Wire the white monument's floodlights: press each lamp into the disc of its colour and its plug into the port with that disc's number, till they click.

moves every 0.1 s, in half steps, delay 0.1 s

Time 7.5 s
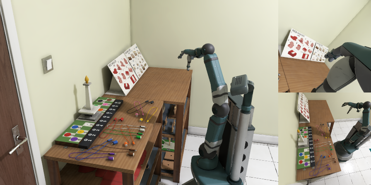C523 R573624665475588541463452580096t515488623i521606624m504606625e618673589

hold
B505500500
B518500500
B531500500
B537500500
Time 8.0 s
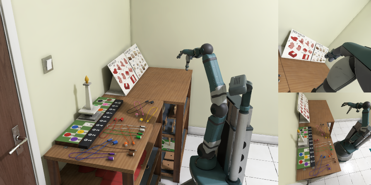C523 R569624665475588541463452580096t515488623i521606624m504606625e615673589

B530500500
B515500500
hold
hold
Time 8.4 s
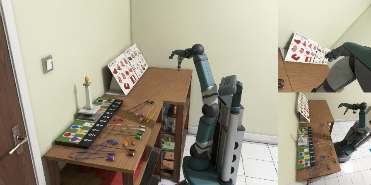C523 R558624664475588541463452580096t515488623i521606624m504606625e603673588

hold
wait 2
R500498500
R500488500e500488500
R500476500e502474499
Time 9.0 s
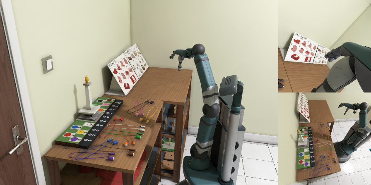C523 R559624664475588541463452580096t515488623i521606624m504606625e603673588

R500464500e501462497
R500452500e497456507
R500442500e490452518
R499448503e493454512
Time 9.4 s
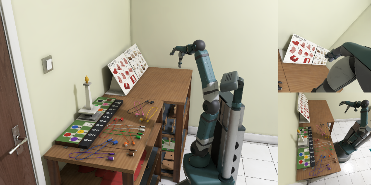C523 R559616664475588541463452580096t515488623i521606624m504606625e603666589

R500456500e498456501
R500458500e501458497
R500456500e500458500
R498456501e500456500
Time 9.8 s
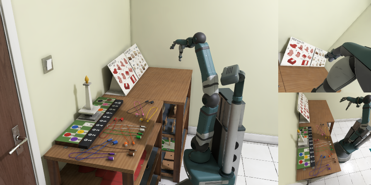C523 R559606664475588541463452580096t515488623i521606624m504606625e602657591

R500456500e502456499
R500458500e502456496
R500456500e500456500
R500458500e501458497
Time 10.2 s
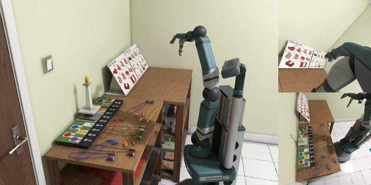C523 R559597664475588541463452580096t515488623i521606624m504606625e602647591

R500460500e502458496
R500458500e502458499
R500456500e500458500
R500464500e505458490
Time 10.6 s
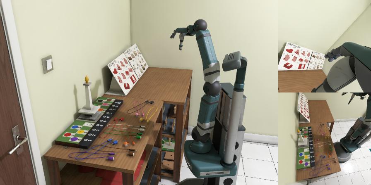C523 R559588664475588541463452580096t515488623i521606624m504606625e602638591

R500476500e510466482
R500488500e507482486
Re501496497
hold
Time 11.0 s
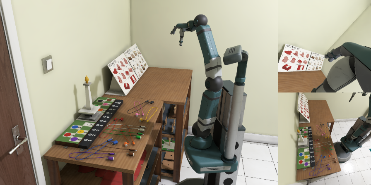C523 R559583664475588541463452580096t515488623i521606624m504606625e604632588

hold
hold
R486526511490500499500
R484532515489500498500
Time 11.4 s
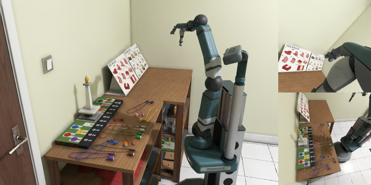C523 R559583664475588541463452580096t515488623i521606624m504606625e603632588

hold
R500502500500500500500
hold
hold
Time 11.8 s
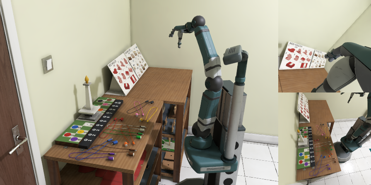C523 R557587666475590536462456582096t515488623i521606624m504606625e604632588

R482524528493500500500
R466552555487502499500
R452578574479502497500
R449590568476502496500
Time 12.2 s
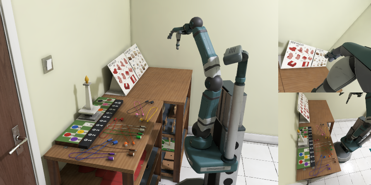C523 R554592671476591533463460584096t515488623i521606624m504606625e603632590

R449602554473502496500
R452614536471502495500
R454618518468502494500
R454620510467502493500
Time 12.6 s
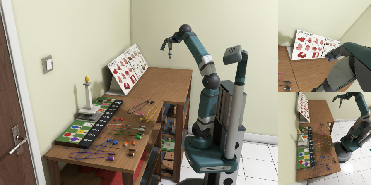C523 R543613682479597515463478590096t515488623i521606624m504606625e601631594

R458614508470502493500
R462604508473502491500
R467588504477502493500
R472574504481502493500
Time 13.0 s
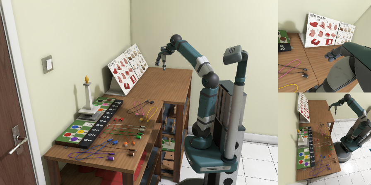C523 R535637683485599493464501593096t515488623i521606624m504606625e600630597

R484542501
R494514499496500498500
hold
hold
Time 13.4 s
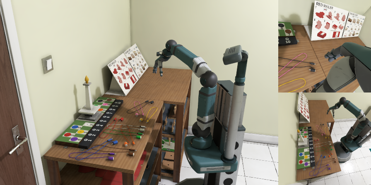C523 R531647683488598485464510593096t515488623i521606624m504606625e599630599

hold
R500500500
hold
hold
Re502490496
Re504484495
Re506478491
Re508470490
Re508470490
Re508470490
Re508470490
Re508470490
Re508470490
Re508470490
Re508470490
Re508470490
Re508470490
Re508470490
Re508470490
Re508470490
Re508470490
Re508470490
Re508470490
Re508470490
Re508470490
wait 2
R477500465506472491500
R454500428514442484500
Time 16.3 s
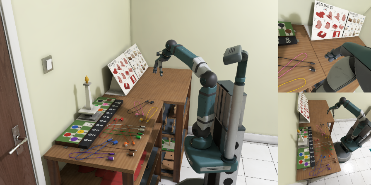C523 R531647682489598485463510592096t515488623i521606624m504606625e599630599

R435500399519420478500
R428502387523408476500
R422504379524402478500
R423502373526402481500
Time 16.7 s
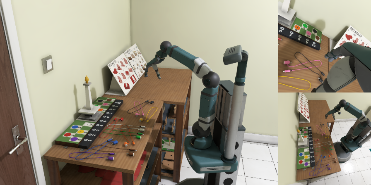C523 R520648663510600499419508558096t515488623i521606624m504606625e602630598

R425502372527400483500
R427504371528402484500
R431504378528408489500
R438504385526416493500
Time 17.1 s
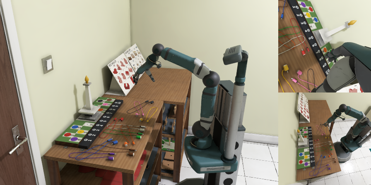C523 R506648640513595529401515495096t515488623i521606624m504606625e602630600

R448502400523428495500
R459502417518442495500
R475502447511466498500
hold
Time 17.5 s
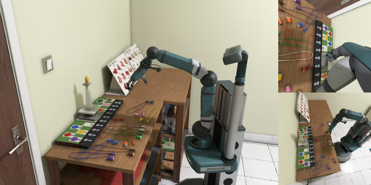C523 R496648624499589546415523453096t515488623i521606624m504606625e600630603

R497500492500498500500
hold
R497502492497502499500
R488508470486516497500
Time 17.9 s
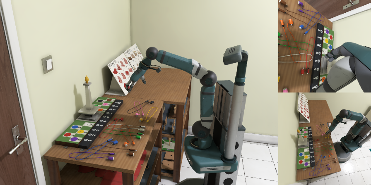C523 R495648622498589546416523451096t515488623i521606624m504606625e599630603

R475514447473532496500
R465518427465544494500
R464520414461550492500
R463522409460554490500
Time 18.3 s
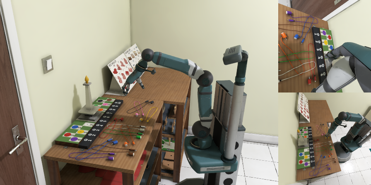C523 R490652610510596527407519469096t515488623i521606624m504606625e594630604

R461524409462558489500
R463524409464558488500
R465524408467558486500
R468522413470556486500
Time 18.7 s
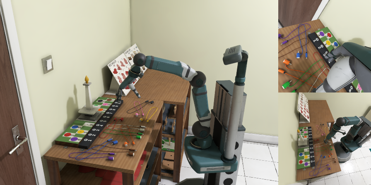C523 R483657591523597495403523503096t515488623i521606624m504606625e583631603

R470522420474552488500
R475518431479546490500
R480516444484538489500
R488510467491524494500
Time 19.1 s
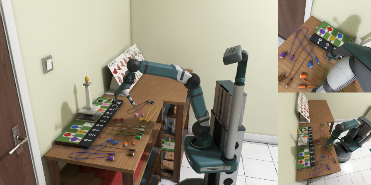C523 R477661575526592470412535531096t515488623i521606624m504606625e575633600

R496502486
hold
hold
hold
hold
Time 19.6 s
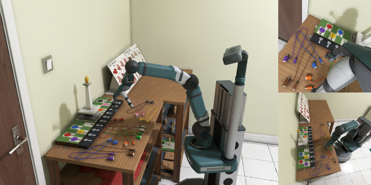C523 R476661572525590465415537536096t515488623i521606624m504606625e572633599

R500502500500500500500
Re506492501
hold
Re506484501
hold
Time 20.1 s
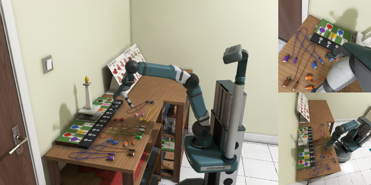C523 R476662572525590465415537536096t515488623i521606624m504606625e573632599

Re508478502
Re508476502
Re508472502
Re508476502
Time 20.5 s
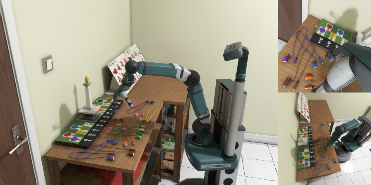C523 R476661572525590465415537536096t515488623i521606624m504606625e574628599

Re508472502
Re508470502
Re508466502
R500502500e508466502
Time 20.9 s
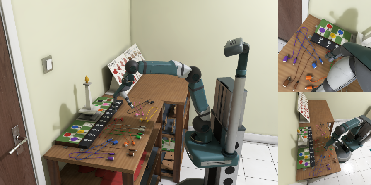C523 R476662572525590465415537536096t515488623i521606624m504606625e575623599

Re507464500
Re506462501
Re506460501
Re506458501
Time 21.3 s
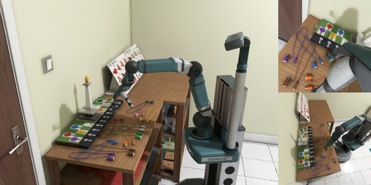C523 R476662571525590465415538536096t515488623i521606624m504606625e576615600

Re503458501
Re503458501
Re503458501
Re500458500
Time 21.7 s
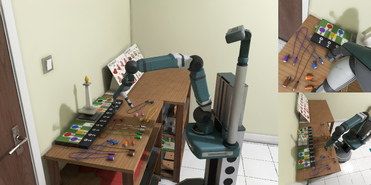C523 R476662571525590465415538536096t515488623i521606624m504606625e577606600

Re500458500
Re498458501
Re497458499
Re497458499
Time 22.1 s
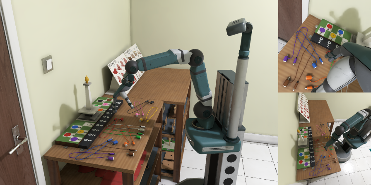C523 R476662572525590465415538536096t515488623i521606624m504606625e577598600

Re496458500
Re494458499
Re494458499
Re492458498
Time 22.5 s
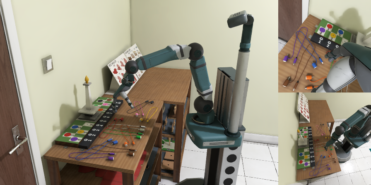C523 R476662572525590465415537536096t515488623i521606624m504606625e575589599

Re492458498
Re490458499
Re489460498
Re489460498
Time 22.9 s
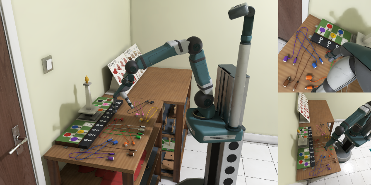C523 R476662572525590465415538536096t515488623i521606624m504606625e573580599

Re489460498
Re486460497
Re486460497
Re484462498
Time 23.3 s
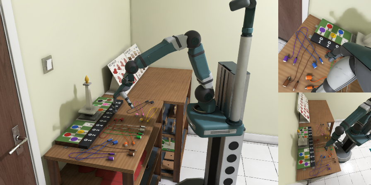C523 R476662572525590465415537536096t515488623i521606624m504606625e571572598

Re484462498
Re483462496
Re483462496
Re482464497
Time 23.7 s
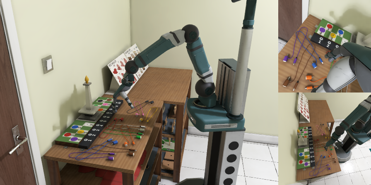C523 R476662571525590465415537536096t515488623i521606624m504606625e567564598

Re482464497
Re481464496
Re481466496
Re481468496
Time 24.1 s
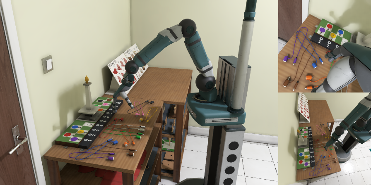C523 R476662572525590465415537536096t515488623i521606624m504606625e563557597

R500498500e483472496
Re486476497
Re487480499
Re487482499
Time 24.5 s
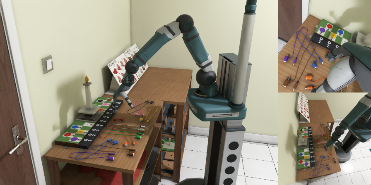C523 R476662571525590465415538536096t515488623i521606624m504606625e559551596

Re489482498
Re490484499
Re492488498
Re493488500
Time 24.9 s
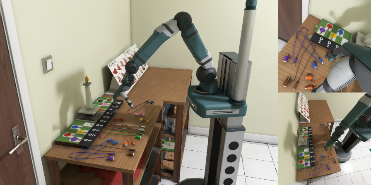C523 R476662571525590465415537536096t515488623i521606624m504606625e556548596

hold
Re496492500
R501498502
hold
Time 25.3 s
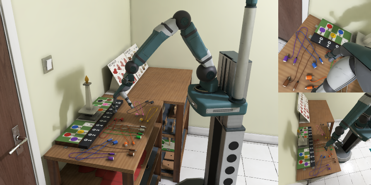C523 R476662571525590465415537536096t515488623i521606624m504606625e555546595

hold
hold
R514518534504492502500
R531536570510486505500
R544550598513482506500
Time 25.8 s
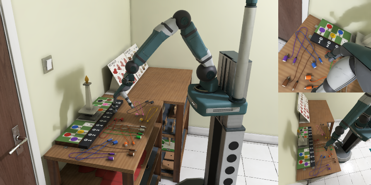C523 R477663574525591467414537535096t515488623i521606624m504606625e555545596

R548556607515480505500
R548560612518480505500
R547558615518482505500
R550558615518484503500
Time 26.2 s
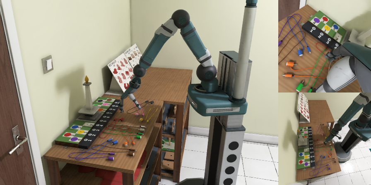C523 R487674595525595480408530526096t515488623i521606624m504606625e554546603

R550558615518484503500
R548558612519486500500
R545554607519488500500
R542546594516490499500
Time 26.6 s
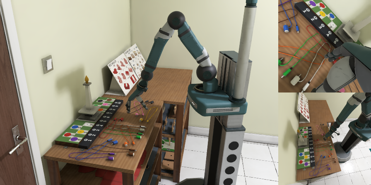C523 R497686618525597495405525519096t515488623i521606624m504606625e549549612

R534538578514492500500
R521522548509494499500
R509508521
hold
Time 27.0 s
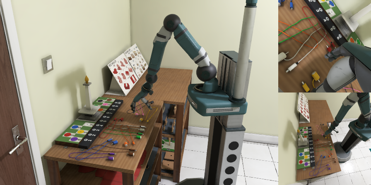C523 R503694633525597505404524515096t515488623i521606624m504606625e546553621

hold
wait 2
Rm500499500
Ri498500500m500485500
Ri496500500m500453485
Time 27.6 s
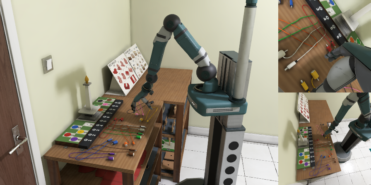C523 R503694634525597505404524515096t515488623i521606624m504606625e546553621

Ri495500500m501444465
Rm502457453
Ri498500500m502481463
hold
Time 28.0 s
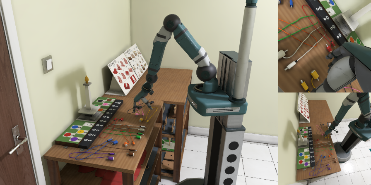C523 R503694634525597505404524515074t515488623i516605624m505549593e546553621

hold
hold
R503520524504510514500t500511501i499489501
R509538547509518530500
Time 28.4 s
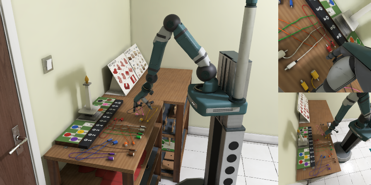C523 R503694634525597505404524515072t515488623i516605624m506544575e546553621

R511542555512520533500t500515501i500487501
R510536548511516528500t500512500i500487500
R507522529506510517500t500513500i500487500
R503508512t500513500i500488500
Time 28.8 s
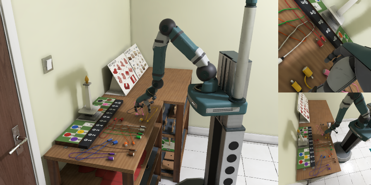C523 R504702644506599510404503528048t515503624i515590625m506543575e540561629

Rt500512500i500488500
Rt500510500i500489500
Rt500508500i500495500
R501500502500500500500t500501500i500496500m500500499
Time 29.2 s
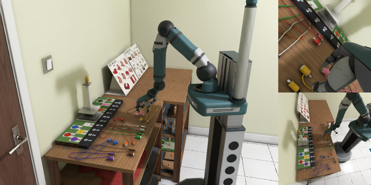C523 R504703645503599511404500530026t515518624i515574625m506543575e539563631

Rt501516497i502482496m500500497
Rt500503499i500495499m500500499
R501500502t501518496i502484496m500500498
Rt499495501i499509502m500500502
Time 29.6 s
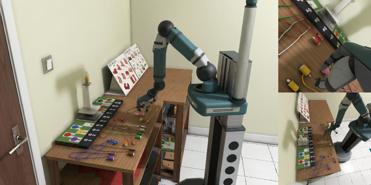C523 R504703645503599511405500530009t516528623i516562623m506543573e539563631

hold
Rt499490502
R495512492500498500500
R484532479500492500500
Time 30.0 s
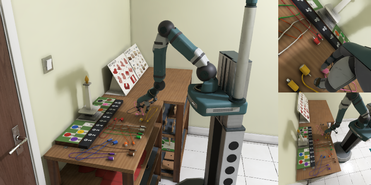C523 R504703646504599511405500530016t515525624i516569625m506543574e539563631

R480548472500490500500
R483552478
R491546487500496500500
R497536495
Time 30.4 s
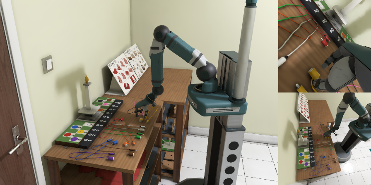C523 R501712641503599511403500525019t515523624i515570625m506543575e532571631

R499524498
hold
hold
hold
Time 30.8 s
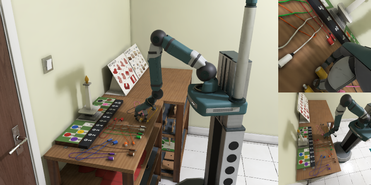C523 R501717641503599511403500524019t515523624i515570625m506543575e528576632

hold
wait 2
R499500498
hold
hold
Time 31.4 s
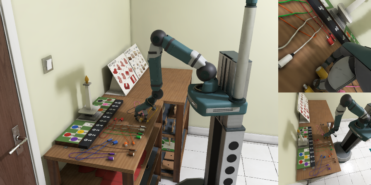C523 R501717641503599511403500524019t515523624i515570625m506543575e528576631

hold
Rt501505500i500495500
hold
Ri500495500
Rt500503499i500496499
Rt501514497i502486496m500500497
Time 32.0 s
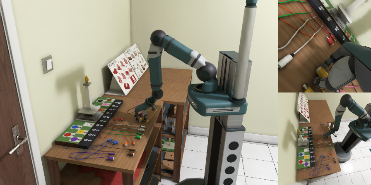C523 R501717641503599511403500524013t515527624i515566626m506543575e528576631

Rt502523492i504477491
Rt502524492i504477491m500500497
Rt502517494i502484494m500500497
Rt501515495m500500497
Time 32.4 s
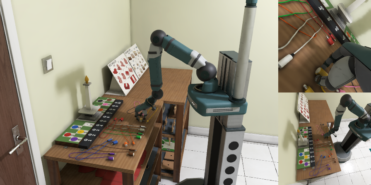C523 R501717641503599511403500524005t515532623i518561624m506543572e528576631

Rt502514496i499486495m500500497
R499500498511486498500t502512496i501488496m500500497
R501500494529460498500t502510497i501491497m500500497
R503500491546442497500t501507498i500493498m500500497
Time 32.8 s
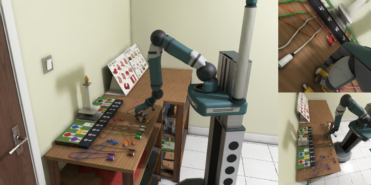C523 R501717641503599514402500521005t515532623i516561624m506544568e528576631

R503502491550440501500t501505499i500495499m500500497
R503504491551446505500i500496499
R505506492550452511500t501504499m500501499
R507506493549460514500t500502500i500497500m500501500
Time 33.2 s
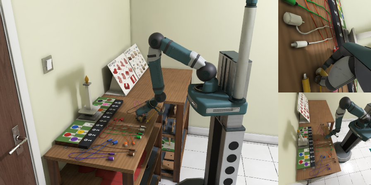C523 R501717640490589545402499480006t515531624i516562625m507544565e524581629

R507508496547466517500t500501500i500498500m500500502
R507508496546470520500i500499500m500500503
R507510496546474523500m500500504
R505508497536482519500t500501500m500500504
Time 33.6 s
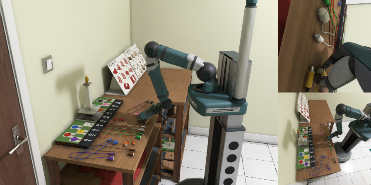C523 R501717640466567566411500455008t515530624i515563625m507544566e518594628

R502504499519492511500m500500504
R500498500497502499500
R498496501478510488500t500501500
R497496502474512486500i500499500m500500502
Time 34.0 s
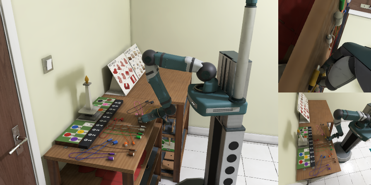C523 R501717640456553572414500448008t515530624i515563625m507544570e516604628

R498496501485508491500
hold
R500500500
hold
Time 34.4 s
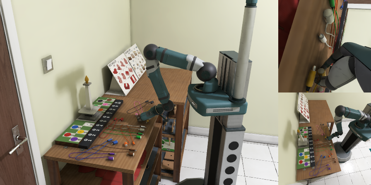C523 R501717640464564568412500453008t515530624i515563625m507544572e518596628

hold
Rt500502499i500497499
Rt500507498i501492498
Rt501513497i502487496m500500497
Rt502515496i503485495
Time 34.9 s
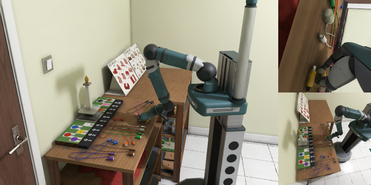C523 R501717640464564568412500453007t515531624i515562625m507544572e518596628

Rm500500497
R500496500t501515495i502485495m500500497
R500490500m500500497
R500482500m500500497
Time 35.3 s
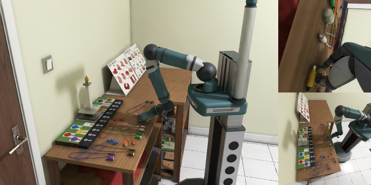C523 R501717640464564568412500453005t515532624i516561625m507544569e518596628

R500474500
R500468500m500500497
R500462500
R500462500
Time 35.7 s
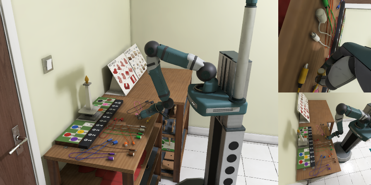C523 R501712640464564568412500453005t515532624i515561625m507544565e519590628

R500466500m500501498
R500478500
hold
hold
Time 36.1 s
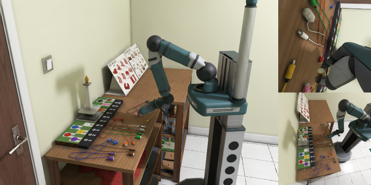C523 R501705640464564568412500453006t515532624i515561625m507545563e522583627

hold
R480482465478504507500
R461464428454510513500
R447450403440512514500
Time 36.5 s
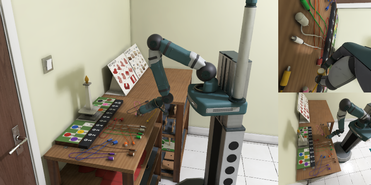C523 R499703635464570562411493455006t515532624i515561625m507545562e523581625

R442448395435514513500
R433450396431516511500
R421456403429520508500
R400468426434524504500
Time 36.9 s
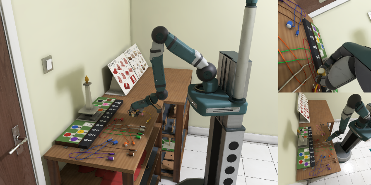C523 R486694613462588528408468475006t515532624i515561625m507545562e529568611

R380478451438528504500
R367488471443530503500
R365494482446530504500
R364498488447532503500
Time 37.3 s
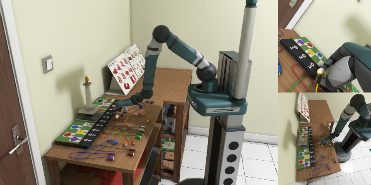C523 R461690603462593496408463509006t515532624i515561625m507545562e530566605

R364502492444532502500
R365510497440536503500
R367516500437538502500
R377522501440536503500
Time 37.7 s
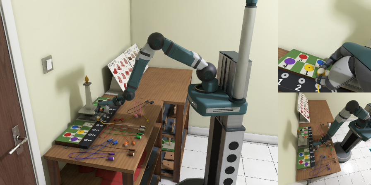C523 R433690599457585468415474545006t515532624i515561625m507545562e523575605

R391526504446534504500
R414536503459526503500
R437544502472518501500
R465544501485508503500
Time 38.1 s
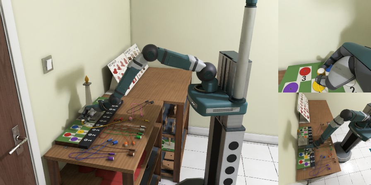C523 R411696598448570451427493568006t515532624i515561625m507545562e515591605

R484540501
R496524500
R499510503
hold
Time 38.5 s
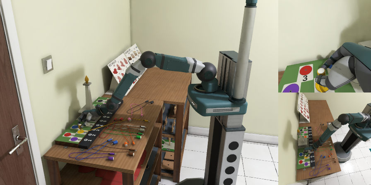C523 R407702597446567449428495570006t515532624i515561625m507545562e512601605

hold
hold
hold
R501508497499500498500
R500514496
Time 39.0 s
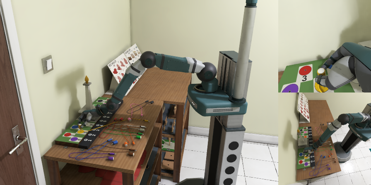C523 R407702598446568449428495570006t515532624i515561625m507545562e512601605

R501516497499500498500
R502512499
R500508500
R500508500
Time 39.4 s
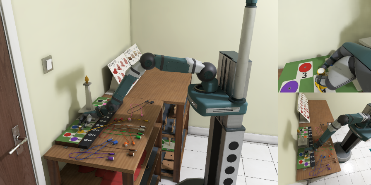C523 R408705597447568449428496570006t515532624i515561625m507545562e512603605

hold
hold
hold
R501510502501500502500t502522492i504478491m499500501
R503514501502500503500t503526490i505474489
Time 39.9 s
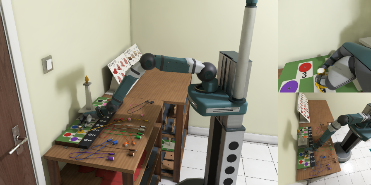C523 R407705597447568449428496570006t515532624i515561625m507545562e512604605

R502518499503498505500i505473488
R502520499506496506500t502526489
R502520499506496506500
R502520499506496506500
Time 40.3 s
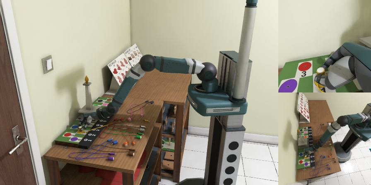C523 R407707597445567450428492569005t517533624i516561625m506545563e511606605

R502522499505498504500
R502526499504498502500
R502528499
R502530499
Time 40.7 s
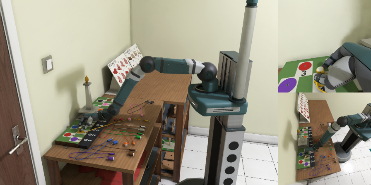C523 R408708597443566451427486567004t520533623i517561625m506545563e511608605

R502530499
hold
hold
R504528500t498533484i506465481
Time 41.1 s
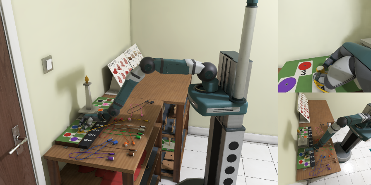C523 R407708597442565451427485567004t522534623i517561625m506545563e511610605

R506530498t499535483i507463480m500500499
R507532500t499535482
R507530500t498535482i507463479
hold
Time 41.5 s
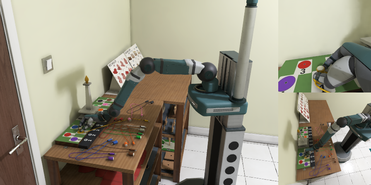C523 R408709597442565451427485567003t523535623i516561625m506545563e511610605

hold
R503512501t498531485i506466482m500500501
R500500500t495515494i503482493m500500504
R498498501t493495500i500502499m500499509
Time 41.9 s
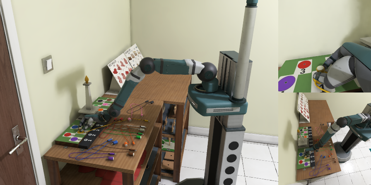C523 R408709597442565451427485567003t523535623i516561625m506545562e511610605

R500498500t493488501i499510500m500499507
R505488504t492487501i498512500
R510474508500500500500t493488501m500500502
R516452514500502500500t497495500i499503500m500500502
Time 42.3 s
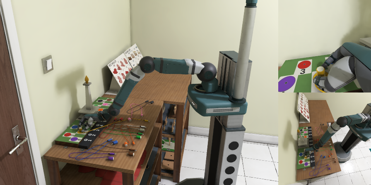C523 R408708597443566452427486567016t516525624i516569625m506544570e511608605

R522436516502502499500t501500500m500500502
R537418521505500497500m500500502
R555418526513498494500i500499500m500500502
R582446535523494488500m500500502
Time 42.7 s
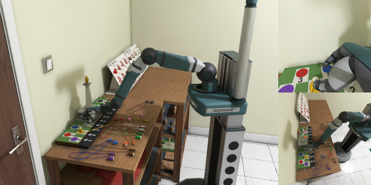C523 R413696601443568453428486568022t515521624i515573625m506544572e514594606

R604480540531490482500t500501500
R617502541534486478500
R618508543534486478500
R620510542534484478500
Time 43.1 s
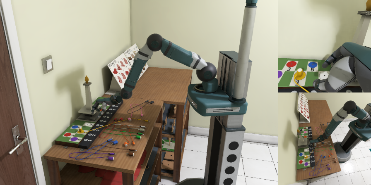C523 R433689610453581465422481560021t515522624i515572625m506543574e523576610

R620510542533484477500
R618510543532484475500
R619510545530484473500
R619510545529484474500
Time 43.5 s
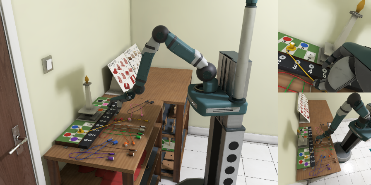C523 R458691619470593481413481546020t515522624i515572625m506543574e530566614

R619510545527484476500
R619512545526484474500
R617512546525484472500
R614512544522486474500
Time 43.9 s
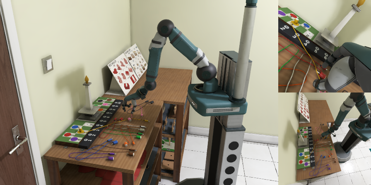C523 R484694629487599497406489533020t515522624i515572625m506543574e538559619

R606510543518488476500
R594508539515490479500
R577508534511492481500
R546506520507496488500
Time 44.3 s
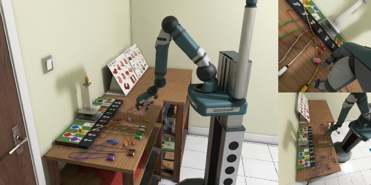C523 R506696637503599510403501524020t515522624i515572625m506543574e544555624

R518502510
R502500503501500497500
hold
hold
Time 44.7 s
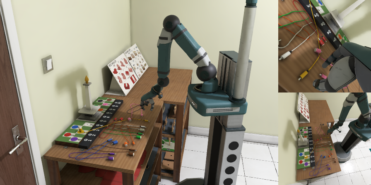C523 R512696640508599513403505522020t515522624i515572625m506543574e546555626

hold
Rt500496501i500504502
Rt500486502i500515502
Rt500474501i500524501
Rt500471498i500527497
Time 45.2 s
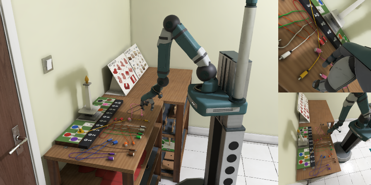C523 R512696640509599513403505522028t515518625i515578627m506543574e546555626

Rt500478496i500519496
Rt500489497
hold
hold
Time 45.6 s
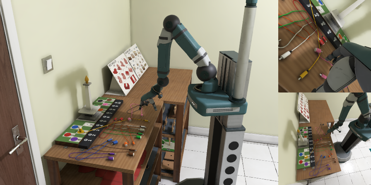C523 R512696640509599513403505522068t515489623i515601625m506544574e546555626

hold
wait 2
R496510512512484497500t500513501i500492500
R493522526526466493500t500516500i500489501
R489530535534454490500t500516497i500489500
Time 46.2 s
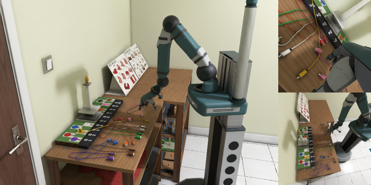C523 R512697642509598519401506515061t515494624i515598626m506544574e545555627

R489532538537450488500t500512491i500490491
R489530535537452488500t501512484i500490486
R492528531534458490500t501509486i501489483
R494524528528466492500t501511490i502490489
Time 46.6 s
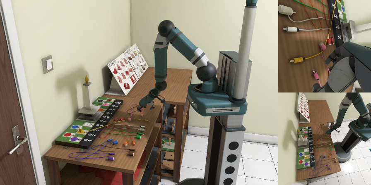C523 R509704650505589546402514484034t516513613i515582615m506544574e539562631

R496520524523472492500t500504496i502492495
R497510514514482496500t500503499i500497499
Rt500501499i500498499
Rt500509498i501492497m500500498
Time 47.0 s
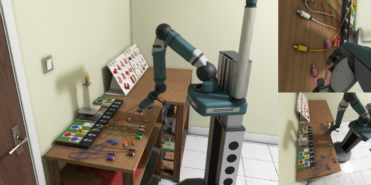C523 R508707654500581559407522470024t516519606i517573608m506544574e536567634

Rt500501500i500497500m500500499
R501502497502500503500t500507499i501492498m500500498
R504514481508496516500t500498501i500501501m500500501
R507528460514490529500i499503501
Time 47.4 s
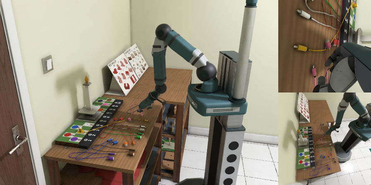C523 R508707654498580560407520470015t516525605i518567606m506544573e536568634

R509536447517488537500i499505502
R510538449517488537500m500500501
R508540461512490530500
R505540475507494519500
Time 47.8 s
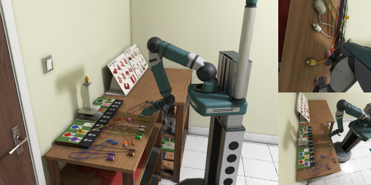C523 R509714645475570567407501463020t516522606i517571608m506544574e523587634

R501536487504496509500
R500528496
hold
hold
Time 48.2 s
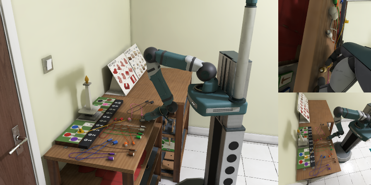C523 R509720642469566568408496461020t516522606i517571608m506543574e518602633

hold
R500502500t501511500i501489500
hold
Rt502510500i501495500
Rt501503500i500499499
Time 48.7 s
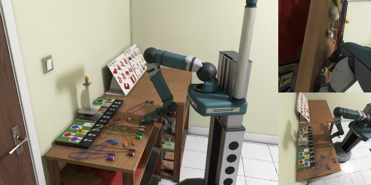C523 R509720642469566568408496461010t516529606i518564608m506543574e518602633

Rt501502497i502491495m500500498
Rt502511493i503483490m500500497
R500500500t503514492i504481489m500500497
Rt501509496i500490495m500500497
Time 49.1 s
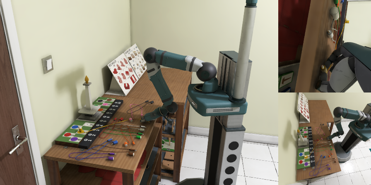C523 R509720642469566568408496461001t517534604i520557605m506544573e518602633

Rt502508498i498490497m500500497
Rt501504500i500493498m500500497
Rt501500500i501496499m500500497
Rm500500497
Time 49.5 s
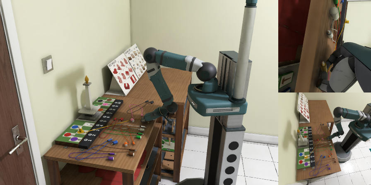C523 R509720642469567568408496461000t518535605i519557607m506544569e518602633

Rt500498500i500499499m500500497
Rt500498501i500499500m500500497
R499500503488506496500t500498501m500501498
R499500503469520489500i500498500m500501500
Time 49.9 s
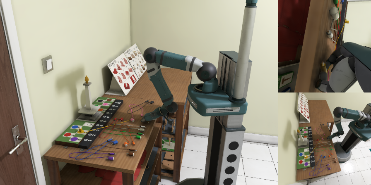C523 R509720642469567568408496461002t518533605i519557607m506544565e518602633

R499500503453532485500t500500501m500500502
R499500503445542488500m500500503
R501502502444548491500t501501500
R501502502443556496500
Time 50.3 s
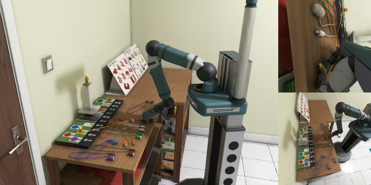C523 R510721642487586549402495482003t517532606i519556607m506544566e522590634

R501502502444562502500t501500500m500500501
R501502502445568511500m500500502
R501502502447572517500i500499500
R502502503449574524500t500499500m500500503
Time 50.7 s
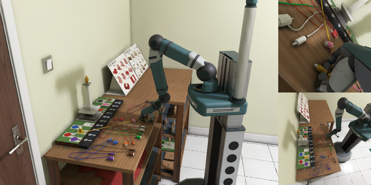C523 R510722641499599514404496527002t517533606i519556607m506544568e526583636

R504502502453570530500
R503502501457566537500
R503504501462560541500m500500502
R503504501467554545500
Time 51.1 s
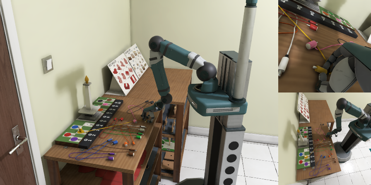C523 R510722640478596484430496572003t517532606i519556607m506544570e526587639

R503504501472546549500
R502504499474540552500
R502506499478532555500t500501501m500500499
R502506499482526554500
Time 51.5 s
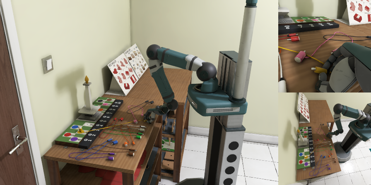C523 R509721640442578478460497592003t517532606i519557608m506544572e522602643

R502506499488518544500
R500504500493508523500
hold
Rm500500501
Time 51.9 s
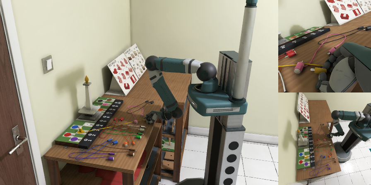C523 R508721640420556481474496597003t517532607i518557608m506544571e520618644

hold
Rt501502499i501496499
Rt501505497i501493497m500500499
Rt501509495i502491495m500500497
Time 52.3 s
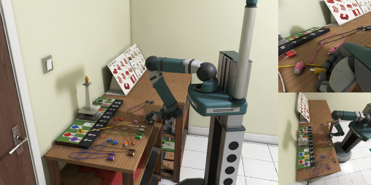C523 R508721640419556481474496597002t517532607i519557608m506543571e520618644

Ri502491495
R499502498m501500497
R501498497i501491496m501500497
R501490497m501500497
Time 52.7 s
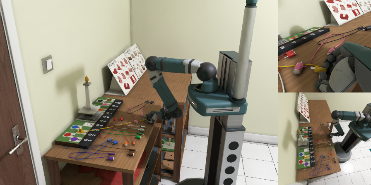C523 R508721640419556481474496597001t518534606i520555607m506544569e520618644

R499480498
R499470498t500505497i500494497m500500497
R499464498t500503498i499496498
R500462500m500501498
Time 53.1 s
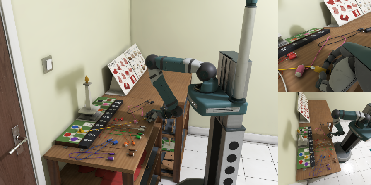C523 R508717640419556481474497597001t518534606i520555608m507544565e520615643

R500462500
R500470500i501495497
hold
hold
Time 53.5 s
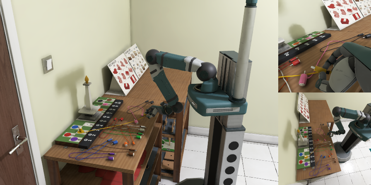C523 R508710640419556481474497597001t518534606i519556608m507545563e521607643

R500500500
hold
hold
R470490483522482493500t499505497i501493496
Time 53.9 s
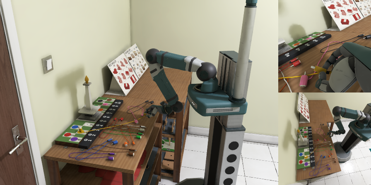C523 R508709639419556481474496597001t518534606i519556608m507545563e521606643

R440480465542462485500t500506497i502492496
R417474451558450479500
R411472446565446480500t500507496i502491495
R409470444569446482500t500509495i501490494
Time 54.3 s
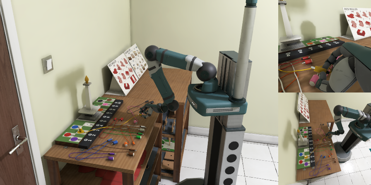C523 R498706634429568480453476585001t518534606i519556608m507545563e519598635

R410472441570448486500t500510494i501488493
R411472439571448488500t500512493i502487492
R410474437572450490500t501513492i503486491m500500499
R410474437572452494500t501515492i502485491
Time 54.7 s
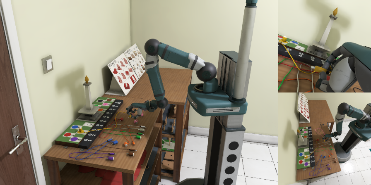C523 R480701623443582494424451542001t518534606i520555608m507545563e519586620

R412476437572454497500
R414476436571456500500
R414476436572458501500i503486490
R414478436573458503500
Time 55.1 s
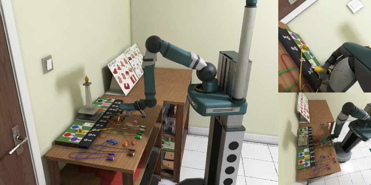C523 R462696611444581519417446486000t517534607i519554608m507545562e520580609

R412482433573460506500
R408492426568462509500
R406504420560466509500
R412514419548470507500
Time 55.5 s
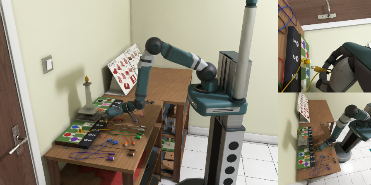C523 R442692599433563539430462440000t517534606i519554607m507545562e519582599

R419518421538476507500
R430520431530480507500
R440520443525484505500
R452522459518490505500
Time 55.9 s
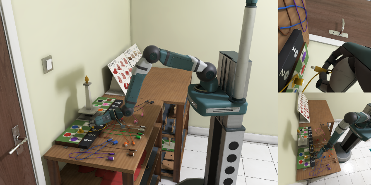C523 R425694583422546543444481419000t517534606i519554607m507545562e516591591

R463522476509494503500
R481514489
R492504495t501511494i502489494m500501500
R501500497500500500500t500507496i501493496
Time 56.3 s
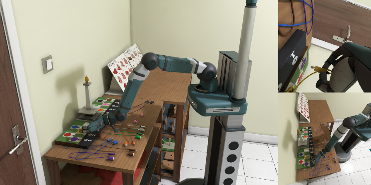C523 R416698578419541543449487415000t517534606i519554607m507545562e514599589

Rt500506496
R500504500
R497524499502500499500
R494544499504498500500
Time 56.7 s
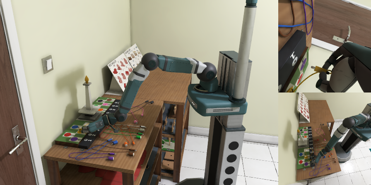C523 R416698577419541542449487415001t517534606i519555608m507545562e514600589

R496548498
R499536498
R500522500
R503514501
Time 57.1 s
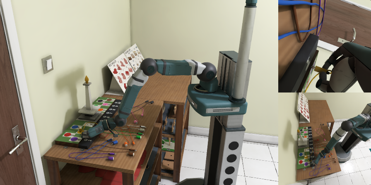C523 R415707577419540543449489414001t517534606i519555608m507545562e513607588

R503506501
R507504500t500507496i502491495
R508504502t500508496i502490494
R508506502t501510495i503488493
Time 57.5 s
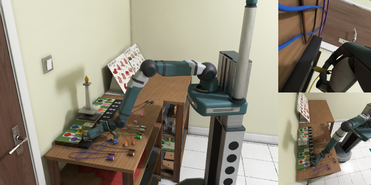C523 R416708577419540543450489414001t517534606i519555608m507545562e512609588

R504508502t501511494i502487492
R500510500t501513493i503486491
Rt502514492i504485490
R501510502501500497500i503485490
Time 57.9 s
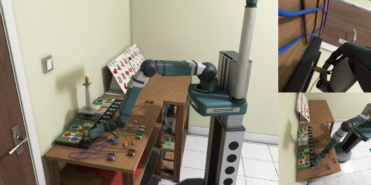C523 R417708577419540543450488414001t516535606i519555608m507545562e512609588

hold
hold
R498508501
R496508500
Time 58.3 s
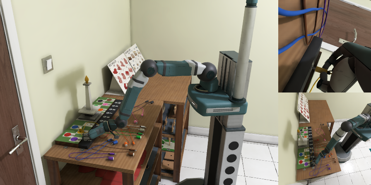C523 R417709577419540543449489414001t516535606i519555608m507545562e512609588

R499508498
R503506498
R506506498
R507506503
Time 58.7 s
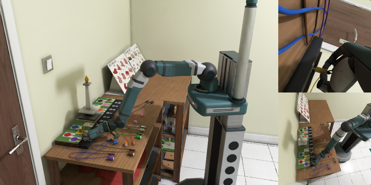C523 R416709577419540543450489414001t516535606i519555607m507545562e512609588

R503506505
R499506506
R499508503
hold
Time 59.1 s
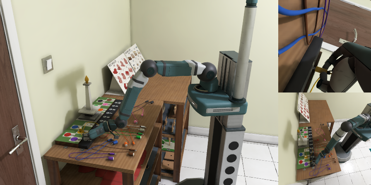C523 R416709577419540543449489415001t516535606i519555607m507545562e512609588

R502508499
hold
hold
R503506501
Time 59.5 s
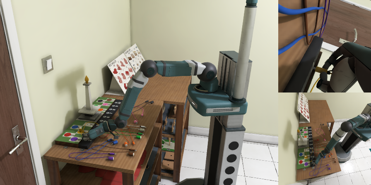C523 R416709577419540543449489414001t516535606i519555607m507545562e512609588

Rt503517490i504483488
R501510502496502498500t504522485i505478483
R501514502492502495500t504523485
R501518502492502495500t505524484i506477482
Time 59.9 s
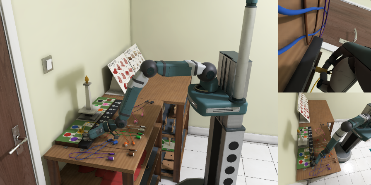C523 R416709577419541542449488415000t516535606i519555607m507545562e512609588

R504520502
R506522501
R506526501
R506528501
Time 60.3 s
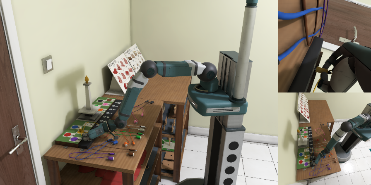C523 R416710577420543542448485416000t515536606i519555607m507545562e512610588

R506530501
hold
hold
R503510501t506518489i504481488
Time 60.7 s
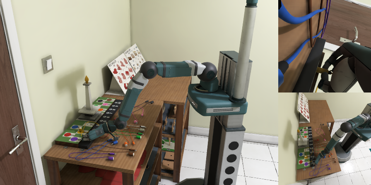C523 R416711577420543542448485416000t513536606i519555608m507545562e512612588

R501500502t502507497i501493497
R501498502t500499500i500501500
R501496502t500497500i500503500
R506490498t500495499i500505499
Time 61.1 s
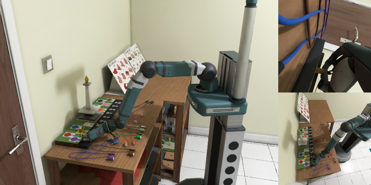C523 R416711577421544542448486416001t514535607i519555609m507545562e512610588

R513478494t500484500i498518499m500499505
R522458490500498500500t500477507i497527506m500499506
R530438491500498500500t500484506i497521506m500500506
R539422506494502494500t501491505m500500506
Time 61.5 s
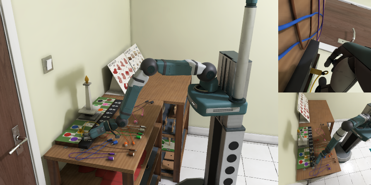C523 R419706575420544541449486415023t513520608i517572610m507544566e513605587

R546418530487510487500m500499505
R554440565474520478500m499499504
R560468594464530471500m499499503
R563484609461538468500t501500500
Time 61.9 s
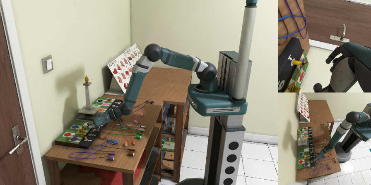C523 R428692581427554541443483420037t514511613i515583614m506544573e519585591

R563488614461542468500m500500501
R565490615461544468500
R566490617460548471500
R565490620459552474500
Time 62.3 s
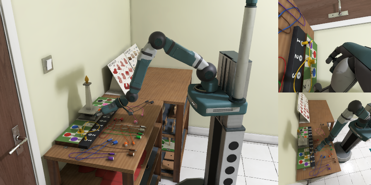C523 R443690603453579539419479445037t515511613i515583614m506543574e525572602

R565490620459554474500
R562492615463554476500
R559494607465552479500
R553494597470548483500
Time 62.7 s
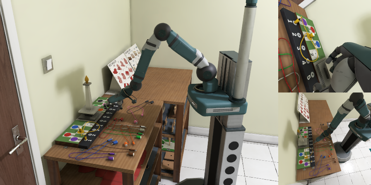C523 R457688625481595526402484484037t515511613i515583614m506543574e533563613

R545494581475542487500
R528498551486526493500
R511500521495510496500
hold
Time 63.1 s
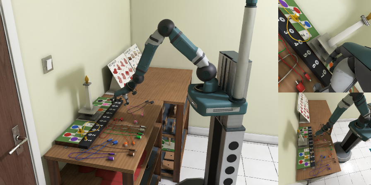C523 R466688639495599513401493514037t515511613i515583614m506543574e538560620

hold
R500500504
hold
hold
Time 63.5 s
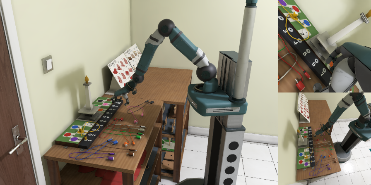C523 R466688640496599512401494515037t515511613i515583614m506543574e538560621

R499502503
hold
hold
hold
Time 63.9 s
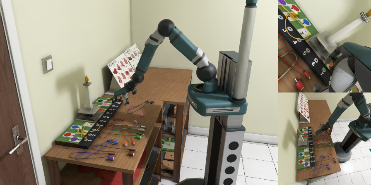C523 R466688641496599513401494515037t515511613i515583614m506543574e538560621

Ri500500501
Rt500498503i499503504
Rt502491508i499510509
Rt502484510i500518509
Rt498481507i501517506
Rt499486503i501509502
Rt500493500i501504500
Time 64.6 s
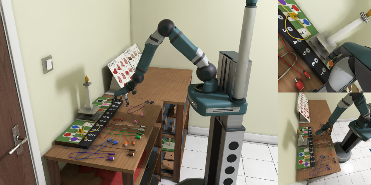C523 R466688641496599513401494515061t516496624i515601624m506543574e538560621

Rt500497499
hold
R501502502497502499500t499509501i500495501
R507520515488516500500t500516501i500489501
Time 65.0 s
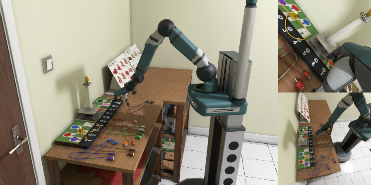C523 R466688641496599513401494515070t515489623i515605624m506543574e538560621

R515542526478532502500t500516501i500487501
R517554534473542503500t500512500i500487500
R517552534474542505500t500513500i500488500
R517546530477538505500t500514500i500488500
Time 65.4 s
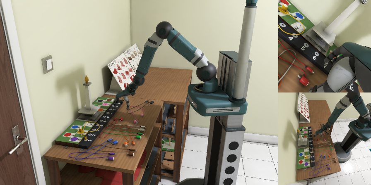C523 R468695645496600501406496534047t515505624i516591625m506543574e535564625

R516540525481532503500t500514500i500488500
R509524518489518502500t500510500i500488500
Rt500503500i500495500
R501500502500500500500t501517496i501481496m500500497
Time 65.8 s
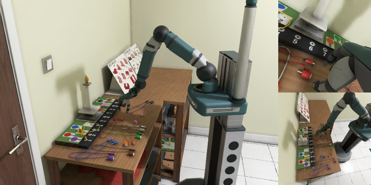C523 R471703649493599488416500554024t515520624i516576625m506543574e532570630

Rt500503499i500495499m500500499
Rt501518495i502481495m500500498
R499502498t499493502i499507502m500500502
R490522488500496500500
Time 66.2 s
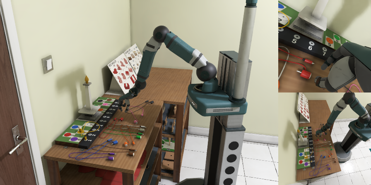C523 R471703649493599488416500555008t516530623i516564623m506543572e532570630

R482542476500494500500
R483554478500494500500
R489550486
R496540493
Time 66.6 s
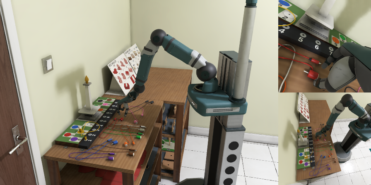C523 R468710646493599488415500552018t515524625i515570625m506543574e527576629

R498528497
R499516498
hold
hold
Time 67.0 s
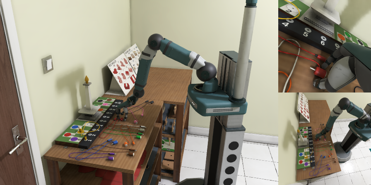C523 R468717645493599488414500551019t515523625i515571625m506543574e524581630

hold
hold
hold
R501498497
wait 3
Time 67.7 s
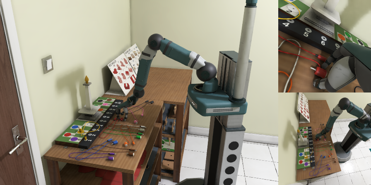C523 R468716644493599488414500551019t515523625i515571625m506543574e524581630

Rt501506500i500495500
hold
Ri500495500
Rt500505499i500496499
Rt500512497i501489497m500500497
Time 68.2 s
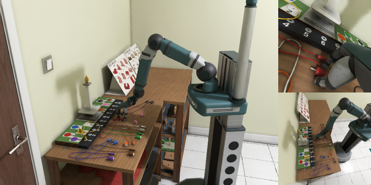C523 R468717644493599488414500551011t515529625i515566626m506543574e524581630

Rt500504499i500496499m500500499
Rt501507498i501492498m500500498
Rt501511497i502488497m500500497
R501500502492512505500t501509497i502490497
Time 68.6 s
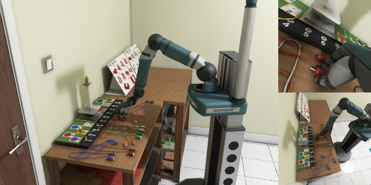C523 R468717644493599488414500551006t516532624i515563625m506543572e524581630

R505502504478536517500t500508498i501492498m500500497
R508502505466552529500t500506499i500494499m500500497
R509504503465554534500t500504499i500496499m500500497
R509504503467548538500t500503499i500497499m500500497
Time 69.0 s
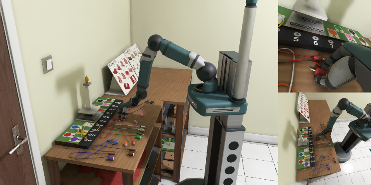C523 R468716645474594476431500572006t515532624i515563625m506544568e524583631

R510506501471542540500t500502499i500498499
R510508501475536542500t500501500i500499500m500500501
R510508501476530544500m500500502
R507508500479526545500t500501500m500500503
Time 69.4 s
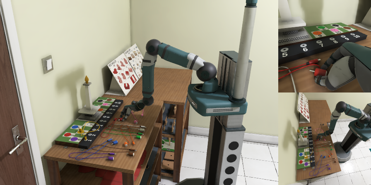C523 R469717645442576470454500589007t515531624i515564625m506543567e521590633

R507508500480522546500t500501500m500500503
R504506500486514537500i500499500
R503504501494506520500m500500502
R500500500502498499500t500501500m500500502
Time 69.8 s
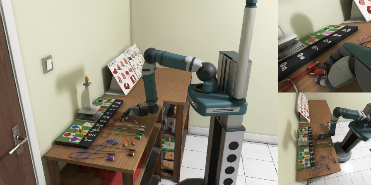C523 R469717645420552471467500594008t515531624i515564625m506543570e518603635

R498496501508492476500i500498500
R497494499510490472500
R498496501506494484500
Rm500500501
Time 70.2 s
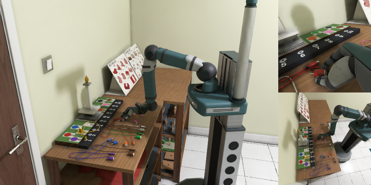C523 R469717645428563471462500593008t515531624i515564626m506543571e519599634

R500500500501500497500
hold
hold
Rt501505499i501495499
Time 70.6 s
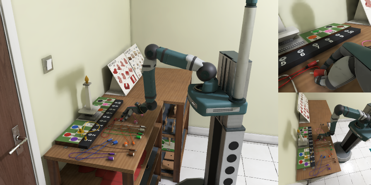C523 R469717645430565470462501592008t515530625i515564626m507543572e519597634

Rt501510497i502490497m500501498
Rt502516495i503485495m500500497
Rm500500497
R498498501t501516495i502485495m500500497
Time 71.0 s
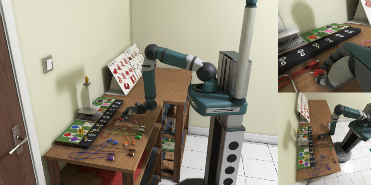C523 R469717645430565470462501592005t515532624i516562625m507544570e519597634

R498494501m500500497
R500486500m500500497
R502478499
R502472499m500500497
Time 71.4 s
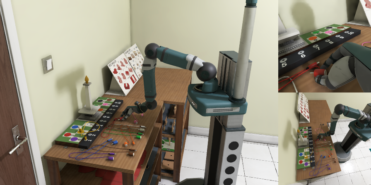C523 R469715645429565471462500592005t515532624i516562625m507543566e520596634

R500464500
R500462500500500500500
R498462501m500501498
R499472498
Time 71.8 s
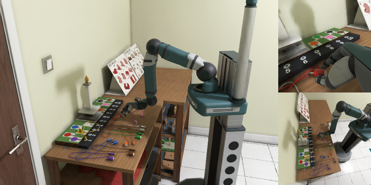C523 R469708645429564471462500592005t515532624i516562625m507544564e522589633

R499486498
hold
R500500500
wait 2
R500498500
Re503500498
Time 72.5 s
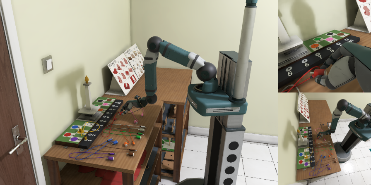C523 R469705645429564471462500592006t515532624i516562625m507545563e523586633

Re508500497
Re511500495
Re513500494
Re517500494
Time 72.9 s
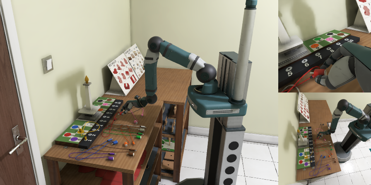C523 R469705645429564471462500592006t515532624i516562625m507545563e524586632

R500498500e519502493
Re521502491
Re522502490
Re524504489
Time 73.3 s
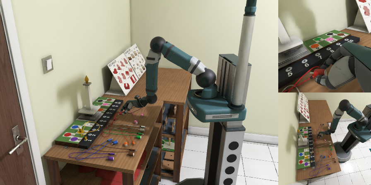C523 R469705645429564471462500592006t515532624i516562625m507545563e528586631

Re526504488
Re526504488
Re526506488
Re527508490
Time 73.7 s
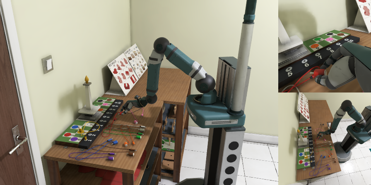C523 R469705645429564471462500592006t515532624i516562625m507545563e533587629

R500500500e528508489
Re527508490
R500500500e522508490
Re517506494
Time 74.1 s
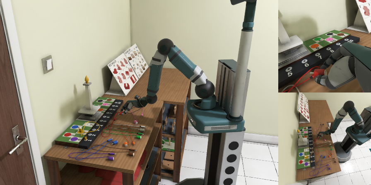C523 R469705645429564471462500592006t515532624i516562625m507545563e539588626

Re511506495
R500502500
R500502500
hold
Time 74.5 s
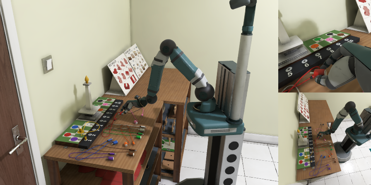C523 R469705645429564471462500592006t515532624i516562625m507545563e542589625

hold
R471486485519482493500
R442468468540462484500
R424456456555450479500
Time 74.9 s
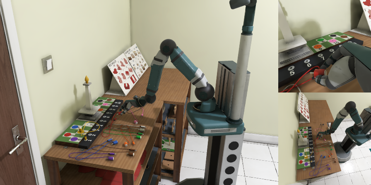C523 R465703643434569471454494589006t515532624i516562625m507545563e542588624

R418454450561446480500
R413456446562444482500
R409460440563442483500
R404470431561442484500
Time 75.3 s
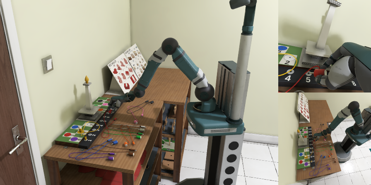C523 R449695633455588484423470556006t515532624i516562625m507545563e544585617

R398482423559442488500
R396496415556446490500
R396504412552448493500
R398506411550450496500
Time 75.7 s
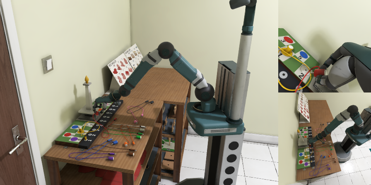C523 R428692619465593507407465507006t515532624i516562625m507545563e537590611

R399508413548452498500
R399508413549452499500
R402510413548454500500
R410512420544458502500
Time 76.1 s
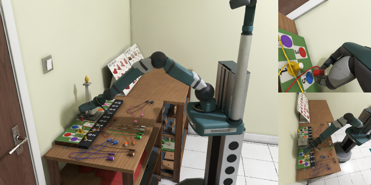C523 R407693602461588527411473463005t515532624i516562625m507545563e526602604

R422518431537464502500
R439528446527474502500
R456538462518482503500
R475540476
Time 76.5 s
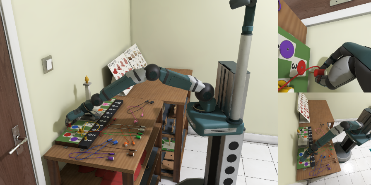C523 R392697590454580538423485438005t515532624i516562625m507545563e517618597

R487536487
R495522496
hold
hold
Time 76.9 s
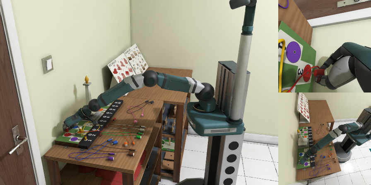C523 R389703588452579539425485436005t515532624i516562625m507545563e514626596

hold
hold
hold
R500504500503498501500
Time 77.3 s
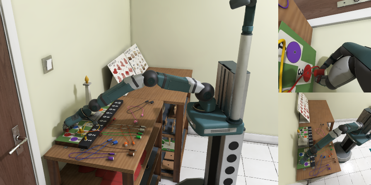C523 R389703588452579538424485436005t515532624i516562625m507545563e514626596

R500508500504498502500
R500510500
R500510500
R500508500
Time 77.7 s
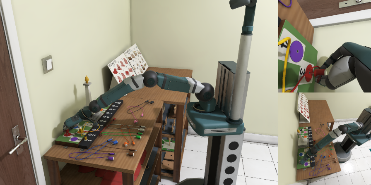C523 R389704588451578539425485435005t515532624i516562625m507545563e514627596

R500508500
hold
hold
hold
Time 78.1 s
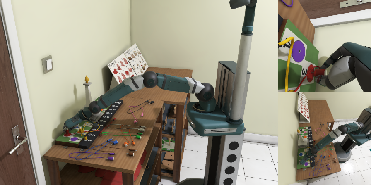C523 R389705588451578539425485435005t515533624i516562625m507545563e514628596

R500496500499500498500
R499490498
R495490492
R491496482
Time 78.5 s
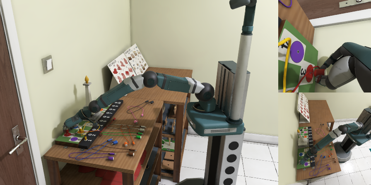C523 R389704587451578539425486435005t515533624i516562625m507545563e514627596

R487502475500498500500
R485500474500496500500
R495496492500498500500
R510492515500502500500
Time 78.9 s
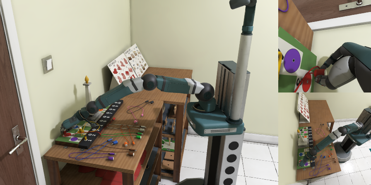C523 R387704583451578538426486434005t515533624i516562625m507545563e513631594

R515490526
R515492524500504500500
R509494513
hold
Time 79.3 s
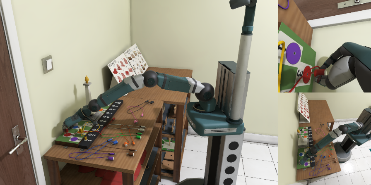C523 R389703587451578539425485435005t515533624i516562625m507545563e514627596

hold
R498500501
hold
R500502500
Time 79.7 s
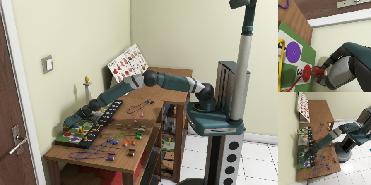C523 R389702588452578539425486436005t515533624i516562625m507545563e514626596

R501506502
R499512503497502499500
R498512501
R498510501
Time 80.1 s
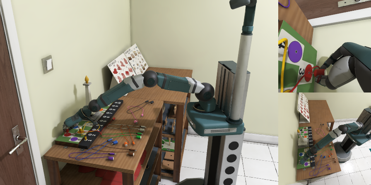C523 R389704588452579538424485436005t515533624i516562625m507545563e514627596

R500510500
R500508500
R500506500
hold
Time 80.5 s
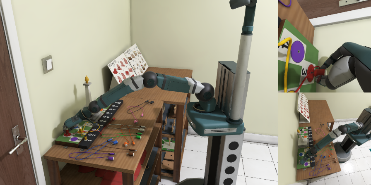C523 R389705588452579538424485436005t514533624i516562625m507545563e514628596

hold
R500480486500498500500
R501462468501494502500
R501468454501492502500
R501492450500492500500
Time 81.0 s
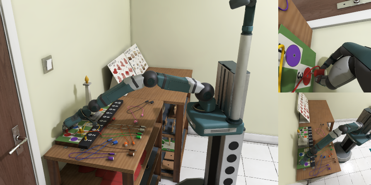C523 R389702585451579538425485435005t514533624i516562625m507545563e515626595

R499516465
R500524481
R500520493
R500512500
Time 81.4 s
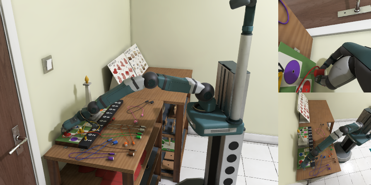C523 R389703578450579536428485433005t514533624i516562625m507545563e514628592

R501504516500502500500
R501500531500504500500
R502500539500504500500
R500500540500506500500
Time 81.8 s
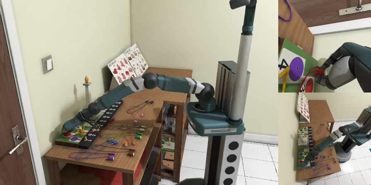C523 R389705580450579537427485434005t515533624i516562625m507545563e514628593

R498500542500506500500
R499498536
R499492517
R501488497
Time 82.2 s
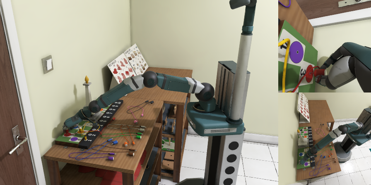C523 R389705588451578539425485436005t515533624i516562625m507545563e514627596

R500490493
R501496497
R500498500
hold
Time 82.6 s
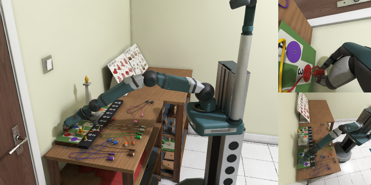C523 R389703588451578539425485436005t515533624i516562625m507545563e514626596

hold
hold
R500504500
R500508500
R500510500
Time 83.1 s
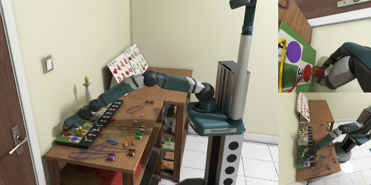C523 R389703588451578539425485436005t515533624i516562625m507545563e514626596

R500510500
R500510500
R500508500
R500506500
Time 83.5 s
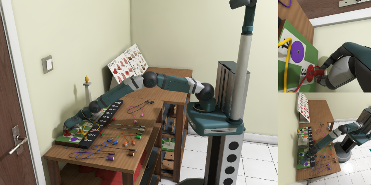C523 R389705588451578539425485436005t515533624i516562625m507545563e514628596

hold
hold
hold
R501504502
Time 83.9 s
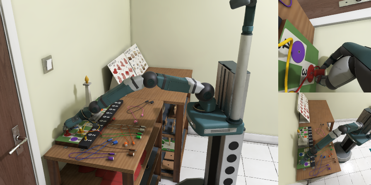C523 R389705588451578539425485436005t514533624i516562625m507545563e514628596

R501508502
R500510500
R500510500
hold
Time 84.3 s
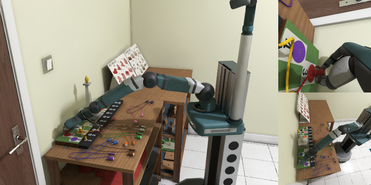C523 R389706588451578538425484436005t514533624i516562625m507545563e514628596

hold
R501506502498502501500
R501502502493506500500
R497500502476518489500
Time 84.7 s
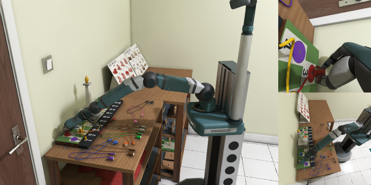C523 R389706588451578538424483437005t513533624i516562625m507545563e514628596

R495498503460530478500
R493498504449540473500
R493498504448546474500
R494500506445550478500
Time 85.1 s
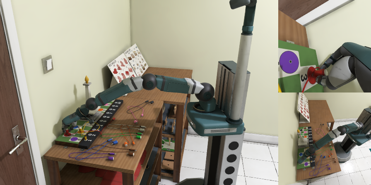C523 R389706588470593522410481461005t512533624i516562625m507545563e513632597

R496500505445554481500
R497502507442558487500
R498502508441560493500
R501504509440560498500
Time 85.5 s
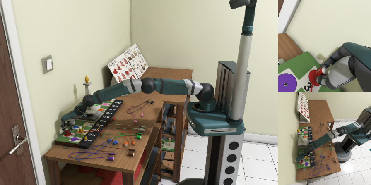C523 R389706588485598491401485506005t513533624i516562625m507545563e511638599

R500504507440560503500
R503504508441558507500
R504506507443552511500
R503504505462534508500
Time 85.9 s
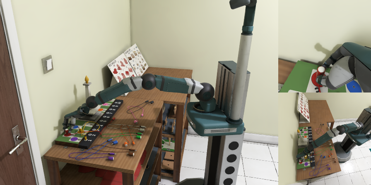C523 R389706589472587459414496551005t513533624i516562625m507545563e512633601

hold
hold
hold
R499494498
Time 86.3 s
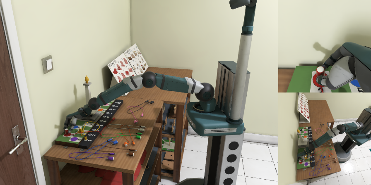C523 R389706589465581453419500559005t513533624i516562625m507545563e513630601

R499486498t503513497i501487496m500501500
R497476492t503511497i501488496
R497476488500498500500t503507498i501493498
R495488484
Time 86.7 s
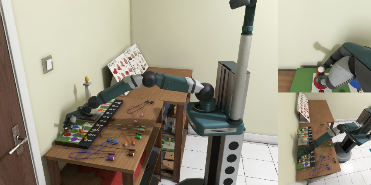C523 R389703588465581453419500559006t513532624i515562625m507545562e513629601

R496504483500498500500m500500501
R498508489
R500504496
hold
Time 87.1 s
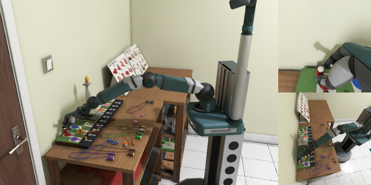C523 R388703585466581452419500558006t514532624i516562625m507545563e513630600

hold
R507470500503496501500
R513442501508494502500
R523436502514488503500t502509498i501491498
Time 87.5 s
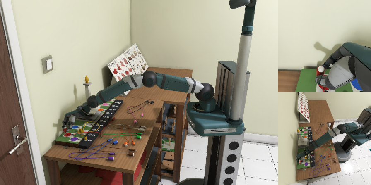C523 R389699585466582453418499557006t514532624i516562625m507545563e514628600

R528456503517486504500t501508498i500492498
R520478501513490501500
Ri501492498
R500500500
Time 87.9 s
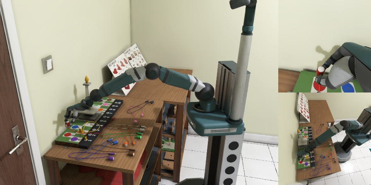C523 R393691586468585458414492550006t514532624i515562626m507545563e518617600

hold
hold
hold
hold
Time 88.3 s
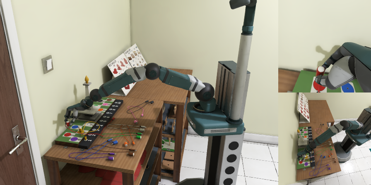C523 R393691586468585458414492550006t514532624i516562626m507545563e518617600

hold
R481522489501498502500
R465546479502496503500
R470562491t501509498i501491497
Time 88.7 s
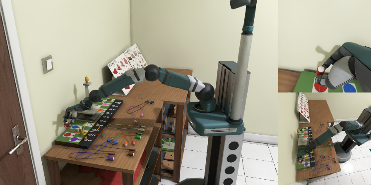C523 R391694585468585458413492549006t514532624i516562626m507545563e517619600

R489554512499502503500
R505530530499504503500t501508498i501492498
R509510532499504503500
R506498520
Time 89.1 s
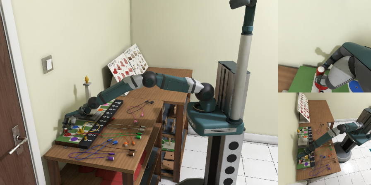C523 R389703588467585459414490550007t514532624i515562626m507545563e513629600

R503498508
hold
hold
hold
R501506502499500498500
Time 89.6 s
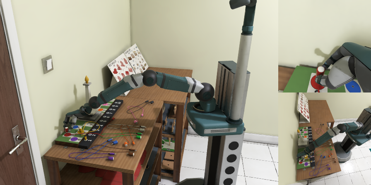C523 R389703589466585459414490551006t514532624i515562626m507545563e514627601

R499512503
R499512503499500498500
R501510502
R501508502500500500500
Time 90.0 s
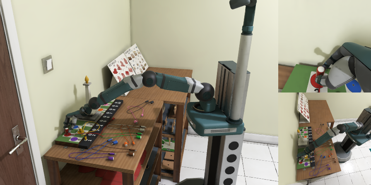C523 R389705590467585459414491551006t514532624i515562626m507545563e513629601

R500508500
R500506500
Rt501510498i501490497
Rt502511497i502489496
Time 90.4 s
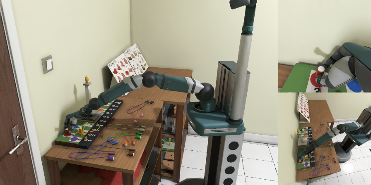C523 R389706590467585459414491551006t515532624i515562626m507545563e513629601

Rt501513496i502487496
Rt501515495i502486495
Rt501516495i502484495m500500499
R500506500t502522492i504478492
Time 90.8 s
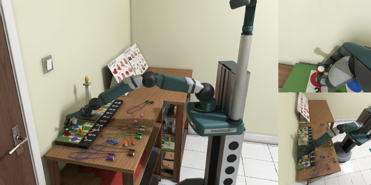C523 R389706590467585459414491551006t515533624i515562625m507545563e513629601

R500510500503498501500t503526490i505474489
R500516500504496502500
R500518500504496502500
R500520500504498502500
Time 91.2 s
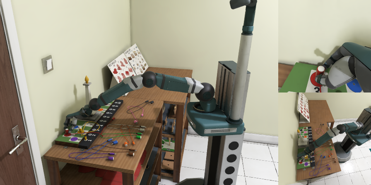C523 R389707590466585460414489550005t515533624i515561625m507545562e513630601

hold
hold
hold
R500506500t502525490i504476490m500500501
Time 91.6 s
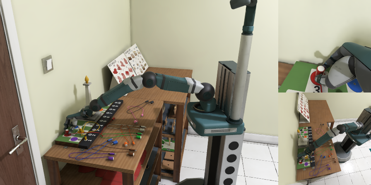C523 R389708590465585461414487549005t516533624i515561625m507545562e513630601

R501500502t501513495i503487495m500499504
Rt500498499i499502499m500499506
R497496499502498499500t500490501i492510500m500498508
R496486498512490492500t501489501i496511500m499500506
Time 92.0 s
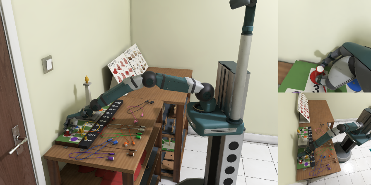C523 R390708590466585461413488549006t514532624i520561625m507544566e513629601

R494476494525478487500t501490501i497509500m499500506
R495474492539466487500t500496500i498503500
R496480491547456491500i499500500m500500502
R497484492553450497500t500501500m500500501
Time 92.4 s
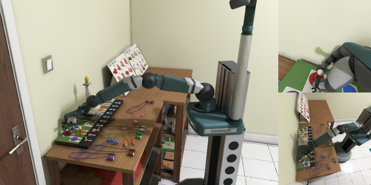C523 R389704589477593471407487534021t515521625i515572625m506544573e513632601

R499492491553446501500
R501498490555446505500
R501500490555446508500
R502502492553448509500
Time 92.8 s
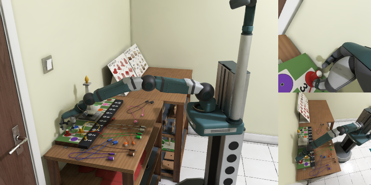C523 R389702589482598502402482491020t515522625i515572625m506543574e512634599

R503504493553450509500
R505506492550452511500
R506510494547458510500
R504514495540464507500
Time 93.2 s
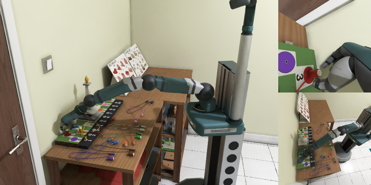C523 R389703588470591529414487451020t515522625i515572625m506543574e513632597

R503514498533470507500
R503516498528478506500
R502512499519482504500
R502508499511490502500
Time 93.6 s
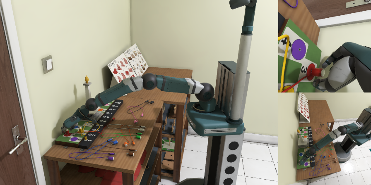C523 R389705588457579543428497431020t515522625i515572625m506543574e513631596

hold
R500498500500500500500
R500500500
Rt500506500i500495500
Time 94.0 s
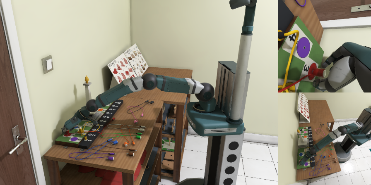C523 R389706588454577545431500428020t515522625i515572625m506543574e513631595

hold
Rt500506500i500494500
Rt500505500i500494500
Rt499505500i500494500
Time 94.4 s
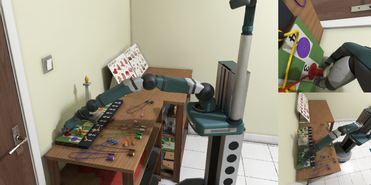C523 R389706588454577545431500428013t515528625i515567626m506543574e513631595

Rt500505500i501494500
Rt500505500
Rt501505498i501494498m500500499
R500500500494504499500t501511496i501488496m500500497
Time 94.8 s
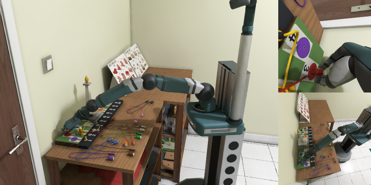C523 R389706588454577545431500428007t515532625i516563626m506544574e513631595

R497500502473522491500t501516494i502483494
R493496504451542484500i502485495m500500497
R494496506440554481500t502516495i503484495m500500497
R494496506439558482500m500500497
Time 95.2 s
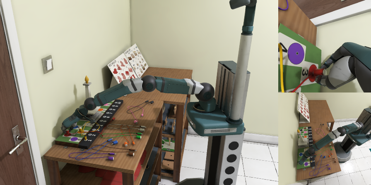C523 R389706588469589534417492445005t514533624i515562625m506544571e512634596

R496496505441560486500m500500497
R497498507440562488500
R498500508439564494500t505516495m500500497
R498502508440564498500
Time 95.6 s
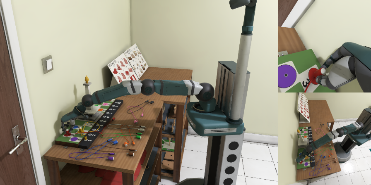C523 R389706589486599502401487491005t513533624i516561626m506544568e511640598

R500502507437564502500
R502504506438562507500m500500497
R504504507437560509500
R506506506440556510500
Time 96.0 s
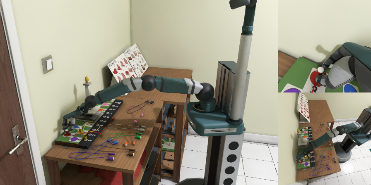C523 R389706589477591467409492540005t514533624i516561626m506544565e512635600

R504504502461536506500m500501498
R501502502485514503500
hold
R499500498500500500500
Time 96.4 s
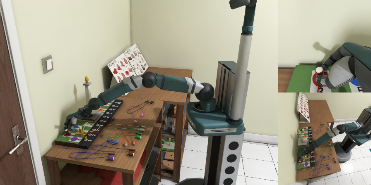C523 R389706589465581453420500560005t515533624i516561626m506545562e513630601

hold
R501502497
Rt505515495
hold
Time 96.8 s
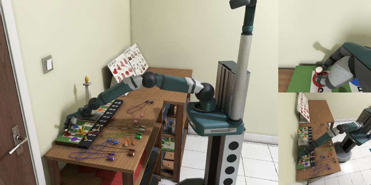C523 R389706589465581452420501560005t515533624i516561626m506545562e513630601

hold
hold
R502504499498500501500
R505504504488510510500
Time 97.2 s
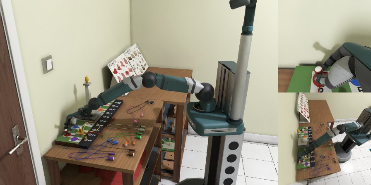C523 R389706589465581452420500560005t517533624i516561626m506545562e513630601

R510506508476520518500
R509506506479516516500
R504506502
R501508497t501515495
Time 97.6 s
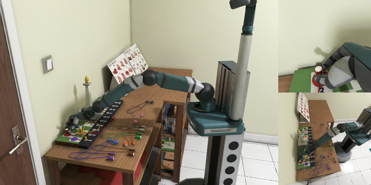C523 R390706590453570447426501567005t518533624i516561626m506545562e514627602

R501510497
R502514499
R502516499
hold
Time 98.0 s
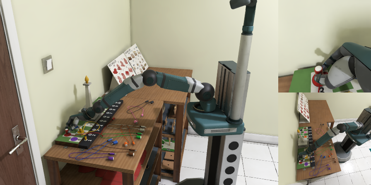C523 R390707590452570447426501568005t518533624i516561626m506545562e514628602

hold
R501508497
Rt500514495i502484494
Rt499511497i501488496
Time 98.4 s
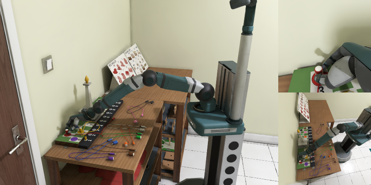C523 R390707590452570447426501568005t518533624i516561626m506545562e514628602

R500504500t500504499i500496499
R500500500t500499500i500501500
R500500500t500497500i500503500
R499500498503498501500t500495500i500505500
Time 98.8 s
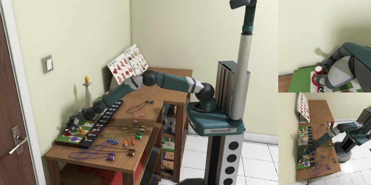C523 R390707590452570447426501568007t518532624i516563626m506545562e514628602

R496502491512490504500t499490500i500509500m500499505
R495502482522484508500t498492500m500499506
R494504483525482505500t498495500i499504500m500501507
R495504489525482503500m500500506
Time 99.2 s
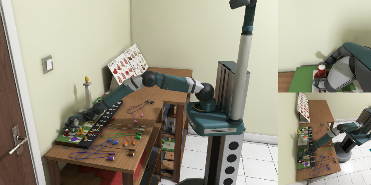C523 R389708588454574451421492561019t517523624i516571626m506544567e513629601

R497504495530480495500t499500500m500500505
R499500498537476491500m500500502
R497498499545468485500m500500502
R496498500552458481500t498500500
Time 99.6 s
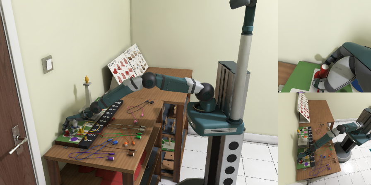C523 R389709588465586463412483544020t517523624i515572626m506544572e513630600

R496500498560450483500t497499500
R498500497562446489500m500499501
R500502496562442496500t496498501
R500502493562442503500m500500501
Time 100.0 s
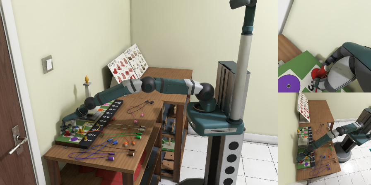C523 R389709588482598493402482503019t516524624i515572626m506544573e512637599

R502504492557444511500t497498501
R503508493550452515500t497497500
R502508496538464511500t497497500
R502506496528474506500
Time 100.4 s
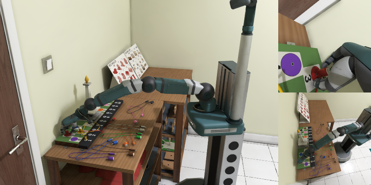C523 R389708588472593523410483460019t514524625i515572626m506544574e512636597

R501498497527476502500
R501488494532472501500t500498500
R501486494534468502500
R502490496533470503500t501500500
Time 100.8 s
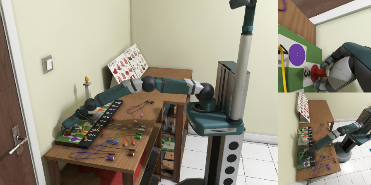C523 R389707588465586536420493441022t513521625i515572626m506544574e512634596

R502496499520482501500t501501500
R500500500507492500500t502502500
hold
R500500500500500500500
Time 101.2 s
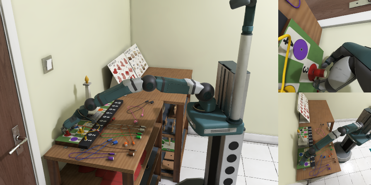C523 R389706588460581543427500431021t515522625i515572626m506544574e513633595

hold
Rt500505500i500493500
hold
Rt499505500i500493500
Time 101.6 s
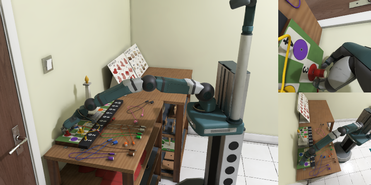C523 R389706588460581543427500431017t516524625i515569626m506544574e513633595

Rt499505500i500493500
R500502500t500505500i501493500
R500506500497502502500t500505500i501493500
R503510501493506507500t500506499i500499499
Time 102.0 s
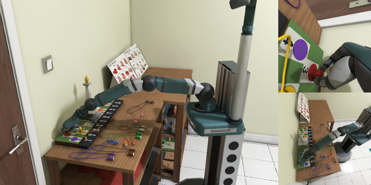C523 R389706588460581542427500432008t515529625i515562626m506544574e513633595

R502512503490508511500t502516495i503482494m500500499
R502516503490508511500t504531488i506468485m500500497
R501518502492506510500t506540480i509458476
R501522502493504507500m500500497
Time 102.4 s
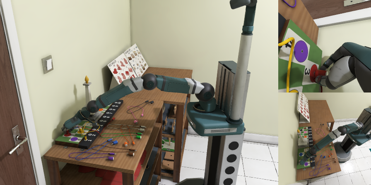C523 R389707588455580539424490435005t513532624i516560626m506544573e513631596

R502526503495504503500m500500497
R502528503m500500497
R500528504i509459476m500500497
hold
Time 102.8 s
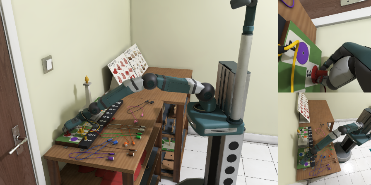C523 R389708587453580538424485437003t509534623i516560626m506544569e513630596

Rt511538481i509458476m500500497
hold
hold
R500528504m500500497
R500530504
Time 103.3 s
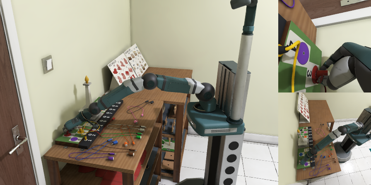C523 R390708587453580538424485437003t508534623i516561626m507544566e513631596

R503532505
R503532505
hold
hold
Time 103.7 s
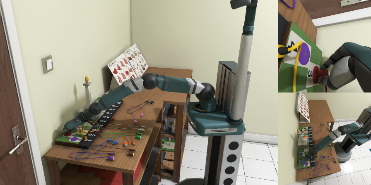C523 R390709587452580538424484437002t507535623i515561626m507544564e513630596

R503532505
R503534505
R504536507501500494500
R504538507
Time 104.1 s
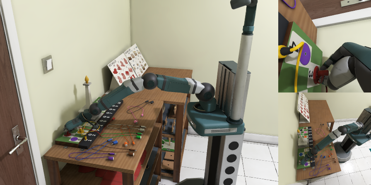C523 R390709587452579537424484437002t506536622i515561626m507544564e513630596

hold
hold
hold
R501514502t514531486i508460479
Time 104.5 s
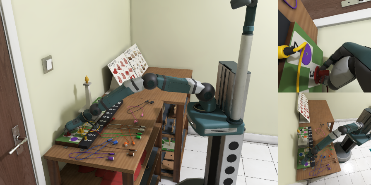C523 R390709587452579538424484437001t504537622i515561626m507544564e513630595

R500498500501500494500t512514495i504478491m500500504
R500496500t510494501i500501498m500499505
R502496499t509487502i499510499m500499509
R503486498t509487502i498513499
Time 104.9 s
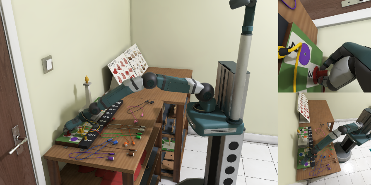C523 R390708587454580538424486437006t510532623i516562625m507544568e514629595

R506470494500500500500t505489501i499511500
R512448490500498500500t501496500i499504500m499500502
R516432488497500499500t499500500
R512420492486508497500i500498500
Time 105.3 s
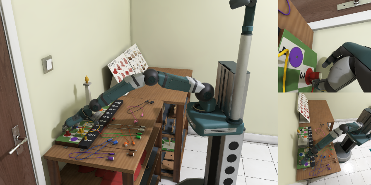C523 R392701585453580537424486436022t516521624i515573625m506543573e515624595

R504424500472520497500m500501501
R493454512455534496500
R486490519440544496500
R481516522437548495500
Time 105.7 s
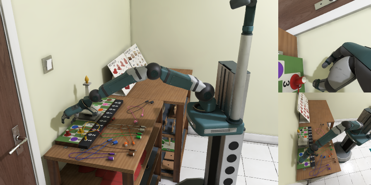C523 R393689585461589524414474455021t515522625i515572625m506544574e519616596

R482518524440546496500
R487518520446540497500
R489514516457534499500
R494510509474520500500
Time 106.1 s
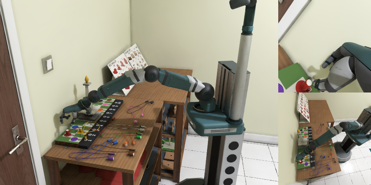C523 R390693588467594497406467497021t515522625i515572625m506544574e516620599

R498504504
hold
hold
Rt504502500i500504500m500500501
Rt527514498i500520500m499502517
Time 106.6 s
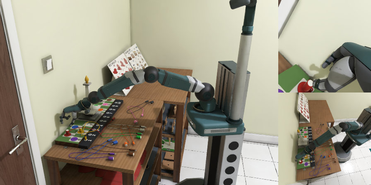C523 R389693589467594492406467504021t515522625i515572625m506544574e516622600

Rt547535486i501547491m498527545
Rt548554469i508560477m497579544
Rt523563456i508546477m499600516
Rt497552460i506529479m500584483
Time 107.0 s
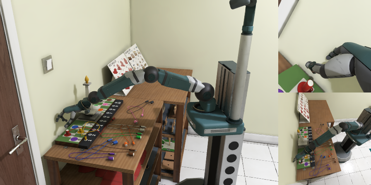C523 R389694589467594492406467504025t561551614i516613619m504569619e516622600

Rt485532475i507523483m501542475
Rt493511491i503507495m501535478
Rt496496504i497489508m500508496
R480486499t494479512i494457517m500461497
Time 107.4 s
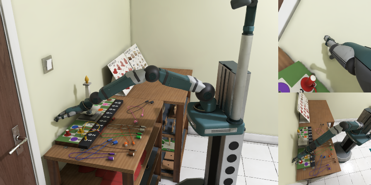C523 R392695589468594492405468505006t560602574i523627611m504619626e516621600

Rt482465513i494431514m501430466
Rt471455504i498436506m502433450
Rt471461494i501456496m502464453
Rt480474493i501483496m501492476
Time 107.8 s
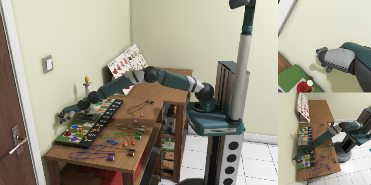C523 R389694589467594492406467505000t542571588i517566629m505551600e516622600

Ri500494498m501499492
Rt495496499i500497499m500500497
R500508500t497498499i500497499
R500526500i500498500
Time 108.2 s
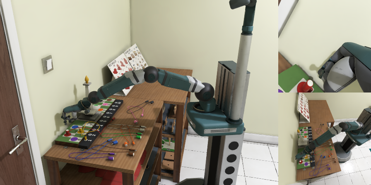C523 R389693589467594492406467504000t523545581i517548624m506544575e516622600

R500538500
R501536502i500501501
R501526502
R501520502
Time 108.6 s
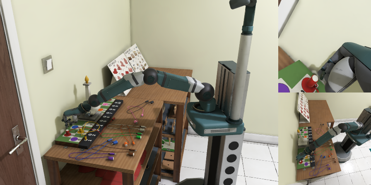C523 R389699589467594492406467504000t521544580i518546624m506544574e515625599

R500516500
R502512499
R504516500
R504520500i499500500
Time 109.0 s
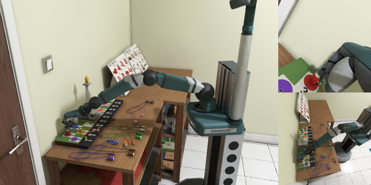C523 R389702589466594492406466504000t521544580i517548625m506544574e514626600

R506524501i499500500
R506528501
R506530501
R503532501i501492498
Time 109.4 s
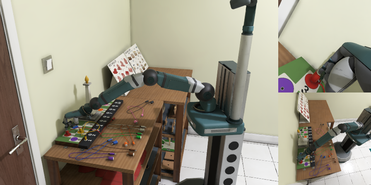C523 R390703589465593492406465504000t521544580i516554626m506544574e514626600

R503536501i501491497
R503538501i501493498
R502532499i501494498
R504532500i501493498
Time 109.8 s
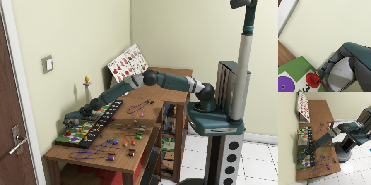C523 R390704589464593492407465505000t521544580i517550625m506544574e514627600

Ri501493498
Ri501492497
hold
R503522501i501491497
R501504502
R501490502
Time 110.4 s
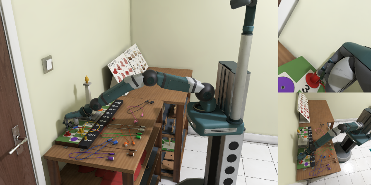C523 R389704589465593492407465505000t521544580i517550625m506544574e514627600

R501480502i501492497
R500464500
R500452500i500501500
R500458500i499504501
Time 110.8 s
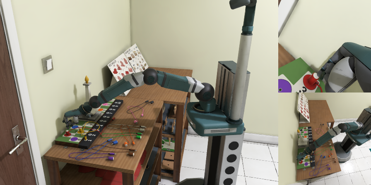C523 R390700589467594492406467504000t521544580i518542622m506544574e515624600

R500478500
Ri499504502
hold
hold
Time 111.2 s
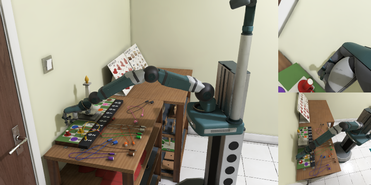C523 R390694589467594492406467504000t521544580i517546624m506544574e516621600

R528496525503502491500
R556494550504504481500
R578488569506506472500
R585490576506506468500
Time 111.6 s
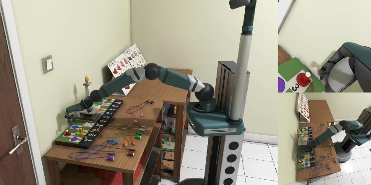C523 R395694594472596494404473505000t521544580i517548624m506544574e518616602

R589492579504506466500
R591492582504508466500
R590492585502508466500
R590492585501508464500
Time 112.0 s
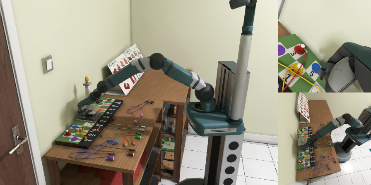C523 R414692610494600498401494509000t521544580i517548624m506544574e525603608

R590494585501508464500
R590492585499510465500
R586492583498510468500
R579494578497510469500
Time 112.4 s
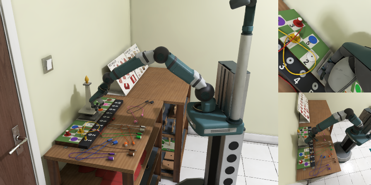C523 R433691627517598498403518515000t521544580i517548624m506544574e532596614

R570496569497508473500
R558496558496506479500
R534498535499504487500
R512500516498502494500
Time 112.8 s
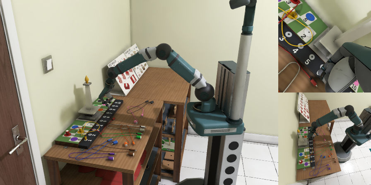C523 R448689640535594494409535520000t521544580i517548624m506544574e535593620

hold
hold
Ri500501500
R500500500t500501508i499509503
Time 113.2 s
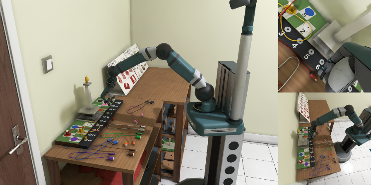C523 R450689642537593493410538521000t521544580i517548624m506544574e535594621

Rt498492529i497528504
Rt496468543i498546502
Rt495449534i499547497
Rt497453516i501533495
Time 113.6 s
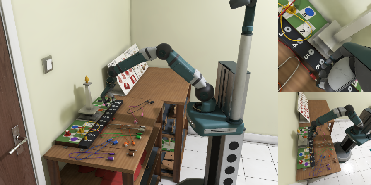C523 R450689642537593493410538521019t518529617i515582629m506544574e535594621

Rt499470501
Rt499487498
Ri500502499
hold
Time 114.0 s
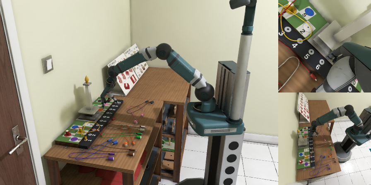C523 R450689642537593493410538521070t515489623i516605624m506544574e535594621

R501504502501500502500t500505501i499495501
R506526513504504517500t500511501i499487501
R509550525509510532500t500514501
R515564531510512541500t500511498i500493499
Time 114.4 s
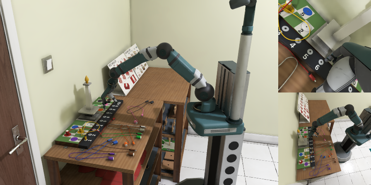C523 R450693644530595494408530524057t515496625i515594627m506544574e536593621

R515564531510512541500t500510492i500493490
R513558527509510537500t500512485i500490485
R511546524508508531500t500511484i501490483
R507528515505506518500t501512489i502491490
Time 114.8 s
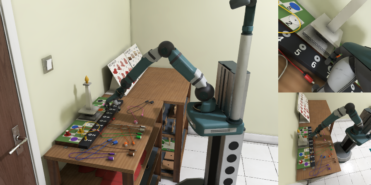C523 R452706650503600500405503532035t515512614i515581615m506544574e539591623

R503510505503502508500t502512495i502490496
R499500503i501490499
Rt501510499i501489499
Ri500495500
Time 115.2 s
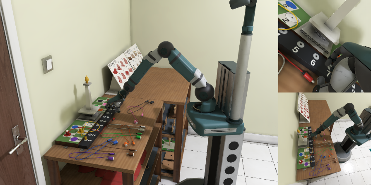C523 R452708651497600501406497534017t517524607i517569608m506544574e538591624

Ri500496500
Rt500498500i500499500
R504504495t500501498i502491496m500500499
R511518481500498500500t500501500i500499500m500500501
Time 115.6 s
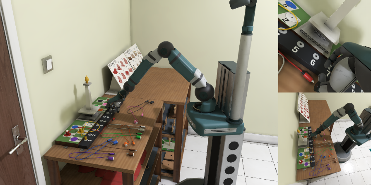C523 R452708651497600501406497534010t517529606i518564608m506543574e538591624

R517532470500496500500t500505498i501494498m500500499
R514538474t500499501i499503502m500500501
R507538486t500500501
R501532494
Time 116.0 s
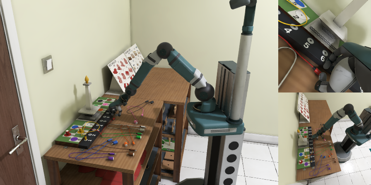C523 R455714647497600501405497532006t517531605i518561607m506543574e537593623

R502524496500500500500
R505512497
R511512495
R511514495
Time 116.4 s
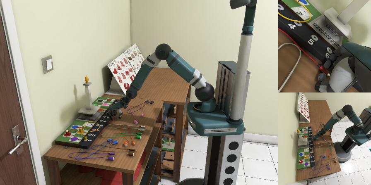C523 R456718646496600501405496532007t517531607i518563608m506543574e535595624

R511514495
R511516495
R509520496
R503518498i499503503
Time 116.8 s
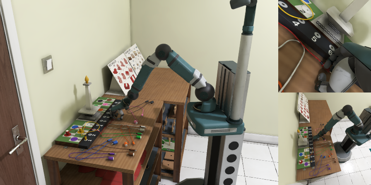C523 R458720645496600501405496532006t517531607i518560605m506543574e535595624

R500514500
R498514501i499505504
Ri498506505
hold
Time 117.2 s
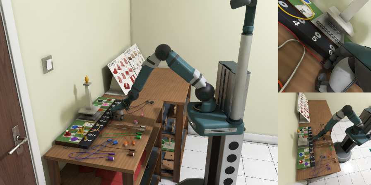C523 R458720645495600501405495532006t517531607i519560605m506543574e534595624

Ri498507506
R500510500t499492500i497517506
R498498501t497483505i495533510
R498484504t497484506i495537509
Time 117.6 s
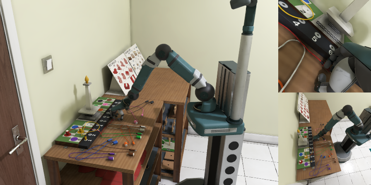C523 R458720645495600501405495532012t517527607i517566608m506543574e535595623

R498472504t499487505i497533504
R492464505t500493503i499528499
R497472502498500494500
R498474504498500494500t499499501i500514498
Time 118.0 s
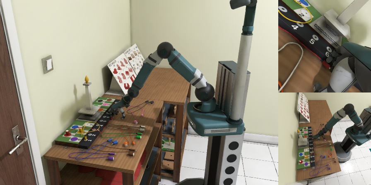C523 R459715645497600501405497532041t515511613i514592616m506543574e537592623

R502482503497500492500t500501500i500499500
R506486501498500494500t500500499i501484501
R504488500500500496500t501500500i501482500
R504490500498500497500i501487499
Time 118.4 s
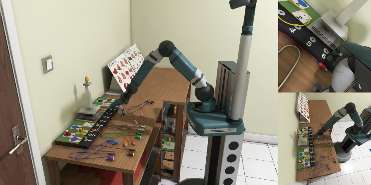C523 R459711645501600500405501532041t515511613i515592615m506543574e540590622

hold
R501500502499500498500
R500510500i500499500
R500520500
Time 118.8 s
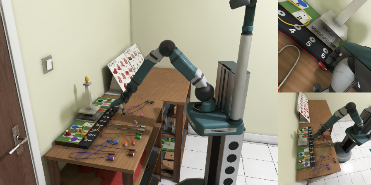C523 R460710645503600499405503532037t515511614i515584614m506543574e540589622

R500524500
R500520500
R502514499
R506510498
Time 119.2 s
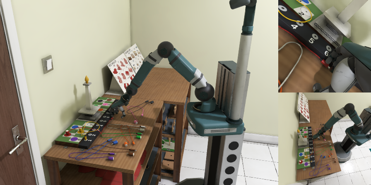C523 R460715645503600499405503532037t516511614i515583614m506543574e538591623

R511506498
R514504496
R517504496
R520504494
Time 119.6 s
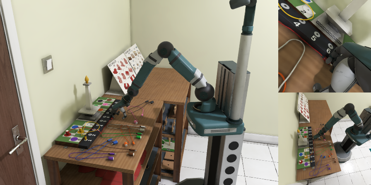C523 R462716644503600499405503532037t516511614i515583614m506543574e538591623

R523504495
R522502493
R514500496
R504494500
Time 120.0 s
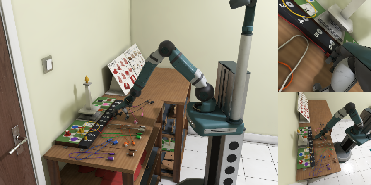C523 R466717643503600499405503532037t516511614i515583614m506543574e539590622

R497476502
R492464503
R494474502
R497490499
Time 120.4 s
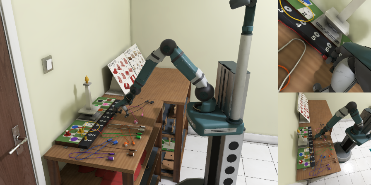C523 R466712643503600499405503532037t516511614i515583614m506543574e542588622

hold
R500500500
R499500506500502504500
R491498520502508518500
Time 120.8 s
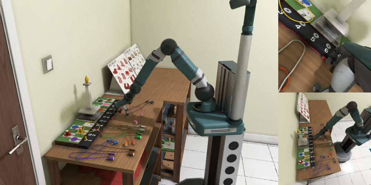C523 R465711643503600499405503532037t516511614i515583614m506543574e542587621

R483498532505512530500
R480498539505514537500
R481498541505514537500
R483498537505512534500
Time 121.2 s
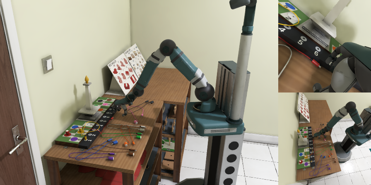C523 R461711650482598503410482540037t516511614i515583614m506543574e541589624

R487500528506508527500
R492500517503506515500
hold
hold
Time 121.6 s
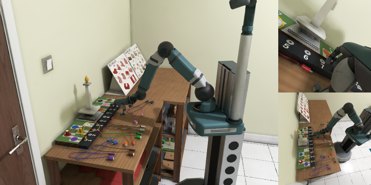C523 R458710655467594506416467544037t516511614i515583614m506543574e539592627

hold
Rt501500500i500501501
Rt520511503i500513502m500501509
Rt544530498i503530502m498517538
Rt553552484i508548490m497565549
Rt537566468i508546481m498599525
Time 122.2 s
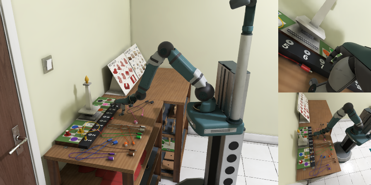C523 R458710655467594507416467544035t535520617i515596617m506544588e539592627

Rt504566461i508526485m500593490
Rt484547470i505510492
Rt488521486i503503497m501511492
Rt493502500i497488511m500487509
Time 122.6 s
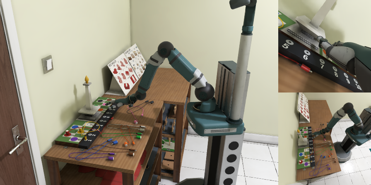C523 R458710655467594506416467544034t568595578i525640601m504648608e539592627

Rt495483512i491457526m499445521
Rt484469514i491425526m501408494
Rt472458507i496424513m502414461
Rt467459495i500448501m502449454
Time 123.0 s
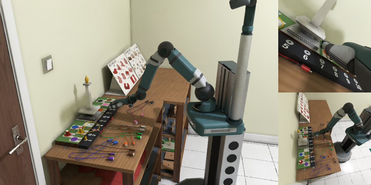C523 R458710655467594506416467544000t555587586i517602625m504595625e539592627

Rt477472495
Rt487487496i499494499
Rt495495497m501499494
R495504503t498498497i500498500m500500495
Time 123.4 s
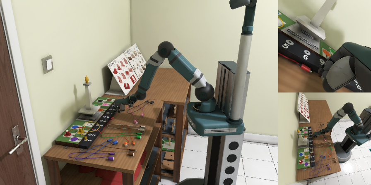C523 R458710655467594506416467544000t524547583i517552626m506544580e539592627

R482514516t499498499i501496499m500500496
R473524524501502502500t499498499
R477532520
R487530509
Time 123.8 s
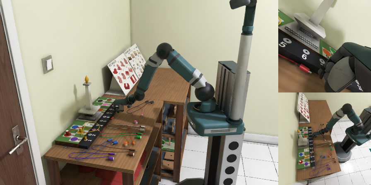C523 R455713658467594507417467545000t522545581i517549625m506544575e536595628

R492520498i500499500
R494508490500498500500
R493502478500496500500
R493500471500494500500
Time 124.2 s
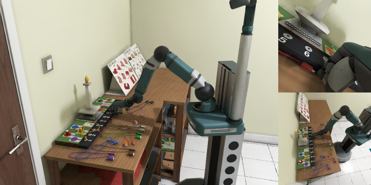C523 R453717658466594507417467544000t521544580i517548624m506544575e533599629

R491500468500494500500
R491500468500494500500
R490500466500492500500
R491500468500494500500
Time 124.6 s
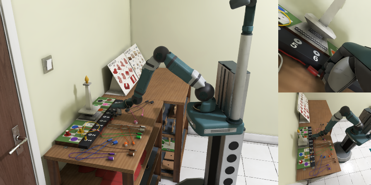C523 R451717652466594505415467541000t521544580i517548625m506544575e532599627

R491500468500494500500
R492500469500494500500
R495500482
hold
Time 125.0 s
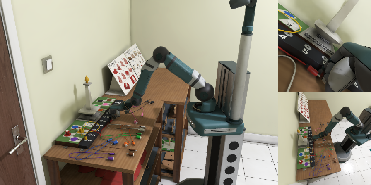C523 R449717645466594504413467537000t521544580i517548625m506544575e531599624

hold
hold
hold
R499500498
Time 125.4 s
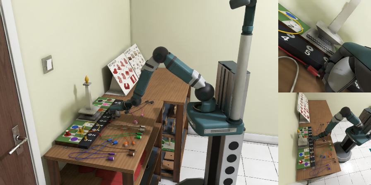C523 R449717645466594504413467536000t521544580i517548625m506544575e531599624

hold
hold
R511500495
R520500490
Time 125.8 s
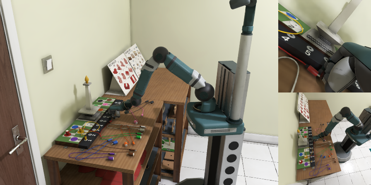C523 R449717644466594504413467536000t521544580i517548625m506544575e531599624

R520500490
R508500495500498500500
R489500498
R475500497500498500500
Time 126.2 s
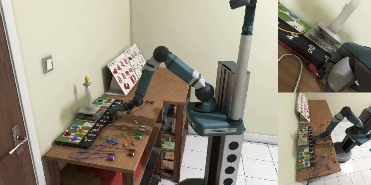C523 R452718643466594504413467536000t521544580i517548625m506544575e532598623

R476500489500496500500
R485500481500496500500
R495500484
hold
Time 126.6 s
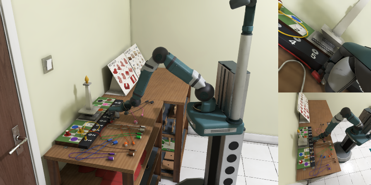C523 R448717640466594503412467534000t521544580i517548625m506544575e531599622

R499500498
hold
R501500497
R497500488500498500500
R496500479500496500500
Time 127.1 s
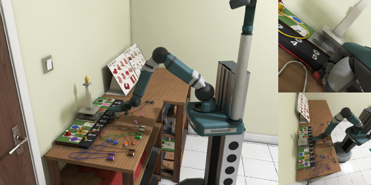C523 R448718639466594503412467534000t521544580i517548624m506544575e530599621

R497500476500496500500
R501500480500496500500
R512500490
R524500497500500500500
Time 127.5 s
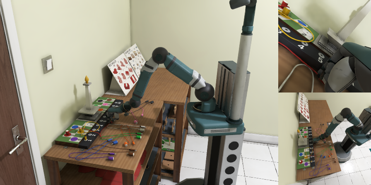C523 R448718635466594502411467531000t521544580i517548625m506544575e530599620

R532500501500502500500
R535498503
R535498506500502500500
R533500507500504500500
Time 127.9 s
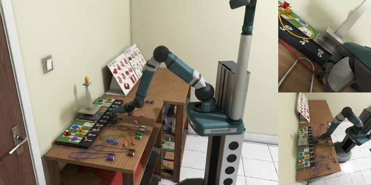C523 R454717635466594502411467532000t521544580i517548625m506544575e532597620

R520498506
R507492503
R497476502
R494462502
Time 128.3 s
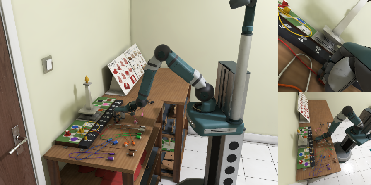C523 R458716636466594503412467533000t521544580i517548625m506544575e534595620

R496470500
R497488499
hold
hold
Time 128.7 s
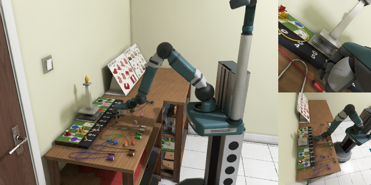C523 R457711637466594503412467533000t521544580i517548625m506544575e537592619

R521492515484512486500
R542484528471524473500
R552480533466530469500
R544484529471528473500
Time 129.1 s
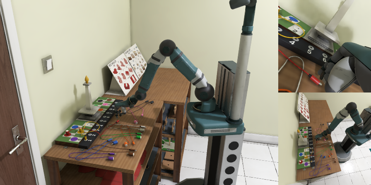C523 R462710640477597493413482546000t521544580i517548625m506544575e541588620

R526492519482518483500
hold
hold
hold
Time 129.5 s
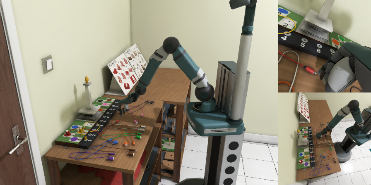C523 R467708642485598485418496557000t521544580i517548625m506544575e546584621

hold
hold
R501500502
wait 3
Rt500501502i500503501
Rt499498518i498517504
Rt497481538i497538503
Rt495458541i498549499
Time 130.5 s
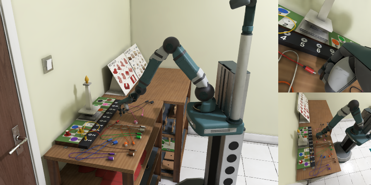C523 R468708643485598485418496556000t521544585i517552626m506544575e546584621

Rt495448525i499542495
Rt497461508i500527495
Rt499480499
Rt500492498
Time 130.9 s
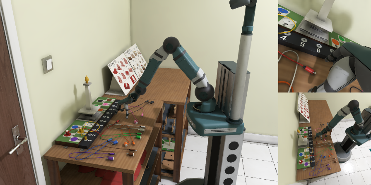C523 R468708643485598485418496556061t516496625i515600625m506544575e546584621

hold
R500500500499500498500t500513501i500489502
Rt499516499
Rt499515496i500486499
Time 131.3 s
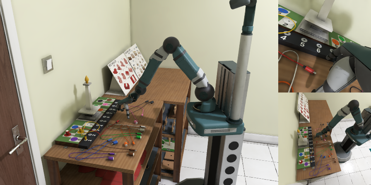C523 R468708643486598485418497557067t516491624i515603624m506544575e546584621

Rt500511490i500489493
Rt501512484i500489487
Rt501511487i501488484
Rt501511491i501490488
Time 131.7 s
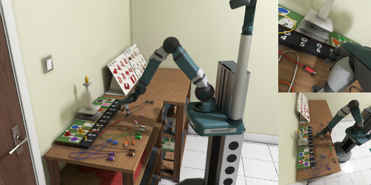C523 R468708643486598485418497557038t516511615i515585619m506544575e546584621

Rt501510496i502490494
Rt501506499i502491499
Rt500502500i500495500
R493506497i500496500
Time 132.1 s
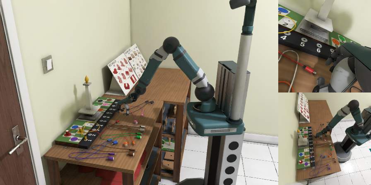C523 R468708643486598485418497557019t517523606i517572607m506544575e546584621

R485514491500498500500
R476522485500496500500t500503500i500498500
R472526482500494500500t500501500i500499500
R475526483501494502500t501504498i501495498m500500498
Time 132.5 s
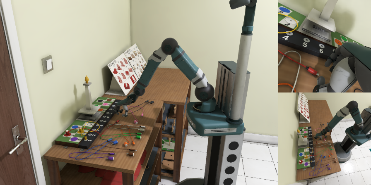C523 R465711641486598484417497555017t517523607i517568608m506544575e543587621

R480526487t500501500i500499500m500500499
R485526491500498500500t501505498i501495498m500500498
R491526494500498500500t500500501i499502501m500500501
R495524496
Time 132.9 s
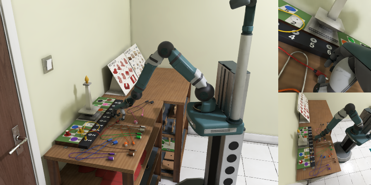C523 R460716638486598484415497553013t517527606i518565607m506543573e538591621

R499520498t500499501
R500518500
R500514500
R500508500
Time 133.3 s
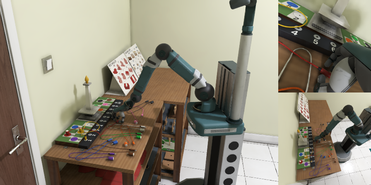C523 R460721638486598484415497552013t517527606i517567608m506543574e535594622

hold
hold
Rt500505500i500495500
hold
hold
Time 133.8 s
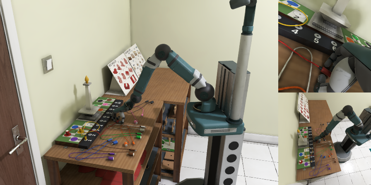C523 R460722638486598484415497552012t517528606i517567608m506543574e534595622

Ri500495500
hold
Rt500501501i500497500
Ri500499500
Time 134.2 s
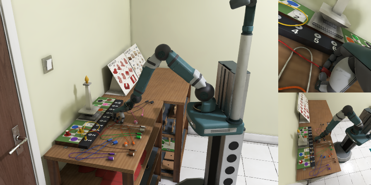C523 R460722638486598484415497552005t517532606i518561608m506543574e534595622

Rt500502499i501496498m500500499
Rt501507497i502492496m500500497
Rt501509495i502490494
R500500500503494498500t500500501i499502501m500500501
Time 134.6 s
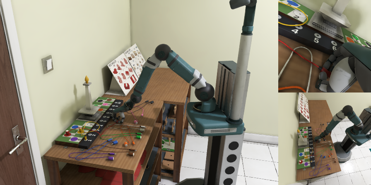C523 R460722638486598484415497552001t518534605i519557607m506543573e534595622

R498498501522470490500i499504502
R497498499541444483500t500499502i499504502
R497500499551430484500i499503501
R498500497555430489500i500501500
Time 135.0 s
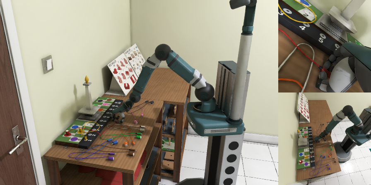C523 R460722638494600497406496533002t518534606i518560608m506543574e534595621

R498500497556432498500
R501500497557436504500i500499500
R501502497556444509500t499500501
R501502497555450515500
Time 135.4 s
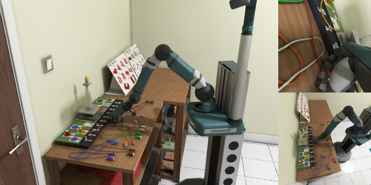C523 R459721639490594534401496484002t518535606i518561608m506543574e534595619

R501502497552458519500t499499501
R502502499546466520500i500499500
R502502499529480515500
R500502500508496505500
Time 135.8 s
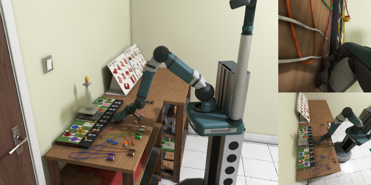C523 R459720640466573559412497453002t517535607i518560608m506543574e531597618

R499502503487508494500t501499500i500499499
R499502503475516487500
R501502502482512490500i500499499
R502502499492506495500t502499500
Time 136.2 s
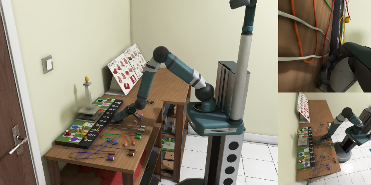C523 R459720640469576557411497455002t516534606i518560608m506543574e532597618

Ri500499500
hold
hold
R500502500t501504500i500495500
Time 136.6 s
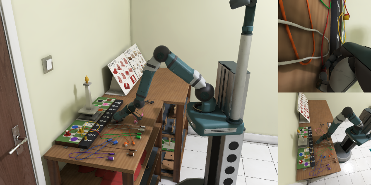C523 R459721640472579555409497458003t517534606i518560608m506543574e532596618

hold
Rt501500500i500499500
Rt501503498i501498498m500500499
Rt501506496i501495496m500500497
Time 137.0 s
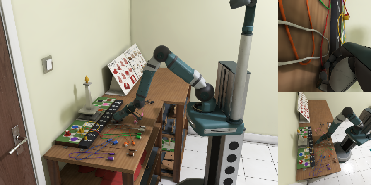C523 R459720640472579555409497458001t517535607i518558608m506543574e532596618

Rt501508496i501493496
R500500500m500500497
R500496500t501509497m500500497
R500490500t501507497i501494497m500500497
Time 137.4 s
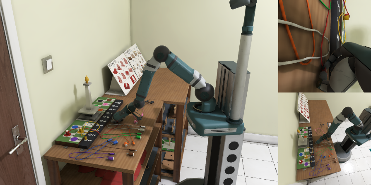C523 R459721640472579555409497458001t517535606i518558607m506543571e532596618

R500480500t501504498i501496498m500500497
R500474500t501503498i501497499m500500497
R500468500m500500497
R500462500m500500497
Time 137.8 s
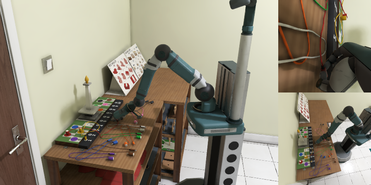C523 R459717640472579555409497458001t517535606i519558607m506544567e534594618

R500460500m500501498
R500466500
R500480500
hold
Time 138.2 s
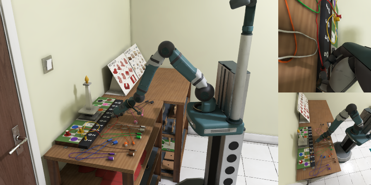C523 R459710640472579555410497458001t517535606i519558608m506544564e539589617

hold
R497498495497502502500
R491488463483508506500t501506498i500495498
R484476427467514512500t501507497i500494497m500501499
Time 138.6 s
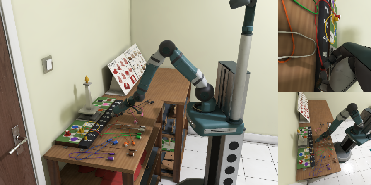C523 R459709639472579554409496458001t517535606i519558608m506544564e540588616

R480468399452518514500
R476466389446520516500t501508496i501493497
R473464387442522513500t501510495i501491496
R469466392439522513500t501511494i502490495
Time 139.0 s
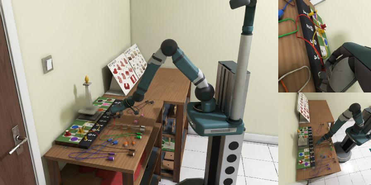C523 R455703621469589532406477473001t518535606i518558608m506545563e542585610

R457466418438528511500t502513493i503489494
R444470450435534511500t502514492i503488493
R440482488435540511500t502515492i501487492
R443494515434544512500
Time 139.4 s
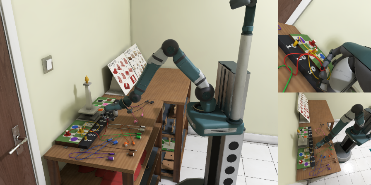C523 R446696603464593498407465506000t517536606i524557608m506545563e542585605

R452506533434546512500t504513493i495488492
R460512542434546512500
R466518543437544512500
R469520544442540513500
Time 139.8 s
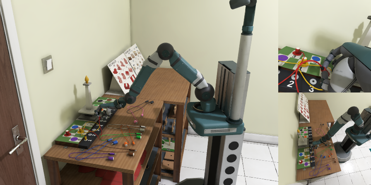C523 R435696606452582469419472551000t515537606i519558609m506545563e535591607

R473522539448534512500
R476524532457528511500
R479530523471518507500t504512494i503488493m500500499
R484536515485510503500t504507496i502492495
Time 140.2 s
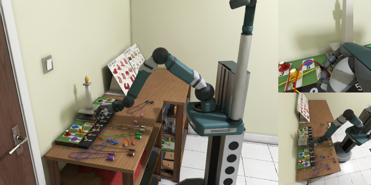C523 R428700613437563455436490576000t517537606i518557609m506545563e529598611

R491524508494504502500t503505498i500493496
Ri497493495
hold
R501500502t502507496i501494496
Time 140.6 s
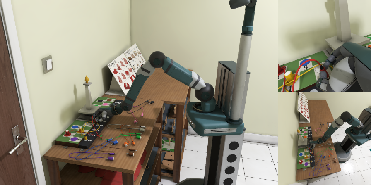C523 R426705615434559454440495580001t518536607i519557608m506545562e526603612

hold
R501502497499500503500
R499506479494500513500
R496510460488498522500
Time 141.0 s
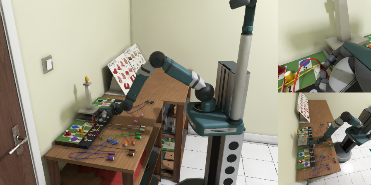C523 R426705615433558454440495580001t520535607i519557608m506545562e526603612

R494514454487498525500t500508496
R495516458488498522500t500507496i500494497
R497518473493498514500
R499518487495500508500
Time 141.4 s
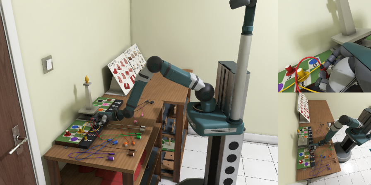C523 R425707607426543449440492580001t519535606i519557608m506545562e521610609

R501514497
R500510500
R498506501500500500500
R497504499
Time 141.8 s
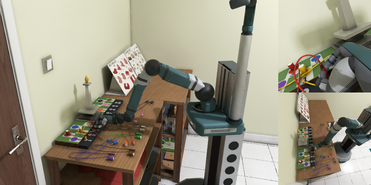C523 R425710605425540448440492580001t519535606i518557607m506545562e519614608

hold
R503502498
R504502500
R504504502
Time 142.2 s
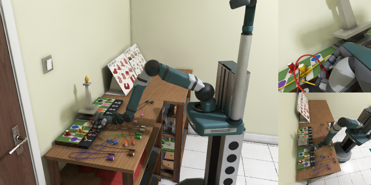C523 R424710605425540448440492580001t519535606i518557607m506545562e519615608

Rt500509496i502493497
R499504503t500510495i502491496
R498504501t500512494i502490495
Rt500513493i502489494
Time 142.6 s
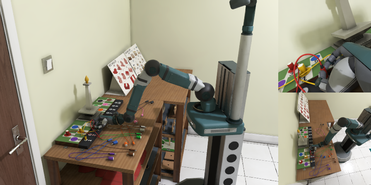C523 R425711605425540448440492580001t520536606i519557608m506545562e519615608

R499504498t500514492i502488493
Rt500515491i501487492
hold
hold
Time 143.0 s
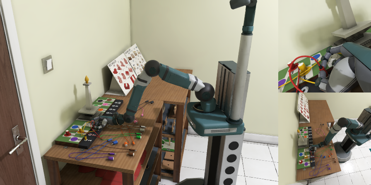C523 R425711605425540448440492580000t520536606i525556607m506545562e518615608

hold
R503504501
hold
hold
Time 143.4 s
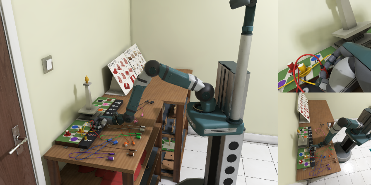C523 R424711605425540448440492580000t519536606i518557608m506545562e518615608

R500502500
hold
R502504499
R503504498
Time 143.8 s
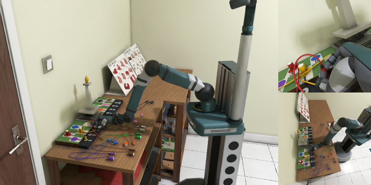C523 R424711605425540448440492580000t519536606i518557608m506545562e518615608

R506504501
hold
R503506505
R500506504
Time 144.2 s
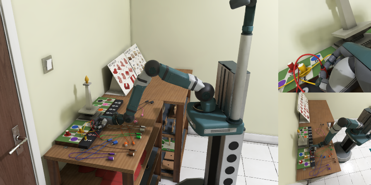C523 R425711605425540448440491580000t519536606i518557608m506545562e518615608

R501506502
R502506499
hold
hold
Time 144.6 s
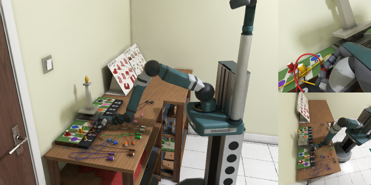C523 R424711605424540448440491580000t520536606i518557608m506545562e518615608

R502504499
hold
hold
hold
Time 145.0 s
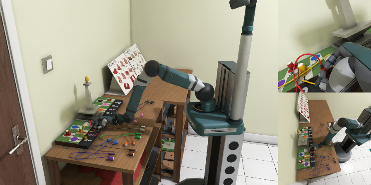C523 R424711605425540448440492580000t520536606i518557608m506545562e518615608

hold
R503506501510498501500t500521486i504481487m500500501
R503510501516496502500t501524483i505478484
R503514501514496503500t501525482i505478483
R503516501508498502500
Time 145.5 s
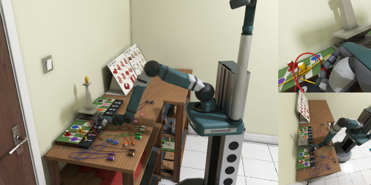C523 R424712605425542449439486578000t520536606i519557608m506545563e518616608

R503520501i505477483
R503520501503500501500
R504520502
R506524501
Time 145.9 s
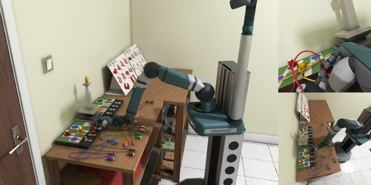C523 R424713605424542450439482577000t521537607i519557608m506545563e517618608

R506524501
hold
hold
R501510502t499513492i502487492
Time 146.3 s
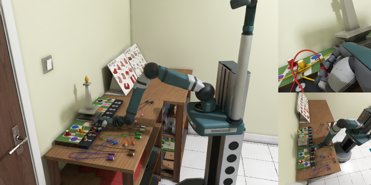C523 R424713605424542450439481577000t522537606i519557608m506545563e517619608

R501500502t499500500i500499500
R498496501t499498500i499502500
R498494501t499496501i498504500
R505488504t498490499i498510499m500499503
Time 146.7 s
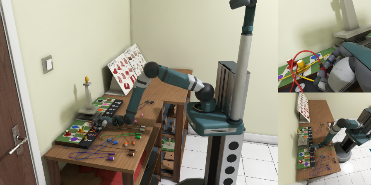C523 R424713605425543450439482577002t522535607i519559608m506545563e517618608

R513478509500502500500t496479500i497522500m500498506
R523456514t493477506i497522507m500498508
R531434518502504499500t495484506i498515506m500499507
R541416519513500487500t497493505m500500505
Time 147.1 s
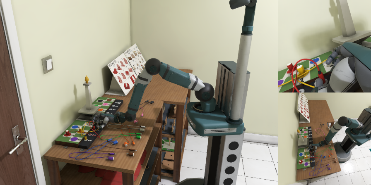C523 R428707608424543451440482578033t517514610i516580612m506543570e520613609

R550412518525496472500t499499502
R559428517537488457500t499500501
R563452517545482448500m500500501
R563466517549474443500
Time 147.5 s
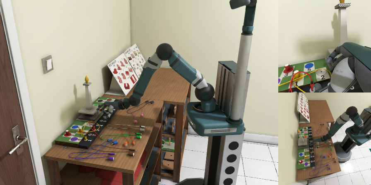C523 R439692612438567459432481571038t515510613i515583614m506543573e535591610

R562472515545468440500
R564474514540462441500
R562474515536458441500
R560476516532454442500
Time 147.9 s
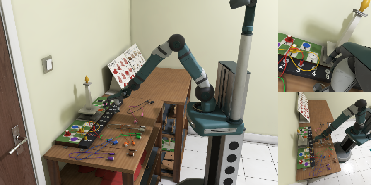C523 R454687616480595476413494548038t515510614i515583614m506543574e552579609

R560478516527452442500
R559480514521450444500
R555480515514450448500
R548484512510456456500
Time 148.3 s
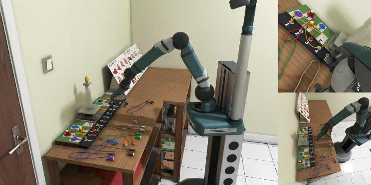C523 R468683619524597494405525518038t515510614i515583614m506543574e557576609

R538488511505462463500
R523494507502476477500
hold
hold
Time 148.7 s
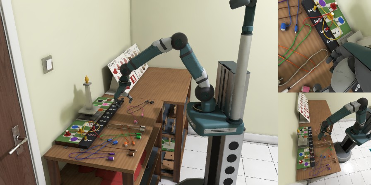C523 R476680622544590506410544498038t515510614i515583614m506543574e555577610

hold
Ri499501502
Rt501496505i499506507
Rt501488509i499514510
Rt500482509i500519507
Rt499483505i501515503
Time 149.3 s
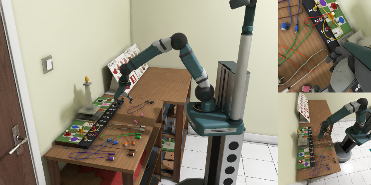C523 R476680622544589505410544498046t516506618i514591621m506543574e555577610

Rt501489501
Rt500495499
hold
hold
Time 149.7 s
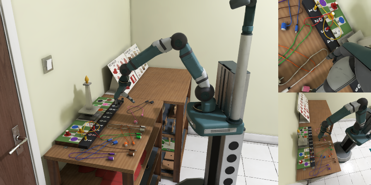C523 R476680622544590505410544498070t516489623i515606624m506543574e555577610

R500496500
R500486500e502492499
R500472500e500476500
R500460500e500460500
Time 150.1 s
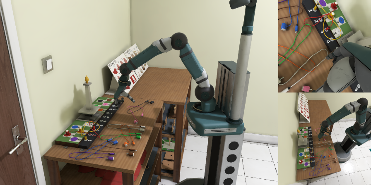C523 R476679622544589505410544498071t515488623i515606624m506543574e555576610

R501448502e502454499
R501446502e504454500
R500452500e502456499
R500458500e498458501
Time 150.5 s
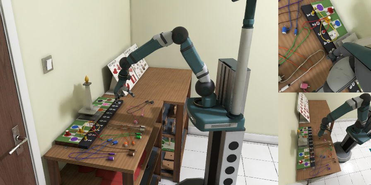C523 R476669622544590505410544498071t515488623i515606624m506543574e556567610

R500458500e498458501
R500458500e498458501
R500456500e500458500
R500460500e498460501
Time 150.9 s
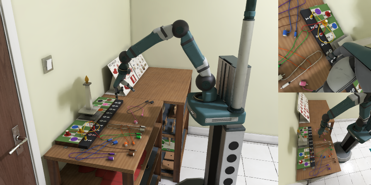C523 R476660622544590505410544498071t515488623i515606624m506543574e556558610

R500460500e500460500
R500462500e498460501
R500464500e497460499
R500472500e494462502
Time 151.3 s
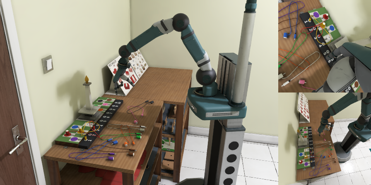C523 R476651622544590505410544498071t515488623i515606624m506543574e556550610

R500486500e496478500
R500496500
hold
hold
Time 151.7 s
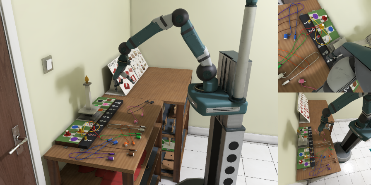C523 R476648622544589505410545498071t515488623i515606624m506543574e555545610

hold
hold
hold
R512536492508476512500t500511502i500495502
R522576483515452524500t500518502i500489502
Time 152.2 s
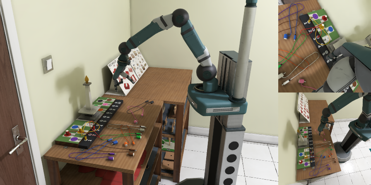C523 R476648622544590505410544498071t515488623i515606624m506543574e555545610

R531606478523436533500t500517501i500489501
R533616474529430538500t500513500i500488500
R536622475535428539500t500512500i500490500
R539622475538430540500t500514500i500488500
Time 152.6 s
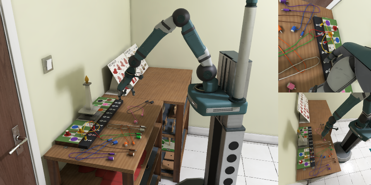C523 R480667619517593532410528466046t515506624i515593625m506543574e555545608

R535614477538438537500t500514500i500488500
R531602478538446533500t500511500i500489500
R526588481533456529500t500507500i500488500
R520570487528466525500t500501500i500495500
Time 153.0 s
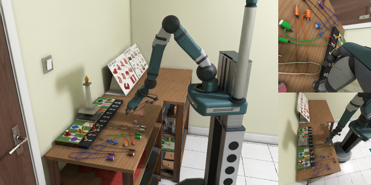C523 R486691615474580554427521435024t515521624i515578625m506543574e540555607

R512540492517480515500t500502500i500494500
Rt500502499i500495499
Rt501513497i501485497m500500498
Rt500504499i500495499m500501500
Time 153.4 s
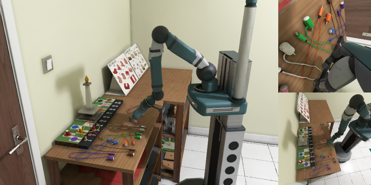C523 R488700614456568559436522426017t515525624i515570625m506543574e529566606

Rt501511497i502489497m500500498
Rt499493502i499507502m500500501
Rm500500501
hold
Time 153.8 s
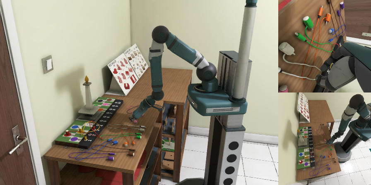C523 R488700614456568559436522426003t516533622i517561623m506543573e529566606

hold
R526520488501498516500t500496500i500504500
R555540479501494531500
R573552472502492539500
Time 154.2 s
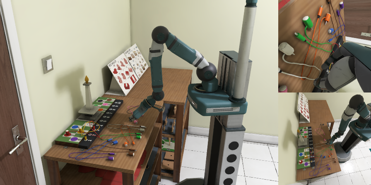C523 R489701613453567558436520426017t515525625i515569626m506544574e527569605

R571552473500492540500
R558552479500492533500
R539550487501494523500
R520542494
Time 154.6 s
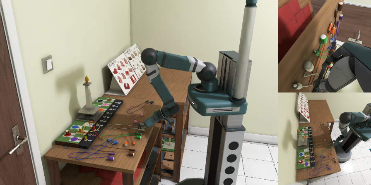C523 R502711608435552556436503423020t515522624i515572626m506544574e513600601

R508532497
R502518499
hold
hold
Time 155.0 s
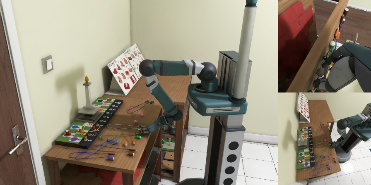C523 R505717607432549555437500422020t515522624i515572626m506544574e511612600

hold
hold
hold
Rt501506500i500494500
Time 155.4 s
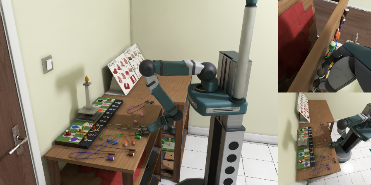C523 R505717607432549555437500422020t515522624i515572626m506544574e511612600

hold
Rt501506500i500494500
Rt500505500i500494500
Rt500504500i500494500
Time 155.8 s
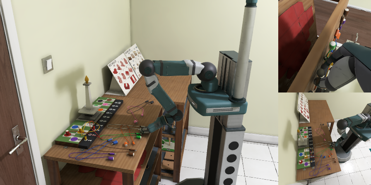C523 R505717607432549555437500422012t515527624i515567626m506544574e511612600

Rt499504500i500493500
Rt500503499i501495498
Rt501509497i502490496m500500498
Rt502515495i503485494m500500497
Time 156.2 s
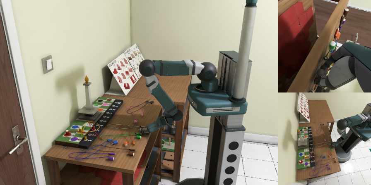C523 R505717607432549555437500422009t515529625i515563626m506544574e511612600

Rt501516495
R500498500i502485495m500500497
R500494500m500500497
R500488500m500500497
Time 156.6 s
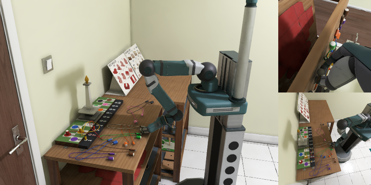C523 R505717607432549555437500422006t516531624i516562625m506544571e511612600

R500482500m500500497
R500476500
R500468500t501514496m500500497
R500462500
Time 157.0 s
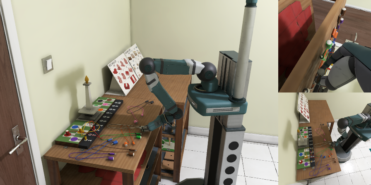C523 R505714607432549555437500422006t516531624i516562625m507544567e511608600

R498460501m500500497
R497466502
R497480502
Rm500501498
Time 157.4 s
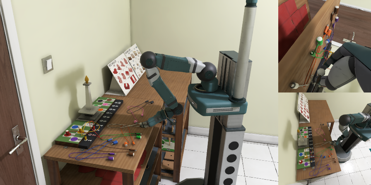C523 R504706607432549555437500422007t516531624i516562625m507544564e513599600

hold
R500500500
R491498501494502499500
R463488505476514492500
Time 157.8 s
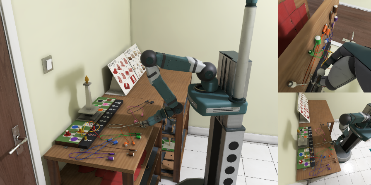C523 R504705607432549555437500422007t516531624i516562625m507545562e513598601

R430476509456528483500
R409468513442538480500
R400464514437542479500
R395464515435546477500
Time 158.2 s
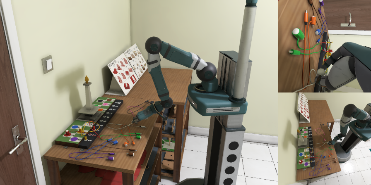C523 R490702609450572547422485439007t516531624i515562625m507545562e520581604

R395466515437548476500
R397468516438550478500
R397468516439554480500
R398470518442556480500
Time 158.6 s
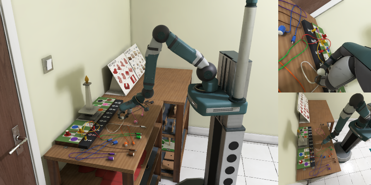C523 R469695611476594522404480479007t516531624i515562625m507545562e530566607

R396472519445556481500
R391478520446558482500
R386486523449560483500
R380500525456556483500
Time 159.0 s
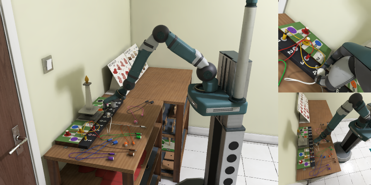C523 R447690614492599489403495525007t516531624i515562625m507545562e530566610

R380512525463550486500
R389520524470542491500
R404526521477534493500
R425536517485524495500
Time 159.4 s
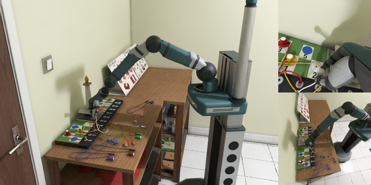C523 R423693617494594467418514555007t516531624i515562625m507545562e520581613

R448542512491516497500
R471542507
R486534504
R494520502
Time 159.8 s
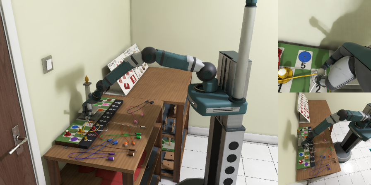C523 R413701619494592462424520562007t516531624i515562625m507545562e514597614

hold
hold
hold
R501506502497506499500
R499512503494510499500
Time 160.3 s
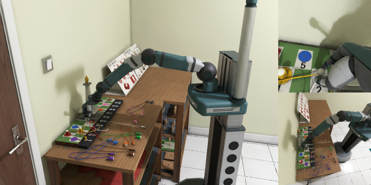C523 R413702619493592462424520562007t516531624i515562625m507545562e513600614

R498514501496508498500
R500510500
R503510501
R501508502
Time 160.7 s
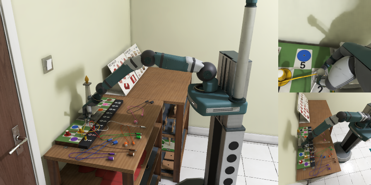C523 R413705619492591460427522565007t516531624i515562625m507545562e513602614

R501506502
hold
hold
R501506502503494498500
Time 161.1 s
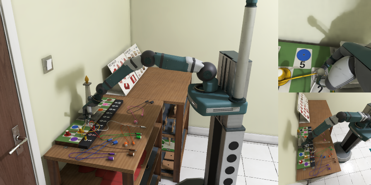C523 R413705619492591460427522565007t516531624i516562625m507545562e513602614

R500508504506490498500
R500508504508486497500
R501506502509482496500
R501504497514474496500
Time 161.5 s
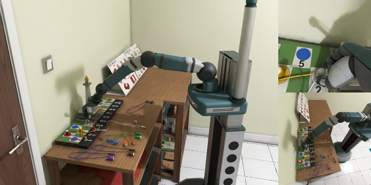C523 R413706620495593463423520561006t516531624i516561625m507545562e513603615

R500502496517470496500
R501502497512478497500
hold
hold
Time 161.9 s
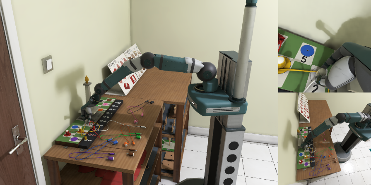C523 R413707620503596472414517548006t516531624i516561625m507545562e512605614

R500500500500500500500
hold
hold
R503506501504496509500t502518494i503482494m500500501
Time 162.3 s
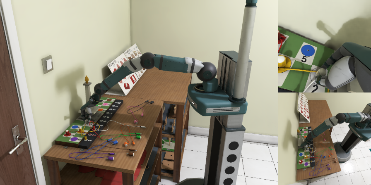C523 R413707620503596472414517548006t516531624i516561625m507545562e512605614

R506510498509490521500t503530487i505471486
R508512497513488527500t504537482i507464480
R508516497513488527500i507464480
R506518498511490521500t504537482
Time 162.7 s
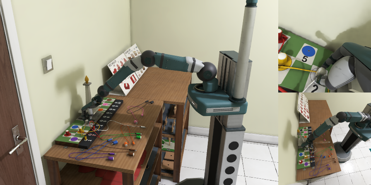C523 R413707620493597477410504543005t516532624i517560625m507545563e513602614

R503520498507494515500i507464480
R502524499t504537481i508463479m500500499
R500528500
R500528500
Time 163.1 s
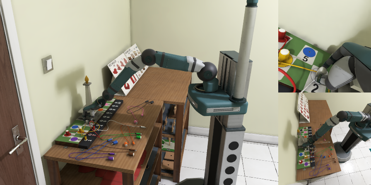C523 R414708620482597482408491539004t516533623i516561625m507545563e513600614

hold
hold
R500512500
R501496502
R501486502
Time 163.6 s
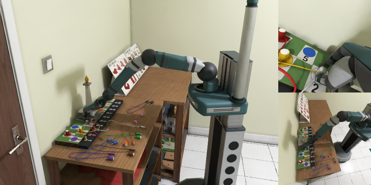C523 R414708620482597481408491539004t517534623i515561625m507545562e513600614

R501478502
R501470502
R501462502
R501462502
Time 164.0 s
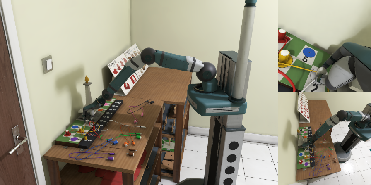C523 R414706620484597481408492539004t516534623i515561625m507545562e514598614

R500478500
R497488499
R500494500
hold
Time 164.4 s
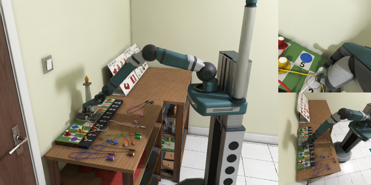C523 R414700620483597482408491539004t516534623i515561625m507545562e515593613

hold
hold
hold
hold
R501508502494506499500t503531486i507466483
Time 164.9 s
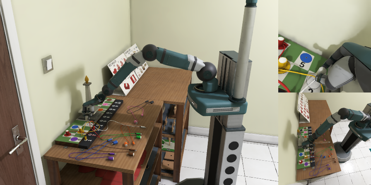C523 R414700620483597482408491539004t516534623i515561625m507545562e515593613

R503518501488512496500t502527489i505471487
R506520501487514494500t502523491i505474489
R504514502491512497500t501521493i504476491
R501508502494506499500t501520494i503478492
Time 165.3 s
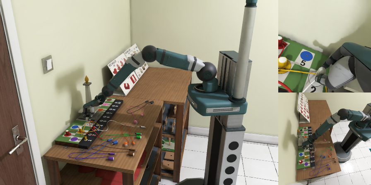C523 R414703620484596477411496545005t516533624i516561625m507545562e515595614

R500508500t501519494i503479493
R491506501i503480493
R481502503t502519494
R474500505t502518494
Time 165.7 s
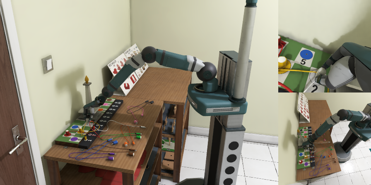C523 R414705620484595475412498548006t515532624i515561626m507545562e514597614

R473498506i503481493
R474500505
R474500505
R474502505t502517494
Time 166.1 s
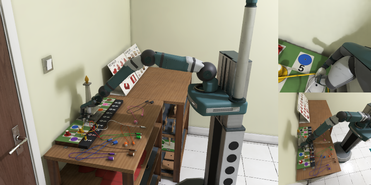C523 R408704621484595475412498548006t515532624i516561626m507545562e513602614

R475500506
R484500505
R497500502t501517495i503482494
R521496496
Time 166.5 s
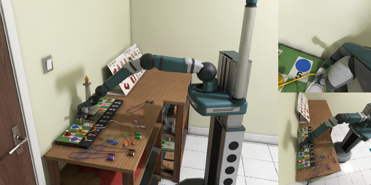C523 R404705622484596475412498548006t515532624i516561626m507545562e512607614

R541492493
R550490492
R542492492
R526496495
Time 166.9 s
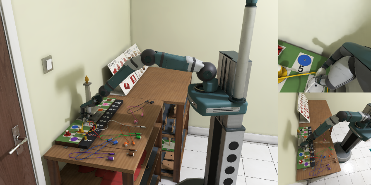C523 R410703620484595475412497548006t515532624i516561626m507545562e513599614

hold
hold
hold
R497504499498502497500
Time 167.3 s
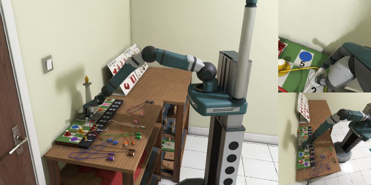C523 R414703620484595475412498548006t515532624i516561626m507545562e514596614

R496510500494504494500
R496512500497504495500
R497510502
R500508500
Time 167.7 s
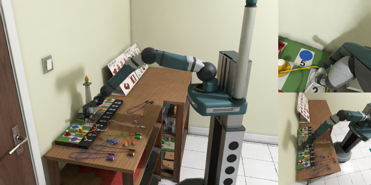C523 R413705620486595473413501549006t515532624i516561626m507545562e514598614

R500508500
hold
hold
hold
R503508501498502504500t503527490i505473488m500500501
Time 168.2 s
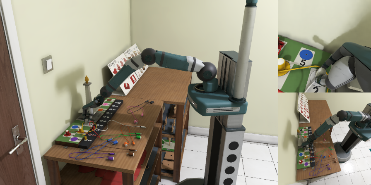C523 R413706620486595473413501549006t515532624i516561626m507545562e513599614

R503514501498502508500t505539481i507462478
R503516501502500511500t505540480i508461477
R502516499506496513500
R502518499509494513500t505540479i508461477
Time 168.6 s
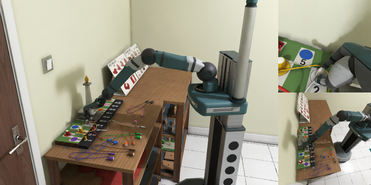C523 R413707620480594474413496550005t515532624i516560626m507545563e513599614

R502522499508494512500
R499524498505496508500
R499526498503498505500
R499526498
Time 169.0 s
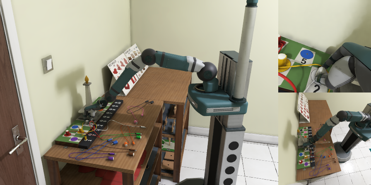C523 R413708620474594477412487547004t517533624i516560626m507545563e513600614

R499528498
R497528499
hold
hold
R498512501t503535484i508463480
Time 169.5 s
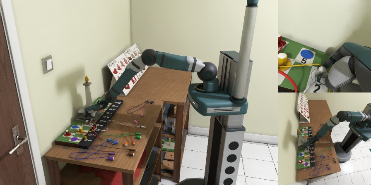C523 R414709620473593477412486546004t517534624i516561626m507545563e513600614

R500498500t501518493i504480491m500499505
R500496500t499496500i501502498m499499509
R500496500t498489501i499510500m499499506
R501484502t498487501i498510500m500500503
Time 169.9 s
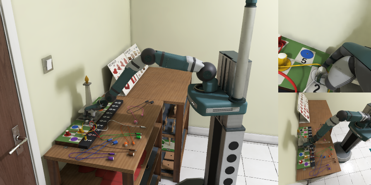C523 R414708620474594477412487546006t517532623i516563625m506544569e513599614

R504470502t498487501i498510500m500500502
R506450506t500495500i500503500
R510432508t501500500m500500502
R518414510502498496500i500498500m500500502
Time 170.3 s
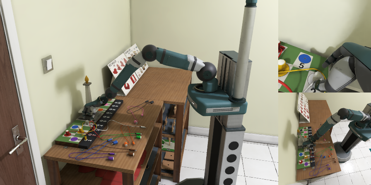C523 R414700620473594477412486546023t515520624i515573626m506543572e515594614

R531406511507494488500t500502500m500500502
R559430514517482470500
R587464518524470456500
R602488518526462448500
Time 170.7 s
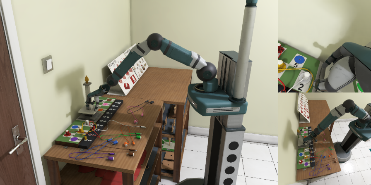C523 R424685623488598484408495538020t515522624i515572625m506543574e522578614

R605496518522456445500
R606500520518454446500
R606502520513454446500
R600502519508454450500
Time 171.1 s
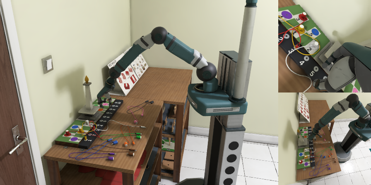C523 R448684628526597501404526510020t515522624i515572625m506543574e528569616

R595502518503456453500
R584502515500462460500
R568504513497468466500
R541502509497480481500
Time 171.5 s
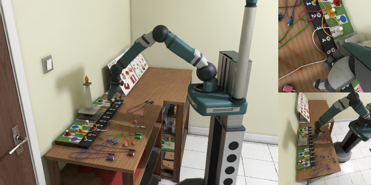C523 R467684632551585514417553484020t515522624i515572625m506543574e530567618

R517502504
hold
R500502500499500498500
hold
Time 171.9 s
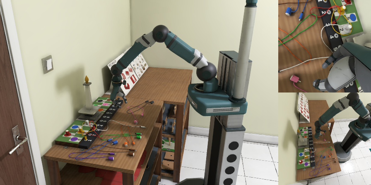C523 R471684633555582517421557479020t515522624i515572625m506543574e530567618

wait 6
Rt500499500i500501500
Rt500492501i500510501
Rt500480501i500522501
Rt500471499i500528499
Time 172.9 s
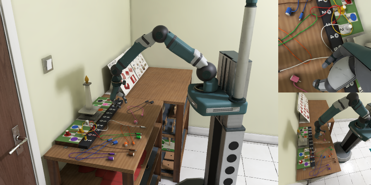C523 R471684633555582517421558479023t515521625i515574626m506543574e530568619

Rt500473498i500524497
hold
hold
hold
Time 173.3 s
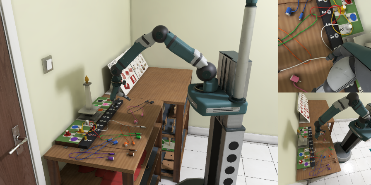C523 R471684633555582517421558479069t515490624i515604624m506543574e530568619

hold
R528522499506486517500t500515501i500489501
R557544497511470536500t500516500i500489502
R581558493519460547500t500514498i500487501
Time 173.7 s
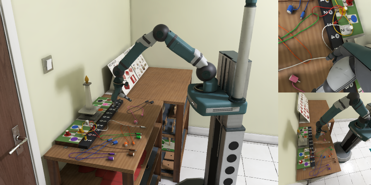C523 R474687633548585522418552475061t515495624i515599625m506543574e531566618

R586564493525456550500t500510493i500488491
R581564493527458547500t501512485i501489489
R573558496529464541500t501510485i501489483
R562550496525472536500t501511489i501490489
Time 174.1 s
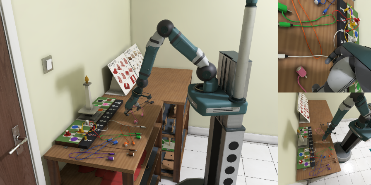C523 R489700633508589546415530457035t516513614i515583616m506543574e536560617

R548540498522478531500t501509495i501490494
R528522499514488517500t500507498i500500502
R510508501t501514496i501493497m500500498
Rt500501500i501497499m500500501
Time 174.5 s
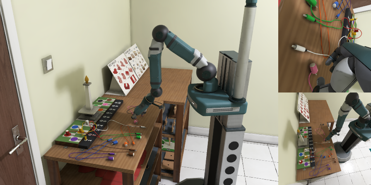C523 R497707632486581557417521449021t517522606i516575610m506543574e530567619

R498500501500500500500i500499498m500500501
Rt500496501i501496499m500500501
R501502497502498503500t501507498i502488496m500500497
R510514479504494517500t500501499i500497499m500500499
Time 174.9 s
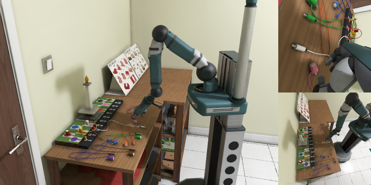C523 R497707633486581557417521449017t517524606i517569607m506543574e530568619

R518526462506490532500t500498501i499504502m500500501
R522534453509488540500
R523536454507488541500t500497501
R519540464506490532500i500501500
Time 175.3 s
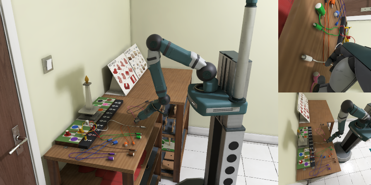C523 R500712625465573559417506444017t517524606i517570608m506543574e521580617

R514542477504492521500
R505536490
R502528496
hold
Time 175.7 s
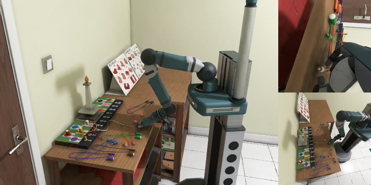C523 R501719621454567559420497441018t517524606i517570608m506543575e513599614

R500506500
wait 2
Rt502505501i501494500
Rt501507500i500497499
Rt501510497i501491496m500500498
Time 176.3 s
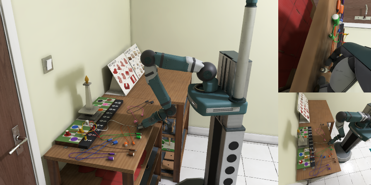C523 R502720621454567559420497441017t516524606i517569608m506543575e513602614

Rt503518492i503484491m500500497
Rt503522489i504479488m500500497
Rt503516493i503485493m500500497
R500498500t502512495i502489496m500500497
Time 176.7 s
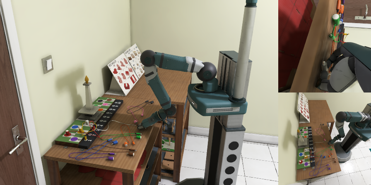C523 R501721621454567559420497441000t518537603i519559603m506543572e513602614

Rt501507497i501492498m500500497
Rt501505497i501493498m500500497
Rt500504497i500494497m500500497
Rt500504498i500493498m500500497
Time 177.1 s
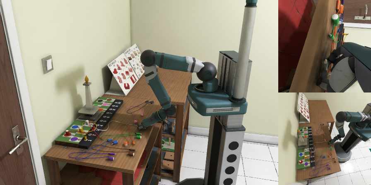C523 R501720621454567559420497441000t518538604i519558605m506543568e513601614

Rt501506499m500500497
R500500500497502499500t501505499i501495499m500500497
R498500501481514489500t501504499i501496499m500501498
R498502504464526478500t500503499i500497499m500501498
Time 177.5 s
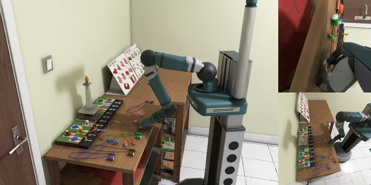C523 R501720621454567558419497441000t518537605i519558606m506544565e513601614

R498502504452538474500t500502500i500498500m500501499
R499500503449544476500t500501500
R499500503448552481500t501500500i500499500m500500501
R499502503446558487500t501500500m500500502
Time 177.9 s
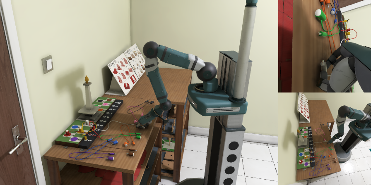C523 R502721621479588542407496463000t517536605i518558606m506545563e517588616

R499502503444566493500t501500500i500499500m500499504
R501502502443570501500t501500501i500500501m500499504
R501502502443572508500t500500501m500499504
R503502501445572514500m500500504
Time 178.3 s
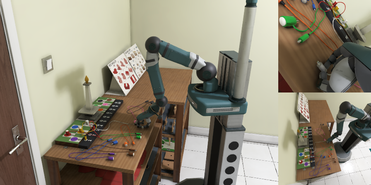C523 R503722620496600509401495510001t517535606i518559607m506544566e520583619

R503502501447570522500
R504502502452564529500t501500500m500500503
R504504502455556534500i500500499
R503504501458550539500
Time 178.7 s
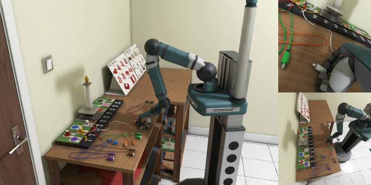C523 R503722619478595477419496558001t517535606i518559608m506543570e518588622

R500504500462542541500m500500501
R500504500465536546500t500501500i500499500
R500506500469530548500t500503499i501497499m500500498
R503504501473522546500m500500497
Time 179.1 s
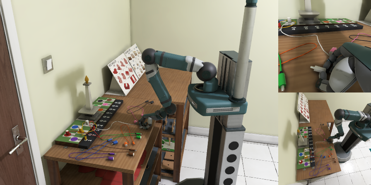C523 R502721618445575464442496581002t518535606i518560607m506543572e514604624

R503504501483514530500t500503499i500497499m500500497
Rm500500497
R503504498498502504500t500502499m500500497
R503504498498500501500i500499500
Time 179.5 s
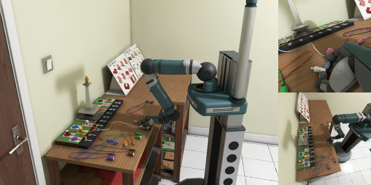C523 R501721618427556462452496588001t518535606i518559607m506544570e513617625

Rt500501500
Rm501499500
Rt500504498i501496498
Rt500508496i501493496m501500498
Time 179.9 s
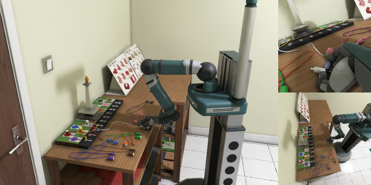C523 R501721618426556462452496588001t518535606i518559608m506545569e513618625

Ri502492496
Rt501508496m500500497
R502500499i501493497m500500497
R502494499
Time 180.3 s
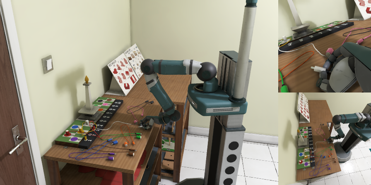C523 R501721618426556462452496588000t518536606i519558607m506545568e513618625

R500486500m501500497
R500478500m500500497
R500468500t500505498i501495498
R500462500t500503499i501497499
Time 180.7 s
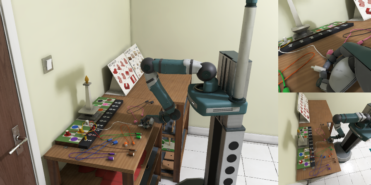C523 R501718618426556462452496588000t518536606i518558607m506545564e513615625

R500460500
R500466500t500503498
R500478500
hold
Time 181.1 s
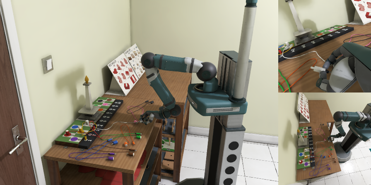C523 R501710618426556462452496588000t518536606i519558608m506545563e514607624

hold
hold
R471490492521484496500t500506497i500495497m500500501
R441478483547470491500t501507497i501494497
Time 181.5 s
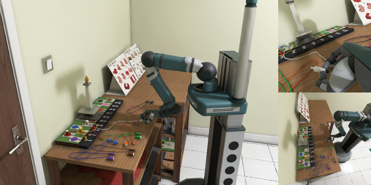C523 R501709618427557462451495587001t518536606i519558608m506545563e514606624

R421470477562460489500t501508496i501493496m501500500
R417470475567456490500t501507496i501494497
R416470473570456491500t501508496i501492496m500500499
R417470470571456492500t501510495i502491496
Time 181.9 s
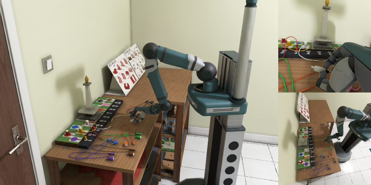C523 R485704614441576473428466561000t518536606i518558607m507545563e516592618

R415470471572456494500t501511494i502490495
R417472470572456494500t501513493i502488494
R417472470573458496500t501514492i502487492
R418472469573458498500t501515491i503486491
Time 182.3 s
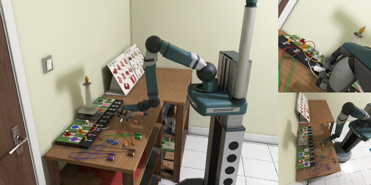C523 R468699609449586500414450513000t518537606i518558608m506545563e520581610

R418474469571460500500t501516491
R417478467572460501500i501485491
R412484466573460503500
R406492461571462504500
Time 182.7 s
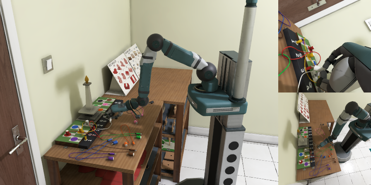C523 R451694604445579528418456462000t518537606i519558608m506545563e522577604

R400506455563466505500
R401518454553470504500
R411526457541476505500
R425528465531482504500
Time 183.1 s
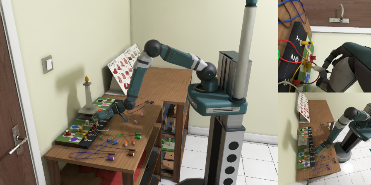C523 R430694596434561544432478430000t518537607i520558608m506545563e518584598

R446532475520488501500
R464532488511494502500
R482520495
R493508497t501514491i501486491
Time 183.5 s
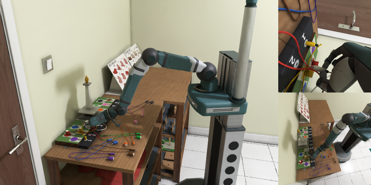C523 R419700592430553547438487423000t518537607i520558608m506545563e514594596

Rt501510494i501490494m500500499
Rt501507496i500492496
hold
hold
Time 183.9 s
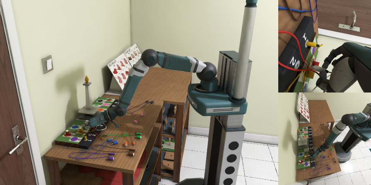C523 R418701592430553547438486423000t518537607i520558608m506545562e514596595

Rm500500501
hold
R503502501
R507516503506498501500
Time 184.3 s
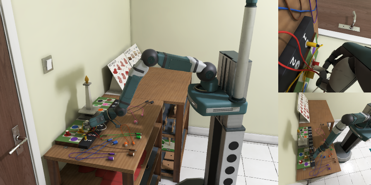C523 R418701592430553547438486423000t518537607i519558608m506545563e514596595

R512530504509496503500
R509532503508498502500
R504524502
R500516500501500502500
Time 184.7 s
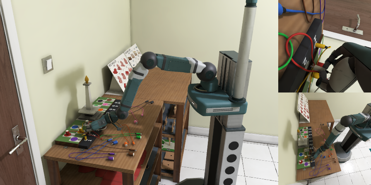C523 R420706593428550548440489421000t518537607i519558608m506545563e513600595

R502512499
R504508500
R507504500
R507504500t500509495i501491495
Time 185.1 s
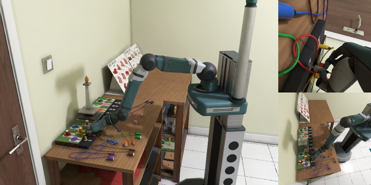C523 R421708593428549548440489421000t518537606i519558608m506545563e512602595

R507504500t501511494i502489494
R503504501t501512493i502488493
R500506500t501514492i502487492
Rt502515491i502485491
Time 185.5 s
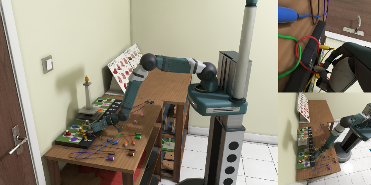C523 R421708593428549548440489421000t518537606i519558608m506545563e512602595

R500506500t502516490i502484490
hold
hold
hold
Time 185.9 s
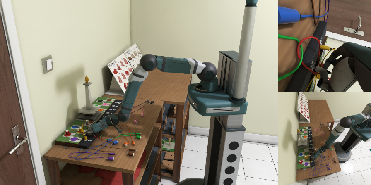C523 R421709593428550548440489421000t516537606i519558609m506545563e512603595

R500494500
R500488500
R498490501500500500500
hold
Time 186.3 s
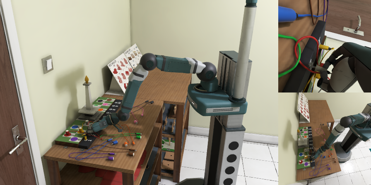C523 R421708593428550548440489421000t516537606i519558609m506545563e513602595

hold
R500500500t502512493i502488492m500500499
Rt502508496i501492495
Rt502507497
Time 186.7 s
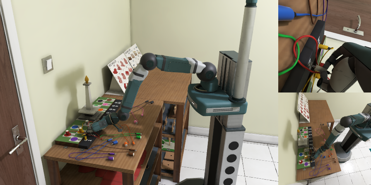C523 R421707593428550548440489421000t516537606i518558609m506545562e513601595

hold
hold
hold
hold
R499492498511496502500
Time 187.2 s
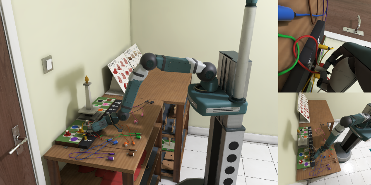C523 R421707593428550548440489421000t517537606i518558609m506545562e513601595

R499488498521492503500
R501498497518492503500
R501510497
R500516500
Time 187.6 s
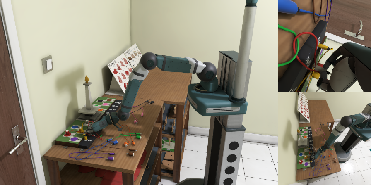C523 R421706592425544550443496418000t517537606i518558609m506545562e513601595

R500514500
R503508501
R507504500
R507502500t502509495i502491495m500500501
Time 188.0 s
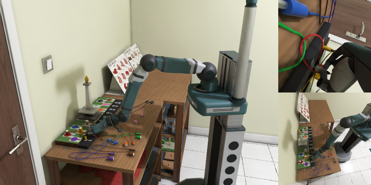C523 R421708592425543550443497418000t517537606i518558608m506545562e512603595

R507502500t502511494i502489494
R503506501t502512493i503488493
R500508500t502514492i503486491
Rt503515491i503484490
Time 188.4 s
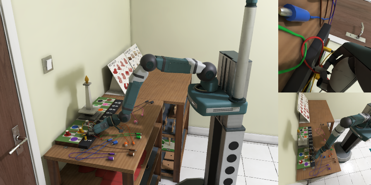C523 R422709592425543550444496418000t517537606i519558609m506545563e512603595

R500506504502500499500t503515491i500483489
hold
hold
hold
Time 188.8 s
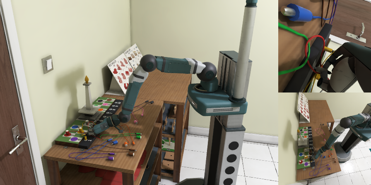C523 R422709592425543550444497417000t516538606i518559609m506545563e512603595

R500496500
R500490500
R500490500
hold
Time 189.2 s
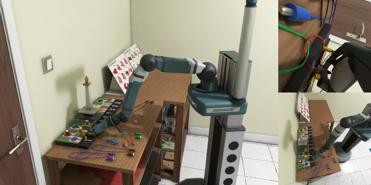C523 R422709592425543550444497417000t516538606i518559609m506545563e512602595

hold
hold
R491492501492504491500
R485488503486508483500
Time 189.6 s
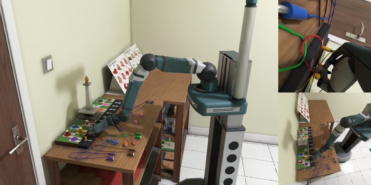C523 R422708592425544550443497418000t516538606i518559609m506545563e513602595

R481488503485508481500
R484494501486508483500
R489504502491506487500
R496512500
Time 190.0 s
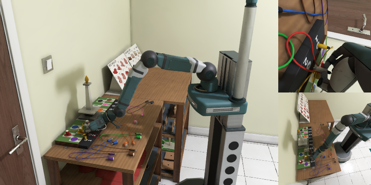C523 R419707592434558549438496421000t516538606i518559609m506545563e513598595

R500516500
R502514499
R502508499
R506504498
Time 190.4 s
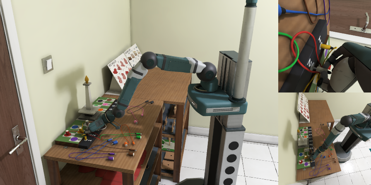C523 R419709593435559549438497422000t516538606i518559609m506545563e513600595

R509504499500500500500
R507506500
R506508501
R501510502
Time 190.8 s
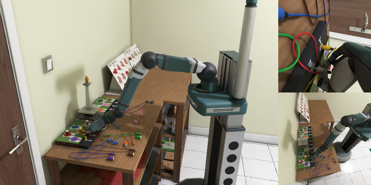C523 R420709592435559548438496422000t516538606i518559609m506545563e513599595

hold
hold
hold
R503510501
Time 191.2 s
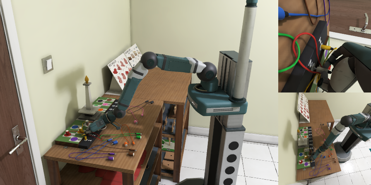C523 R420709592435559548438496422000t516538606i518559609m506545563e513600595

R504510500
R506510498
R508510497
R507510500
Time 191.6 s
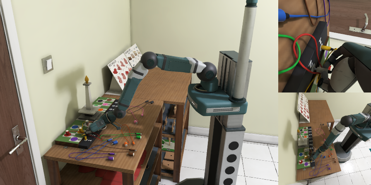C523 R420710592435559548438496421000t515538606i518559609m506545563e513600595

R508508505
R504508507
R499506506
R497506502
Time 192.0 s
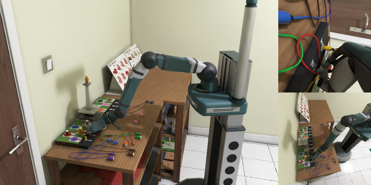C523 R421710593435559548438496422000t516538606i518559609m506545563e513599595

R499506498
hold
hold
hold
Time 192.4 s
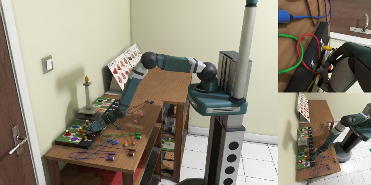C523 R421710593435559548438497422000t516537606i518559609m506545563e513600595

R500496500
R500490500
R499488498t503514492i503485490
Rt502510495i502489493m500500499
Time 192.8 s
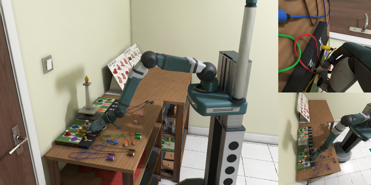C523 R421709592435559548438497421000t517537606i518558609m506545563e513599595

Rt502507496i502491495
hold
hold
hold
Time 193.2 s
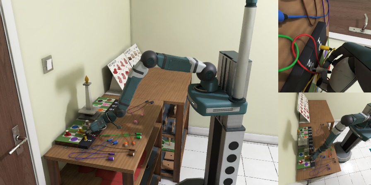C523 R421708592435559548438497421000t517537606i519558609m506545562e513598595

R499500503488506500500
R499502503478512502500
R498506501482510502500
R500510500
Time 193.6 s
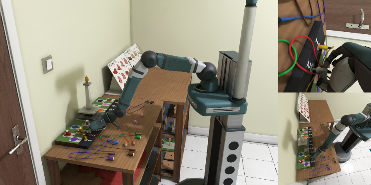C523 R421709592437563546434489425000t517537606i520558609m506545562e513598596

R500508500
hold
R500504500500500500500t502509495i501490494m500500501
Rt502511494i501489493
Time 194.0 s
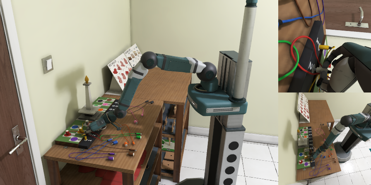C523 R421710592437563545434488426000t517537606i520558609m506545562e513599596

Rt502512493i501487492
Rt502514492i501486491
Rt503515491i502485490
Rt503516491i502484489
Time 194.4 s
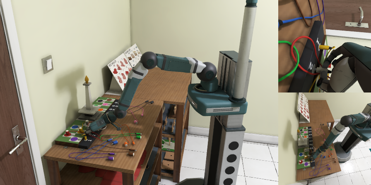C523 R421710592437563545434488426000t517537606i520558609m506545563e513600596

hold
hold
hold
R499502498
hold
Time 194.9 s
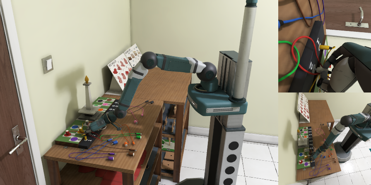C523 R421710592438564545434488426000t516537606i518558609m506545563e513600596

R500504500
R501504502
hold
R499506503
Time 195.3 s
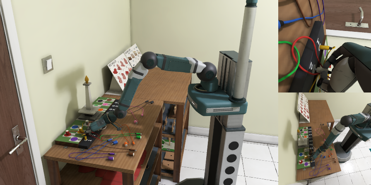C523 R421710592437563545434488426000t516537606i518558609m506545563e513600596

R498506501
R500508500
hold
hold
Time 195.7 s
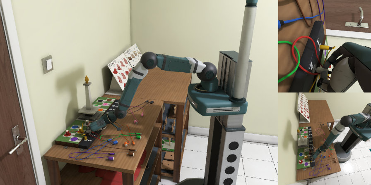C523 R421710592437563545434488426000t516537606i518558609m506545563e513600596

R500512500504498502500t504519489i504482488
R503516501506496506500t505524484i506477483
R503518501504498507500t505525483i506476482
R503520501i506476481
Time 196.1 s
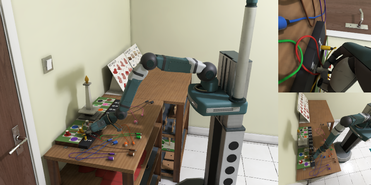C523 R421711592435560546435487425000t516537606i518558609m506545563e513601596

R503522501498500501500
R501524502
R501522502
R503522501
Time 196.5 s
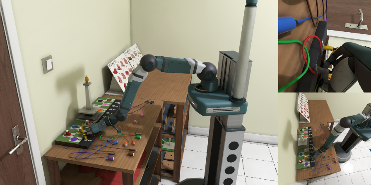C523 R421712592434560546435485425000t514538606i518559609m506545563e512603596

hold
R503522501
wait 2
R501510502t507521487i505478484m500500501
R500500500t504505501i501494497m500499505
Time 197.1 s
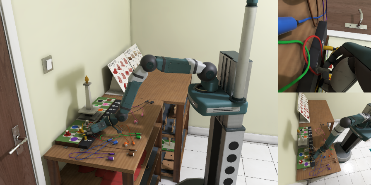C523 R421713592434559546435485425000t514538605i518559609m506545563e512604596

R498498501t501483508i498516504m500498508
R500498500t500474508i497524505m500500506
R504490500t499473505i497528505m500500503
R511474495t498483501i498515502m500500505
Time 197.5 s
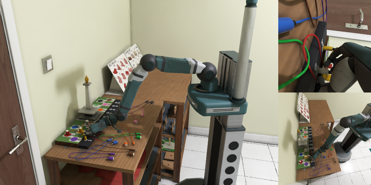C523 R421712592434560546435486425024t515521613i516575614m506544570e512603595

R519452488500498500500t500494500
R524434482502496499500i500499500
R529410472503494491500
R535398458507490477500i501498500
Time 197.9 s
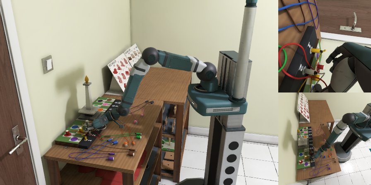C523 R425701589434560545437487424039t515510614i515584615m506543574e515593594

R544404436512484456500
R551418417518478439500
R553428409521476432500
R552436410521476432500
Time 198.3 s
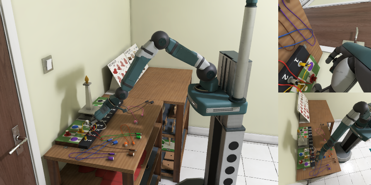C523 R435683575450575544447514416038t515510614i515583615m506543575e527571590

R546444420520478439500
R538454433518480450500
R523474459511488469500
R510490482
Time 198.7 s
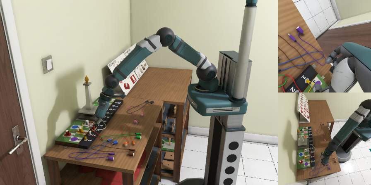C523 R445673561474583549471542414038t515510614i516583615m506543575e533565584

hold
hold
hold
Rt501498502i499503503
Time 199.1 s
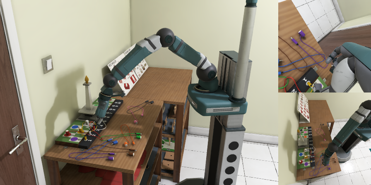C523 R446672560476583550473543414038t515510614i516583615m506543575e533566582

Rt502492507i499510508
Rt501485509i499518509
Rt501482507i501517505
Ri501509502
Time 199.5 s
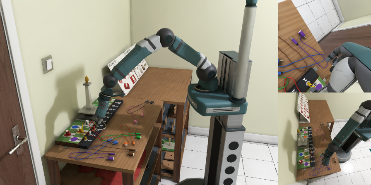C523 R446672560476583550473543414056t516499622i514598624m506543575e533566582

Rt502492501i501504500
Rt499496500i500502500
hold
R501504497499500503500t498510501i500495502
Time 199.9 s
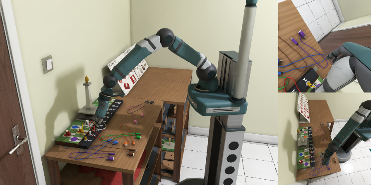C523 R445672560476583550473543414071t517488623i515606624m506543575e533566582

R499524479494498516500t499516501i500489501
R496544457487494532500t499515501i500489501
R495560441481494545500t500512500i500488500
R494568435477492550500t500513500i500488500
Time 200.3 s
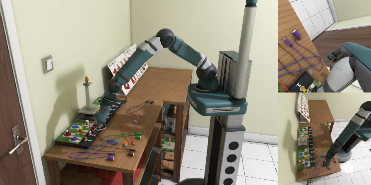C523 R444678554462581544469534411050t515503624i515594625m506543575e533566581

R495566437478492547500t500514500i500487500
R497560443479492545500t500513500i500488500
R496550450482494538500t500510500i500488500
R497542459484496531500t500502500i500495500m500500499
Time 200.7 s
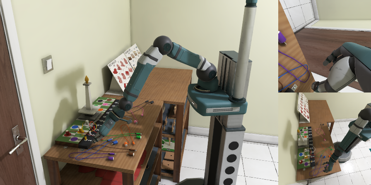C523 R442691542436570531466509406028t515518625i515579625m506543575e529574574

R500526474490496518500t501516496i502482496m500500497
Rt500501500i500497500m500500499
Rt501517496i502482496m500500499
Rt500495501i499505501m500500502
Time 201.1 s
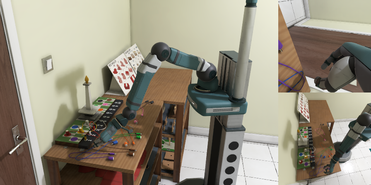C523 R442695537428565525467501406013t516527623i516567624m506543573e527582571

R504504500t500495501i499505501
R528524496500498500500t499491502
R558546494498494501500
R576560492498492501500
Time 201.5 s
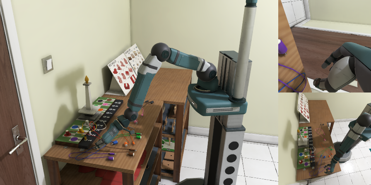C523 R445698537428565524468500405018t515524624i515571625m506543574e527582570

R578564492500492500500
R564564492500494500500
R546558494500494500500
R524548497
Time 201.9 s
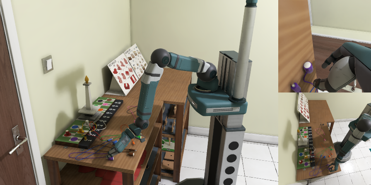C523 R460711535426564520473500404019t515523624i515571625m506543574e526588565

R509536499
R500520500
hold
hold
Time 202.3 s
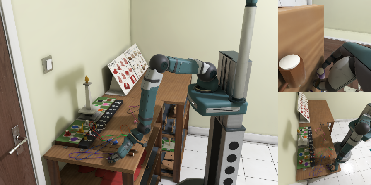C523 R461717535426564520474500403019t515523624i515571625m506543574e524595563

hold
Rt500506500i500496500
hold
Rt500506500i500496500
Rt500505500i500496500
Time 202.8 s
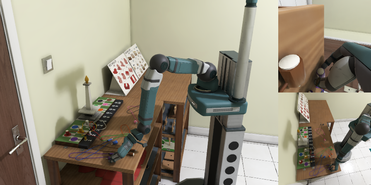C523 R461717535426564520474500403013t515528624i515568625m506543574e524595563

Rt500504500i500496500
Rt500504500i500496500
Rt500504500i500495500
Rt500502499i500497499
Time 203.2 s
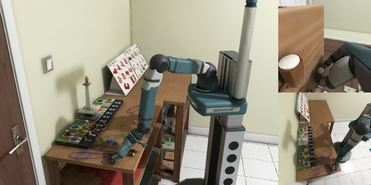C523 R461717535426564520474500403007t515531625i516565626m506543574e524595563

Rt501508497i501492497m500500498
R500500500t501514495i502487495m500500497
R500498500t501515495i502486495
R500492500m500500497
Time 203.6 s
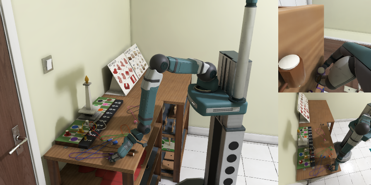C523 R461717535426564520474500403005t515533624i516563625m506543572e524595563

R500486500m500500497
R500478500m500500497
R500472500m500500497
R500464500
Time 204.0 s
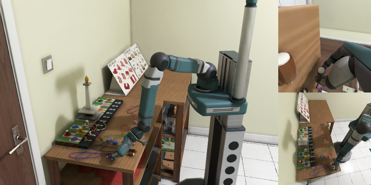C523 R462714534426564520474500403005t515533624i515563625m506544569e525592564

R501462502m500500497
R500462500
R500472500m500500497
R498484501
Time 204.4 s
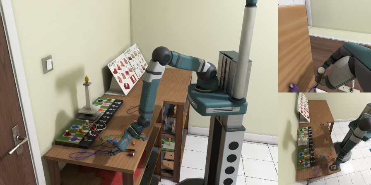C523 R462706534426564520474500403005t515533624i515563625m507544566e527586565

hold
Rm500501498
hold
R490494506490510495500
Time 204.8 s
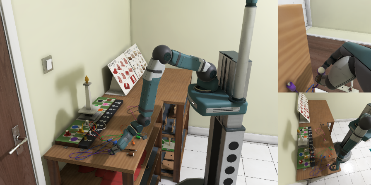C523 R461705534426564520474500403005t515533624i515563625m507544563e528584565

R469484518474526481500
R449474528458542472500
R439470534451550468500
R438468537446554468500
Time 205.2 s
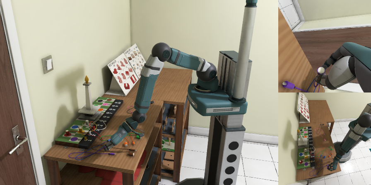C523 R455702538440578519453485413005t515533624i515563625m507545563e527582569

R438468540446556468500
R436468541445558469500
R434468542444558472500
R435472544445558474500
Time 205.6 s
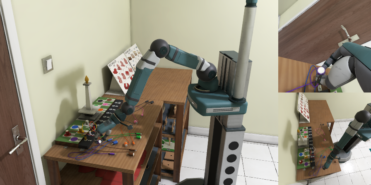C523 R443696546466594504419473448005t515533624i515563625m507545563e526579577

R435476547443560475500
R432482553444562476500
R427490561445562478500
R421500570445564481500
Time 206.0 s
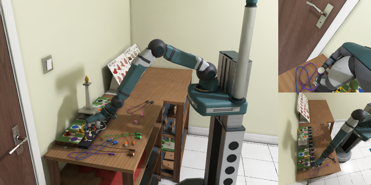C523 R429692554479595477402479499005t515533624i515563625m507545563e523580583

R417510577446564482500
R418516579450562485500
R424520575454556487500
R437528562463546490500
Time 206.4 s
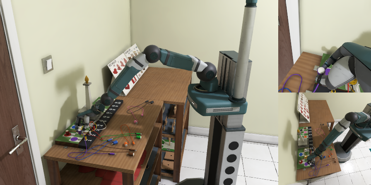C523 R412694568475584452411500546005t515533624i515563625m507545563e517589591

R452538547475532495500
R468542532487518499500
R483538518496508500500
R492526510
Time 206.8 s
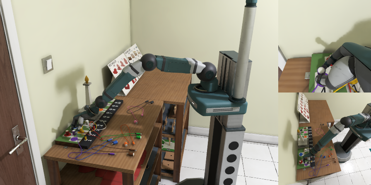C523 R403701576468577445422512562005t515533624i515563625m507545563e512602595

hold
R499502503
hold
hold
R500504500502500499500
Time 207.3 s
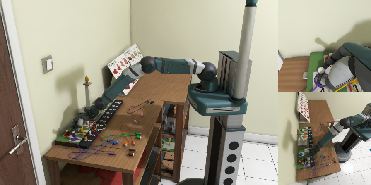C523 R402703576468577445422512562005t515533624i515563625m507545563e512606596

R500508500503498498500
R500510500
R500510500
R500508500
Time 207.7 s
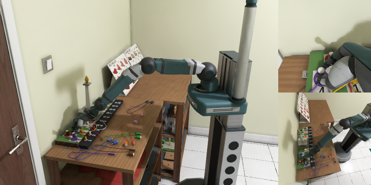C523 R402705576469578446422512561005t515533624i515563625m507545563e512607596

R500508500
hold
hold
hold
R500508500503498501500t502523491i504477491m500500501
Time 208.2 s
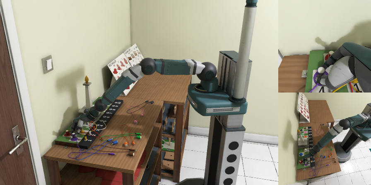C523 R402706576469578446422512561005t515533624i515563625m507545563e511608596

R500514500507494503500t505535483i507466483
R502518499511488510500t504536482i507465482
R503520498515486516500
R503520498517486522500t503536481i507465481m500500499
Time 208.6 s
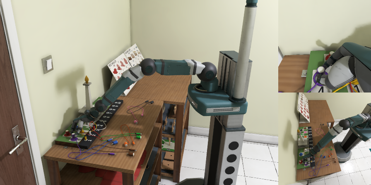C523 R402707577469579448419506558004t517534623i515562624m507545563e511609596

R502522499515486524500
R502526499511490517500
R499528498505494508500
R499530498504498502500
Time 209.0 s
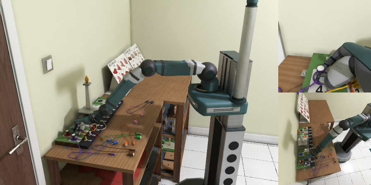C523 R403708576461579452415488550003t521535623i516562624m507545563e511611595

R499532498
R499532498
hold
hold
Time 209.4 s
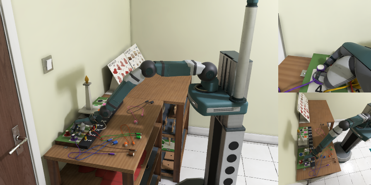C523 R402709576459578453414485549002t524536623i516562624m507545563e511612595

R502532499
R503534501
R504536502
R503530501
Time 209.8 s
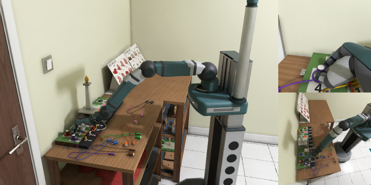C523 R403710577459578453414485550002t524536623i516562624m507545563e511613595

hold
hold
R500514500t498530486i506468484m500500501
R500500500t495514495i503483494m500499504
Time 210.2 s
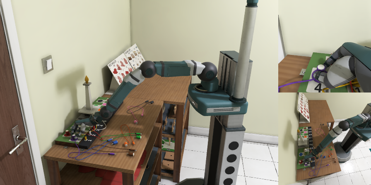C523 R403710577459578453414485550002t524536623i516562624m507545563e511613595

R500498500t492494501i500502500m500499509
R501498502t491487501i499509501m500499507
R503488505t490486501i499510501
R507474507500502500500t491486501i499508501m500500502
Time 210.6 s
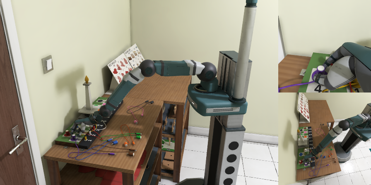C523 R403709577460579453414486550011t518529624i515568625m507543570e511611596

R510448512t497493500i500503500m500500502
R517430515502500499500t501500500i500499500m500500502
R529414505512492497500m500500502
R544416486525480494500i500499500m500500502
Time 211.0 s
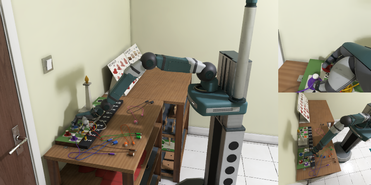C523 R406698580460580454414486550022t514520624i515572625m507543572e513601597

R564450459542464487500
R580488439554448484500
R588510429561438484500
R589514428561432484500
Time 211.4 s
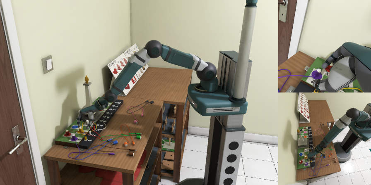C523 R420690572477594473403482518020t515522624i515572625m507543574e519583594

R591516427558430487500
R593518426556426488500
R589518428553426490500
R585518433548428490500
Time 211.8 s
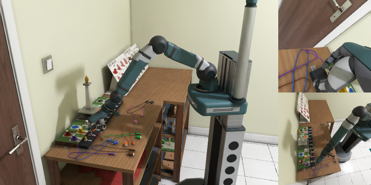C523 R439693560491599507407494463020t515522624i515572625m507543574e524576586

R576516441541436493500
R563512450532446494500
R537508469518468495500
R515502486508488497500
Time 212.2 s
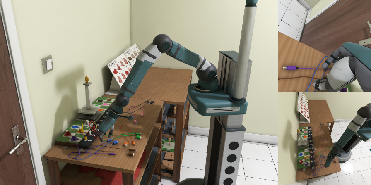C523 R453696550487595529431512429020t515522624i515572625m507543574e529573578

hold
hold
hold
Rt500497501i500505501
Rt500487502i499516502
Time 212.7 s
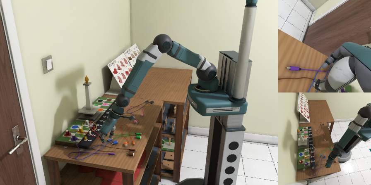C523 R454696549487595530433513427021t515522624i515572626m507543574e529573577

Rt500475501i500527500
Rt501471498i501528497
Rt501478497
hold
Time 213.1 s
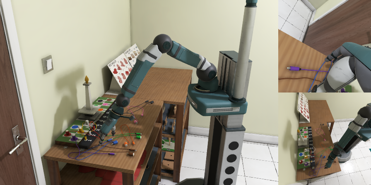C523 R454696549487595530432513427061t515496625i515601625m507543574e529573577

hold
hold
R484504508504486521500t500505501i500495501
R466508514509472544500t500511501i500489501
R458512520514468555500t499514501i499487501
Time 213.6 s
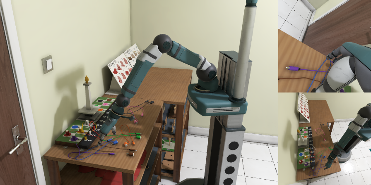C523 R453696550481594530434511425069t516489623i516604624m507543574e529573577

R460512519517470556500t499512497i499487494
R463510517518476550500t500511492i500487487
R470510512517482541500t501512484i501487483
R481506507509490525500t501510485i501490488
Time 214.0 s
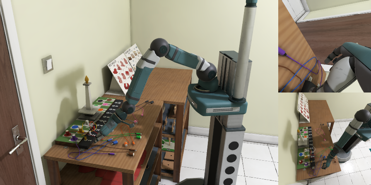C523 R443698553442575531450498413043t515506622i515585620m507543574e525579578

Rt501511489i502490494
Rt500512496i501490499
R501498502500500500500t501510499i501495500
Rt500503499i500496500
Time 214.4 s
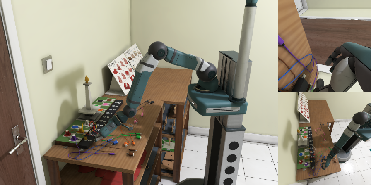C523 R440698554433567531455496411022t517520607i517572608m507543574e523582578

Ri500498500
Rt500499500
R507508496t500502500
R528530489500496500500t500501500i500499500
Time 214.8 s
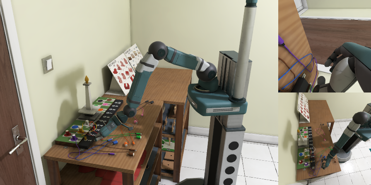C523 R440698554433567531455496411017t517523606i517568608m507543574e523582578

R552550481501492502500t501503499i501496499m500500499
R565562475503490501500t501500500i500499500m499501500
R565566475500490500500t500501500i500501500
R550564482500494500500t500501500
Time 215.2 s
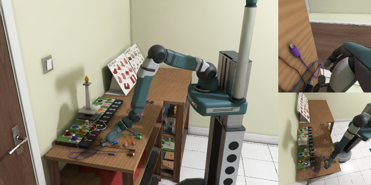C523 R449707551431567529459496409013t517526606i518565607m506543573e523587574

R532556487500496500500t500501500
R515544493
R505532497
R502516499500500500500
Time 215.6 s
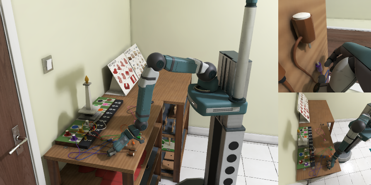C523 R456718548430567526462497408014t517527606i517567608m506544574e521596570

R502504499
hold
Rt501500501
Rt501504501i500495500
hold
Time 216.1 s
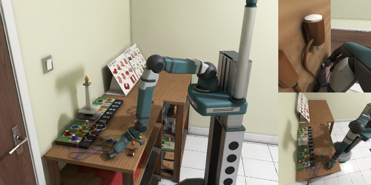C523 R457720548430567526462497408014t516527606i517567608m506544574e520597570

Rt502504500i501495500
Rt502503500i501495500
hold
Rt501502500
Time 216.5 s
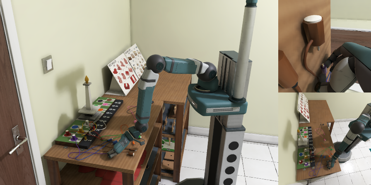C523 R457720548430567526462497408008t516530606i518562608m506544574e520597570

Rt501505498i501493497
Rt502514493i502485492m501500497
Rt503519489i504481488
Rt503515493i503486492m500500497
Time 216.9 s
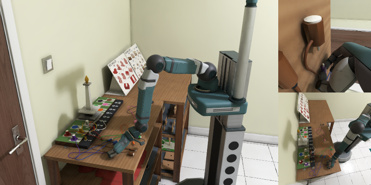C523 R457720548430567526462496408001t517534605i519557607m506544573e520597570

Rt502511495i502489494m500500497
Rt501507497i501492497m500500497
R498502501498504494500t501503498i501495498m500500497
R498502501489514476500t501502499i501496499m500500497
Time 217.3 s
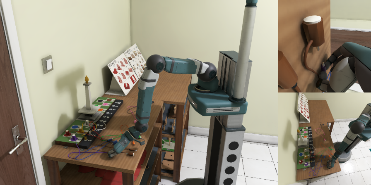C523 R457720548430567526462496408001t517535606i518557608m506544569e520597570

R497502502479528459500m500500497
R497502502471538452500t500501500i500497499
R499502503467544452500m500500501
R499502503465552456500m500500502
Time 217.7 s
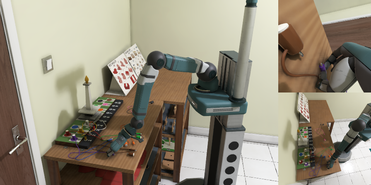C523 R457721548453584526446496416001t517534606i519557608m507544566e521592572

R499502503460558459500i500498500m500500503
R499502503456564464500t501500500m500500503
R499502503453568471500m500500503
R500504504448570479500m500500503
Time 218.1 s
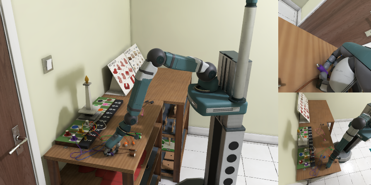C523 R459721548488599511416496445001t517534606i518557608m507544568e521590574

R500504504445572485500
R502504503444568491500
R502504503444562498500m500500501
R502506503444554505500
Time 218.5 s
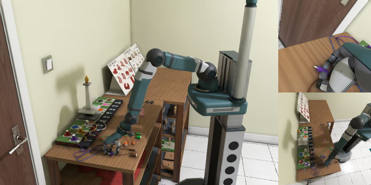C523 R459721547498597476400496494001t517535606i518557609m507544571e520591576

R501506502444548510500
R503506501445540514500m500500501
R503506501445534518500
R501506502447528522500
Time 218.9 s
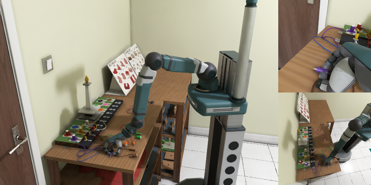C523 R459721545479580444405496530001t518535605i518557609m507544572e518597576

R501506502455522522500
R501506502471512514500
hold
hold
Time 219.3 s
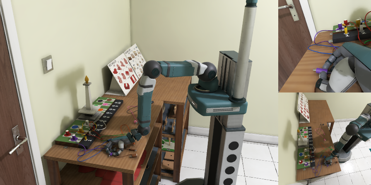C523 R458720545461557428411496546001t518534606i518557609m507543572e516607575

R500506500
Rt500503499i501496498
Rt500506498i501493496m500500498
Rt501509496i502491494m500500497
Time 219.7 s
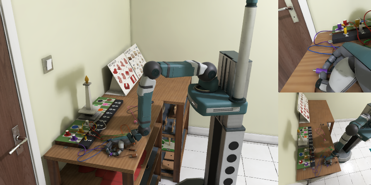C523 R458720545460556428411496546001t518534606i518557609m507543572e516607575

Ri502491495m500500497
R502502499m500500497
R502498499m500500497
R502488499m500500497
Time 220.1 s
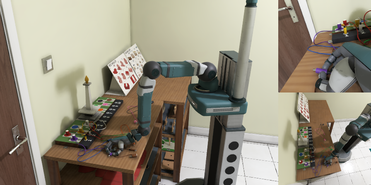C523 R458720545460556428411496546001t518534606i519556608m506544569e516607575

R500478500t500509496m500500497
R499468498t500506498i500494497m500500497
R500462500t500504498i500496497m500500497
R500462500m500501498
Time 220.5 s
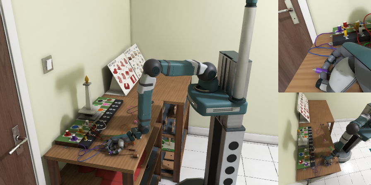C523 R458717545460556428411497546000t518534606i519556608m506544565e517603575

R500462500
R499474498i501495498
R502488499
R500498500
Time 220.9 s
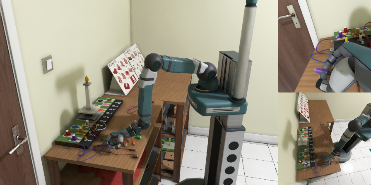C523 R458709545460556427411496546001t518534606i519556608m506545563e518597576

hold
hold
R494492516515496505500t500507497i501493496
R483482540536490512500t501508497
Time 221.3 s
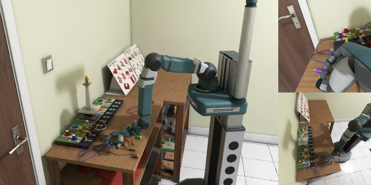C523 R458709545460557428411496546001t518534606i519556608m506545563e518596576

R474474559555486515500i502492496
R471472569563482517500i502492495
R470472572566480514500t501508496
R470472572566480514500t501510495i501490494
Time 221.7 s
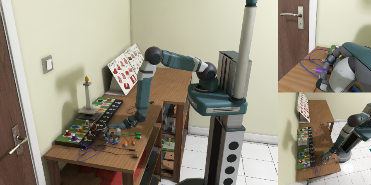C523 R453705558459576450409471529001t518535607i520556609m506545563e518590583

R470472572567480512500t501511494i501489493m500500499
R470474572569478511500t501513493i502487492
R470474572569478511500t502515492i503486491
R470474572568478509500t502516491i503485490
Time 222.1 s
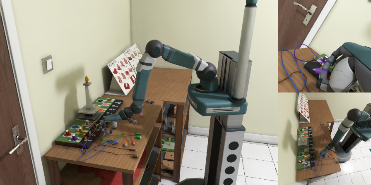C523 R446700574457589484410456497001t517535606i519556609m506545563e520582590

R470476572568476506500
R468476573570476505500
R468484580569478503500
R467492590568478502500
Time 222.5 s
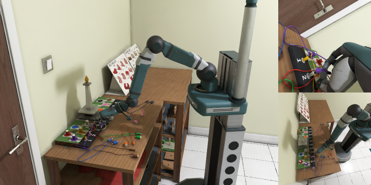C523 R440695590452586520416462461000t518535607i519556609m506545562e522578596

R467506597562482501500
R469518600552488500500
R473530591542494499500
R474532578532496498500
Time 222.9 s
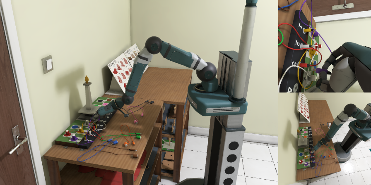C523 R433696611448571547422483440000t518535607i519556609m506545562e520580604

R478536555521498499500
R482540531511500498500
R490530514504500500500
R496514505t501512494i502488493
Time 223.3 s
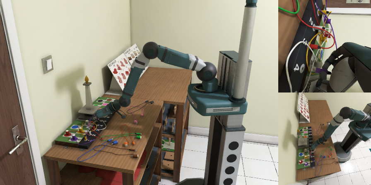C523 R428704621448565555423492437000t518535607i519556609m506545562e516589609

Rt501508496i501492495m500501500
R502500499
hold
hold
R500508500501500502500
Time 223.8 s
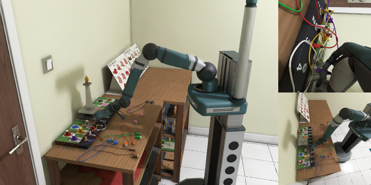C523 R428704621448565555423492437001t517535607i518556609m506545562e516591609

R498518501502500503500
R498524501
R497518499
R500514500
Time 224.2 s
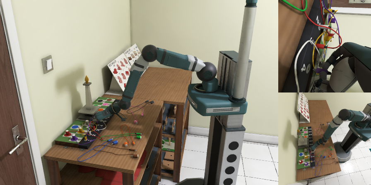C523 R428707621447564556423491437001t517535607i518556609m506546562e515594609

R500512500
R502508499500500500500
R505504497
R508504497t501510495i502490494
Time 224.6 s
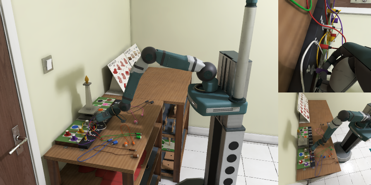C523 R428710621447564556423491437001t517535606i518556609m506546562e514596609

R508504497t501511495i502489494
R504504500t501510495i502490494
R500506500t502512494i503488493
R498506501t502513493i503487492
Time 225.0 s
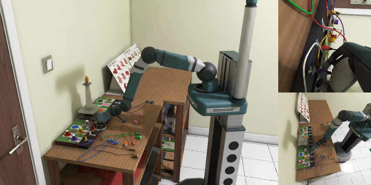C523 R429710621447564556423491437001t517535606i518556609m506546562e514596609

Rt502515492i503485490
Rt503516491i504484489
hold
R501504502
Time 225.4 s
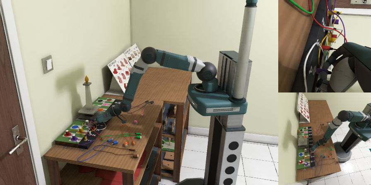C523 R429710621447564556423491437001t517535606i519556609m506546562e514596609

hold
hold
R500506500492504498500
R498510501486508497500t504523485i505478483
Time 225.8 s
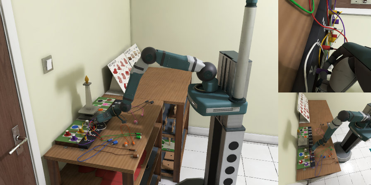C523 R429711621447564556423491437001t517535606i518556609m506546562e514596609

R500512500487506499500t505525483i506477481
R500516500493504500500t505525483i506476481
R500520500
R503522501498500501500
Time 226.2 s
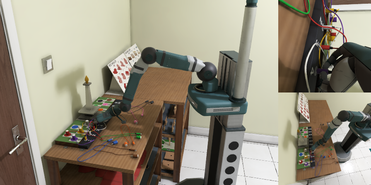C523 R429711621449568553420486441001t516535606i518556609m506546562e514597610

R503526501t505525483
R502524499
R503520498
hold
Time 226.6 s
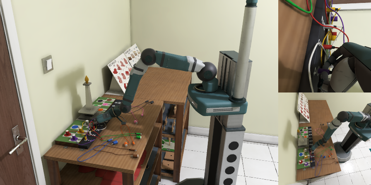C523 R429713621448567553420485442000t515536606i518557610m506546562e513599610

hold
R502508499501500497500t506521487i505478483m500499501
R500498500t503506500i501494496m500499505
R500498500t500485508i498517504m500499507
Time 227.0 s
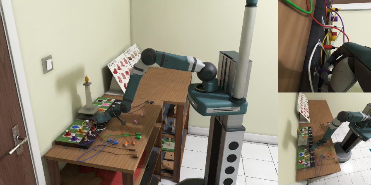C523 R429713621449568553420486442000t514536606i518557610m506545563e513598610

R500496500t500476508i497526505m500499510
R503486498t500473505i497530504
R507472493t500484501i498518501
R514448484500498500500t500494500i499511500m500500502
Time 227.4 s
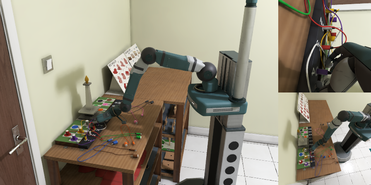C523 R429711621449568553420486441035t515513614i515582614m506544573e514597610

R520430480497498499500
R527416476482506495500t500501500i500499500
R535420473465516489500i500496500
R541446471449528483500i500495500
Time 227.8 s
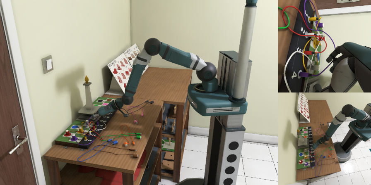C523 R434696616452573548419483444040t515510614i515587614m506544574e518583608

R545476471439536480500
R547496473435544477500
R545502474436548474500
R545504474439550475500
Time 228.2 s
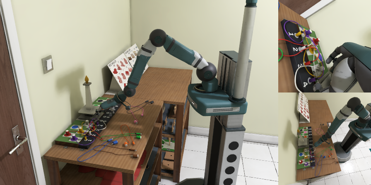C523 R445693609474594521405478477037t515511613i515583614m506544574e526571606

R547504473442552476500
R547504473444556476500
R547506473446558475500
R545506474452558476500
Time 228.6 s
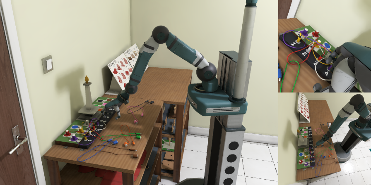C523 R455694602492599487402495521037t515511613i515583614m506544574e529566605

R545508474456556476500
R539506475465548479500
R532504479472540482500
R520502490484524489500
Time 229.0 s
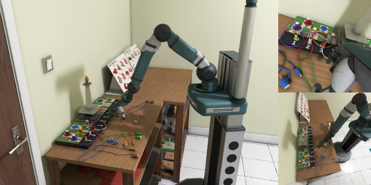C523 R464695596497592460418520553037t515511613i515583614m506544574e531564604

R508502497
hold
R500500500500500500500
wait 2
Rt501498502i500503503
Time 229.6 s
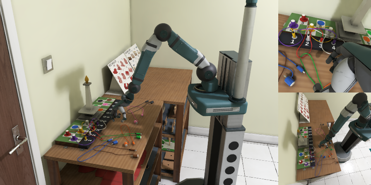C523 R466695595497590456423526558037t515511613i515583614m506544574e532563603

Rt502491508i500510509
Rt501484510i500517510
Rt501482507i501517505
Rt500487503i501508502
Rt501492500i501505499
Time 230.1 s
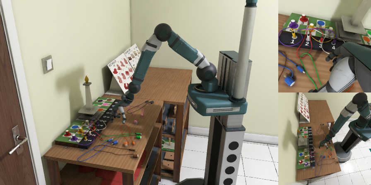C523 R466695595497590456423526558061t516496623i515601624m506544574e532563603

Rt499496500
hold
hold
hold
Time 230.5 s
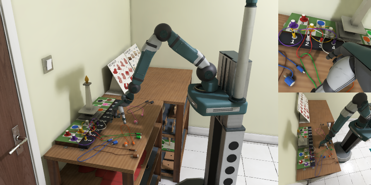C523 R466695595497590456423526558071t516488623i515606623m506544574e532563603

hold
R515514471492504522500t500515502i500484502
R534528445485508543500t500518502i500481502
R544536431479508552500t500516501i500484501
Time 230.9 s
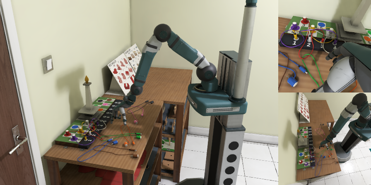C523 R467697591487588454422520559061t516495624i515597625m506544574e531564602

R542534432476506551500t500512500i500488500
R537532439474504545500t499512500i499488500
R531526449477502538500t499514500i499488500
R520516468485500524500t500512500i500489500
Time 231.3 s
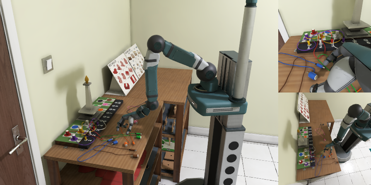C523 R474702578459570442420503560035t515512625i515580625m506544574e522577595

Rt500509500i500495500
Rt500502500i500496500
Rt500502500i500498500
R494504499t501505499i501491499m500500499
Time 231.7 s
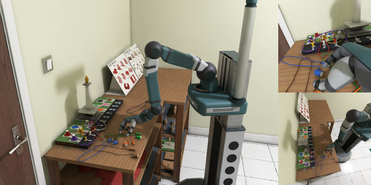C523 R476704575454564438420500560021t515521625i515572625m506544574e519584591

R469520496i501495499
R445536495t500501500i500501500m499500500
R443548496t500498500m500500501
R456550498502500499500
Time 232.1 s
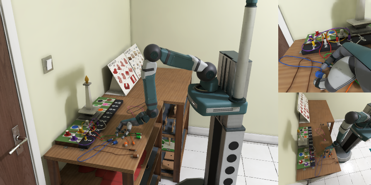C523 R468709574454564438420500560016t515525624i516569625m506543574e517588591

R475544502
R491534504
R499520503
hold
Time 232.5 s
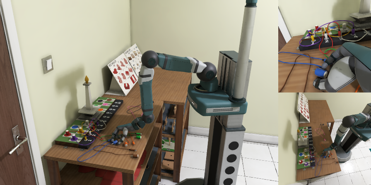C523 R464717574454565439420500560019t515523624i515571625m506543575e514597591

hold
hold
hold
Rt499504500i500495500
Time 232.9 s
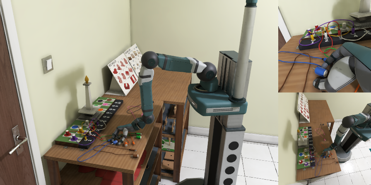C523 R464717574454565439420500560019t516523624i515571625m506543575e514598591

hold
hold
Rt500503500i500495500
Rt500503500i500495500
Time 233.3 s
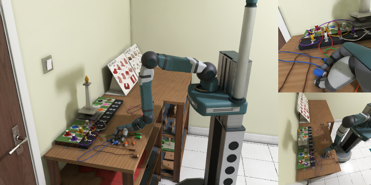C523 R464717574454565439420500560013t516526624i515566625m506543574e514598591

Rt499503500i500495500
Rt499499500i500494500
Ri500494500
Ri501493499
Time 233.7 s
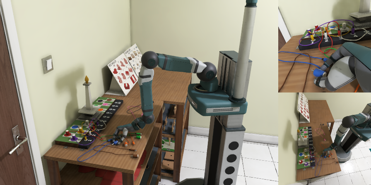C523 R464717574454565439420500560011t515527624i515562626m506543575e514598591

Ri501492499
Ri501492499
Rt500503500i501496499
Rt500510498i501490496m500500498
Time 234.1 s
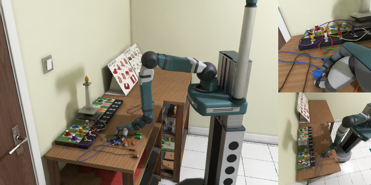C523 R464717574454565439420500560010t515525624i516558626m506543575e514598591

Rt501517496i503485494m500500497
R500498500t501519495i503483493m500500497
R498494501t501516496i503486495m500500497
R498486501t500510498i501490497m500500497
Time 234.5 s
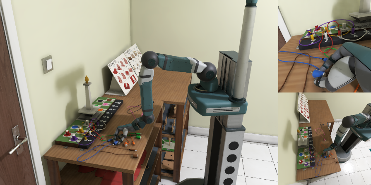C523 R464717574454565439420500560008t515527624i517557626m507544572e514598591

R500478500t501508498i501492497m500500497
R500470500i500491497m500500497
R500464500m500500497
R500462500m500500497
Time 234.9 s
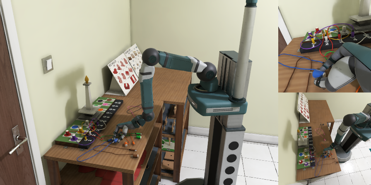C523 R464712574454565439420500560008t515527624i516557626m507544568e515594591

R499462498
R500472500m500500497
R500486500
R500496500
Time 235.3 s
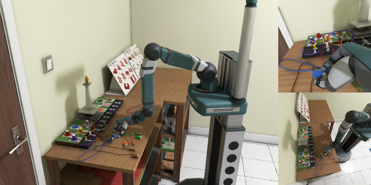C523 R464706574454565439420500560009t515527624i516557626m507544565e518587592

hold
hold
R490480537510502501500
R482458576523502499500
R477442601531502499500
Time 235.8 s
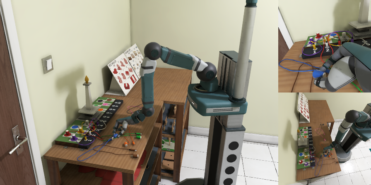C523 R463704577454566441420498560009t515527624i516557626m507544564e518585593

R472438608535502499500
R459440607538498497500t501510498i502490497m500501500
R445442599542494495500t501511498i502489497m500501499
R417450575543484494500t501513497i502487495
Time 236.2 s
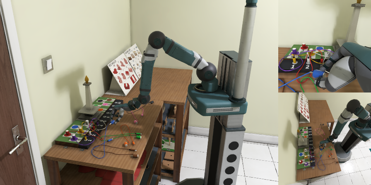C523 R457693598454579459420484559009t515527624i516557626m507544564e525572605

R391460549545476492500t501515497i502485495
R375474528551468491500t502516496i503483494
R377484515556460490500t502518495i503482493
R392498503560454490500t502518495
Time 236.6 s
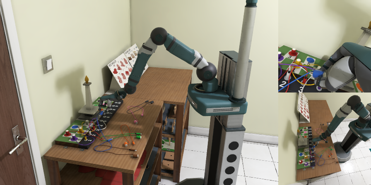C523 R436685610464591481411473538008t515528624i516557626m507545563e527570609

R407510493563450491500
R420522487563446491500
R431526485563446491500
R435528484562446493500
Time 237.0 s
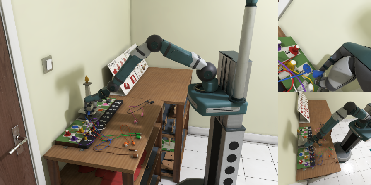C523 R416686611473595512404473492008t515528624i516557626m507545563e520580608

R437528483561446494500
R443532485556450495500
R447534489549454495500
R456540495540464496500
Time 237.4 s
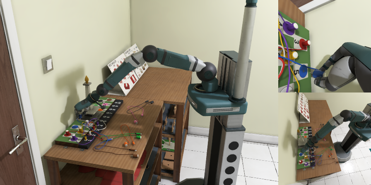C523 R403692610467586540414491449008t515528624i516557626m507545563e514595605

R464544499529474498500
R477542501514486500500
R487536501506496501500
R497520502t502516496i503484494
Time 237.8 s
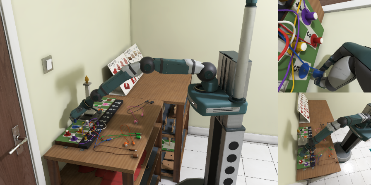C523 R395700610461576551426507433008t515528624i516557626m507545563e511610604

R499508503t501511497i502489496
Rt501509498i502490497
hold
hold
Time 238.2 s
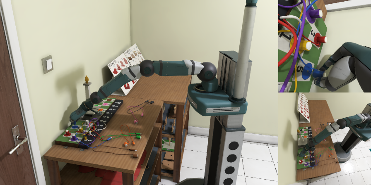C523 R394703610460576551426507433009t514527624i516557626m507545563e510614604

hold
hold
R500504500496502505500
R501508497495504508500
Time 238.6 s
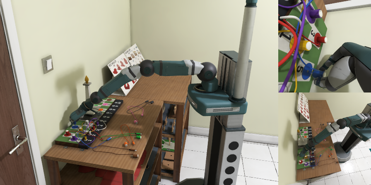C523 R394703610460576551426506433009t514527624i516557626m507545563e510613604

R500510500496504505500
R500510500
R500510500
R500508500
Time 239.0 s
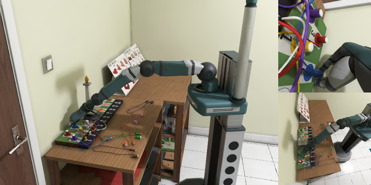C523 R394705610459576550424502435009t514527624i516557626m507545563e510614604

hold
Rt501511498i501489496
Rt502512497i502487495
Rt502514497i502486495
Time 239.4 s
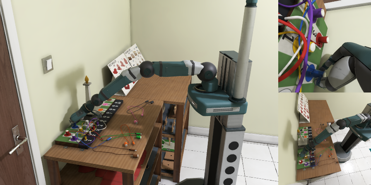C523 R394705610459576550424502435009t514527625i516557626m507545563e510615604

R500502500t502519495i503481493
R500506500t504530489i505471486m500500501
R501512497499500503500t506541481i509460476
R502514499496504505500t506541481i509459475
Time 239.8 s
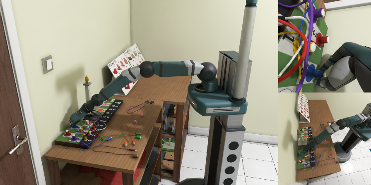C523 R394706610459576550424502435008t514528624i516557626m507545563e510615604

R501514502492506510500
R502512503490508511500t508541481m500500499
R502514503490506511500i509458474
R501514502494504506500
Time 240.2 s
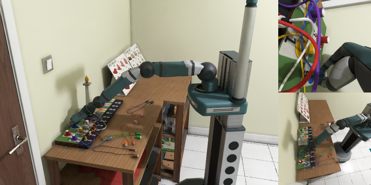C523 R394707609456576548422495437006t510530624i516557626m507545564e510616604

hold
hold
hold
hold
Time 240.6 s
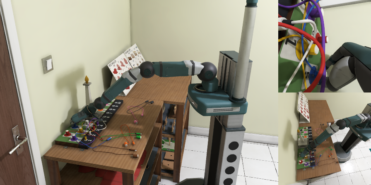C523 R394707609454575547422490439005t509531624i516557626m507545563e510616604

R500504500t510537484i508461478m500500501
R499500498t508520493i503480491m500498503
R499498498t507500500i500505498m500500506
R500496500497502499500t506493501i499514499m500499506
R500486504487510491500t506493501i499516499m500500505
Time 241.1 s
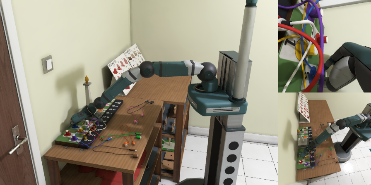C523 R395707609455576547421491439007t510529624i516558626m507544566e510615604

R501476509475520483500t505493500i499513500
R499472513462532482500t502497500i500504500m499500502
R498478511451542484500t500499500i500499500m499500504
R497486509447548489500t499501500
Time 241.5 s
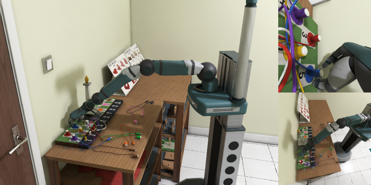C523 R395704611468586539413489452021t516522624i515573625m507544571e511613605

R497494509445552492500
R499498510447554499500
R499502510447552503500
R502506511450550508500
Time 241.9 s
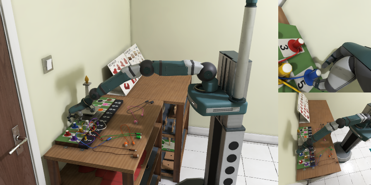C523 R395702611483598511402484491020t515523624i515572625m506543574e510614608

R502510511452546510500
R502508511459540510500
R504510509463534509500
R505520508468530516500
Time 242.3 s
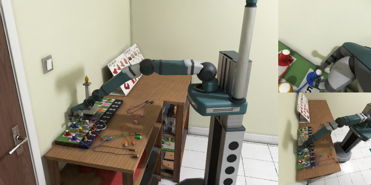C523 R395704612476596485406482530020t515523624i515572625m506543574e511613610

R507530507471526521500
R506526501479518518500
R500516496484512512500
R494506490485508510500
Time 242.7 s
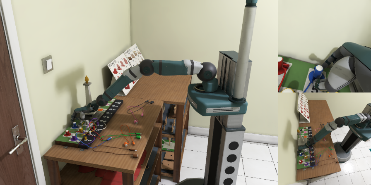C523 R396708613461588471416479550020t515523624i515572625m506543574e511615611

R490506488485508510500
R484506486487506509500
R485506488488506508500t499499500
R488504493
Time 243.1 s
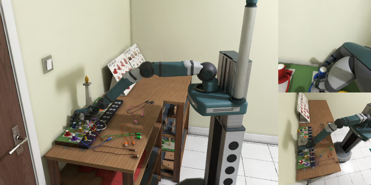C523 R393708611453581465421479557019t516524624i515572625m506543574e510618610

R493502497t499498500
R501492502503498491500t499498501
R509482506505496478500
R512484511507494462500
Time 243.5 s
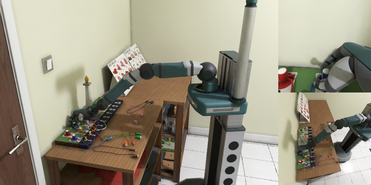C523 R392708609453580463421481559020t515523624i515572625m506543574e510619609

R511490514507492455500t500501500
R506496510506494468500
hold
hold
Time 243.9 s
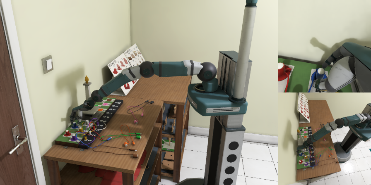C523 R395706612477591466416499555020t515522625i515572625m506543574e511618610

hold
Rt500506499i500496500
hold
Rt500506500
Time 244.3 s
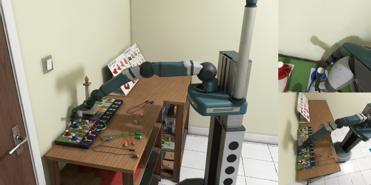C523 R395706612478591466416500555018t515523625i515571625m506543574e511618610

Ri500496500
Rt500503500i500496500
Rt500504500i500496500
Rt500504500i500496500
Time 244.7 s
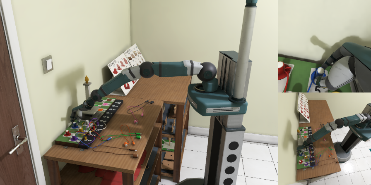C523 R395706612477591466416500555010t515529624i515566625m506543574e511618610

Rt500504500i500496500
Rt500499500i500496500
Rt501508498i501493498m500500499
Rt503523491i504479491m500500497
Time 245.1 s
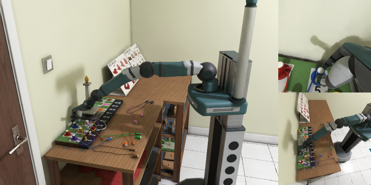C523 R395706612477591466416500555007t515532625i515564626m506543574e511618610

Rt505537482i506467483
Rt505539480i506465481m500500497
Ri506465481m500500497
Rt506537481m500500497
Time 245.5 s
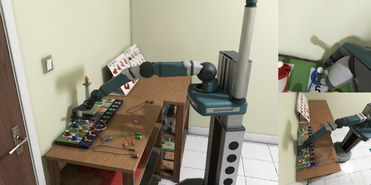C523 R395706612478591466416500555003t515534624i517561625m506544571e511618610

R500504500503496505500m500500497
R500508500505494508500m500500497
R500512500506494510500
R500518500508494512500m500500497
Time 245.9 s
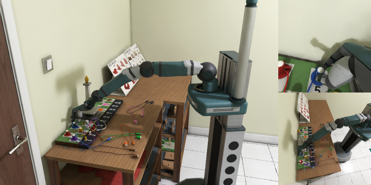C523 R395706612475591467415496553003t515534624i516561625m506544568e511617610

R500522500508494512500
R499524498505494508500m500500497
R499528498505496504500
R497532499
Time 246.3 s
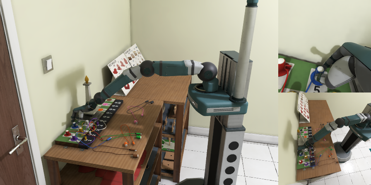C523 R396707612469590470414487549003t518535624i515561625m506544565e511616610

R496536498m500501499
R496540498
hold
hold
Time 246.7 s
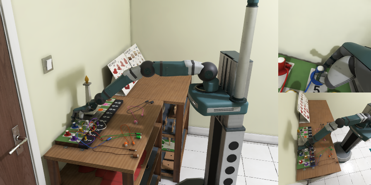C523 R395707612468590471414485549003t520535624i515562625m506544563e511617610

hold
R498540501
R499540503
R502540503
R502542503
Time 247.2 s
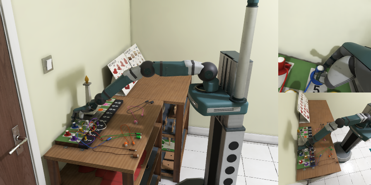C523 R396707612468590471414485549003t521535623i515562625m506545563e511617610

R501540502500500496500
R500532500
hold
hold
R500514500t499519493i503481493
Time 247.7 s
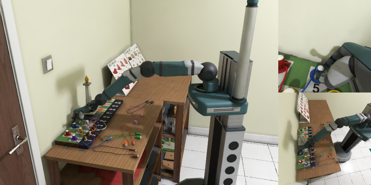C523 R396709613468590471414485549003t521535623i515561625m506545563e511617610

R500498500t499500500i500499500
R497496499t500498500i500502500
R500494500500500500500t500496500i500504500
R502484503t499490500i500509500m500500502
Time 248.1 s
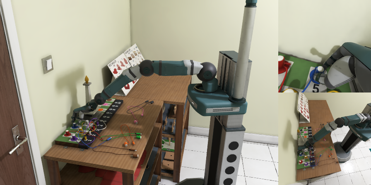C523 R396708613469591471414486549006t520532624i515563625m506545563e511615610

R503470505t497488500i500510500m500497504
R508454509500502500500t496492500i500505500m500498508
R513434509t496497500m500499507
R520414506501500494500m500501506
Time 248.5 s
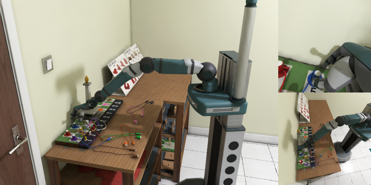C523 R396702613468590471414486549020t518522624i515573625m506542567e511609611

R530404502502498484500m500501504
R558422491505490463500
R584448479508482442500
R594470473508476435500
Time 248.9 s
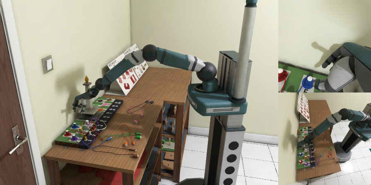C523 R404685614480594472412495547021t516522624i515572625m506543573e516591611

R591480472507476436500
R582486476504478443500
R568488480503480453500
R542492487501488471500
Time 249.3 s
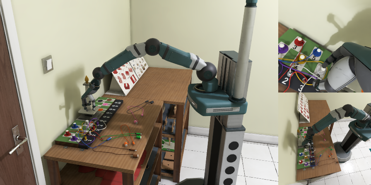C523 R424680609524594478411531534021t516522624i515572625m506543574e518584609

hold
hold
hold
hold
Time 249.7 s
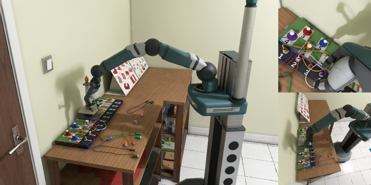C523 R430679607537591480414542529021t516522624i515572625m506543574e518584608

Rt499497501i499504501
Rt499486502i499516502
Rt500475501i500524501
Rt500471498i501525498
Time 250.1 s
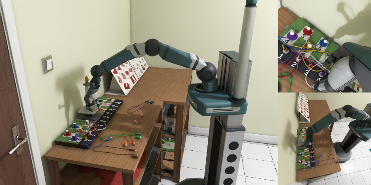C523 R430679607537591480414542529033t515514626i514582627m506543574e518584608

Rt500478497i501519497
hold
hold
hold
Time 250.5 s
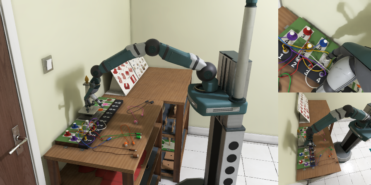C523 R430679607537591480414542529071t515488623i515605624m506543574e518584608

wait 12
R505510492499498503500t500506502i500488502
R508518483500496507500t500511501i500483498
R513524475501496509500i500484497
R515526471500496512500t500511499i500487487
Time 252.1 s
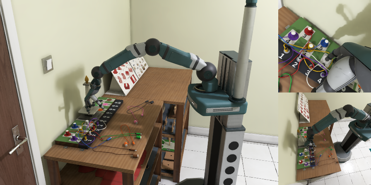C523 R431681606535591480413540528061t515493624i515594625m506543574e519583607

R516530469500496512500t500510495i501488485
R517532468500494514500t500512488i501490487
R519538464500494514500t501512484i501490494
R519540459499494517500t501510486i501491498
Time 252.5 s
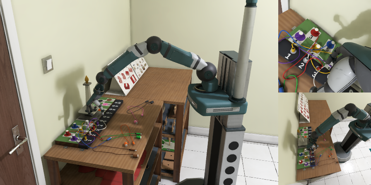C523 R433687600528594482409532525037t515508620i516577609m506543574e520580604

R521542458499494517500t501512492i500495500
R522542457499494517500t501510497i501496500
R522542457499494517500t500502499i501496499
R521540458499492517500t500506498i502489496m500500498
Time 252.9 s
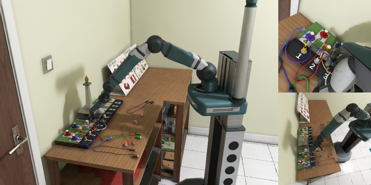C523 R437695591517597482404521521019t517522607i517569608m506543574e521578601

R520538461498492516500t500501500i500499500m500500501
R518536465498494516500t500503500i499503501m500500501
R516534466497494514500
R517532468499494513500
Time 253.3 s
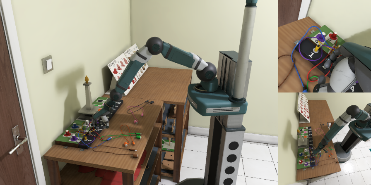C523 R441704583506598482402509516014t517525606i518565607m506543574e520580597

R517532470498496511500
R513530472498496511500
R509530477498496508500
R508530483500496507500
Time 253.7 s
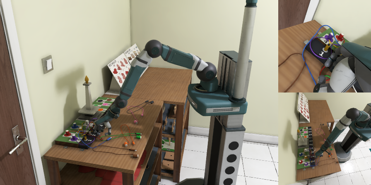C523 R444710577499598481401501513015t517526606i517568607m506543574e519584593

R506528487499498506500
R505528492
R502526496
R502524499
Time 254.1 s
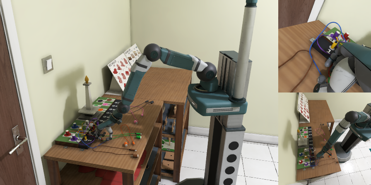C523 R445716574495598480401497511015t517526606i517568607m506543574e517588592

R500520500
R500518500
R500514500
R503510501
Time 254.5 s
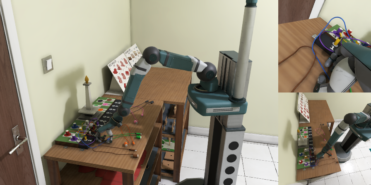C523 R445721574496598480401498511015t517526606i517568607m506543574e516592591

R515506497501498502500
R532504494
R544502491500496500500t501500501
R550502489t501499502
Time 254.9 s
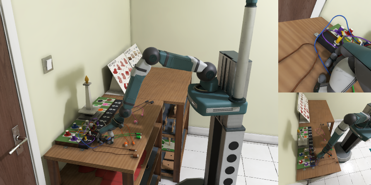C523 R448722574495598480401497510013t517527605i517568607m506543574e516592591

R553502487500496500500
R552502488
R538502492t500498501
R521502496500498500500t499497501
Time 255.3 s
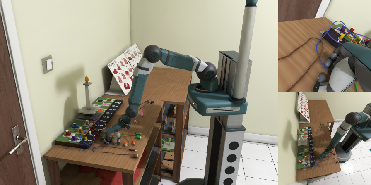C523 R458722572495598480400497507013t518528606i517568607m506543574e517589589

R503494498
R495480503501500497500
R496460519499504498500t500499500
R502446532500506500500t500501499
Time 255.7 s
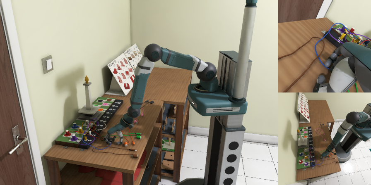C523 R460720571496598480400497507015t517525607i517568607m506543574e518586589

R503462527
R499484510500502500500t500501500
R498500501
hold
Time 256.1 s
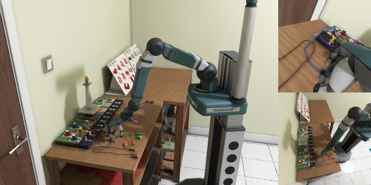C523 R460713576495598480401497510014t517526606i517568607m506543574e521580592

R499498506503498501500
R490488521513488501500t500503499i500498499m500500499
R477480538524478501500t500500499i500500501m500501500
R474478545528474499500t500503499i500497499m500500499
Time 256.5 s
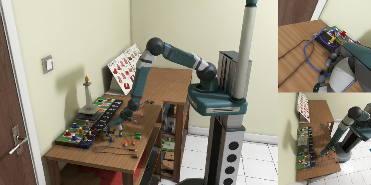C523 R459712578495599483400496507014t517527606i517568607m506543574e521579593

R477482538525476498500t500499500i500500501m500500501
R486488523514486500500
R495494510
hold
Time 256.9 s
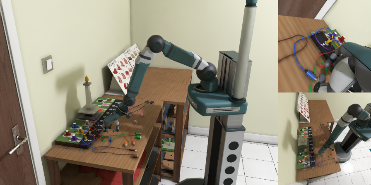C523 R455708585497600499400497491012t517527606i517567608m506543574e522577596

R500500500500500500500
R499504498
R500526488500498500500
R501546480500496500500
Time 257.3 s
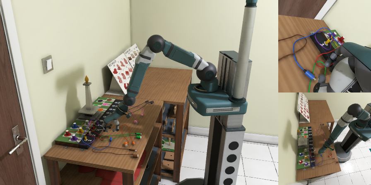C523 R455708586497600500401497490013t517527606i517567608m506543575e522577596

R501554480500496500500
R500550488
R501540494500498500500
R501528497
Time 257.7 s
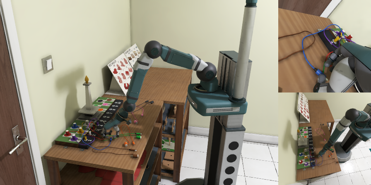C523 R455718582497600500401497488013t517527606i517567608m506543575e518585594

R500514500
hold
hold
Rt500504501i500495500
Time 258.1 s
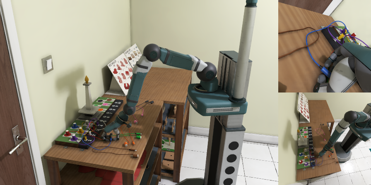C523 R455722582497600500401497488013t517527606i517567608m506543575e517588594

hold
hold
Rt500503500i500496500
hold
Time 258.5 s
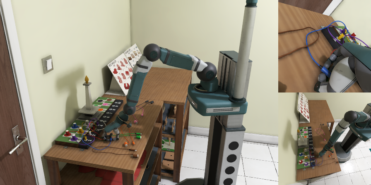C523 R455722582497600500401497488008t517530606i518562608m506543575e517588594

Rt500499500i500499500
R500502500t501507496i502491495m500500498
Rt502516492i503484490m500500497
Rt503519490i504482489m500500497
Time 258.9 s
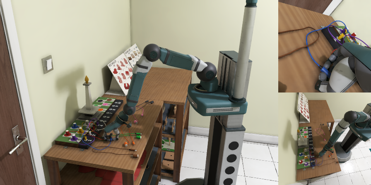C523 R455722582497600500401497488001t518534605i519557606m506543574e517588594

Rt502513494i502488494m500500497
Rt501509496i500491496m500500497
Rt501505498i501494498m500500497
R500500500512484504500t501502499i501496499m500500497
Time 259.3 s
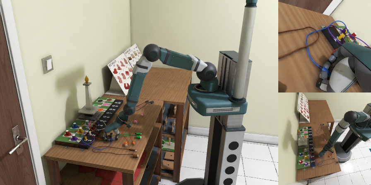C523 R455722582497600500401497488000t517535605i519556606m506544570e517589594

R499498498531458508500t501501500i501498500m500500497
R501498497547440515500t501500500i500498499m500500497
R501500497552436521500t500499500i500499499m500500497
R501502497548440526500t500499500m500501499
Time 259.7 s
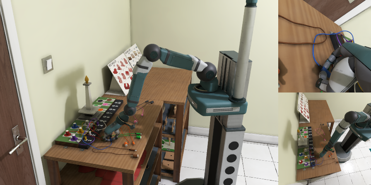C523 R454721583486597521410496457001t518535605i519557607m506544566e517588592

R502502499547448532500t499498501i500499500m500500501
R502502499543454537500m500500503
R503502498539460539500m500500504
R502504499530472533500
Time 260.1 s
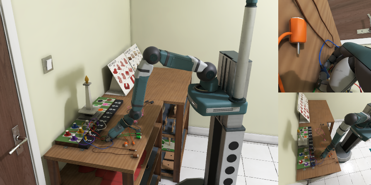C523 R453721583453579539433496426002t518533606i518558608m506544567e516591590

Rm500500503
R499502503497502499500
R499502503485514484500i500500499m500500502
R498502501483516480500
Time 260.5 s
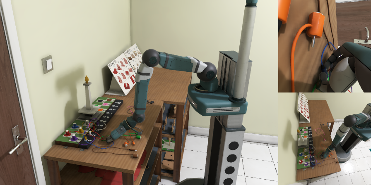C523 R453720583444572541438496422002t517533606i518558607m506544570e515595589

hold
R500502500t501501500i500498500
Rt502503499i501496499m500500498
Rm500500497
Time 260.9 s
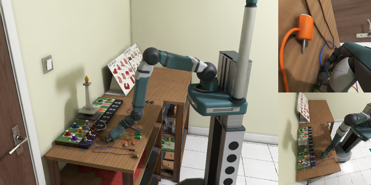C523 R453721583452578539433496425002t517533606i518558607m506544571e516592590

Rt502505498i501494498m500500497
Rt501506497i501493497m500500497
R500500500m500500497
R500496500t501508497i501492496m500500497
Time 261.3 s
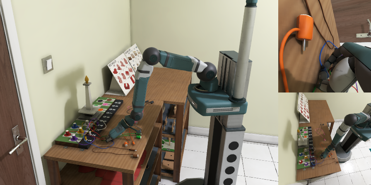C523 R453721583452578539433496425001t517534605i519556607m507544567e516592590

R500488500m500500497
R500478500
R500470500
R500464500m500501499
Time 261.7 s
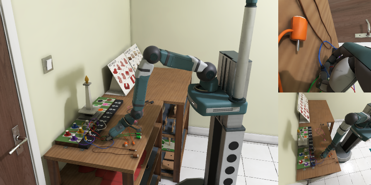C523 R453718583452578539433496425000t517535606i519556607m507544564e517590590

R498460501
R500462500
R501472502
hold
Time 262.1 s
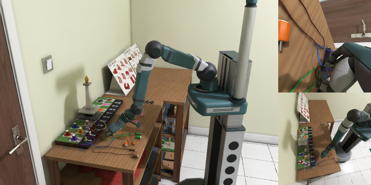C523 R453710583452578539433496425001t517535606i519556607m507545563e519583590

hold
R500500500
hold
R501488523490514499500t502512494i503489493
R501472564472536501500t502513493i503487492
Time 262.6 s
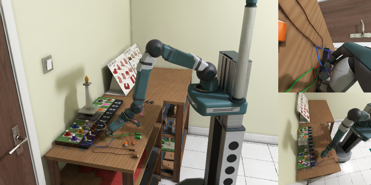C523 R453709583452578539433496426001t517535606i519556607m507545563e520582590

R502454603456554505500t502514493
R502446625446566508500
R503444634443570511500
R505444637440570514500
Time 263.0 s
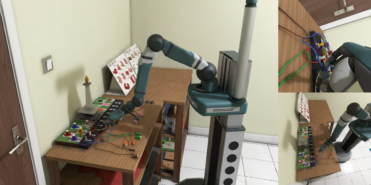C523 R454701600462587530413477456000t518535605i519556607m507545563e523575601

R496456626441566519500
R476478608436562522500
R460502583434556526500
R458522560433550529500
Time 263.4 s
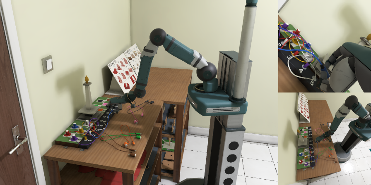C523 R452692624460591507410459515000t518535605i519556607m507545563e526572615

R464526547431546530500
R471524544431542533500
R480520546432540534500
R484520546433538533500
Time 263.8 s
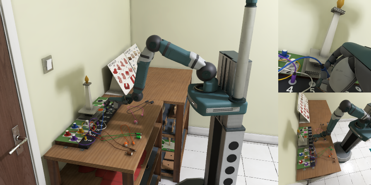C523 R443696634440578481432463563000t518535605i519556607m507545563e521583622

R487522542438532530500
R488524536446526527500
R488528529459520521500
R488534522475512513500
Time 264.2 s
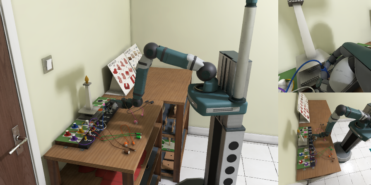C523 R439700641420551468455484588000t518535605i519556607m507545563e517595627

R490532514488506508500
hold
hold
hold
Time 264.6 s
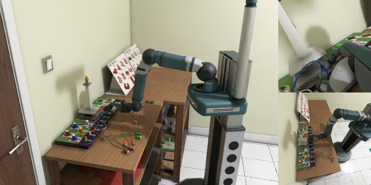C523 R437705644415541467461493592000t518535605i519556607m507545563e516603629

R500500500
R492506491499498503500
R478516474499496506500
R472520463497494507500
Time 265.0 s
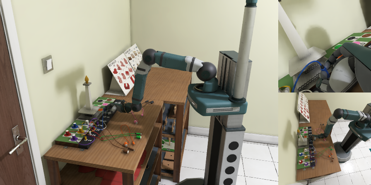C523 R436705644415541467461492592000t518535605i519556607m507545563e516604629

R474518467497494507500
R484514479
R494510490499498503500
R499506491
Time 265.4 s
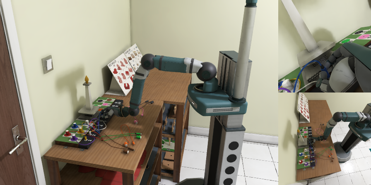C523 R432709637414536463458492590000t518535605i519556607m507545563e514610625

R501502483500498500500
R501500476500496500500
R499500472500496500500
R501500471500496500500
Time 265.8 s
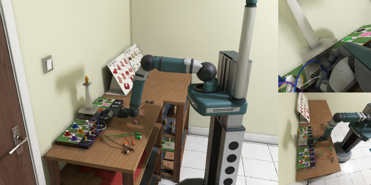C523 R431710634415536462456492590000t518535605i519556607m507545563e513611624

R501500471500494500500
R501500471
R499500469500494500500
R499500477
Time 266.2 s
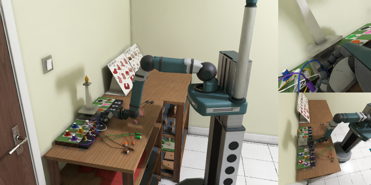C523 R432710628416536459453492588000t518535605i519556607m507545563e512611621

R500498488
R503496512500502500500
R509490540500506500500
R517484560500512500500
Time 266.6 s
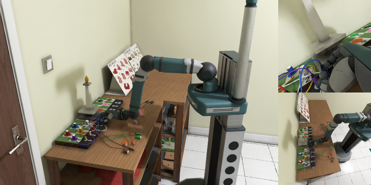C523 R432709626417536458452492587000t518535605i519556607m507545563e512611620

R528482570500514500500
R530484566500512500500
R526486555500510500500
R517490537500508500500
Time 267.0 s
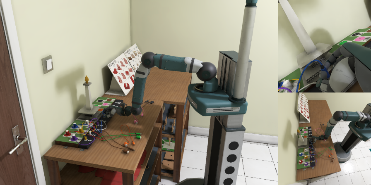C523 R437706640414536465460492591000t518535605i519556607m507545563e514607627

R509496518
hold
hold
hold
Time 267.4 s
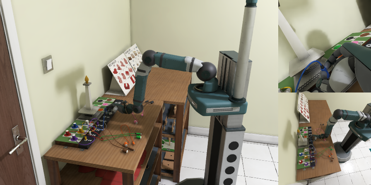C523 R439705644413536468463492592000t518535605i519556607m507545563e515605629

R487498480498496501500
R476498456498492501500
R469498441500488500500
R469500441500488500500
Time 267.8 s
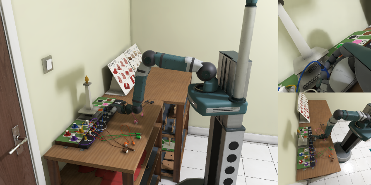C523 R436705640413535465460493591000t518535605i519556607m507545563e515606627

R478508450498490501500
R486518464
R497524481500496500500
R505522490
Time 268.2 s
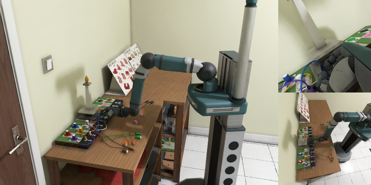C523 R432706630416535459454493589000t518535605i519556607m507545563e513608621

R521516489
R532506484
R538500481500498500500
R539500480
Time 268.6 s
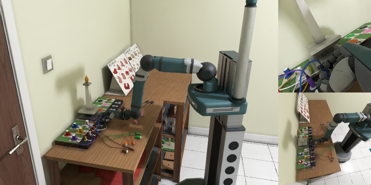C523 R435710627416535458453493588000t518535605i519556607m507545563e513610621

R540504481500498500500
R539508482t502513494i503486491m500500499
R537506483
R535502487
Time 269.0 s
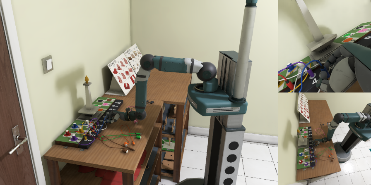C523 R444710624417535457452493587000t518535605i519556607m507545563e512609619

R519482500
R498464516500504500500
R480468546500508500500
R470486572500512500500
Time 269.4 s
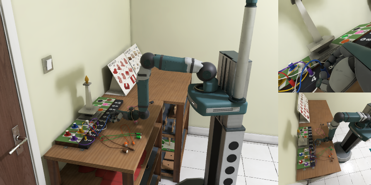C523 R447707624416535458453493588000t518535606i519556607m507545562e513606620

R467496578500512500500
R470498572500512500500
R477496560500510500500
R483496547500508500500
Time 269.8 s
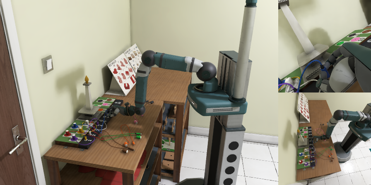C523 R441705638413535465460493591000t518535606i519556607m507545562e515605626

R490498528
R498500511
hold
hold
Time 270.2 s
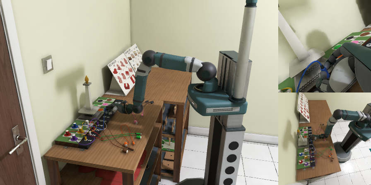C523 R438705644412535468463493593000t518535606i519556607m507545562e515606629

R487504480499496498500
R471508459499492498500
R466510451499490498500
R472512456500492500500
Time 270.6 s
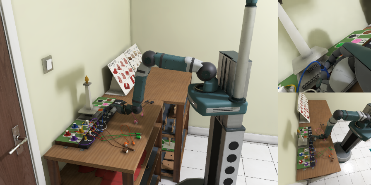C523 R436706640413535465460494592000t518535606i519556607m507545562e515606627

R483516470500494500500
R491518487
R497516495
R499510498
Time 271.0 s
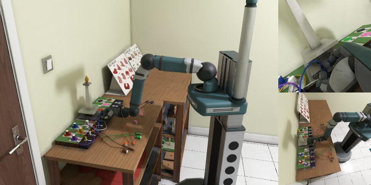C523 R432709634415536461456494590000t518535606i519556607m507545562e513610624

R500506500
R498504501
R499502498
R502502496
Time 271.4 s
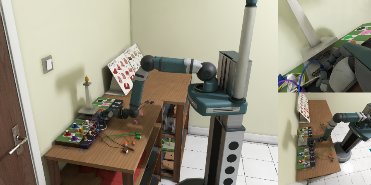C523 R431710634415535461456494590000t518535606i519556607m507545562e513612623

R504502500
R504504502
R502504503
R499504503
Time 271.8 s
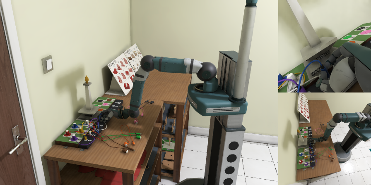C523 R432711634415535461456494590000t518535606i519556607m507545562e513612623

R498504501
R499504498
hold
hold
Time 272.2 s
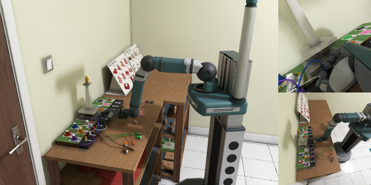C523 R432711634415535461456494590000t518535606i519556607m507545562e513612624

hold
R502510499507498500500t502519489i504481486m500500501
R502516499513498501500t503523486i505478483
R503520501513498501500i505477482
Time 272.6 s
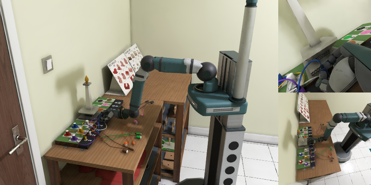C523 R432711634415536461456492589000t518535605i519556607m507545562e513613624

R503520501511498502500
R504522500507498503500
R504524500504500502500
Rt501523485i505477484m500500499
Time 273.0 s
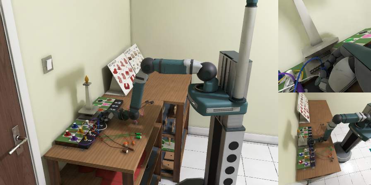C523 R432713634415537463455483588000t520536605i519556607m507545563e513616624

R504518500
hold
hold
R502508499t500519489i504480487m500500501
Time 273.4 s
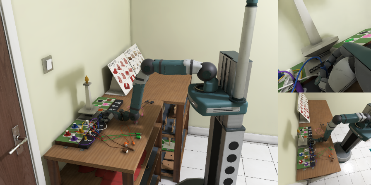C523 R431713634414536463455482588000t521537605i519556608m507545562e513617624

R500498500t497504501i501496499m500499505
R500498500t495483509i498518506m500499509
R501498502t495477508i496526506m500501508
R505490504t495475506i496529505m500500506
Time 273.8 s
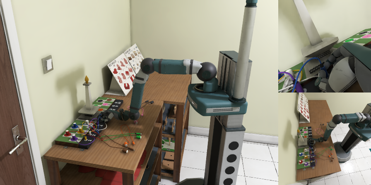C523 R432713634415537463455483588002t520534608i519559610m507544567e513616624

R515480505500502500500t495478500i498514501m500500504
R525466505t495483498i500503500
R534456502504502500500t498494499
R545460485513498501500t501503500
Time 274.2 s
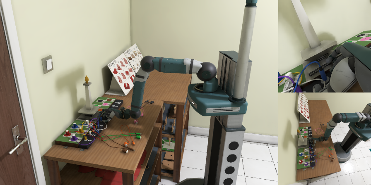C523 R434709635414537464456483588042t514507613i515584614m507544574e513612624

R553472468520494501500t502506501
R550484459521492503500
R542490461518492503500
R524496475511494502500
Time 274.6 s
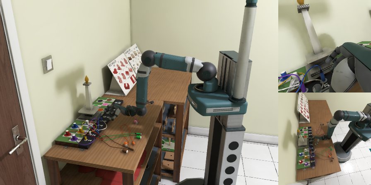C523 R445703631415541466453472584038t515510614i515583614m507544574e514604623

hold
hold
R499500498
hold
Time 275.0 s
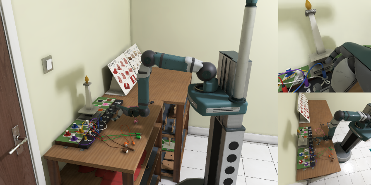C523 R448702628416542466452468581038t515510614i515583614m507544574e514604622

hold
R481502515504500488500t502511493i502488493
R460504530509502477500t502512493i501488493
R446502542513500468500i501490495
R445504545512500464500t500506498i500494499
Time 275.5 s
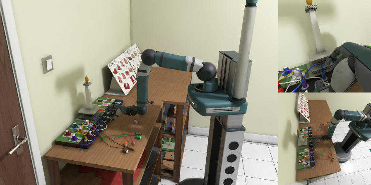C523 R444703630419549468449469581025t516519609i517574609m507544574e515601623

R451512539511498469500t500502499
R465526530507498477500
R480536517503500486500i500499499
R491538508t500502499i500497498m500500499
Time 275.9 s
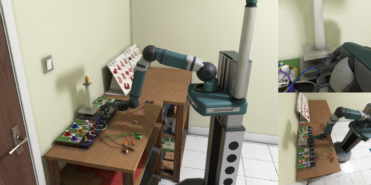C523 R434706638431567471443475578017t517523606i517568608m507544574e516598625

R498536501t501502500i500500499m499500500
R497530499501500502500t500502499i500498499
R496518493501498502500t501501501i500502501m500500501
R497508488
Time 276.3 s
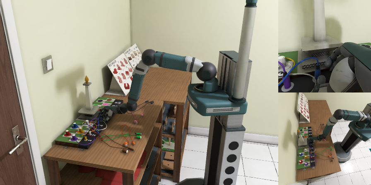C523 R433714638433568471442476578015t518525606i517567607m506544574e515604625

R493508485500498500500t499499501
R492506488500498500500
R491506489t498498500
R489506490501498502500
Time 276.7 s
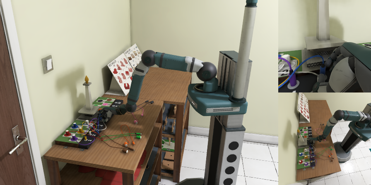C523 R432714636434569470441476577014t519527606i517568608m506544574e514604624

R490506485503496501500t498498501
R491508479t498498501
R495508484500498500500t498497501
R497508492t498497501
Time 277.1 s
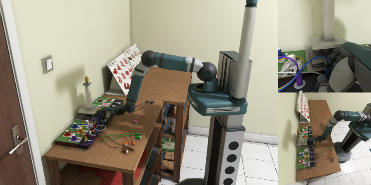C523 R430714633434569469439476575014t518527606i517569608m506544574e514604622

Rt498496501
R497508495i499499500m500499501
R500504496t498496501
R508484505t498495501m500498501
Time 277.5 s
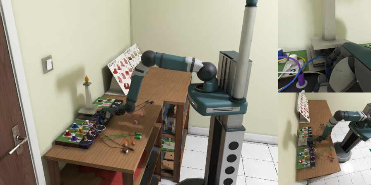C523 R430713632434568468439476576014t517527606i517569608m506545574e514604622

R518458513504502500500t498496501
R527434523516498495500t500499500
R533430526529492486500t501502500
R530452514543480477500m500501500
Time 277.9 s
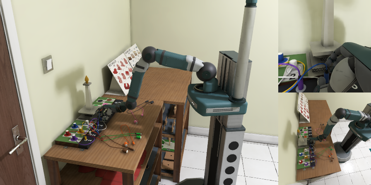C523 R433706633436571471438474574017t515523607i517568608m506543575e516596623

R527480502553472471500
R523496495552468469500t501501499
R519498493545470474500
R516500492536474479500
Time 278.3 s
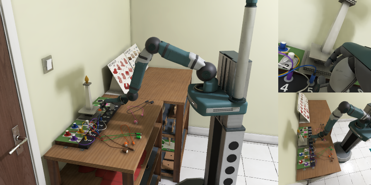C523 R440701636454588488421465551015t516525607i517568608m506543575e521584622

R512500490530478483500
R507500493518486491500
hold
R500500500
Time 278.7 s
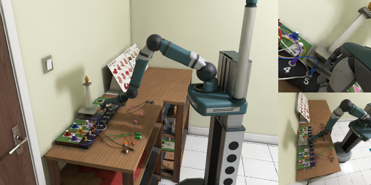C523 R443701635465594502411466530015t517526606i517568608m506544575e522580621

hold
Ri500501500
Rt513507503i500508503m500500505
Rt536524501i500534509m498511531
Rt547542490i502560500m497554551
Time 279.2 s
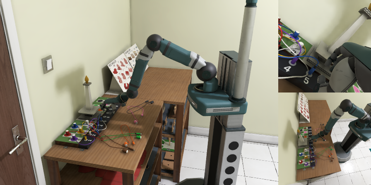C523 R443701635465594502411466530015t519526607i517570608m506543575e522580621

Rt537556475i508562487m498597530
Rt509557466i508538485m500598496
Rt491542472i507515490m501562476
Rt487522484i504506494m501514491
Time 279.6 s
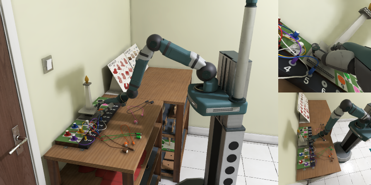C523 R443701635465594502411466530037t570581588i523636604m504630620e522580621

Rt493504499i499493507m500494505
Rt497486509i492464523m499454520
Rt490470514i490429528m500413500
Rt478458509i494420515m502408464
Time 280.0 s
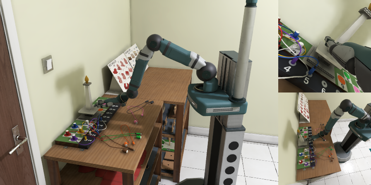C523 R443701635465594502411466530018t557600578i523630610m504635617e522580621

Rt469456497i499445503m503441454
Rt475469494
Rt486483495i500496499
Rt494494499i500497499m500499494
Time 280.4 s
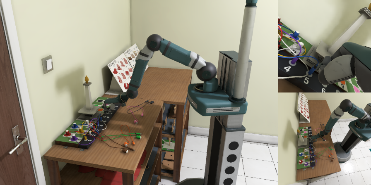C523 R443701635465594502411466530000t529552583i517553626m506544582e522580621

R498502501t498498499m500500494
R491514501t498498499i501496499
R485528503499500498500m500500498
R483536504
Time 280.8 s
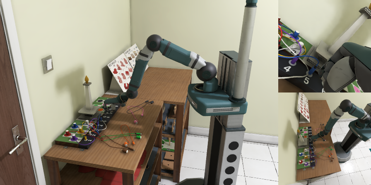C523 R442702635465594502411466530000t523545581i517549625m506544575e521582621

R483536504t499499500
R488536503
R491534501t499500500
R493522493
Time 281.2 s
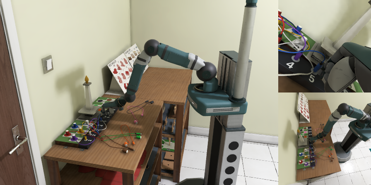C523 R439709636466594501410467530000t521544581i517548625m506544574e518589622

R490508485500498500500
R490500480500496500500
R491500479500496500500
R490500478500496500500
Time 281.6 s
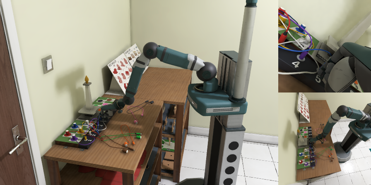C523 R437712633466594501410467529000t521544581i517548625m506544574e517592621

R491500475500496500500
R492500472500496500500i500499500
R495500470500494500500
R498500468500494500500
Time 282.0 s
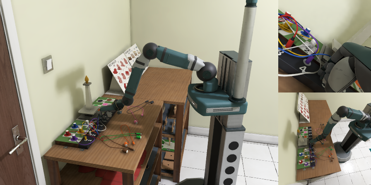C523 R436712629466594499409467526000t521544581i517548625m506544574e516592618

R503498467500494500500
R504500476
hold
hold
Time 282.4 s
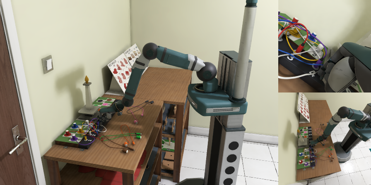C523 R436712623466594498408467523000t521544581i517547624m506544574e516592616

R500500500
R502496499
R513474501496504500500
R525450505485512503500
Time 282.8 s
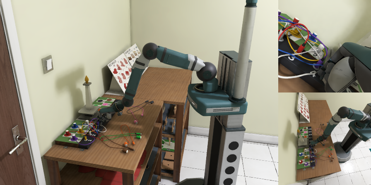C523 R436712623466594498408467523000t521544581i517547624m506544574e516591615

R527436520468528506500
R523436535452542507500
R513446546444548510500
R505456549443550511500
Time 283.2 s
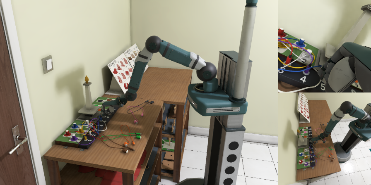C523 R441700626461591485416472546000t521544581i517547624m506544574e521581618

R499470546447546510500
R495480541453540511500
R495490537462534510500
R496494531469528508500
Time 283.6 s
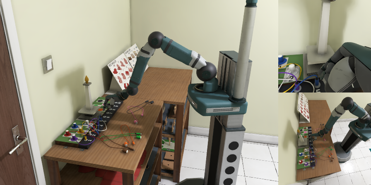C523 R440693634447578467438490578000t521544581i517547624m506544574e524577622

R497496518482516505500
hold
hold
R501500502500500500500
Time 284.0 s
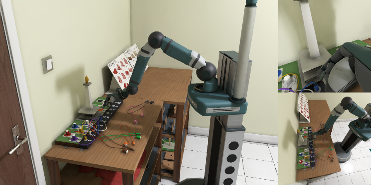C523 R439691638439571463449500586000t521544581i517547624m506544574e524577624

Ri499501500
Rt500500508i499509503
Rt498491529i497528505
Rt496467542i498546502
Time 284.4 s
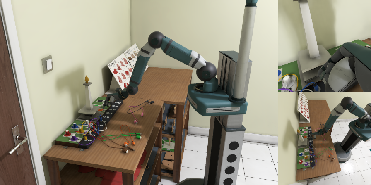C523 R439691638439571464449500586000t521544582i517549625m506544574e525577624

Rt495449534i499547497
Rt497454516i501533495
Rt498471501
Rt499487498i500505498
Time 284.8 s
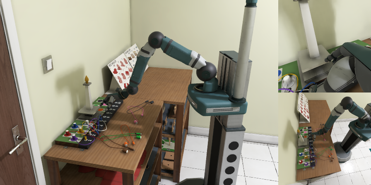C523 R439691638439571464449500586056t516501625i515600625m506544574e525577624

hold
hold
Rt500502501i500499501
Rt500511501i500483499
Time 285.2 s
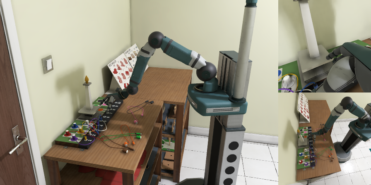C523 R439691638439571464449500586071t515488623i515605624m506544574e525577624

Ri500482497
Rt500513501i500486495
Ri501487484
Ri501489486
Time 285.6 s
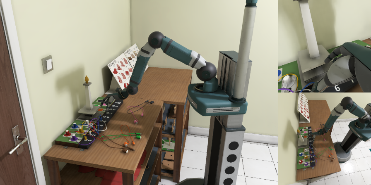C523 R439691638439571464449500586052t515498625i515587621m506544574e525577624

Rt500501497i501490489
Rt501504494i501491497
Rt501510487i501495500
Rt501512483i501495500
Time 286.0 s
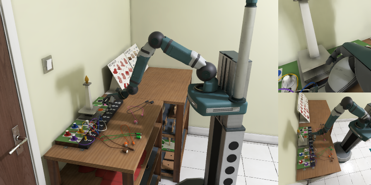C523 R439691638439571464449500586039t515505623i516573607m506544574e525577624

Rt500510487i500496500
Rt500509493i500497500
Rt501509498
Rt501504499
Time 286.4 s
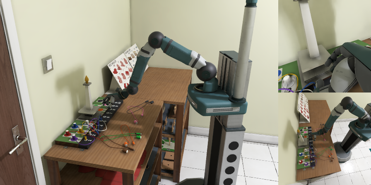C523 R439691638439571464449500586022t516518607i517568608m506544574e525577624

Rt500502500
Rt500503500
Rt500501500
Rt501503499i501495499m500500499
Rt500501500i500499500m500500501
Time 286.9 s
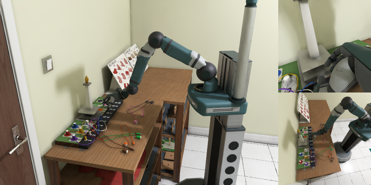C523 R439691638439571464449500586015t517525607i517568608m506544574e525577624

Rt500504499i500496499m500500499
Rt500501500i499502500m500500501
Ri500502500
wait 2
R496514498498500501500
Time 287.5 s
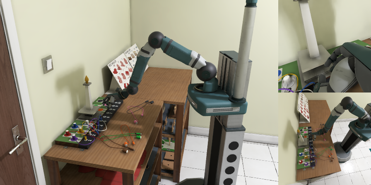C523 R439691638439571464449500586013t517527606i517567607m506543574e525577624

R491538494498502504500
R485560491497500507500
R481568489497500507500
R481564489
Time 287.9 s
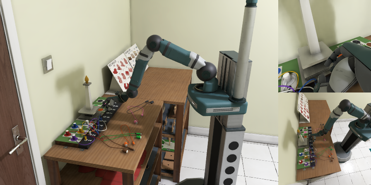C523 R438698637438569463449500586013t517527606i517567607m506544575e521584624

R482554490499498503500
R485540491
R488530493
R493518497
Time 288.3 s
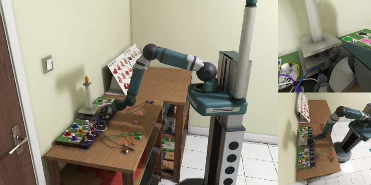C523 R434710635437567461448500585013t517527606i517567607m506544575e516595623

R499508498500500500500
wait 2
Rt500501500i500499500
Rt500505500i500495500
hold
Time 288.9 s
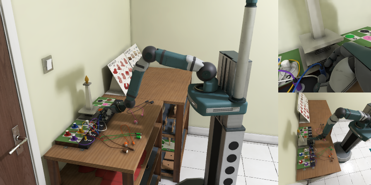C523 R433712634437567461448500585013t517527606i518567607m506544575e516598623

Ri500495500
Ri501495500
R498500501i501495500
Rt500496500i500495500
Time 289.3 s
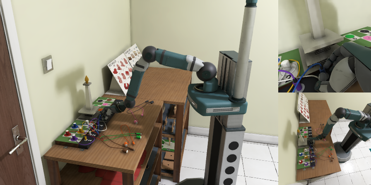C523 R433712634437567461448500585005t517532606i518562608m506543575e516598623

R500500500i500495500
Ri500495500
Rt501500500i500499500
Rt501508498i501494496m500500498
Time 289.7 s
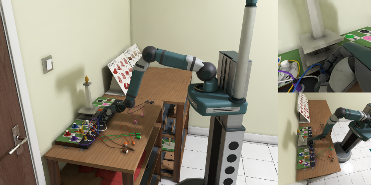C523 R433712634436567461448500585006t517528606i518557609m506543575e515598623

Rt502517493i503486490m500500497
Rt503523487i505480484m500500497
Rt503521487i505479483m500500497
Rt502523486i505476482m500500497
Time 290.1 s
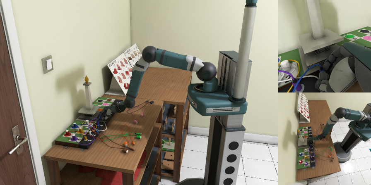C523 R433712634437567461448500585001t518534606i519556608m506544572e515598623

Rm500500497
Rt502522485m500500497
R499504498504498502500i506476480m500500497
R499508498510494505500
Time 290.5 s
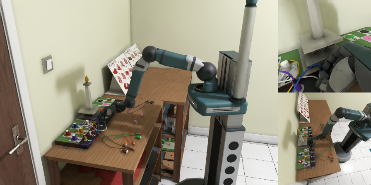C523 R433712635436567461448500585000t518535606i519556609m506544568e516598623

R499512498514492507500m500500497
R499518498515492509500
R501522497513494509500
R501524497512496507500m500501498
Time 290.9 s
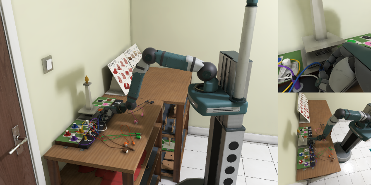C523 R433712635434566465444488582000t519535606i518556609m506544565e515601623

R499526498508496505500
R499530498
R498526497
hold
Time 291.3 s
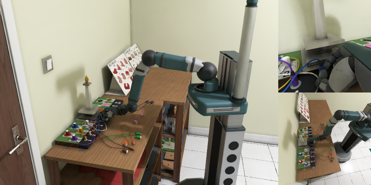C523 R433714635431565467444482581000t520537603i518557609m506545563e514604624

hold
Rt501518491i506475480
Rt501517493i506476481
R498510497t500508497i503487492
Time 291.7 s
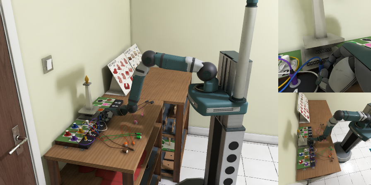C523 R433715635431565467444481581000t520538601i518557609m506545563e514605624

R498502501500500496500t500499500i500499500
R498498501t500497501i500502500
R498498501t500495501i499505499
R497494499496502493500t500491503i499510499m500499503
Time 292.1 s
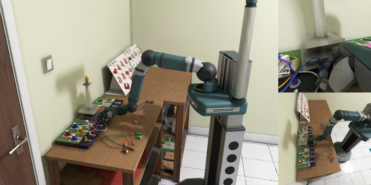C523 R433714635433566467443482580000t520537602i518558609m506545563e514604624

R496490498491502482500t499494503m500499507
R495486496488502474500i500504499m500498507
R496486493488502474500t498499502m500500506
R497490495493502481500i500499499m500500505
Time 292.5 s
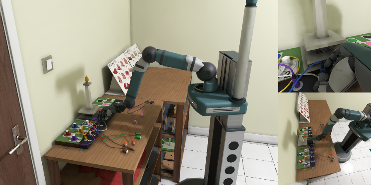C523 R433712634441572464443495582010t519530605i517566608m506543570e515599623

R499494498i500499500
hold
R500500500500500500500
Rt500501500i500499500
Rt500505500i500495500
hold
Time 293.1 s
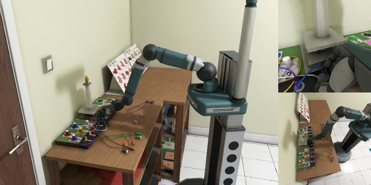C523 R433712634445574462443500582010t517529606i518565608m506543574e516595623

Ri501495500
Ri501495500
R501502502504498502500i501495500
R501506502509494506500t500497500i500499499
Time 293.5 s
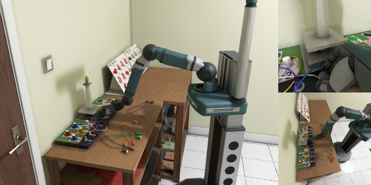C523 R432712634445574462443500582002t517534606i518560608m506543574e516595623

R502512499513492509500t501505497i501493496m500500499
R502514499514492510500t502515492i503486490m500500497
R502512499514494510500t503520488i504481487
R502514499511494510500t503521486i505480485m500500497
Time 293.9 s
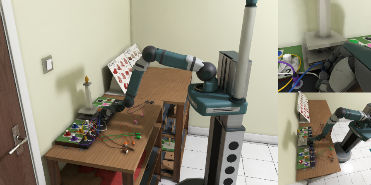C523 R433713634443574466440490579001t518534605i519557607m506543573e515598623

R500518500509496506500m500500497
R500520500t502523486i505477485m500500497
R500518500500500500500m500500497
Rt499522486i505477484m500500497
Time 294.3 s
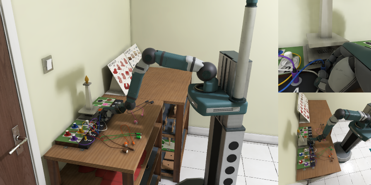C523 R433714634440573469438482577000t521535605i519558607m506543569e515601623

hold
Rm500500497
Rt500521487i505478484
R499510498t499511495i502488494m500500499
R500500500t500499500i500499500m500500502
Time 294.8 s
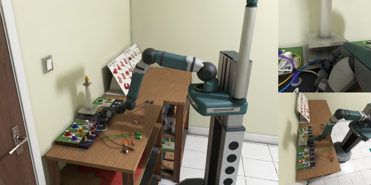C523 R433714634439573468439482577000t521535605i519558607m507543565e515601623

R498498501t500497500i500502500m500500502
R498498501t501495500i500505500
R504490502t498488500i499513500m500500503
R508478505t496482505i497524505m500500505
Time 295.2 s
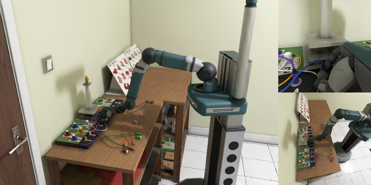C523 R433714634440573468438483577004t521533605i518559607m507543566e515600623

R513458509500502500500t494482508i497520507m500500506
R519438511t495487507m500500505
R526420500506498494500
R535412480515488486500
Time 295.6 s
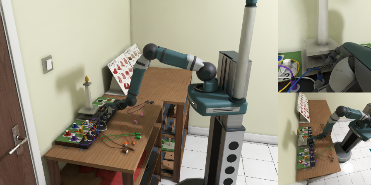C523 R435706636439573469439483578034t516513613i515582614m507543572e517592624

R541430450530470473500m500501501
R549464421542454461500
R552492403548440457500
R553504397550434456500
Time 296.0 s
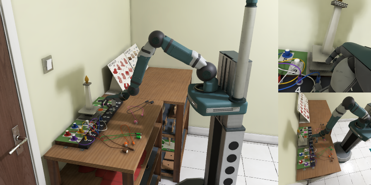C523 R444693628458587475423481561038t515510614i515583614m506544574e525573618

R553506394548428457500
R555506393547422458500
R553506394544420462500
R551506398541422467500
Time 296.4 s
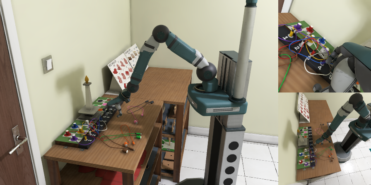C523 R457694608494600497401494511038t515510614i515583614m506544574e530565608

R548506408534426471500
R544508420527434476500
R530506443518454484500
R514502470509478492500
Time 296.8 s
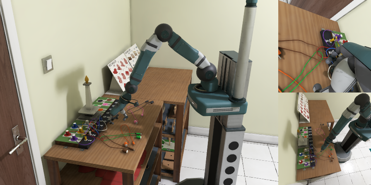C523 R468695592509597524410518461038t515510614i515583614m506544574e532563598

hold
hold
hold
hold
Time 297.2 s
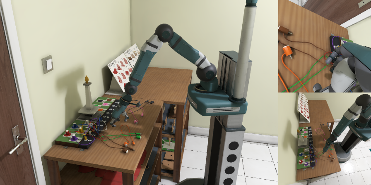C523 R469695588509595528414522453038t515510614i515583614m506544574e533563596

hold
R500500500500500500500t501498503i499504504
Rt502491508i499511509
Rt501484509i500518509
Rt498483507i501514506
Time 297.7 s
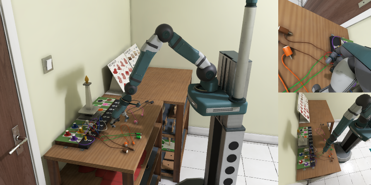C523 R469695588510595528414522453043t516507617i514588619m506544574e533563596

Rt499486502i501510501
Rt501494500i501504499
Rt500497499
hold
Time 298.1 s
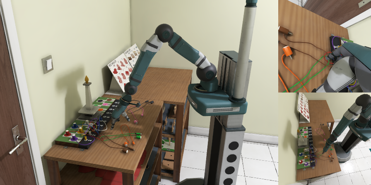C523 R469695588510595528414522453070t515489623i515605624m506544574e533563596

Rt499498500
Rt500499500
hold
hold
R495500466506476517500t500507501i499494500
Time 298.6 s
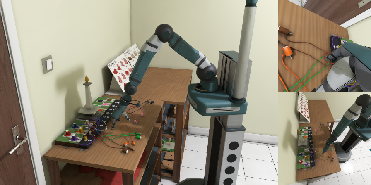C523 R469695588510595528414522453070t515487623i516601625m506544574e533563596

R486500430513452535500t500512501i500489500
R483500404519438547500t500513501
R481502396520436554500t500513500
R481504400521440555500t500513500i500493499
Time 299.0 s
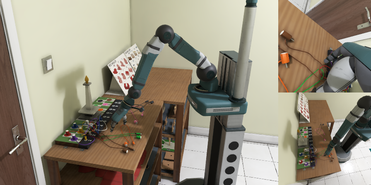C523 R466695577481592535427511432054t515498624i515590626m506544574e533563589

R482504409519450552500t500513500i500488500
R486502423516460544500t500512500i500488500
R489502438514470536500t500511500i500488500
R493502464508482523500t500510500i500488500
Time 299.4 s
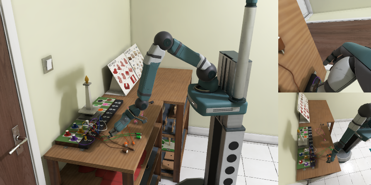C523 R460695559439572532455500411033t515513624i515580625m506544574e530571579

R497502485t500509500i500493500
Rt500507500i500495500
Rt500503500i500497500
Rt500499500i500499500
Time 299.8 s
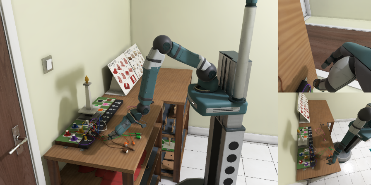C523 R459695554429564529462499408018t515524624i516570626m507544574e529574576

R506504498t501508498i501490498m500500499
R531524497502496499500t500505499i500495499m500499500
R558546494502494499500t501512497i501488497m500500497
R576560492500492500500t499497501i499505501m500500501
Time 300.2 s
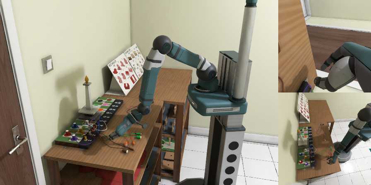C523 R462697553429565528463500407009t516529623i516562624m507544574e529575575

R580566491500492500500
R568564495500492500500
R547558496500494500500
R524548497
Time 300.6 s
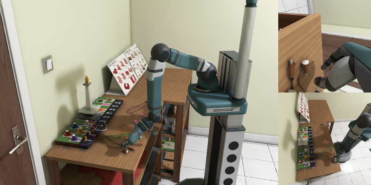C523 R477709552428565524468500405012t515527624i515566625m507544574e526584569

R509536499
R502520499
R500506500
hold
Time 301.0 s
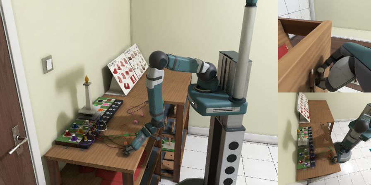C523 R480717551427565523469500405014t515526624i515567625m507544575e524592567

hold
R500500500
Rt500506500i500495500
hold
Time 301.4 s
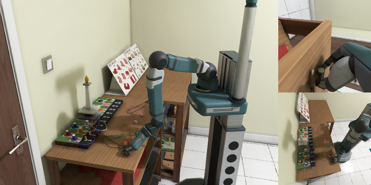C523 R480717551427565523469500405014t515526624i515567625m507544575e524592567

Ri500495500
Rt500505500i500499500
Rt501503499i501496499
Rt501510497i501489497m500500498
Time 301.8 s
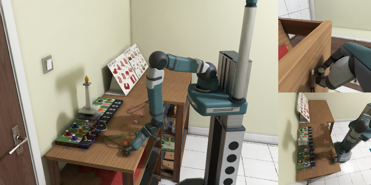C523 R480717551427565523469500405008t515531625i515564626m507544574e524592567

Rt502515495i503483495m500500497
Rt502517495i503483495m500500497
Rm500500497
R500496500m500500497
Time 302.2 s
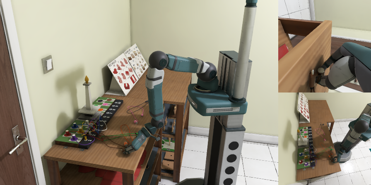C523 R480717551427565523469500405006t515532624i516561625m507544572e524592567

R500490500i502484494m500500497
R500482500m500500497
R500476500
R500468500m500500497
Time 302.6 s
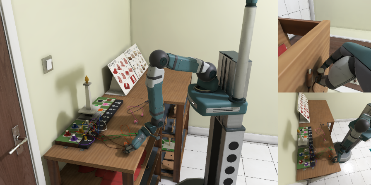C523 R480715551427565523469500405006t515532625i516561625m507544568e524590567

R500462500
R498460501m500500497
R499466503
R498478501m500501497
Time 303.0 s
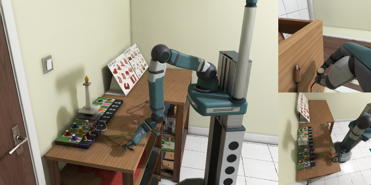C523 R480708551427565523469500405006t515532625i516561625m507544565e527583569

R500492500
hold
hold
R487470528511502491500
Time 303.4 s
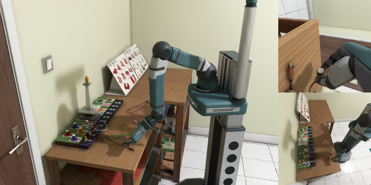C523 R480705551427565523469500405006t515532625i516561625m507545563e528580569

R476438556521506482500
R470418576526508474500
R471416588527508468500
R477418598526508467500
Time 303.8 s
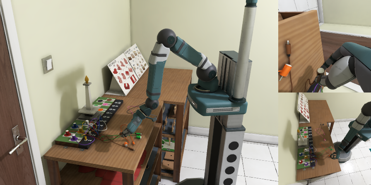C523 R476693563438570536467518407006t515532625i516561625m507545563e534566578

R491426608523510466500
R506440617520512468500
R516450621517512470500
R525460624513514472500
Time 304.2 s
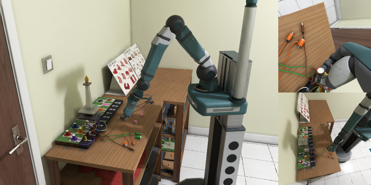C523 R476679585457575550468539414006t515532625i516561625m507545563e546551592

R531468625510516472500
R534474628508518471500
R537480628506520472500
R538486630504520473500
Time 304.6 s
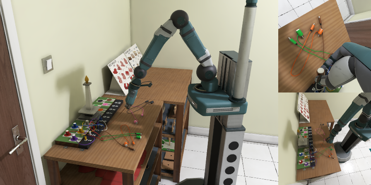C523 R483673609478578559468551421006t515532625i516561625m507545563e553546602

R537488631502520473500
R537494631499522472500
R536500634497522473500
R536504634495522474500
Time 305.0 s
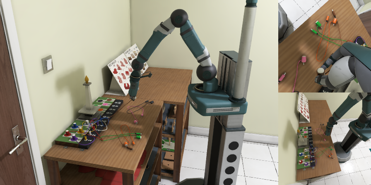C523 R491671635502579561467558426006t515532625i516561625m507545563e554546611

R537508631493520474500
R535510625491520475500
R530512616490518478500
R527512601491516482500
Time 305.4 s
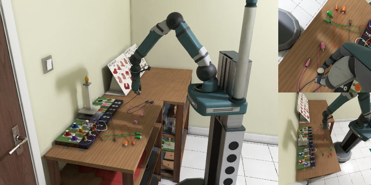C523 R499672661525580555467560427006t515532625i516561625m507545563e550551624

R523512585490512485500
R518508565492510488500
R512506549495508492500
R506504527497504495500
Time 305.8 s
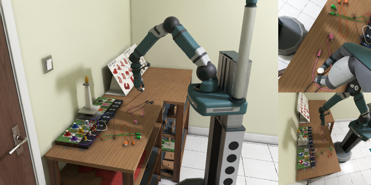C523 R505674677537580547467559426006t515532625i516561625m507545563e547558636

hold
hold
hold
hold
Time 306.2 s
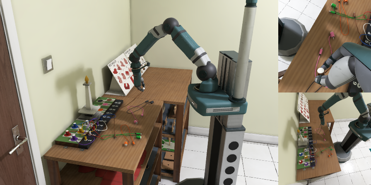C523 R505675679539580546467558426006t515532625i516561625m507545563e546560639

hold
hold
R509502525504516502500
R517506553509534506500
R525508572510544508500
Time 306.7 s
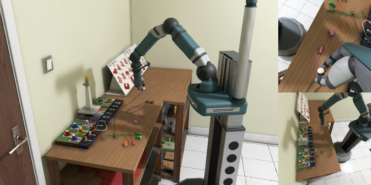C523 R506675682541580544461559429006t515532625i516561625m507545563e547560640

R524508575510548508500
R525508576511550510500
R527508580511552510500
R530508583511550510500
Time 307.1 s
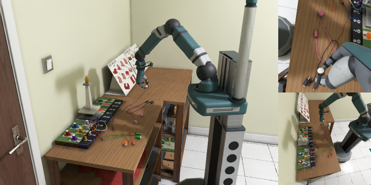C523 R512677698550580534436561452006t515532625i516561625m507545563e550562647

R530508583511550510500
R529508581512550511500
R529506581512550511500
R530506580510550512500
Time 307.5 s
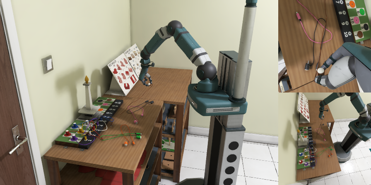C523 R518679714554581520420558483006t515532625i516561625m507545563e554566655

R530504580510548512500
R529504574509544511500
R527504571509540511500
R524504563509536511500
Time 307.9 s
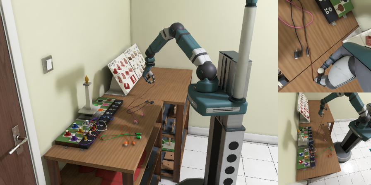C523 R524680730552585507415551515006t515532625i516561625m507545563e559570662

R522502557508532509500
R520502549505528508500
R516502544505524508500
R514502536504520507500
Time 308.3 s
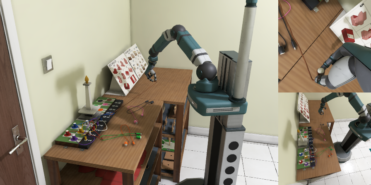C523 R528681741548588499418544537006t515532625i516561625m507545563e562574667

R512500530504516507500
R507500519502510503500
hold
hold
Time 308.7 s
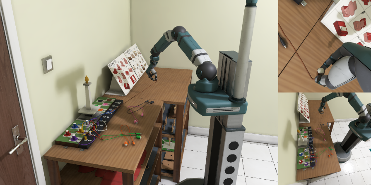C523 R529681746544589496421541546006t515532625i516561625m507545563e564576669

hold
hold
hold
hold
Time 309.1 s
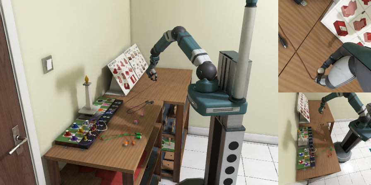C523 R529681746545589497421541546006t515532625i516561625m507545563e564576670

R509500506500502500500
R516500514
R521500518500504500500
R522500519500504500500
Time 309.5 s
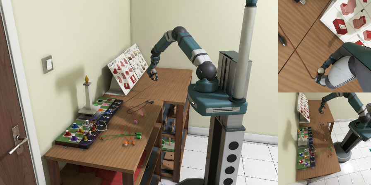C523 R531681748545589496422541546006t515532625i516561625m507545563e564577670

R521498518500506500500
R521498518
R521500518503504501500
R520500516500504500500
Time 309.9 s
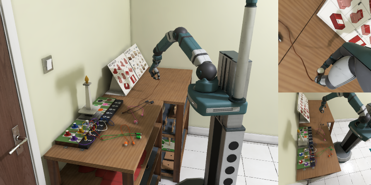C523 R536681752544589495423541549006t515532625i516561625m507545563e566578672

R511500510500504500500
R503500505
hold
hold
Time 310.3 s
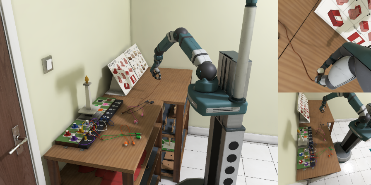C523 R537681754544590494424541551006t515532625i516561625m507545563e567579673

hold
hold
hold
hold
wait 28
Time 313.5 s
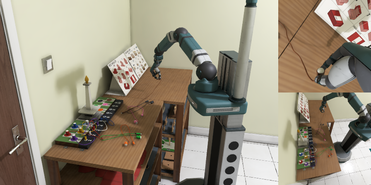C523 R537681754544590494424541551006t515532625i516561625m507545563e567579673

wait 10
R494500494
R462502477502500503500
R423502457504500507500
R395504439506500510500
R383504432505500511500
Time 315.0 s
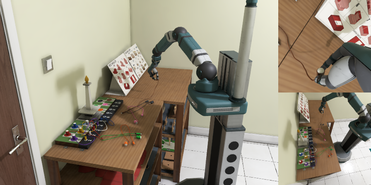C523 R530681749542591495423538551006t515532625i516561625m507545563e564578671

R380504432505500511500
R379504433504500514500
R375508435505502516500
R374510441504504517500
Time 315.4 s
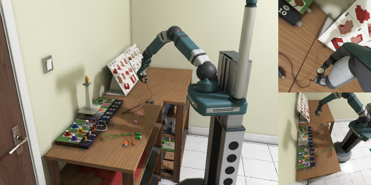C523 R505682736534594499420529552006t515532625i516561625m507545563e554575663

R370518450502506518500
R369522458501510521500
R370524464500520526500
R377524467498528534500
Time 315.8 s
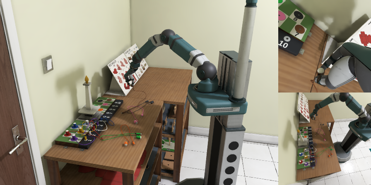C523 R479686726522598499420519556006t515532625i516561625m507545563e544581659

R397522473495540544500
R419520481493548552500
R438518485487552558500
R452518488483552559500
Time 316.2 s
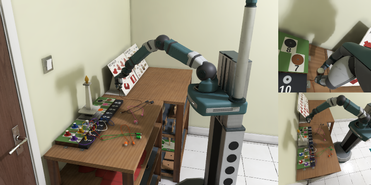C523 R456690720492599494435499576006t515532625i516561625m507545563e536588656

R460520490482546557500
R464522492482540554500
R469532492485530543500
R472538494488520534500
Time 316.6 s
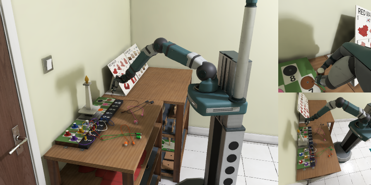C523 R445694717451587491466490593006t515532625i516561625m507545563e533593655

R480540494493510519500
R487536494
R493522497
hold
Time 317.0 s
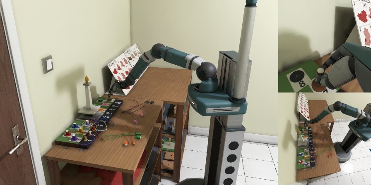C523 R440701716438578491476492597006t515532625i516561625m507545563e530602655

R501500502501500502500
hold
hold
R495502510498502501500
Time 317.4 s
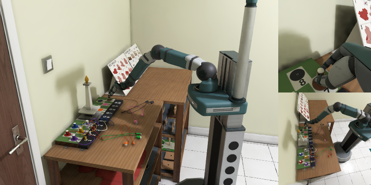C523 R440703716437577492476491597006t515532625i516561625m507545563e530603656

R490504518
R491506520499502503500
R494504516499502503500
R497504509
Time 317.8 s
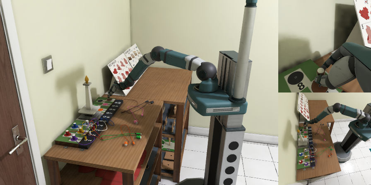C523 R438703719437577492477492597006t515532625i516561625m507545563e530606656

R500506500
R505502490
R510500479
R513498475500498500500
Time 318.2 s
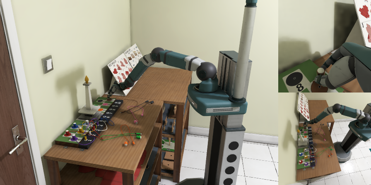C523 R438704719436576492478492597006t515532625i516561625m507545563e530607656

R512500474
R512502474500498500500
R512500474500498500500
R512500474
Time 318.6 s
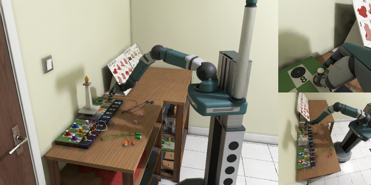C523 R441704714436576491477492597006t515532625i516561625m507545563e530603655

R512498474500498500500
R510500472
R510500475500498500500
R506500484
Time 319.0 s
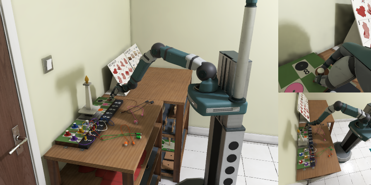C523 R443704709436576490476492597006t515532625i516561625m507545563e530599654

R501500497
R489496519
R478494540499502498500
R478492547499504498500
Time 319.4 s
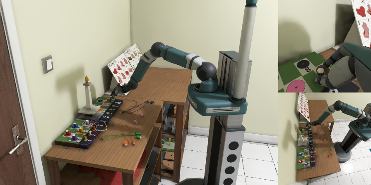C523 R443704708436576490475491597006t515532625i516561625m507545562e530599654

R482492542
R491494527
hold
R501498502501500502500
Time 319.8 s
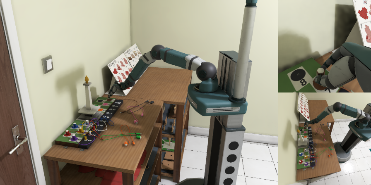C523 R439703716437577491477492597006t515532625i516561625m507545562e530603655

hold
R500500500
R499502503
R495506510500502500500
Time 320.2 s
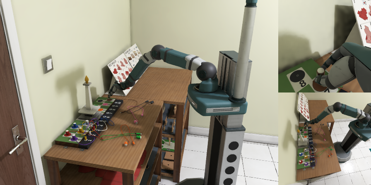C523 R440702716436577492477492597006t515532625i516561625m507545562e530603656

R493510519
R496510512
R500508500501500502500
R504504488
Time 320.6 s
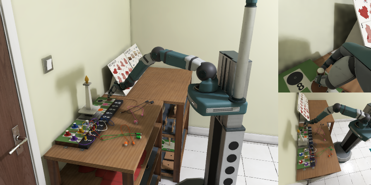C523 R438704719436577492478492597006t515532625i516561625m507545562e530607656

R506502484
R505502490
R502504496
R499508498
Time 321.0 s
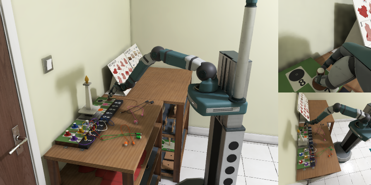C523 R439704717435576492478491597006t515532625i516561625m507545562e530606656

R499510498
hold
hold
hold
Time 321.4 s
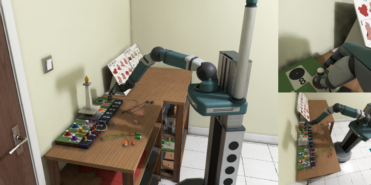C523 R439705717435576492478491597006t516532625i516561625m507545562e530606656

R500498500500500500500
R499492498501500502500
R496492486502498503500
R491492470501496502500
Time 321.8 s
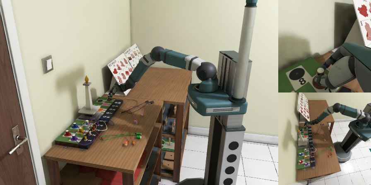C523 R439705716435576492478491597006t515531625i516561625m507545562e530606656

R481494455500494500500
R471496447500492500500
R463500446500490500500
R458500453500490500500
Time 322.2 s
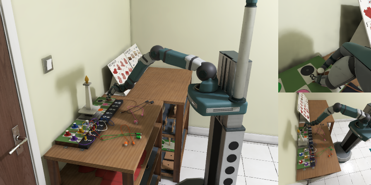C523 R436704708435575490473490596006t515532625i516561625m507545562e528604653

R453500468498492501500
R456498490
R480498520500500500500
R509500544500506500500
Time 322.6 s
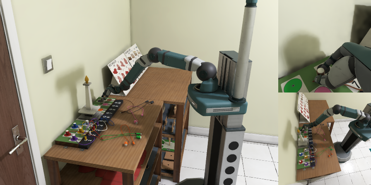C523 R427704702435575486469491594006t515532625i516561625m507545562e525607649

R527500554501508502500
R533500548500508500500
R535502539500508500500
R532500532500508500500
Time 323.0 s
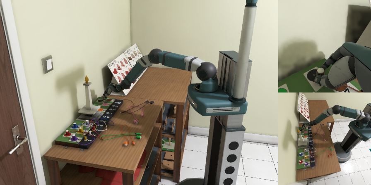C523 R430704711435575489473490596006t515532625i516561625m507545563e527609653

R531500526
R526500519500504500500
R524500508500504500500
R522500500
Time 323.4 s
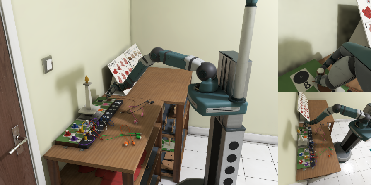C523 R437704716434575492477490597006t515532625i516561625m507545562e529607655

R515500497
hold
hold
hold
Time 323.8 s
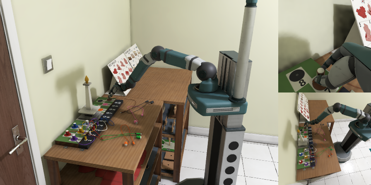C523 R440704717434575493478490597006t515532625i516561625m507545562e530605656

hold
R493488504501500497500
R489478512500498496500
R480478525500500496500
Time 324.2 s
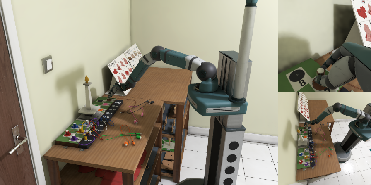C523 R439703717435575492478491597006t515532625i516561625m507545562e530605656

R475488535
R474498541500502500500
R475506540
R484512527
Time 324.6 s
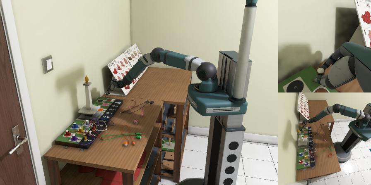C523 R434700723436577492478491597006t515532625i516561625m507545563e530609657

R493516514
R499516506
R501512502
hold
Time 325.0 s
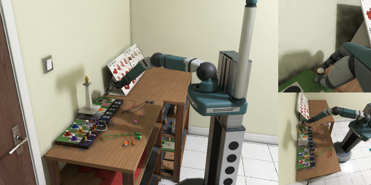C523 R432703727436576493479491597006t515532625i516561625m507545562e530617658

R500502500500500500500
hold
hold
R506500494
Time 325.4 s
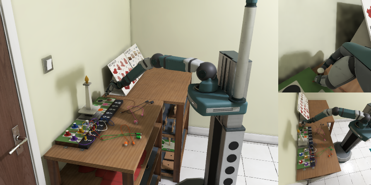C523 R432704727436576493479491597006t515532625i516561625m507545562e530618658

R512500485
R519500474
R522500467500498500500
R522500464
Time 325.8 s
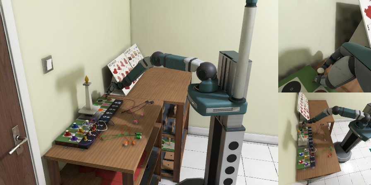C523 R434704724436576493478491597006t515532625i516561625m507545562e530614657

R522500467
R516500473500498500500
R511500481
R505500490
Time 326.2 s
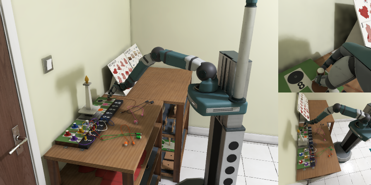C523 R439704718436576492477491597006t515532625i516561625m507545562e530606656

hold
R499502498
R500506500
R500508500
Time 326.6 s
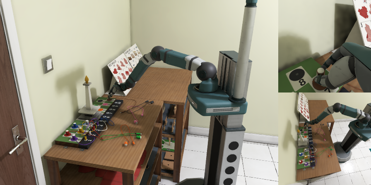C523 R439704717436576492477491597006t515532625i516561625m507545563e530605656

R500508500
hold
hold
hold
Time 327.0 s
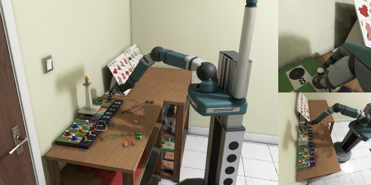C523 R439705716436576492477491597006t516532625i516561625m507545562e530606656

R500508500499502503500
R500510500500502504500
R502512499
R502514499
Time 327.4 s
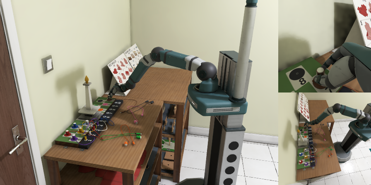C523 R439706716434575493478490597006t516531625i516561625m507545562e530607656

hold
hold
R500510500
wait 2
R500508500499502503500
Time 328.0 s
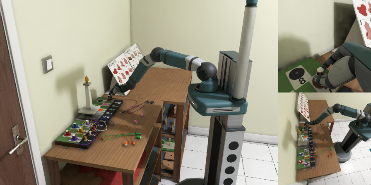C523 R439706717434575493478490597006t517531625i516560625m507545562e530607656

R500506500500500500500
R498502501505488478500
R494500502510472453500
R489500502517460441500
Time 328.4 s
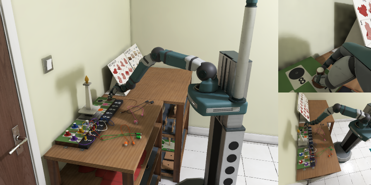C523 R439706717437578492475489596006t517531625i516560625m507545562e530607656

R488500500522450438500
R490502499529440441500
R492502498536430446500
R494502494544424450500
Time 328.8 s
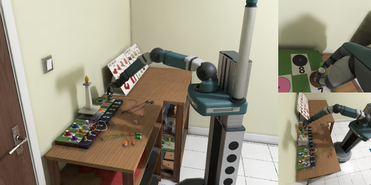C523 R438706716477597492441493580006t518531625i516560625m507545562e529609655

R496504493550420459500
R496506493555422467500
R499508491559426474500
R501508490562432482500
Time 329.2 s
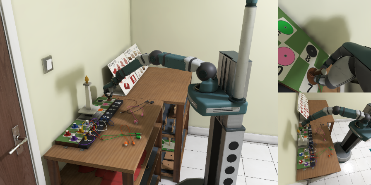C523 R438705716504597522406496535006t518531625i516560625m507545562e527611653

R502508492561442487500
R502508496541464493500
hold
hold
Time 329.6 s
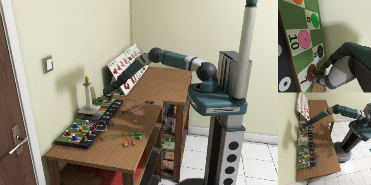C523 R438706716497582558400500495006t516532625i516561625m507545562e526607651

hold
hold
hold
hold
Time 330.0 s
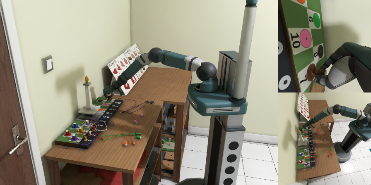C523 R438706716496581558400500494006t516532625i516561625m507545562e526607651

hold
hold
hold
hold
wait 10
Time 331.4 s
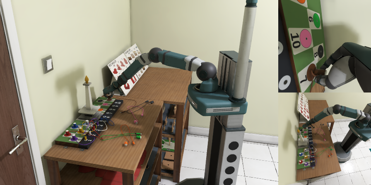C523 R438706716496581558400500494006t516532625i516561625m507545562e526607651

hold
hold
R500498500
R498492501
R498486501
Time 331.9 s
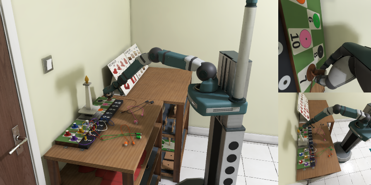C523 R438705715496581558400500494006t516532625i516561625m507545562e526606651

R500478500501500502500
R500458496506498506500
R495436492510494508500
R486422490508494505500
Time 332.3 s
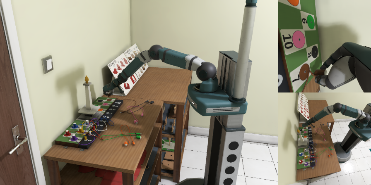C523 R438699715494579561400498493006t515532625i516561625m507545562e526602650

R479420490
R477440493500498500500
R481470496500498500500
R493520500
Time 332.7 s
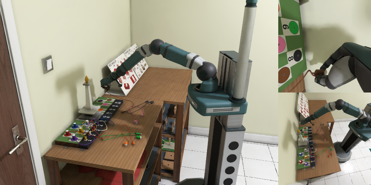C523 R434685713491578562401497490006t515532625i516561625m507545562e528593647

R505560504
R516576506500502500500
R520568509
R522552508500502500500
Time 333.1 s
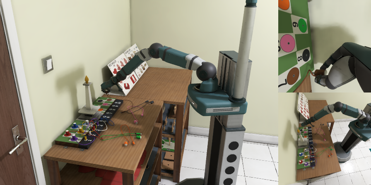C523 R435696714492578562401497491006t515532625i516561625m507545562e526599649

R518536505500502500500
R511520502
R506510501
hold
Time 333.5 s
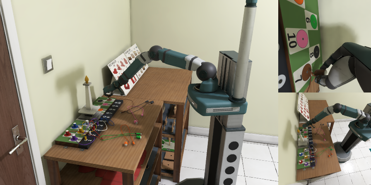C523 R438703715492578562400497492006t515532625i516561625m507545562e526603650

hold
hold
hold
hold
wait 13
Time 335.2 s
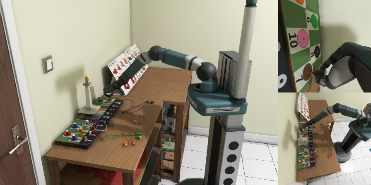C523 R438703715492578562400497492006t515532625i516561625m507545562e526603650

hold
hold
hold
hold
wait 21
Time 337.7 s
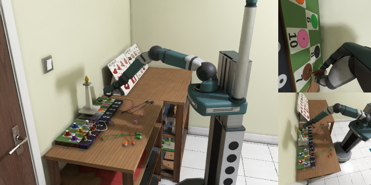C523 R438703715492578562400497492006t515532625i516561625m507545562e526603650

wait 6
R504490495488508500500
R508482490478514500500
R506490491483512499500
R506506494490506499500
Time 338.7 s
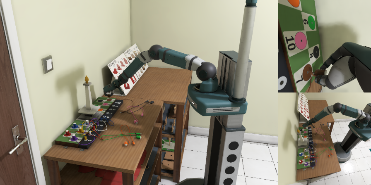C523 R439701714495582557400497497006t515532625i516561625m507545562e527601650

R508512490
R513508482
R513508482
R508508490
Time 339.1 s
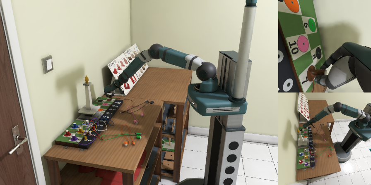C523 R441703712497585553400497500006t515532625i516561625m507545562e527600650

R502508499
R496504505
R490502514
R484500522
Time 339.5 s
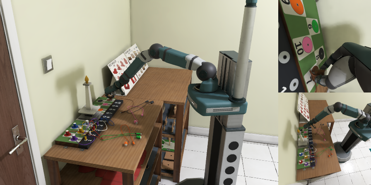C523 R442705711497585553400497500006t515532625i516561625m507545562e527600650

R485502521
R488500515
R494502506
R499502503
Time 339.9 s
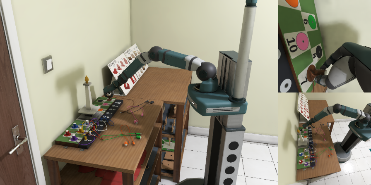C523 R439705715498585553400497500006t515532625i516561625m507545562e526605651

R500506500
R500508500
hold
R500502500500500500500
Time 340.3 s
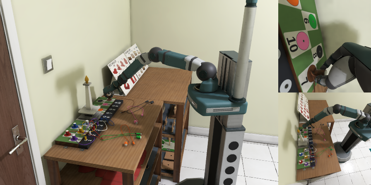C523 R438706715497585553400497500006t515532625i516561625m507545562e526606651

R500502500
hold
hold
hold
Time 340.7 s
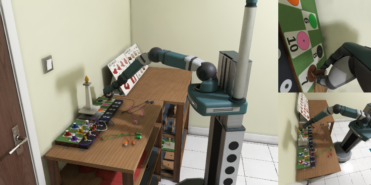C523 R438706715497584553400497500006t514532624i516561625m507545562e526606651

hold
hold
hold
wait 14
R500508500t503521493i503480493m500500501
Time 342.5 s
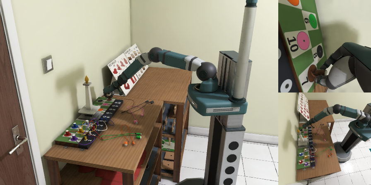C523 R438706715497585553400497500006t514532624i516561625m507545562e526606651

R500514500t505533485i506469485
R500516500499504506500t506540480i507463479
R503518501500506512500
R503520501500506514500
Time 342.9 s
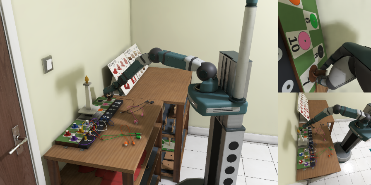C523 R438707715497585553400495501005t512533624i516561625m507545563e526607651

R503518501500506512500t509539480i508462478
R503516501500504507500m500500499
R502514503499502503500
hold
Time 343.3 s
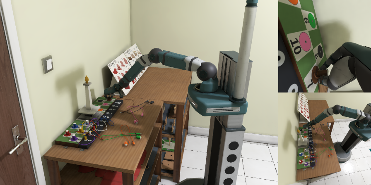C523 R438708715491584554401487505003t507535623i516561625m507545563e526608651

hold
R500506500t512534484i507465481m500500501
R499498498t510516494i503482493m499500504
Rt508494500i500504499m499499509
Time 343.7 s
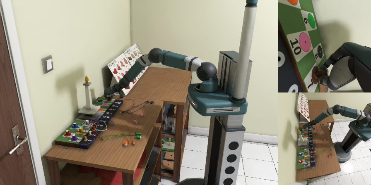C523 R438708714491584554401486505003t507534623i516561625m507545563e526607651

R500496500t507487501i499512500m500499507
R501488497t507486501i499514500
R501476494498500501500t505487501i499512501m500500502
R501460497493508507500t501495500i499504500m500500502
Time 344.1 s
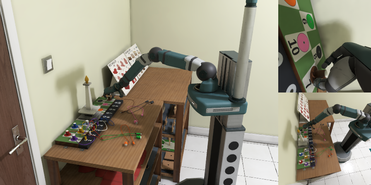C523 R439707714491584553401487505021t515522624i515572625m507544570e526606651

R500448507484518515500t499500500i499500500m500500504
R501458521468534525500i500498500
R501476531456546535500t499502500
R500490533452550540500
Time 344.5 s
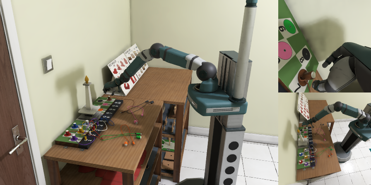C523 R439698716488590541406476525024t515520624i515574625m507544574e528600651

R502494532456546538500
R504496528464538533500
R502498522471530526500
R501500513482518516500
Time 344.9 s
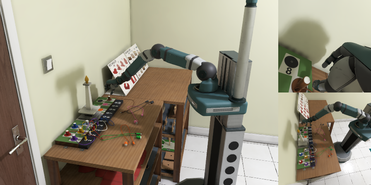C523 R438697721473594519427467560023t515520624i515573625m507544574e530601654

hold
hold
hold
Rt504502501i500504500m500500501
Rt529516498i500520499m499502517
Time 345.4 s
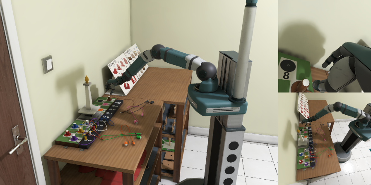C523 R438697722470594516432467565023t515520624i515573625m507544574e530602655

Rt548537486i503547490m497527544
Rt548556468i508557479m497579544
Rt521564456i509545477m499600516
Rt495552461i508524483m501584483
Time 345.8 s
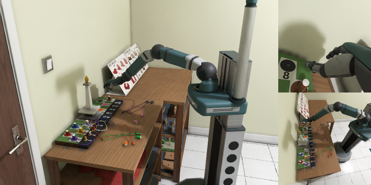C523 R438697722470594516432467565026t562551613i518616618m504569619e530602655

Rt486530478i505509492
Rt491510493i501500501m500512489
Rt496494506i495478517m499483512
Rt493479512i491444527m499428519
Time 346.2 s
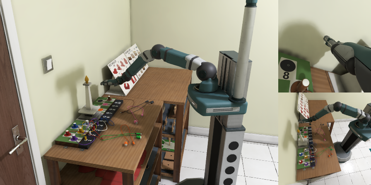C523 R438697722470594516432467565029t560601576i526639602m504652604e530602655

Rt483465512i492421520m501399487
Rt471456501i497431507m503416457
Rt472462494i501457497m502460453
Rt480475495i501484497
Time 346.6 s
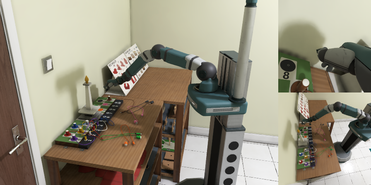C523 R438697722470594516432467565000t543571588i516565628m505552600e530602655

Rt490489496m501499492
Rt496497497i500497499m500500497
R500508500t498498499
R502526499t498498499
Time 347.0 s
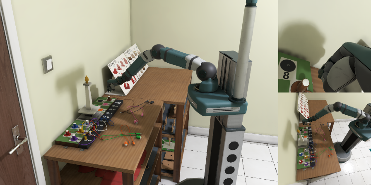C523 R438697722470594516432467565000t523546582i517550625m506543575e530602655

R503540501t498499498i500499500
R503544501
R503542501
R502540499
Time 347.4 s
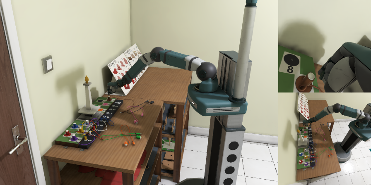C523 R438704722470594516432467565000t521544581i517548625m506543574e529608656

R508532497
R517514494500500500500
R526504488
R525500484
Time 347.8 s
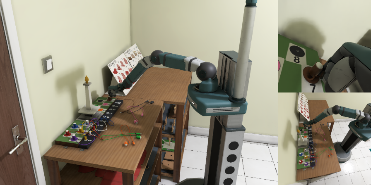C523 R440710722470594516432467565000t521544580i517547624m506543574e529611656

R520500480
R518500476500498500500
R515500471
R511500469500498500500
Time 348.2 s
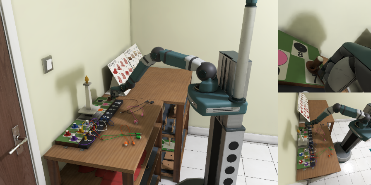C523 R445710718470594516432467565000t521544580i517547624m506543574e530606656

R504500469500496500500
R501500468
R498500471500496500500i500501500
R495500470500496500500
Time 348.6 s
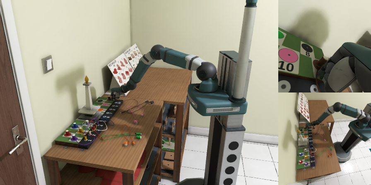C523 R446710711469594516430467564000t521544580i517547624m506543574e529602654

R494500475500496500500i500502501
R496500486
R498492494
R499478498i499502501
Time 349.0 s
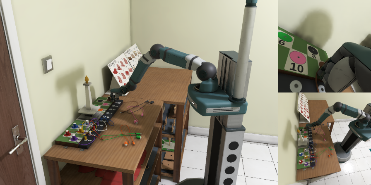C523 R445710707469594515429466562000t521544580i518547624m506543574e528601652

R495460508i499501500
R487446525500502500500
R478452540i500499500
R472470553500504500500
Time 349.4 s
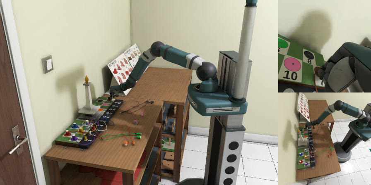C523 R444703709469594515429466562000t521544580i517548625m506543574e529597652

R477490546
R487498525500502500500
hold
hold
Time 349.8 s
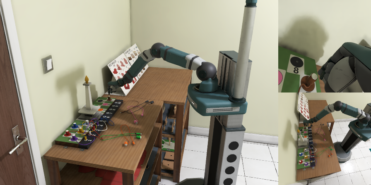C523 R440699717469594515430467564000t521544580i517548625m506543574e530600654

hold
R499506498
R495512496
R495514496
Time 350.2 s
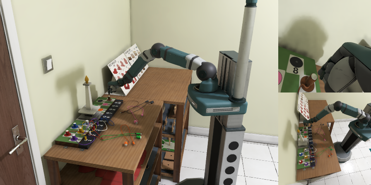C523 R440700717469594516431467564000t521544580i517548624m506543574e530600654

R498512497
R502510499500500500500
R502510499
R503514498
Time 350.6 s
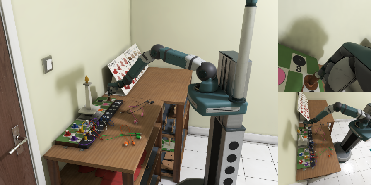C523 R439702716469594515430467564000t521544580i517548625m506543574e529602654

R503518498499500498500
R505522497
R504526495
R506530494
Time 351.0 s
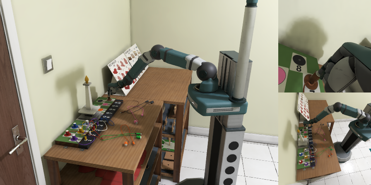C523 R439702716468594516431466563000t521544580i517551626m506543574e529603654

R506534494
R505536497
R505538497i502491497
Ri502490497
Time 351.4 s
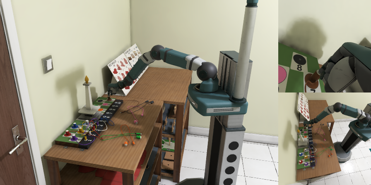C523 R440703716468593517431465563000t521544580i516554626m506543574e529604654

R504538495i502489497
hold
R504538495
Ri501491497
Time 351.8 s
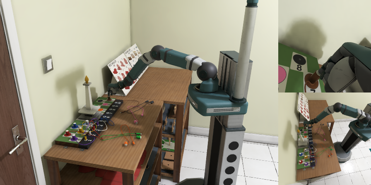C523 R440704716468593516431465563000t521544580i517551626m506543574e529604654

Ri501491497
R502522496
R502502499i502490496
R501484502i502489496
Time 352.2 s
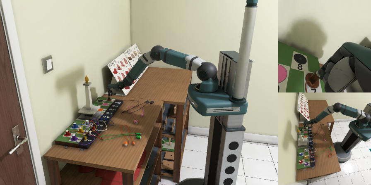C523 R439704716468593516431466563000t521544580i517550625m506543574e529604654

R501474502
R505460497496500498500i500498499
R514450489493502493500i499502501
R533450474483502485500i499505502
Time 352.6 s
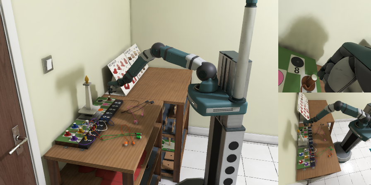C523 R440698716470595514430469564000t521543580i518543623m506543574e530599654

R562468453470506472500
R583486437460508459500i500502501
R588496434457510456500i500501500
R584500439460510459500i500501500
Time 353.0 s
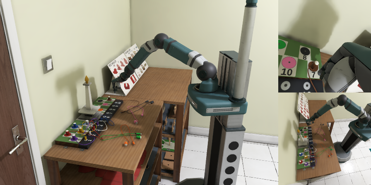C523 R454692705491599494430498571000t521544580i518547624m506543574e534584651

R574500445465510463500
R555500460474506471500i499500500
R528500480485502484500i500500501
hold
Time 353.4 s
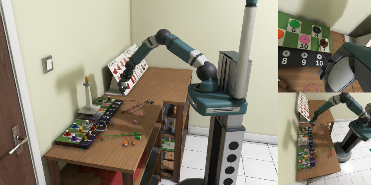C523 R469692694512596473437528572000t521544580i517548624m506543574e537577649

hold
R500500500500500500500
Rt500501506i499508502
Rt498495525i497526505
Rt496473542i497541504
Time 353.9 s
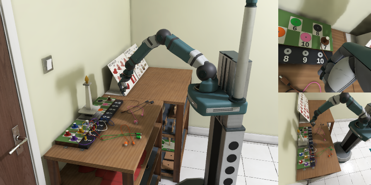C523 R469692694513595472437530572000t521544583i517549625m506543574e537578649

Rt495450537i499550499
Rt496449519i500538495
Rt498468503
Rt499485497
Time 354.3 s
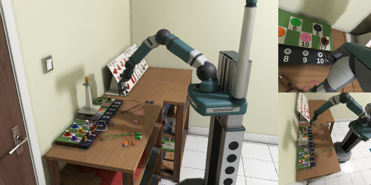C523 R469692694513595472437530572060t516497625i515601625m506543574e537578649

hold
Rt500497499
hold
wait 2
R512526478505510516500t500508502i500496502
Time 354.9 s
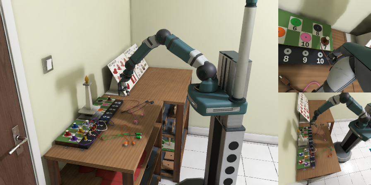C523 R469692694513595472437530572072t515488623i515606624m506543574e537578649

R526548455512520533500t500516501i500488502
R534558442514524541500t500516498
R534556442513522542500t500512495i500487496
R528554451510518538500t500510489i500489491
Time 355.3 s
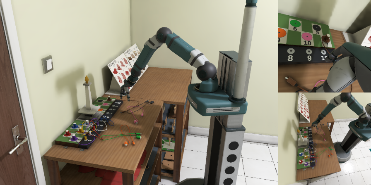C523 R472700687493597478442514580053t515501624i515595626m506543574e538574647

R522544460507514533500t500511485i500487484
R513524475504508521500t501512487i501489486
Rt501513492i501490491
Rt501510497i501490497
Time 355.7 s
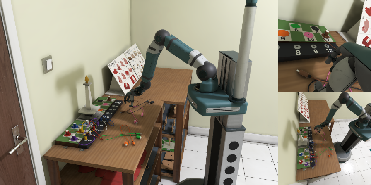C523 R476708679469594485449497586030t516515609i516579611m506543574e535578647

Rt501505499i501494499
Rt500501500i501495500
Rt500499500i501497500
Ri500497500
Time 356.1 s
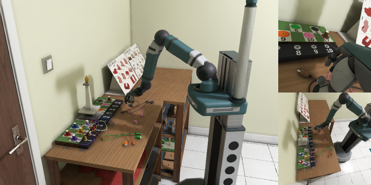C523 R476708679468594485449497586017t517524606i517570608m506543574e535578647

R497502499t500503500
R481518489500496500500t500501499i500498499
R462538477500492500500t500505498i501494498m500500498
R460550475500492500500t500501500i500498500m501500500
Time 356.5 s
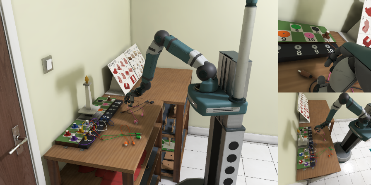C523 R475710678469594485448497585015t517525606i517567608m506543574e534580646

R470550483500494500500t501504499i501496499m500500498
R485542491t500500501i499503501m500500501
R495532496
R499520498
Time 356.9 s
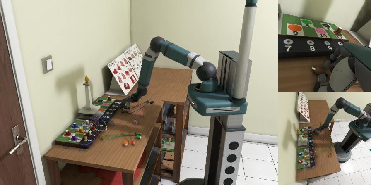C523 R468720675470594483444497583010t517528606i518564607m506543573e528589646

hold
Rt500499501
hold
Rt501504501i501495500
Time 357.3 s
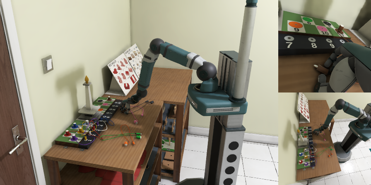C523 R468722674469594483444497583012t517528606i517567608m506543574e527591646

hold
Ri501495500
Ri500496500
Rt500502500
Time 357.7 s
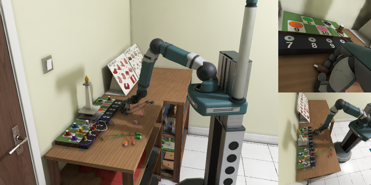C523 R468722674469594483444497583006t518531606i518562608m506543574e527591646

hold
hold
R501502502t500502499i501496498
Rt500506498i502492496m500500497
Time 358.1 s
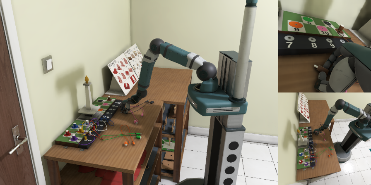C523 R468722674469594483444497583004t519533606i518560608m506543574e527591646

Rt500510496i502489494
Rt500505498i501494497m500500497
Rt499501500i500498500m500500497
R500500500499502503500t499499501i500500501m500500497
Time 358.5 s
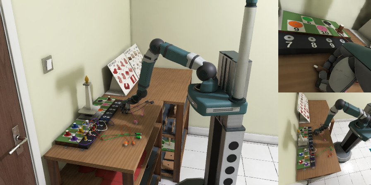C523 R468722674469594483444497583000t519535605i519556606m506543571e527591646

R500502500490518518500m500500497
R502504499481536536500m500501498
R502504499477542550500
R502504499478538555500m500500501
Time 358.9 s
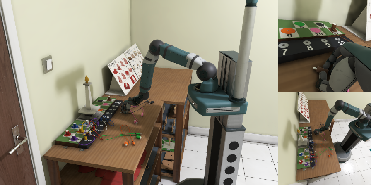C523 R468722674451585482459496591001t518534606i519557608m506544567e527593647

R502506499482532557500m500500502
R502506499485526555500m500500503
R502504499490514537500
R500504500496506517500m500500503
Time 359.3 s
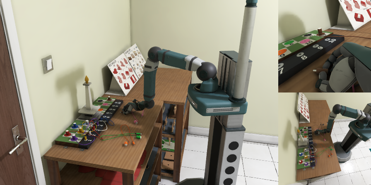C523 R467721674420559486480497598002t518534606i519557608m506544569e525605648

hold
hold
Rm500500503
Rt500503499i500496498m500500502
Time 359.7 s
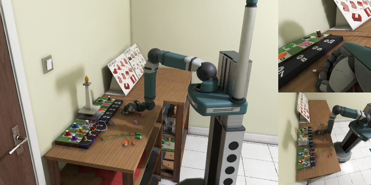C523 R467721674418556487482496598002t518534606i519557608m506543570e524607649

Rt500506498i501493497m500501499
Rt501508496i502491495m500500497
Rt501509496m500500497
R498502497m500500497
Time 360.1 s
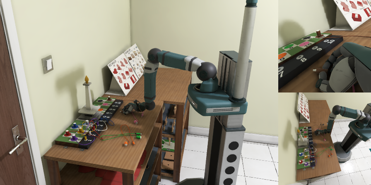C523 R467721675418556487482496598001t518534606i519556607m506543568e524607649

R498496497i501492496m500500497
R499486498
R499478498t501507497i501493497m500500497
R500468500t501505498i501495498m500501498
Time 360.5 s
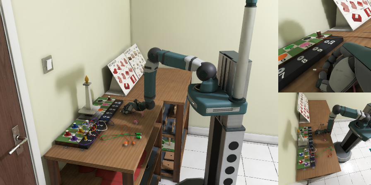C523 R467719674418556487482497598000t518534606i519556608m506543565e525606649

R500462500t500504498i500496498
R500460500i500496498
R499464498
R499476498
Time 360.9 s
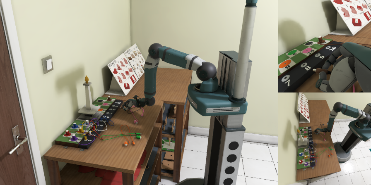C523 R467711674418556487482497598001t518534606i519556608m506544563e526599648

R500492500
hold
hold
R488494496520486487500
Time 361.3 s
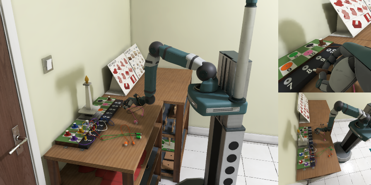C523 R467709674418556487482497598001t518534606i519556608m506544563e526596647

R475488490540474474500t500506497i501494497
R466482488552464467500t501507496i502493496
R464482485558460465500t501508496m500501500
R464482485562458463500
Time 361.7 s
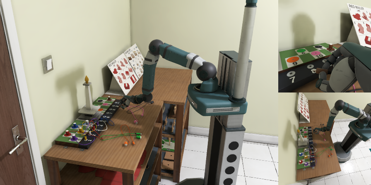C523 R462708673432573491461475589001t518534606i519556608m506544563e526593645

R463482483563458464500
R464484481561458466500
R464486481561458466500
R464486481564456466500
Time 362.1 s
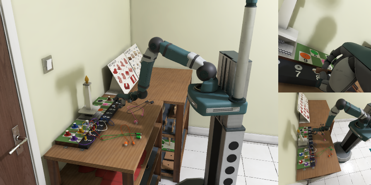C523 R456705670453588510430456556001t518534606i520556608m506545563e526588641

R466486481565456468500
R465488479564456471500
R466490481564456471500t501509496i500492496m500500499
R468494480563458472500
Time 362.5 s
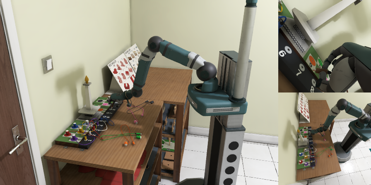C523 R449702668465585539409459509001t518534606i520556608m506545563e524586636

R470496483558460475500t501508496i500493496
R474502486551466479500t501509495i502491495
R476504489543472482500t501508496i502493496
R478516492530480488500i502492496
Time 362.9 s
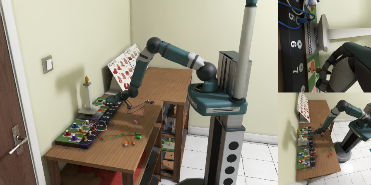C523 R443701666465571562406479471001t518534607i519556608m506545562e522587632

R482526497517488494500
R490522499
hold
R500500500500500500500
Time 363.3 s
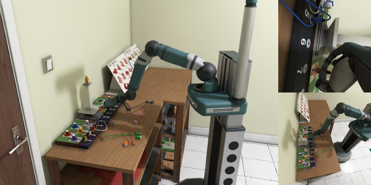C523 R440705665464565567408487463001t518534607i521556608m506545562e520591631

hold
R500502500
R498514501501500497500
R497526502501498494500
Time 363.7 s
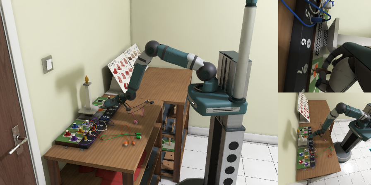C523 R440705665464565567408488462001t518534607i521556608m506545562e520591631

R497526502
R498518501
R502506499
R507504496
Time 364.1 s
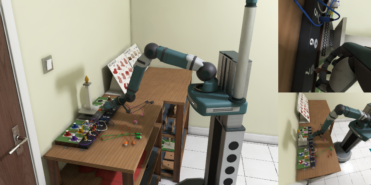C523 R439710666465565567408490462001t518534607i521556608m506545562e519595631

R507504496
R507504496i500492495
R503504498t502510495i500490494
R498506501t502512494i501489493
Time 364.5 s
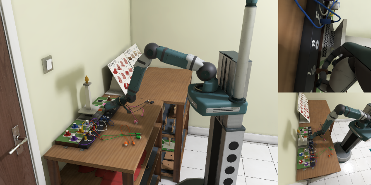C523 R441710665465566567408490462001t518534607i520556608m506545562e519595631

Rt502513493i502487492
Rt502515492i503486491
Rt502516491i503485490
hold
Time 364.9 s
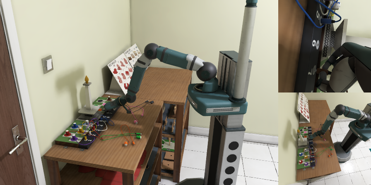C523 R440710665465566567408490462001t518535606i519556608m506545562e519595631

Ri503485490
R498504501
R497504502
R497504499
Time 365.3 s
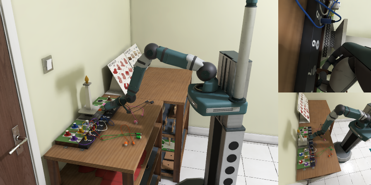C523 R440710665465566567408490462001t517535606i519556608m506545562e519596631

R502504499
R504504500
R504504502
R502504506
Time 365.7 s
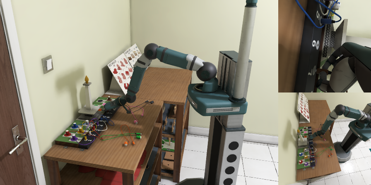C523 R440710665465566567408490462001t517535606i519556608m506545562e519596631

R499506506
hold
R500506500
R501506497
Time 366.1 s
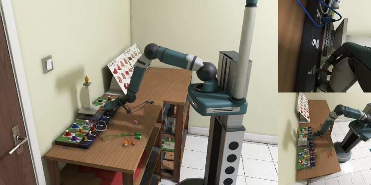C523 R440710665465565567408490462001t517535606i519556608m506545562e519596631

hold
hold
hold
R500510500499500503500t504522486i505479484m500500501
R502514499498502504500t505525484i506477482
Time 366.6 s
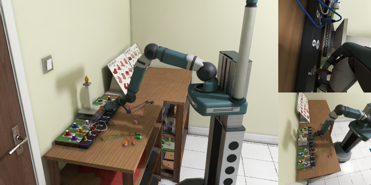C523 R440710665465566567408490462001t517535606i519556608m506545562e519596631

R502516499498502504500t505525483i506477481
R502520499
R502522499
R500524500500500500500
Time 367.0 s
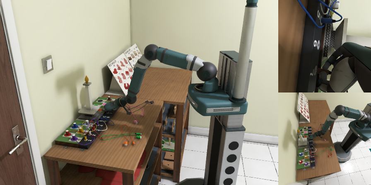C523 R440711665463565567408487463001t517535606i518556608m506545563e518597631

R501524502
R502522499
R502522499
hold
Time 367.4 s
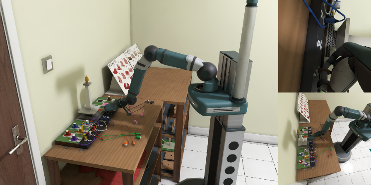C523 R440713665463565567408486463000t516535606i518556609m506545563e518599632

R502522499499500498500
hold
R502520499t504519489i504481487
R502508499t501507497i501493496
R500498500t500499500i500501500
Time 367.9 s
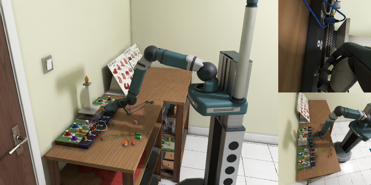C523 R440713665463565567408486463000t515536606i518556609m506545563e518599632

R499496503t501496501i500503500
R501494502t500494501i499505500
R502486496t500483500i498519498m500499505
R505474490t498478507i497526505m500500506
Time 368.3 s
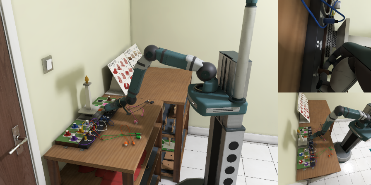C523 R440712665464565566408487463005t515532606i518559609m506545563e518598632

R510452482500498500500t499485506i497520506m500500506
R516430473499496498500t500491505i499510505m500500506
R527414461495496489500t500497502m500499505
R540412448489496476500
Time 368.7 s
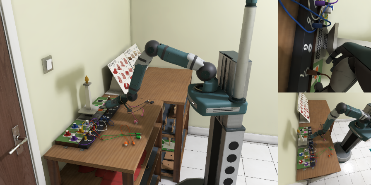C523 R442703661463565566409487461036t514513613i515583614m506545570e520589629

R558434427482494457500t500499500i500499500
R573462410477494441500m500500501
R580480403473494432500t501500500
R581486400475494428500
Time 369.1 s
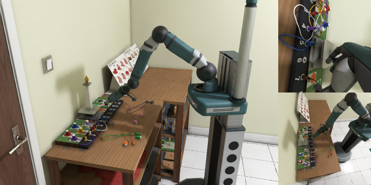C523 R454690647480580556410507458037t515511613i515583614m506544574e531567621

R579488402479494430500
R574490405483494433500
R565490416487494439500
R553494430492494450500
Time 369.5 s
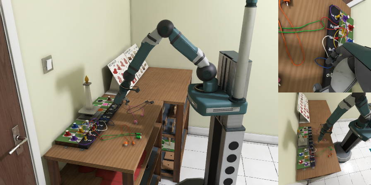C523 R472688627518588544423541450037t515511614i515583614m506544574e536559613

R532498458495496470500
R513500482499498487500
hold
hold
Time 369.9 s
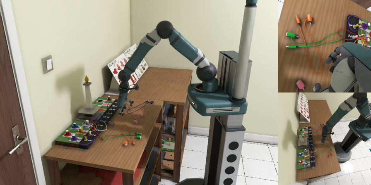C523 R480687618537583542436555446037t515511614i515583614m506544574e535560609

R502508492503494519500t501504495i501495493
R505516482504488540500t500506497i500496498
R511520476507482555500t500508499i501492499m500500499
R512524474508480561500t500502496i500497497m500499500
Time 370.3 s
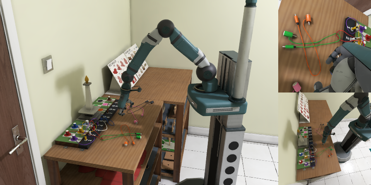C523 R480689616524587544432547444032t516514610i516579610m506544574e537558608

R510528475511480565500t501501496i501498496
R509528473511480565500t501501496m500500501
R508526476511482557500t501502498i501497499
R508524478509486551500t500504499i500497499
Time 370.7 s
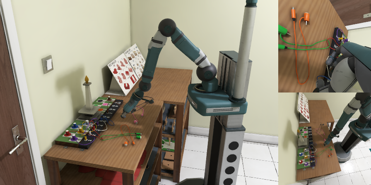C523 R480694611479584550425519436026t516518607i516575608m506543574e537558605

R505520482508488545500t501512497i502488496m500500497
R505516485508490538500t500502500i500499500m500500499
R502510492503494524500t500504499i501495499m500500499
R501504497501498509500t500496501i499504502m500500501
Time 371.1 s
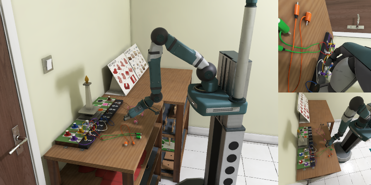C523 R481697608450569551428499430014t517526605i518567605m506544573e526570603

Rm500500501
Rt500497501
hold
hold
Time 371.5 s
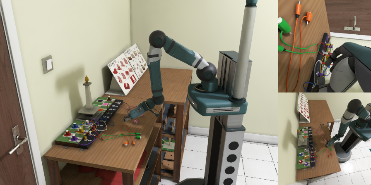C523 R481698607447567551429497430020t517522606i517571607m506544574e525572602

R499500498
hold
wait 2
R516526495500498500500t500502500i500498500
R532552487500496500500t500509498i501491497m500500498
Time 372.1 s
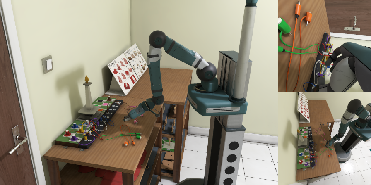C523 R481698607446567551429497430020t517522606i517571607m506544574e525572602

R543568482500496500500t500503499i500497499m501500500
R541568483499496503500t501510497i502491497m500500498
R534562486499496503500t500499501i500499501m500500501
R520556490t501505499i501494499m500500498
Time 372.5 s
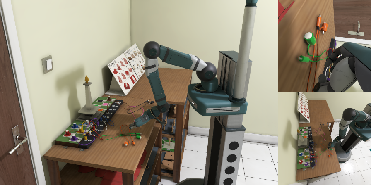C523 R489712604444567549431496428009t517530604i518564605m507543573e517586600

R508544495t500495502i499505502m500500502
R504532500i499505502
R504516507
R506506513502504499500i499503501
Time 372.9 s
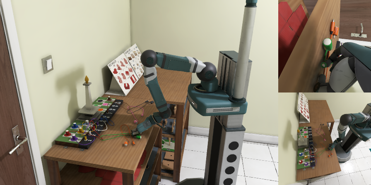C523 R491720603444567549432496427013t517527606i518567607m506543574e513598599

R509502518499504498500
R509502518499506498500
R509502513
hold
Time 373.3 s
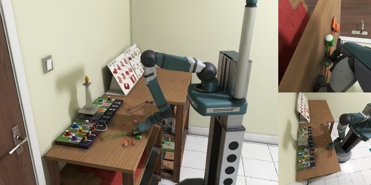C523 R492720606445567550429496429015t517526606i517569608m506543574e513599601

R503502493502498499500
R504502483502494499500i500498500
hold
R503502493500498500500
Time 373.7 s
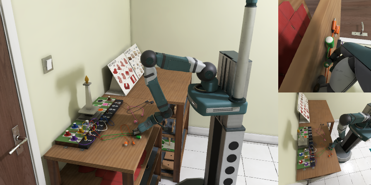C523 R493720604445567550431496428015t517526606i517568608m506543574e513599600

hold
hold
hold
Rt501500501
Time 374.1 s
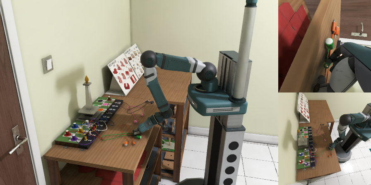C523 R493720604444567549431496428015t517525606i517568608m506543574e513599599

hold
hold
R500490500
R500478500
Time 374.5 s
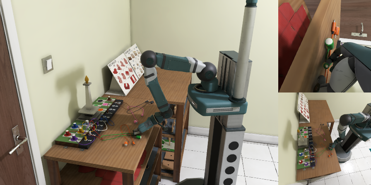C523 R493720604444567549431496428015t517526607i517568608m506543574e513599599

R498468497
R498464494500498500500t500500499
R500476496
hold
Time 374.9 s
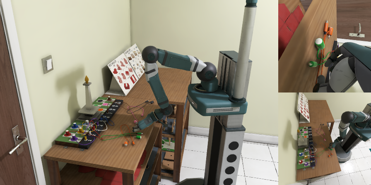C523 R493714603444567549432496427015t518525607i517568608m506543574e515592599

hold
hold
R509516496500498500500t499498500i499503500
R519532493
R516536495500498500500i500502500
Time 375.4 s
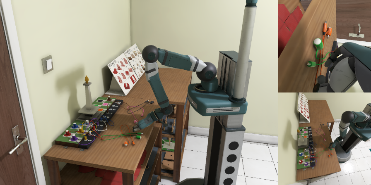C523 R494714603444567549432496427015t517525606i517568608m506543574e515593599

R506528498t500499500
R500516500
hold
hold
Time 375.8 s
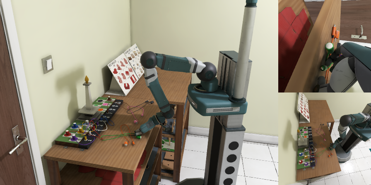C523 R496720602443567548433496426018t516524606i517570608m506543574e513600598

Rt501505501i500494500
Rt501508500i500497499
Rt502510497i502490496m500500498
Rt503518492i504483491m500500497
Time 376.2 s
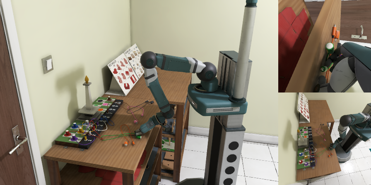C523 R496720602444567548433496426013t516527606i517567608m506543574e513600598

Rt503521489i504479488m500500497
Rt502515494i502486493m500500497
Rt503517492i502484492m500500497
Rt503517490i502483491m500500497
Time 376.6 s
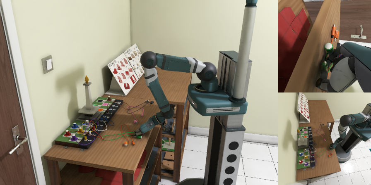C523 R495720602444567548432496427000t518537603i520559604m506544571e513600598

R503504501t503517489i502482490m500500497
R501502502503498501500t502515490i503484491m500500497
Rt502511493i503487494m500500497
Rt501507495i502490496m500500497
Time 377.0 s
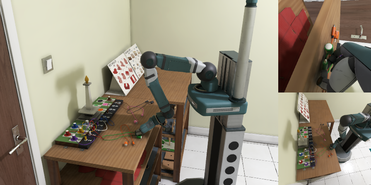C523 R496720602443567548433496426000t518539604i519558605m507544567e513600598

R501502502498502497500t500504498i501494498m500500497
R499502503485512484500t500502499i501496499
R499502503469526470500t500500499i500498500m500501498
R499502503458538465500t500501500i500497500
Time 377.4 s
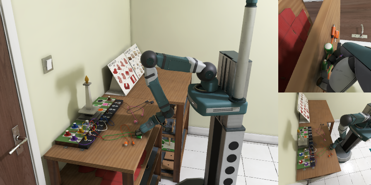C523 R496720602448571547430496428000t518538604i519558606m507544564e513597598

R499502503454546465500t500501501i500498501m500501500
R499502503450552470500t500500501i500499501m500500502
R499502503449558476500m500500503
R500504504446566482500t501500500m500499504
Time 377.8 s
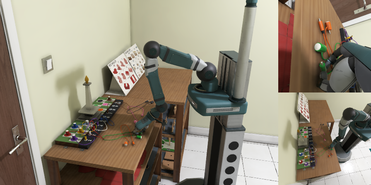C523 R497721601479593531411495455001t517536606i518558607m507545563e518585601

R500502504445570488500m500499504
R501502502445572495500i500500501m500499504
R501502502444572502500m500500503
R502504503445570511500m500500503
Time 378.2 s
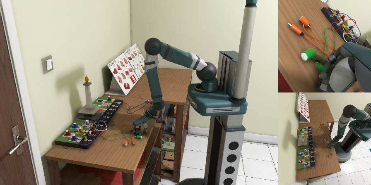C523 R498722601496600498400496504001t517535606i518559607m507543568e519583604

R502504503447564517500i500500499
R503502501450556525500t500500501m500500502
R503504501452550529500
R503504501455542534500
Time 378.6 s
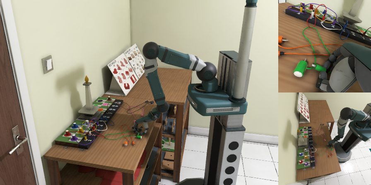C523 R497722600477591466413496549001t517535606i518560608m507543571e516590607

R501506502457536537500t500501500i500498499
R500506500459530540500i500497499m500500499
R500506500464524540500m500500498
R500504500477514527500m500500497
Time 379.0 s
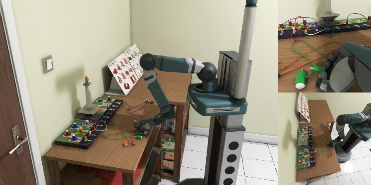C523 R496721599446568451431496572001t518535606i518559607m507543572e511608607

hold
R502506499i500499500
hold
Rm500500501
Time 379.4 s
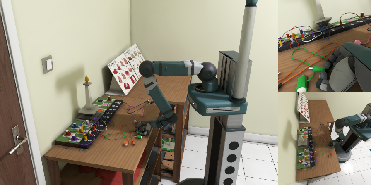C523 R496721599435556448435496576001t517535606i518558607m506544569e510616608

Rt500504498i500497499m501500500
Rt500507496i501494497m500500498
Rt501509496i501492496m500500497
R502504499
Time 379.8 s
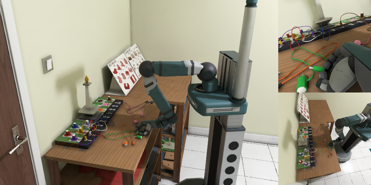C523 R496721599435556448435496576000t517536606i518558607m506544570e510616608

R501500497m501500497
R501494497m501500497
R501484497i501493497
R499476498t501506497i501494498m500500497
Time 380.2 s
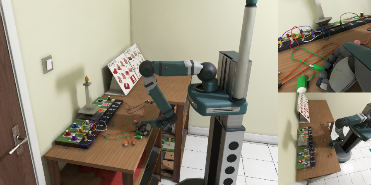C523 R496720599436556448435496576000t518537606i519557607m506544566e510615608

R500468500t501504498i501496499
R500462500t500503499i500497499m500501498
R500460500
R499464498
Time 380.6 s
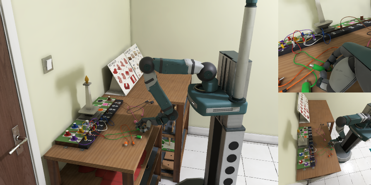C523 R496714599435556448436496576000t518537606i519557608m506544563e511609608

R499478498m500500501
hold
hold
hold
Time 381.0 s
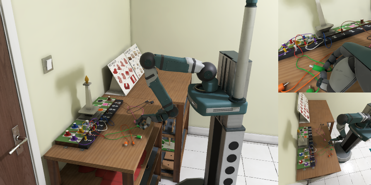C523 R496709599435556448435496576000t517537606i518557608m507545564e512603607

hold
hold
R502502499500500500500
hold
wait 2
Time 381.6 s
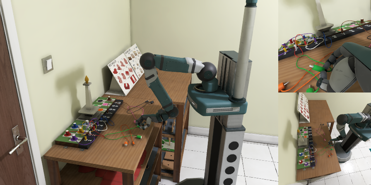C523 R496709599435556448435496576000t517537606i518557608m507545564e512604607

R499518513502502499500
R496536524502506496500
R495544529502506496500
R497542528502506496500
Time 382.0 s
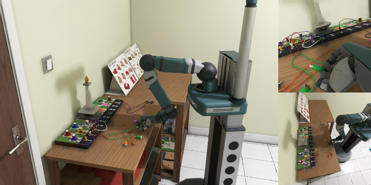C523 R496714602435557450437497578000t517537606i518557608m507545564e511607609

R499532517
R500520507
R499512503
R501508502
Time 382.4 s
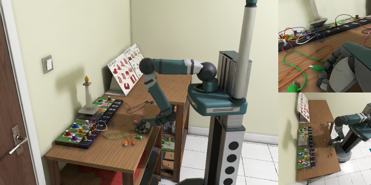C523 R495720605435559452439496579000t517536606i518557608m507545564e511613612

R501504502500500500500
Rt501505498i501496498
Rt501505497i501495497m500500499
Rt501506497i501494497
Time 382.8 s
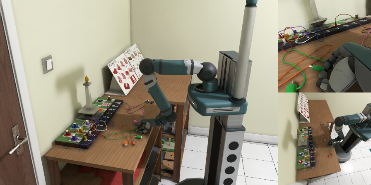C523 R495721605435559452439496579000t518537607i519557608m506545564e511614612

hold
Rt500504498i500497498m500500502
Rt500498500i500502500m500499507
Rt500495500i499506500m500499509
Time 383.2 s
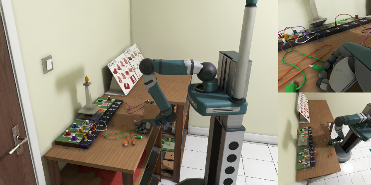C523 R495721605435559452439496579000t518537606i519557607m506545564e511614613

Rt500494500i499506500m500499508
Rt500495500i499505500m500500506
Rt500498500i500502500m500500504
Rt500499500m500501505
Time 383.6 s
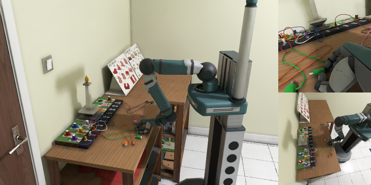C523 R495721605435559453439496579007t518531606i518563608m506543573e511614613

Ri500499500
Rm500502503
hold
hold
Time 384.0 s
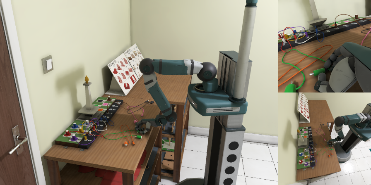C523 R495721605434559453439496579007t518531606i518563608m506543576e511614613

Rt499496501i500503500m500501500
Rt499496500
hold
Rm500500499
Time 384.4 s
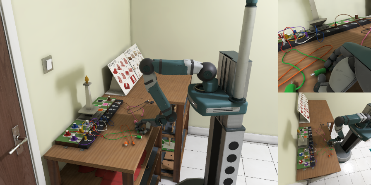C523 R495721605434559453439496579012t518528606i518565608m506544576e511614613

hold
R497502495
R496500491500498500500
R494502487500496500500
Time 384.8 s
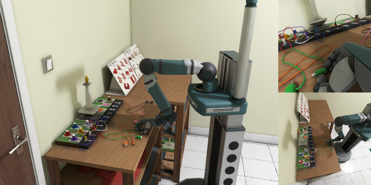C523 R495721605435559452439496579013t517527606i518566608m506544575e511614613

R495502489
R496502493t500500501m500499499
hold
hold
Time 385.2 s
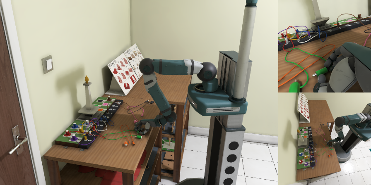C523 R495721603436559451437496578013t518527606i518566608m506544575e511613611

Rt499500500
hold
Rt499505500i500495500
Rt500505500
Ri500495500
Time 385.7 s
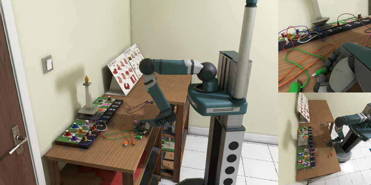C523 R495721603436559451437496578010t518529607i518564608m506543574e511613611

Ri501495500
Rt500502499i501495500
Rt500502500i501495500
Rt499503500i500495500
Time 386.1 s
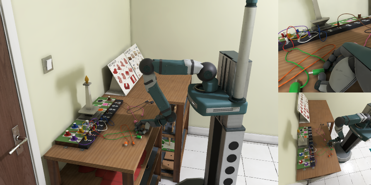C523 R494721603436559451437496578004t518532607i519559608m506543574e511613611

Rt500504500i500499500
Rt500500499i500499499
Rt500503498i501496498m500500499
Rt500506496i501492496m500500497
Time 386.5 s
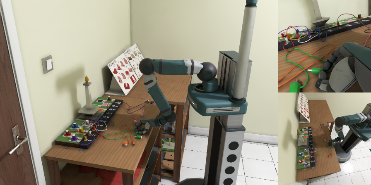C523 R494721603436559451437496578001t518534607i519557608m506543574e511613611

Rt501508496i502491495
Rt501509496i502491495m500500497
R501496497m500500497
R501490497m500500497
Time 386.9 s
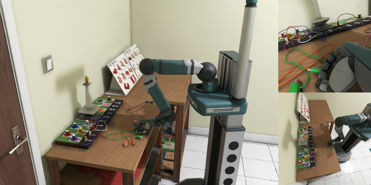C523 R494721603436559451437496578000t518534607i520556608m506543571e511613611

R500482500t500508496i500492495m500500497
R500476500t500505497i500494497m500500497
R500468500t500504498i500495498m500500497
R499462498m500500497
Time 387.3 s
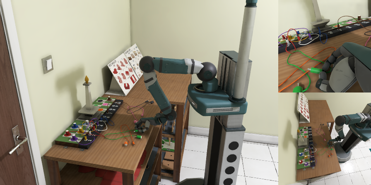C523 R494717603436559451437496578000t518534607i519555608m506543567e511610611

R500462500
R500466500m500501498
R500478500
hold
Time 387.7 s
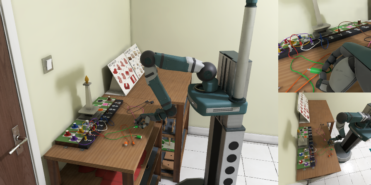C523 R494709603436559451437496578000t518534607i519555609m506544564e512602611

hold
hold
R476488515522492498500
R454476532549484495500
R438466544565476494500i501495497
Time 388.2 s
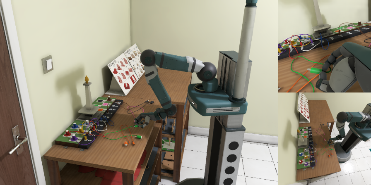C523 R493708604437562453436492576001t518534607i519555609m506544564e513599611

R436464548571474492500
R433464548573472491500i501494496
R433464548573470489500t501506497
R434466549573470489500i501493495m500501499
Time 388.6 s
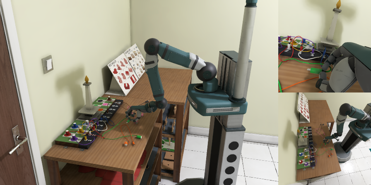C523 R480702614447582478423464552001t518534607i519555609m506544564e519584616

R434466549573470489500t501508496i501492495
R433468548573468489500
R433470548572468487500t501509496i502491494
R431474551574468486500
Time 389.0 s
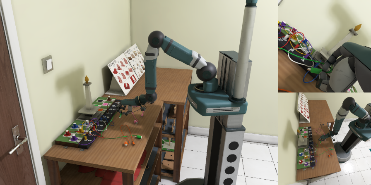C523 R466696625455588513412453511001t518534607i519555609m506545563e525574617

R430480554572470487500t501510495i501490494
R423496561570472486500
R421512565563476488500
R426528562552482488500t501506498i501495498
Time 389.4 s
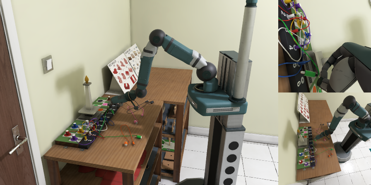C523 R451691638457577547410468470000t518539604i520550606m506545563e525574619

R438538552538486492500
R455544534523492495500t501506497
R473542517511496498500t501507497i501493497
R487528506
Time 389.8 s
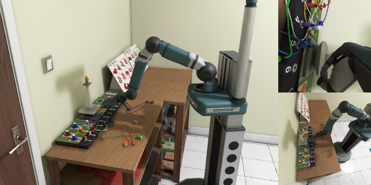C523 R438698649455563563413485454000t518539605i520550606m506545563e520585623

Ri501494497m500500499
Rt500503499i500499499m500501498
Rt500501500i500501500m501500500
R503500501494504502500t500500499i500502500m500500502
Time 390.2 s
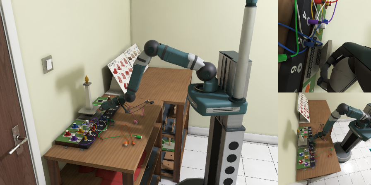C523 R436701650455562564413485453000t518539606i520549607m506546562e518589624

R511500502477512505500t500496500i499507501m500498506
R522500505459522510500t500490502i499514501m500499507
R530502507445530514500t500487502i498516501m500499509
R535504506437536517500m500499508
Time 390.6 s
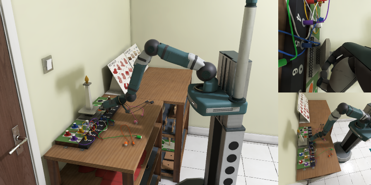C523 R438702650458570558410476464000t517535606i519557608m506544567e519588624

R536504508434538516500t500495500
R539504508434540519500t500499499i499501499
R539504508434540519500
R539506508435540520500
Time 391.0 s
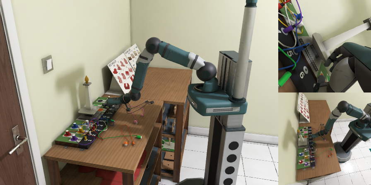C523 R446703651460586532410457504015t517526607i518568608m506543574e521586628

R539508508435540520500
R540510507435540520500
R541510509436540522500
R541510509437540524500
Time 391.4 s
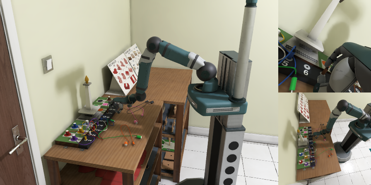C523 R454705651452588502424458550014t517526607i517568607m506543575e522586631

R540510507439540523500
R538508507443536522500
R534508504451532520500
R528508503458526515500
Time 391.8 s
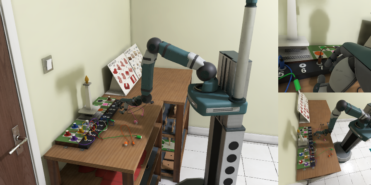C523 R461706652436575482449477583014t517526607i517568607m506543575e523588635

R521508503465522513500
R516506502476516511500
R508502502487508506500
R503500501
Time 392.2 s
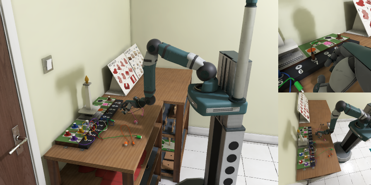C523 R466707652426562475465495593014t517526607i517568607m506543575e523590636

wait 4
R501500502
hold
hold
hold
R475510480500494500500
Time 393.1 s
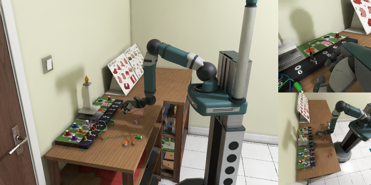C523 R466707652425561475466497594014t517526607i517568607m506543575e523590637

R451522460500488500500
R439532449500486500500
R440532448500486500500
R454536458500488500500
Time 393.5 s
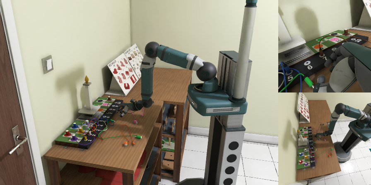C523 R458711645427561470460497591014t517526607i517568607m506543575e519595632

R470538472500492500500
R484536486
R495530496
R500516500
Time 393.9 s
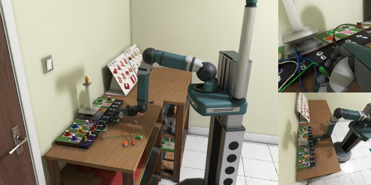C523 R451719639429562466454497589014t517526607i517568607m506543575e516603628

hold
R500500500
hold
Rt500505500i501495500
hold
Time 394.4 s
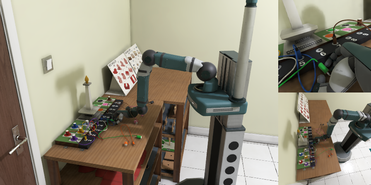C523 R451721639429562466454497589014t518526607i517568607m506543575e515605628

hold
Ri500495500
hold
Rt500502500
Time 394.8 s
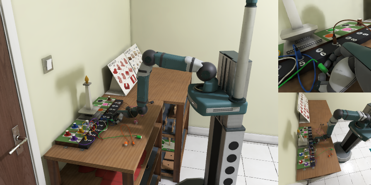C523 R451721639429562466454497589006t518531607i518561608m506543575e515605628

Rt500503500
Rt500501499i501497499m500500499
Rt501506496i502492496m500500497
Rt501509494i502489494
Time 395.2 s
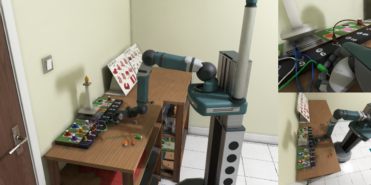C523 R451721639429562466454497589003t518533606i518559608m506543574e515605628

Rt501507496i501493496m500500497
Rt501506498i501494498m500500497
Rt501503500i501496499m500500497
Rt500502500i500497499m500500497
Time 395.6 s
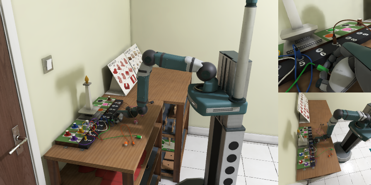C523 R451721639429562466454497589000t518535605i519557607m506543570e515605628

R503500501502498499500t500501500i500497499m500500497
R512500504509494487500t500499500i500498499m500500497
R522498508514490474500m500501498
R527498509519484464500i500498499m500501500
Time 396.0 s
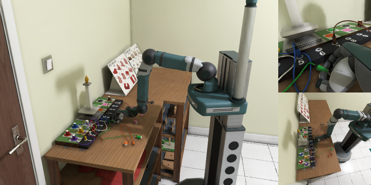C523 R453721639434567467452496588001t518534606i518557608m506543566e516603629

R528498510525478460500i500499499m500500501
R528498510531470459500i500499500m500500502
R525498510534462457500t500499501m500500503
R525498510538454459500i500499500m500500503
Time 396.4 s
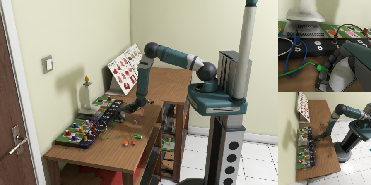C523 R460722642461588473436495577002t518533606i518558608m506544567e519593630

R527498509543446463500m500500503
R524498508549436466500
R518500505553428471500m500500502
R508498502558424479500
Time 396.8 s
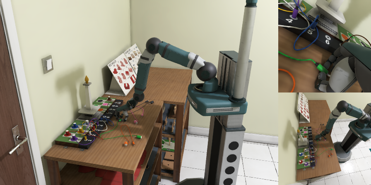C523 R466722644493600495410496543003t518532607i518558608m506544571e521587630

R502500499561422487500
R499500498564426497500m500500501
R501500497564432504500
R501502497565440513500
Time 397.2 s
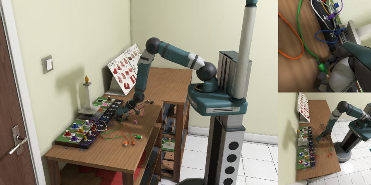C523 R467721646492593535401496488003t518532606i518558608m507543572e521586628

R501502497560452516500
R501502497529478508500
R500502500497502499500i500500499
R499502503488508496500
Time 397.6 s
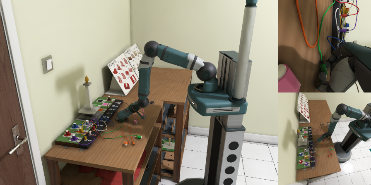C523 R466720646474578557408497462003t518532606i518558608m507543572e519591626

hold
Ri500499500
Rt500501499i500497499m500500499
Ri500498499
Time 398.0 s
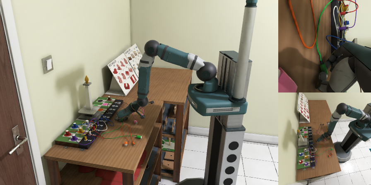C523 R466721646477581555406497465003t518533606i518558608m507544572e519590626

Rt500501500i500499500
Rt500498500i500502500m500500501
Rt500496500i500504500m500500501
Rt500494502i500505500
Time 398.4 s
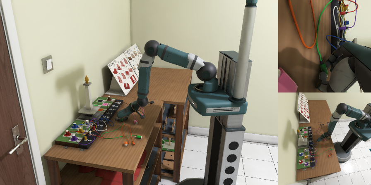C523 R466721646477581555406497465003t518532606i518559607m507543572e519590626

Rt500496501i499504500
hold
Rt500498500
hold
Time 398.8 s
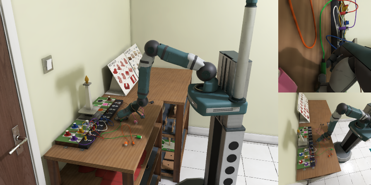C523 R466721646477581555406497465009t517529606i518563607m507544572e519590626

R501500494
R500498488
R500500486500498500500
R499502487500498500500t500501500i500501500
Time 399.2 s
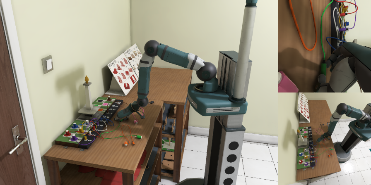C523 R466721645477581554407497464011t517527606i518563607m507544572e519590626

R499502491500498500500
Rt501502500i500501500
hold
hold
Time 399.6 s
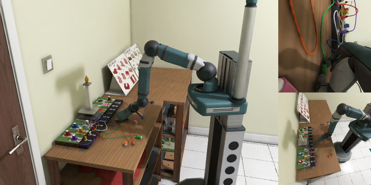C523 R466721643476581554407497463010t517529606i518564607m507544572e519590625

R500500500
hold
Rt501500501
R500500500494504499500t501498501i500502500m500500501
R500500500480516494500m500500502
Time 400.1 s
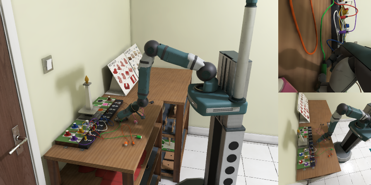C523 R466721643476581554407497464009t517530606i518564607m507543572e519590625

R497500499467528490500t501497501
R497500499461534492500
R499500498460538493500
R499500498459542495500
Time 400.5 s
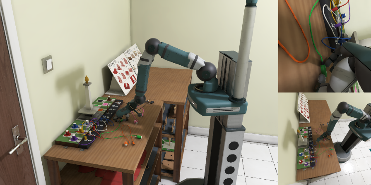C523 R466721642490592537401496484012t517527606i518566607m507543574e520587625

R499502498460546500500
R499502498460548504500
R499502498459550507500
R499502498462552510500t500501499
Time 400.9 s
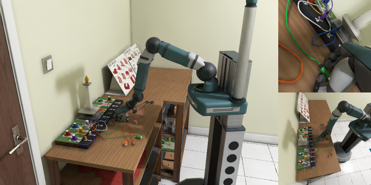C523 R466721641498599510402496518013t518527607i518566607m507543574e521586626

R499502498467544512500
R499502498481524507500
R500502500494508502500
hold
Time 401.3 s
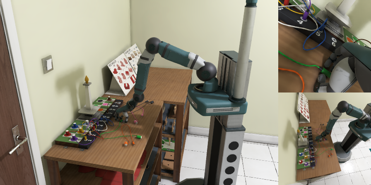C523 R466722640492599492410496543012t518528606i518566607m507543574e521586627

Rt500500501
R500500500t500504501i500495501
hold
Rt500504500i500495500
Rt500503500i501497500
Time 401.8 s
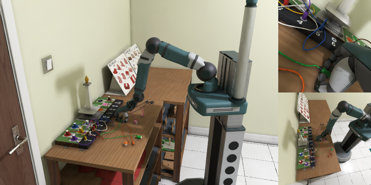C523 R466722640493599492410497543007t518531606i518562608m507543574e521586627

hold
Rt500501500i500499500
Rt500501499i500496498
Rt500505497i501492496m500500497
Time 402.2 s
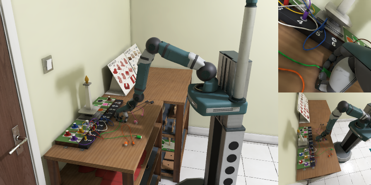C523 R466722640493599492410497543003t518533606i518560608m507543574e521586627

Rt501508496i502491495
Rt501504498i501495498m500500497
Rt500503499i500497499m500500497
Rt500501500i500498500m500500497
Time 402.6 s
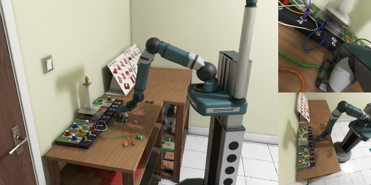C523 R466722640493599492410497543000t518535605i519557607m507544571e521586627

R500500500506494498500t500501500m500500497
R500500500517476494500t500499500i500499500m500500497
R499500498530460491500
R499500498538448490500i500499500m499500500
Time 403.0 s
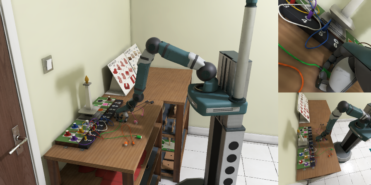C523 R466722640496600500405496532001t518534606i519557607m507544567e521586627

R499500498543444494500m500500502
R499500498548442498500m500500503
R501500497550444501500m500500503
R501500497552448507500m500500503
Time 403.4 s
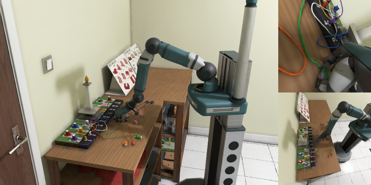C523 R466721641493595530400496491002t518533606i518557608m507543569e520586625

R501502497551452513500t499499500i500499500
R501502497552458519500m500500502
R502502499541470516500
R500502500512492504500i500500499
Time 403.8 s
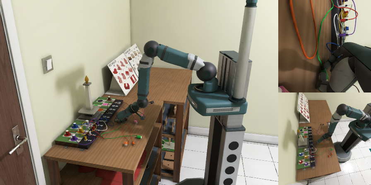C523 R465720641471577557409496458003t517532606i518557608m507543571e518590624

R501502502490506495500i500500499
R501502502490508495500t501501500
Rt501502500i500499500
R500500500i500498500m500500498
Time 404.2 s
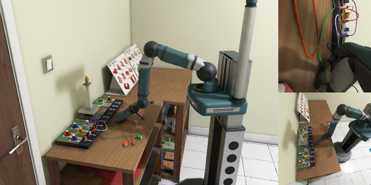C523 R465721642472578556409497459003t517533606i518558607m507543572e518591624

hold
Rt501503499i501496499m500500497
Rt501505498i501495498m500500497
R500500500t501507496i501493496m500500497
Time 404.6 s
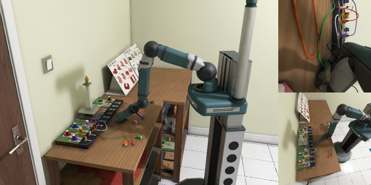C523 R465720642473578556409497459001t517534606i519557608m507543569e518591624

R500496500t501508496i501493496m500500497
R498488501i501492496m500500497
R498480501t501506497i501494497m500500497
R500472500
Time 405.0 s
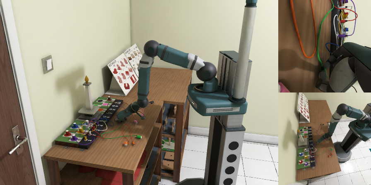C523 R465719642472578556409497459001t518534606i518557608m507543566e518590623

R500466500m500501498
R500462500
R500462500
R500468500
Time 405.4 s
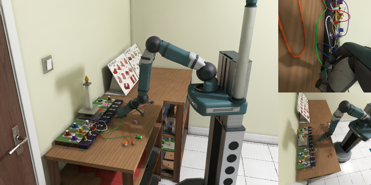C523 R465712642472578556409497459001t518534606i519557608m507544563e521584623

R500482500
hold
hold
R486488504479518509500
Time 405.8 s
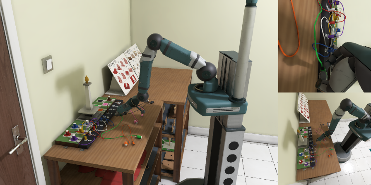C523 R465709642473578556409497459001t518534606i519557608m507544563e523580622

R475474509459536517500t501510495i502491495
R467464512446546523500i502490495m500501500
R465464513441550526500t501512493i502489494
R464464514437550528500t501514492i502488493
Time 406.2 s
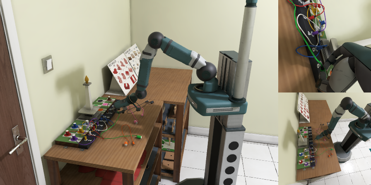C523 R460704643474589537403477488002t518534606i519556608m507545563e524577623

R465468515437550528500i503487492
R468472516437548528500
R468478521437548531500
R470486527435548532500t502515491
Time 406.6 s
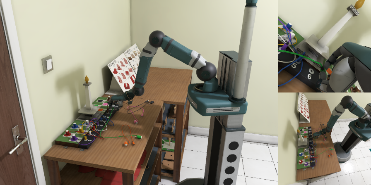C523 R452697645463593506414464535002t518534607i519556608m507545563e526576625

R471496533435546532500
R473506539438544533500
R475514542441542531500
R478520540447536529500
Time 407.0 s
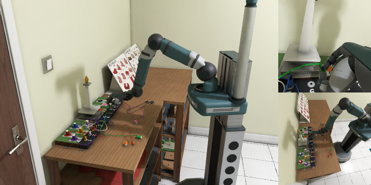C523 R445697650441579482440473575002t518534607i519556608m507545563e524581629

R481522536456530524500
R482528528469522518500
R482530521480514513500
R489520512
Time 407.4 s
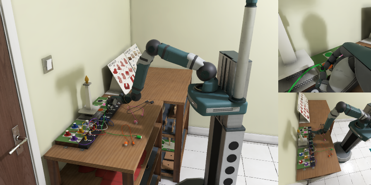C523 R440701656426562474459489591002t518534607i519556608m507545563e521590633

hold
R502500503
hold
hold
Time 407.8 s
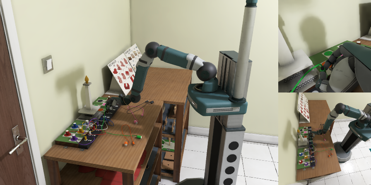C523 R439703658424560474461490591002t518534607i519556608m507545563e520594634

hold
hold
R493508481497498499500
R483516463496494498500
R482520457498492497500
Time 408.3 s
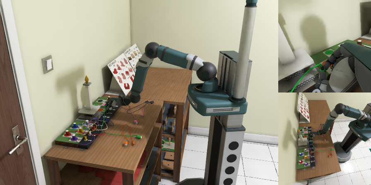C523 R438704655425560473460491591002t518534607i519556608m507545563e520594634

R486520464498494497500
R493522478
R496520491
R498516497
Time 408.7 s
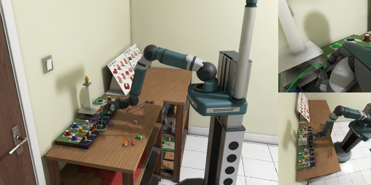C523 R436708649427561469456493590002t518534607i519556608m507545563e518598631

R499512498500500500500
R499508498
R496504498
R499502498
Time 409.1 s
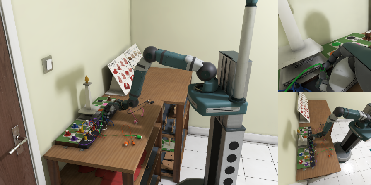C523 R436710649427561469456493590002t518534607i519556608m507545563e517600631

R502502496
R504502500
hold
R502504503
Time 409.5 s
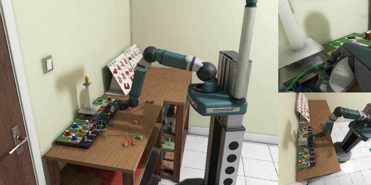C523 R436710649427561469456493590002t518534607i519556608m507545563e517600630

R499504503
R498504501
R499504498
hold
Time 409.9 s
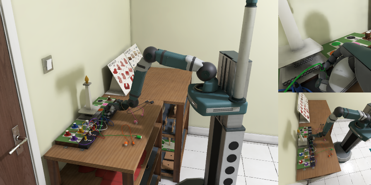C523 R436711649427561469456493590002t519534607i519556608m507545563e517600631

hold
R502508499513492494500t502521487i504481487
R503514501525488491500t502525483i505478484
R501516502522490498500t502525483i505477483
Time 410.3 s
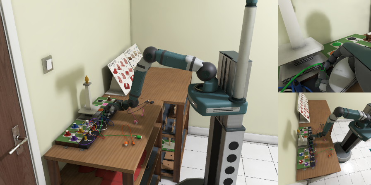C523 R436711649430565471453489588002t519534607i519556607m507545563e517600631

R501516502510496505500t502526482
R500518500502500511500i505477483
R500518500499502510500
R502520499499502506500
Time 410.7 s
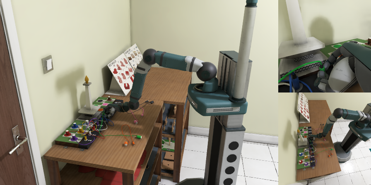C523 R436713649427564474452481585001t521534607i519556608m507545563e516604631

R502522499
R502520499
R502518499499500498500
hold
hold
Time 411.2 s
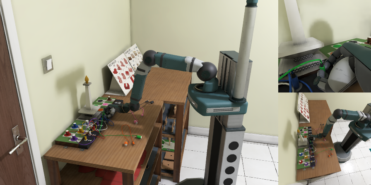C523 R436714649426562474453480586001t523535607i519556608m507545563e516606631

R502508499t498522486i504479486m500499500
R499498498t497507499i501495498m500499504
R499498498t494485506i497518505m500499508
R500496500t494476507i496527506m499501508
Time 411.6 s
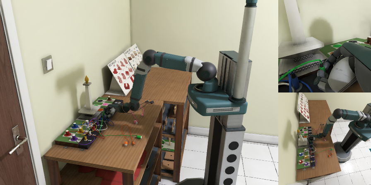C523 R436714649427563473452481586000t522535608i519556609m507544565e516605631

R504488502t494474505i496530505m499500507
R512474507t496485501i497522501m500499505
R522454508500502500500t497493499i498513499m500499503
R526436507500502500500t499499500
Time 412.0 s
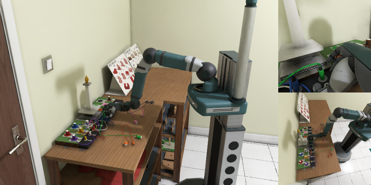C523 R438710650427563474453481586040t515510613i514588614m506544574e517602631

R532418498500500493500t500501500i500498500
R541410483501498483500i502492501
R556424454501490464500i502491501
R568448428500480448500
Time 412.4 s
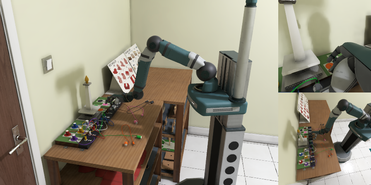C523 R446694648432568474451484586039t515511613i515587614m506544575e523584630

R574466412499474439500
R574472408499470436500i500499500
R574474408498466435500
R574474408498464435500
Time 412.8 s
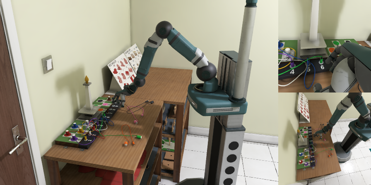C523 R463687631471589465435509575037t515511613i515583614m506544575e535562621

R570476410497464440500
R564480414498464444500
R556482424498466452500
R545486438497470459500
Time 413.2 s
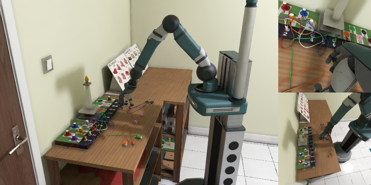C523 R479683614518591463427538557037t515511613i515583614m506544575e543553612

R527492461498482475500
R510498482500492488500
R501500494
hold
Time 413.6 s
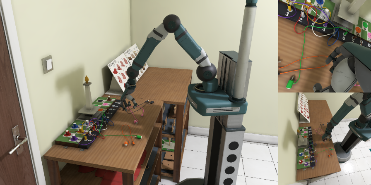C523 R485681607535587465428549549037t515511613i515583614m506544575e544552609

R501504494501498502500t501504495i501494493
R504526469503482515500t502512493i501488493
R509550440507466529500
R514570415509452540500t502509497i501491499
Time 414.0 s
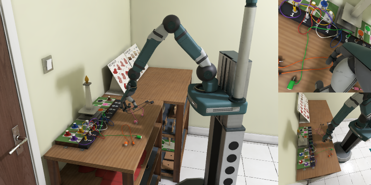C523 R485685604532590469421543544026t516518608i516574608m506544575e543552608

R518576405510448546500t502509499i501495500
R520574409510450546500t501507500i501495500
R518568417508454542500t500506500i500495500
R515558426507462536500t499499500i500495500
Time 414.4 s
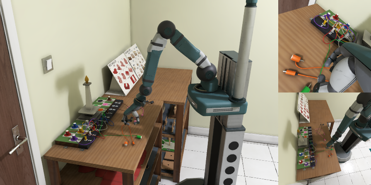C523 R488700587512598484402514513012t518528607i518567608m506544575e536559599

R512548440505470530500t500499500i500497500
R508528464502482518500t500501500
R505510485t500500499i500498499
Rt500504498i501494498m500500498
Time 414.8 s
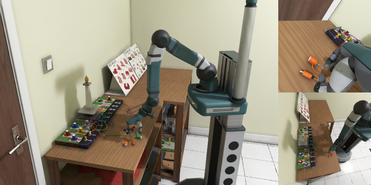C523 R489708577497599488400497496010t517529607i518564608m506544575e528569590

Rt500501499i500498499m500500499
R500504496t501505498i501496498m500500498
R501524487500496500500t500500501i499503501m500500501
R501546480500494500500
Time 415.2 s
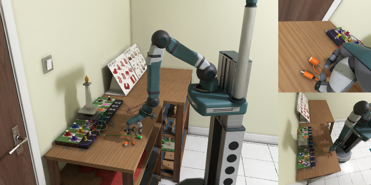C523 R489709576497599488400496495005t518532605i518560606m506543573e528570590

R501556480500494500500i499503501
R499550487500496500500
R501538494
R502528499
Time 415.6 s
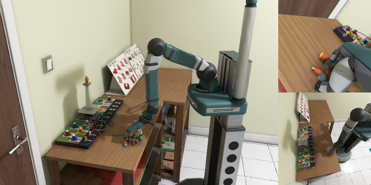C523 R489719573498599488400497492007t517531606i518563608m506543574e522579586

R500516500
hold
R500502500
hold
Rt500503500i500497500
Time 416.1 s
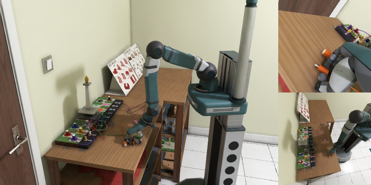C523 R489722573497599488400496492007t517531606i518563607m506543574e521583586

Rt501505498i501496498m500500499
Rt501513494i502489494m500500497
Rt502519490i503483490m500500497
Rt502515492i503487493m500500497
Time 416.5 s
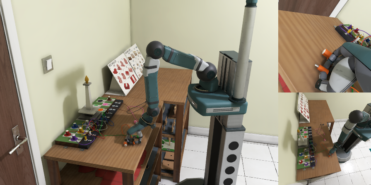C523 R489722573497599488400496492000t518536604i519559606m506543573e521583586

Rt501511495i502489495m500500497
R500500500497504499500m500500497
R500500500481522500500t501508496i502490496m500500497
R501502502463544502500t500506497i500492497m500500497
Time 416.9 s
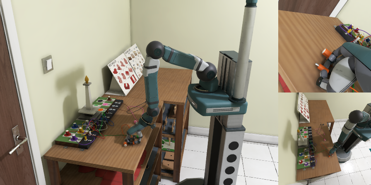C523 R489722573498599487400497493000t518538605i520559607m506543569e521583586

R503502501454552506500t500504498i499494498m500500497
R503502501453548509500t500503499i500496499m500500497
R503504501454544513500t500502499i500497499m500500497
R502504503455538515500t500501500m500501498
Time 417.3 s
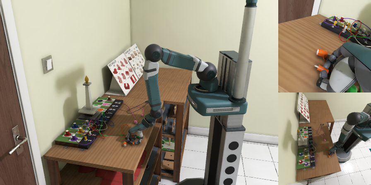C523 R489722572486591462403496526000t518537605i518558607m506544565e518588586

R501504502455532519500i500498500m500501501
R501504502456528521500t500501500i500499500m500500503
R503506501457524525500m500500504
R501504502461520525500t500501500m500500504
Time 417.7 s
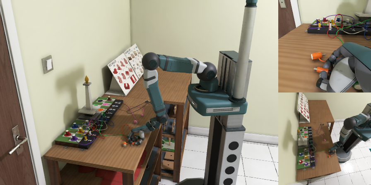C523 R489721571464573441413497549000t518536606i518559608m506544565e514600586

R501504502475512516500t500500501m500500504
R500504500492504505500
R500504500510496494500i500499500m500500503
R499504498522490486500m500500503
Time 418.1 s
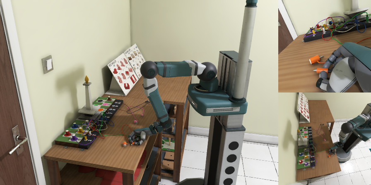C523 R488721571451557433418497557000t518536606i518559608m506543568e513610586

R499502498519492488500t500500499m500500503
hold
hold
Rm500501502
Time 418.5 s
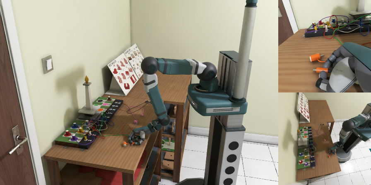C523 R489721571459567438415497553001t518535606i518560608m506543571e513604586

hold
hold
Rt500502500i501498499
Rt500504499i501495498m500500499
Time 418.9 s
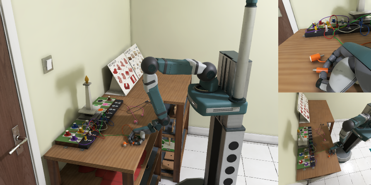C523 R489721571459567438415497553001t518535606i518560608m506543571e513604586

Rt500508497i501492496m500500497
Rt500509496i501491495
Rt501508496m500500497
R500498500m500500497
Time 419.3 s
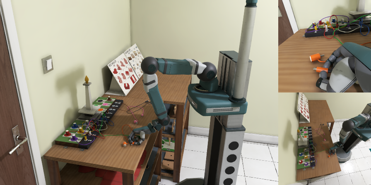C523 R489721571459567438415497553000t518537606i518558608m506543569e513604586

R500490500m500500497
R500482500500500500500m500500497
R500474500
R500466500m500501498
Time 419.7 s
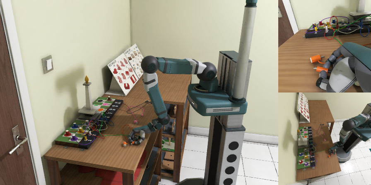C523 R489719571459567438415497553000t518537606i518558607m506544565e514602586

R500462500
R500462500
R498466501
R500480500
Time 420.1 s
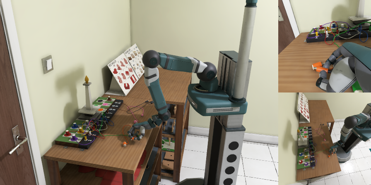C523 R489712571459567438415497553000t518537606i518558607m506544563e516594586

R500494500
hold
hold
hold
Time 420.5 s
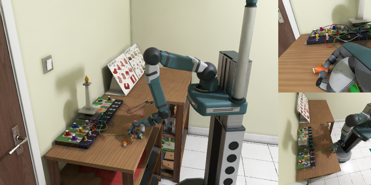C523 R488709571459567438415497553000t518537606i518558607m506544563e517592587

hold
R487490539521498503500
R473480579540496507500t501512493i502489494
R465472608555494508500t501514491i503487492
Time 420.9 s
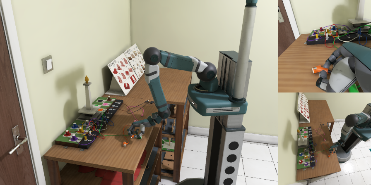C523 R488709574458569441415493552000t518537606i518558607m506544563e517590589

R462472615561492506500t501515491i503486492
R460472619564492504500m500501499
R459474621563490502500
R459474621564490499500
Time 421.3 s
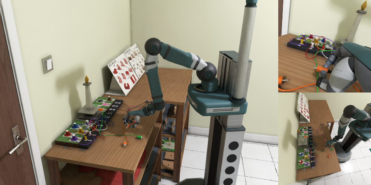C523 R480704598457586472413470540000t518537606i518558607m506545563e519581605

R459474621566488496500
R459474621566486491500
R459474621565486489500
R459476621563486488500
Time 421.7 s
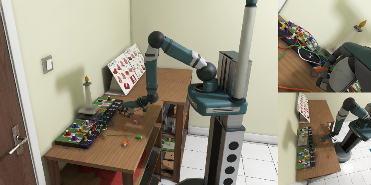C523 R471699624460591510410459515000t518537606i518558607m506545563e525574617

R460478623562484486500
R460482623560486483500
R461490625556488483500
R464502625545492485500
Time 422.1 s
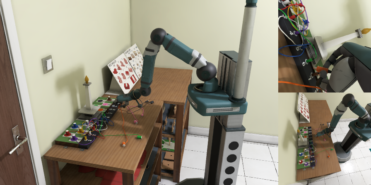C523 R462694650466583545406468488000t518537606i518558607m506545563e528573626

R464512625536498486500
R466520621530500488500
R469524615527500490500
R474526600521500491500
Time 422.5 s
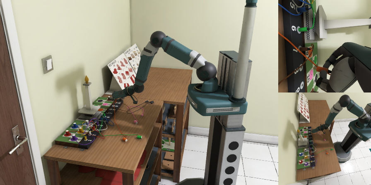C523 R455696676472570565404483478000t518537606i518558607m506545563e528580636

R476528582516500492500
R480534551509500496500
R483538525504500500500
R488526508
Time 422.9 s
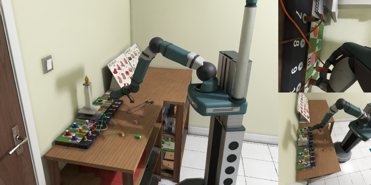C523 R450701694476563574403491476000t518537606i518558607m506545563e526590643

hold
R501500497500500500500
R502500499
hold
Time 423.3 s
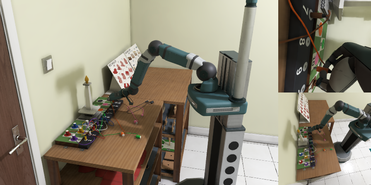C523 R448704695476563574403491476000t518537606i518558607m506545563e525594644

R500502500
R498510501503500501500
R497520502504498500500
R498522501
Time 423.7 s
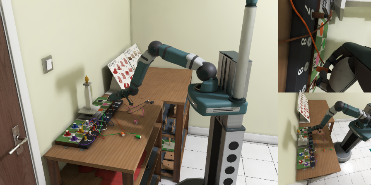C523 R448706695476562575403491476000t518537606i518558607m506545563e525595644

R500518500
R500514500
R500512500
R503508498
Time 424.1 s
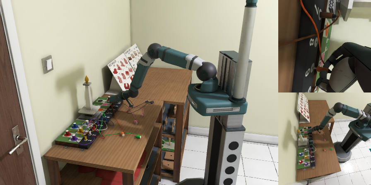C523 R448710695475561575403492475000t518537606i518558607m506545563e524598645

R506504494
R506504494
R505504497
R503506498
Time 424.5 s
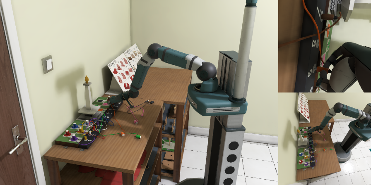C523 R449710695475561575404492475000t518537606i518558607m506545563e524599645

R500508500
hold
hold
hold
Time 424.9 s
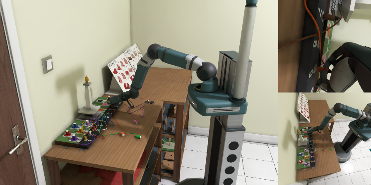C523 R449711694475561575404492475000t517537606i518558608m506545563e524599645

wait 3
R501506502494502502500t503518489i504483489
R501510502491506504500t504523484i505478485
R502514499492506505500t504524483i505478484
R502518499
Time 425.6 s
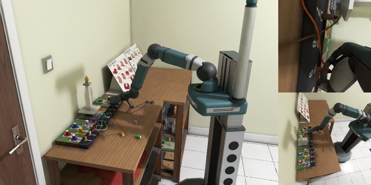C523 R449711695476563573403489477000t517537606i518558608m506545563e524599645

R502520499499502503500
R502522499
R503522498
R503524498499500498500
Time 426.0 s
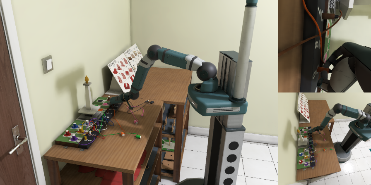C523 R449712695475564573403486479000t516538606i518559608m506545563e524601645

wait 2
Ri506476482
hold
Rt506523485i505477483
R502510499t505513494i503485491m500499503
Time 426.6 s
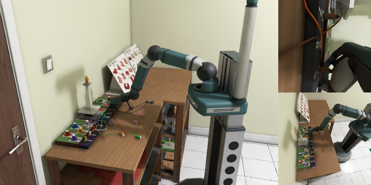C523 R449713695475564573403486479000t515538605i518559608m506545563e523602645

R502500499t501493506i499505503m500499506
R502498499t500478508i497522506m500498508
R502498499t499472507i496526506m500500506
R502488496t498480503i497523503m500500506
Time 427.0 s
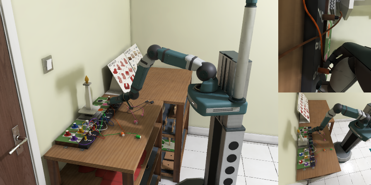C523 R449713694475564572403487479015t515526612i517570613m506544569e524601645

R502474489t499489500i498514500m500500504
R504456481500498500500t500497500i499508500
R509440477i500502500
R520420483500498496500t501500500i501496500
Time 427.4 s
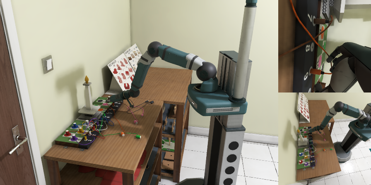C523 R450706691474564572403486478040t514511613i514589614m506544574e524596644

R534410495497500488500i501494500
R561428518490504473500i501495500
R587454539486508459500i500497500
R600472552481510453500i500499500
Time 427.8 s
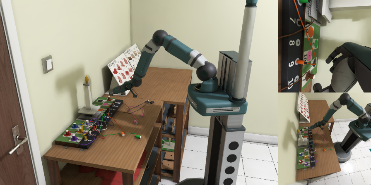C523 R459691692484570570402498479037t515511613i515583614m506544574e532577641

R604478555479510452500
R601482554478510455500
R595482551479508459500
R582484547477508465500
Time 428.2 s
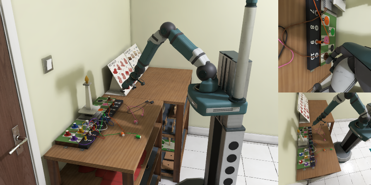C523 R481687701512580559405527484037t515511613i515583614m506544574e543567644

R570488538482508471500
R542494525488504481500
R518498513496502493500
R505500504
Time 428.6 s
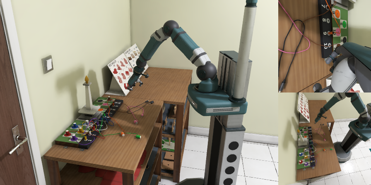C523 R493685707528582550410540483037t515511613i515583614m506544574e548565647

hold
hold
hold
R521522515496528512500t501511493i501489493
R546546527493558526500t502512493
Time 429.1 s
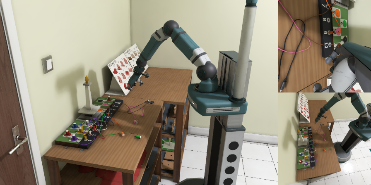C523 R493685707528582550410540484037t515511613i515583614m506544574e548565648

R564562537490578537500i501490494
R571566540489584543500t501506498i501493499
R570564538489582543500t500502500
R566558536491574541500t499500500i501496500
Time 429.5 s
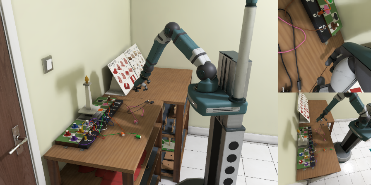C523 R504696713527592529406519529019t517523606i517570608m506544574e551569655

R557550530493562538500t500502500i500498500
R547540525495548529500t501503500
R529522515497528518500
Rt501502499i501496499m500500499
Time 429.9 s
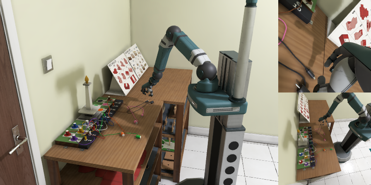C523 R515707719511598514426499567015t517525607i517567608m506544574e554575664

Rt500502500i500499500m500500501
Rt500503499i501497499m500500499
R500502500498502501500t500501500i499500500m500500501
R494512502494514509500t500501499i500497499m500500499
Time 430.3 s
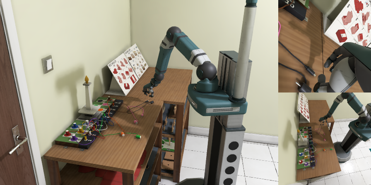C523 R516708720509599514429497571011t517528606i518565608m506543574e555576665

R489524502487526518500t500499500i500500501m500500501
R488532503485532521500t500501500i500501500
R488534503485532521500
R489538502487526518500
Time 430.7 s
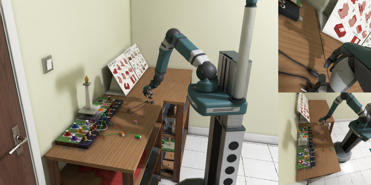C523 R514712720500600505442496581010t517529606i518564608m506543574e554580666

R491540501491518513500
R497536499
R500526500498504501500
R500514500
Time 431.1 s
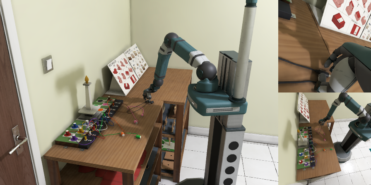C523 R512720720491600499454497589009t517530606i518565607m506543574e552587669

R500506500500500500500
Rt500499501
hold
Rt500504501i500495501
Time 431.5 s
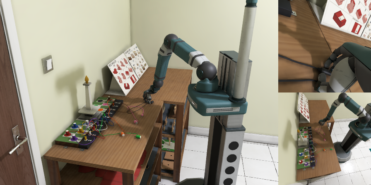C523 R512722720491600499454497589009t517530606i518565607m506543574e552589670

hold
Rt500503500i500498500
Rt501506498i501495497m500500499
Rt501511495i502490494m500500497
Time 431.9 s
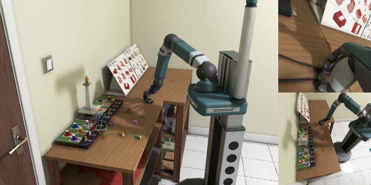C523 R513722720491600499454497589005t518532606i518561608m506543574e552589670

Rt502516492i503486492
Rt501513493i502489494m500500497
Rt501509496i501491496m500500497
R497500499502496499500t500505498i500495498m500500497
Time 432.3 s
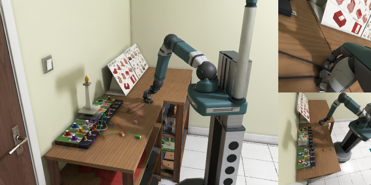C523 R513722720491600499454497589000t518537605i519558606m506543571e552589670

R489500502510476486500t500501500i501498500m500500497
R482500505520454473500i500498500m500500497
R477500505529438464500t500501500i500499500m500500497
R477500505537432462500m500501498
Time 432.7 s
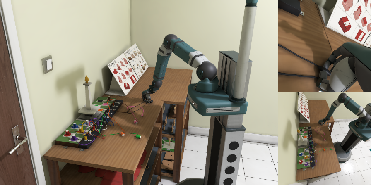C523 R511722721500600505440496580000t518536605i519558607m506544568e550589669

R481500503546432464500m500501500
R487502501553436468500m500500501
R493502497559442474500t500501500m500500502
R498502497556454480500m500499502
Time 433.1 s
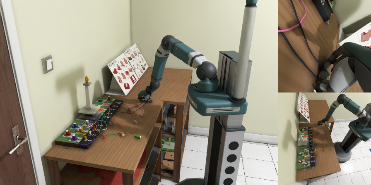C523 R508721723514591540409496542001t518536606i518559607m507544566e547591667

R499502498527478490500i500499500m500500503
R500504500496502500500
R501502502488508503500m500500502
Rm500500502
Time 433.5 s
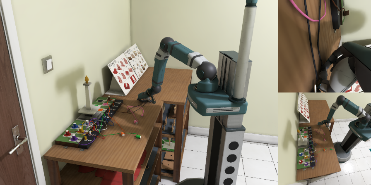C523 R507721723512579560403497524001t517535606i518559608m507544569e546593667

hold
Rt501500500m500500502
Rt500501500
Rt501504499i501496499m499500500
Rt501507497i501493497m500500497
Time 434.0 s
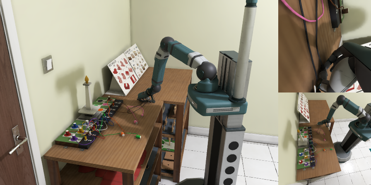C523 R507721723513581558403497525001t517535606i518559608m507543572e546593667

Rt501508496i501492496
Rt501508496m500500497
R502498499m500500497
R502492499m500500497
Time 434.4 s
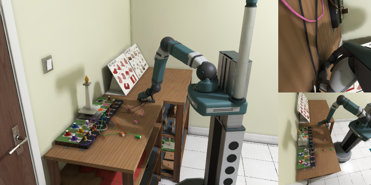C523 R507721723513581558403497525000t518536606i518559608m506544568e546593667

R500484500t501507497i501493497m500500497
R500476500t501504498i501496498m500500497
R500468500
R501462502m500501498
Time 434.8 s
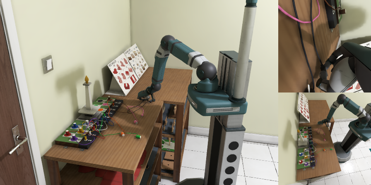C523 R507717723513581558403497526000t518536606i518559608m506544565e546590666

R501460502t500503498
R500464500
R500478500
hold
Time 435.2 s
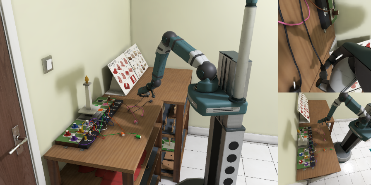C523 R507709723513581558403497526001t518536606i519558608m506545563e548583664

hold
hold
R479490485490512518500t501506498i501495498
R456480471481524536500i501494497
R439474461473530546500
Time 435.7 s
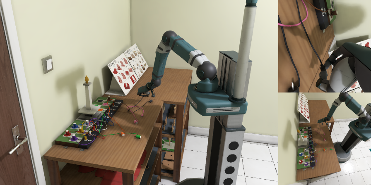C523 R506708722511583555404493529001t518536606i519558608m506545563e548582663

R437474457470532550500t501508496i501493496
R435474454467532552500t501509495i502491495
R435474454465532553500t501511494i502490494
R433474455464530554500t501512493i502489493
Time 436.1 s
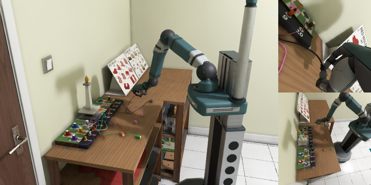C523 R492703713490593536420471553001t518536606i519558608m506545563e544580659

R433474455464528554500t501513493i501488493
R435476454461526554500t501514492i502487492
R435478454458526553500
R434482452455524552500
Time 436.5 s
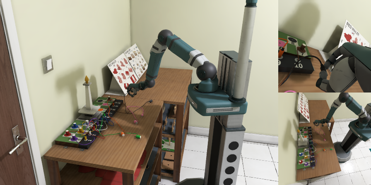C523 R478698703460590516447463576001t518536606i518558608m506545563e540580654

R432486453455522552500
R431498456456518550500
R432514458457516544500
R437530464463512538500
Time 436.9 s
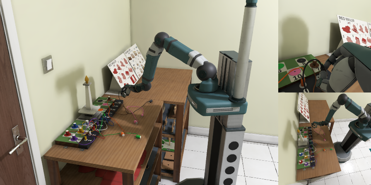C523 R463695693431572499472475593001t518536606i518559608m506545563e534583650

R444542472471508528500
R459546484483504518500
R474542493491502508500t501512493i502488493m500501499
R490526499t502514492i503487492
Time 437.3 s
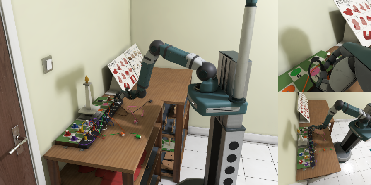C523 R451702687417555489482491598001t518536606i518559608m506545563e527596648

Rt501510495i502491495
Rt500506497i501494497
hold
R498500497
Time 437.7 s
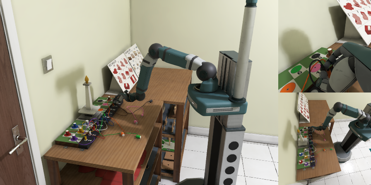C523 R449705687416554489482492598001t518536606i518559608m506546562e526599648

R488504481502496499500
R478508466503492498500
R474512460502490496500
R476514463501492497500
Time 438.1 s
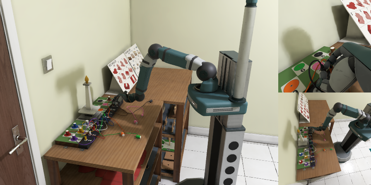C523 R447706683417554487479491597001t517536606i518559608m506546562e525600647

R486516478
R494518490500498500500
R498516497
R500510500
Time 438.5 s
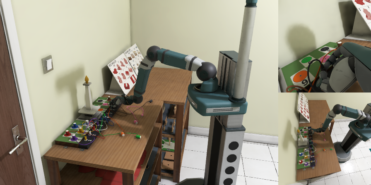C523 R444709678418555484475491596001t517536606i518559608m506546562e523603644

R500506500
R497502499
R499502498
R503502498
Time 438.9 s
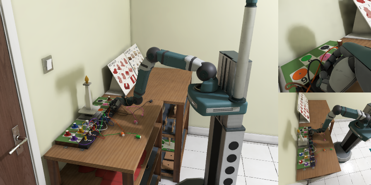C523 R444711678418555484475491596001t517536606i518559608m506546562e522604644

R504502500
R504502502
R500502504
R498502504
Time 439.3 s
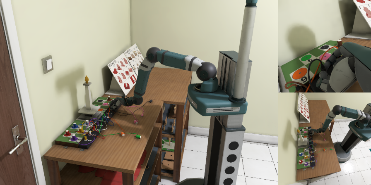C523 R444711678418555484475491596001t518536606i518559608m506546562e522604645

R498502501t501508496i502492496
R499502498t501510495i502491495
Rt501511494i502490494
Rt501512493i502489493
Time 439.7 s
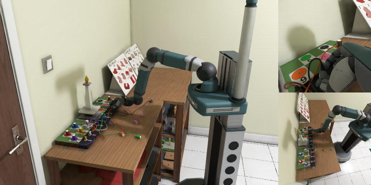C523 R444711678418555484475491596001t518536606i519558608m506546562e522605645

Rt501514492i502487492
R500502500t501513493i502488493
Rt501514493
Rt501514492i499488492
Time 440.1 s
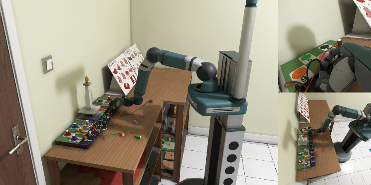C523 R444711678418555484475491596001t518536606i522558608m506546562e522605645

hold
Rt502517490i501485490
R500506500502500503500t503524484i503479485m500499501
R501510502504500507500t503525483i503478484
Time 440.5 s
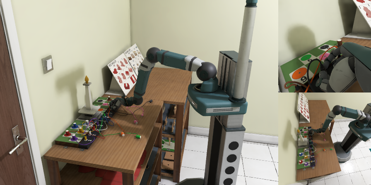C523 R444711678418555484475491596001t518536606i520558608m506546562e522605645

R503516501509498506500t503525482i504478483
R501516502510498505500
R501518502508498502500
R500520500506498501500
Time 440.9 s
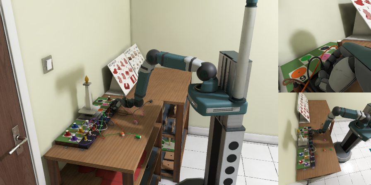C523 R444712678416553486475485596000t520536607i519558608m506545563e522609645

R502520499
R503520501
hold
hold
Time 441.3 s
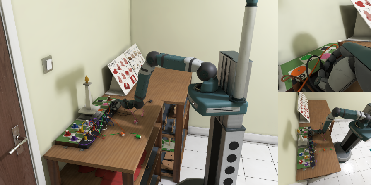C523 R444714678415552487474482595000t522536607i519558607m506545563e522611645

hold
R503506501t499515491i503487493
R500498500t500501499i500498499
R498498501t500498500i500502500
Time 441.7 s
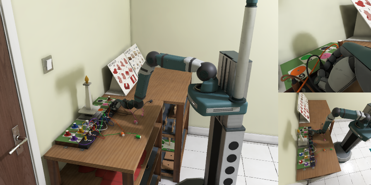C523 R444714678416552487474482595000t523536607i518557607m506545563e522611645

R501496502t500496500i500504500
R506488501t499491500i499510500m500499502
R511474502500502500500t496479500i498523501m500499506
R524452504t494478506i497530508
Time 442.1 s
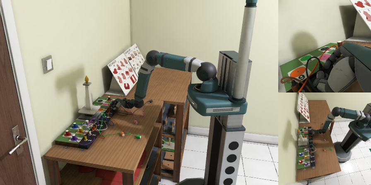C523 R445712679416553487474482595009t522530607i518563607m506544564e522610645

R535432503502502499500t494485506i497528507m500500506
R548418498510498486500i498511504m500500506
R559414493521492470500i500496501
R571432488529484453500t498499501i500491500
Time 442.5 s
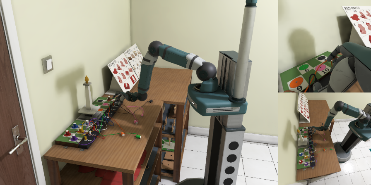C523 R453698679419558490473479594041t516511613i515591614m506543572e526595645

R576460482536476441500t499499500
R579478478537468436500
R580482480536464434500
R580482480533460436500
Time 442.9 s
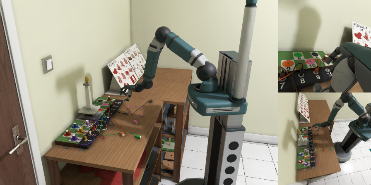C523 R470691676451587497448473581038t515511613i515583614m506543574e536573642

R580484480529456438500
R575486480526454441500
R572488482522454445500
R564490485517458453500
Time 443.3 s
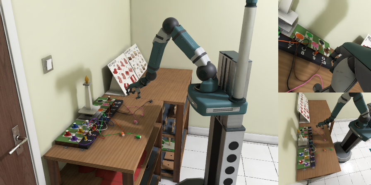C523 R488688673490599508417487555038t515510613i515583614m506543574e546559637

R555492489513464461500
R532496494507478477500
R512498497
R502500499501498497500
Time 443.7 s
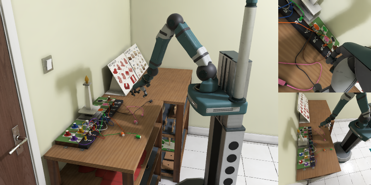C523 R498687671509598516407503536038t515510613i515583614m506543574e552554634

hold
R498500501500500500500
hold
hold
R506530491504496502500t502511493i502488493
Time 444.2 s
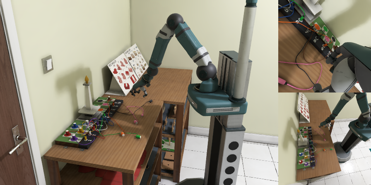C523 R498687671510598516406504535038t515510613i515583614m506543574e552553634

R514562481508490502500t502512493
R517588475513484501500t502511494i502490494
R518596472516482502500t501506498i501493499
R520594473514484503500t500501499
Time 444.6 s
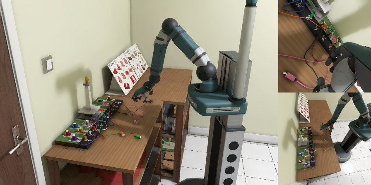C523 R501700667507597523404501528020t517522607i517571608m506543574e545560638

R517582475512486504500i500497500
R511568484509490503500t500503500
R505558490506494501500
R502544496t500501500i500498500
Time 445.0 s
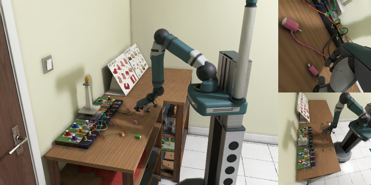C523 R503716664503595531402497519016t517524606i517567608m506543574e534576643

R501530497t500503498i501494498m500500498
R500514500t500501499i500498499m500500501
R502506499t501501500i500502500m500500501
hold
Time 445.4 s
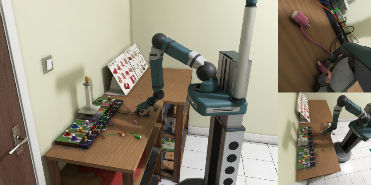C523 R504721663503595532402497519011t517527605i518564607m506543573e531583645

hold
Rt501503501i500496501
R500502500t501504501i500496501
hold
R500502500t501503500i501496500
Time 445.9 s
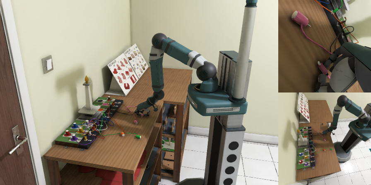C523 R504721663503595532402497519009t517529606i518564608m506543574e531583645

hold
Rt500502500
Rt500502499i500496499m500500499
Rt501512495i502488494m500500497
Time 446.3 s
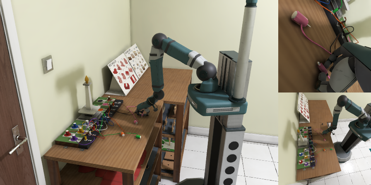C523 R504721663503595532402497519005t518532606i519561607m506543574e531583645

Rt503519489i504481488
Rt502516492i503486492m500500497
Rt501512495i502488494m500500497
Rt500506498i501492497m500500497
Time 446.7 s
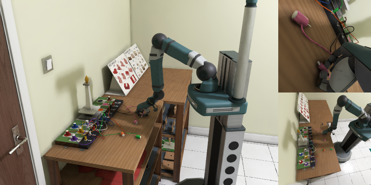C523 R504722663503595532402497519000t518536604i519557606m506543571e531583645

R500502500497504502500t500502499i500496498m500500497
R501502502480524506500t500498501i498499500m500500497
R502502503463548512500m500500497
R502502503455562519500m500501498
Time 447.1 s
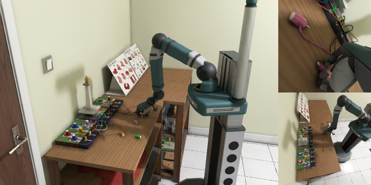C523 R504722663503596526403496525000t517535605i519557607m507543568e531583645

R501502502454566525500m500501500
R501502502458566531500t501499500i500500499m500500502
R503502501463566535500i500500499m500500503
R504502500467560540500m500500503
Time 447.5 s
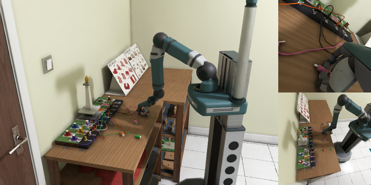C523 R503722662491599496426496567002t517534606i518558607m507544566e533583647

R504504500470556543500i500500501m500500503
R503504501476550544500t500501500i500498500
R503504501480542546500m500500499
R502504499485536550500
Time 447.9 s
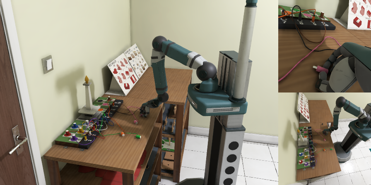C523 R503722661458589484459497591002t518534605i518558608m507544570e531590651

R502504499487532551500
R500506500490526551500
R500506500493520548500m500500501
R500504500494512532500i500499500m500500502
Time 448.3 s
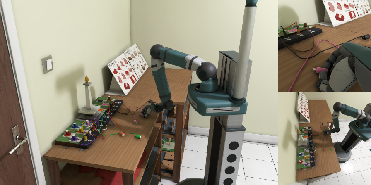C523 R502721661427567490483497598001t518534605i518558608m507544568e528604653

hold
R500506500m500500502
Rm500500503
Rt500501500i500498499
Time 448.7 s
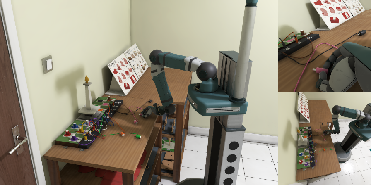C523 R502721662418556493489496599001t518534606i518558608m506543569e527611654

Rt500504499i501495498m500501502
Rt500507497i501493496m500501499
R498502497t501509496i502491496m500500497
R498496497
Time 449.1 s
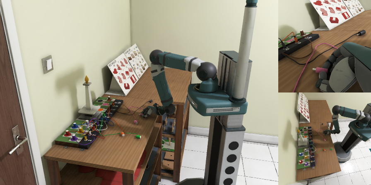C523 R502721662418556493489496599000t518535606i518557608m506543570e528611654

R498486497m501500497
R499476498501500502500t501508496i501493496m501500497
R499466498t500505498i500496498
R500462500t500504498m500501498
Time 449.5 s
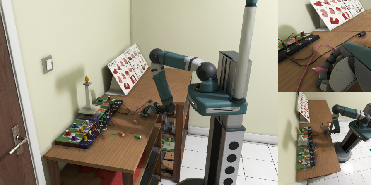C523 R502718662418556493489497599000t518535606i519556608m507543566e528608654

R499462498
R499466498
R500478500m500501499
R500492500
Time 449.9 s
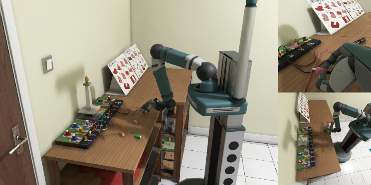C523 R502710661417556493489497599001t518534607i519556608m507544564e529600653

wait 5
R499500498
hold
R500500500500500500500
hold
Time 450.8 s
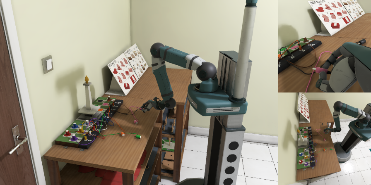C523 R501709661417556492489497599001t518534606i519556608m507545563e529599653

R497498502503498498500
R480488517519490485500t500507497i501494497
R462478534539478472500i501493496
R451472546553470461500t501508496
R446470549560466457500
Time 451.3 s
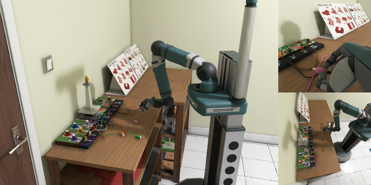C523 R498708665424564495480484597001t517535606i519556608m507545563e530594652

R443468551560466457500
R443470548562464456500t501509496i502492496
R443470548562464456500
R443470548562464456500t501510495i502491495
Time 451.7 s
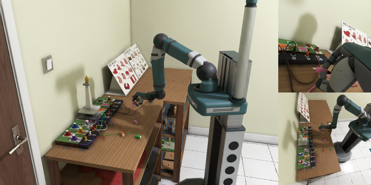C523 R487702676447584512449457575001t518535606i519556608m507545563e534583649

R443472548563464457500t501512494i501489494
R445474547563464457500t501513493i501488493
R443478548563464457500t501515492i502487492
R443482551563464457500t502516491i503486491
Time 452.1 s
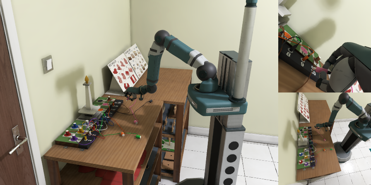C523 R476697687467586540420452537000t518535606i519556608m507545563e535579647

R437494554561466458500
R433508559558468461500
R433522559550474468500
R440532555539480475500
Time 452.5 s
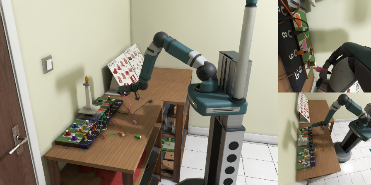C523 R463695700478570568404472497000t517536606i519556608m507545563e533583647

R452536540525486484500
R466536524515492490500
R482524509
hold
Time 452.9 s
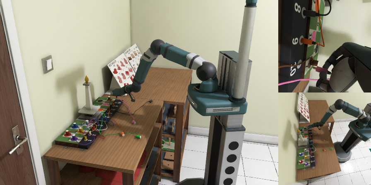C523 R453701709479558579402488483000t517536606i519556608m507545563e529595650

R499500498t501512493i502489493m500501499
Rt501507496i502493496
Ri500493496
hold
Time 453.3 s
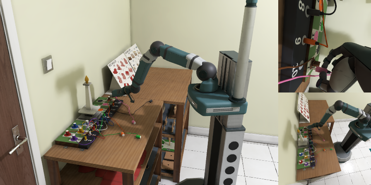C523 R452702710478557579402488482000t517535607i522556608m507545563e528596650

hold
hold
hold
hold
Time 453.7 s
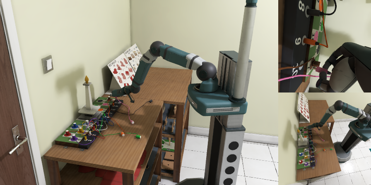C523 R452702710478557579402488482001t518535606i519556608m507546562e528596650

hold
hold
hold
R501514502507498503500
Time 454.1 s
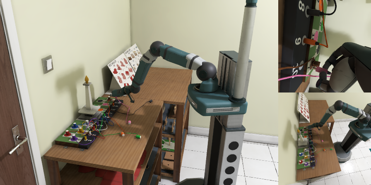C523 R452702710478557579402488482001t518535606i519556608m507546562e528596650

R501528502512498507500
R501530502512498507500t501508496
R501522502508498505500
R503514501505500504500
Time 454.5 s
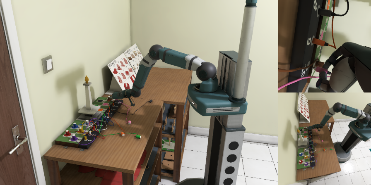C523 R452707710476551582403486480001t518535606i519556608m507546562e527602651

R502510499
R497506488500498500500
R492502477502496499500
R492500469502494499500i502492496
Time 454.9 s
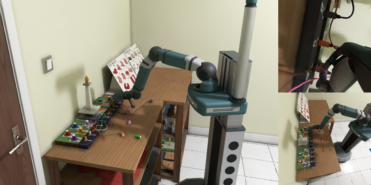C523 R452708709474550583403485479001t518535606i519556608m507546562e526605651

R492500469t501510495i502491495
R492500469500494500500t501512494i502490494
R493500471t501508496i501493496
R495500482
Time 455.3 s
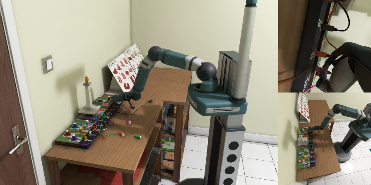C523 R450708703471549582404485476001t517535606i519556608m507546562e525604649

R498496497
R500482519500502500500
R503466538500506500500
R503456541
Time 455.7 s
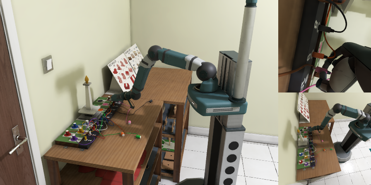C523 R450706704472549582404485476001t518535606i519556608m507546562e525602648

R501456531500504500500
R498472516
hold
R501498502
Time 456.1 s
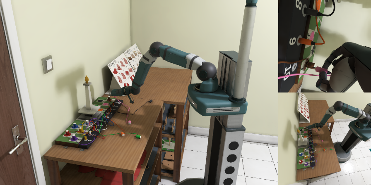C523 R450699709474550583403485479001t518535606i520556608m507546562e527597649

hold
R501502502
R505524504500500496500
R509544506502500492500
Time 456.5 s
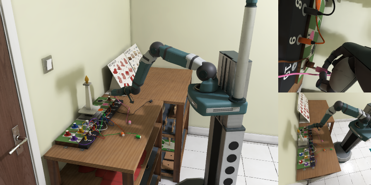C523 R450700709474550583403485479001t518535606i520556608m507546562e527597650

R506544506502500492500
R503534501
R502522499
R502514499500500500500
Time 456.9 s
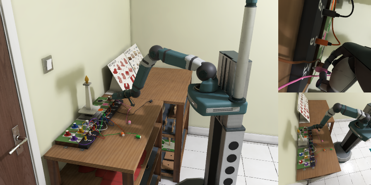C523 R452708710476550583403490478001t518535606i520556608m507546562e527603651

R502508499
R504504495
R506504494t501509495i501492495
R504504495t501511494i501490494
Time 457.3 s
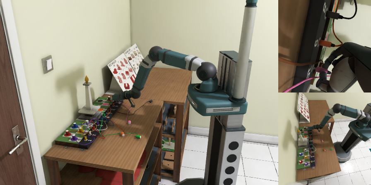C523 R452709709476550583403489478001t518535606i519556608m507546562e526604651

R503506498t501512493i501489493
R502508499t502514493i502487493
R500506500t502515492i503486492
Rt502516491i502485491
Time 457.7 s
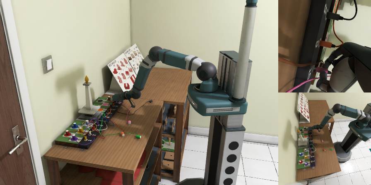C523 R452709709476550583403489478001t517535606i520556608m507546562e526605651

hold
Rt503516491
hold
Rt503518489i503482488
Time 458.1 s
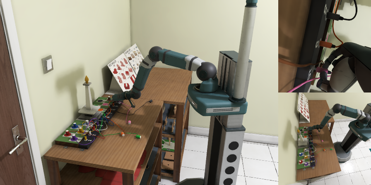C523 R452710709476550583403489478000t517536606i520557608m507546562e526605651

R501510502496502500500t504524484i504478483
R499514503489504502500t505525483i505477482
R501516502
R503516501497502502500
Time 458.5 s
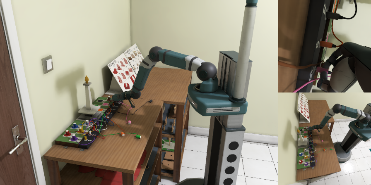C523 R452710709477553581403487481000t516536606i519556608m507546562e526605651

R502520499
R502524499
R502526499
R502522499
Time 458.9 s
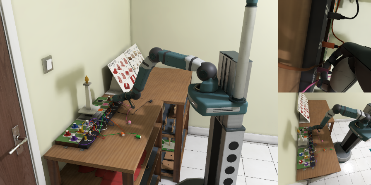C523 R452712709476554581403486481000t515536606i518557608m507546562e526606651

R504522500
hold
R504522500
hold
R503520501t506524484
R503508501t504515493i503485491m500499503
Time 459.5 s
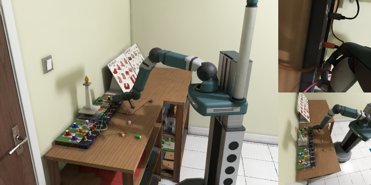C523 R452712709476554581403485481000t515537606i518557608m507546562e526607651

R501498502t501495504i499507503m500499506
R499496503t500480507i497524506m500498509
R501496502t498474507i496528506m499500507
R502488496t499478504i497527503m499500506
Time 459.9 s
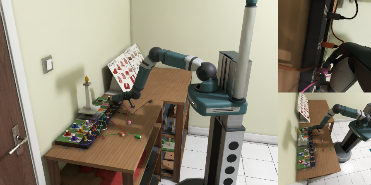C523 R452711709477554581403486481015t515526612i517570613m507544570e526606651

R504474488501498502500i498517500
R505454478t500497500
R509438470500496500500i500497500
R514424455498494497500t501500500i501492500
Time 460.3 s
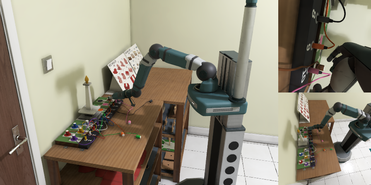C523 R453705706475554581403486480042t514510614i514592614m506544574e527600650

R520420439496494493500
R528446413492490488500
R535476395490488485500
R537496384488484481500i500499500
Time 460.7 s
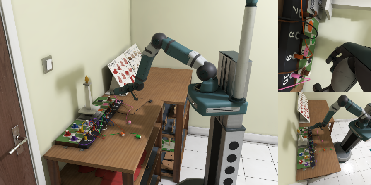C523 R458692691474558577404491475038t515510614i515584614m506544574e530582643

R538502381490484480500
R538502378490482480500
R538502378490482480500
R538502378490480478500
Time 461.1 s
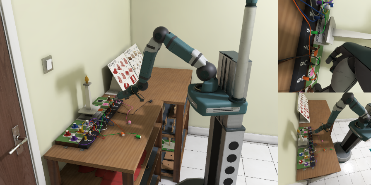C523 R466692666473567570407501464038t515510614i515583614m506544574e532571633

R537502376490478478500
R537502376491478479500
R537504376493476478500
R537504376493474478500
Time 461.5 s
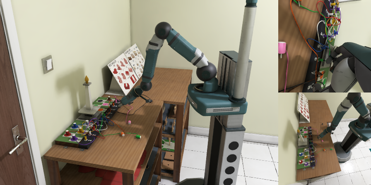C523 R474692642474574562414512450038t515510614i515583614m506544574e534563621

R536502375495474477500
R535502380496474479500
R532502387496474479500
R528502399498476482500
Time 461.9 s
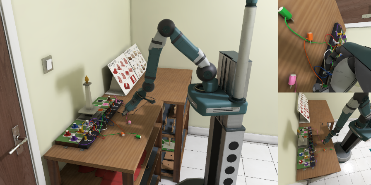C523 R481693617475579555428522435038t515510614i515583614m506544574e537558609

R524502416497480485500
R514502448499488491500
R505502478
hold
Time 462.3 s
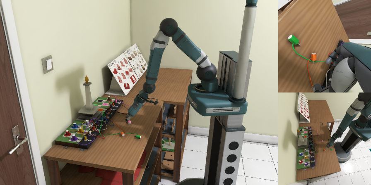C523 R486693604475582552438528427038t515510614i515583614m506544574e539556601

hold
hold
hold
R502500499
hold
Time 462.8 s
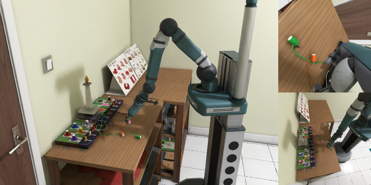C523 R485693603475582552438528427038t515510614i515583614m506544574e539556600

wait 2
Ri500501501
Rt500496505i499506507
Rt503488509i500514510
Rt499481509i500519508
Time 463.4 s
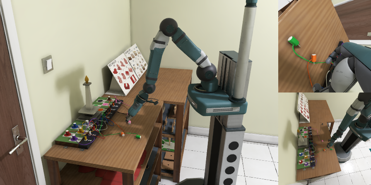C523 R486693603475582552438528426040t515510615i515585616m506544574e539556600

Rt498483505i501515503
Rt500490501
Rt500495499
hold
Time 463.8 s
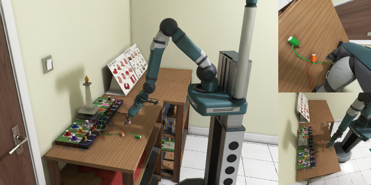C523 R486693603475582552438528426070t515490624i515605624m506544574e539556600

hold
hold
R506508494500498504500t500503501i500494501
R513516487499496510500t500512502i500484502
R517520482500494514500i500484501
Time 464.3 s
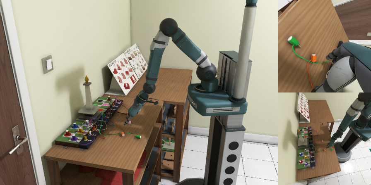C523 R486694603474582552438527426071t516488623i515604624m506544574e539556600

R518522479498494516500t500513500i500487500
R520526475499492517500t499509500i500489500
R522530474499490520500t499509499i500488500
R523532473499490520500t500511500i500488500
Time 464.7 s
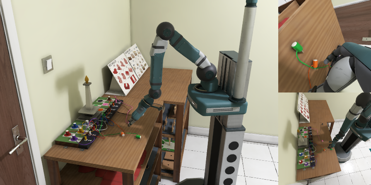C523 R489698599463579550439520423046t516503625i515585625m506544574e534561597

R523532473499490520500t500511500i500490500
R523528476499492520500t500511500i500495500
R521526477497492518500t500510500i500496500
R519526478498492516500t500502499i500494499
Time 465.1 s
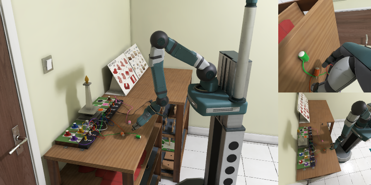C523 R493704593449573546442511419028t515515625i515573626m506544574e525573592

R518524479498492516500t501516497i502480495m500500498
R514522481498494516500t500504499i500496499m500499500
R512522485499494513500t501517496i501487496m500500498
R510524489500496507500t500495502i499511503m500500502
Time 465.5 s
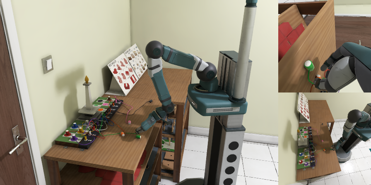C523 R497709589439567542445503416009t516527623i517560623m506544573e519585588

R507524493500498504500i499510502
R505520497499498503500t499491502
R502518499
R500516500
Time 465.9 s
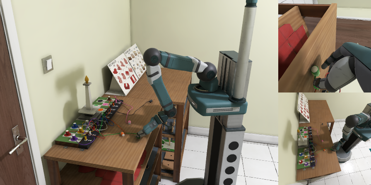C523 R498714587435565541447500415018t515524625i515570625m506544575e517593586

R500514500
R500510500
R500508500
hold
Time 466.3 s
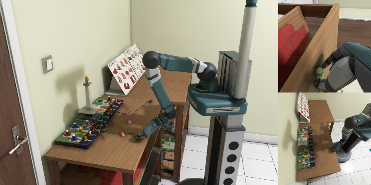C523 R498717587435564541447500415020t515523624i515571625m506544575e516596585

hold
R500500500
hold
Rt500505500i500496500
hold
Ri500496500
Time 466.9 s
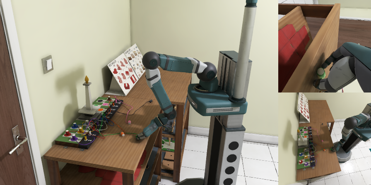C523 R498717587435564540447500415017t515525624i515570625m506544575e515597585

Rt500504500i500496500
Rt500503500i500496500
Rt500503500i500496500
Rt500503500i500496500
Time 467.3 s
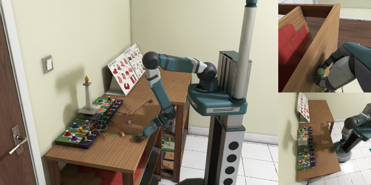C523 R498717587435564540447500415010t515529624i516565625m506544575e515597585

Rt500504500i500495500
Rt500501499i500498499
Rt501507498i501492497m500500498
Rt501513496i502487495m500500497
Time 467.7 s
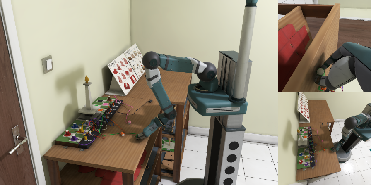C523 R498717587435564540447500415008t515530624i516563625m506544575e515597585

Rt501515496i502486496
Ri502487496m500500497
R500494500m500500497
R500490500m500500497
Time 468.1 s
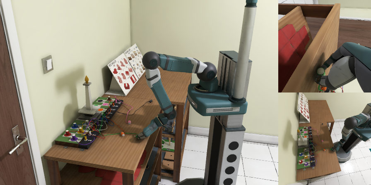C523 R498717587435564540447500415006t516532624i516562625m506544571e515597585

R500482500m500500497
R500476500
R500468500m500500497
R501462502
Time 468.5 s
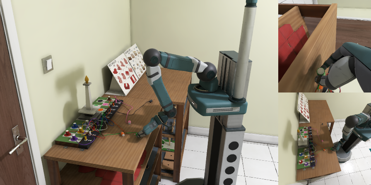C523 R498713587435565540447500415006t516532624i516562625m506544568e516593585

R500460500m500500497
R500466500
R498480501m500500497
R498492501
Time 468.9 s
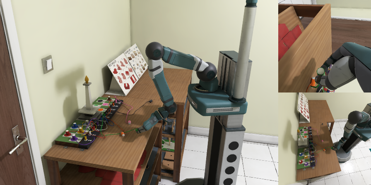C523 R498706587435565540447500415006t516532624i516562625m506544565e520584586

hold
hold
R489494543482526495500
R474486586463552490500
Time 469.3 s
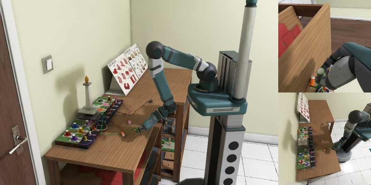C523 R498705588436565541446500416006t516532624i516562625m506544563e520583586

R458472608447568489500
R447456606440574488500
R435436587437572491500
R427424571435568494500
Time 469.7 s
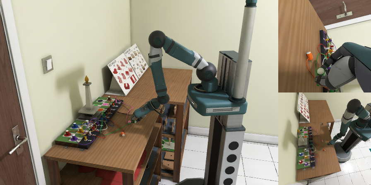C523 R489699608462585536413480456006t516532624i516562625m506544563e525572603

R422420564434566497500
R424422567435566499500
R427434582439568501500
R429448600441570505500
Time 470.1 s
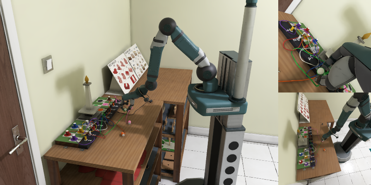C523 R474684620475597507404474512006t516532624i516562625m506544563e539557612

R431464615444570505500
R436472622448568507500
R440476624452566510500
R440480624453564511500
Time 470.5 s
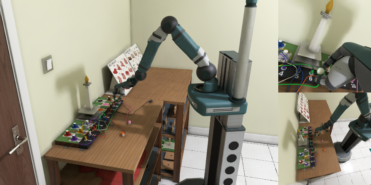C523 R459676642468593482424487564006t516532624i516562625m506544563e542555620

R436488622457560511500
R431500618462554510500
R423518609468544509500
R416534599477534508500
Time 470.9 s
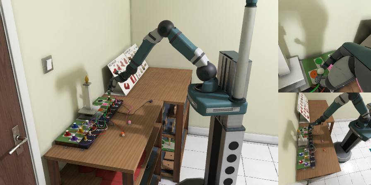C523 R444673666452583471457507590006t516532624i516562625m506544563e538562630

R412550592483526506500
R413560582485522507500
R425572565492514505500
R440582543497506502500
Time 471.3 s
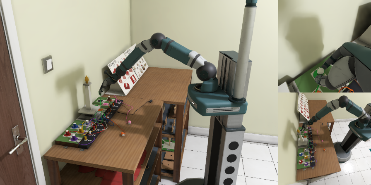C523 R426683683443577469473518595006t516532624i516562625m506544563e528581639

R458582527
R471574518501500502500
R483560511
R490546506
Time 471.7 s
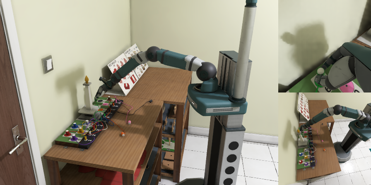C523 R417698689443576469475519595006t516532624i516562625m506544563e522603643

R496524505
hold
hold
R502502499
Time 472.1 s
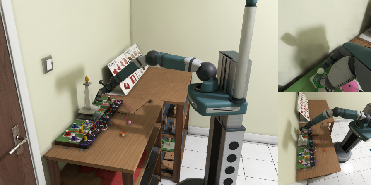C523 R417702690442576470475519595006t516532624i516562625m506544563e521610644

hold
R498508497501498502500
R495514496504498502500
R495514496
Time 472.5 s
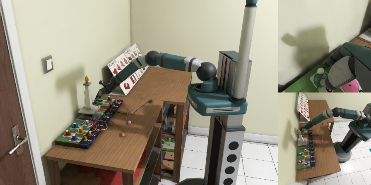C523 R416703689442576470474518595006t516532624i516562625m506544563e521610644

R497510499
R500508500
R500508500
R500506500
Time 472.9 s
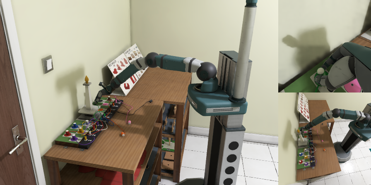C523 R416705689442576470473517595006t516532624i516562625m506544563e521612643

hold
hold
R502510499502500503500t501524491i504477491m500501501
R502516499507498507500t503535483i506466482
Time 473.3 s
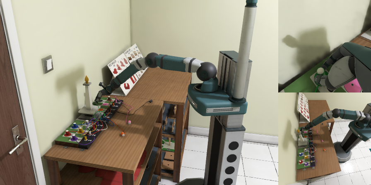C523 R416706689442576470473517595006t516532624i516562625m506544563e521613643

R502520499515492509500t503536482i505465481m500501500
R501520497525486510500t504537482i504464480
R501524497530484509500
R501524497527486509500t503537481
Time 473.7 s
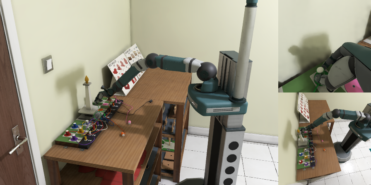C523 R416707689438575476466502594005t518533624i516561625m506545563e520614643

R501528497518490505500
R501530497
R501534497
R499536498
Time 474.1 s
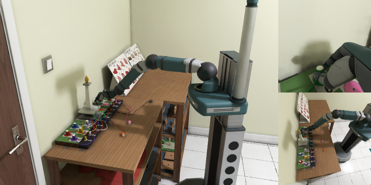C523 R416708689435574481461490592004t523534623i516561625m506545563e520616643

R498536497
hold
hold
R501538497
R502540496
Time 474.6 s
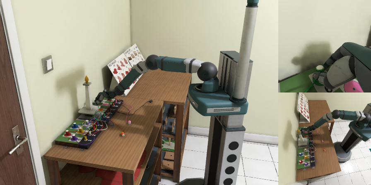C523 R416708689435574481461489592003t524535623i516561625m506545563e520617643

R505542497
R507542496497500495500
hold
hold
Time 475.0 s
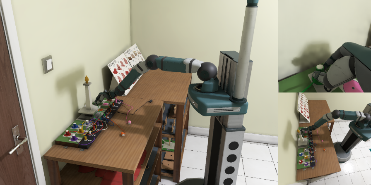C523 R416709689434573482462489592002t526536622i516561625m506545563e520617644

R503540493
hold
R501536494t497534483
R501518497t496524490i505472488m500500502
R500498500t493505499i501492497m500500504
R497496499t491491502i500506500m500497508
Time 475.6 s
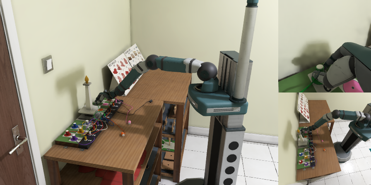C523 R417709689435574481461489592003t527535622i516561625m506545563e520616644

R497498499500498496500t490489501i499508500m500499508
R497498499506492487500t489489501i500508501
R494496499513482472500t490491501m500501503
R493496497518474462500t491493500i500501500m500500502
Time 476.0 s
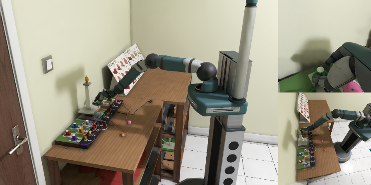C523 R416708689439577481459490591013t519527624i515568625m506544572e520614644

R493494497521468458500
R493494497519468459500t495495500
R493494500515470464500
R494496499512474471500
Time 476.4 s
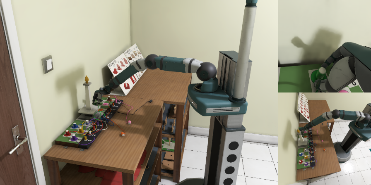C523 R416707689467593482439493579019t512523624i515569625m506544574e520616643

R496496498509478477500t499499500
R497498499506488487500
R500498500502496496500t501500500
Rt501501500
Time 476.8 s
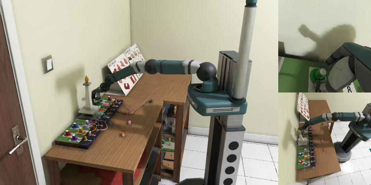C523 R415707689485598485427500568020t512522624i515569625m506543574e520624642

R500498500500500500500t502501501
Rt502502501
hold
Rt501502500
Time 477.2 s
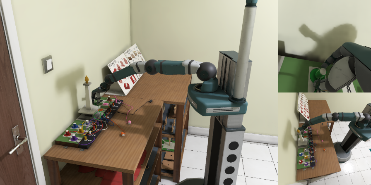C523 R416707689486598485426500568019t514522625i515569625m506543574e520624642

hold
hold
R498500501
hold
hold
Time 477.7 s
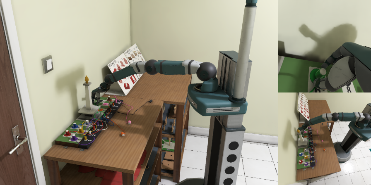C523 R415707689486598485426500568017t514524625i515569625m506543574e520624642

hold
Rt501507499i500496500
hold
Ri500496500
Rt500504500i500496500
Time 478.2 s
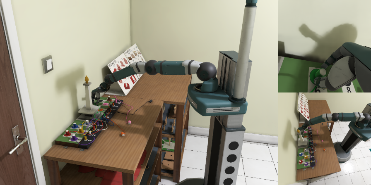C523 R415707689486598485426500568011t515529624i515567625m506543574e520624642

Ri500496500
Rt500503500i500496500
Rt500502500i499500500
Rt501515495i502485495m500500499
Rt503530488i505471488m500500497
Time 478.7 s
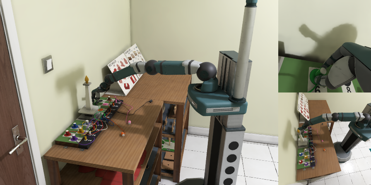C523 R415707689486598485426500568008t515531625i515564626m506544574e520624642

Rt505540480i508462480
R500502500502500503500m500500497
R502508499507498507500i507464480m500500497
R502512499509496511500m500500497
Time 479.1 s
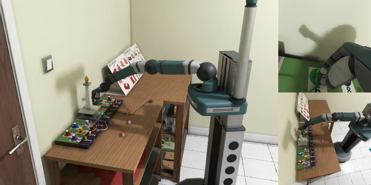C523 R415707689484598486426498568004t515533624i516561625m506544570e520624642

R501518497510494512500t505539480i507463480m500500497
R499522498509496511500m500500497
R500526500507496507500
R498528501t505540480i507463479m500500497
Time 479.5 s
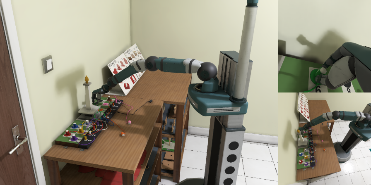C523 R416707689477597492425487565004t515533624i516561625m507544567e520618642

R497534502
R497534502500500500500
R497534502m500501498
hold
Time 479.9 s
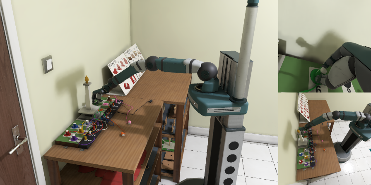C523 R416708689475597493425485564004t515533624i516560625m507544564e520618642

hold
R495536503
R495538503
R493536504
R495534503
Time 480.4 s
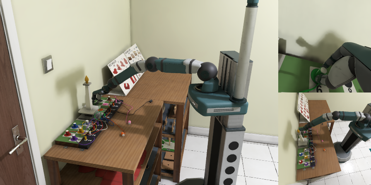C523 R415708689476597493425486564004t515533624i516561625m507545563e520619642

hold
hold
R497516502t505536483i507466482m500500501
R498500501t503519493i503483493m500498503
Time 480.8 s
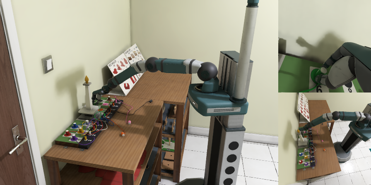C523 R415708689476597493425486564005t515533624i516561625m507545563e520620642

R498496501t501497499i500503499m500500506
R500494500t501489500i500510500m500499507
R501482502t501488500i499511500
R504470502t500489501m500500502
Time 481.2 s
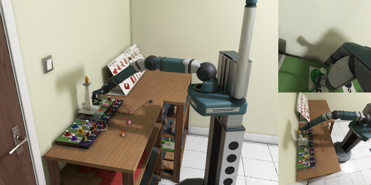C523 R415708689476597493425486564009t515530624i516564625m507544568e520617642

R507446503t500496500i500503500m500500502
R512426500t499500500m500500504
R519406485504494495500t500502500i500499500
R529400467509486492500
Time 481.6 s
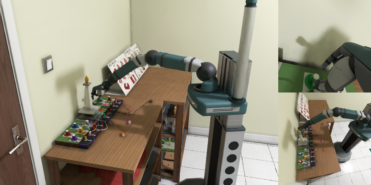C523 R417697689476597493425485564022t515521624i515572625m507543572e521606642

R548424434516472485500
R566456403523460476500
R573476384526450474500
R575482383528448473500
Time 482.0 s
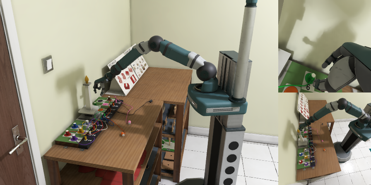C523 R427682677486599501413487548020t515522624i515572625m507543574e526583636

R576484382526446474500
R577484379527444476500
R577484379528442477500
R578484381526440478500
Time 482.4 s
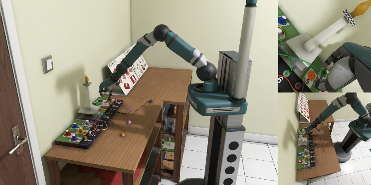C523 R443678655499598518401497511020t515522624i515572625m507543574e533566625

R574486386525442479500
R570486391523444480500
R563488402521448484500
R552490419517456486500
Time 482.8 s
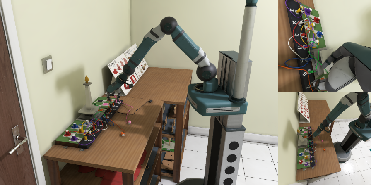C523 R459674633500593536405511471020t515522624i515572625m507543574e542554614

R530496450509474492500
R510500479
R501502494501498497500
hold
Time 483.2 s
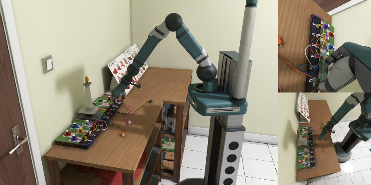C523 R466673623497590544414520453020t515522624i515572625m507543574e546550609

hold
hold
hold
R503528482495504503500t500502500i500498500
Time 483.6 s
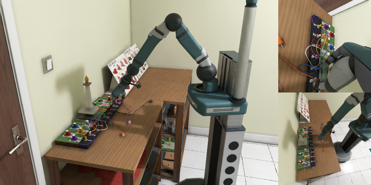C523 R466673622497590544414520453020t515522624i515572625m507543574e546551609

R508556461490508506500t501507499i501493499m500500498
R514582444487510509500t500503500i500497500m499500500
R516592435485510510500t500499500i500501500
R518598432484510508500m500500501
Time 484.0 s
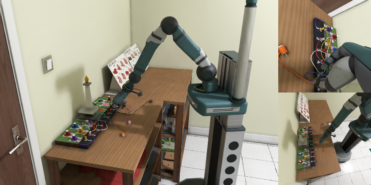C523 R468685614495593537411513457014t516526624i516568625m506543573e541555608

R516596433482510509500
R517588437484510508500
R514576444485508507500
R509566459489506505500
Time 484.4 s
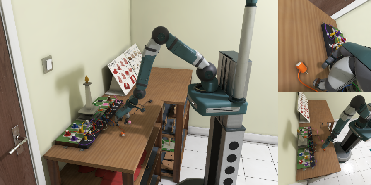C523 R471705601493596527408503462018t515523624i516570625m507543574e529567602

R505556475492504503500
R503544486
R501532494
R502518499
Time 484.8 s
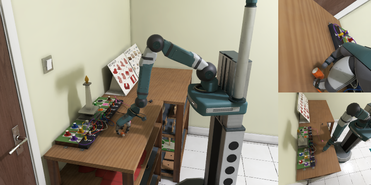C523 R472716596492597522407500464018t515523624i516571625m507543574e522577599

hold
hold
Rt500505500i500497500
hold
Ri500496500
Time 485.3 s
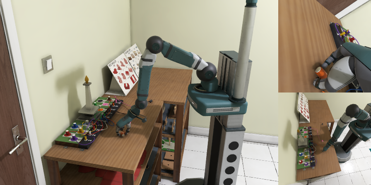C523 R472717596491597522407500464016t515525624i516570625m507543574e521579599

Rt500503500i500496500
Rt500499500i500499500
Rt501512497i501488497m500500499
Rt501519494i502482494m500500497
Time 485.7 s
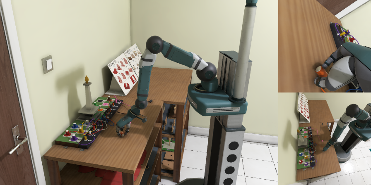C523 R472717596491597522407500464012t515528624i516566625m507543574e521579599

Rt501519494
Rt500510498i501491498m500500497
Rt501509498m500500497
R500500500504496502500m500500497
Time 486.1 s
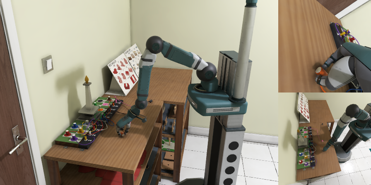C523 R472717596491597522407500464005t515533623i515563624m507543571e521579599

R502502496519474511500i501492498m500500497
R506502494536452519500t500506499i501494499m500500497
R510504494543446527500t500504499i501496499m500500497
R508506495545450533500i501496499m500500497
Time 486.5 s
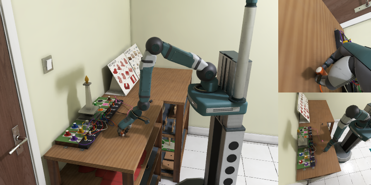C523 R472717596476591535417499444006t515533624i515563625m507544567e520580598

R511508498543458537500t500503499m500501499
R509508499539464539500i500497499
R509510499536470541500t500502500m500500502
R506508498531476542500i500498500m500500503
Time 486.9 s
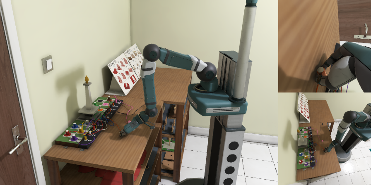C523 R473717595443567547437500423007t515532624i515564625m507544565e517589595

R504506500520486528500t500501500m500499503
R503502501506496510500i500498500m499500503
R498498501491506489500m499500503
R496496500482512476500
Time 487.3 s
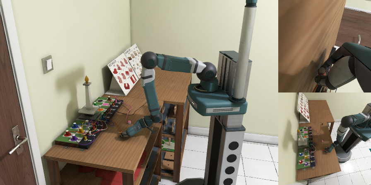C523 R473718595430553548443500418007t515532624i515564626m506544569e513599593

R496496500484510479500t500501500m500500502
Ri500499500
Rm500500502
R500498500
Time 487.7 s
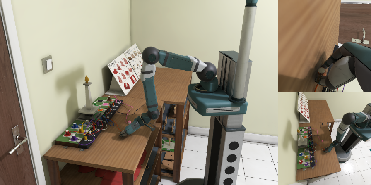C523 R473718595440564547438500421007t515532624i515564626m506543571e515593594

R500498500500500500500t500503499i500496499
Rt500507499i501492498m500500498
Rm500500497
R500496500m500500497
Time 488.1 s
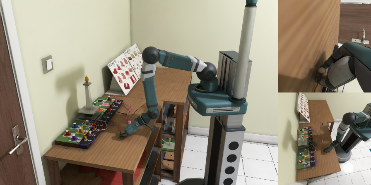C523 R473717595440564547438500421006t515533624i515563625m506543571e515592594

R500490500t501508498i501492498m500500497
R500482500m500500497
R500474500m500500497
R500468500
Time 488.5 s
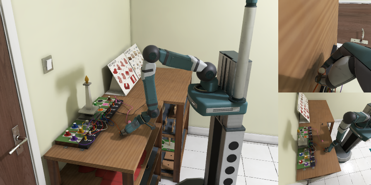C523 R473715595440564547438500421005t515533625i515563625m506544567e516590594

R500462500m500500497
R501462502
R501466502
R500480500
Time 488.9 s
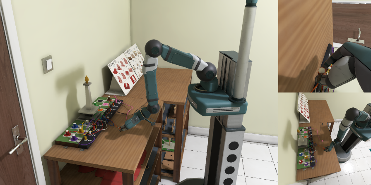C523 R473707595440564547438500421005t515533625i515563626m506544564e519583595

R500492500
hold
hold
R494480520479520497500
R485460540458538494500
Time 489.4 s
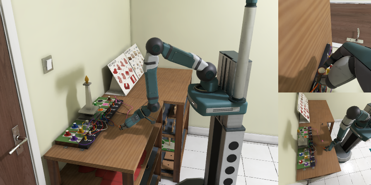C523 R473705595440564547438500421005t515533625i515563626m506544564e520580595

R482446557444552493500
R480446565436558493500
R471446573436562496500
R464450580435564499500
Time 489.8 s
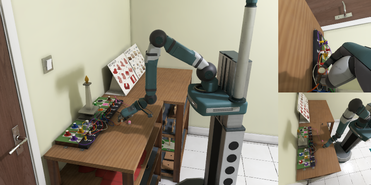C523 R470697605458583537416479450005t515533625i515563626m506544564e527570603

R458456591436566501500
R451458598436566503500t501509498i502491498m500501499
R449460602438566507500
R449464602439564508500t501510497i502489497
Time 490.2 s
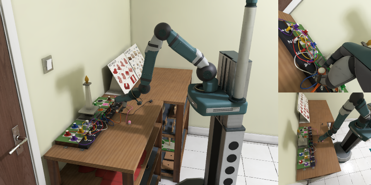C523 R462688622469594511405468506005t515533625i515563626m506544564e533563613

R448466605439564513500t501512496i501487496
R448472607440564514500t501514496i501486496
R445488611443562515500t501515495i502484495
R443504615446560516500t502517494i503483494
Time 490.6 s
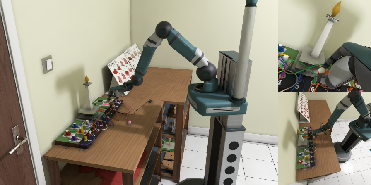C523 R450680641461591485423477560005t515533624i515563626m506545563e535563622

R442524613450556515500
R442538606458548515500
R451558583472532511500
R463572557487518506500
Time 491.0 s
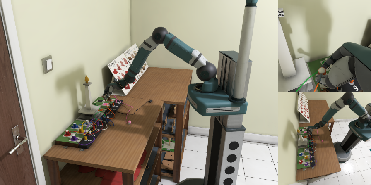C523 R437684663444578472454499589004t515534624i516562626m506545563e530574632

R472574534495508503500
R476566522
R481550515
R486536511
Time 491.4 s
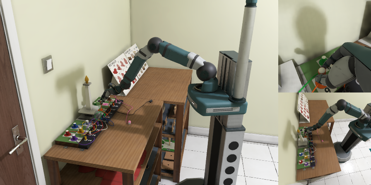C523 R430697671439574472462504593004t515534624i516562626m506545563e523589637

R494520506t501514496i502485496
Rt501509497i501490497m500501499
Rt501508498i501491498m500501500
hold
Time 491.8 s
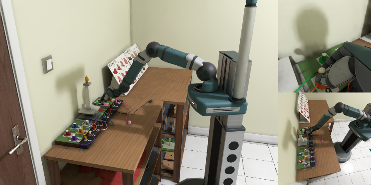C523 R428702673439575472462503593005t515534624i515563626m506545563e522595638

Rm500500501
R498500501
R497506499503498501500
R497512499506496501500
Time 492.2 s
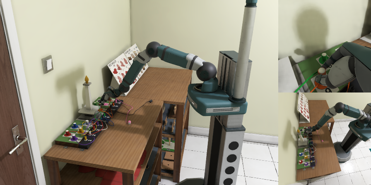C523 R428702673439575473462503593006t515533625i515563626m506545563e522595638

R499514498
R499512498503498501500
R500508500
R500506500
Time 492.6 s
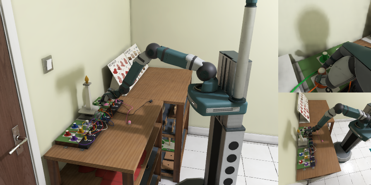C523 R428705672439575473460501592006t515533625i515563626m506545563e521597638

R500506500
R500504500t501510497i502490497
Rt501511497i502488497
Rt501513496i502487496
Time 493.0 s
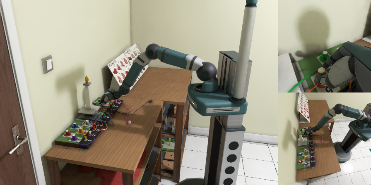C523 R427705673439575474460500592006t516533625i515563626m506545563e521598639

R500504500t501517495i502483494
R500508500502500503500t502525491i504475490
R503514501503500505500t503529488i505471487
R503518501507498507500t502530487
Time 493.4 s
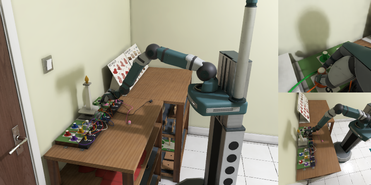C523 R427706673439575474460499592005t516533625i515562626m506545563e521598639

R502520499510496505500
R499518498513494506500t502529487
R502520499513494506500
R500524500509496503500
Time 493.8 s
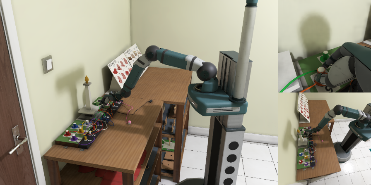C523 R428707672436573477458491590004t518534624i516562626m506545563e520601639

R500526500506498501500
R502528499
R502530499
R501534497
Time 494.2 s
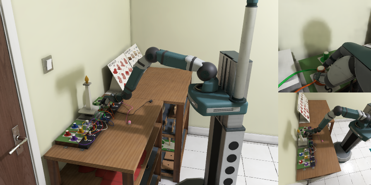C523 R428708673434572480456485589003t522535624i517562626m506545563e520603639

R499528498
R499530498
hold
hold
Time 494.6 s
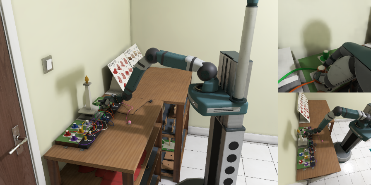C523 R428709672433572480457485589003t522536624i517562626m506545563e520605639

R498512501t496523491i503474489
R499498503t495509497i501487495m500500502
R499496503t494492500i499503499m500498508
R500494500t493487501i498509500m500500508
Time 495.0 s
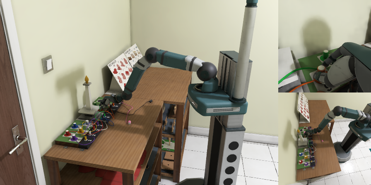C523 R428709673434573479456486589003t522535624i519562626m506545564e520603639

R506486501t493486500i498510500m500499504
R512474504t494487500i498508500m500500502
R519450507500502500500t498495500i499503500m500499504
R525430505501502497500t501500500i499500500m500499503
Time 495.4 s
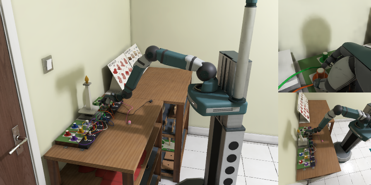C523 R429706673435573480457486589021t515521624i515572626m507544571e521600639

R536412496503496486500i500499500m500500502
R547412484507488470500t501502500
R560436468511476450500
R570468457512464438500
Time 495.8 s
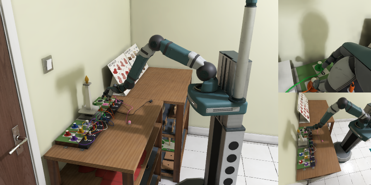C523 R437690672443579480453488587021t515521624i515572626m507543574e527581637

R571488452511456431500
R570494450505452430500
R569496451503448434500
R566496455500448441500
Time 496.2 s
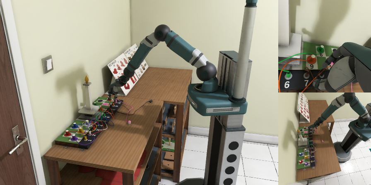C523 R453687663490597477429509570021t515522624i515572625m507543574e534568632

R558500461495452448500
R547500465495460458500
R526500478495476474500
R509500492
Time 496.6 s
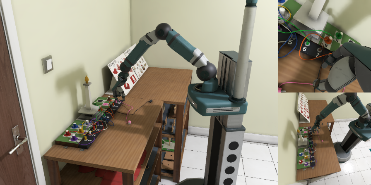C523 R467686656532593480418538544021t515522624i515572625m507543574e535566630

R502500499
hold
R502504496501498502500i500499500
R513526475508484509500t500504499i500495499
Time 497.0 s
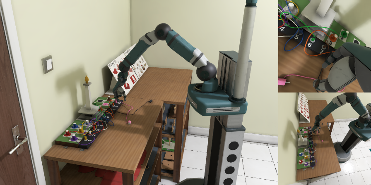C523 R469686655537591480419542541021t515522624i515572625m507543574e534567630

R526548452516468521500t500499500i500499500
R539568432525454532500t500505499i500495499
R547578422530448535500t500499501i500501501
R548576424530448533500i500501500
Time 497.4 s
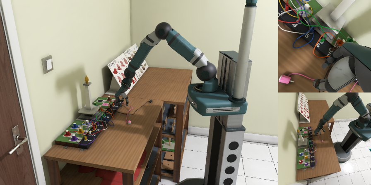C523 R473695647526596497407526526018t515523624i515570625m507543574e535565626

R542570432528456529500
R530562450522468524500
R519556466515480516500
R507546481507490507500
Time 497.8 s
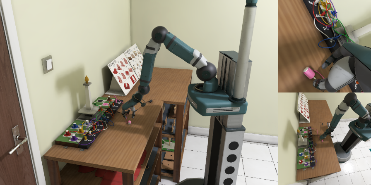C523 R481710635503598521400504498019t515523625i515570625m507543574e528571622

R502534492
R499518498
hold
hold
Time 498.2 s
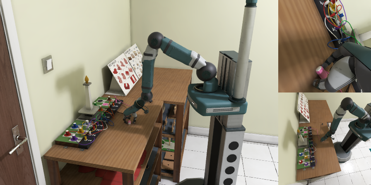C523 R482717632499597524400501494019t515522625i515570625m507543574e524578622

Rt500506499i500496500
hold
Rt500506500i500496500
Rt500499500i500499500
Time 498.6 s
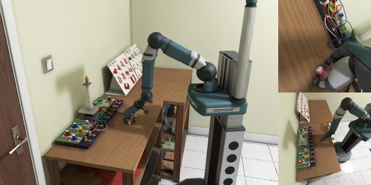C523 R482717632499597524400501494013t515527624i515568625m507543574e524578622

Rt501515496i502484496m500500499
Rt503531487i505469487m500500497
Rt504537483i506465482
Rt503528488i504473487m500500497
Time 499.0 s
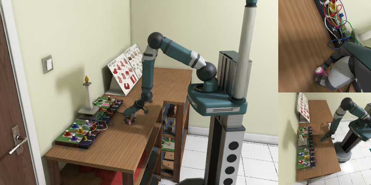C523 R482717632499597524400501494004t515533623i517561624m507544572e524578622

Rt502521493i502479492m500500497
Rt503516495i501484494m500500497
R500500500503496501500t503513497i501486496m500500497
R502500496522474505500t503510498i502490498m500500497
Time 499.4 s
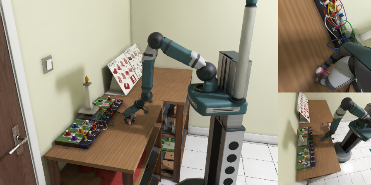C523 R482717632499597524400501494005t514533623i516562624m507544568e524578622

R505502492541452509500t502507498i501493498m500500497
R506504491551446513500t501506499i500494499m500500497
R507506493551450517500t501504499i500495499m500501498
R507508496550458523500t500503499i500496499m500501500
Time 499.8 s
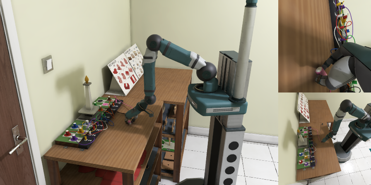C523 R482717632481586547407500463006t515532624i516563625m507544565e522581620

R508508495549464525500t500502500i500497499m500500502
R507510496547470529500t500501500m500500504
R507508496543476530500i500498500
R506506498526486519500m500500504
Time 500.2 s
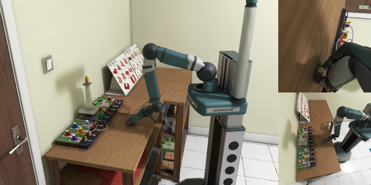C523 R482717632453560565419500442007t515531624i515563625m507544567e516593619

R503502501509496506500t500501500i500499500
R497498502487506491500m499499503
R495496503475512483500
R498496501481510486500
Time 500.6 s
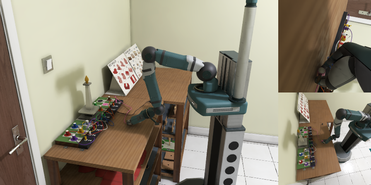C523 R482717632452558566419500441008t515531625i515563626m506543571e515598619

R500498500491504494500m500500501
hold
hold
Rt500503499i500497499
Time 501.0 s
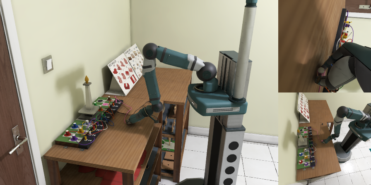C523 R482717632457564563417500444007t515531625i515563626m506543572e516593619

Rt501508498i501493498
Rt501513496i502488496m500500498
Rt501516495i502485495m500500497
Rm500500497
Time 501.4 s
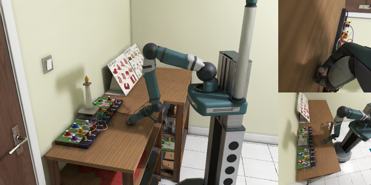C523 R482717632457564563417500444005t515532624i515562625m506543571e516593619

R500494500m500500497
R500490500m500500497
R500482500m500500497
R500476500
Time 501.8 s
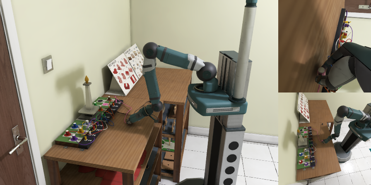C523 R482716632457564563417500444005t515533624i515562625m506543567e517591619

R500468500m500500497
R500462500
R501462502
R501466502m500501499
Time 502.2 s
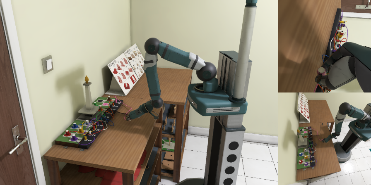C523 R482709631457564563418500443005t515533624i515562625m506543564e519585618

R500478500
hold
hold
hold
R498480534479524504500
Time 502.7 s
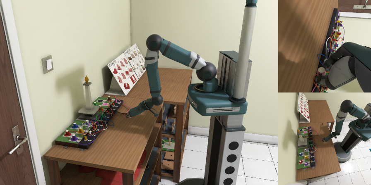C523 R482705631457564563418500443005t515533624i515562625m506544563e521580618

R497458566455546508500
R496446590439562513500
R495444600435568518500
R490446611436572522500
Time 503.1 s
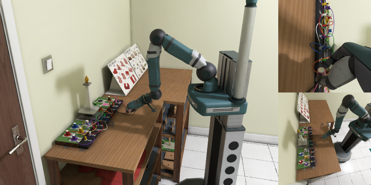C523 R482699642470578554406484470005t515533624i515562625m506544563e528572624

R486450618435572525500
R481454629437572528500
R479456634438572530500
R480460636441570533500
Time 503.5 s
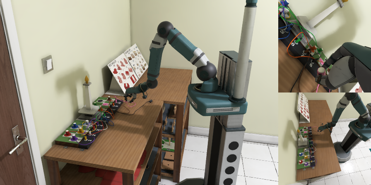C523 R479689665476593527410468531005t515533624i515562625m506544563e539564634

R477462634443568534500
R461470627446564537500
R440480617448558538500
R416496599455546534500
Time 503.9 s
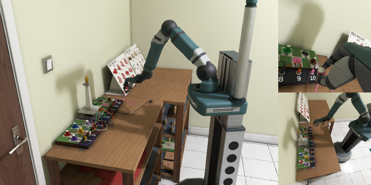C523 R472681690460592502446474580005t515533624i515562625m506544563e544564643

R397508580461536528500
R385526550471522521500
R384544522481510515500
R400562493493498507500
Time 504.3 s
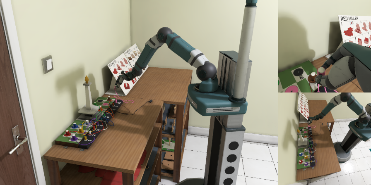C523 R451682706441580490473493596005t515533624i515562625m506544563e538577649

R427572471499492503500
R457572459501490502500
R478564455501492502500
R491550460501494502500
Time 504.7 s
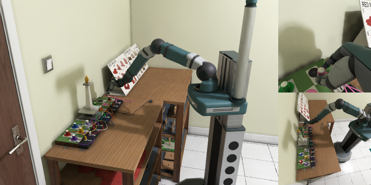C523 R435695703439578485471496596005t515533624i515562625m506544563e529594649

R497536469
R498520482
R500506493500498500500
hold
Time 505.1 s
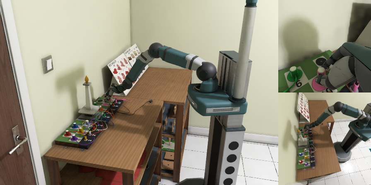C523 R434703696439578483468496595005t515533624i515562625m506544563e526598648

hold
R499508498499500503500
R496514498499502506500
R498514497
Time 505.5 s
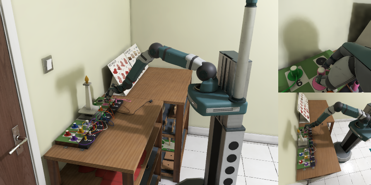C523 R434703696439577483468495595005t515533624i515562625m506544563e526599648

R499508498
R500508500
R500508500
hold
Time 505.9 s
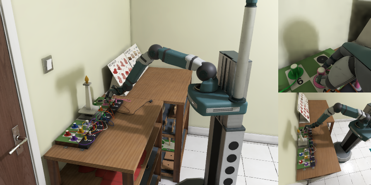C523 R434705696437576483469495595005t515533624i515562625m506544563e525601648

hold
R502510499501500502500t502519493i503481493m500501500
R502516499503500505500t504530487i506470486
R502518499505498504500t505537481i508464480
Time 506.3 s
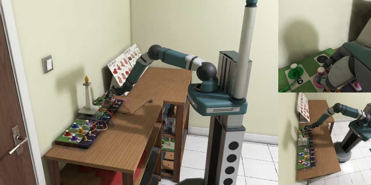C523 R434706696437576484469495595005t515533624i515562625m506544563e525602648

R502520499507498503500i508463480
R499518498508496502500
R501522497508496502500t503536481
R501524497t502536481
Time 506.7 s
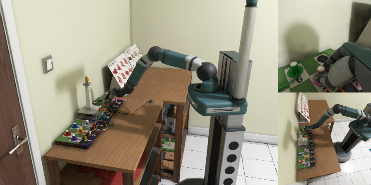C523 R434708696435574486468489594004t518534623i515562625m506545563e525604648

R501526497503498501500
R501530497
R501534497
R500538496
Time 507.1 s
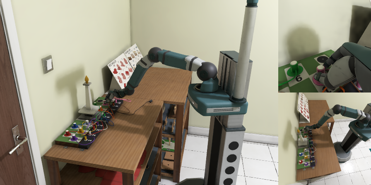C523 R434708696433573488467484593003t521535623i515562625m506545563e525606649

R500540496
hold
R498538497
hold
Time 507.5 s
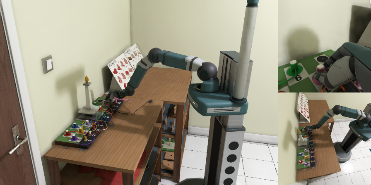C523 R434709696432573489467484593003t523536623i515562625m506545563e524607649

hold
R499516498t498531485i507466482
R500498500496500493500t495516494i503481492m500500503
R498496501t493496500i501499499m500497507
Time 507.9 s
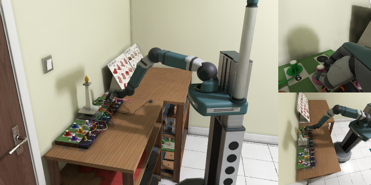C523 R434709696433574488467485593003t522535623i515562625m507545563e525606649

R500498500500500496500t493490501i500507500m500499506
R497496499505492485500t493489501i500507501
R496494500509484473500t495490501i500507501m500500502
R493492500513476461500t499496501i500502501m500500502
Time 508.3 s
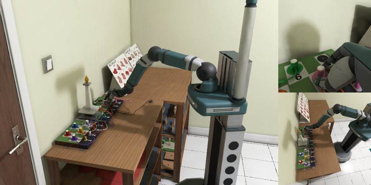C523 R434708696440579487462486592015t515526624i515568625m507544569e525604648

R493492500513470454500t501500500m500500502
R493490500511470455500t501502500m500500502
R493492500508472461500m500500502
R493496500507476470500m500500502
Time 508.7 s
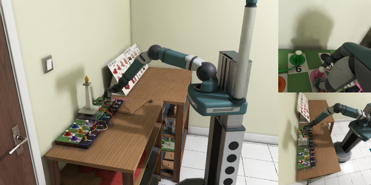C523 R434707696469594486442493581017t515524624i516570626m507543572e525601648

R494498499505480475500m500500502
R497498499503488486500
hold
hold
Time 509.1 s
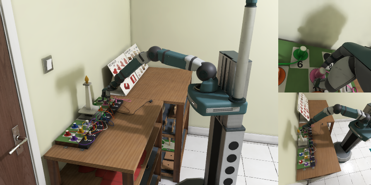C523 R433707696485598486432500573017t515524624i516569626m507543574e524604647

R500500500500500500500t500505500i500493499
hold
Rt500505500i500493500
Rt500504500i500495500
Rt500504500i500501500
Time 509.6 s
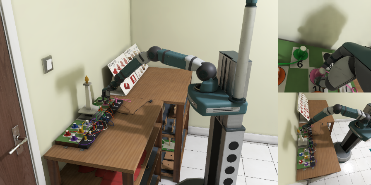C523 R433707696485598486432500573009t515529624i515564626m507543574e524604647

Rt500504500
Rt500507498i501490497
Rt502521492i504474491m500500497
Rt504533484i507462482
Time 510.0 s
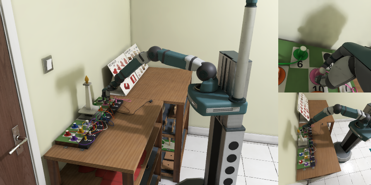C523 R434707696485598486432500573006t515532624i515564626m507543574e524604647

Rt505537481i508461478m500500497
R502502499i508461478m500500497
R502506496505498504500t505537481m500500497
R502510496510496508500i508460478m500500497
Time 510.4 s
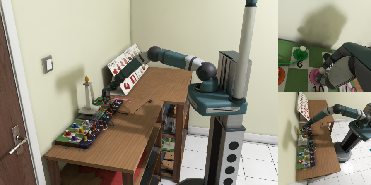C523 R433707696485598486432500573003t515534624i516561625m507543570e524604647

R502516496511494510500m500500497
R502520496511496510500
R501524497508496509500t505537481m500500497
R501528497506498506500
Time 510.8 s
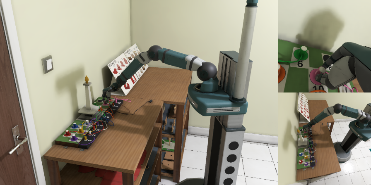C523 R434707696478597493430490571003t516535623i516562626m507544567e524602647

R499532498
R499536498t504536481i509459477m500501498
R497530499
hold
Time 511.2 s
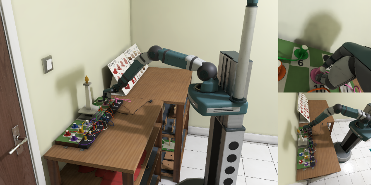C523 R434708696475597495430485570003t516535623i515562626m507544564e524603647

hold
R500512500t504532485i508462480
R500500500t501515494i504479492m499501503
R500498500t500495500i501501498m500499505
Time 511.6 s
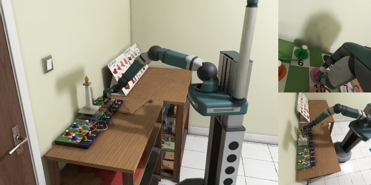C523 R434708696475597495430486570003t516535623i515562626m507545563e524602647

R500496500t499487501i500509499m500499509
R502484499t499486501i499510499
R503466501i499509500m500500505
R507444503t500496500i500503500
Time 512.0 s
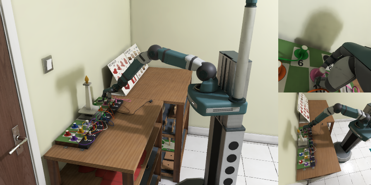C523 R434707695476597495430486570016t515525624i516569625m507543571e525601647

R512426504m499500502
R528410506502500496500t500501500i500498500
R549412514505498492500
R581448526507496486500
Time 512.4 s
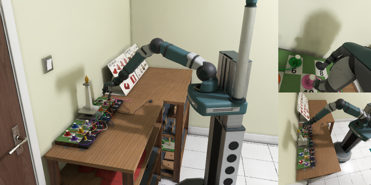C523 R437693696476597496430486570022t515521624i515572625m506543574e528588646

R609490537509496480500
R623514540508494476500
R626520540508494476500
R627522542507494477500
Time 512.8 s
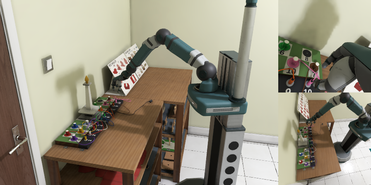C523 R458687703488599501426491567021t515522624i515572625m506543574e537576648

R627522542507496477500
R626520545504494476500
R626520545504494476500
R622520543502496477500
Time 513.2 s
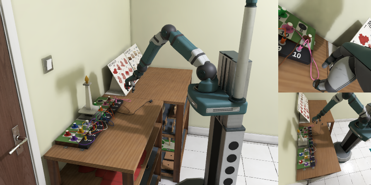C523 R484691711504600506423500564021t515522624i515572625m506543574e546571653

R616518540501496480500
R601516535501498483500
R585512529500498486500
R551506520
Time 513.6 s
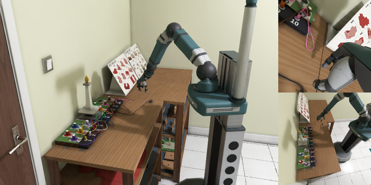C523 R508695719518598508422510562021t515522624i515572625m506543574e554569658

R522504508500500496500
R504502502
hold
R503504501i500501500
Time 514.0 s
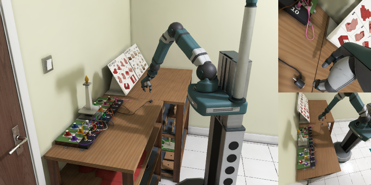C523 R514696721522597507422513561021t515522624i515572625m506543574e557569660

R514524496503506505500t500506499i500495499m500500499
R525548491509510511500t500501500i500499500m501500500
R530562488510512512500t501508499i501492499m500500499
R528564489510512512500t500498501i500502501m500500501
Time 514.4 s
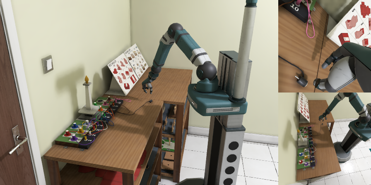C523 R517701721519598509424509564017t515525624i515570625m506543574e557571662

R521558491506508510500t501507499i501494499m500500499
R513550494503504505500t499496501i499503501m500500501
R506538498t500497500
R502528499
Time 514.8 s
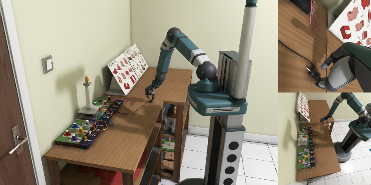C523 R521713719513598513428501569012t516528624i516567625m506543573e555579667

R500514500
hold
hold
Rt500505500i500494500
hold
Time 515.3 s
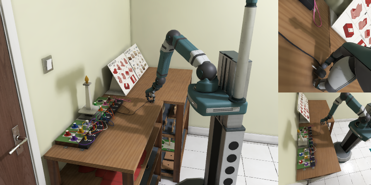C523 R521717719513598513428501569018t515523624i515570626m506543574e555582668

hold
Ri500496499
Rt501510498i502488497m500500498
Rt500502500i500496499m500500499
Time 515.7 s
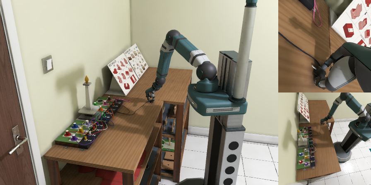C523 R521717719513598513428501569011t515528624i515564625m506543574e555582668

R500500500498506504500t500508498i501491498m500500497
R504500502486532519500t500510497i501490497m500500497
R508498505475560535500t500507498i501493498m500500497
R509498506473574546500i501494499m500500497
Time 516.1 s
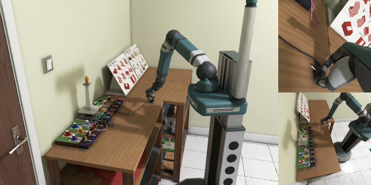C523 R521717719509599508434500575007t515530624i516560625m506543572e555582668

R509502503477576550500t500504499i500496499m500500497
R512504500484572553500t500502500i500497500m500500497
R512504497491566556500i500498499m500501498
R511506495496558557500t501501500m500501500
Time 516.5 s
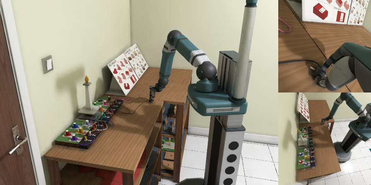C523 R522717719474597496482499598007t515530624i515561625m506544568e557583670

R510508494503550557500t501501500i500499500m500500501
R508508495508542557500m500499502
R508508495511534555500t500501500i500499500m500499503
R506510494514528555500i500499500
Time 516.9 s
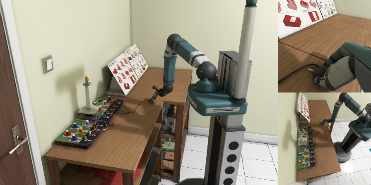C523 R522717719439578512519500598009t515529624i515562626m506544568e557591674

R506510494516522551500m500500502
R504506495512512533500t500501500m500500502
R502502499505504511500
R498498501496496486500i500499499
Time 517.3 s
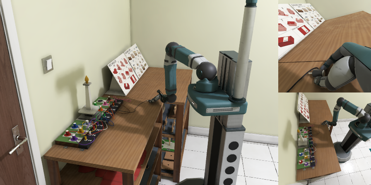C523 R523717719420553529534500594009t515528624i515562626m507543571e556604677

R498496504491490470500
R499496503492490477500
hold
hold
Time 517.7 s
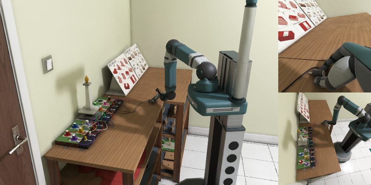C523 R523717719426564523530500596009t515528625i515561625m507543572e556598676

hold
Rt500505499i500497500
Rt500507498i501494499m500500497
R500496500
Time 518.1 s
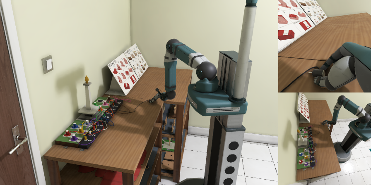C523 R523717719427564523529500596008t515529625i515561625m507543572e556598676

R500492500t500508498i501492498m500500497
R500486500m500500497
R500478500t501508498i501492497m500500497
R500470500m500500497
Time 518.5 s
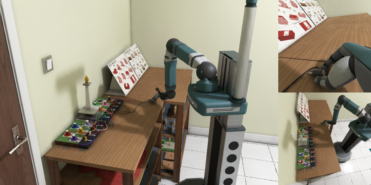C523 R523716719427564523529500596007t515530624i515560626m507543569e556597676

R500466500t501509498i501492498m500500497
R500462500i501492498m500500497
R500462500t501510498i501491498
R500470500i502490497m500501498
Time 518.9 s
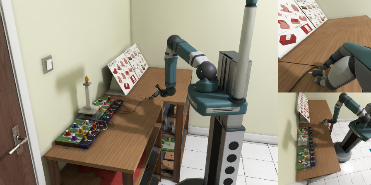C523 R523709719427564523529500596007t515530624i515560625m507544565e558590674

hold
Rt501510497m500501499
hold
Rt501511497i501489497
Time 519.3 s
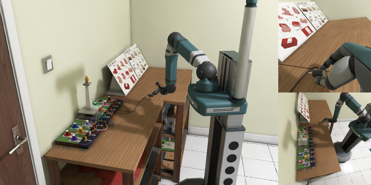C523 R523705719427564523529500596007t515530624i516560626m507545563e558586672

R500498500i501489496
hold
R500498500t501512497i502488496e505498492
Re507500486
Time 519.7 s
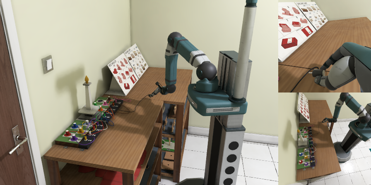C523 R522705719427564523529500596007t515530624i516560625m507545563e558586672

Re510500482
Re507498486
Re507502488
Re506502487
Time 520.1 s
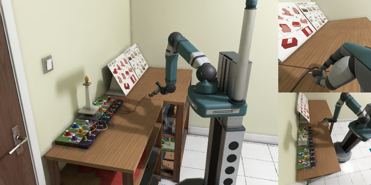C523 R523705719427564523529500596007t515530624i516560625m507545563e559586671

Re506500487
Re506500487
Re506500487
Re506500487
Re506500487
Re506500487
Re506500487
Re506500487
Re506500487
Rt502513496e507500486
Ri502487496e506500487
Re506500487
Ri502486495e506500487
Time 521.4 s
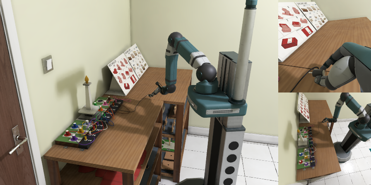C523 R522705719427564523529500596007t516531624i516560625m507545563e559586671

Rt501514496e506500487
R500500500500500500500
hold
R485488503505492492500
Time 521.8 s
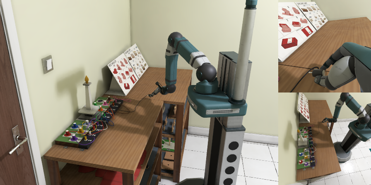C523 R522705719427564523529500596007t516531624i516560625m507545563e559586671

R452466510513474472500
R420446516524456456500
R400434519531446445500t502515495i503485494
R392432517534442442500
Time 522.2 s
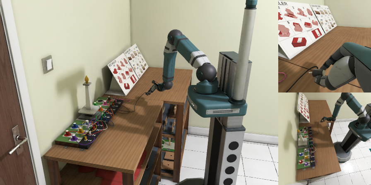C523 R514699721435574517512487598007t516531624i516560625m507545563e557580667

R387436513537440443500
R385446505538440445500t501516495
R381454500539440446500
R379458497540438448500
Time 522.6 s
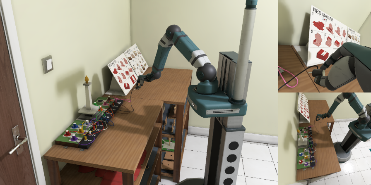C523 R492687724463591518462468587007t516530624i516560625m507545563e552572658

R381462496544438450500
R378468495545438452500
R373478494545440455500
R366494495541446460500
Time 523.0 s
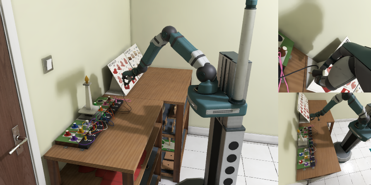C523 R469679724486592536419469549007t516530624i517560625m507545563e545574653

R366512498534454468500
R370530498528462477500
R376548489522468483500
R392560476517474489500
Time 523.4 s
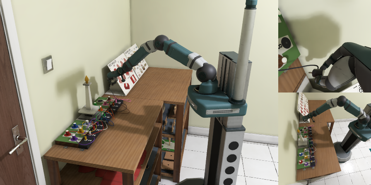C523 R442680725492584554402484511007t516530624i517560625m507545563e533590652

R415570464509482496500
R441572457504488500500
R465564453501492502500
R481550455501494502500
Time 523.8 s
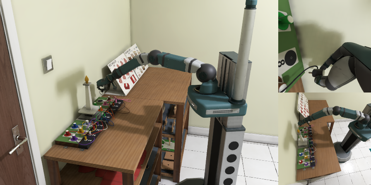C523 R424693719489580559401489496007t516530624i517560625m507545563e524612649

R492538462501494502500
R497524473
R499510487
hold
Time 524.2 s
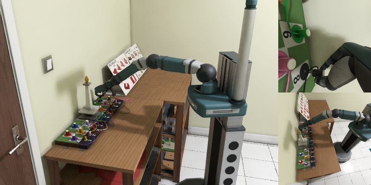C523 R421702711486579559401489491007t516530624i517560625m507545563e522616647

hold
hold
R501502490504496500500
R503502482508494502500
R501502480507494503500t502516495i501486495
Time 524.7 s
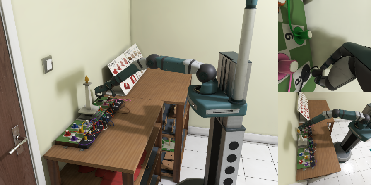C523 R421702710485579560401489490007t516530624i517560625m507545563e522616647

R502504484503496501500
R501508490
R500508496
hold
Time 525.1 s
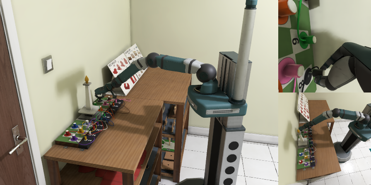C523 R421703707483577562402488487007t516530624i516560625m507545563e522613645

hold
hold
R501500509
R499500517501502502500
R499500520
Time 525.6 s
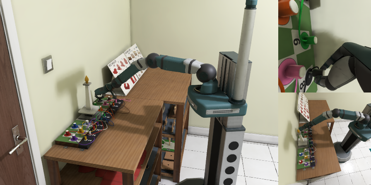C523 R421703708483577562402488487007t516530624i516560625m507545563e522614646

R499500517500502500500
R500500512
hold
R500502500
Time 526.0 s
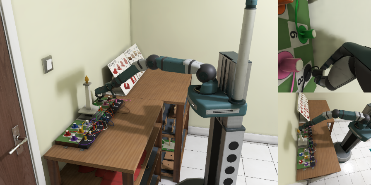C523 R421703711483576562401488489007t516530624i516560625m507545563e522617647

R500504500
R500508500
R500508500
hold
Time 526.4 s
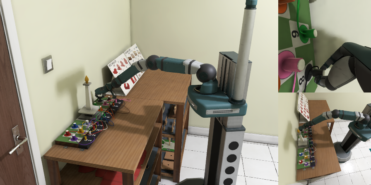C523 R421704711483576562401488489007t516531624i516560625m507545563e522618647

hold
R500498500502498499500
R500492500504496495500
R500486500
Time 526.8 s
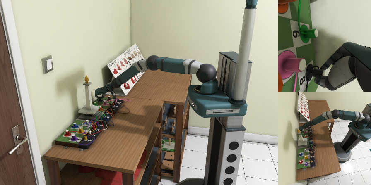C523 R421705711483576563401488488006t516531624i516560625m507545563e522618647

R500484500
R503488493
R505494485500498500500
R506498480
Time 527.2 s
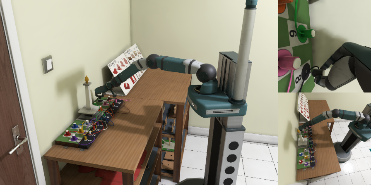C523 R421702711484576563401490486007t516531624i516560625m507545563e522615646

R508502478
R506504484
R503508491500500500500
R501510497
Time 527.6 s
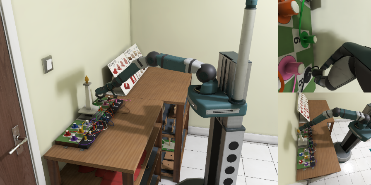C523 R423702707483576563402490485007t516531624i516560625m507545563e522611645

R499510498
R500506500
hold
hold
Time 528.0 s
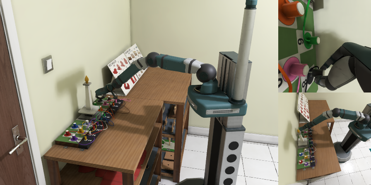C523 R423704706483576563402490485006t516531624i516560625m507545563e522613645

hold
R498500504
R497500509
R496502512
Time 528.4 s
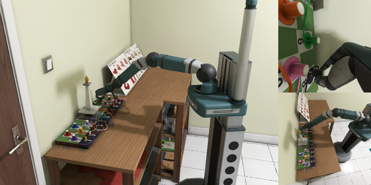C523 R423704707483576563402490485006t516531624i516560625m507545563e522613645

R496502512
R496500512500502500500
R496500512
R496500512
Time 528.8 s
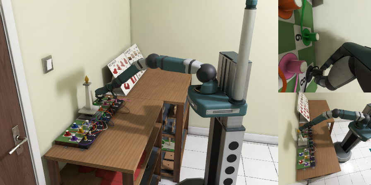C523 R422704709483576563401490486006t516531624i516560625m507545563e522615646

R498500511
hold
R499500503
R498500501
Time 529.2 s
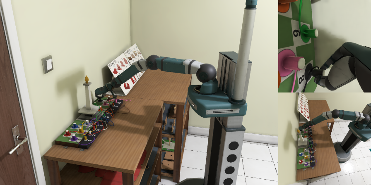C523 R421704711484576563401490487007t516531624i516560625m507545563e522617647

R500502500
R500504500t500515495
R500506500
R500506500
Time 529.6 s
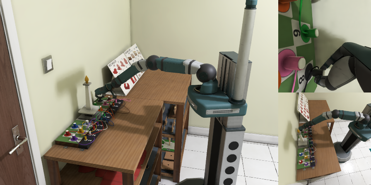C523 R421704711484575564401490487006t516531624i516560625m507545563e522618647

hold
hold
R502506499504498502500
R502508499502500503500
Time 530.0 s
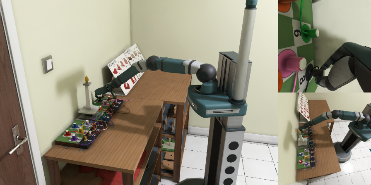C523 R421705711484575564401490487006t515531624i516560625m507545563e522619647

R501506502479514509500
R500502507453534511500
R499500510440544514500
R499502510439548516500t504515496i503485495
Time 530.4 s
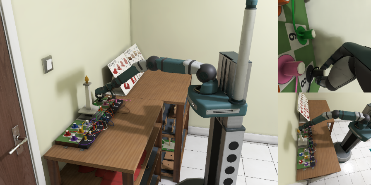C523 R421705711485583554401483499006t514531624i516560625m507545563e522619647

R500502507438552518500
R502502506439556523500
R503502508441560526500
R503504508443560530500
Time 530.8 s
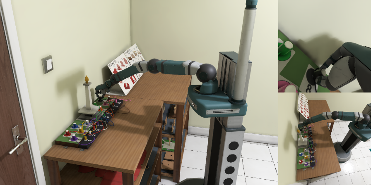C523 R421705712487597519411480542006t513531624i517560625m507545563e524625649

R504506507444562536500
R505508504447564539500
R508508505446564542500
R507508503450558541500
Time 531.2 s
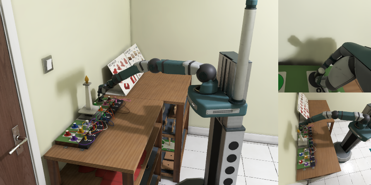C523 R422705712465593491443487581006t514531624i517560625m507545563e525624651

R504506502468538528500
R503504501487516513500
hold
hold
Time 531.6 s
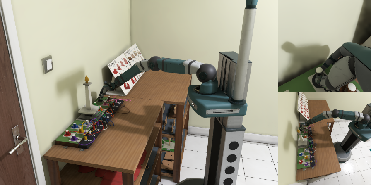C523 R422706712444581483470500595006t514531624i517560625m507545563e525621652

R504504500498506511500t503517494i502482493
R509506499497512521500t503519493i503480492
R507508500496510517500t503520493
R503510501i502480492
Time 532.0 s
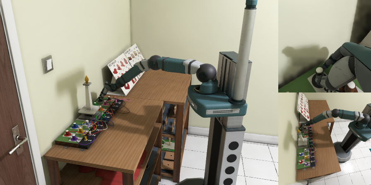C523 R423706713437576484474498597005t514532624i517560625m507545563e525619652

R498512501t503519494
R497514499
R499518498500500500500
R501518497
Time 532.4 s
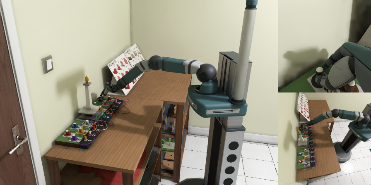C523 R423706713435574485476498597005t515532624i516560625m507545563e526620652

R501514497
hold
hold
R497514495t502524491i504476490
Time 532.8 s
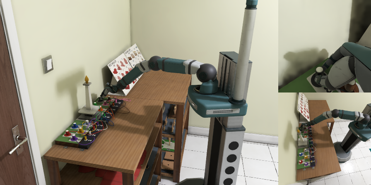C523 R423707713434574485476498597005t515531624i516559625m507545563e526621652

R497516492
R497516492499498498500t502525491i504475489
R497516492
hold
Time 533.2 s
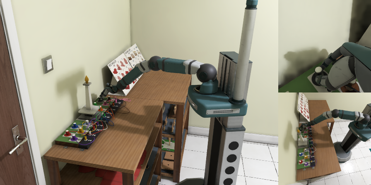C523 R423707712434574485476498597005t514532624i519559625m507545563e525621652

hold
R499508498
R501500502t503517494i502483493m500500502
R501498502499500498500t503503499i500498498m500499504
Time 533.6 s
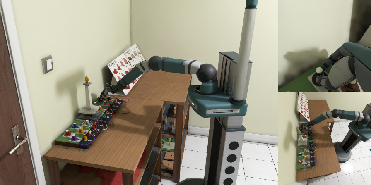C523 R423707712435574485475498597005t513532624i517559625m507545563e525620652

R500498500501498497500t502494501i499508500m499499509
R496498498507490488500t502492501i498510500m499499506
R494496499513482480500t501492501i498510501
R493494500517476475500t500495500i499505500m500500502
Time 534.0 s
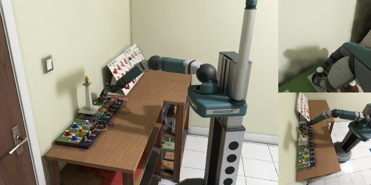C523 R422707712440578485471496596014t515526624i516568625m506543570e525620652

R492494498518474472500t500499500i500501500m500500502
R493494497515476476500i500499500m500500502
R496496498511480481500m500500502
R497498499507488488500i500499500m500500502
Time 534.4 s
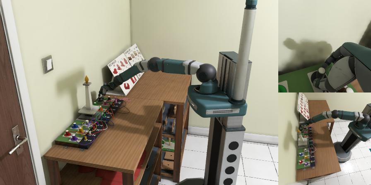C523 R422706712457589486454492589018t515524624i515571625m506543572e525622651

hold
hold
R502492499t500498500i500502500
R503480501502500499500
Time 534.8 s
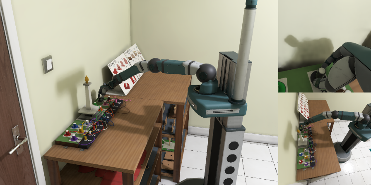C523 R422706712461591486451492587017t515524625i515570625m506543574e525624651

R506462498509492499500t500498500
R511452495519484497500
R516462488534472495500
R520484483544466491500
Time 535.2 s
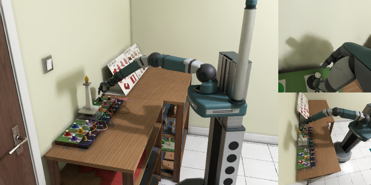C523 R424698712463593492444484581020t515522625i515572626m506543574e525614651

R517498482544466491500
R512500485538472492500
R506500491523484495500
hold
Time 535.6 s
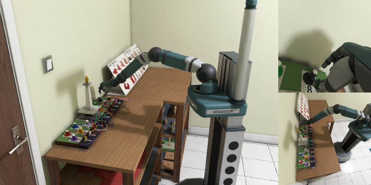C523 R427698709468594513427467560020t515522625i515572626m506543574e526605650

R499500498
hold
hold
Rt515506500i500511500m500502504
Rt540525493i500532496m498511532
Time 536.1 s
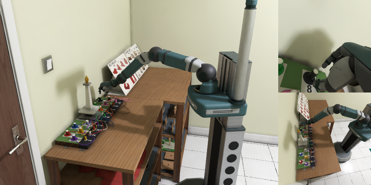C523 R427698709468594513426467559021t515522625i515572626m506543574e526605649

Rt551545477i507558483m497554551
Rt538560461i510557474m498598530
Rt504562454i509536478m500599496
Rt486543468i506516485
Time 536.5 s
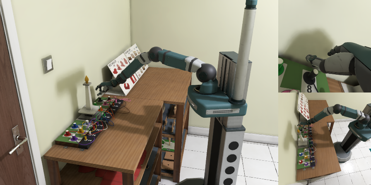C523 R427698709468594513426467559032t568561606i520626613m503591627e526605649

Rt489520485i503503497m501512491
Rt495502501i499494507m500496503
Rt498485510i492463525m499458520
Rt489471513i490431527m500414502
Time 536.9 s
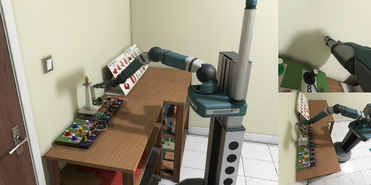C523 R427698709468594513426467559026t559602576i526639601m504646609e526605649

Rt477459507i494424517m502406467
Rt469457496i499441502m503438450
Rt476468495
Rt486484496i500488497
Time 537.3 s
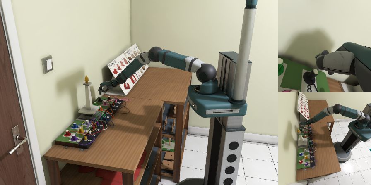C523 R427698709468594513426467559000t537564587i517562628m505547589e526605649

Rt494495497i501495498m500499496
R500502500t498499497
R501512497t498498499
R501524497t499499499
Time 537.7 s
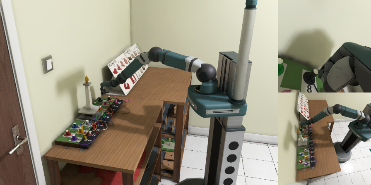C523 R427698709468594513426467559000t524545582i517549625m506544575e526605649

R500532496t499500499
R500532496t499500499
R501534497i499502501
R502536499t499501499i499502501
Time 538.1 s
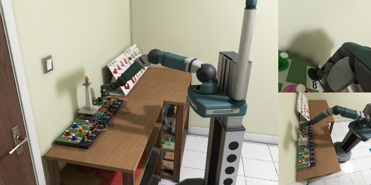C523 R427703708468594513426467559000t522543581i518546624m506544575e525609650

R500530500
R502522503
R503512515500502500500
R504504528500504500500
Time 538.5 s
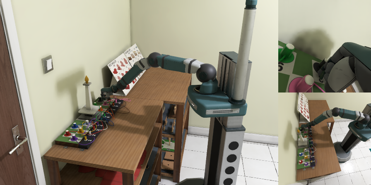C523 R427710708468594513426467559000t521544580i517547624m506544575e525614650

R501500535498504501500
R498500537500504500500
R493500538500504500500
R492500539500504500500i500502501
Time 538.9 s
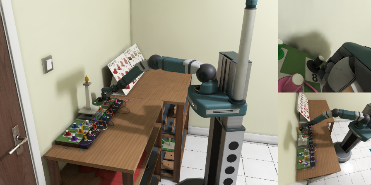C523 R427710715469594514428467561000t521544580i517547624m506544575e526619652

R493500538501504502500
R496498534501504502500
R497484521
R497470507i499502501
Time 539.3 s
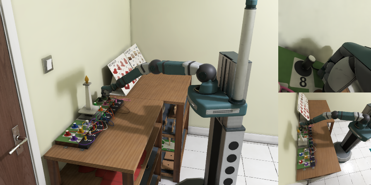C523 R426710722469594514430467563000t521544580i518547624m506544575e527628654

R495452484500498500500
R489448464500494500500
R483462447500492500500
R483484440500492500500i500501500
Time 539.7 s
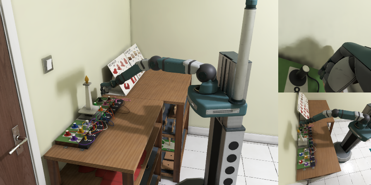C523 R424702720468594514429467562000t521544580i517548625m506544575e526619653

R487496458500494500500i500501500
Ri500501500
hold
Ri500502501
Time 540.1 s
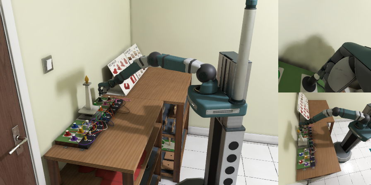C523 R422700712468594513426466559000t521544580i518546624m506544575e525613650

R499502498i500502501
R497506499499500498500
R497510499
R497510499
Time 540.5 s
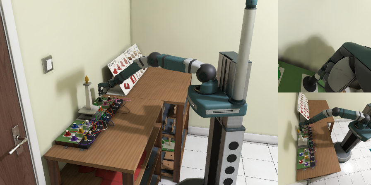C523 R422700712468594513426467559000t521544580i518548625m506544575e524614650

R500510500
R500510500
R502512499
R503516498
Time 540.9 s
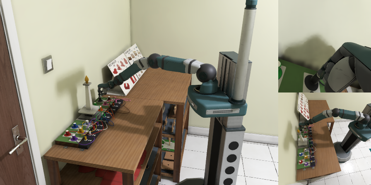C523 R421702712468594513426467559000t521544580i518548625m506544575e524616650

R505520497i499499500
R505524497
R505528497i500497499
R505532497
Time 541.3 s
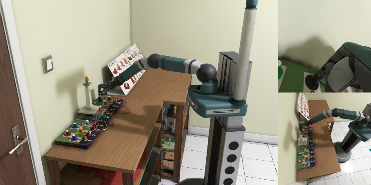C523 R422702711467594513427466559000t521544580i517550625m506544575e524616650

R507536496
R505540497i500496499
R506542498
R506542498i501494498
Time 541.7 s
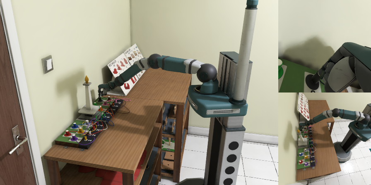C523 R422703711466593514427465559000t521544580i517551625m506544575e524617650

Ri501493498
Ri501492497
Ri501492497
R505542497
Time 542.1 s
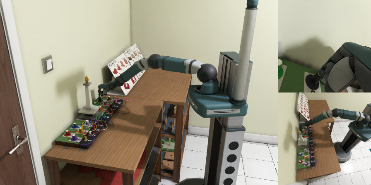C523 R422703711466593514427464558000t521544580i517550625m506544575e524617650

hold
R505532497
R503520498
R501508497
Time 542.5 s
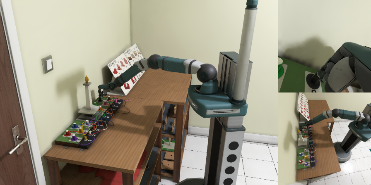C523 R422704711467593514427465559000t521544580i517547624m506544575e524618650

R499494498i500497499
R499482498i500497499
R499472498i500497499
R503470498i500501500
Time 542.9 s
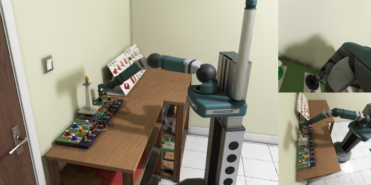C523 R422701711468594512426467559000t521544580i518544623m506544575e524615650

R516474495i500502501
R521480491
R515490493
Ri499502501
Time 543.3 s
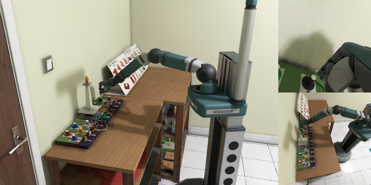C523 R425696710468594513426467559000t521544580i518546624m506544575e525608649

hold
hold
hold
R517476496
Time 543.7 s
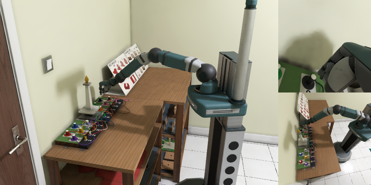C523 R425696710469594513426467559000t521544580i517547624m506544575e525607649

R536454489496502498500
R560444471487506494500
R577450453476510489500
R586460442468514483500
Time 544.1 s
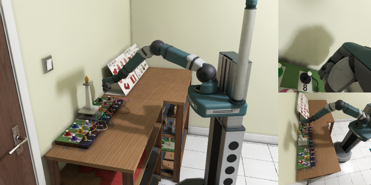C523 R434688706471595508427473563000t521544580i517547624m506544575e528594648

R591470434463518479500
R593474433463520479500
R588476434464522478500
R581478441467520478500
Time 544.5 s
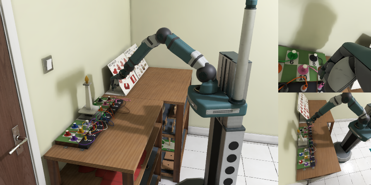C523 R453682692483598487435498576000t521544580i517547624m506544575e537575643

R574480445470518479500
R562484453476516482500
R549486461481514486500
R528492477489508490500
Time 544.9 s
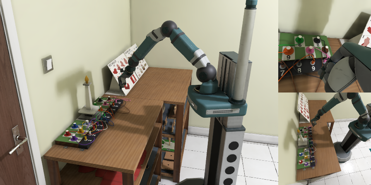C523 R467678681493595471446521582000t521544580i517547624m506544575e544564638

hold
R502502499
R500502500499500498500
hold
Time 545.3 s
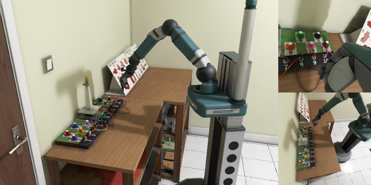C523 R470677679495595468448525582000t521544580i517547624m506544575e545562637

hold
Ri500501500
Rt499500508i499509502m500500503
Rt498491530i499528505m499505522
Rt495467543i500546503m498528544
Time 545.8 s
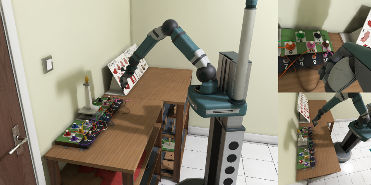C523 R470677679495594467449526582000t521545584i517552625m506543577e545562637

Rt495449534i503543499m498552544
Rt496454516i503531496m499552528
Rt498470501i503517496m500538508
Ri503509498m500519501
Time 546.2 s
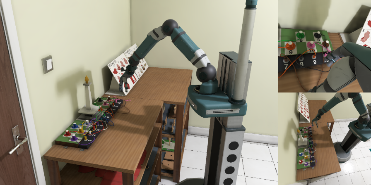C523 R470677679495594467449526582086t515496625i519600626m504593626e545562637

hold
hold
R497500469508486505500
R494502435518470510500
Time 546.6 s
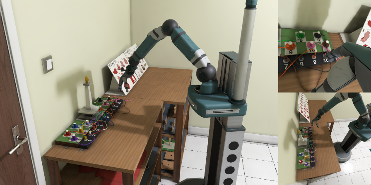C523 R470677678495595468448525582096t515488623i521604625m504606626e545562637

R494504402526456514500
R492506384531448518500
R489508372535444521500
R487510368536442522500
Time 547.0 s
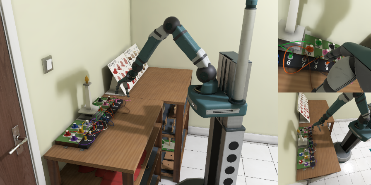C523 R469678659492599485422503563096t515488623i521604625m504606626e546557629

R480516368538442523500
R469524370540442525500
R457532378539446527500
R451538387537450528500
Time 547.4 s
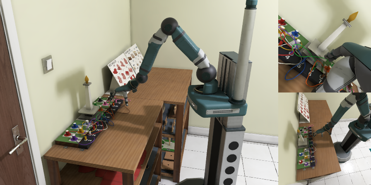C523 R463682634477597507406476523096t515488623i521604625m504606626e542557619

R449540398534456528500
R452538410532462524500
R459534424526470522500
R467528441521478518500
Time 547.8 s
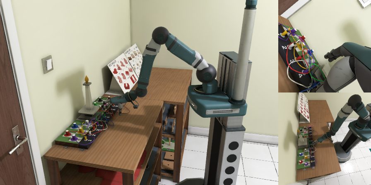C523 R453689615456587520410458486096t515488623i521604625m504606626e530568610

R481516462512488511500
hold
hold
R500500500500500500500
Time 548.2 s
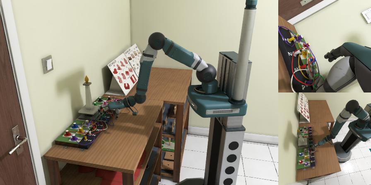C523 R449691609448582523415453476096t515488623i521604625m504606626e524575606

hold
R503498498
R525480498495502496500
R550460496494502490500
R571446495491504487500
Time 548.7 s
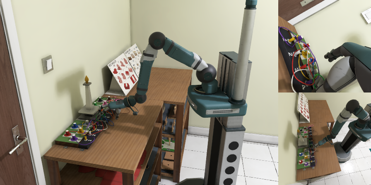C523 R451690608449583522414454477096t515488623i521604625m504606626e526573606

R577442494491504487500
R571448495491504487500
R557458497494504487500
R534474497
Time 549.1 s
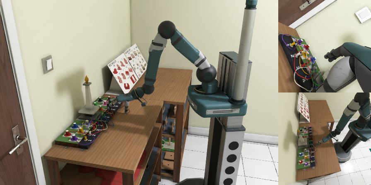C523 R466679607457589518410460482096t515488623i521604625m504606626e539558606

hold
hold
hold
R501500502500500500500
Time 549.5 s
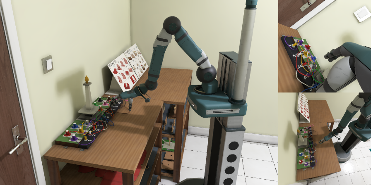C523 R470676607460590517409463483096t515488623i521604625m504606626e544554605

hold
R500500500
hold
hold
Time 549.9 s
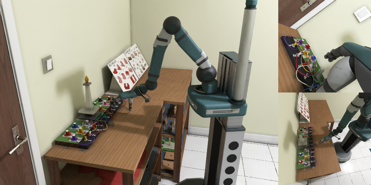C523 R471676607460590517409463483096t515488623i521604625m504606626e544554605

hold
hold
hold
hold
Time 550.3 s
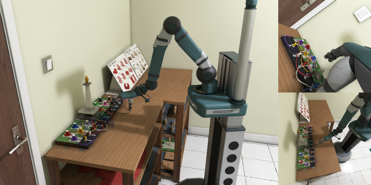C523 R470676607460590517409463483096t515488623i521604625m504606626e544554605

hold
hold
hold
hold
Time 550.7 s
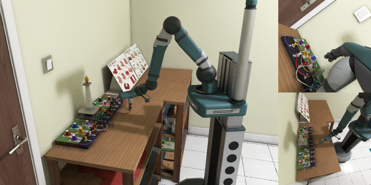C523 R470676607460590517409463483096t515488623i521604625m504606626e544554605

done
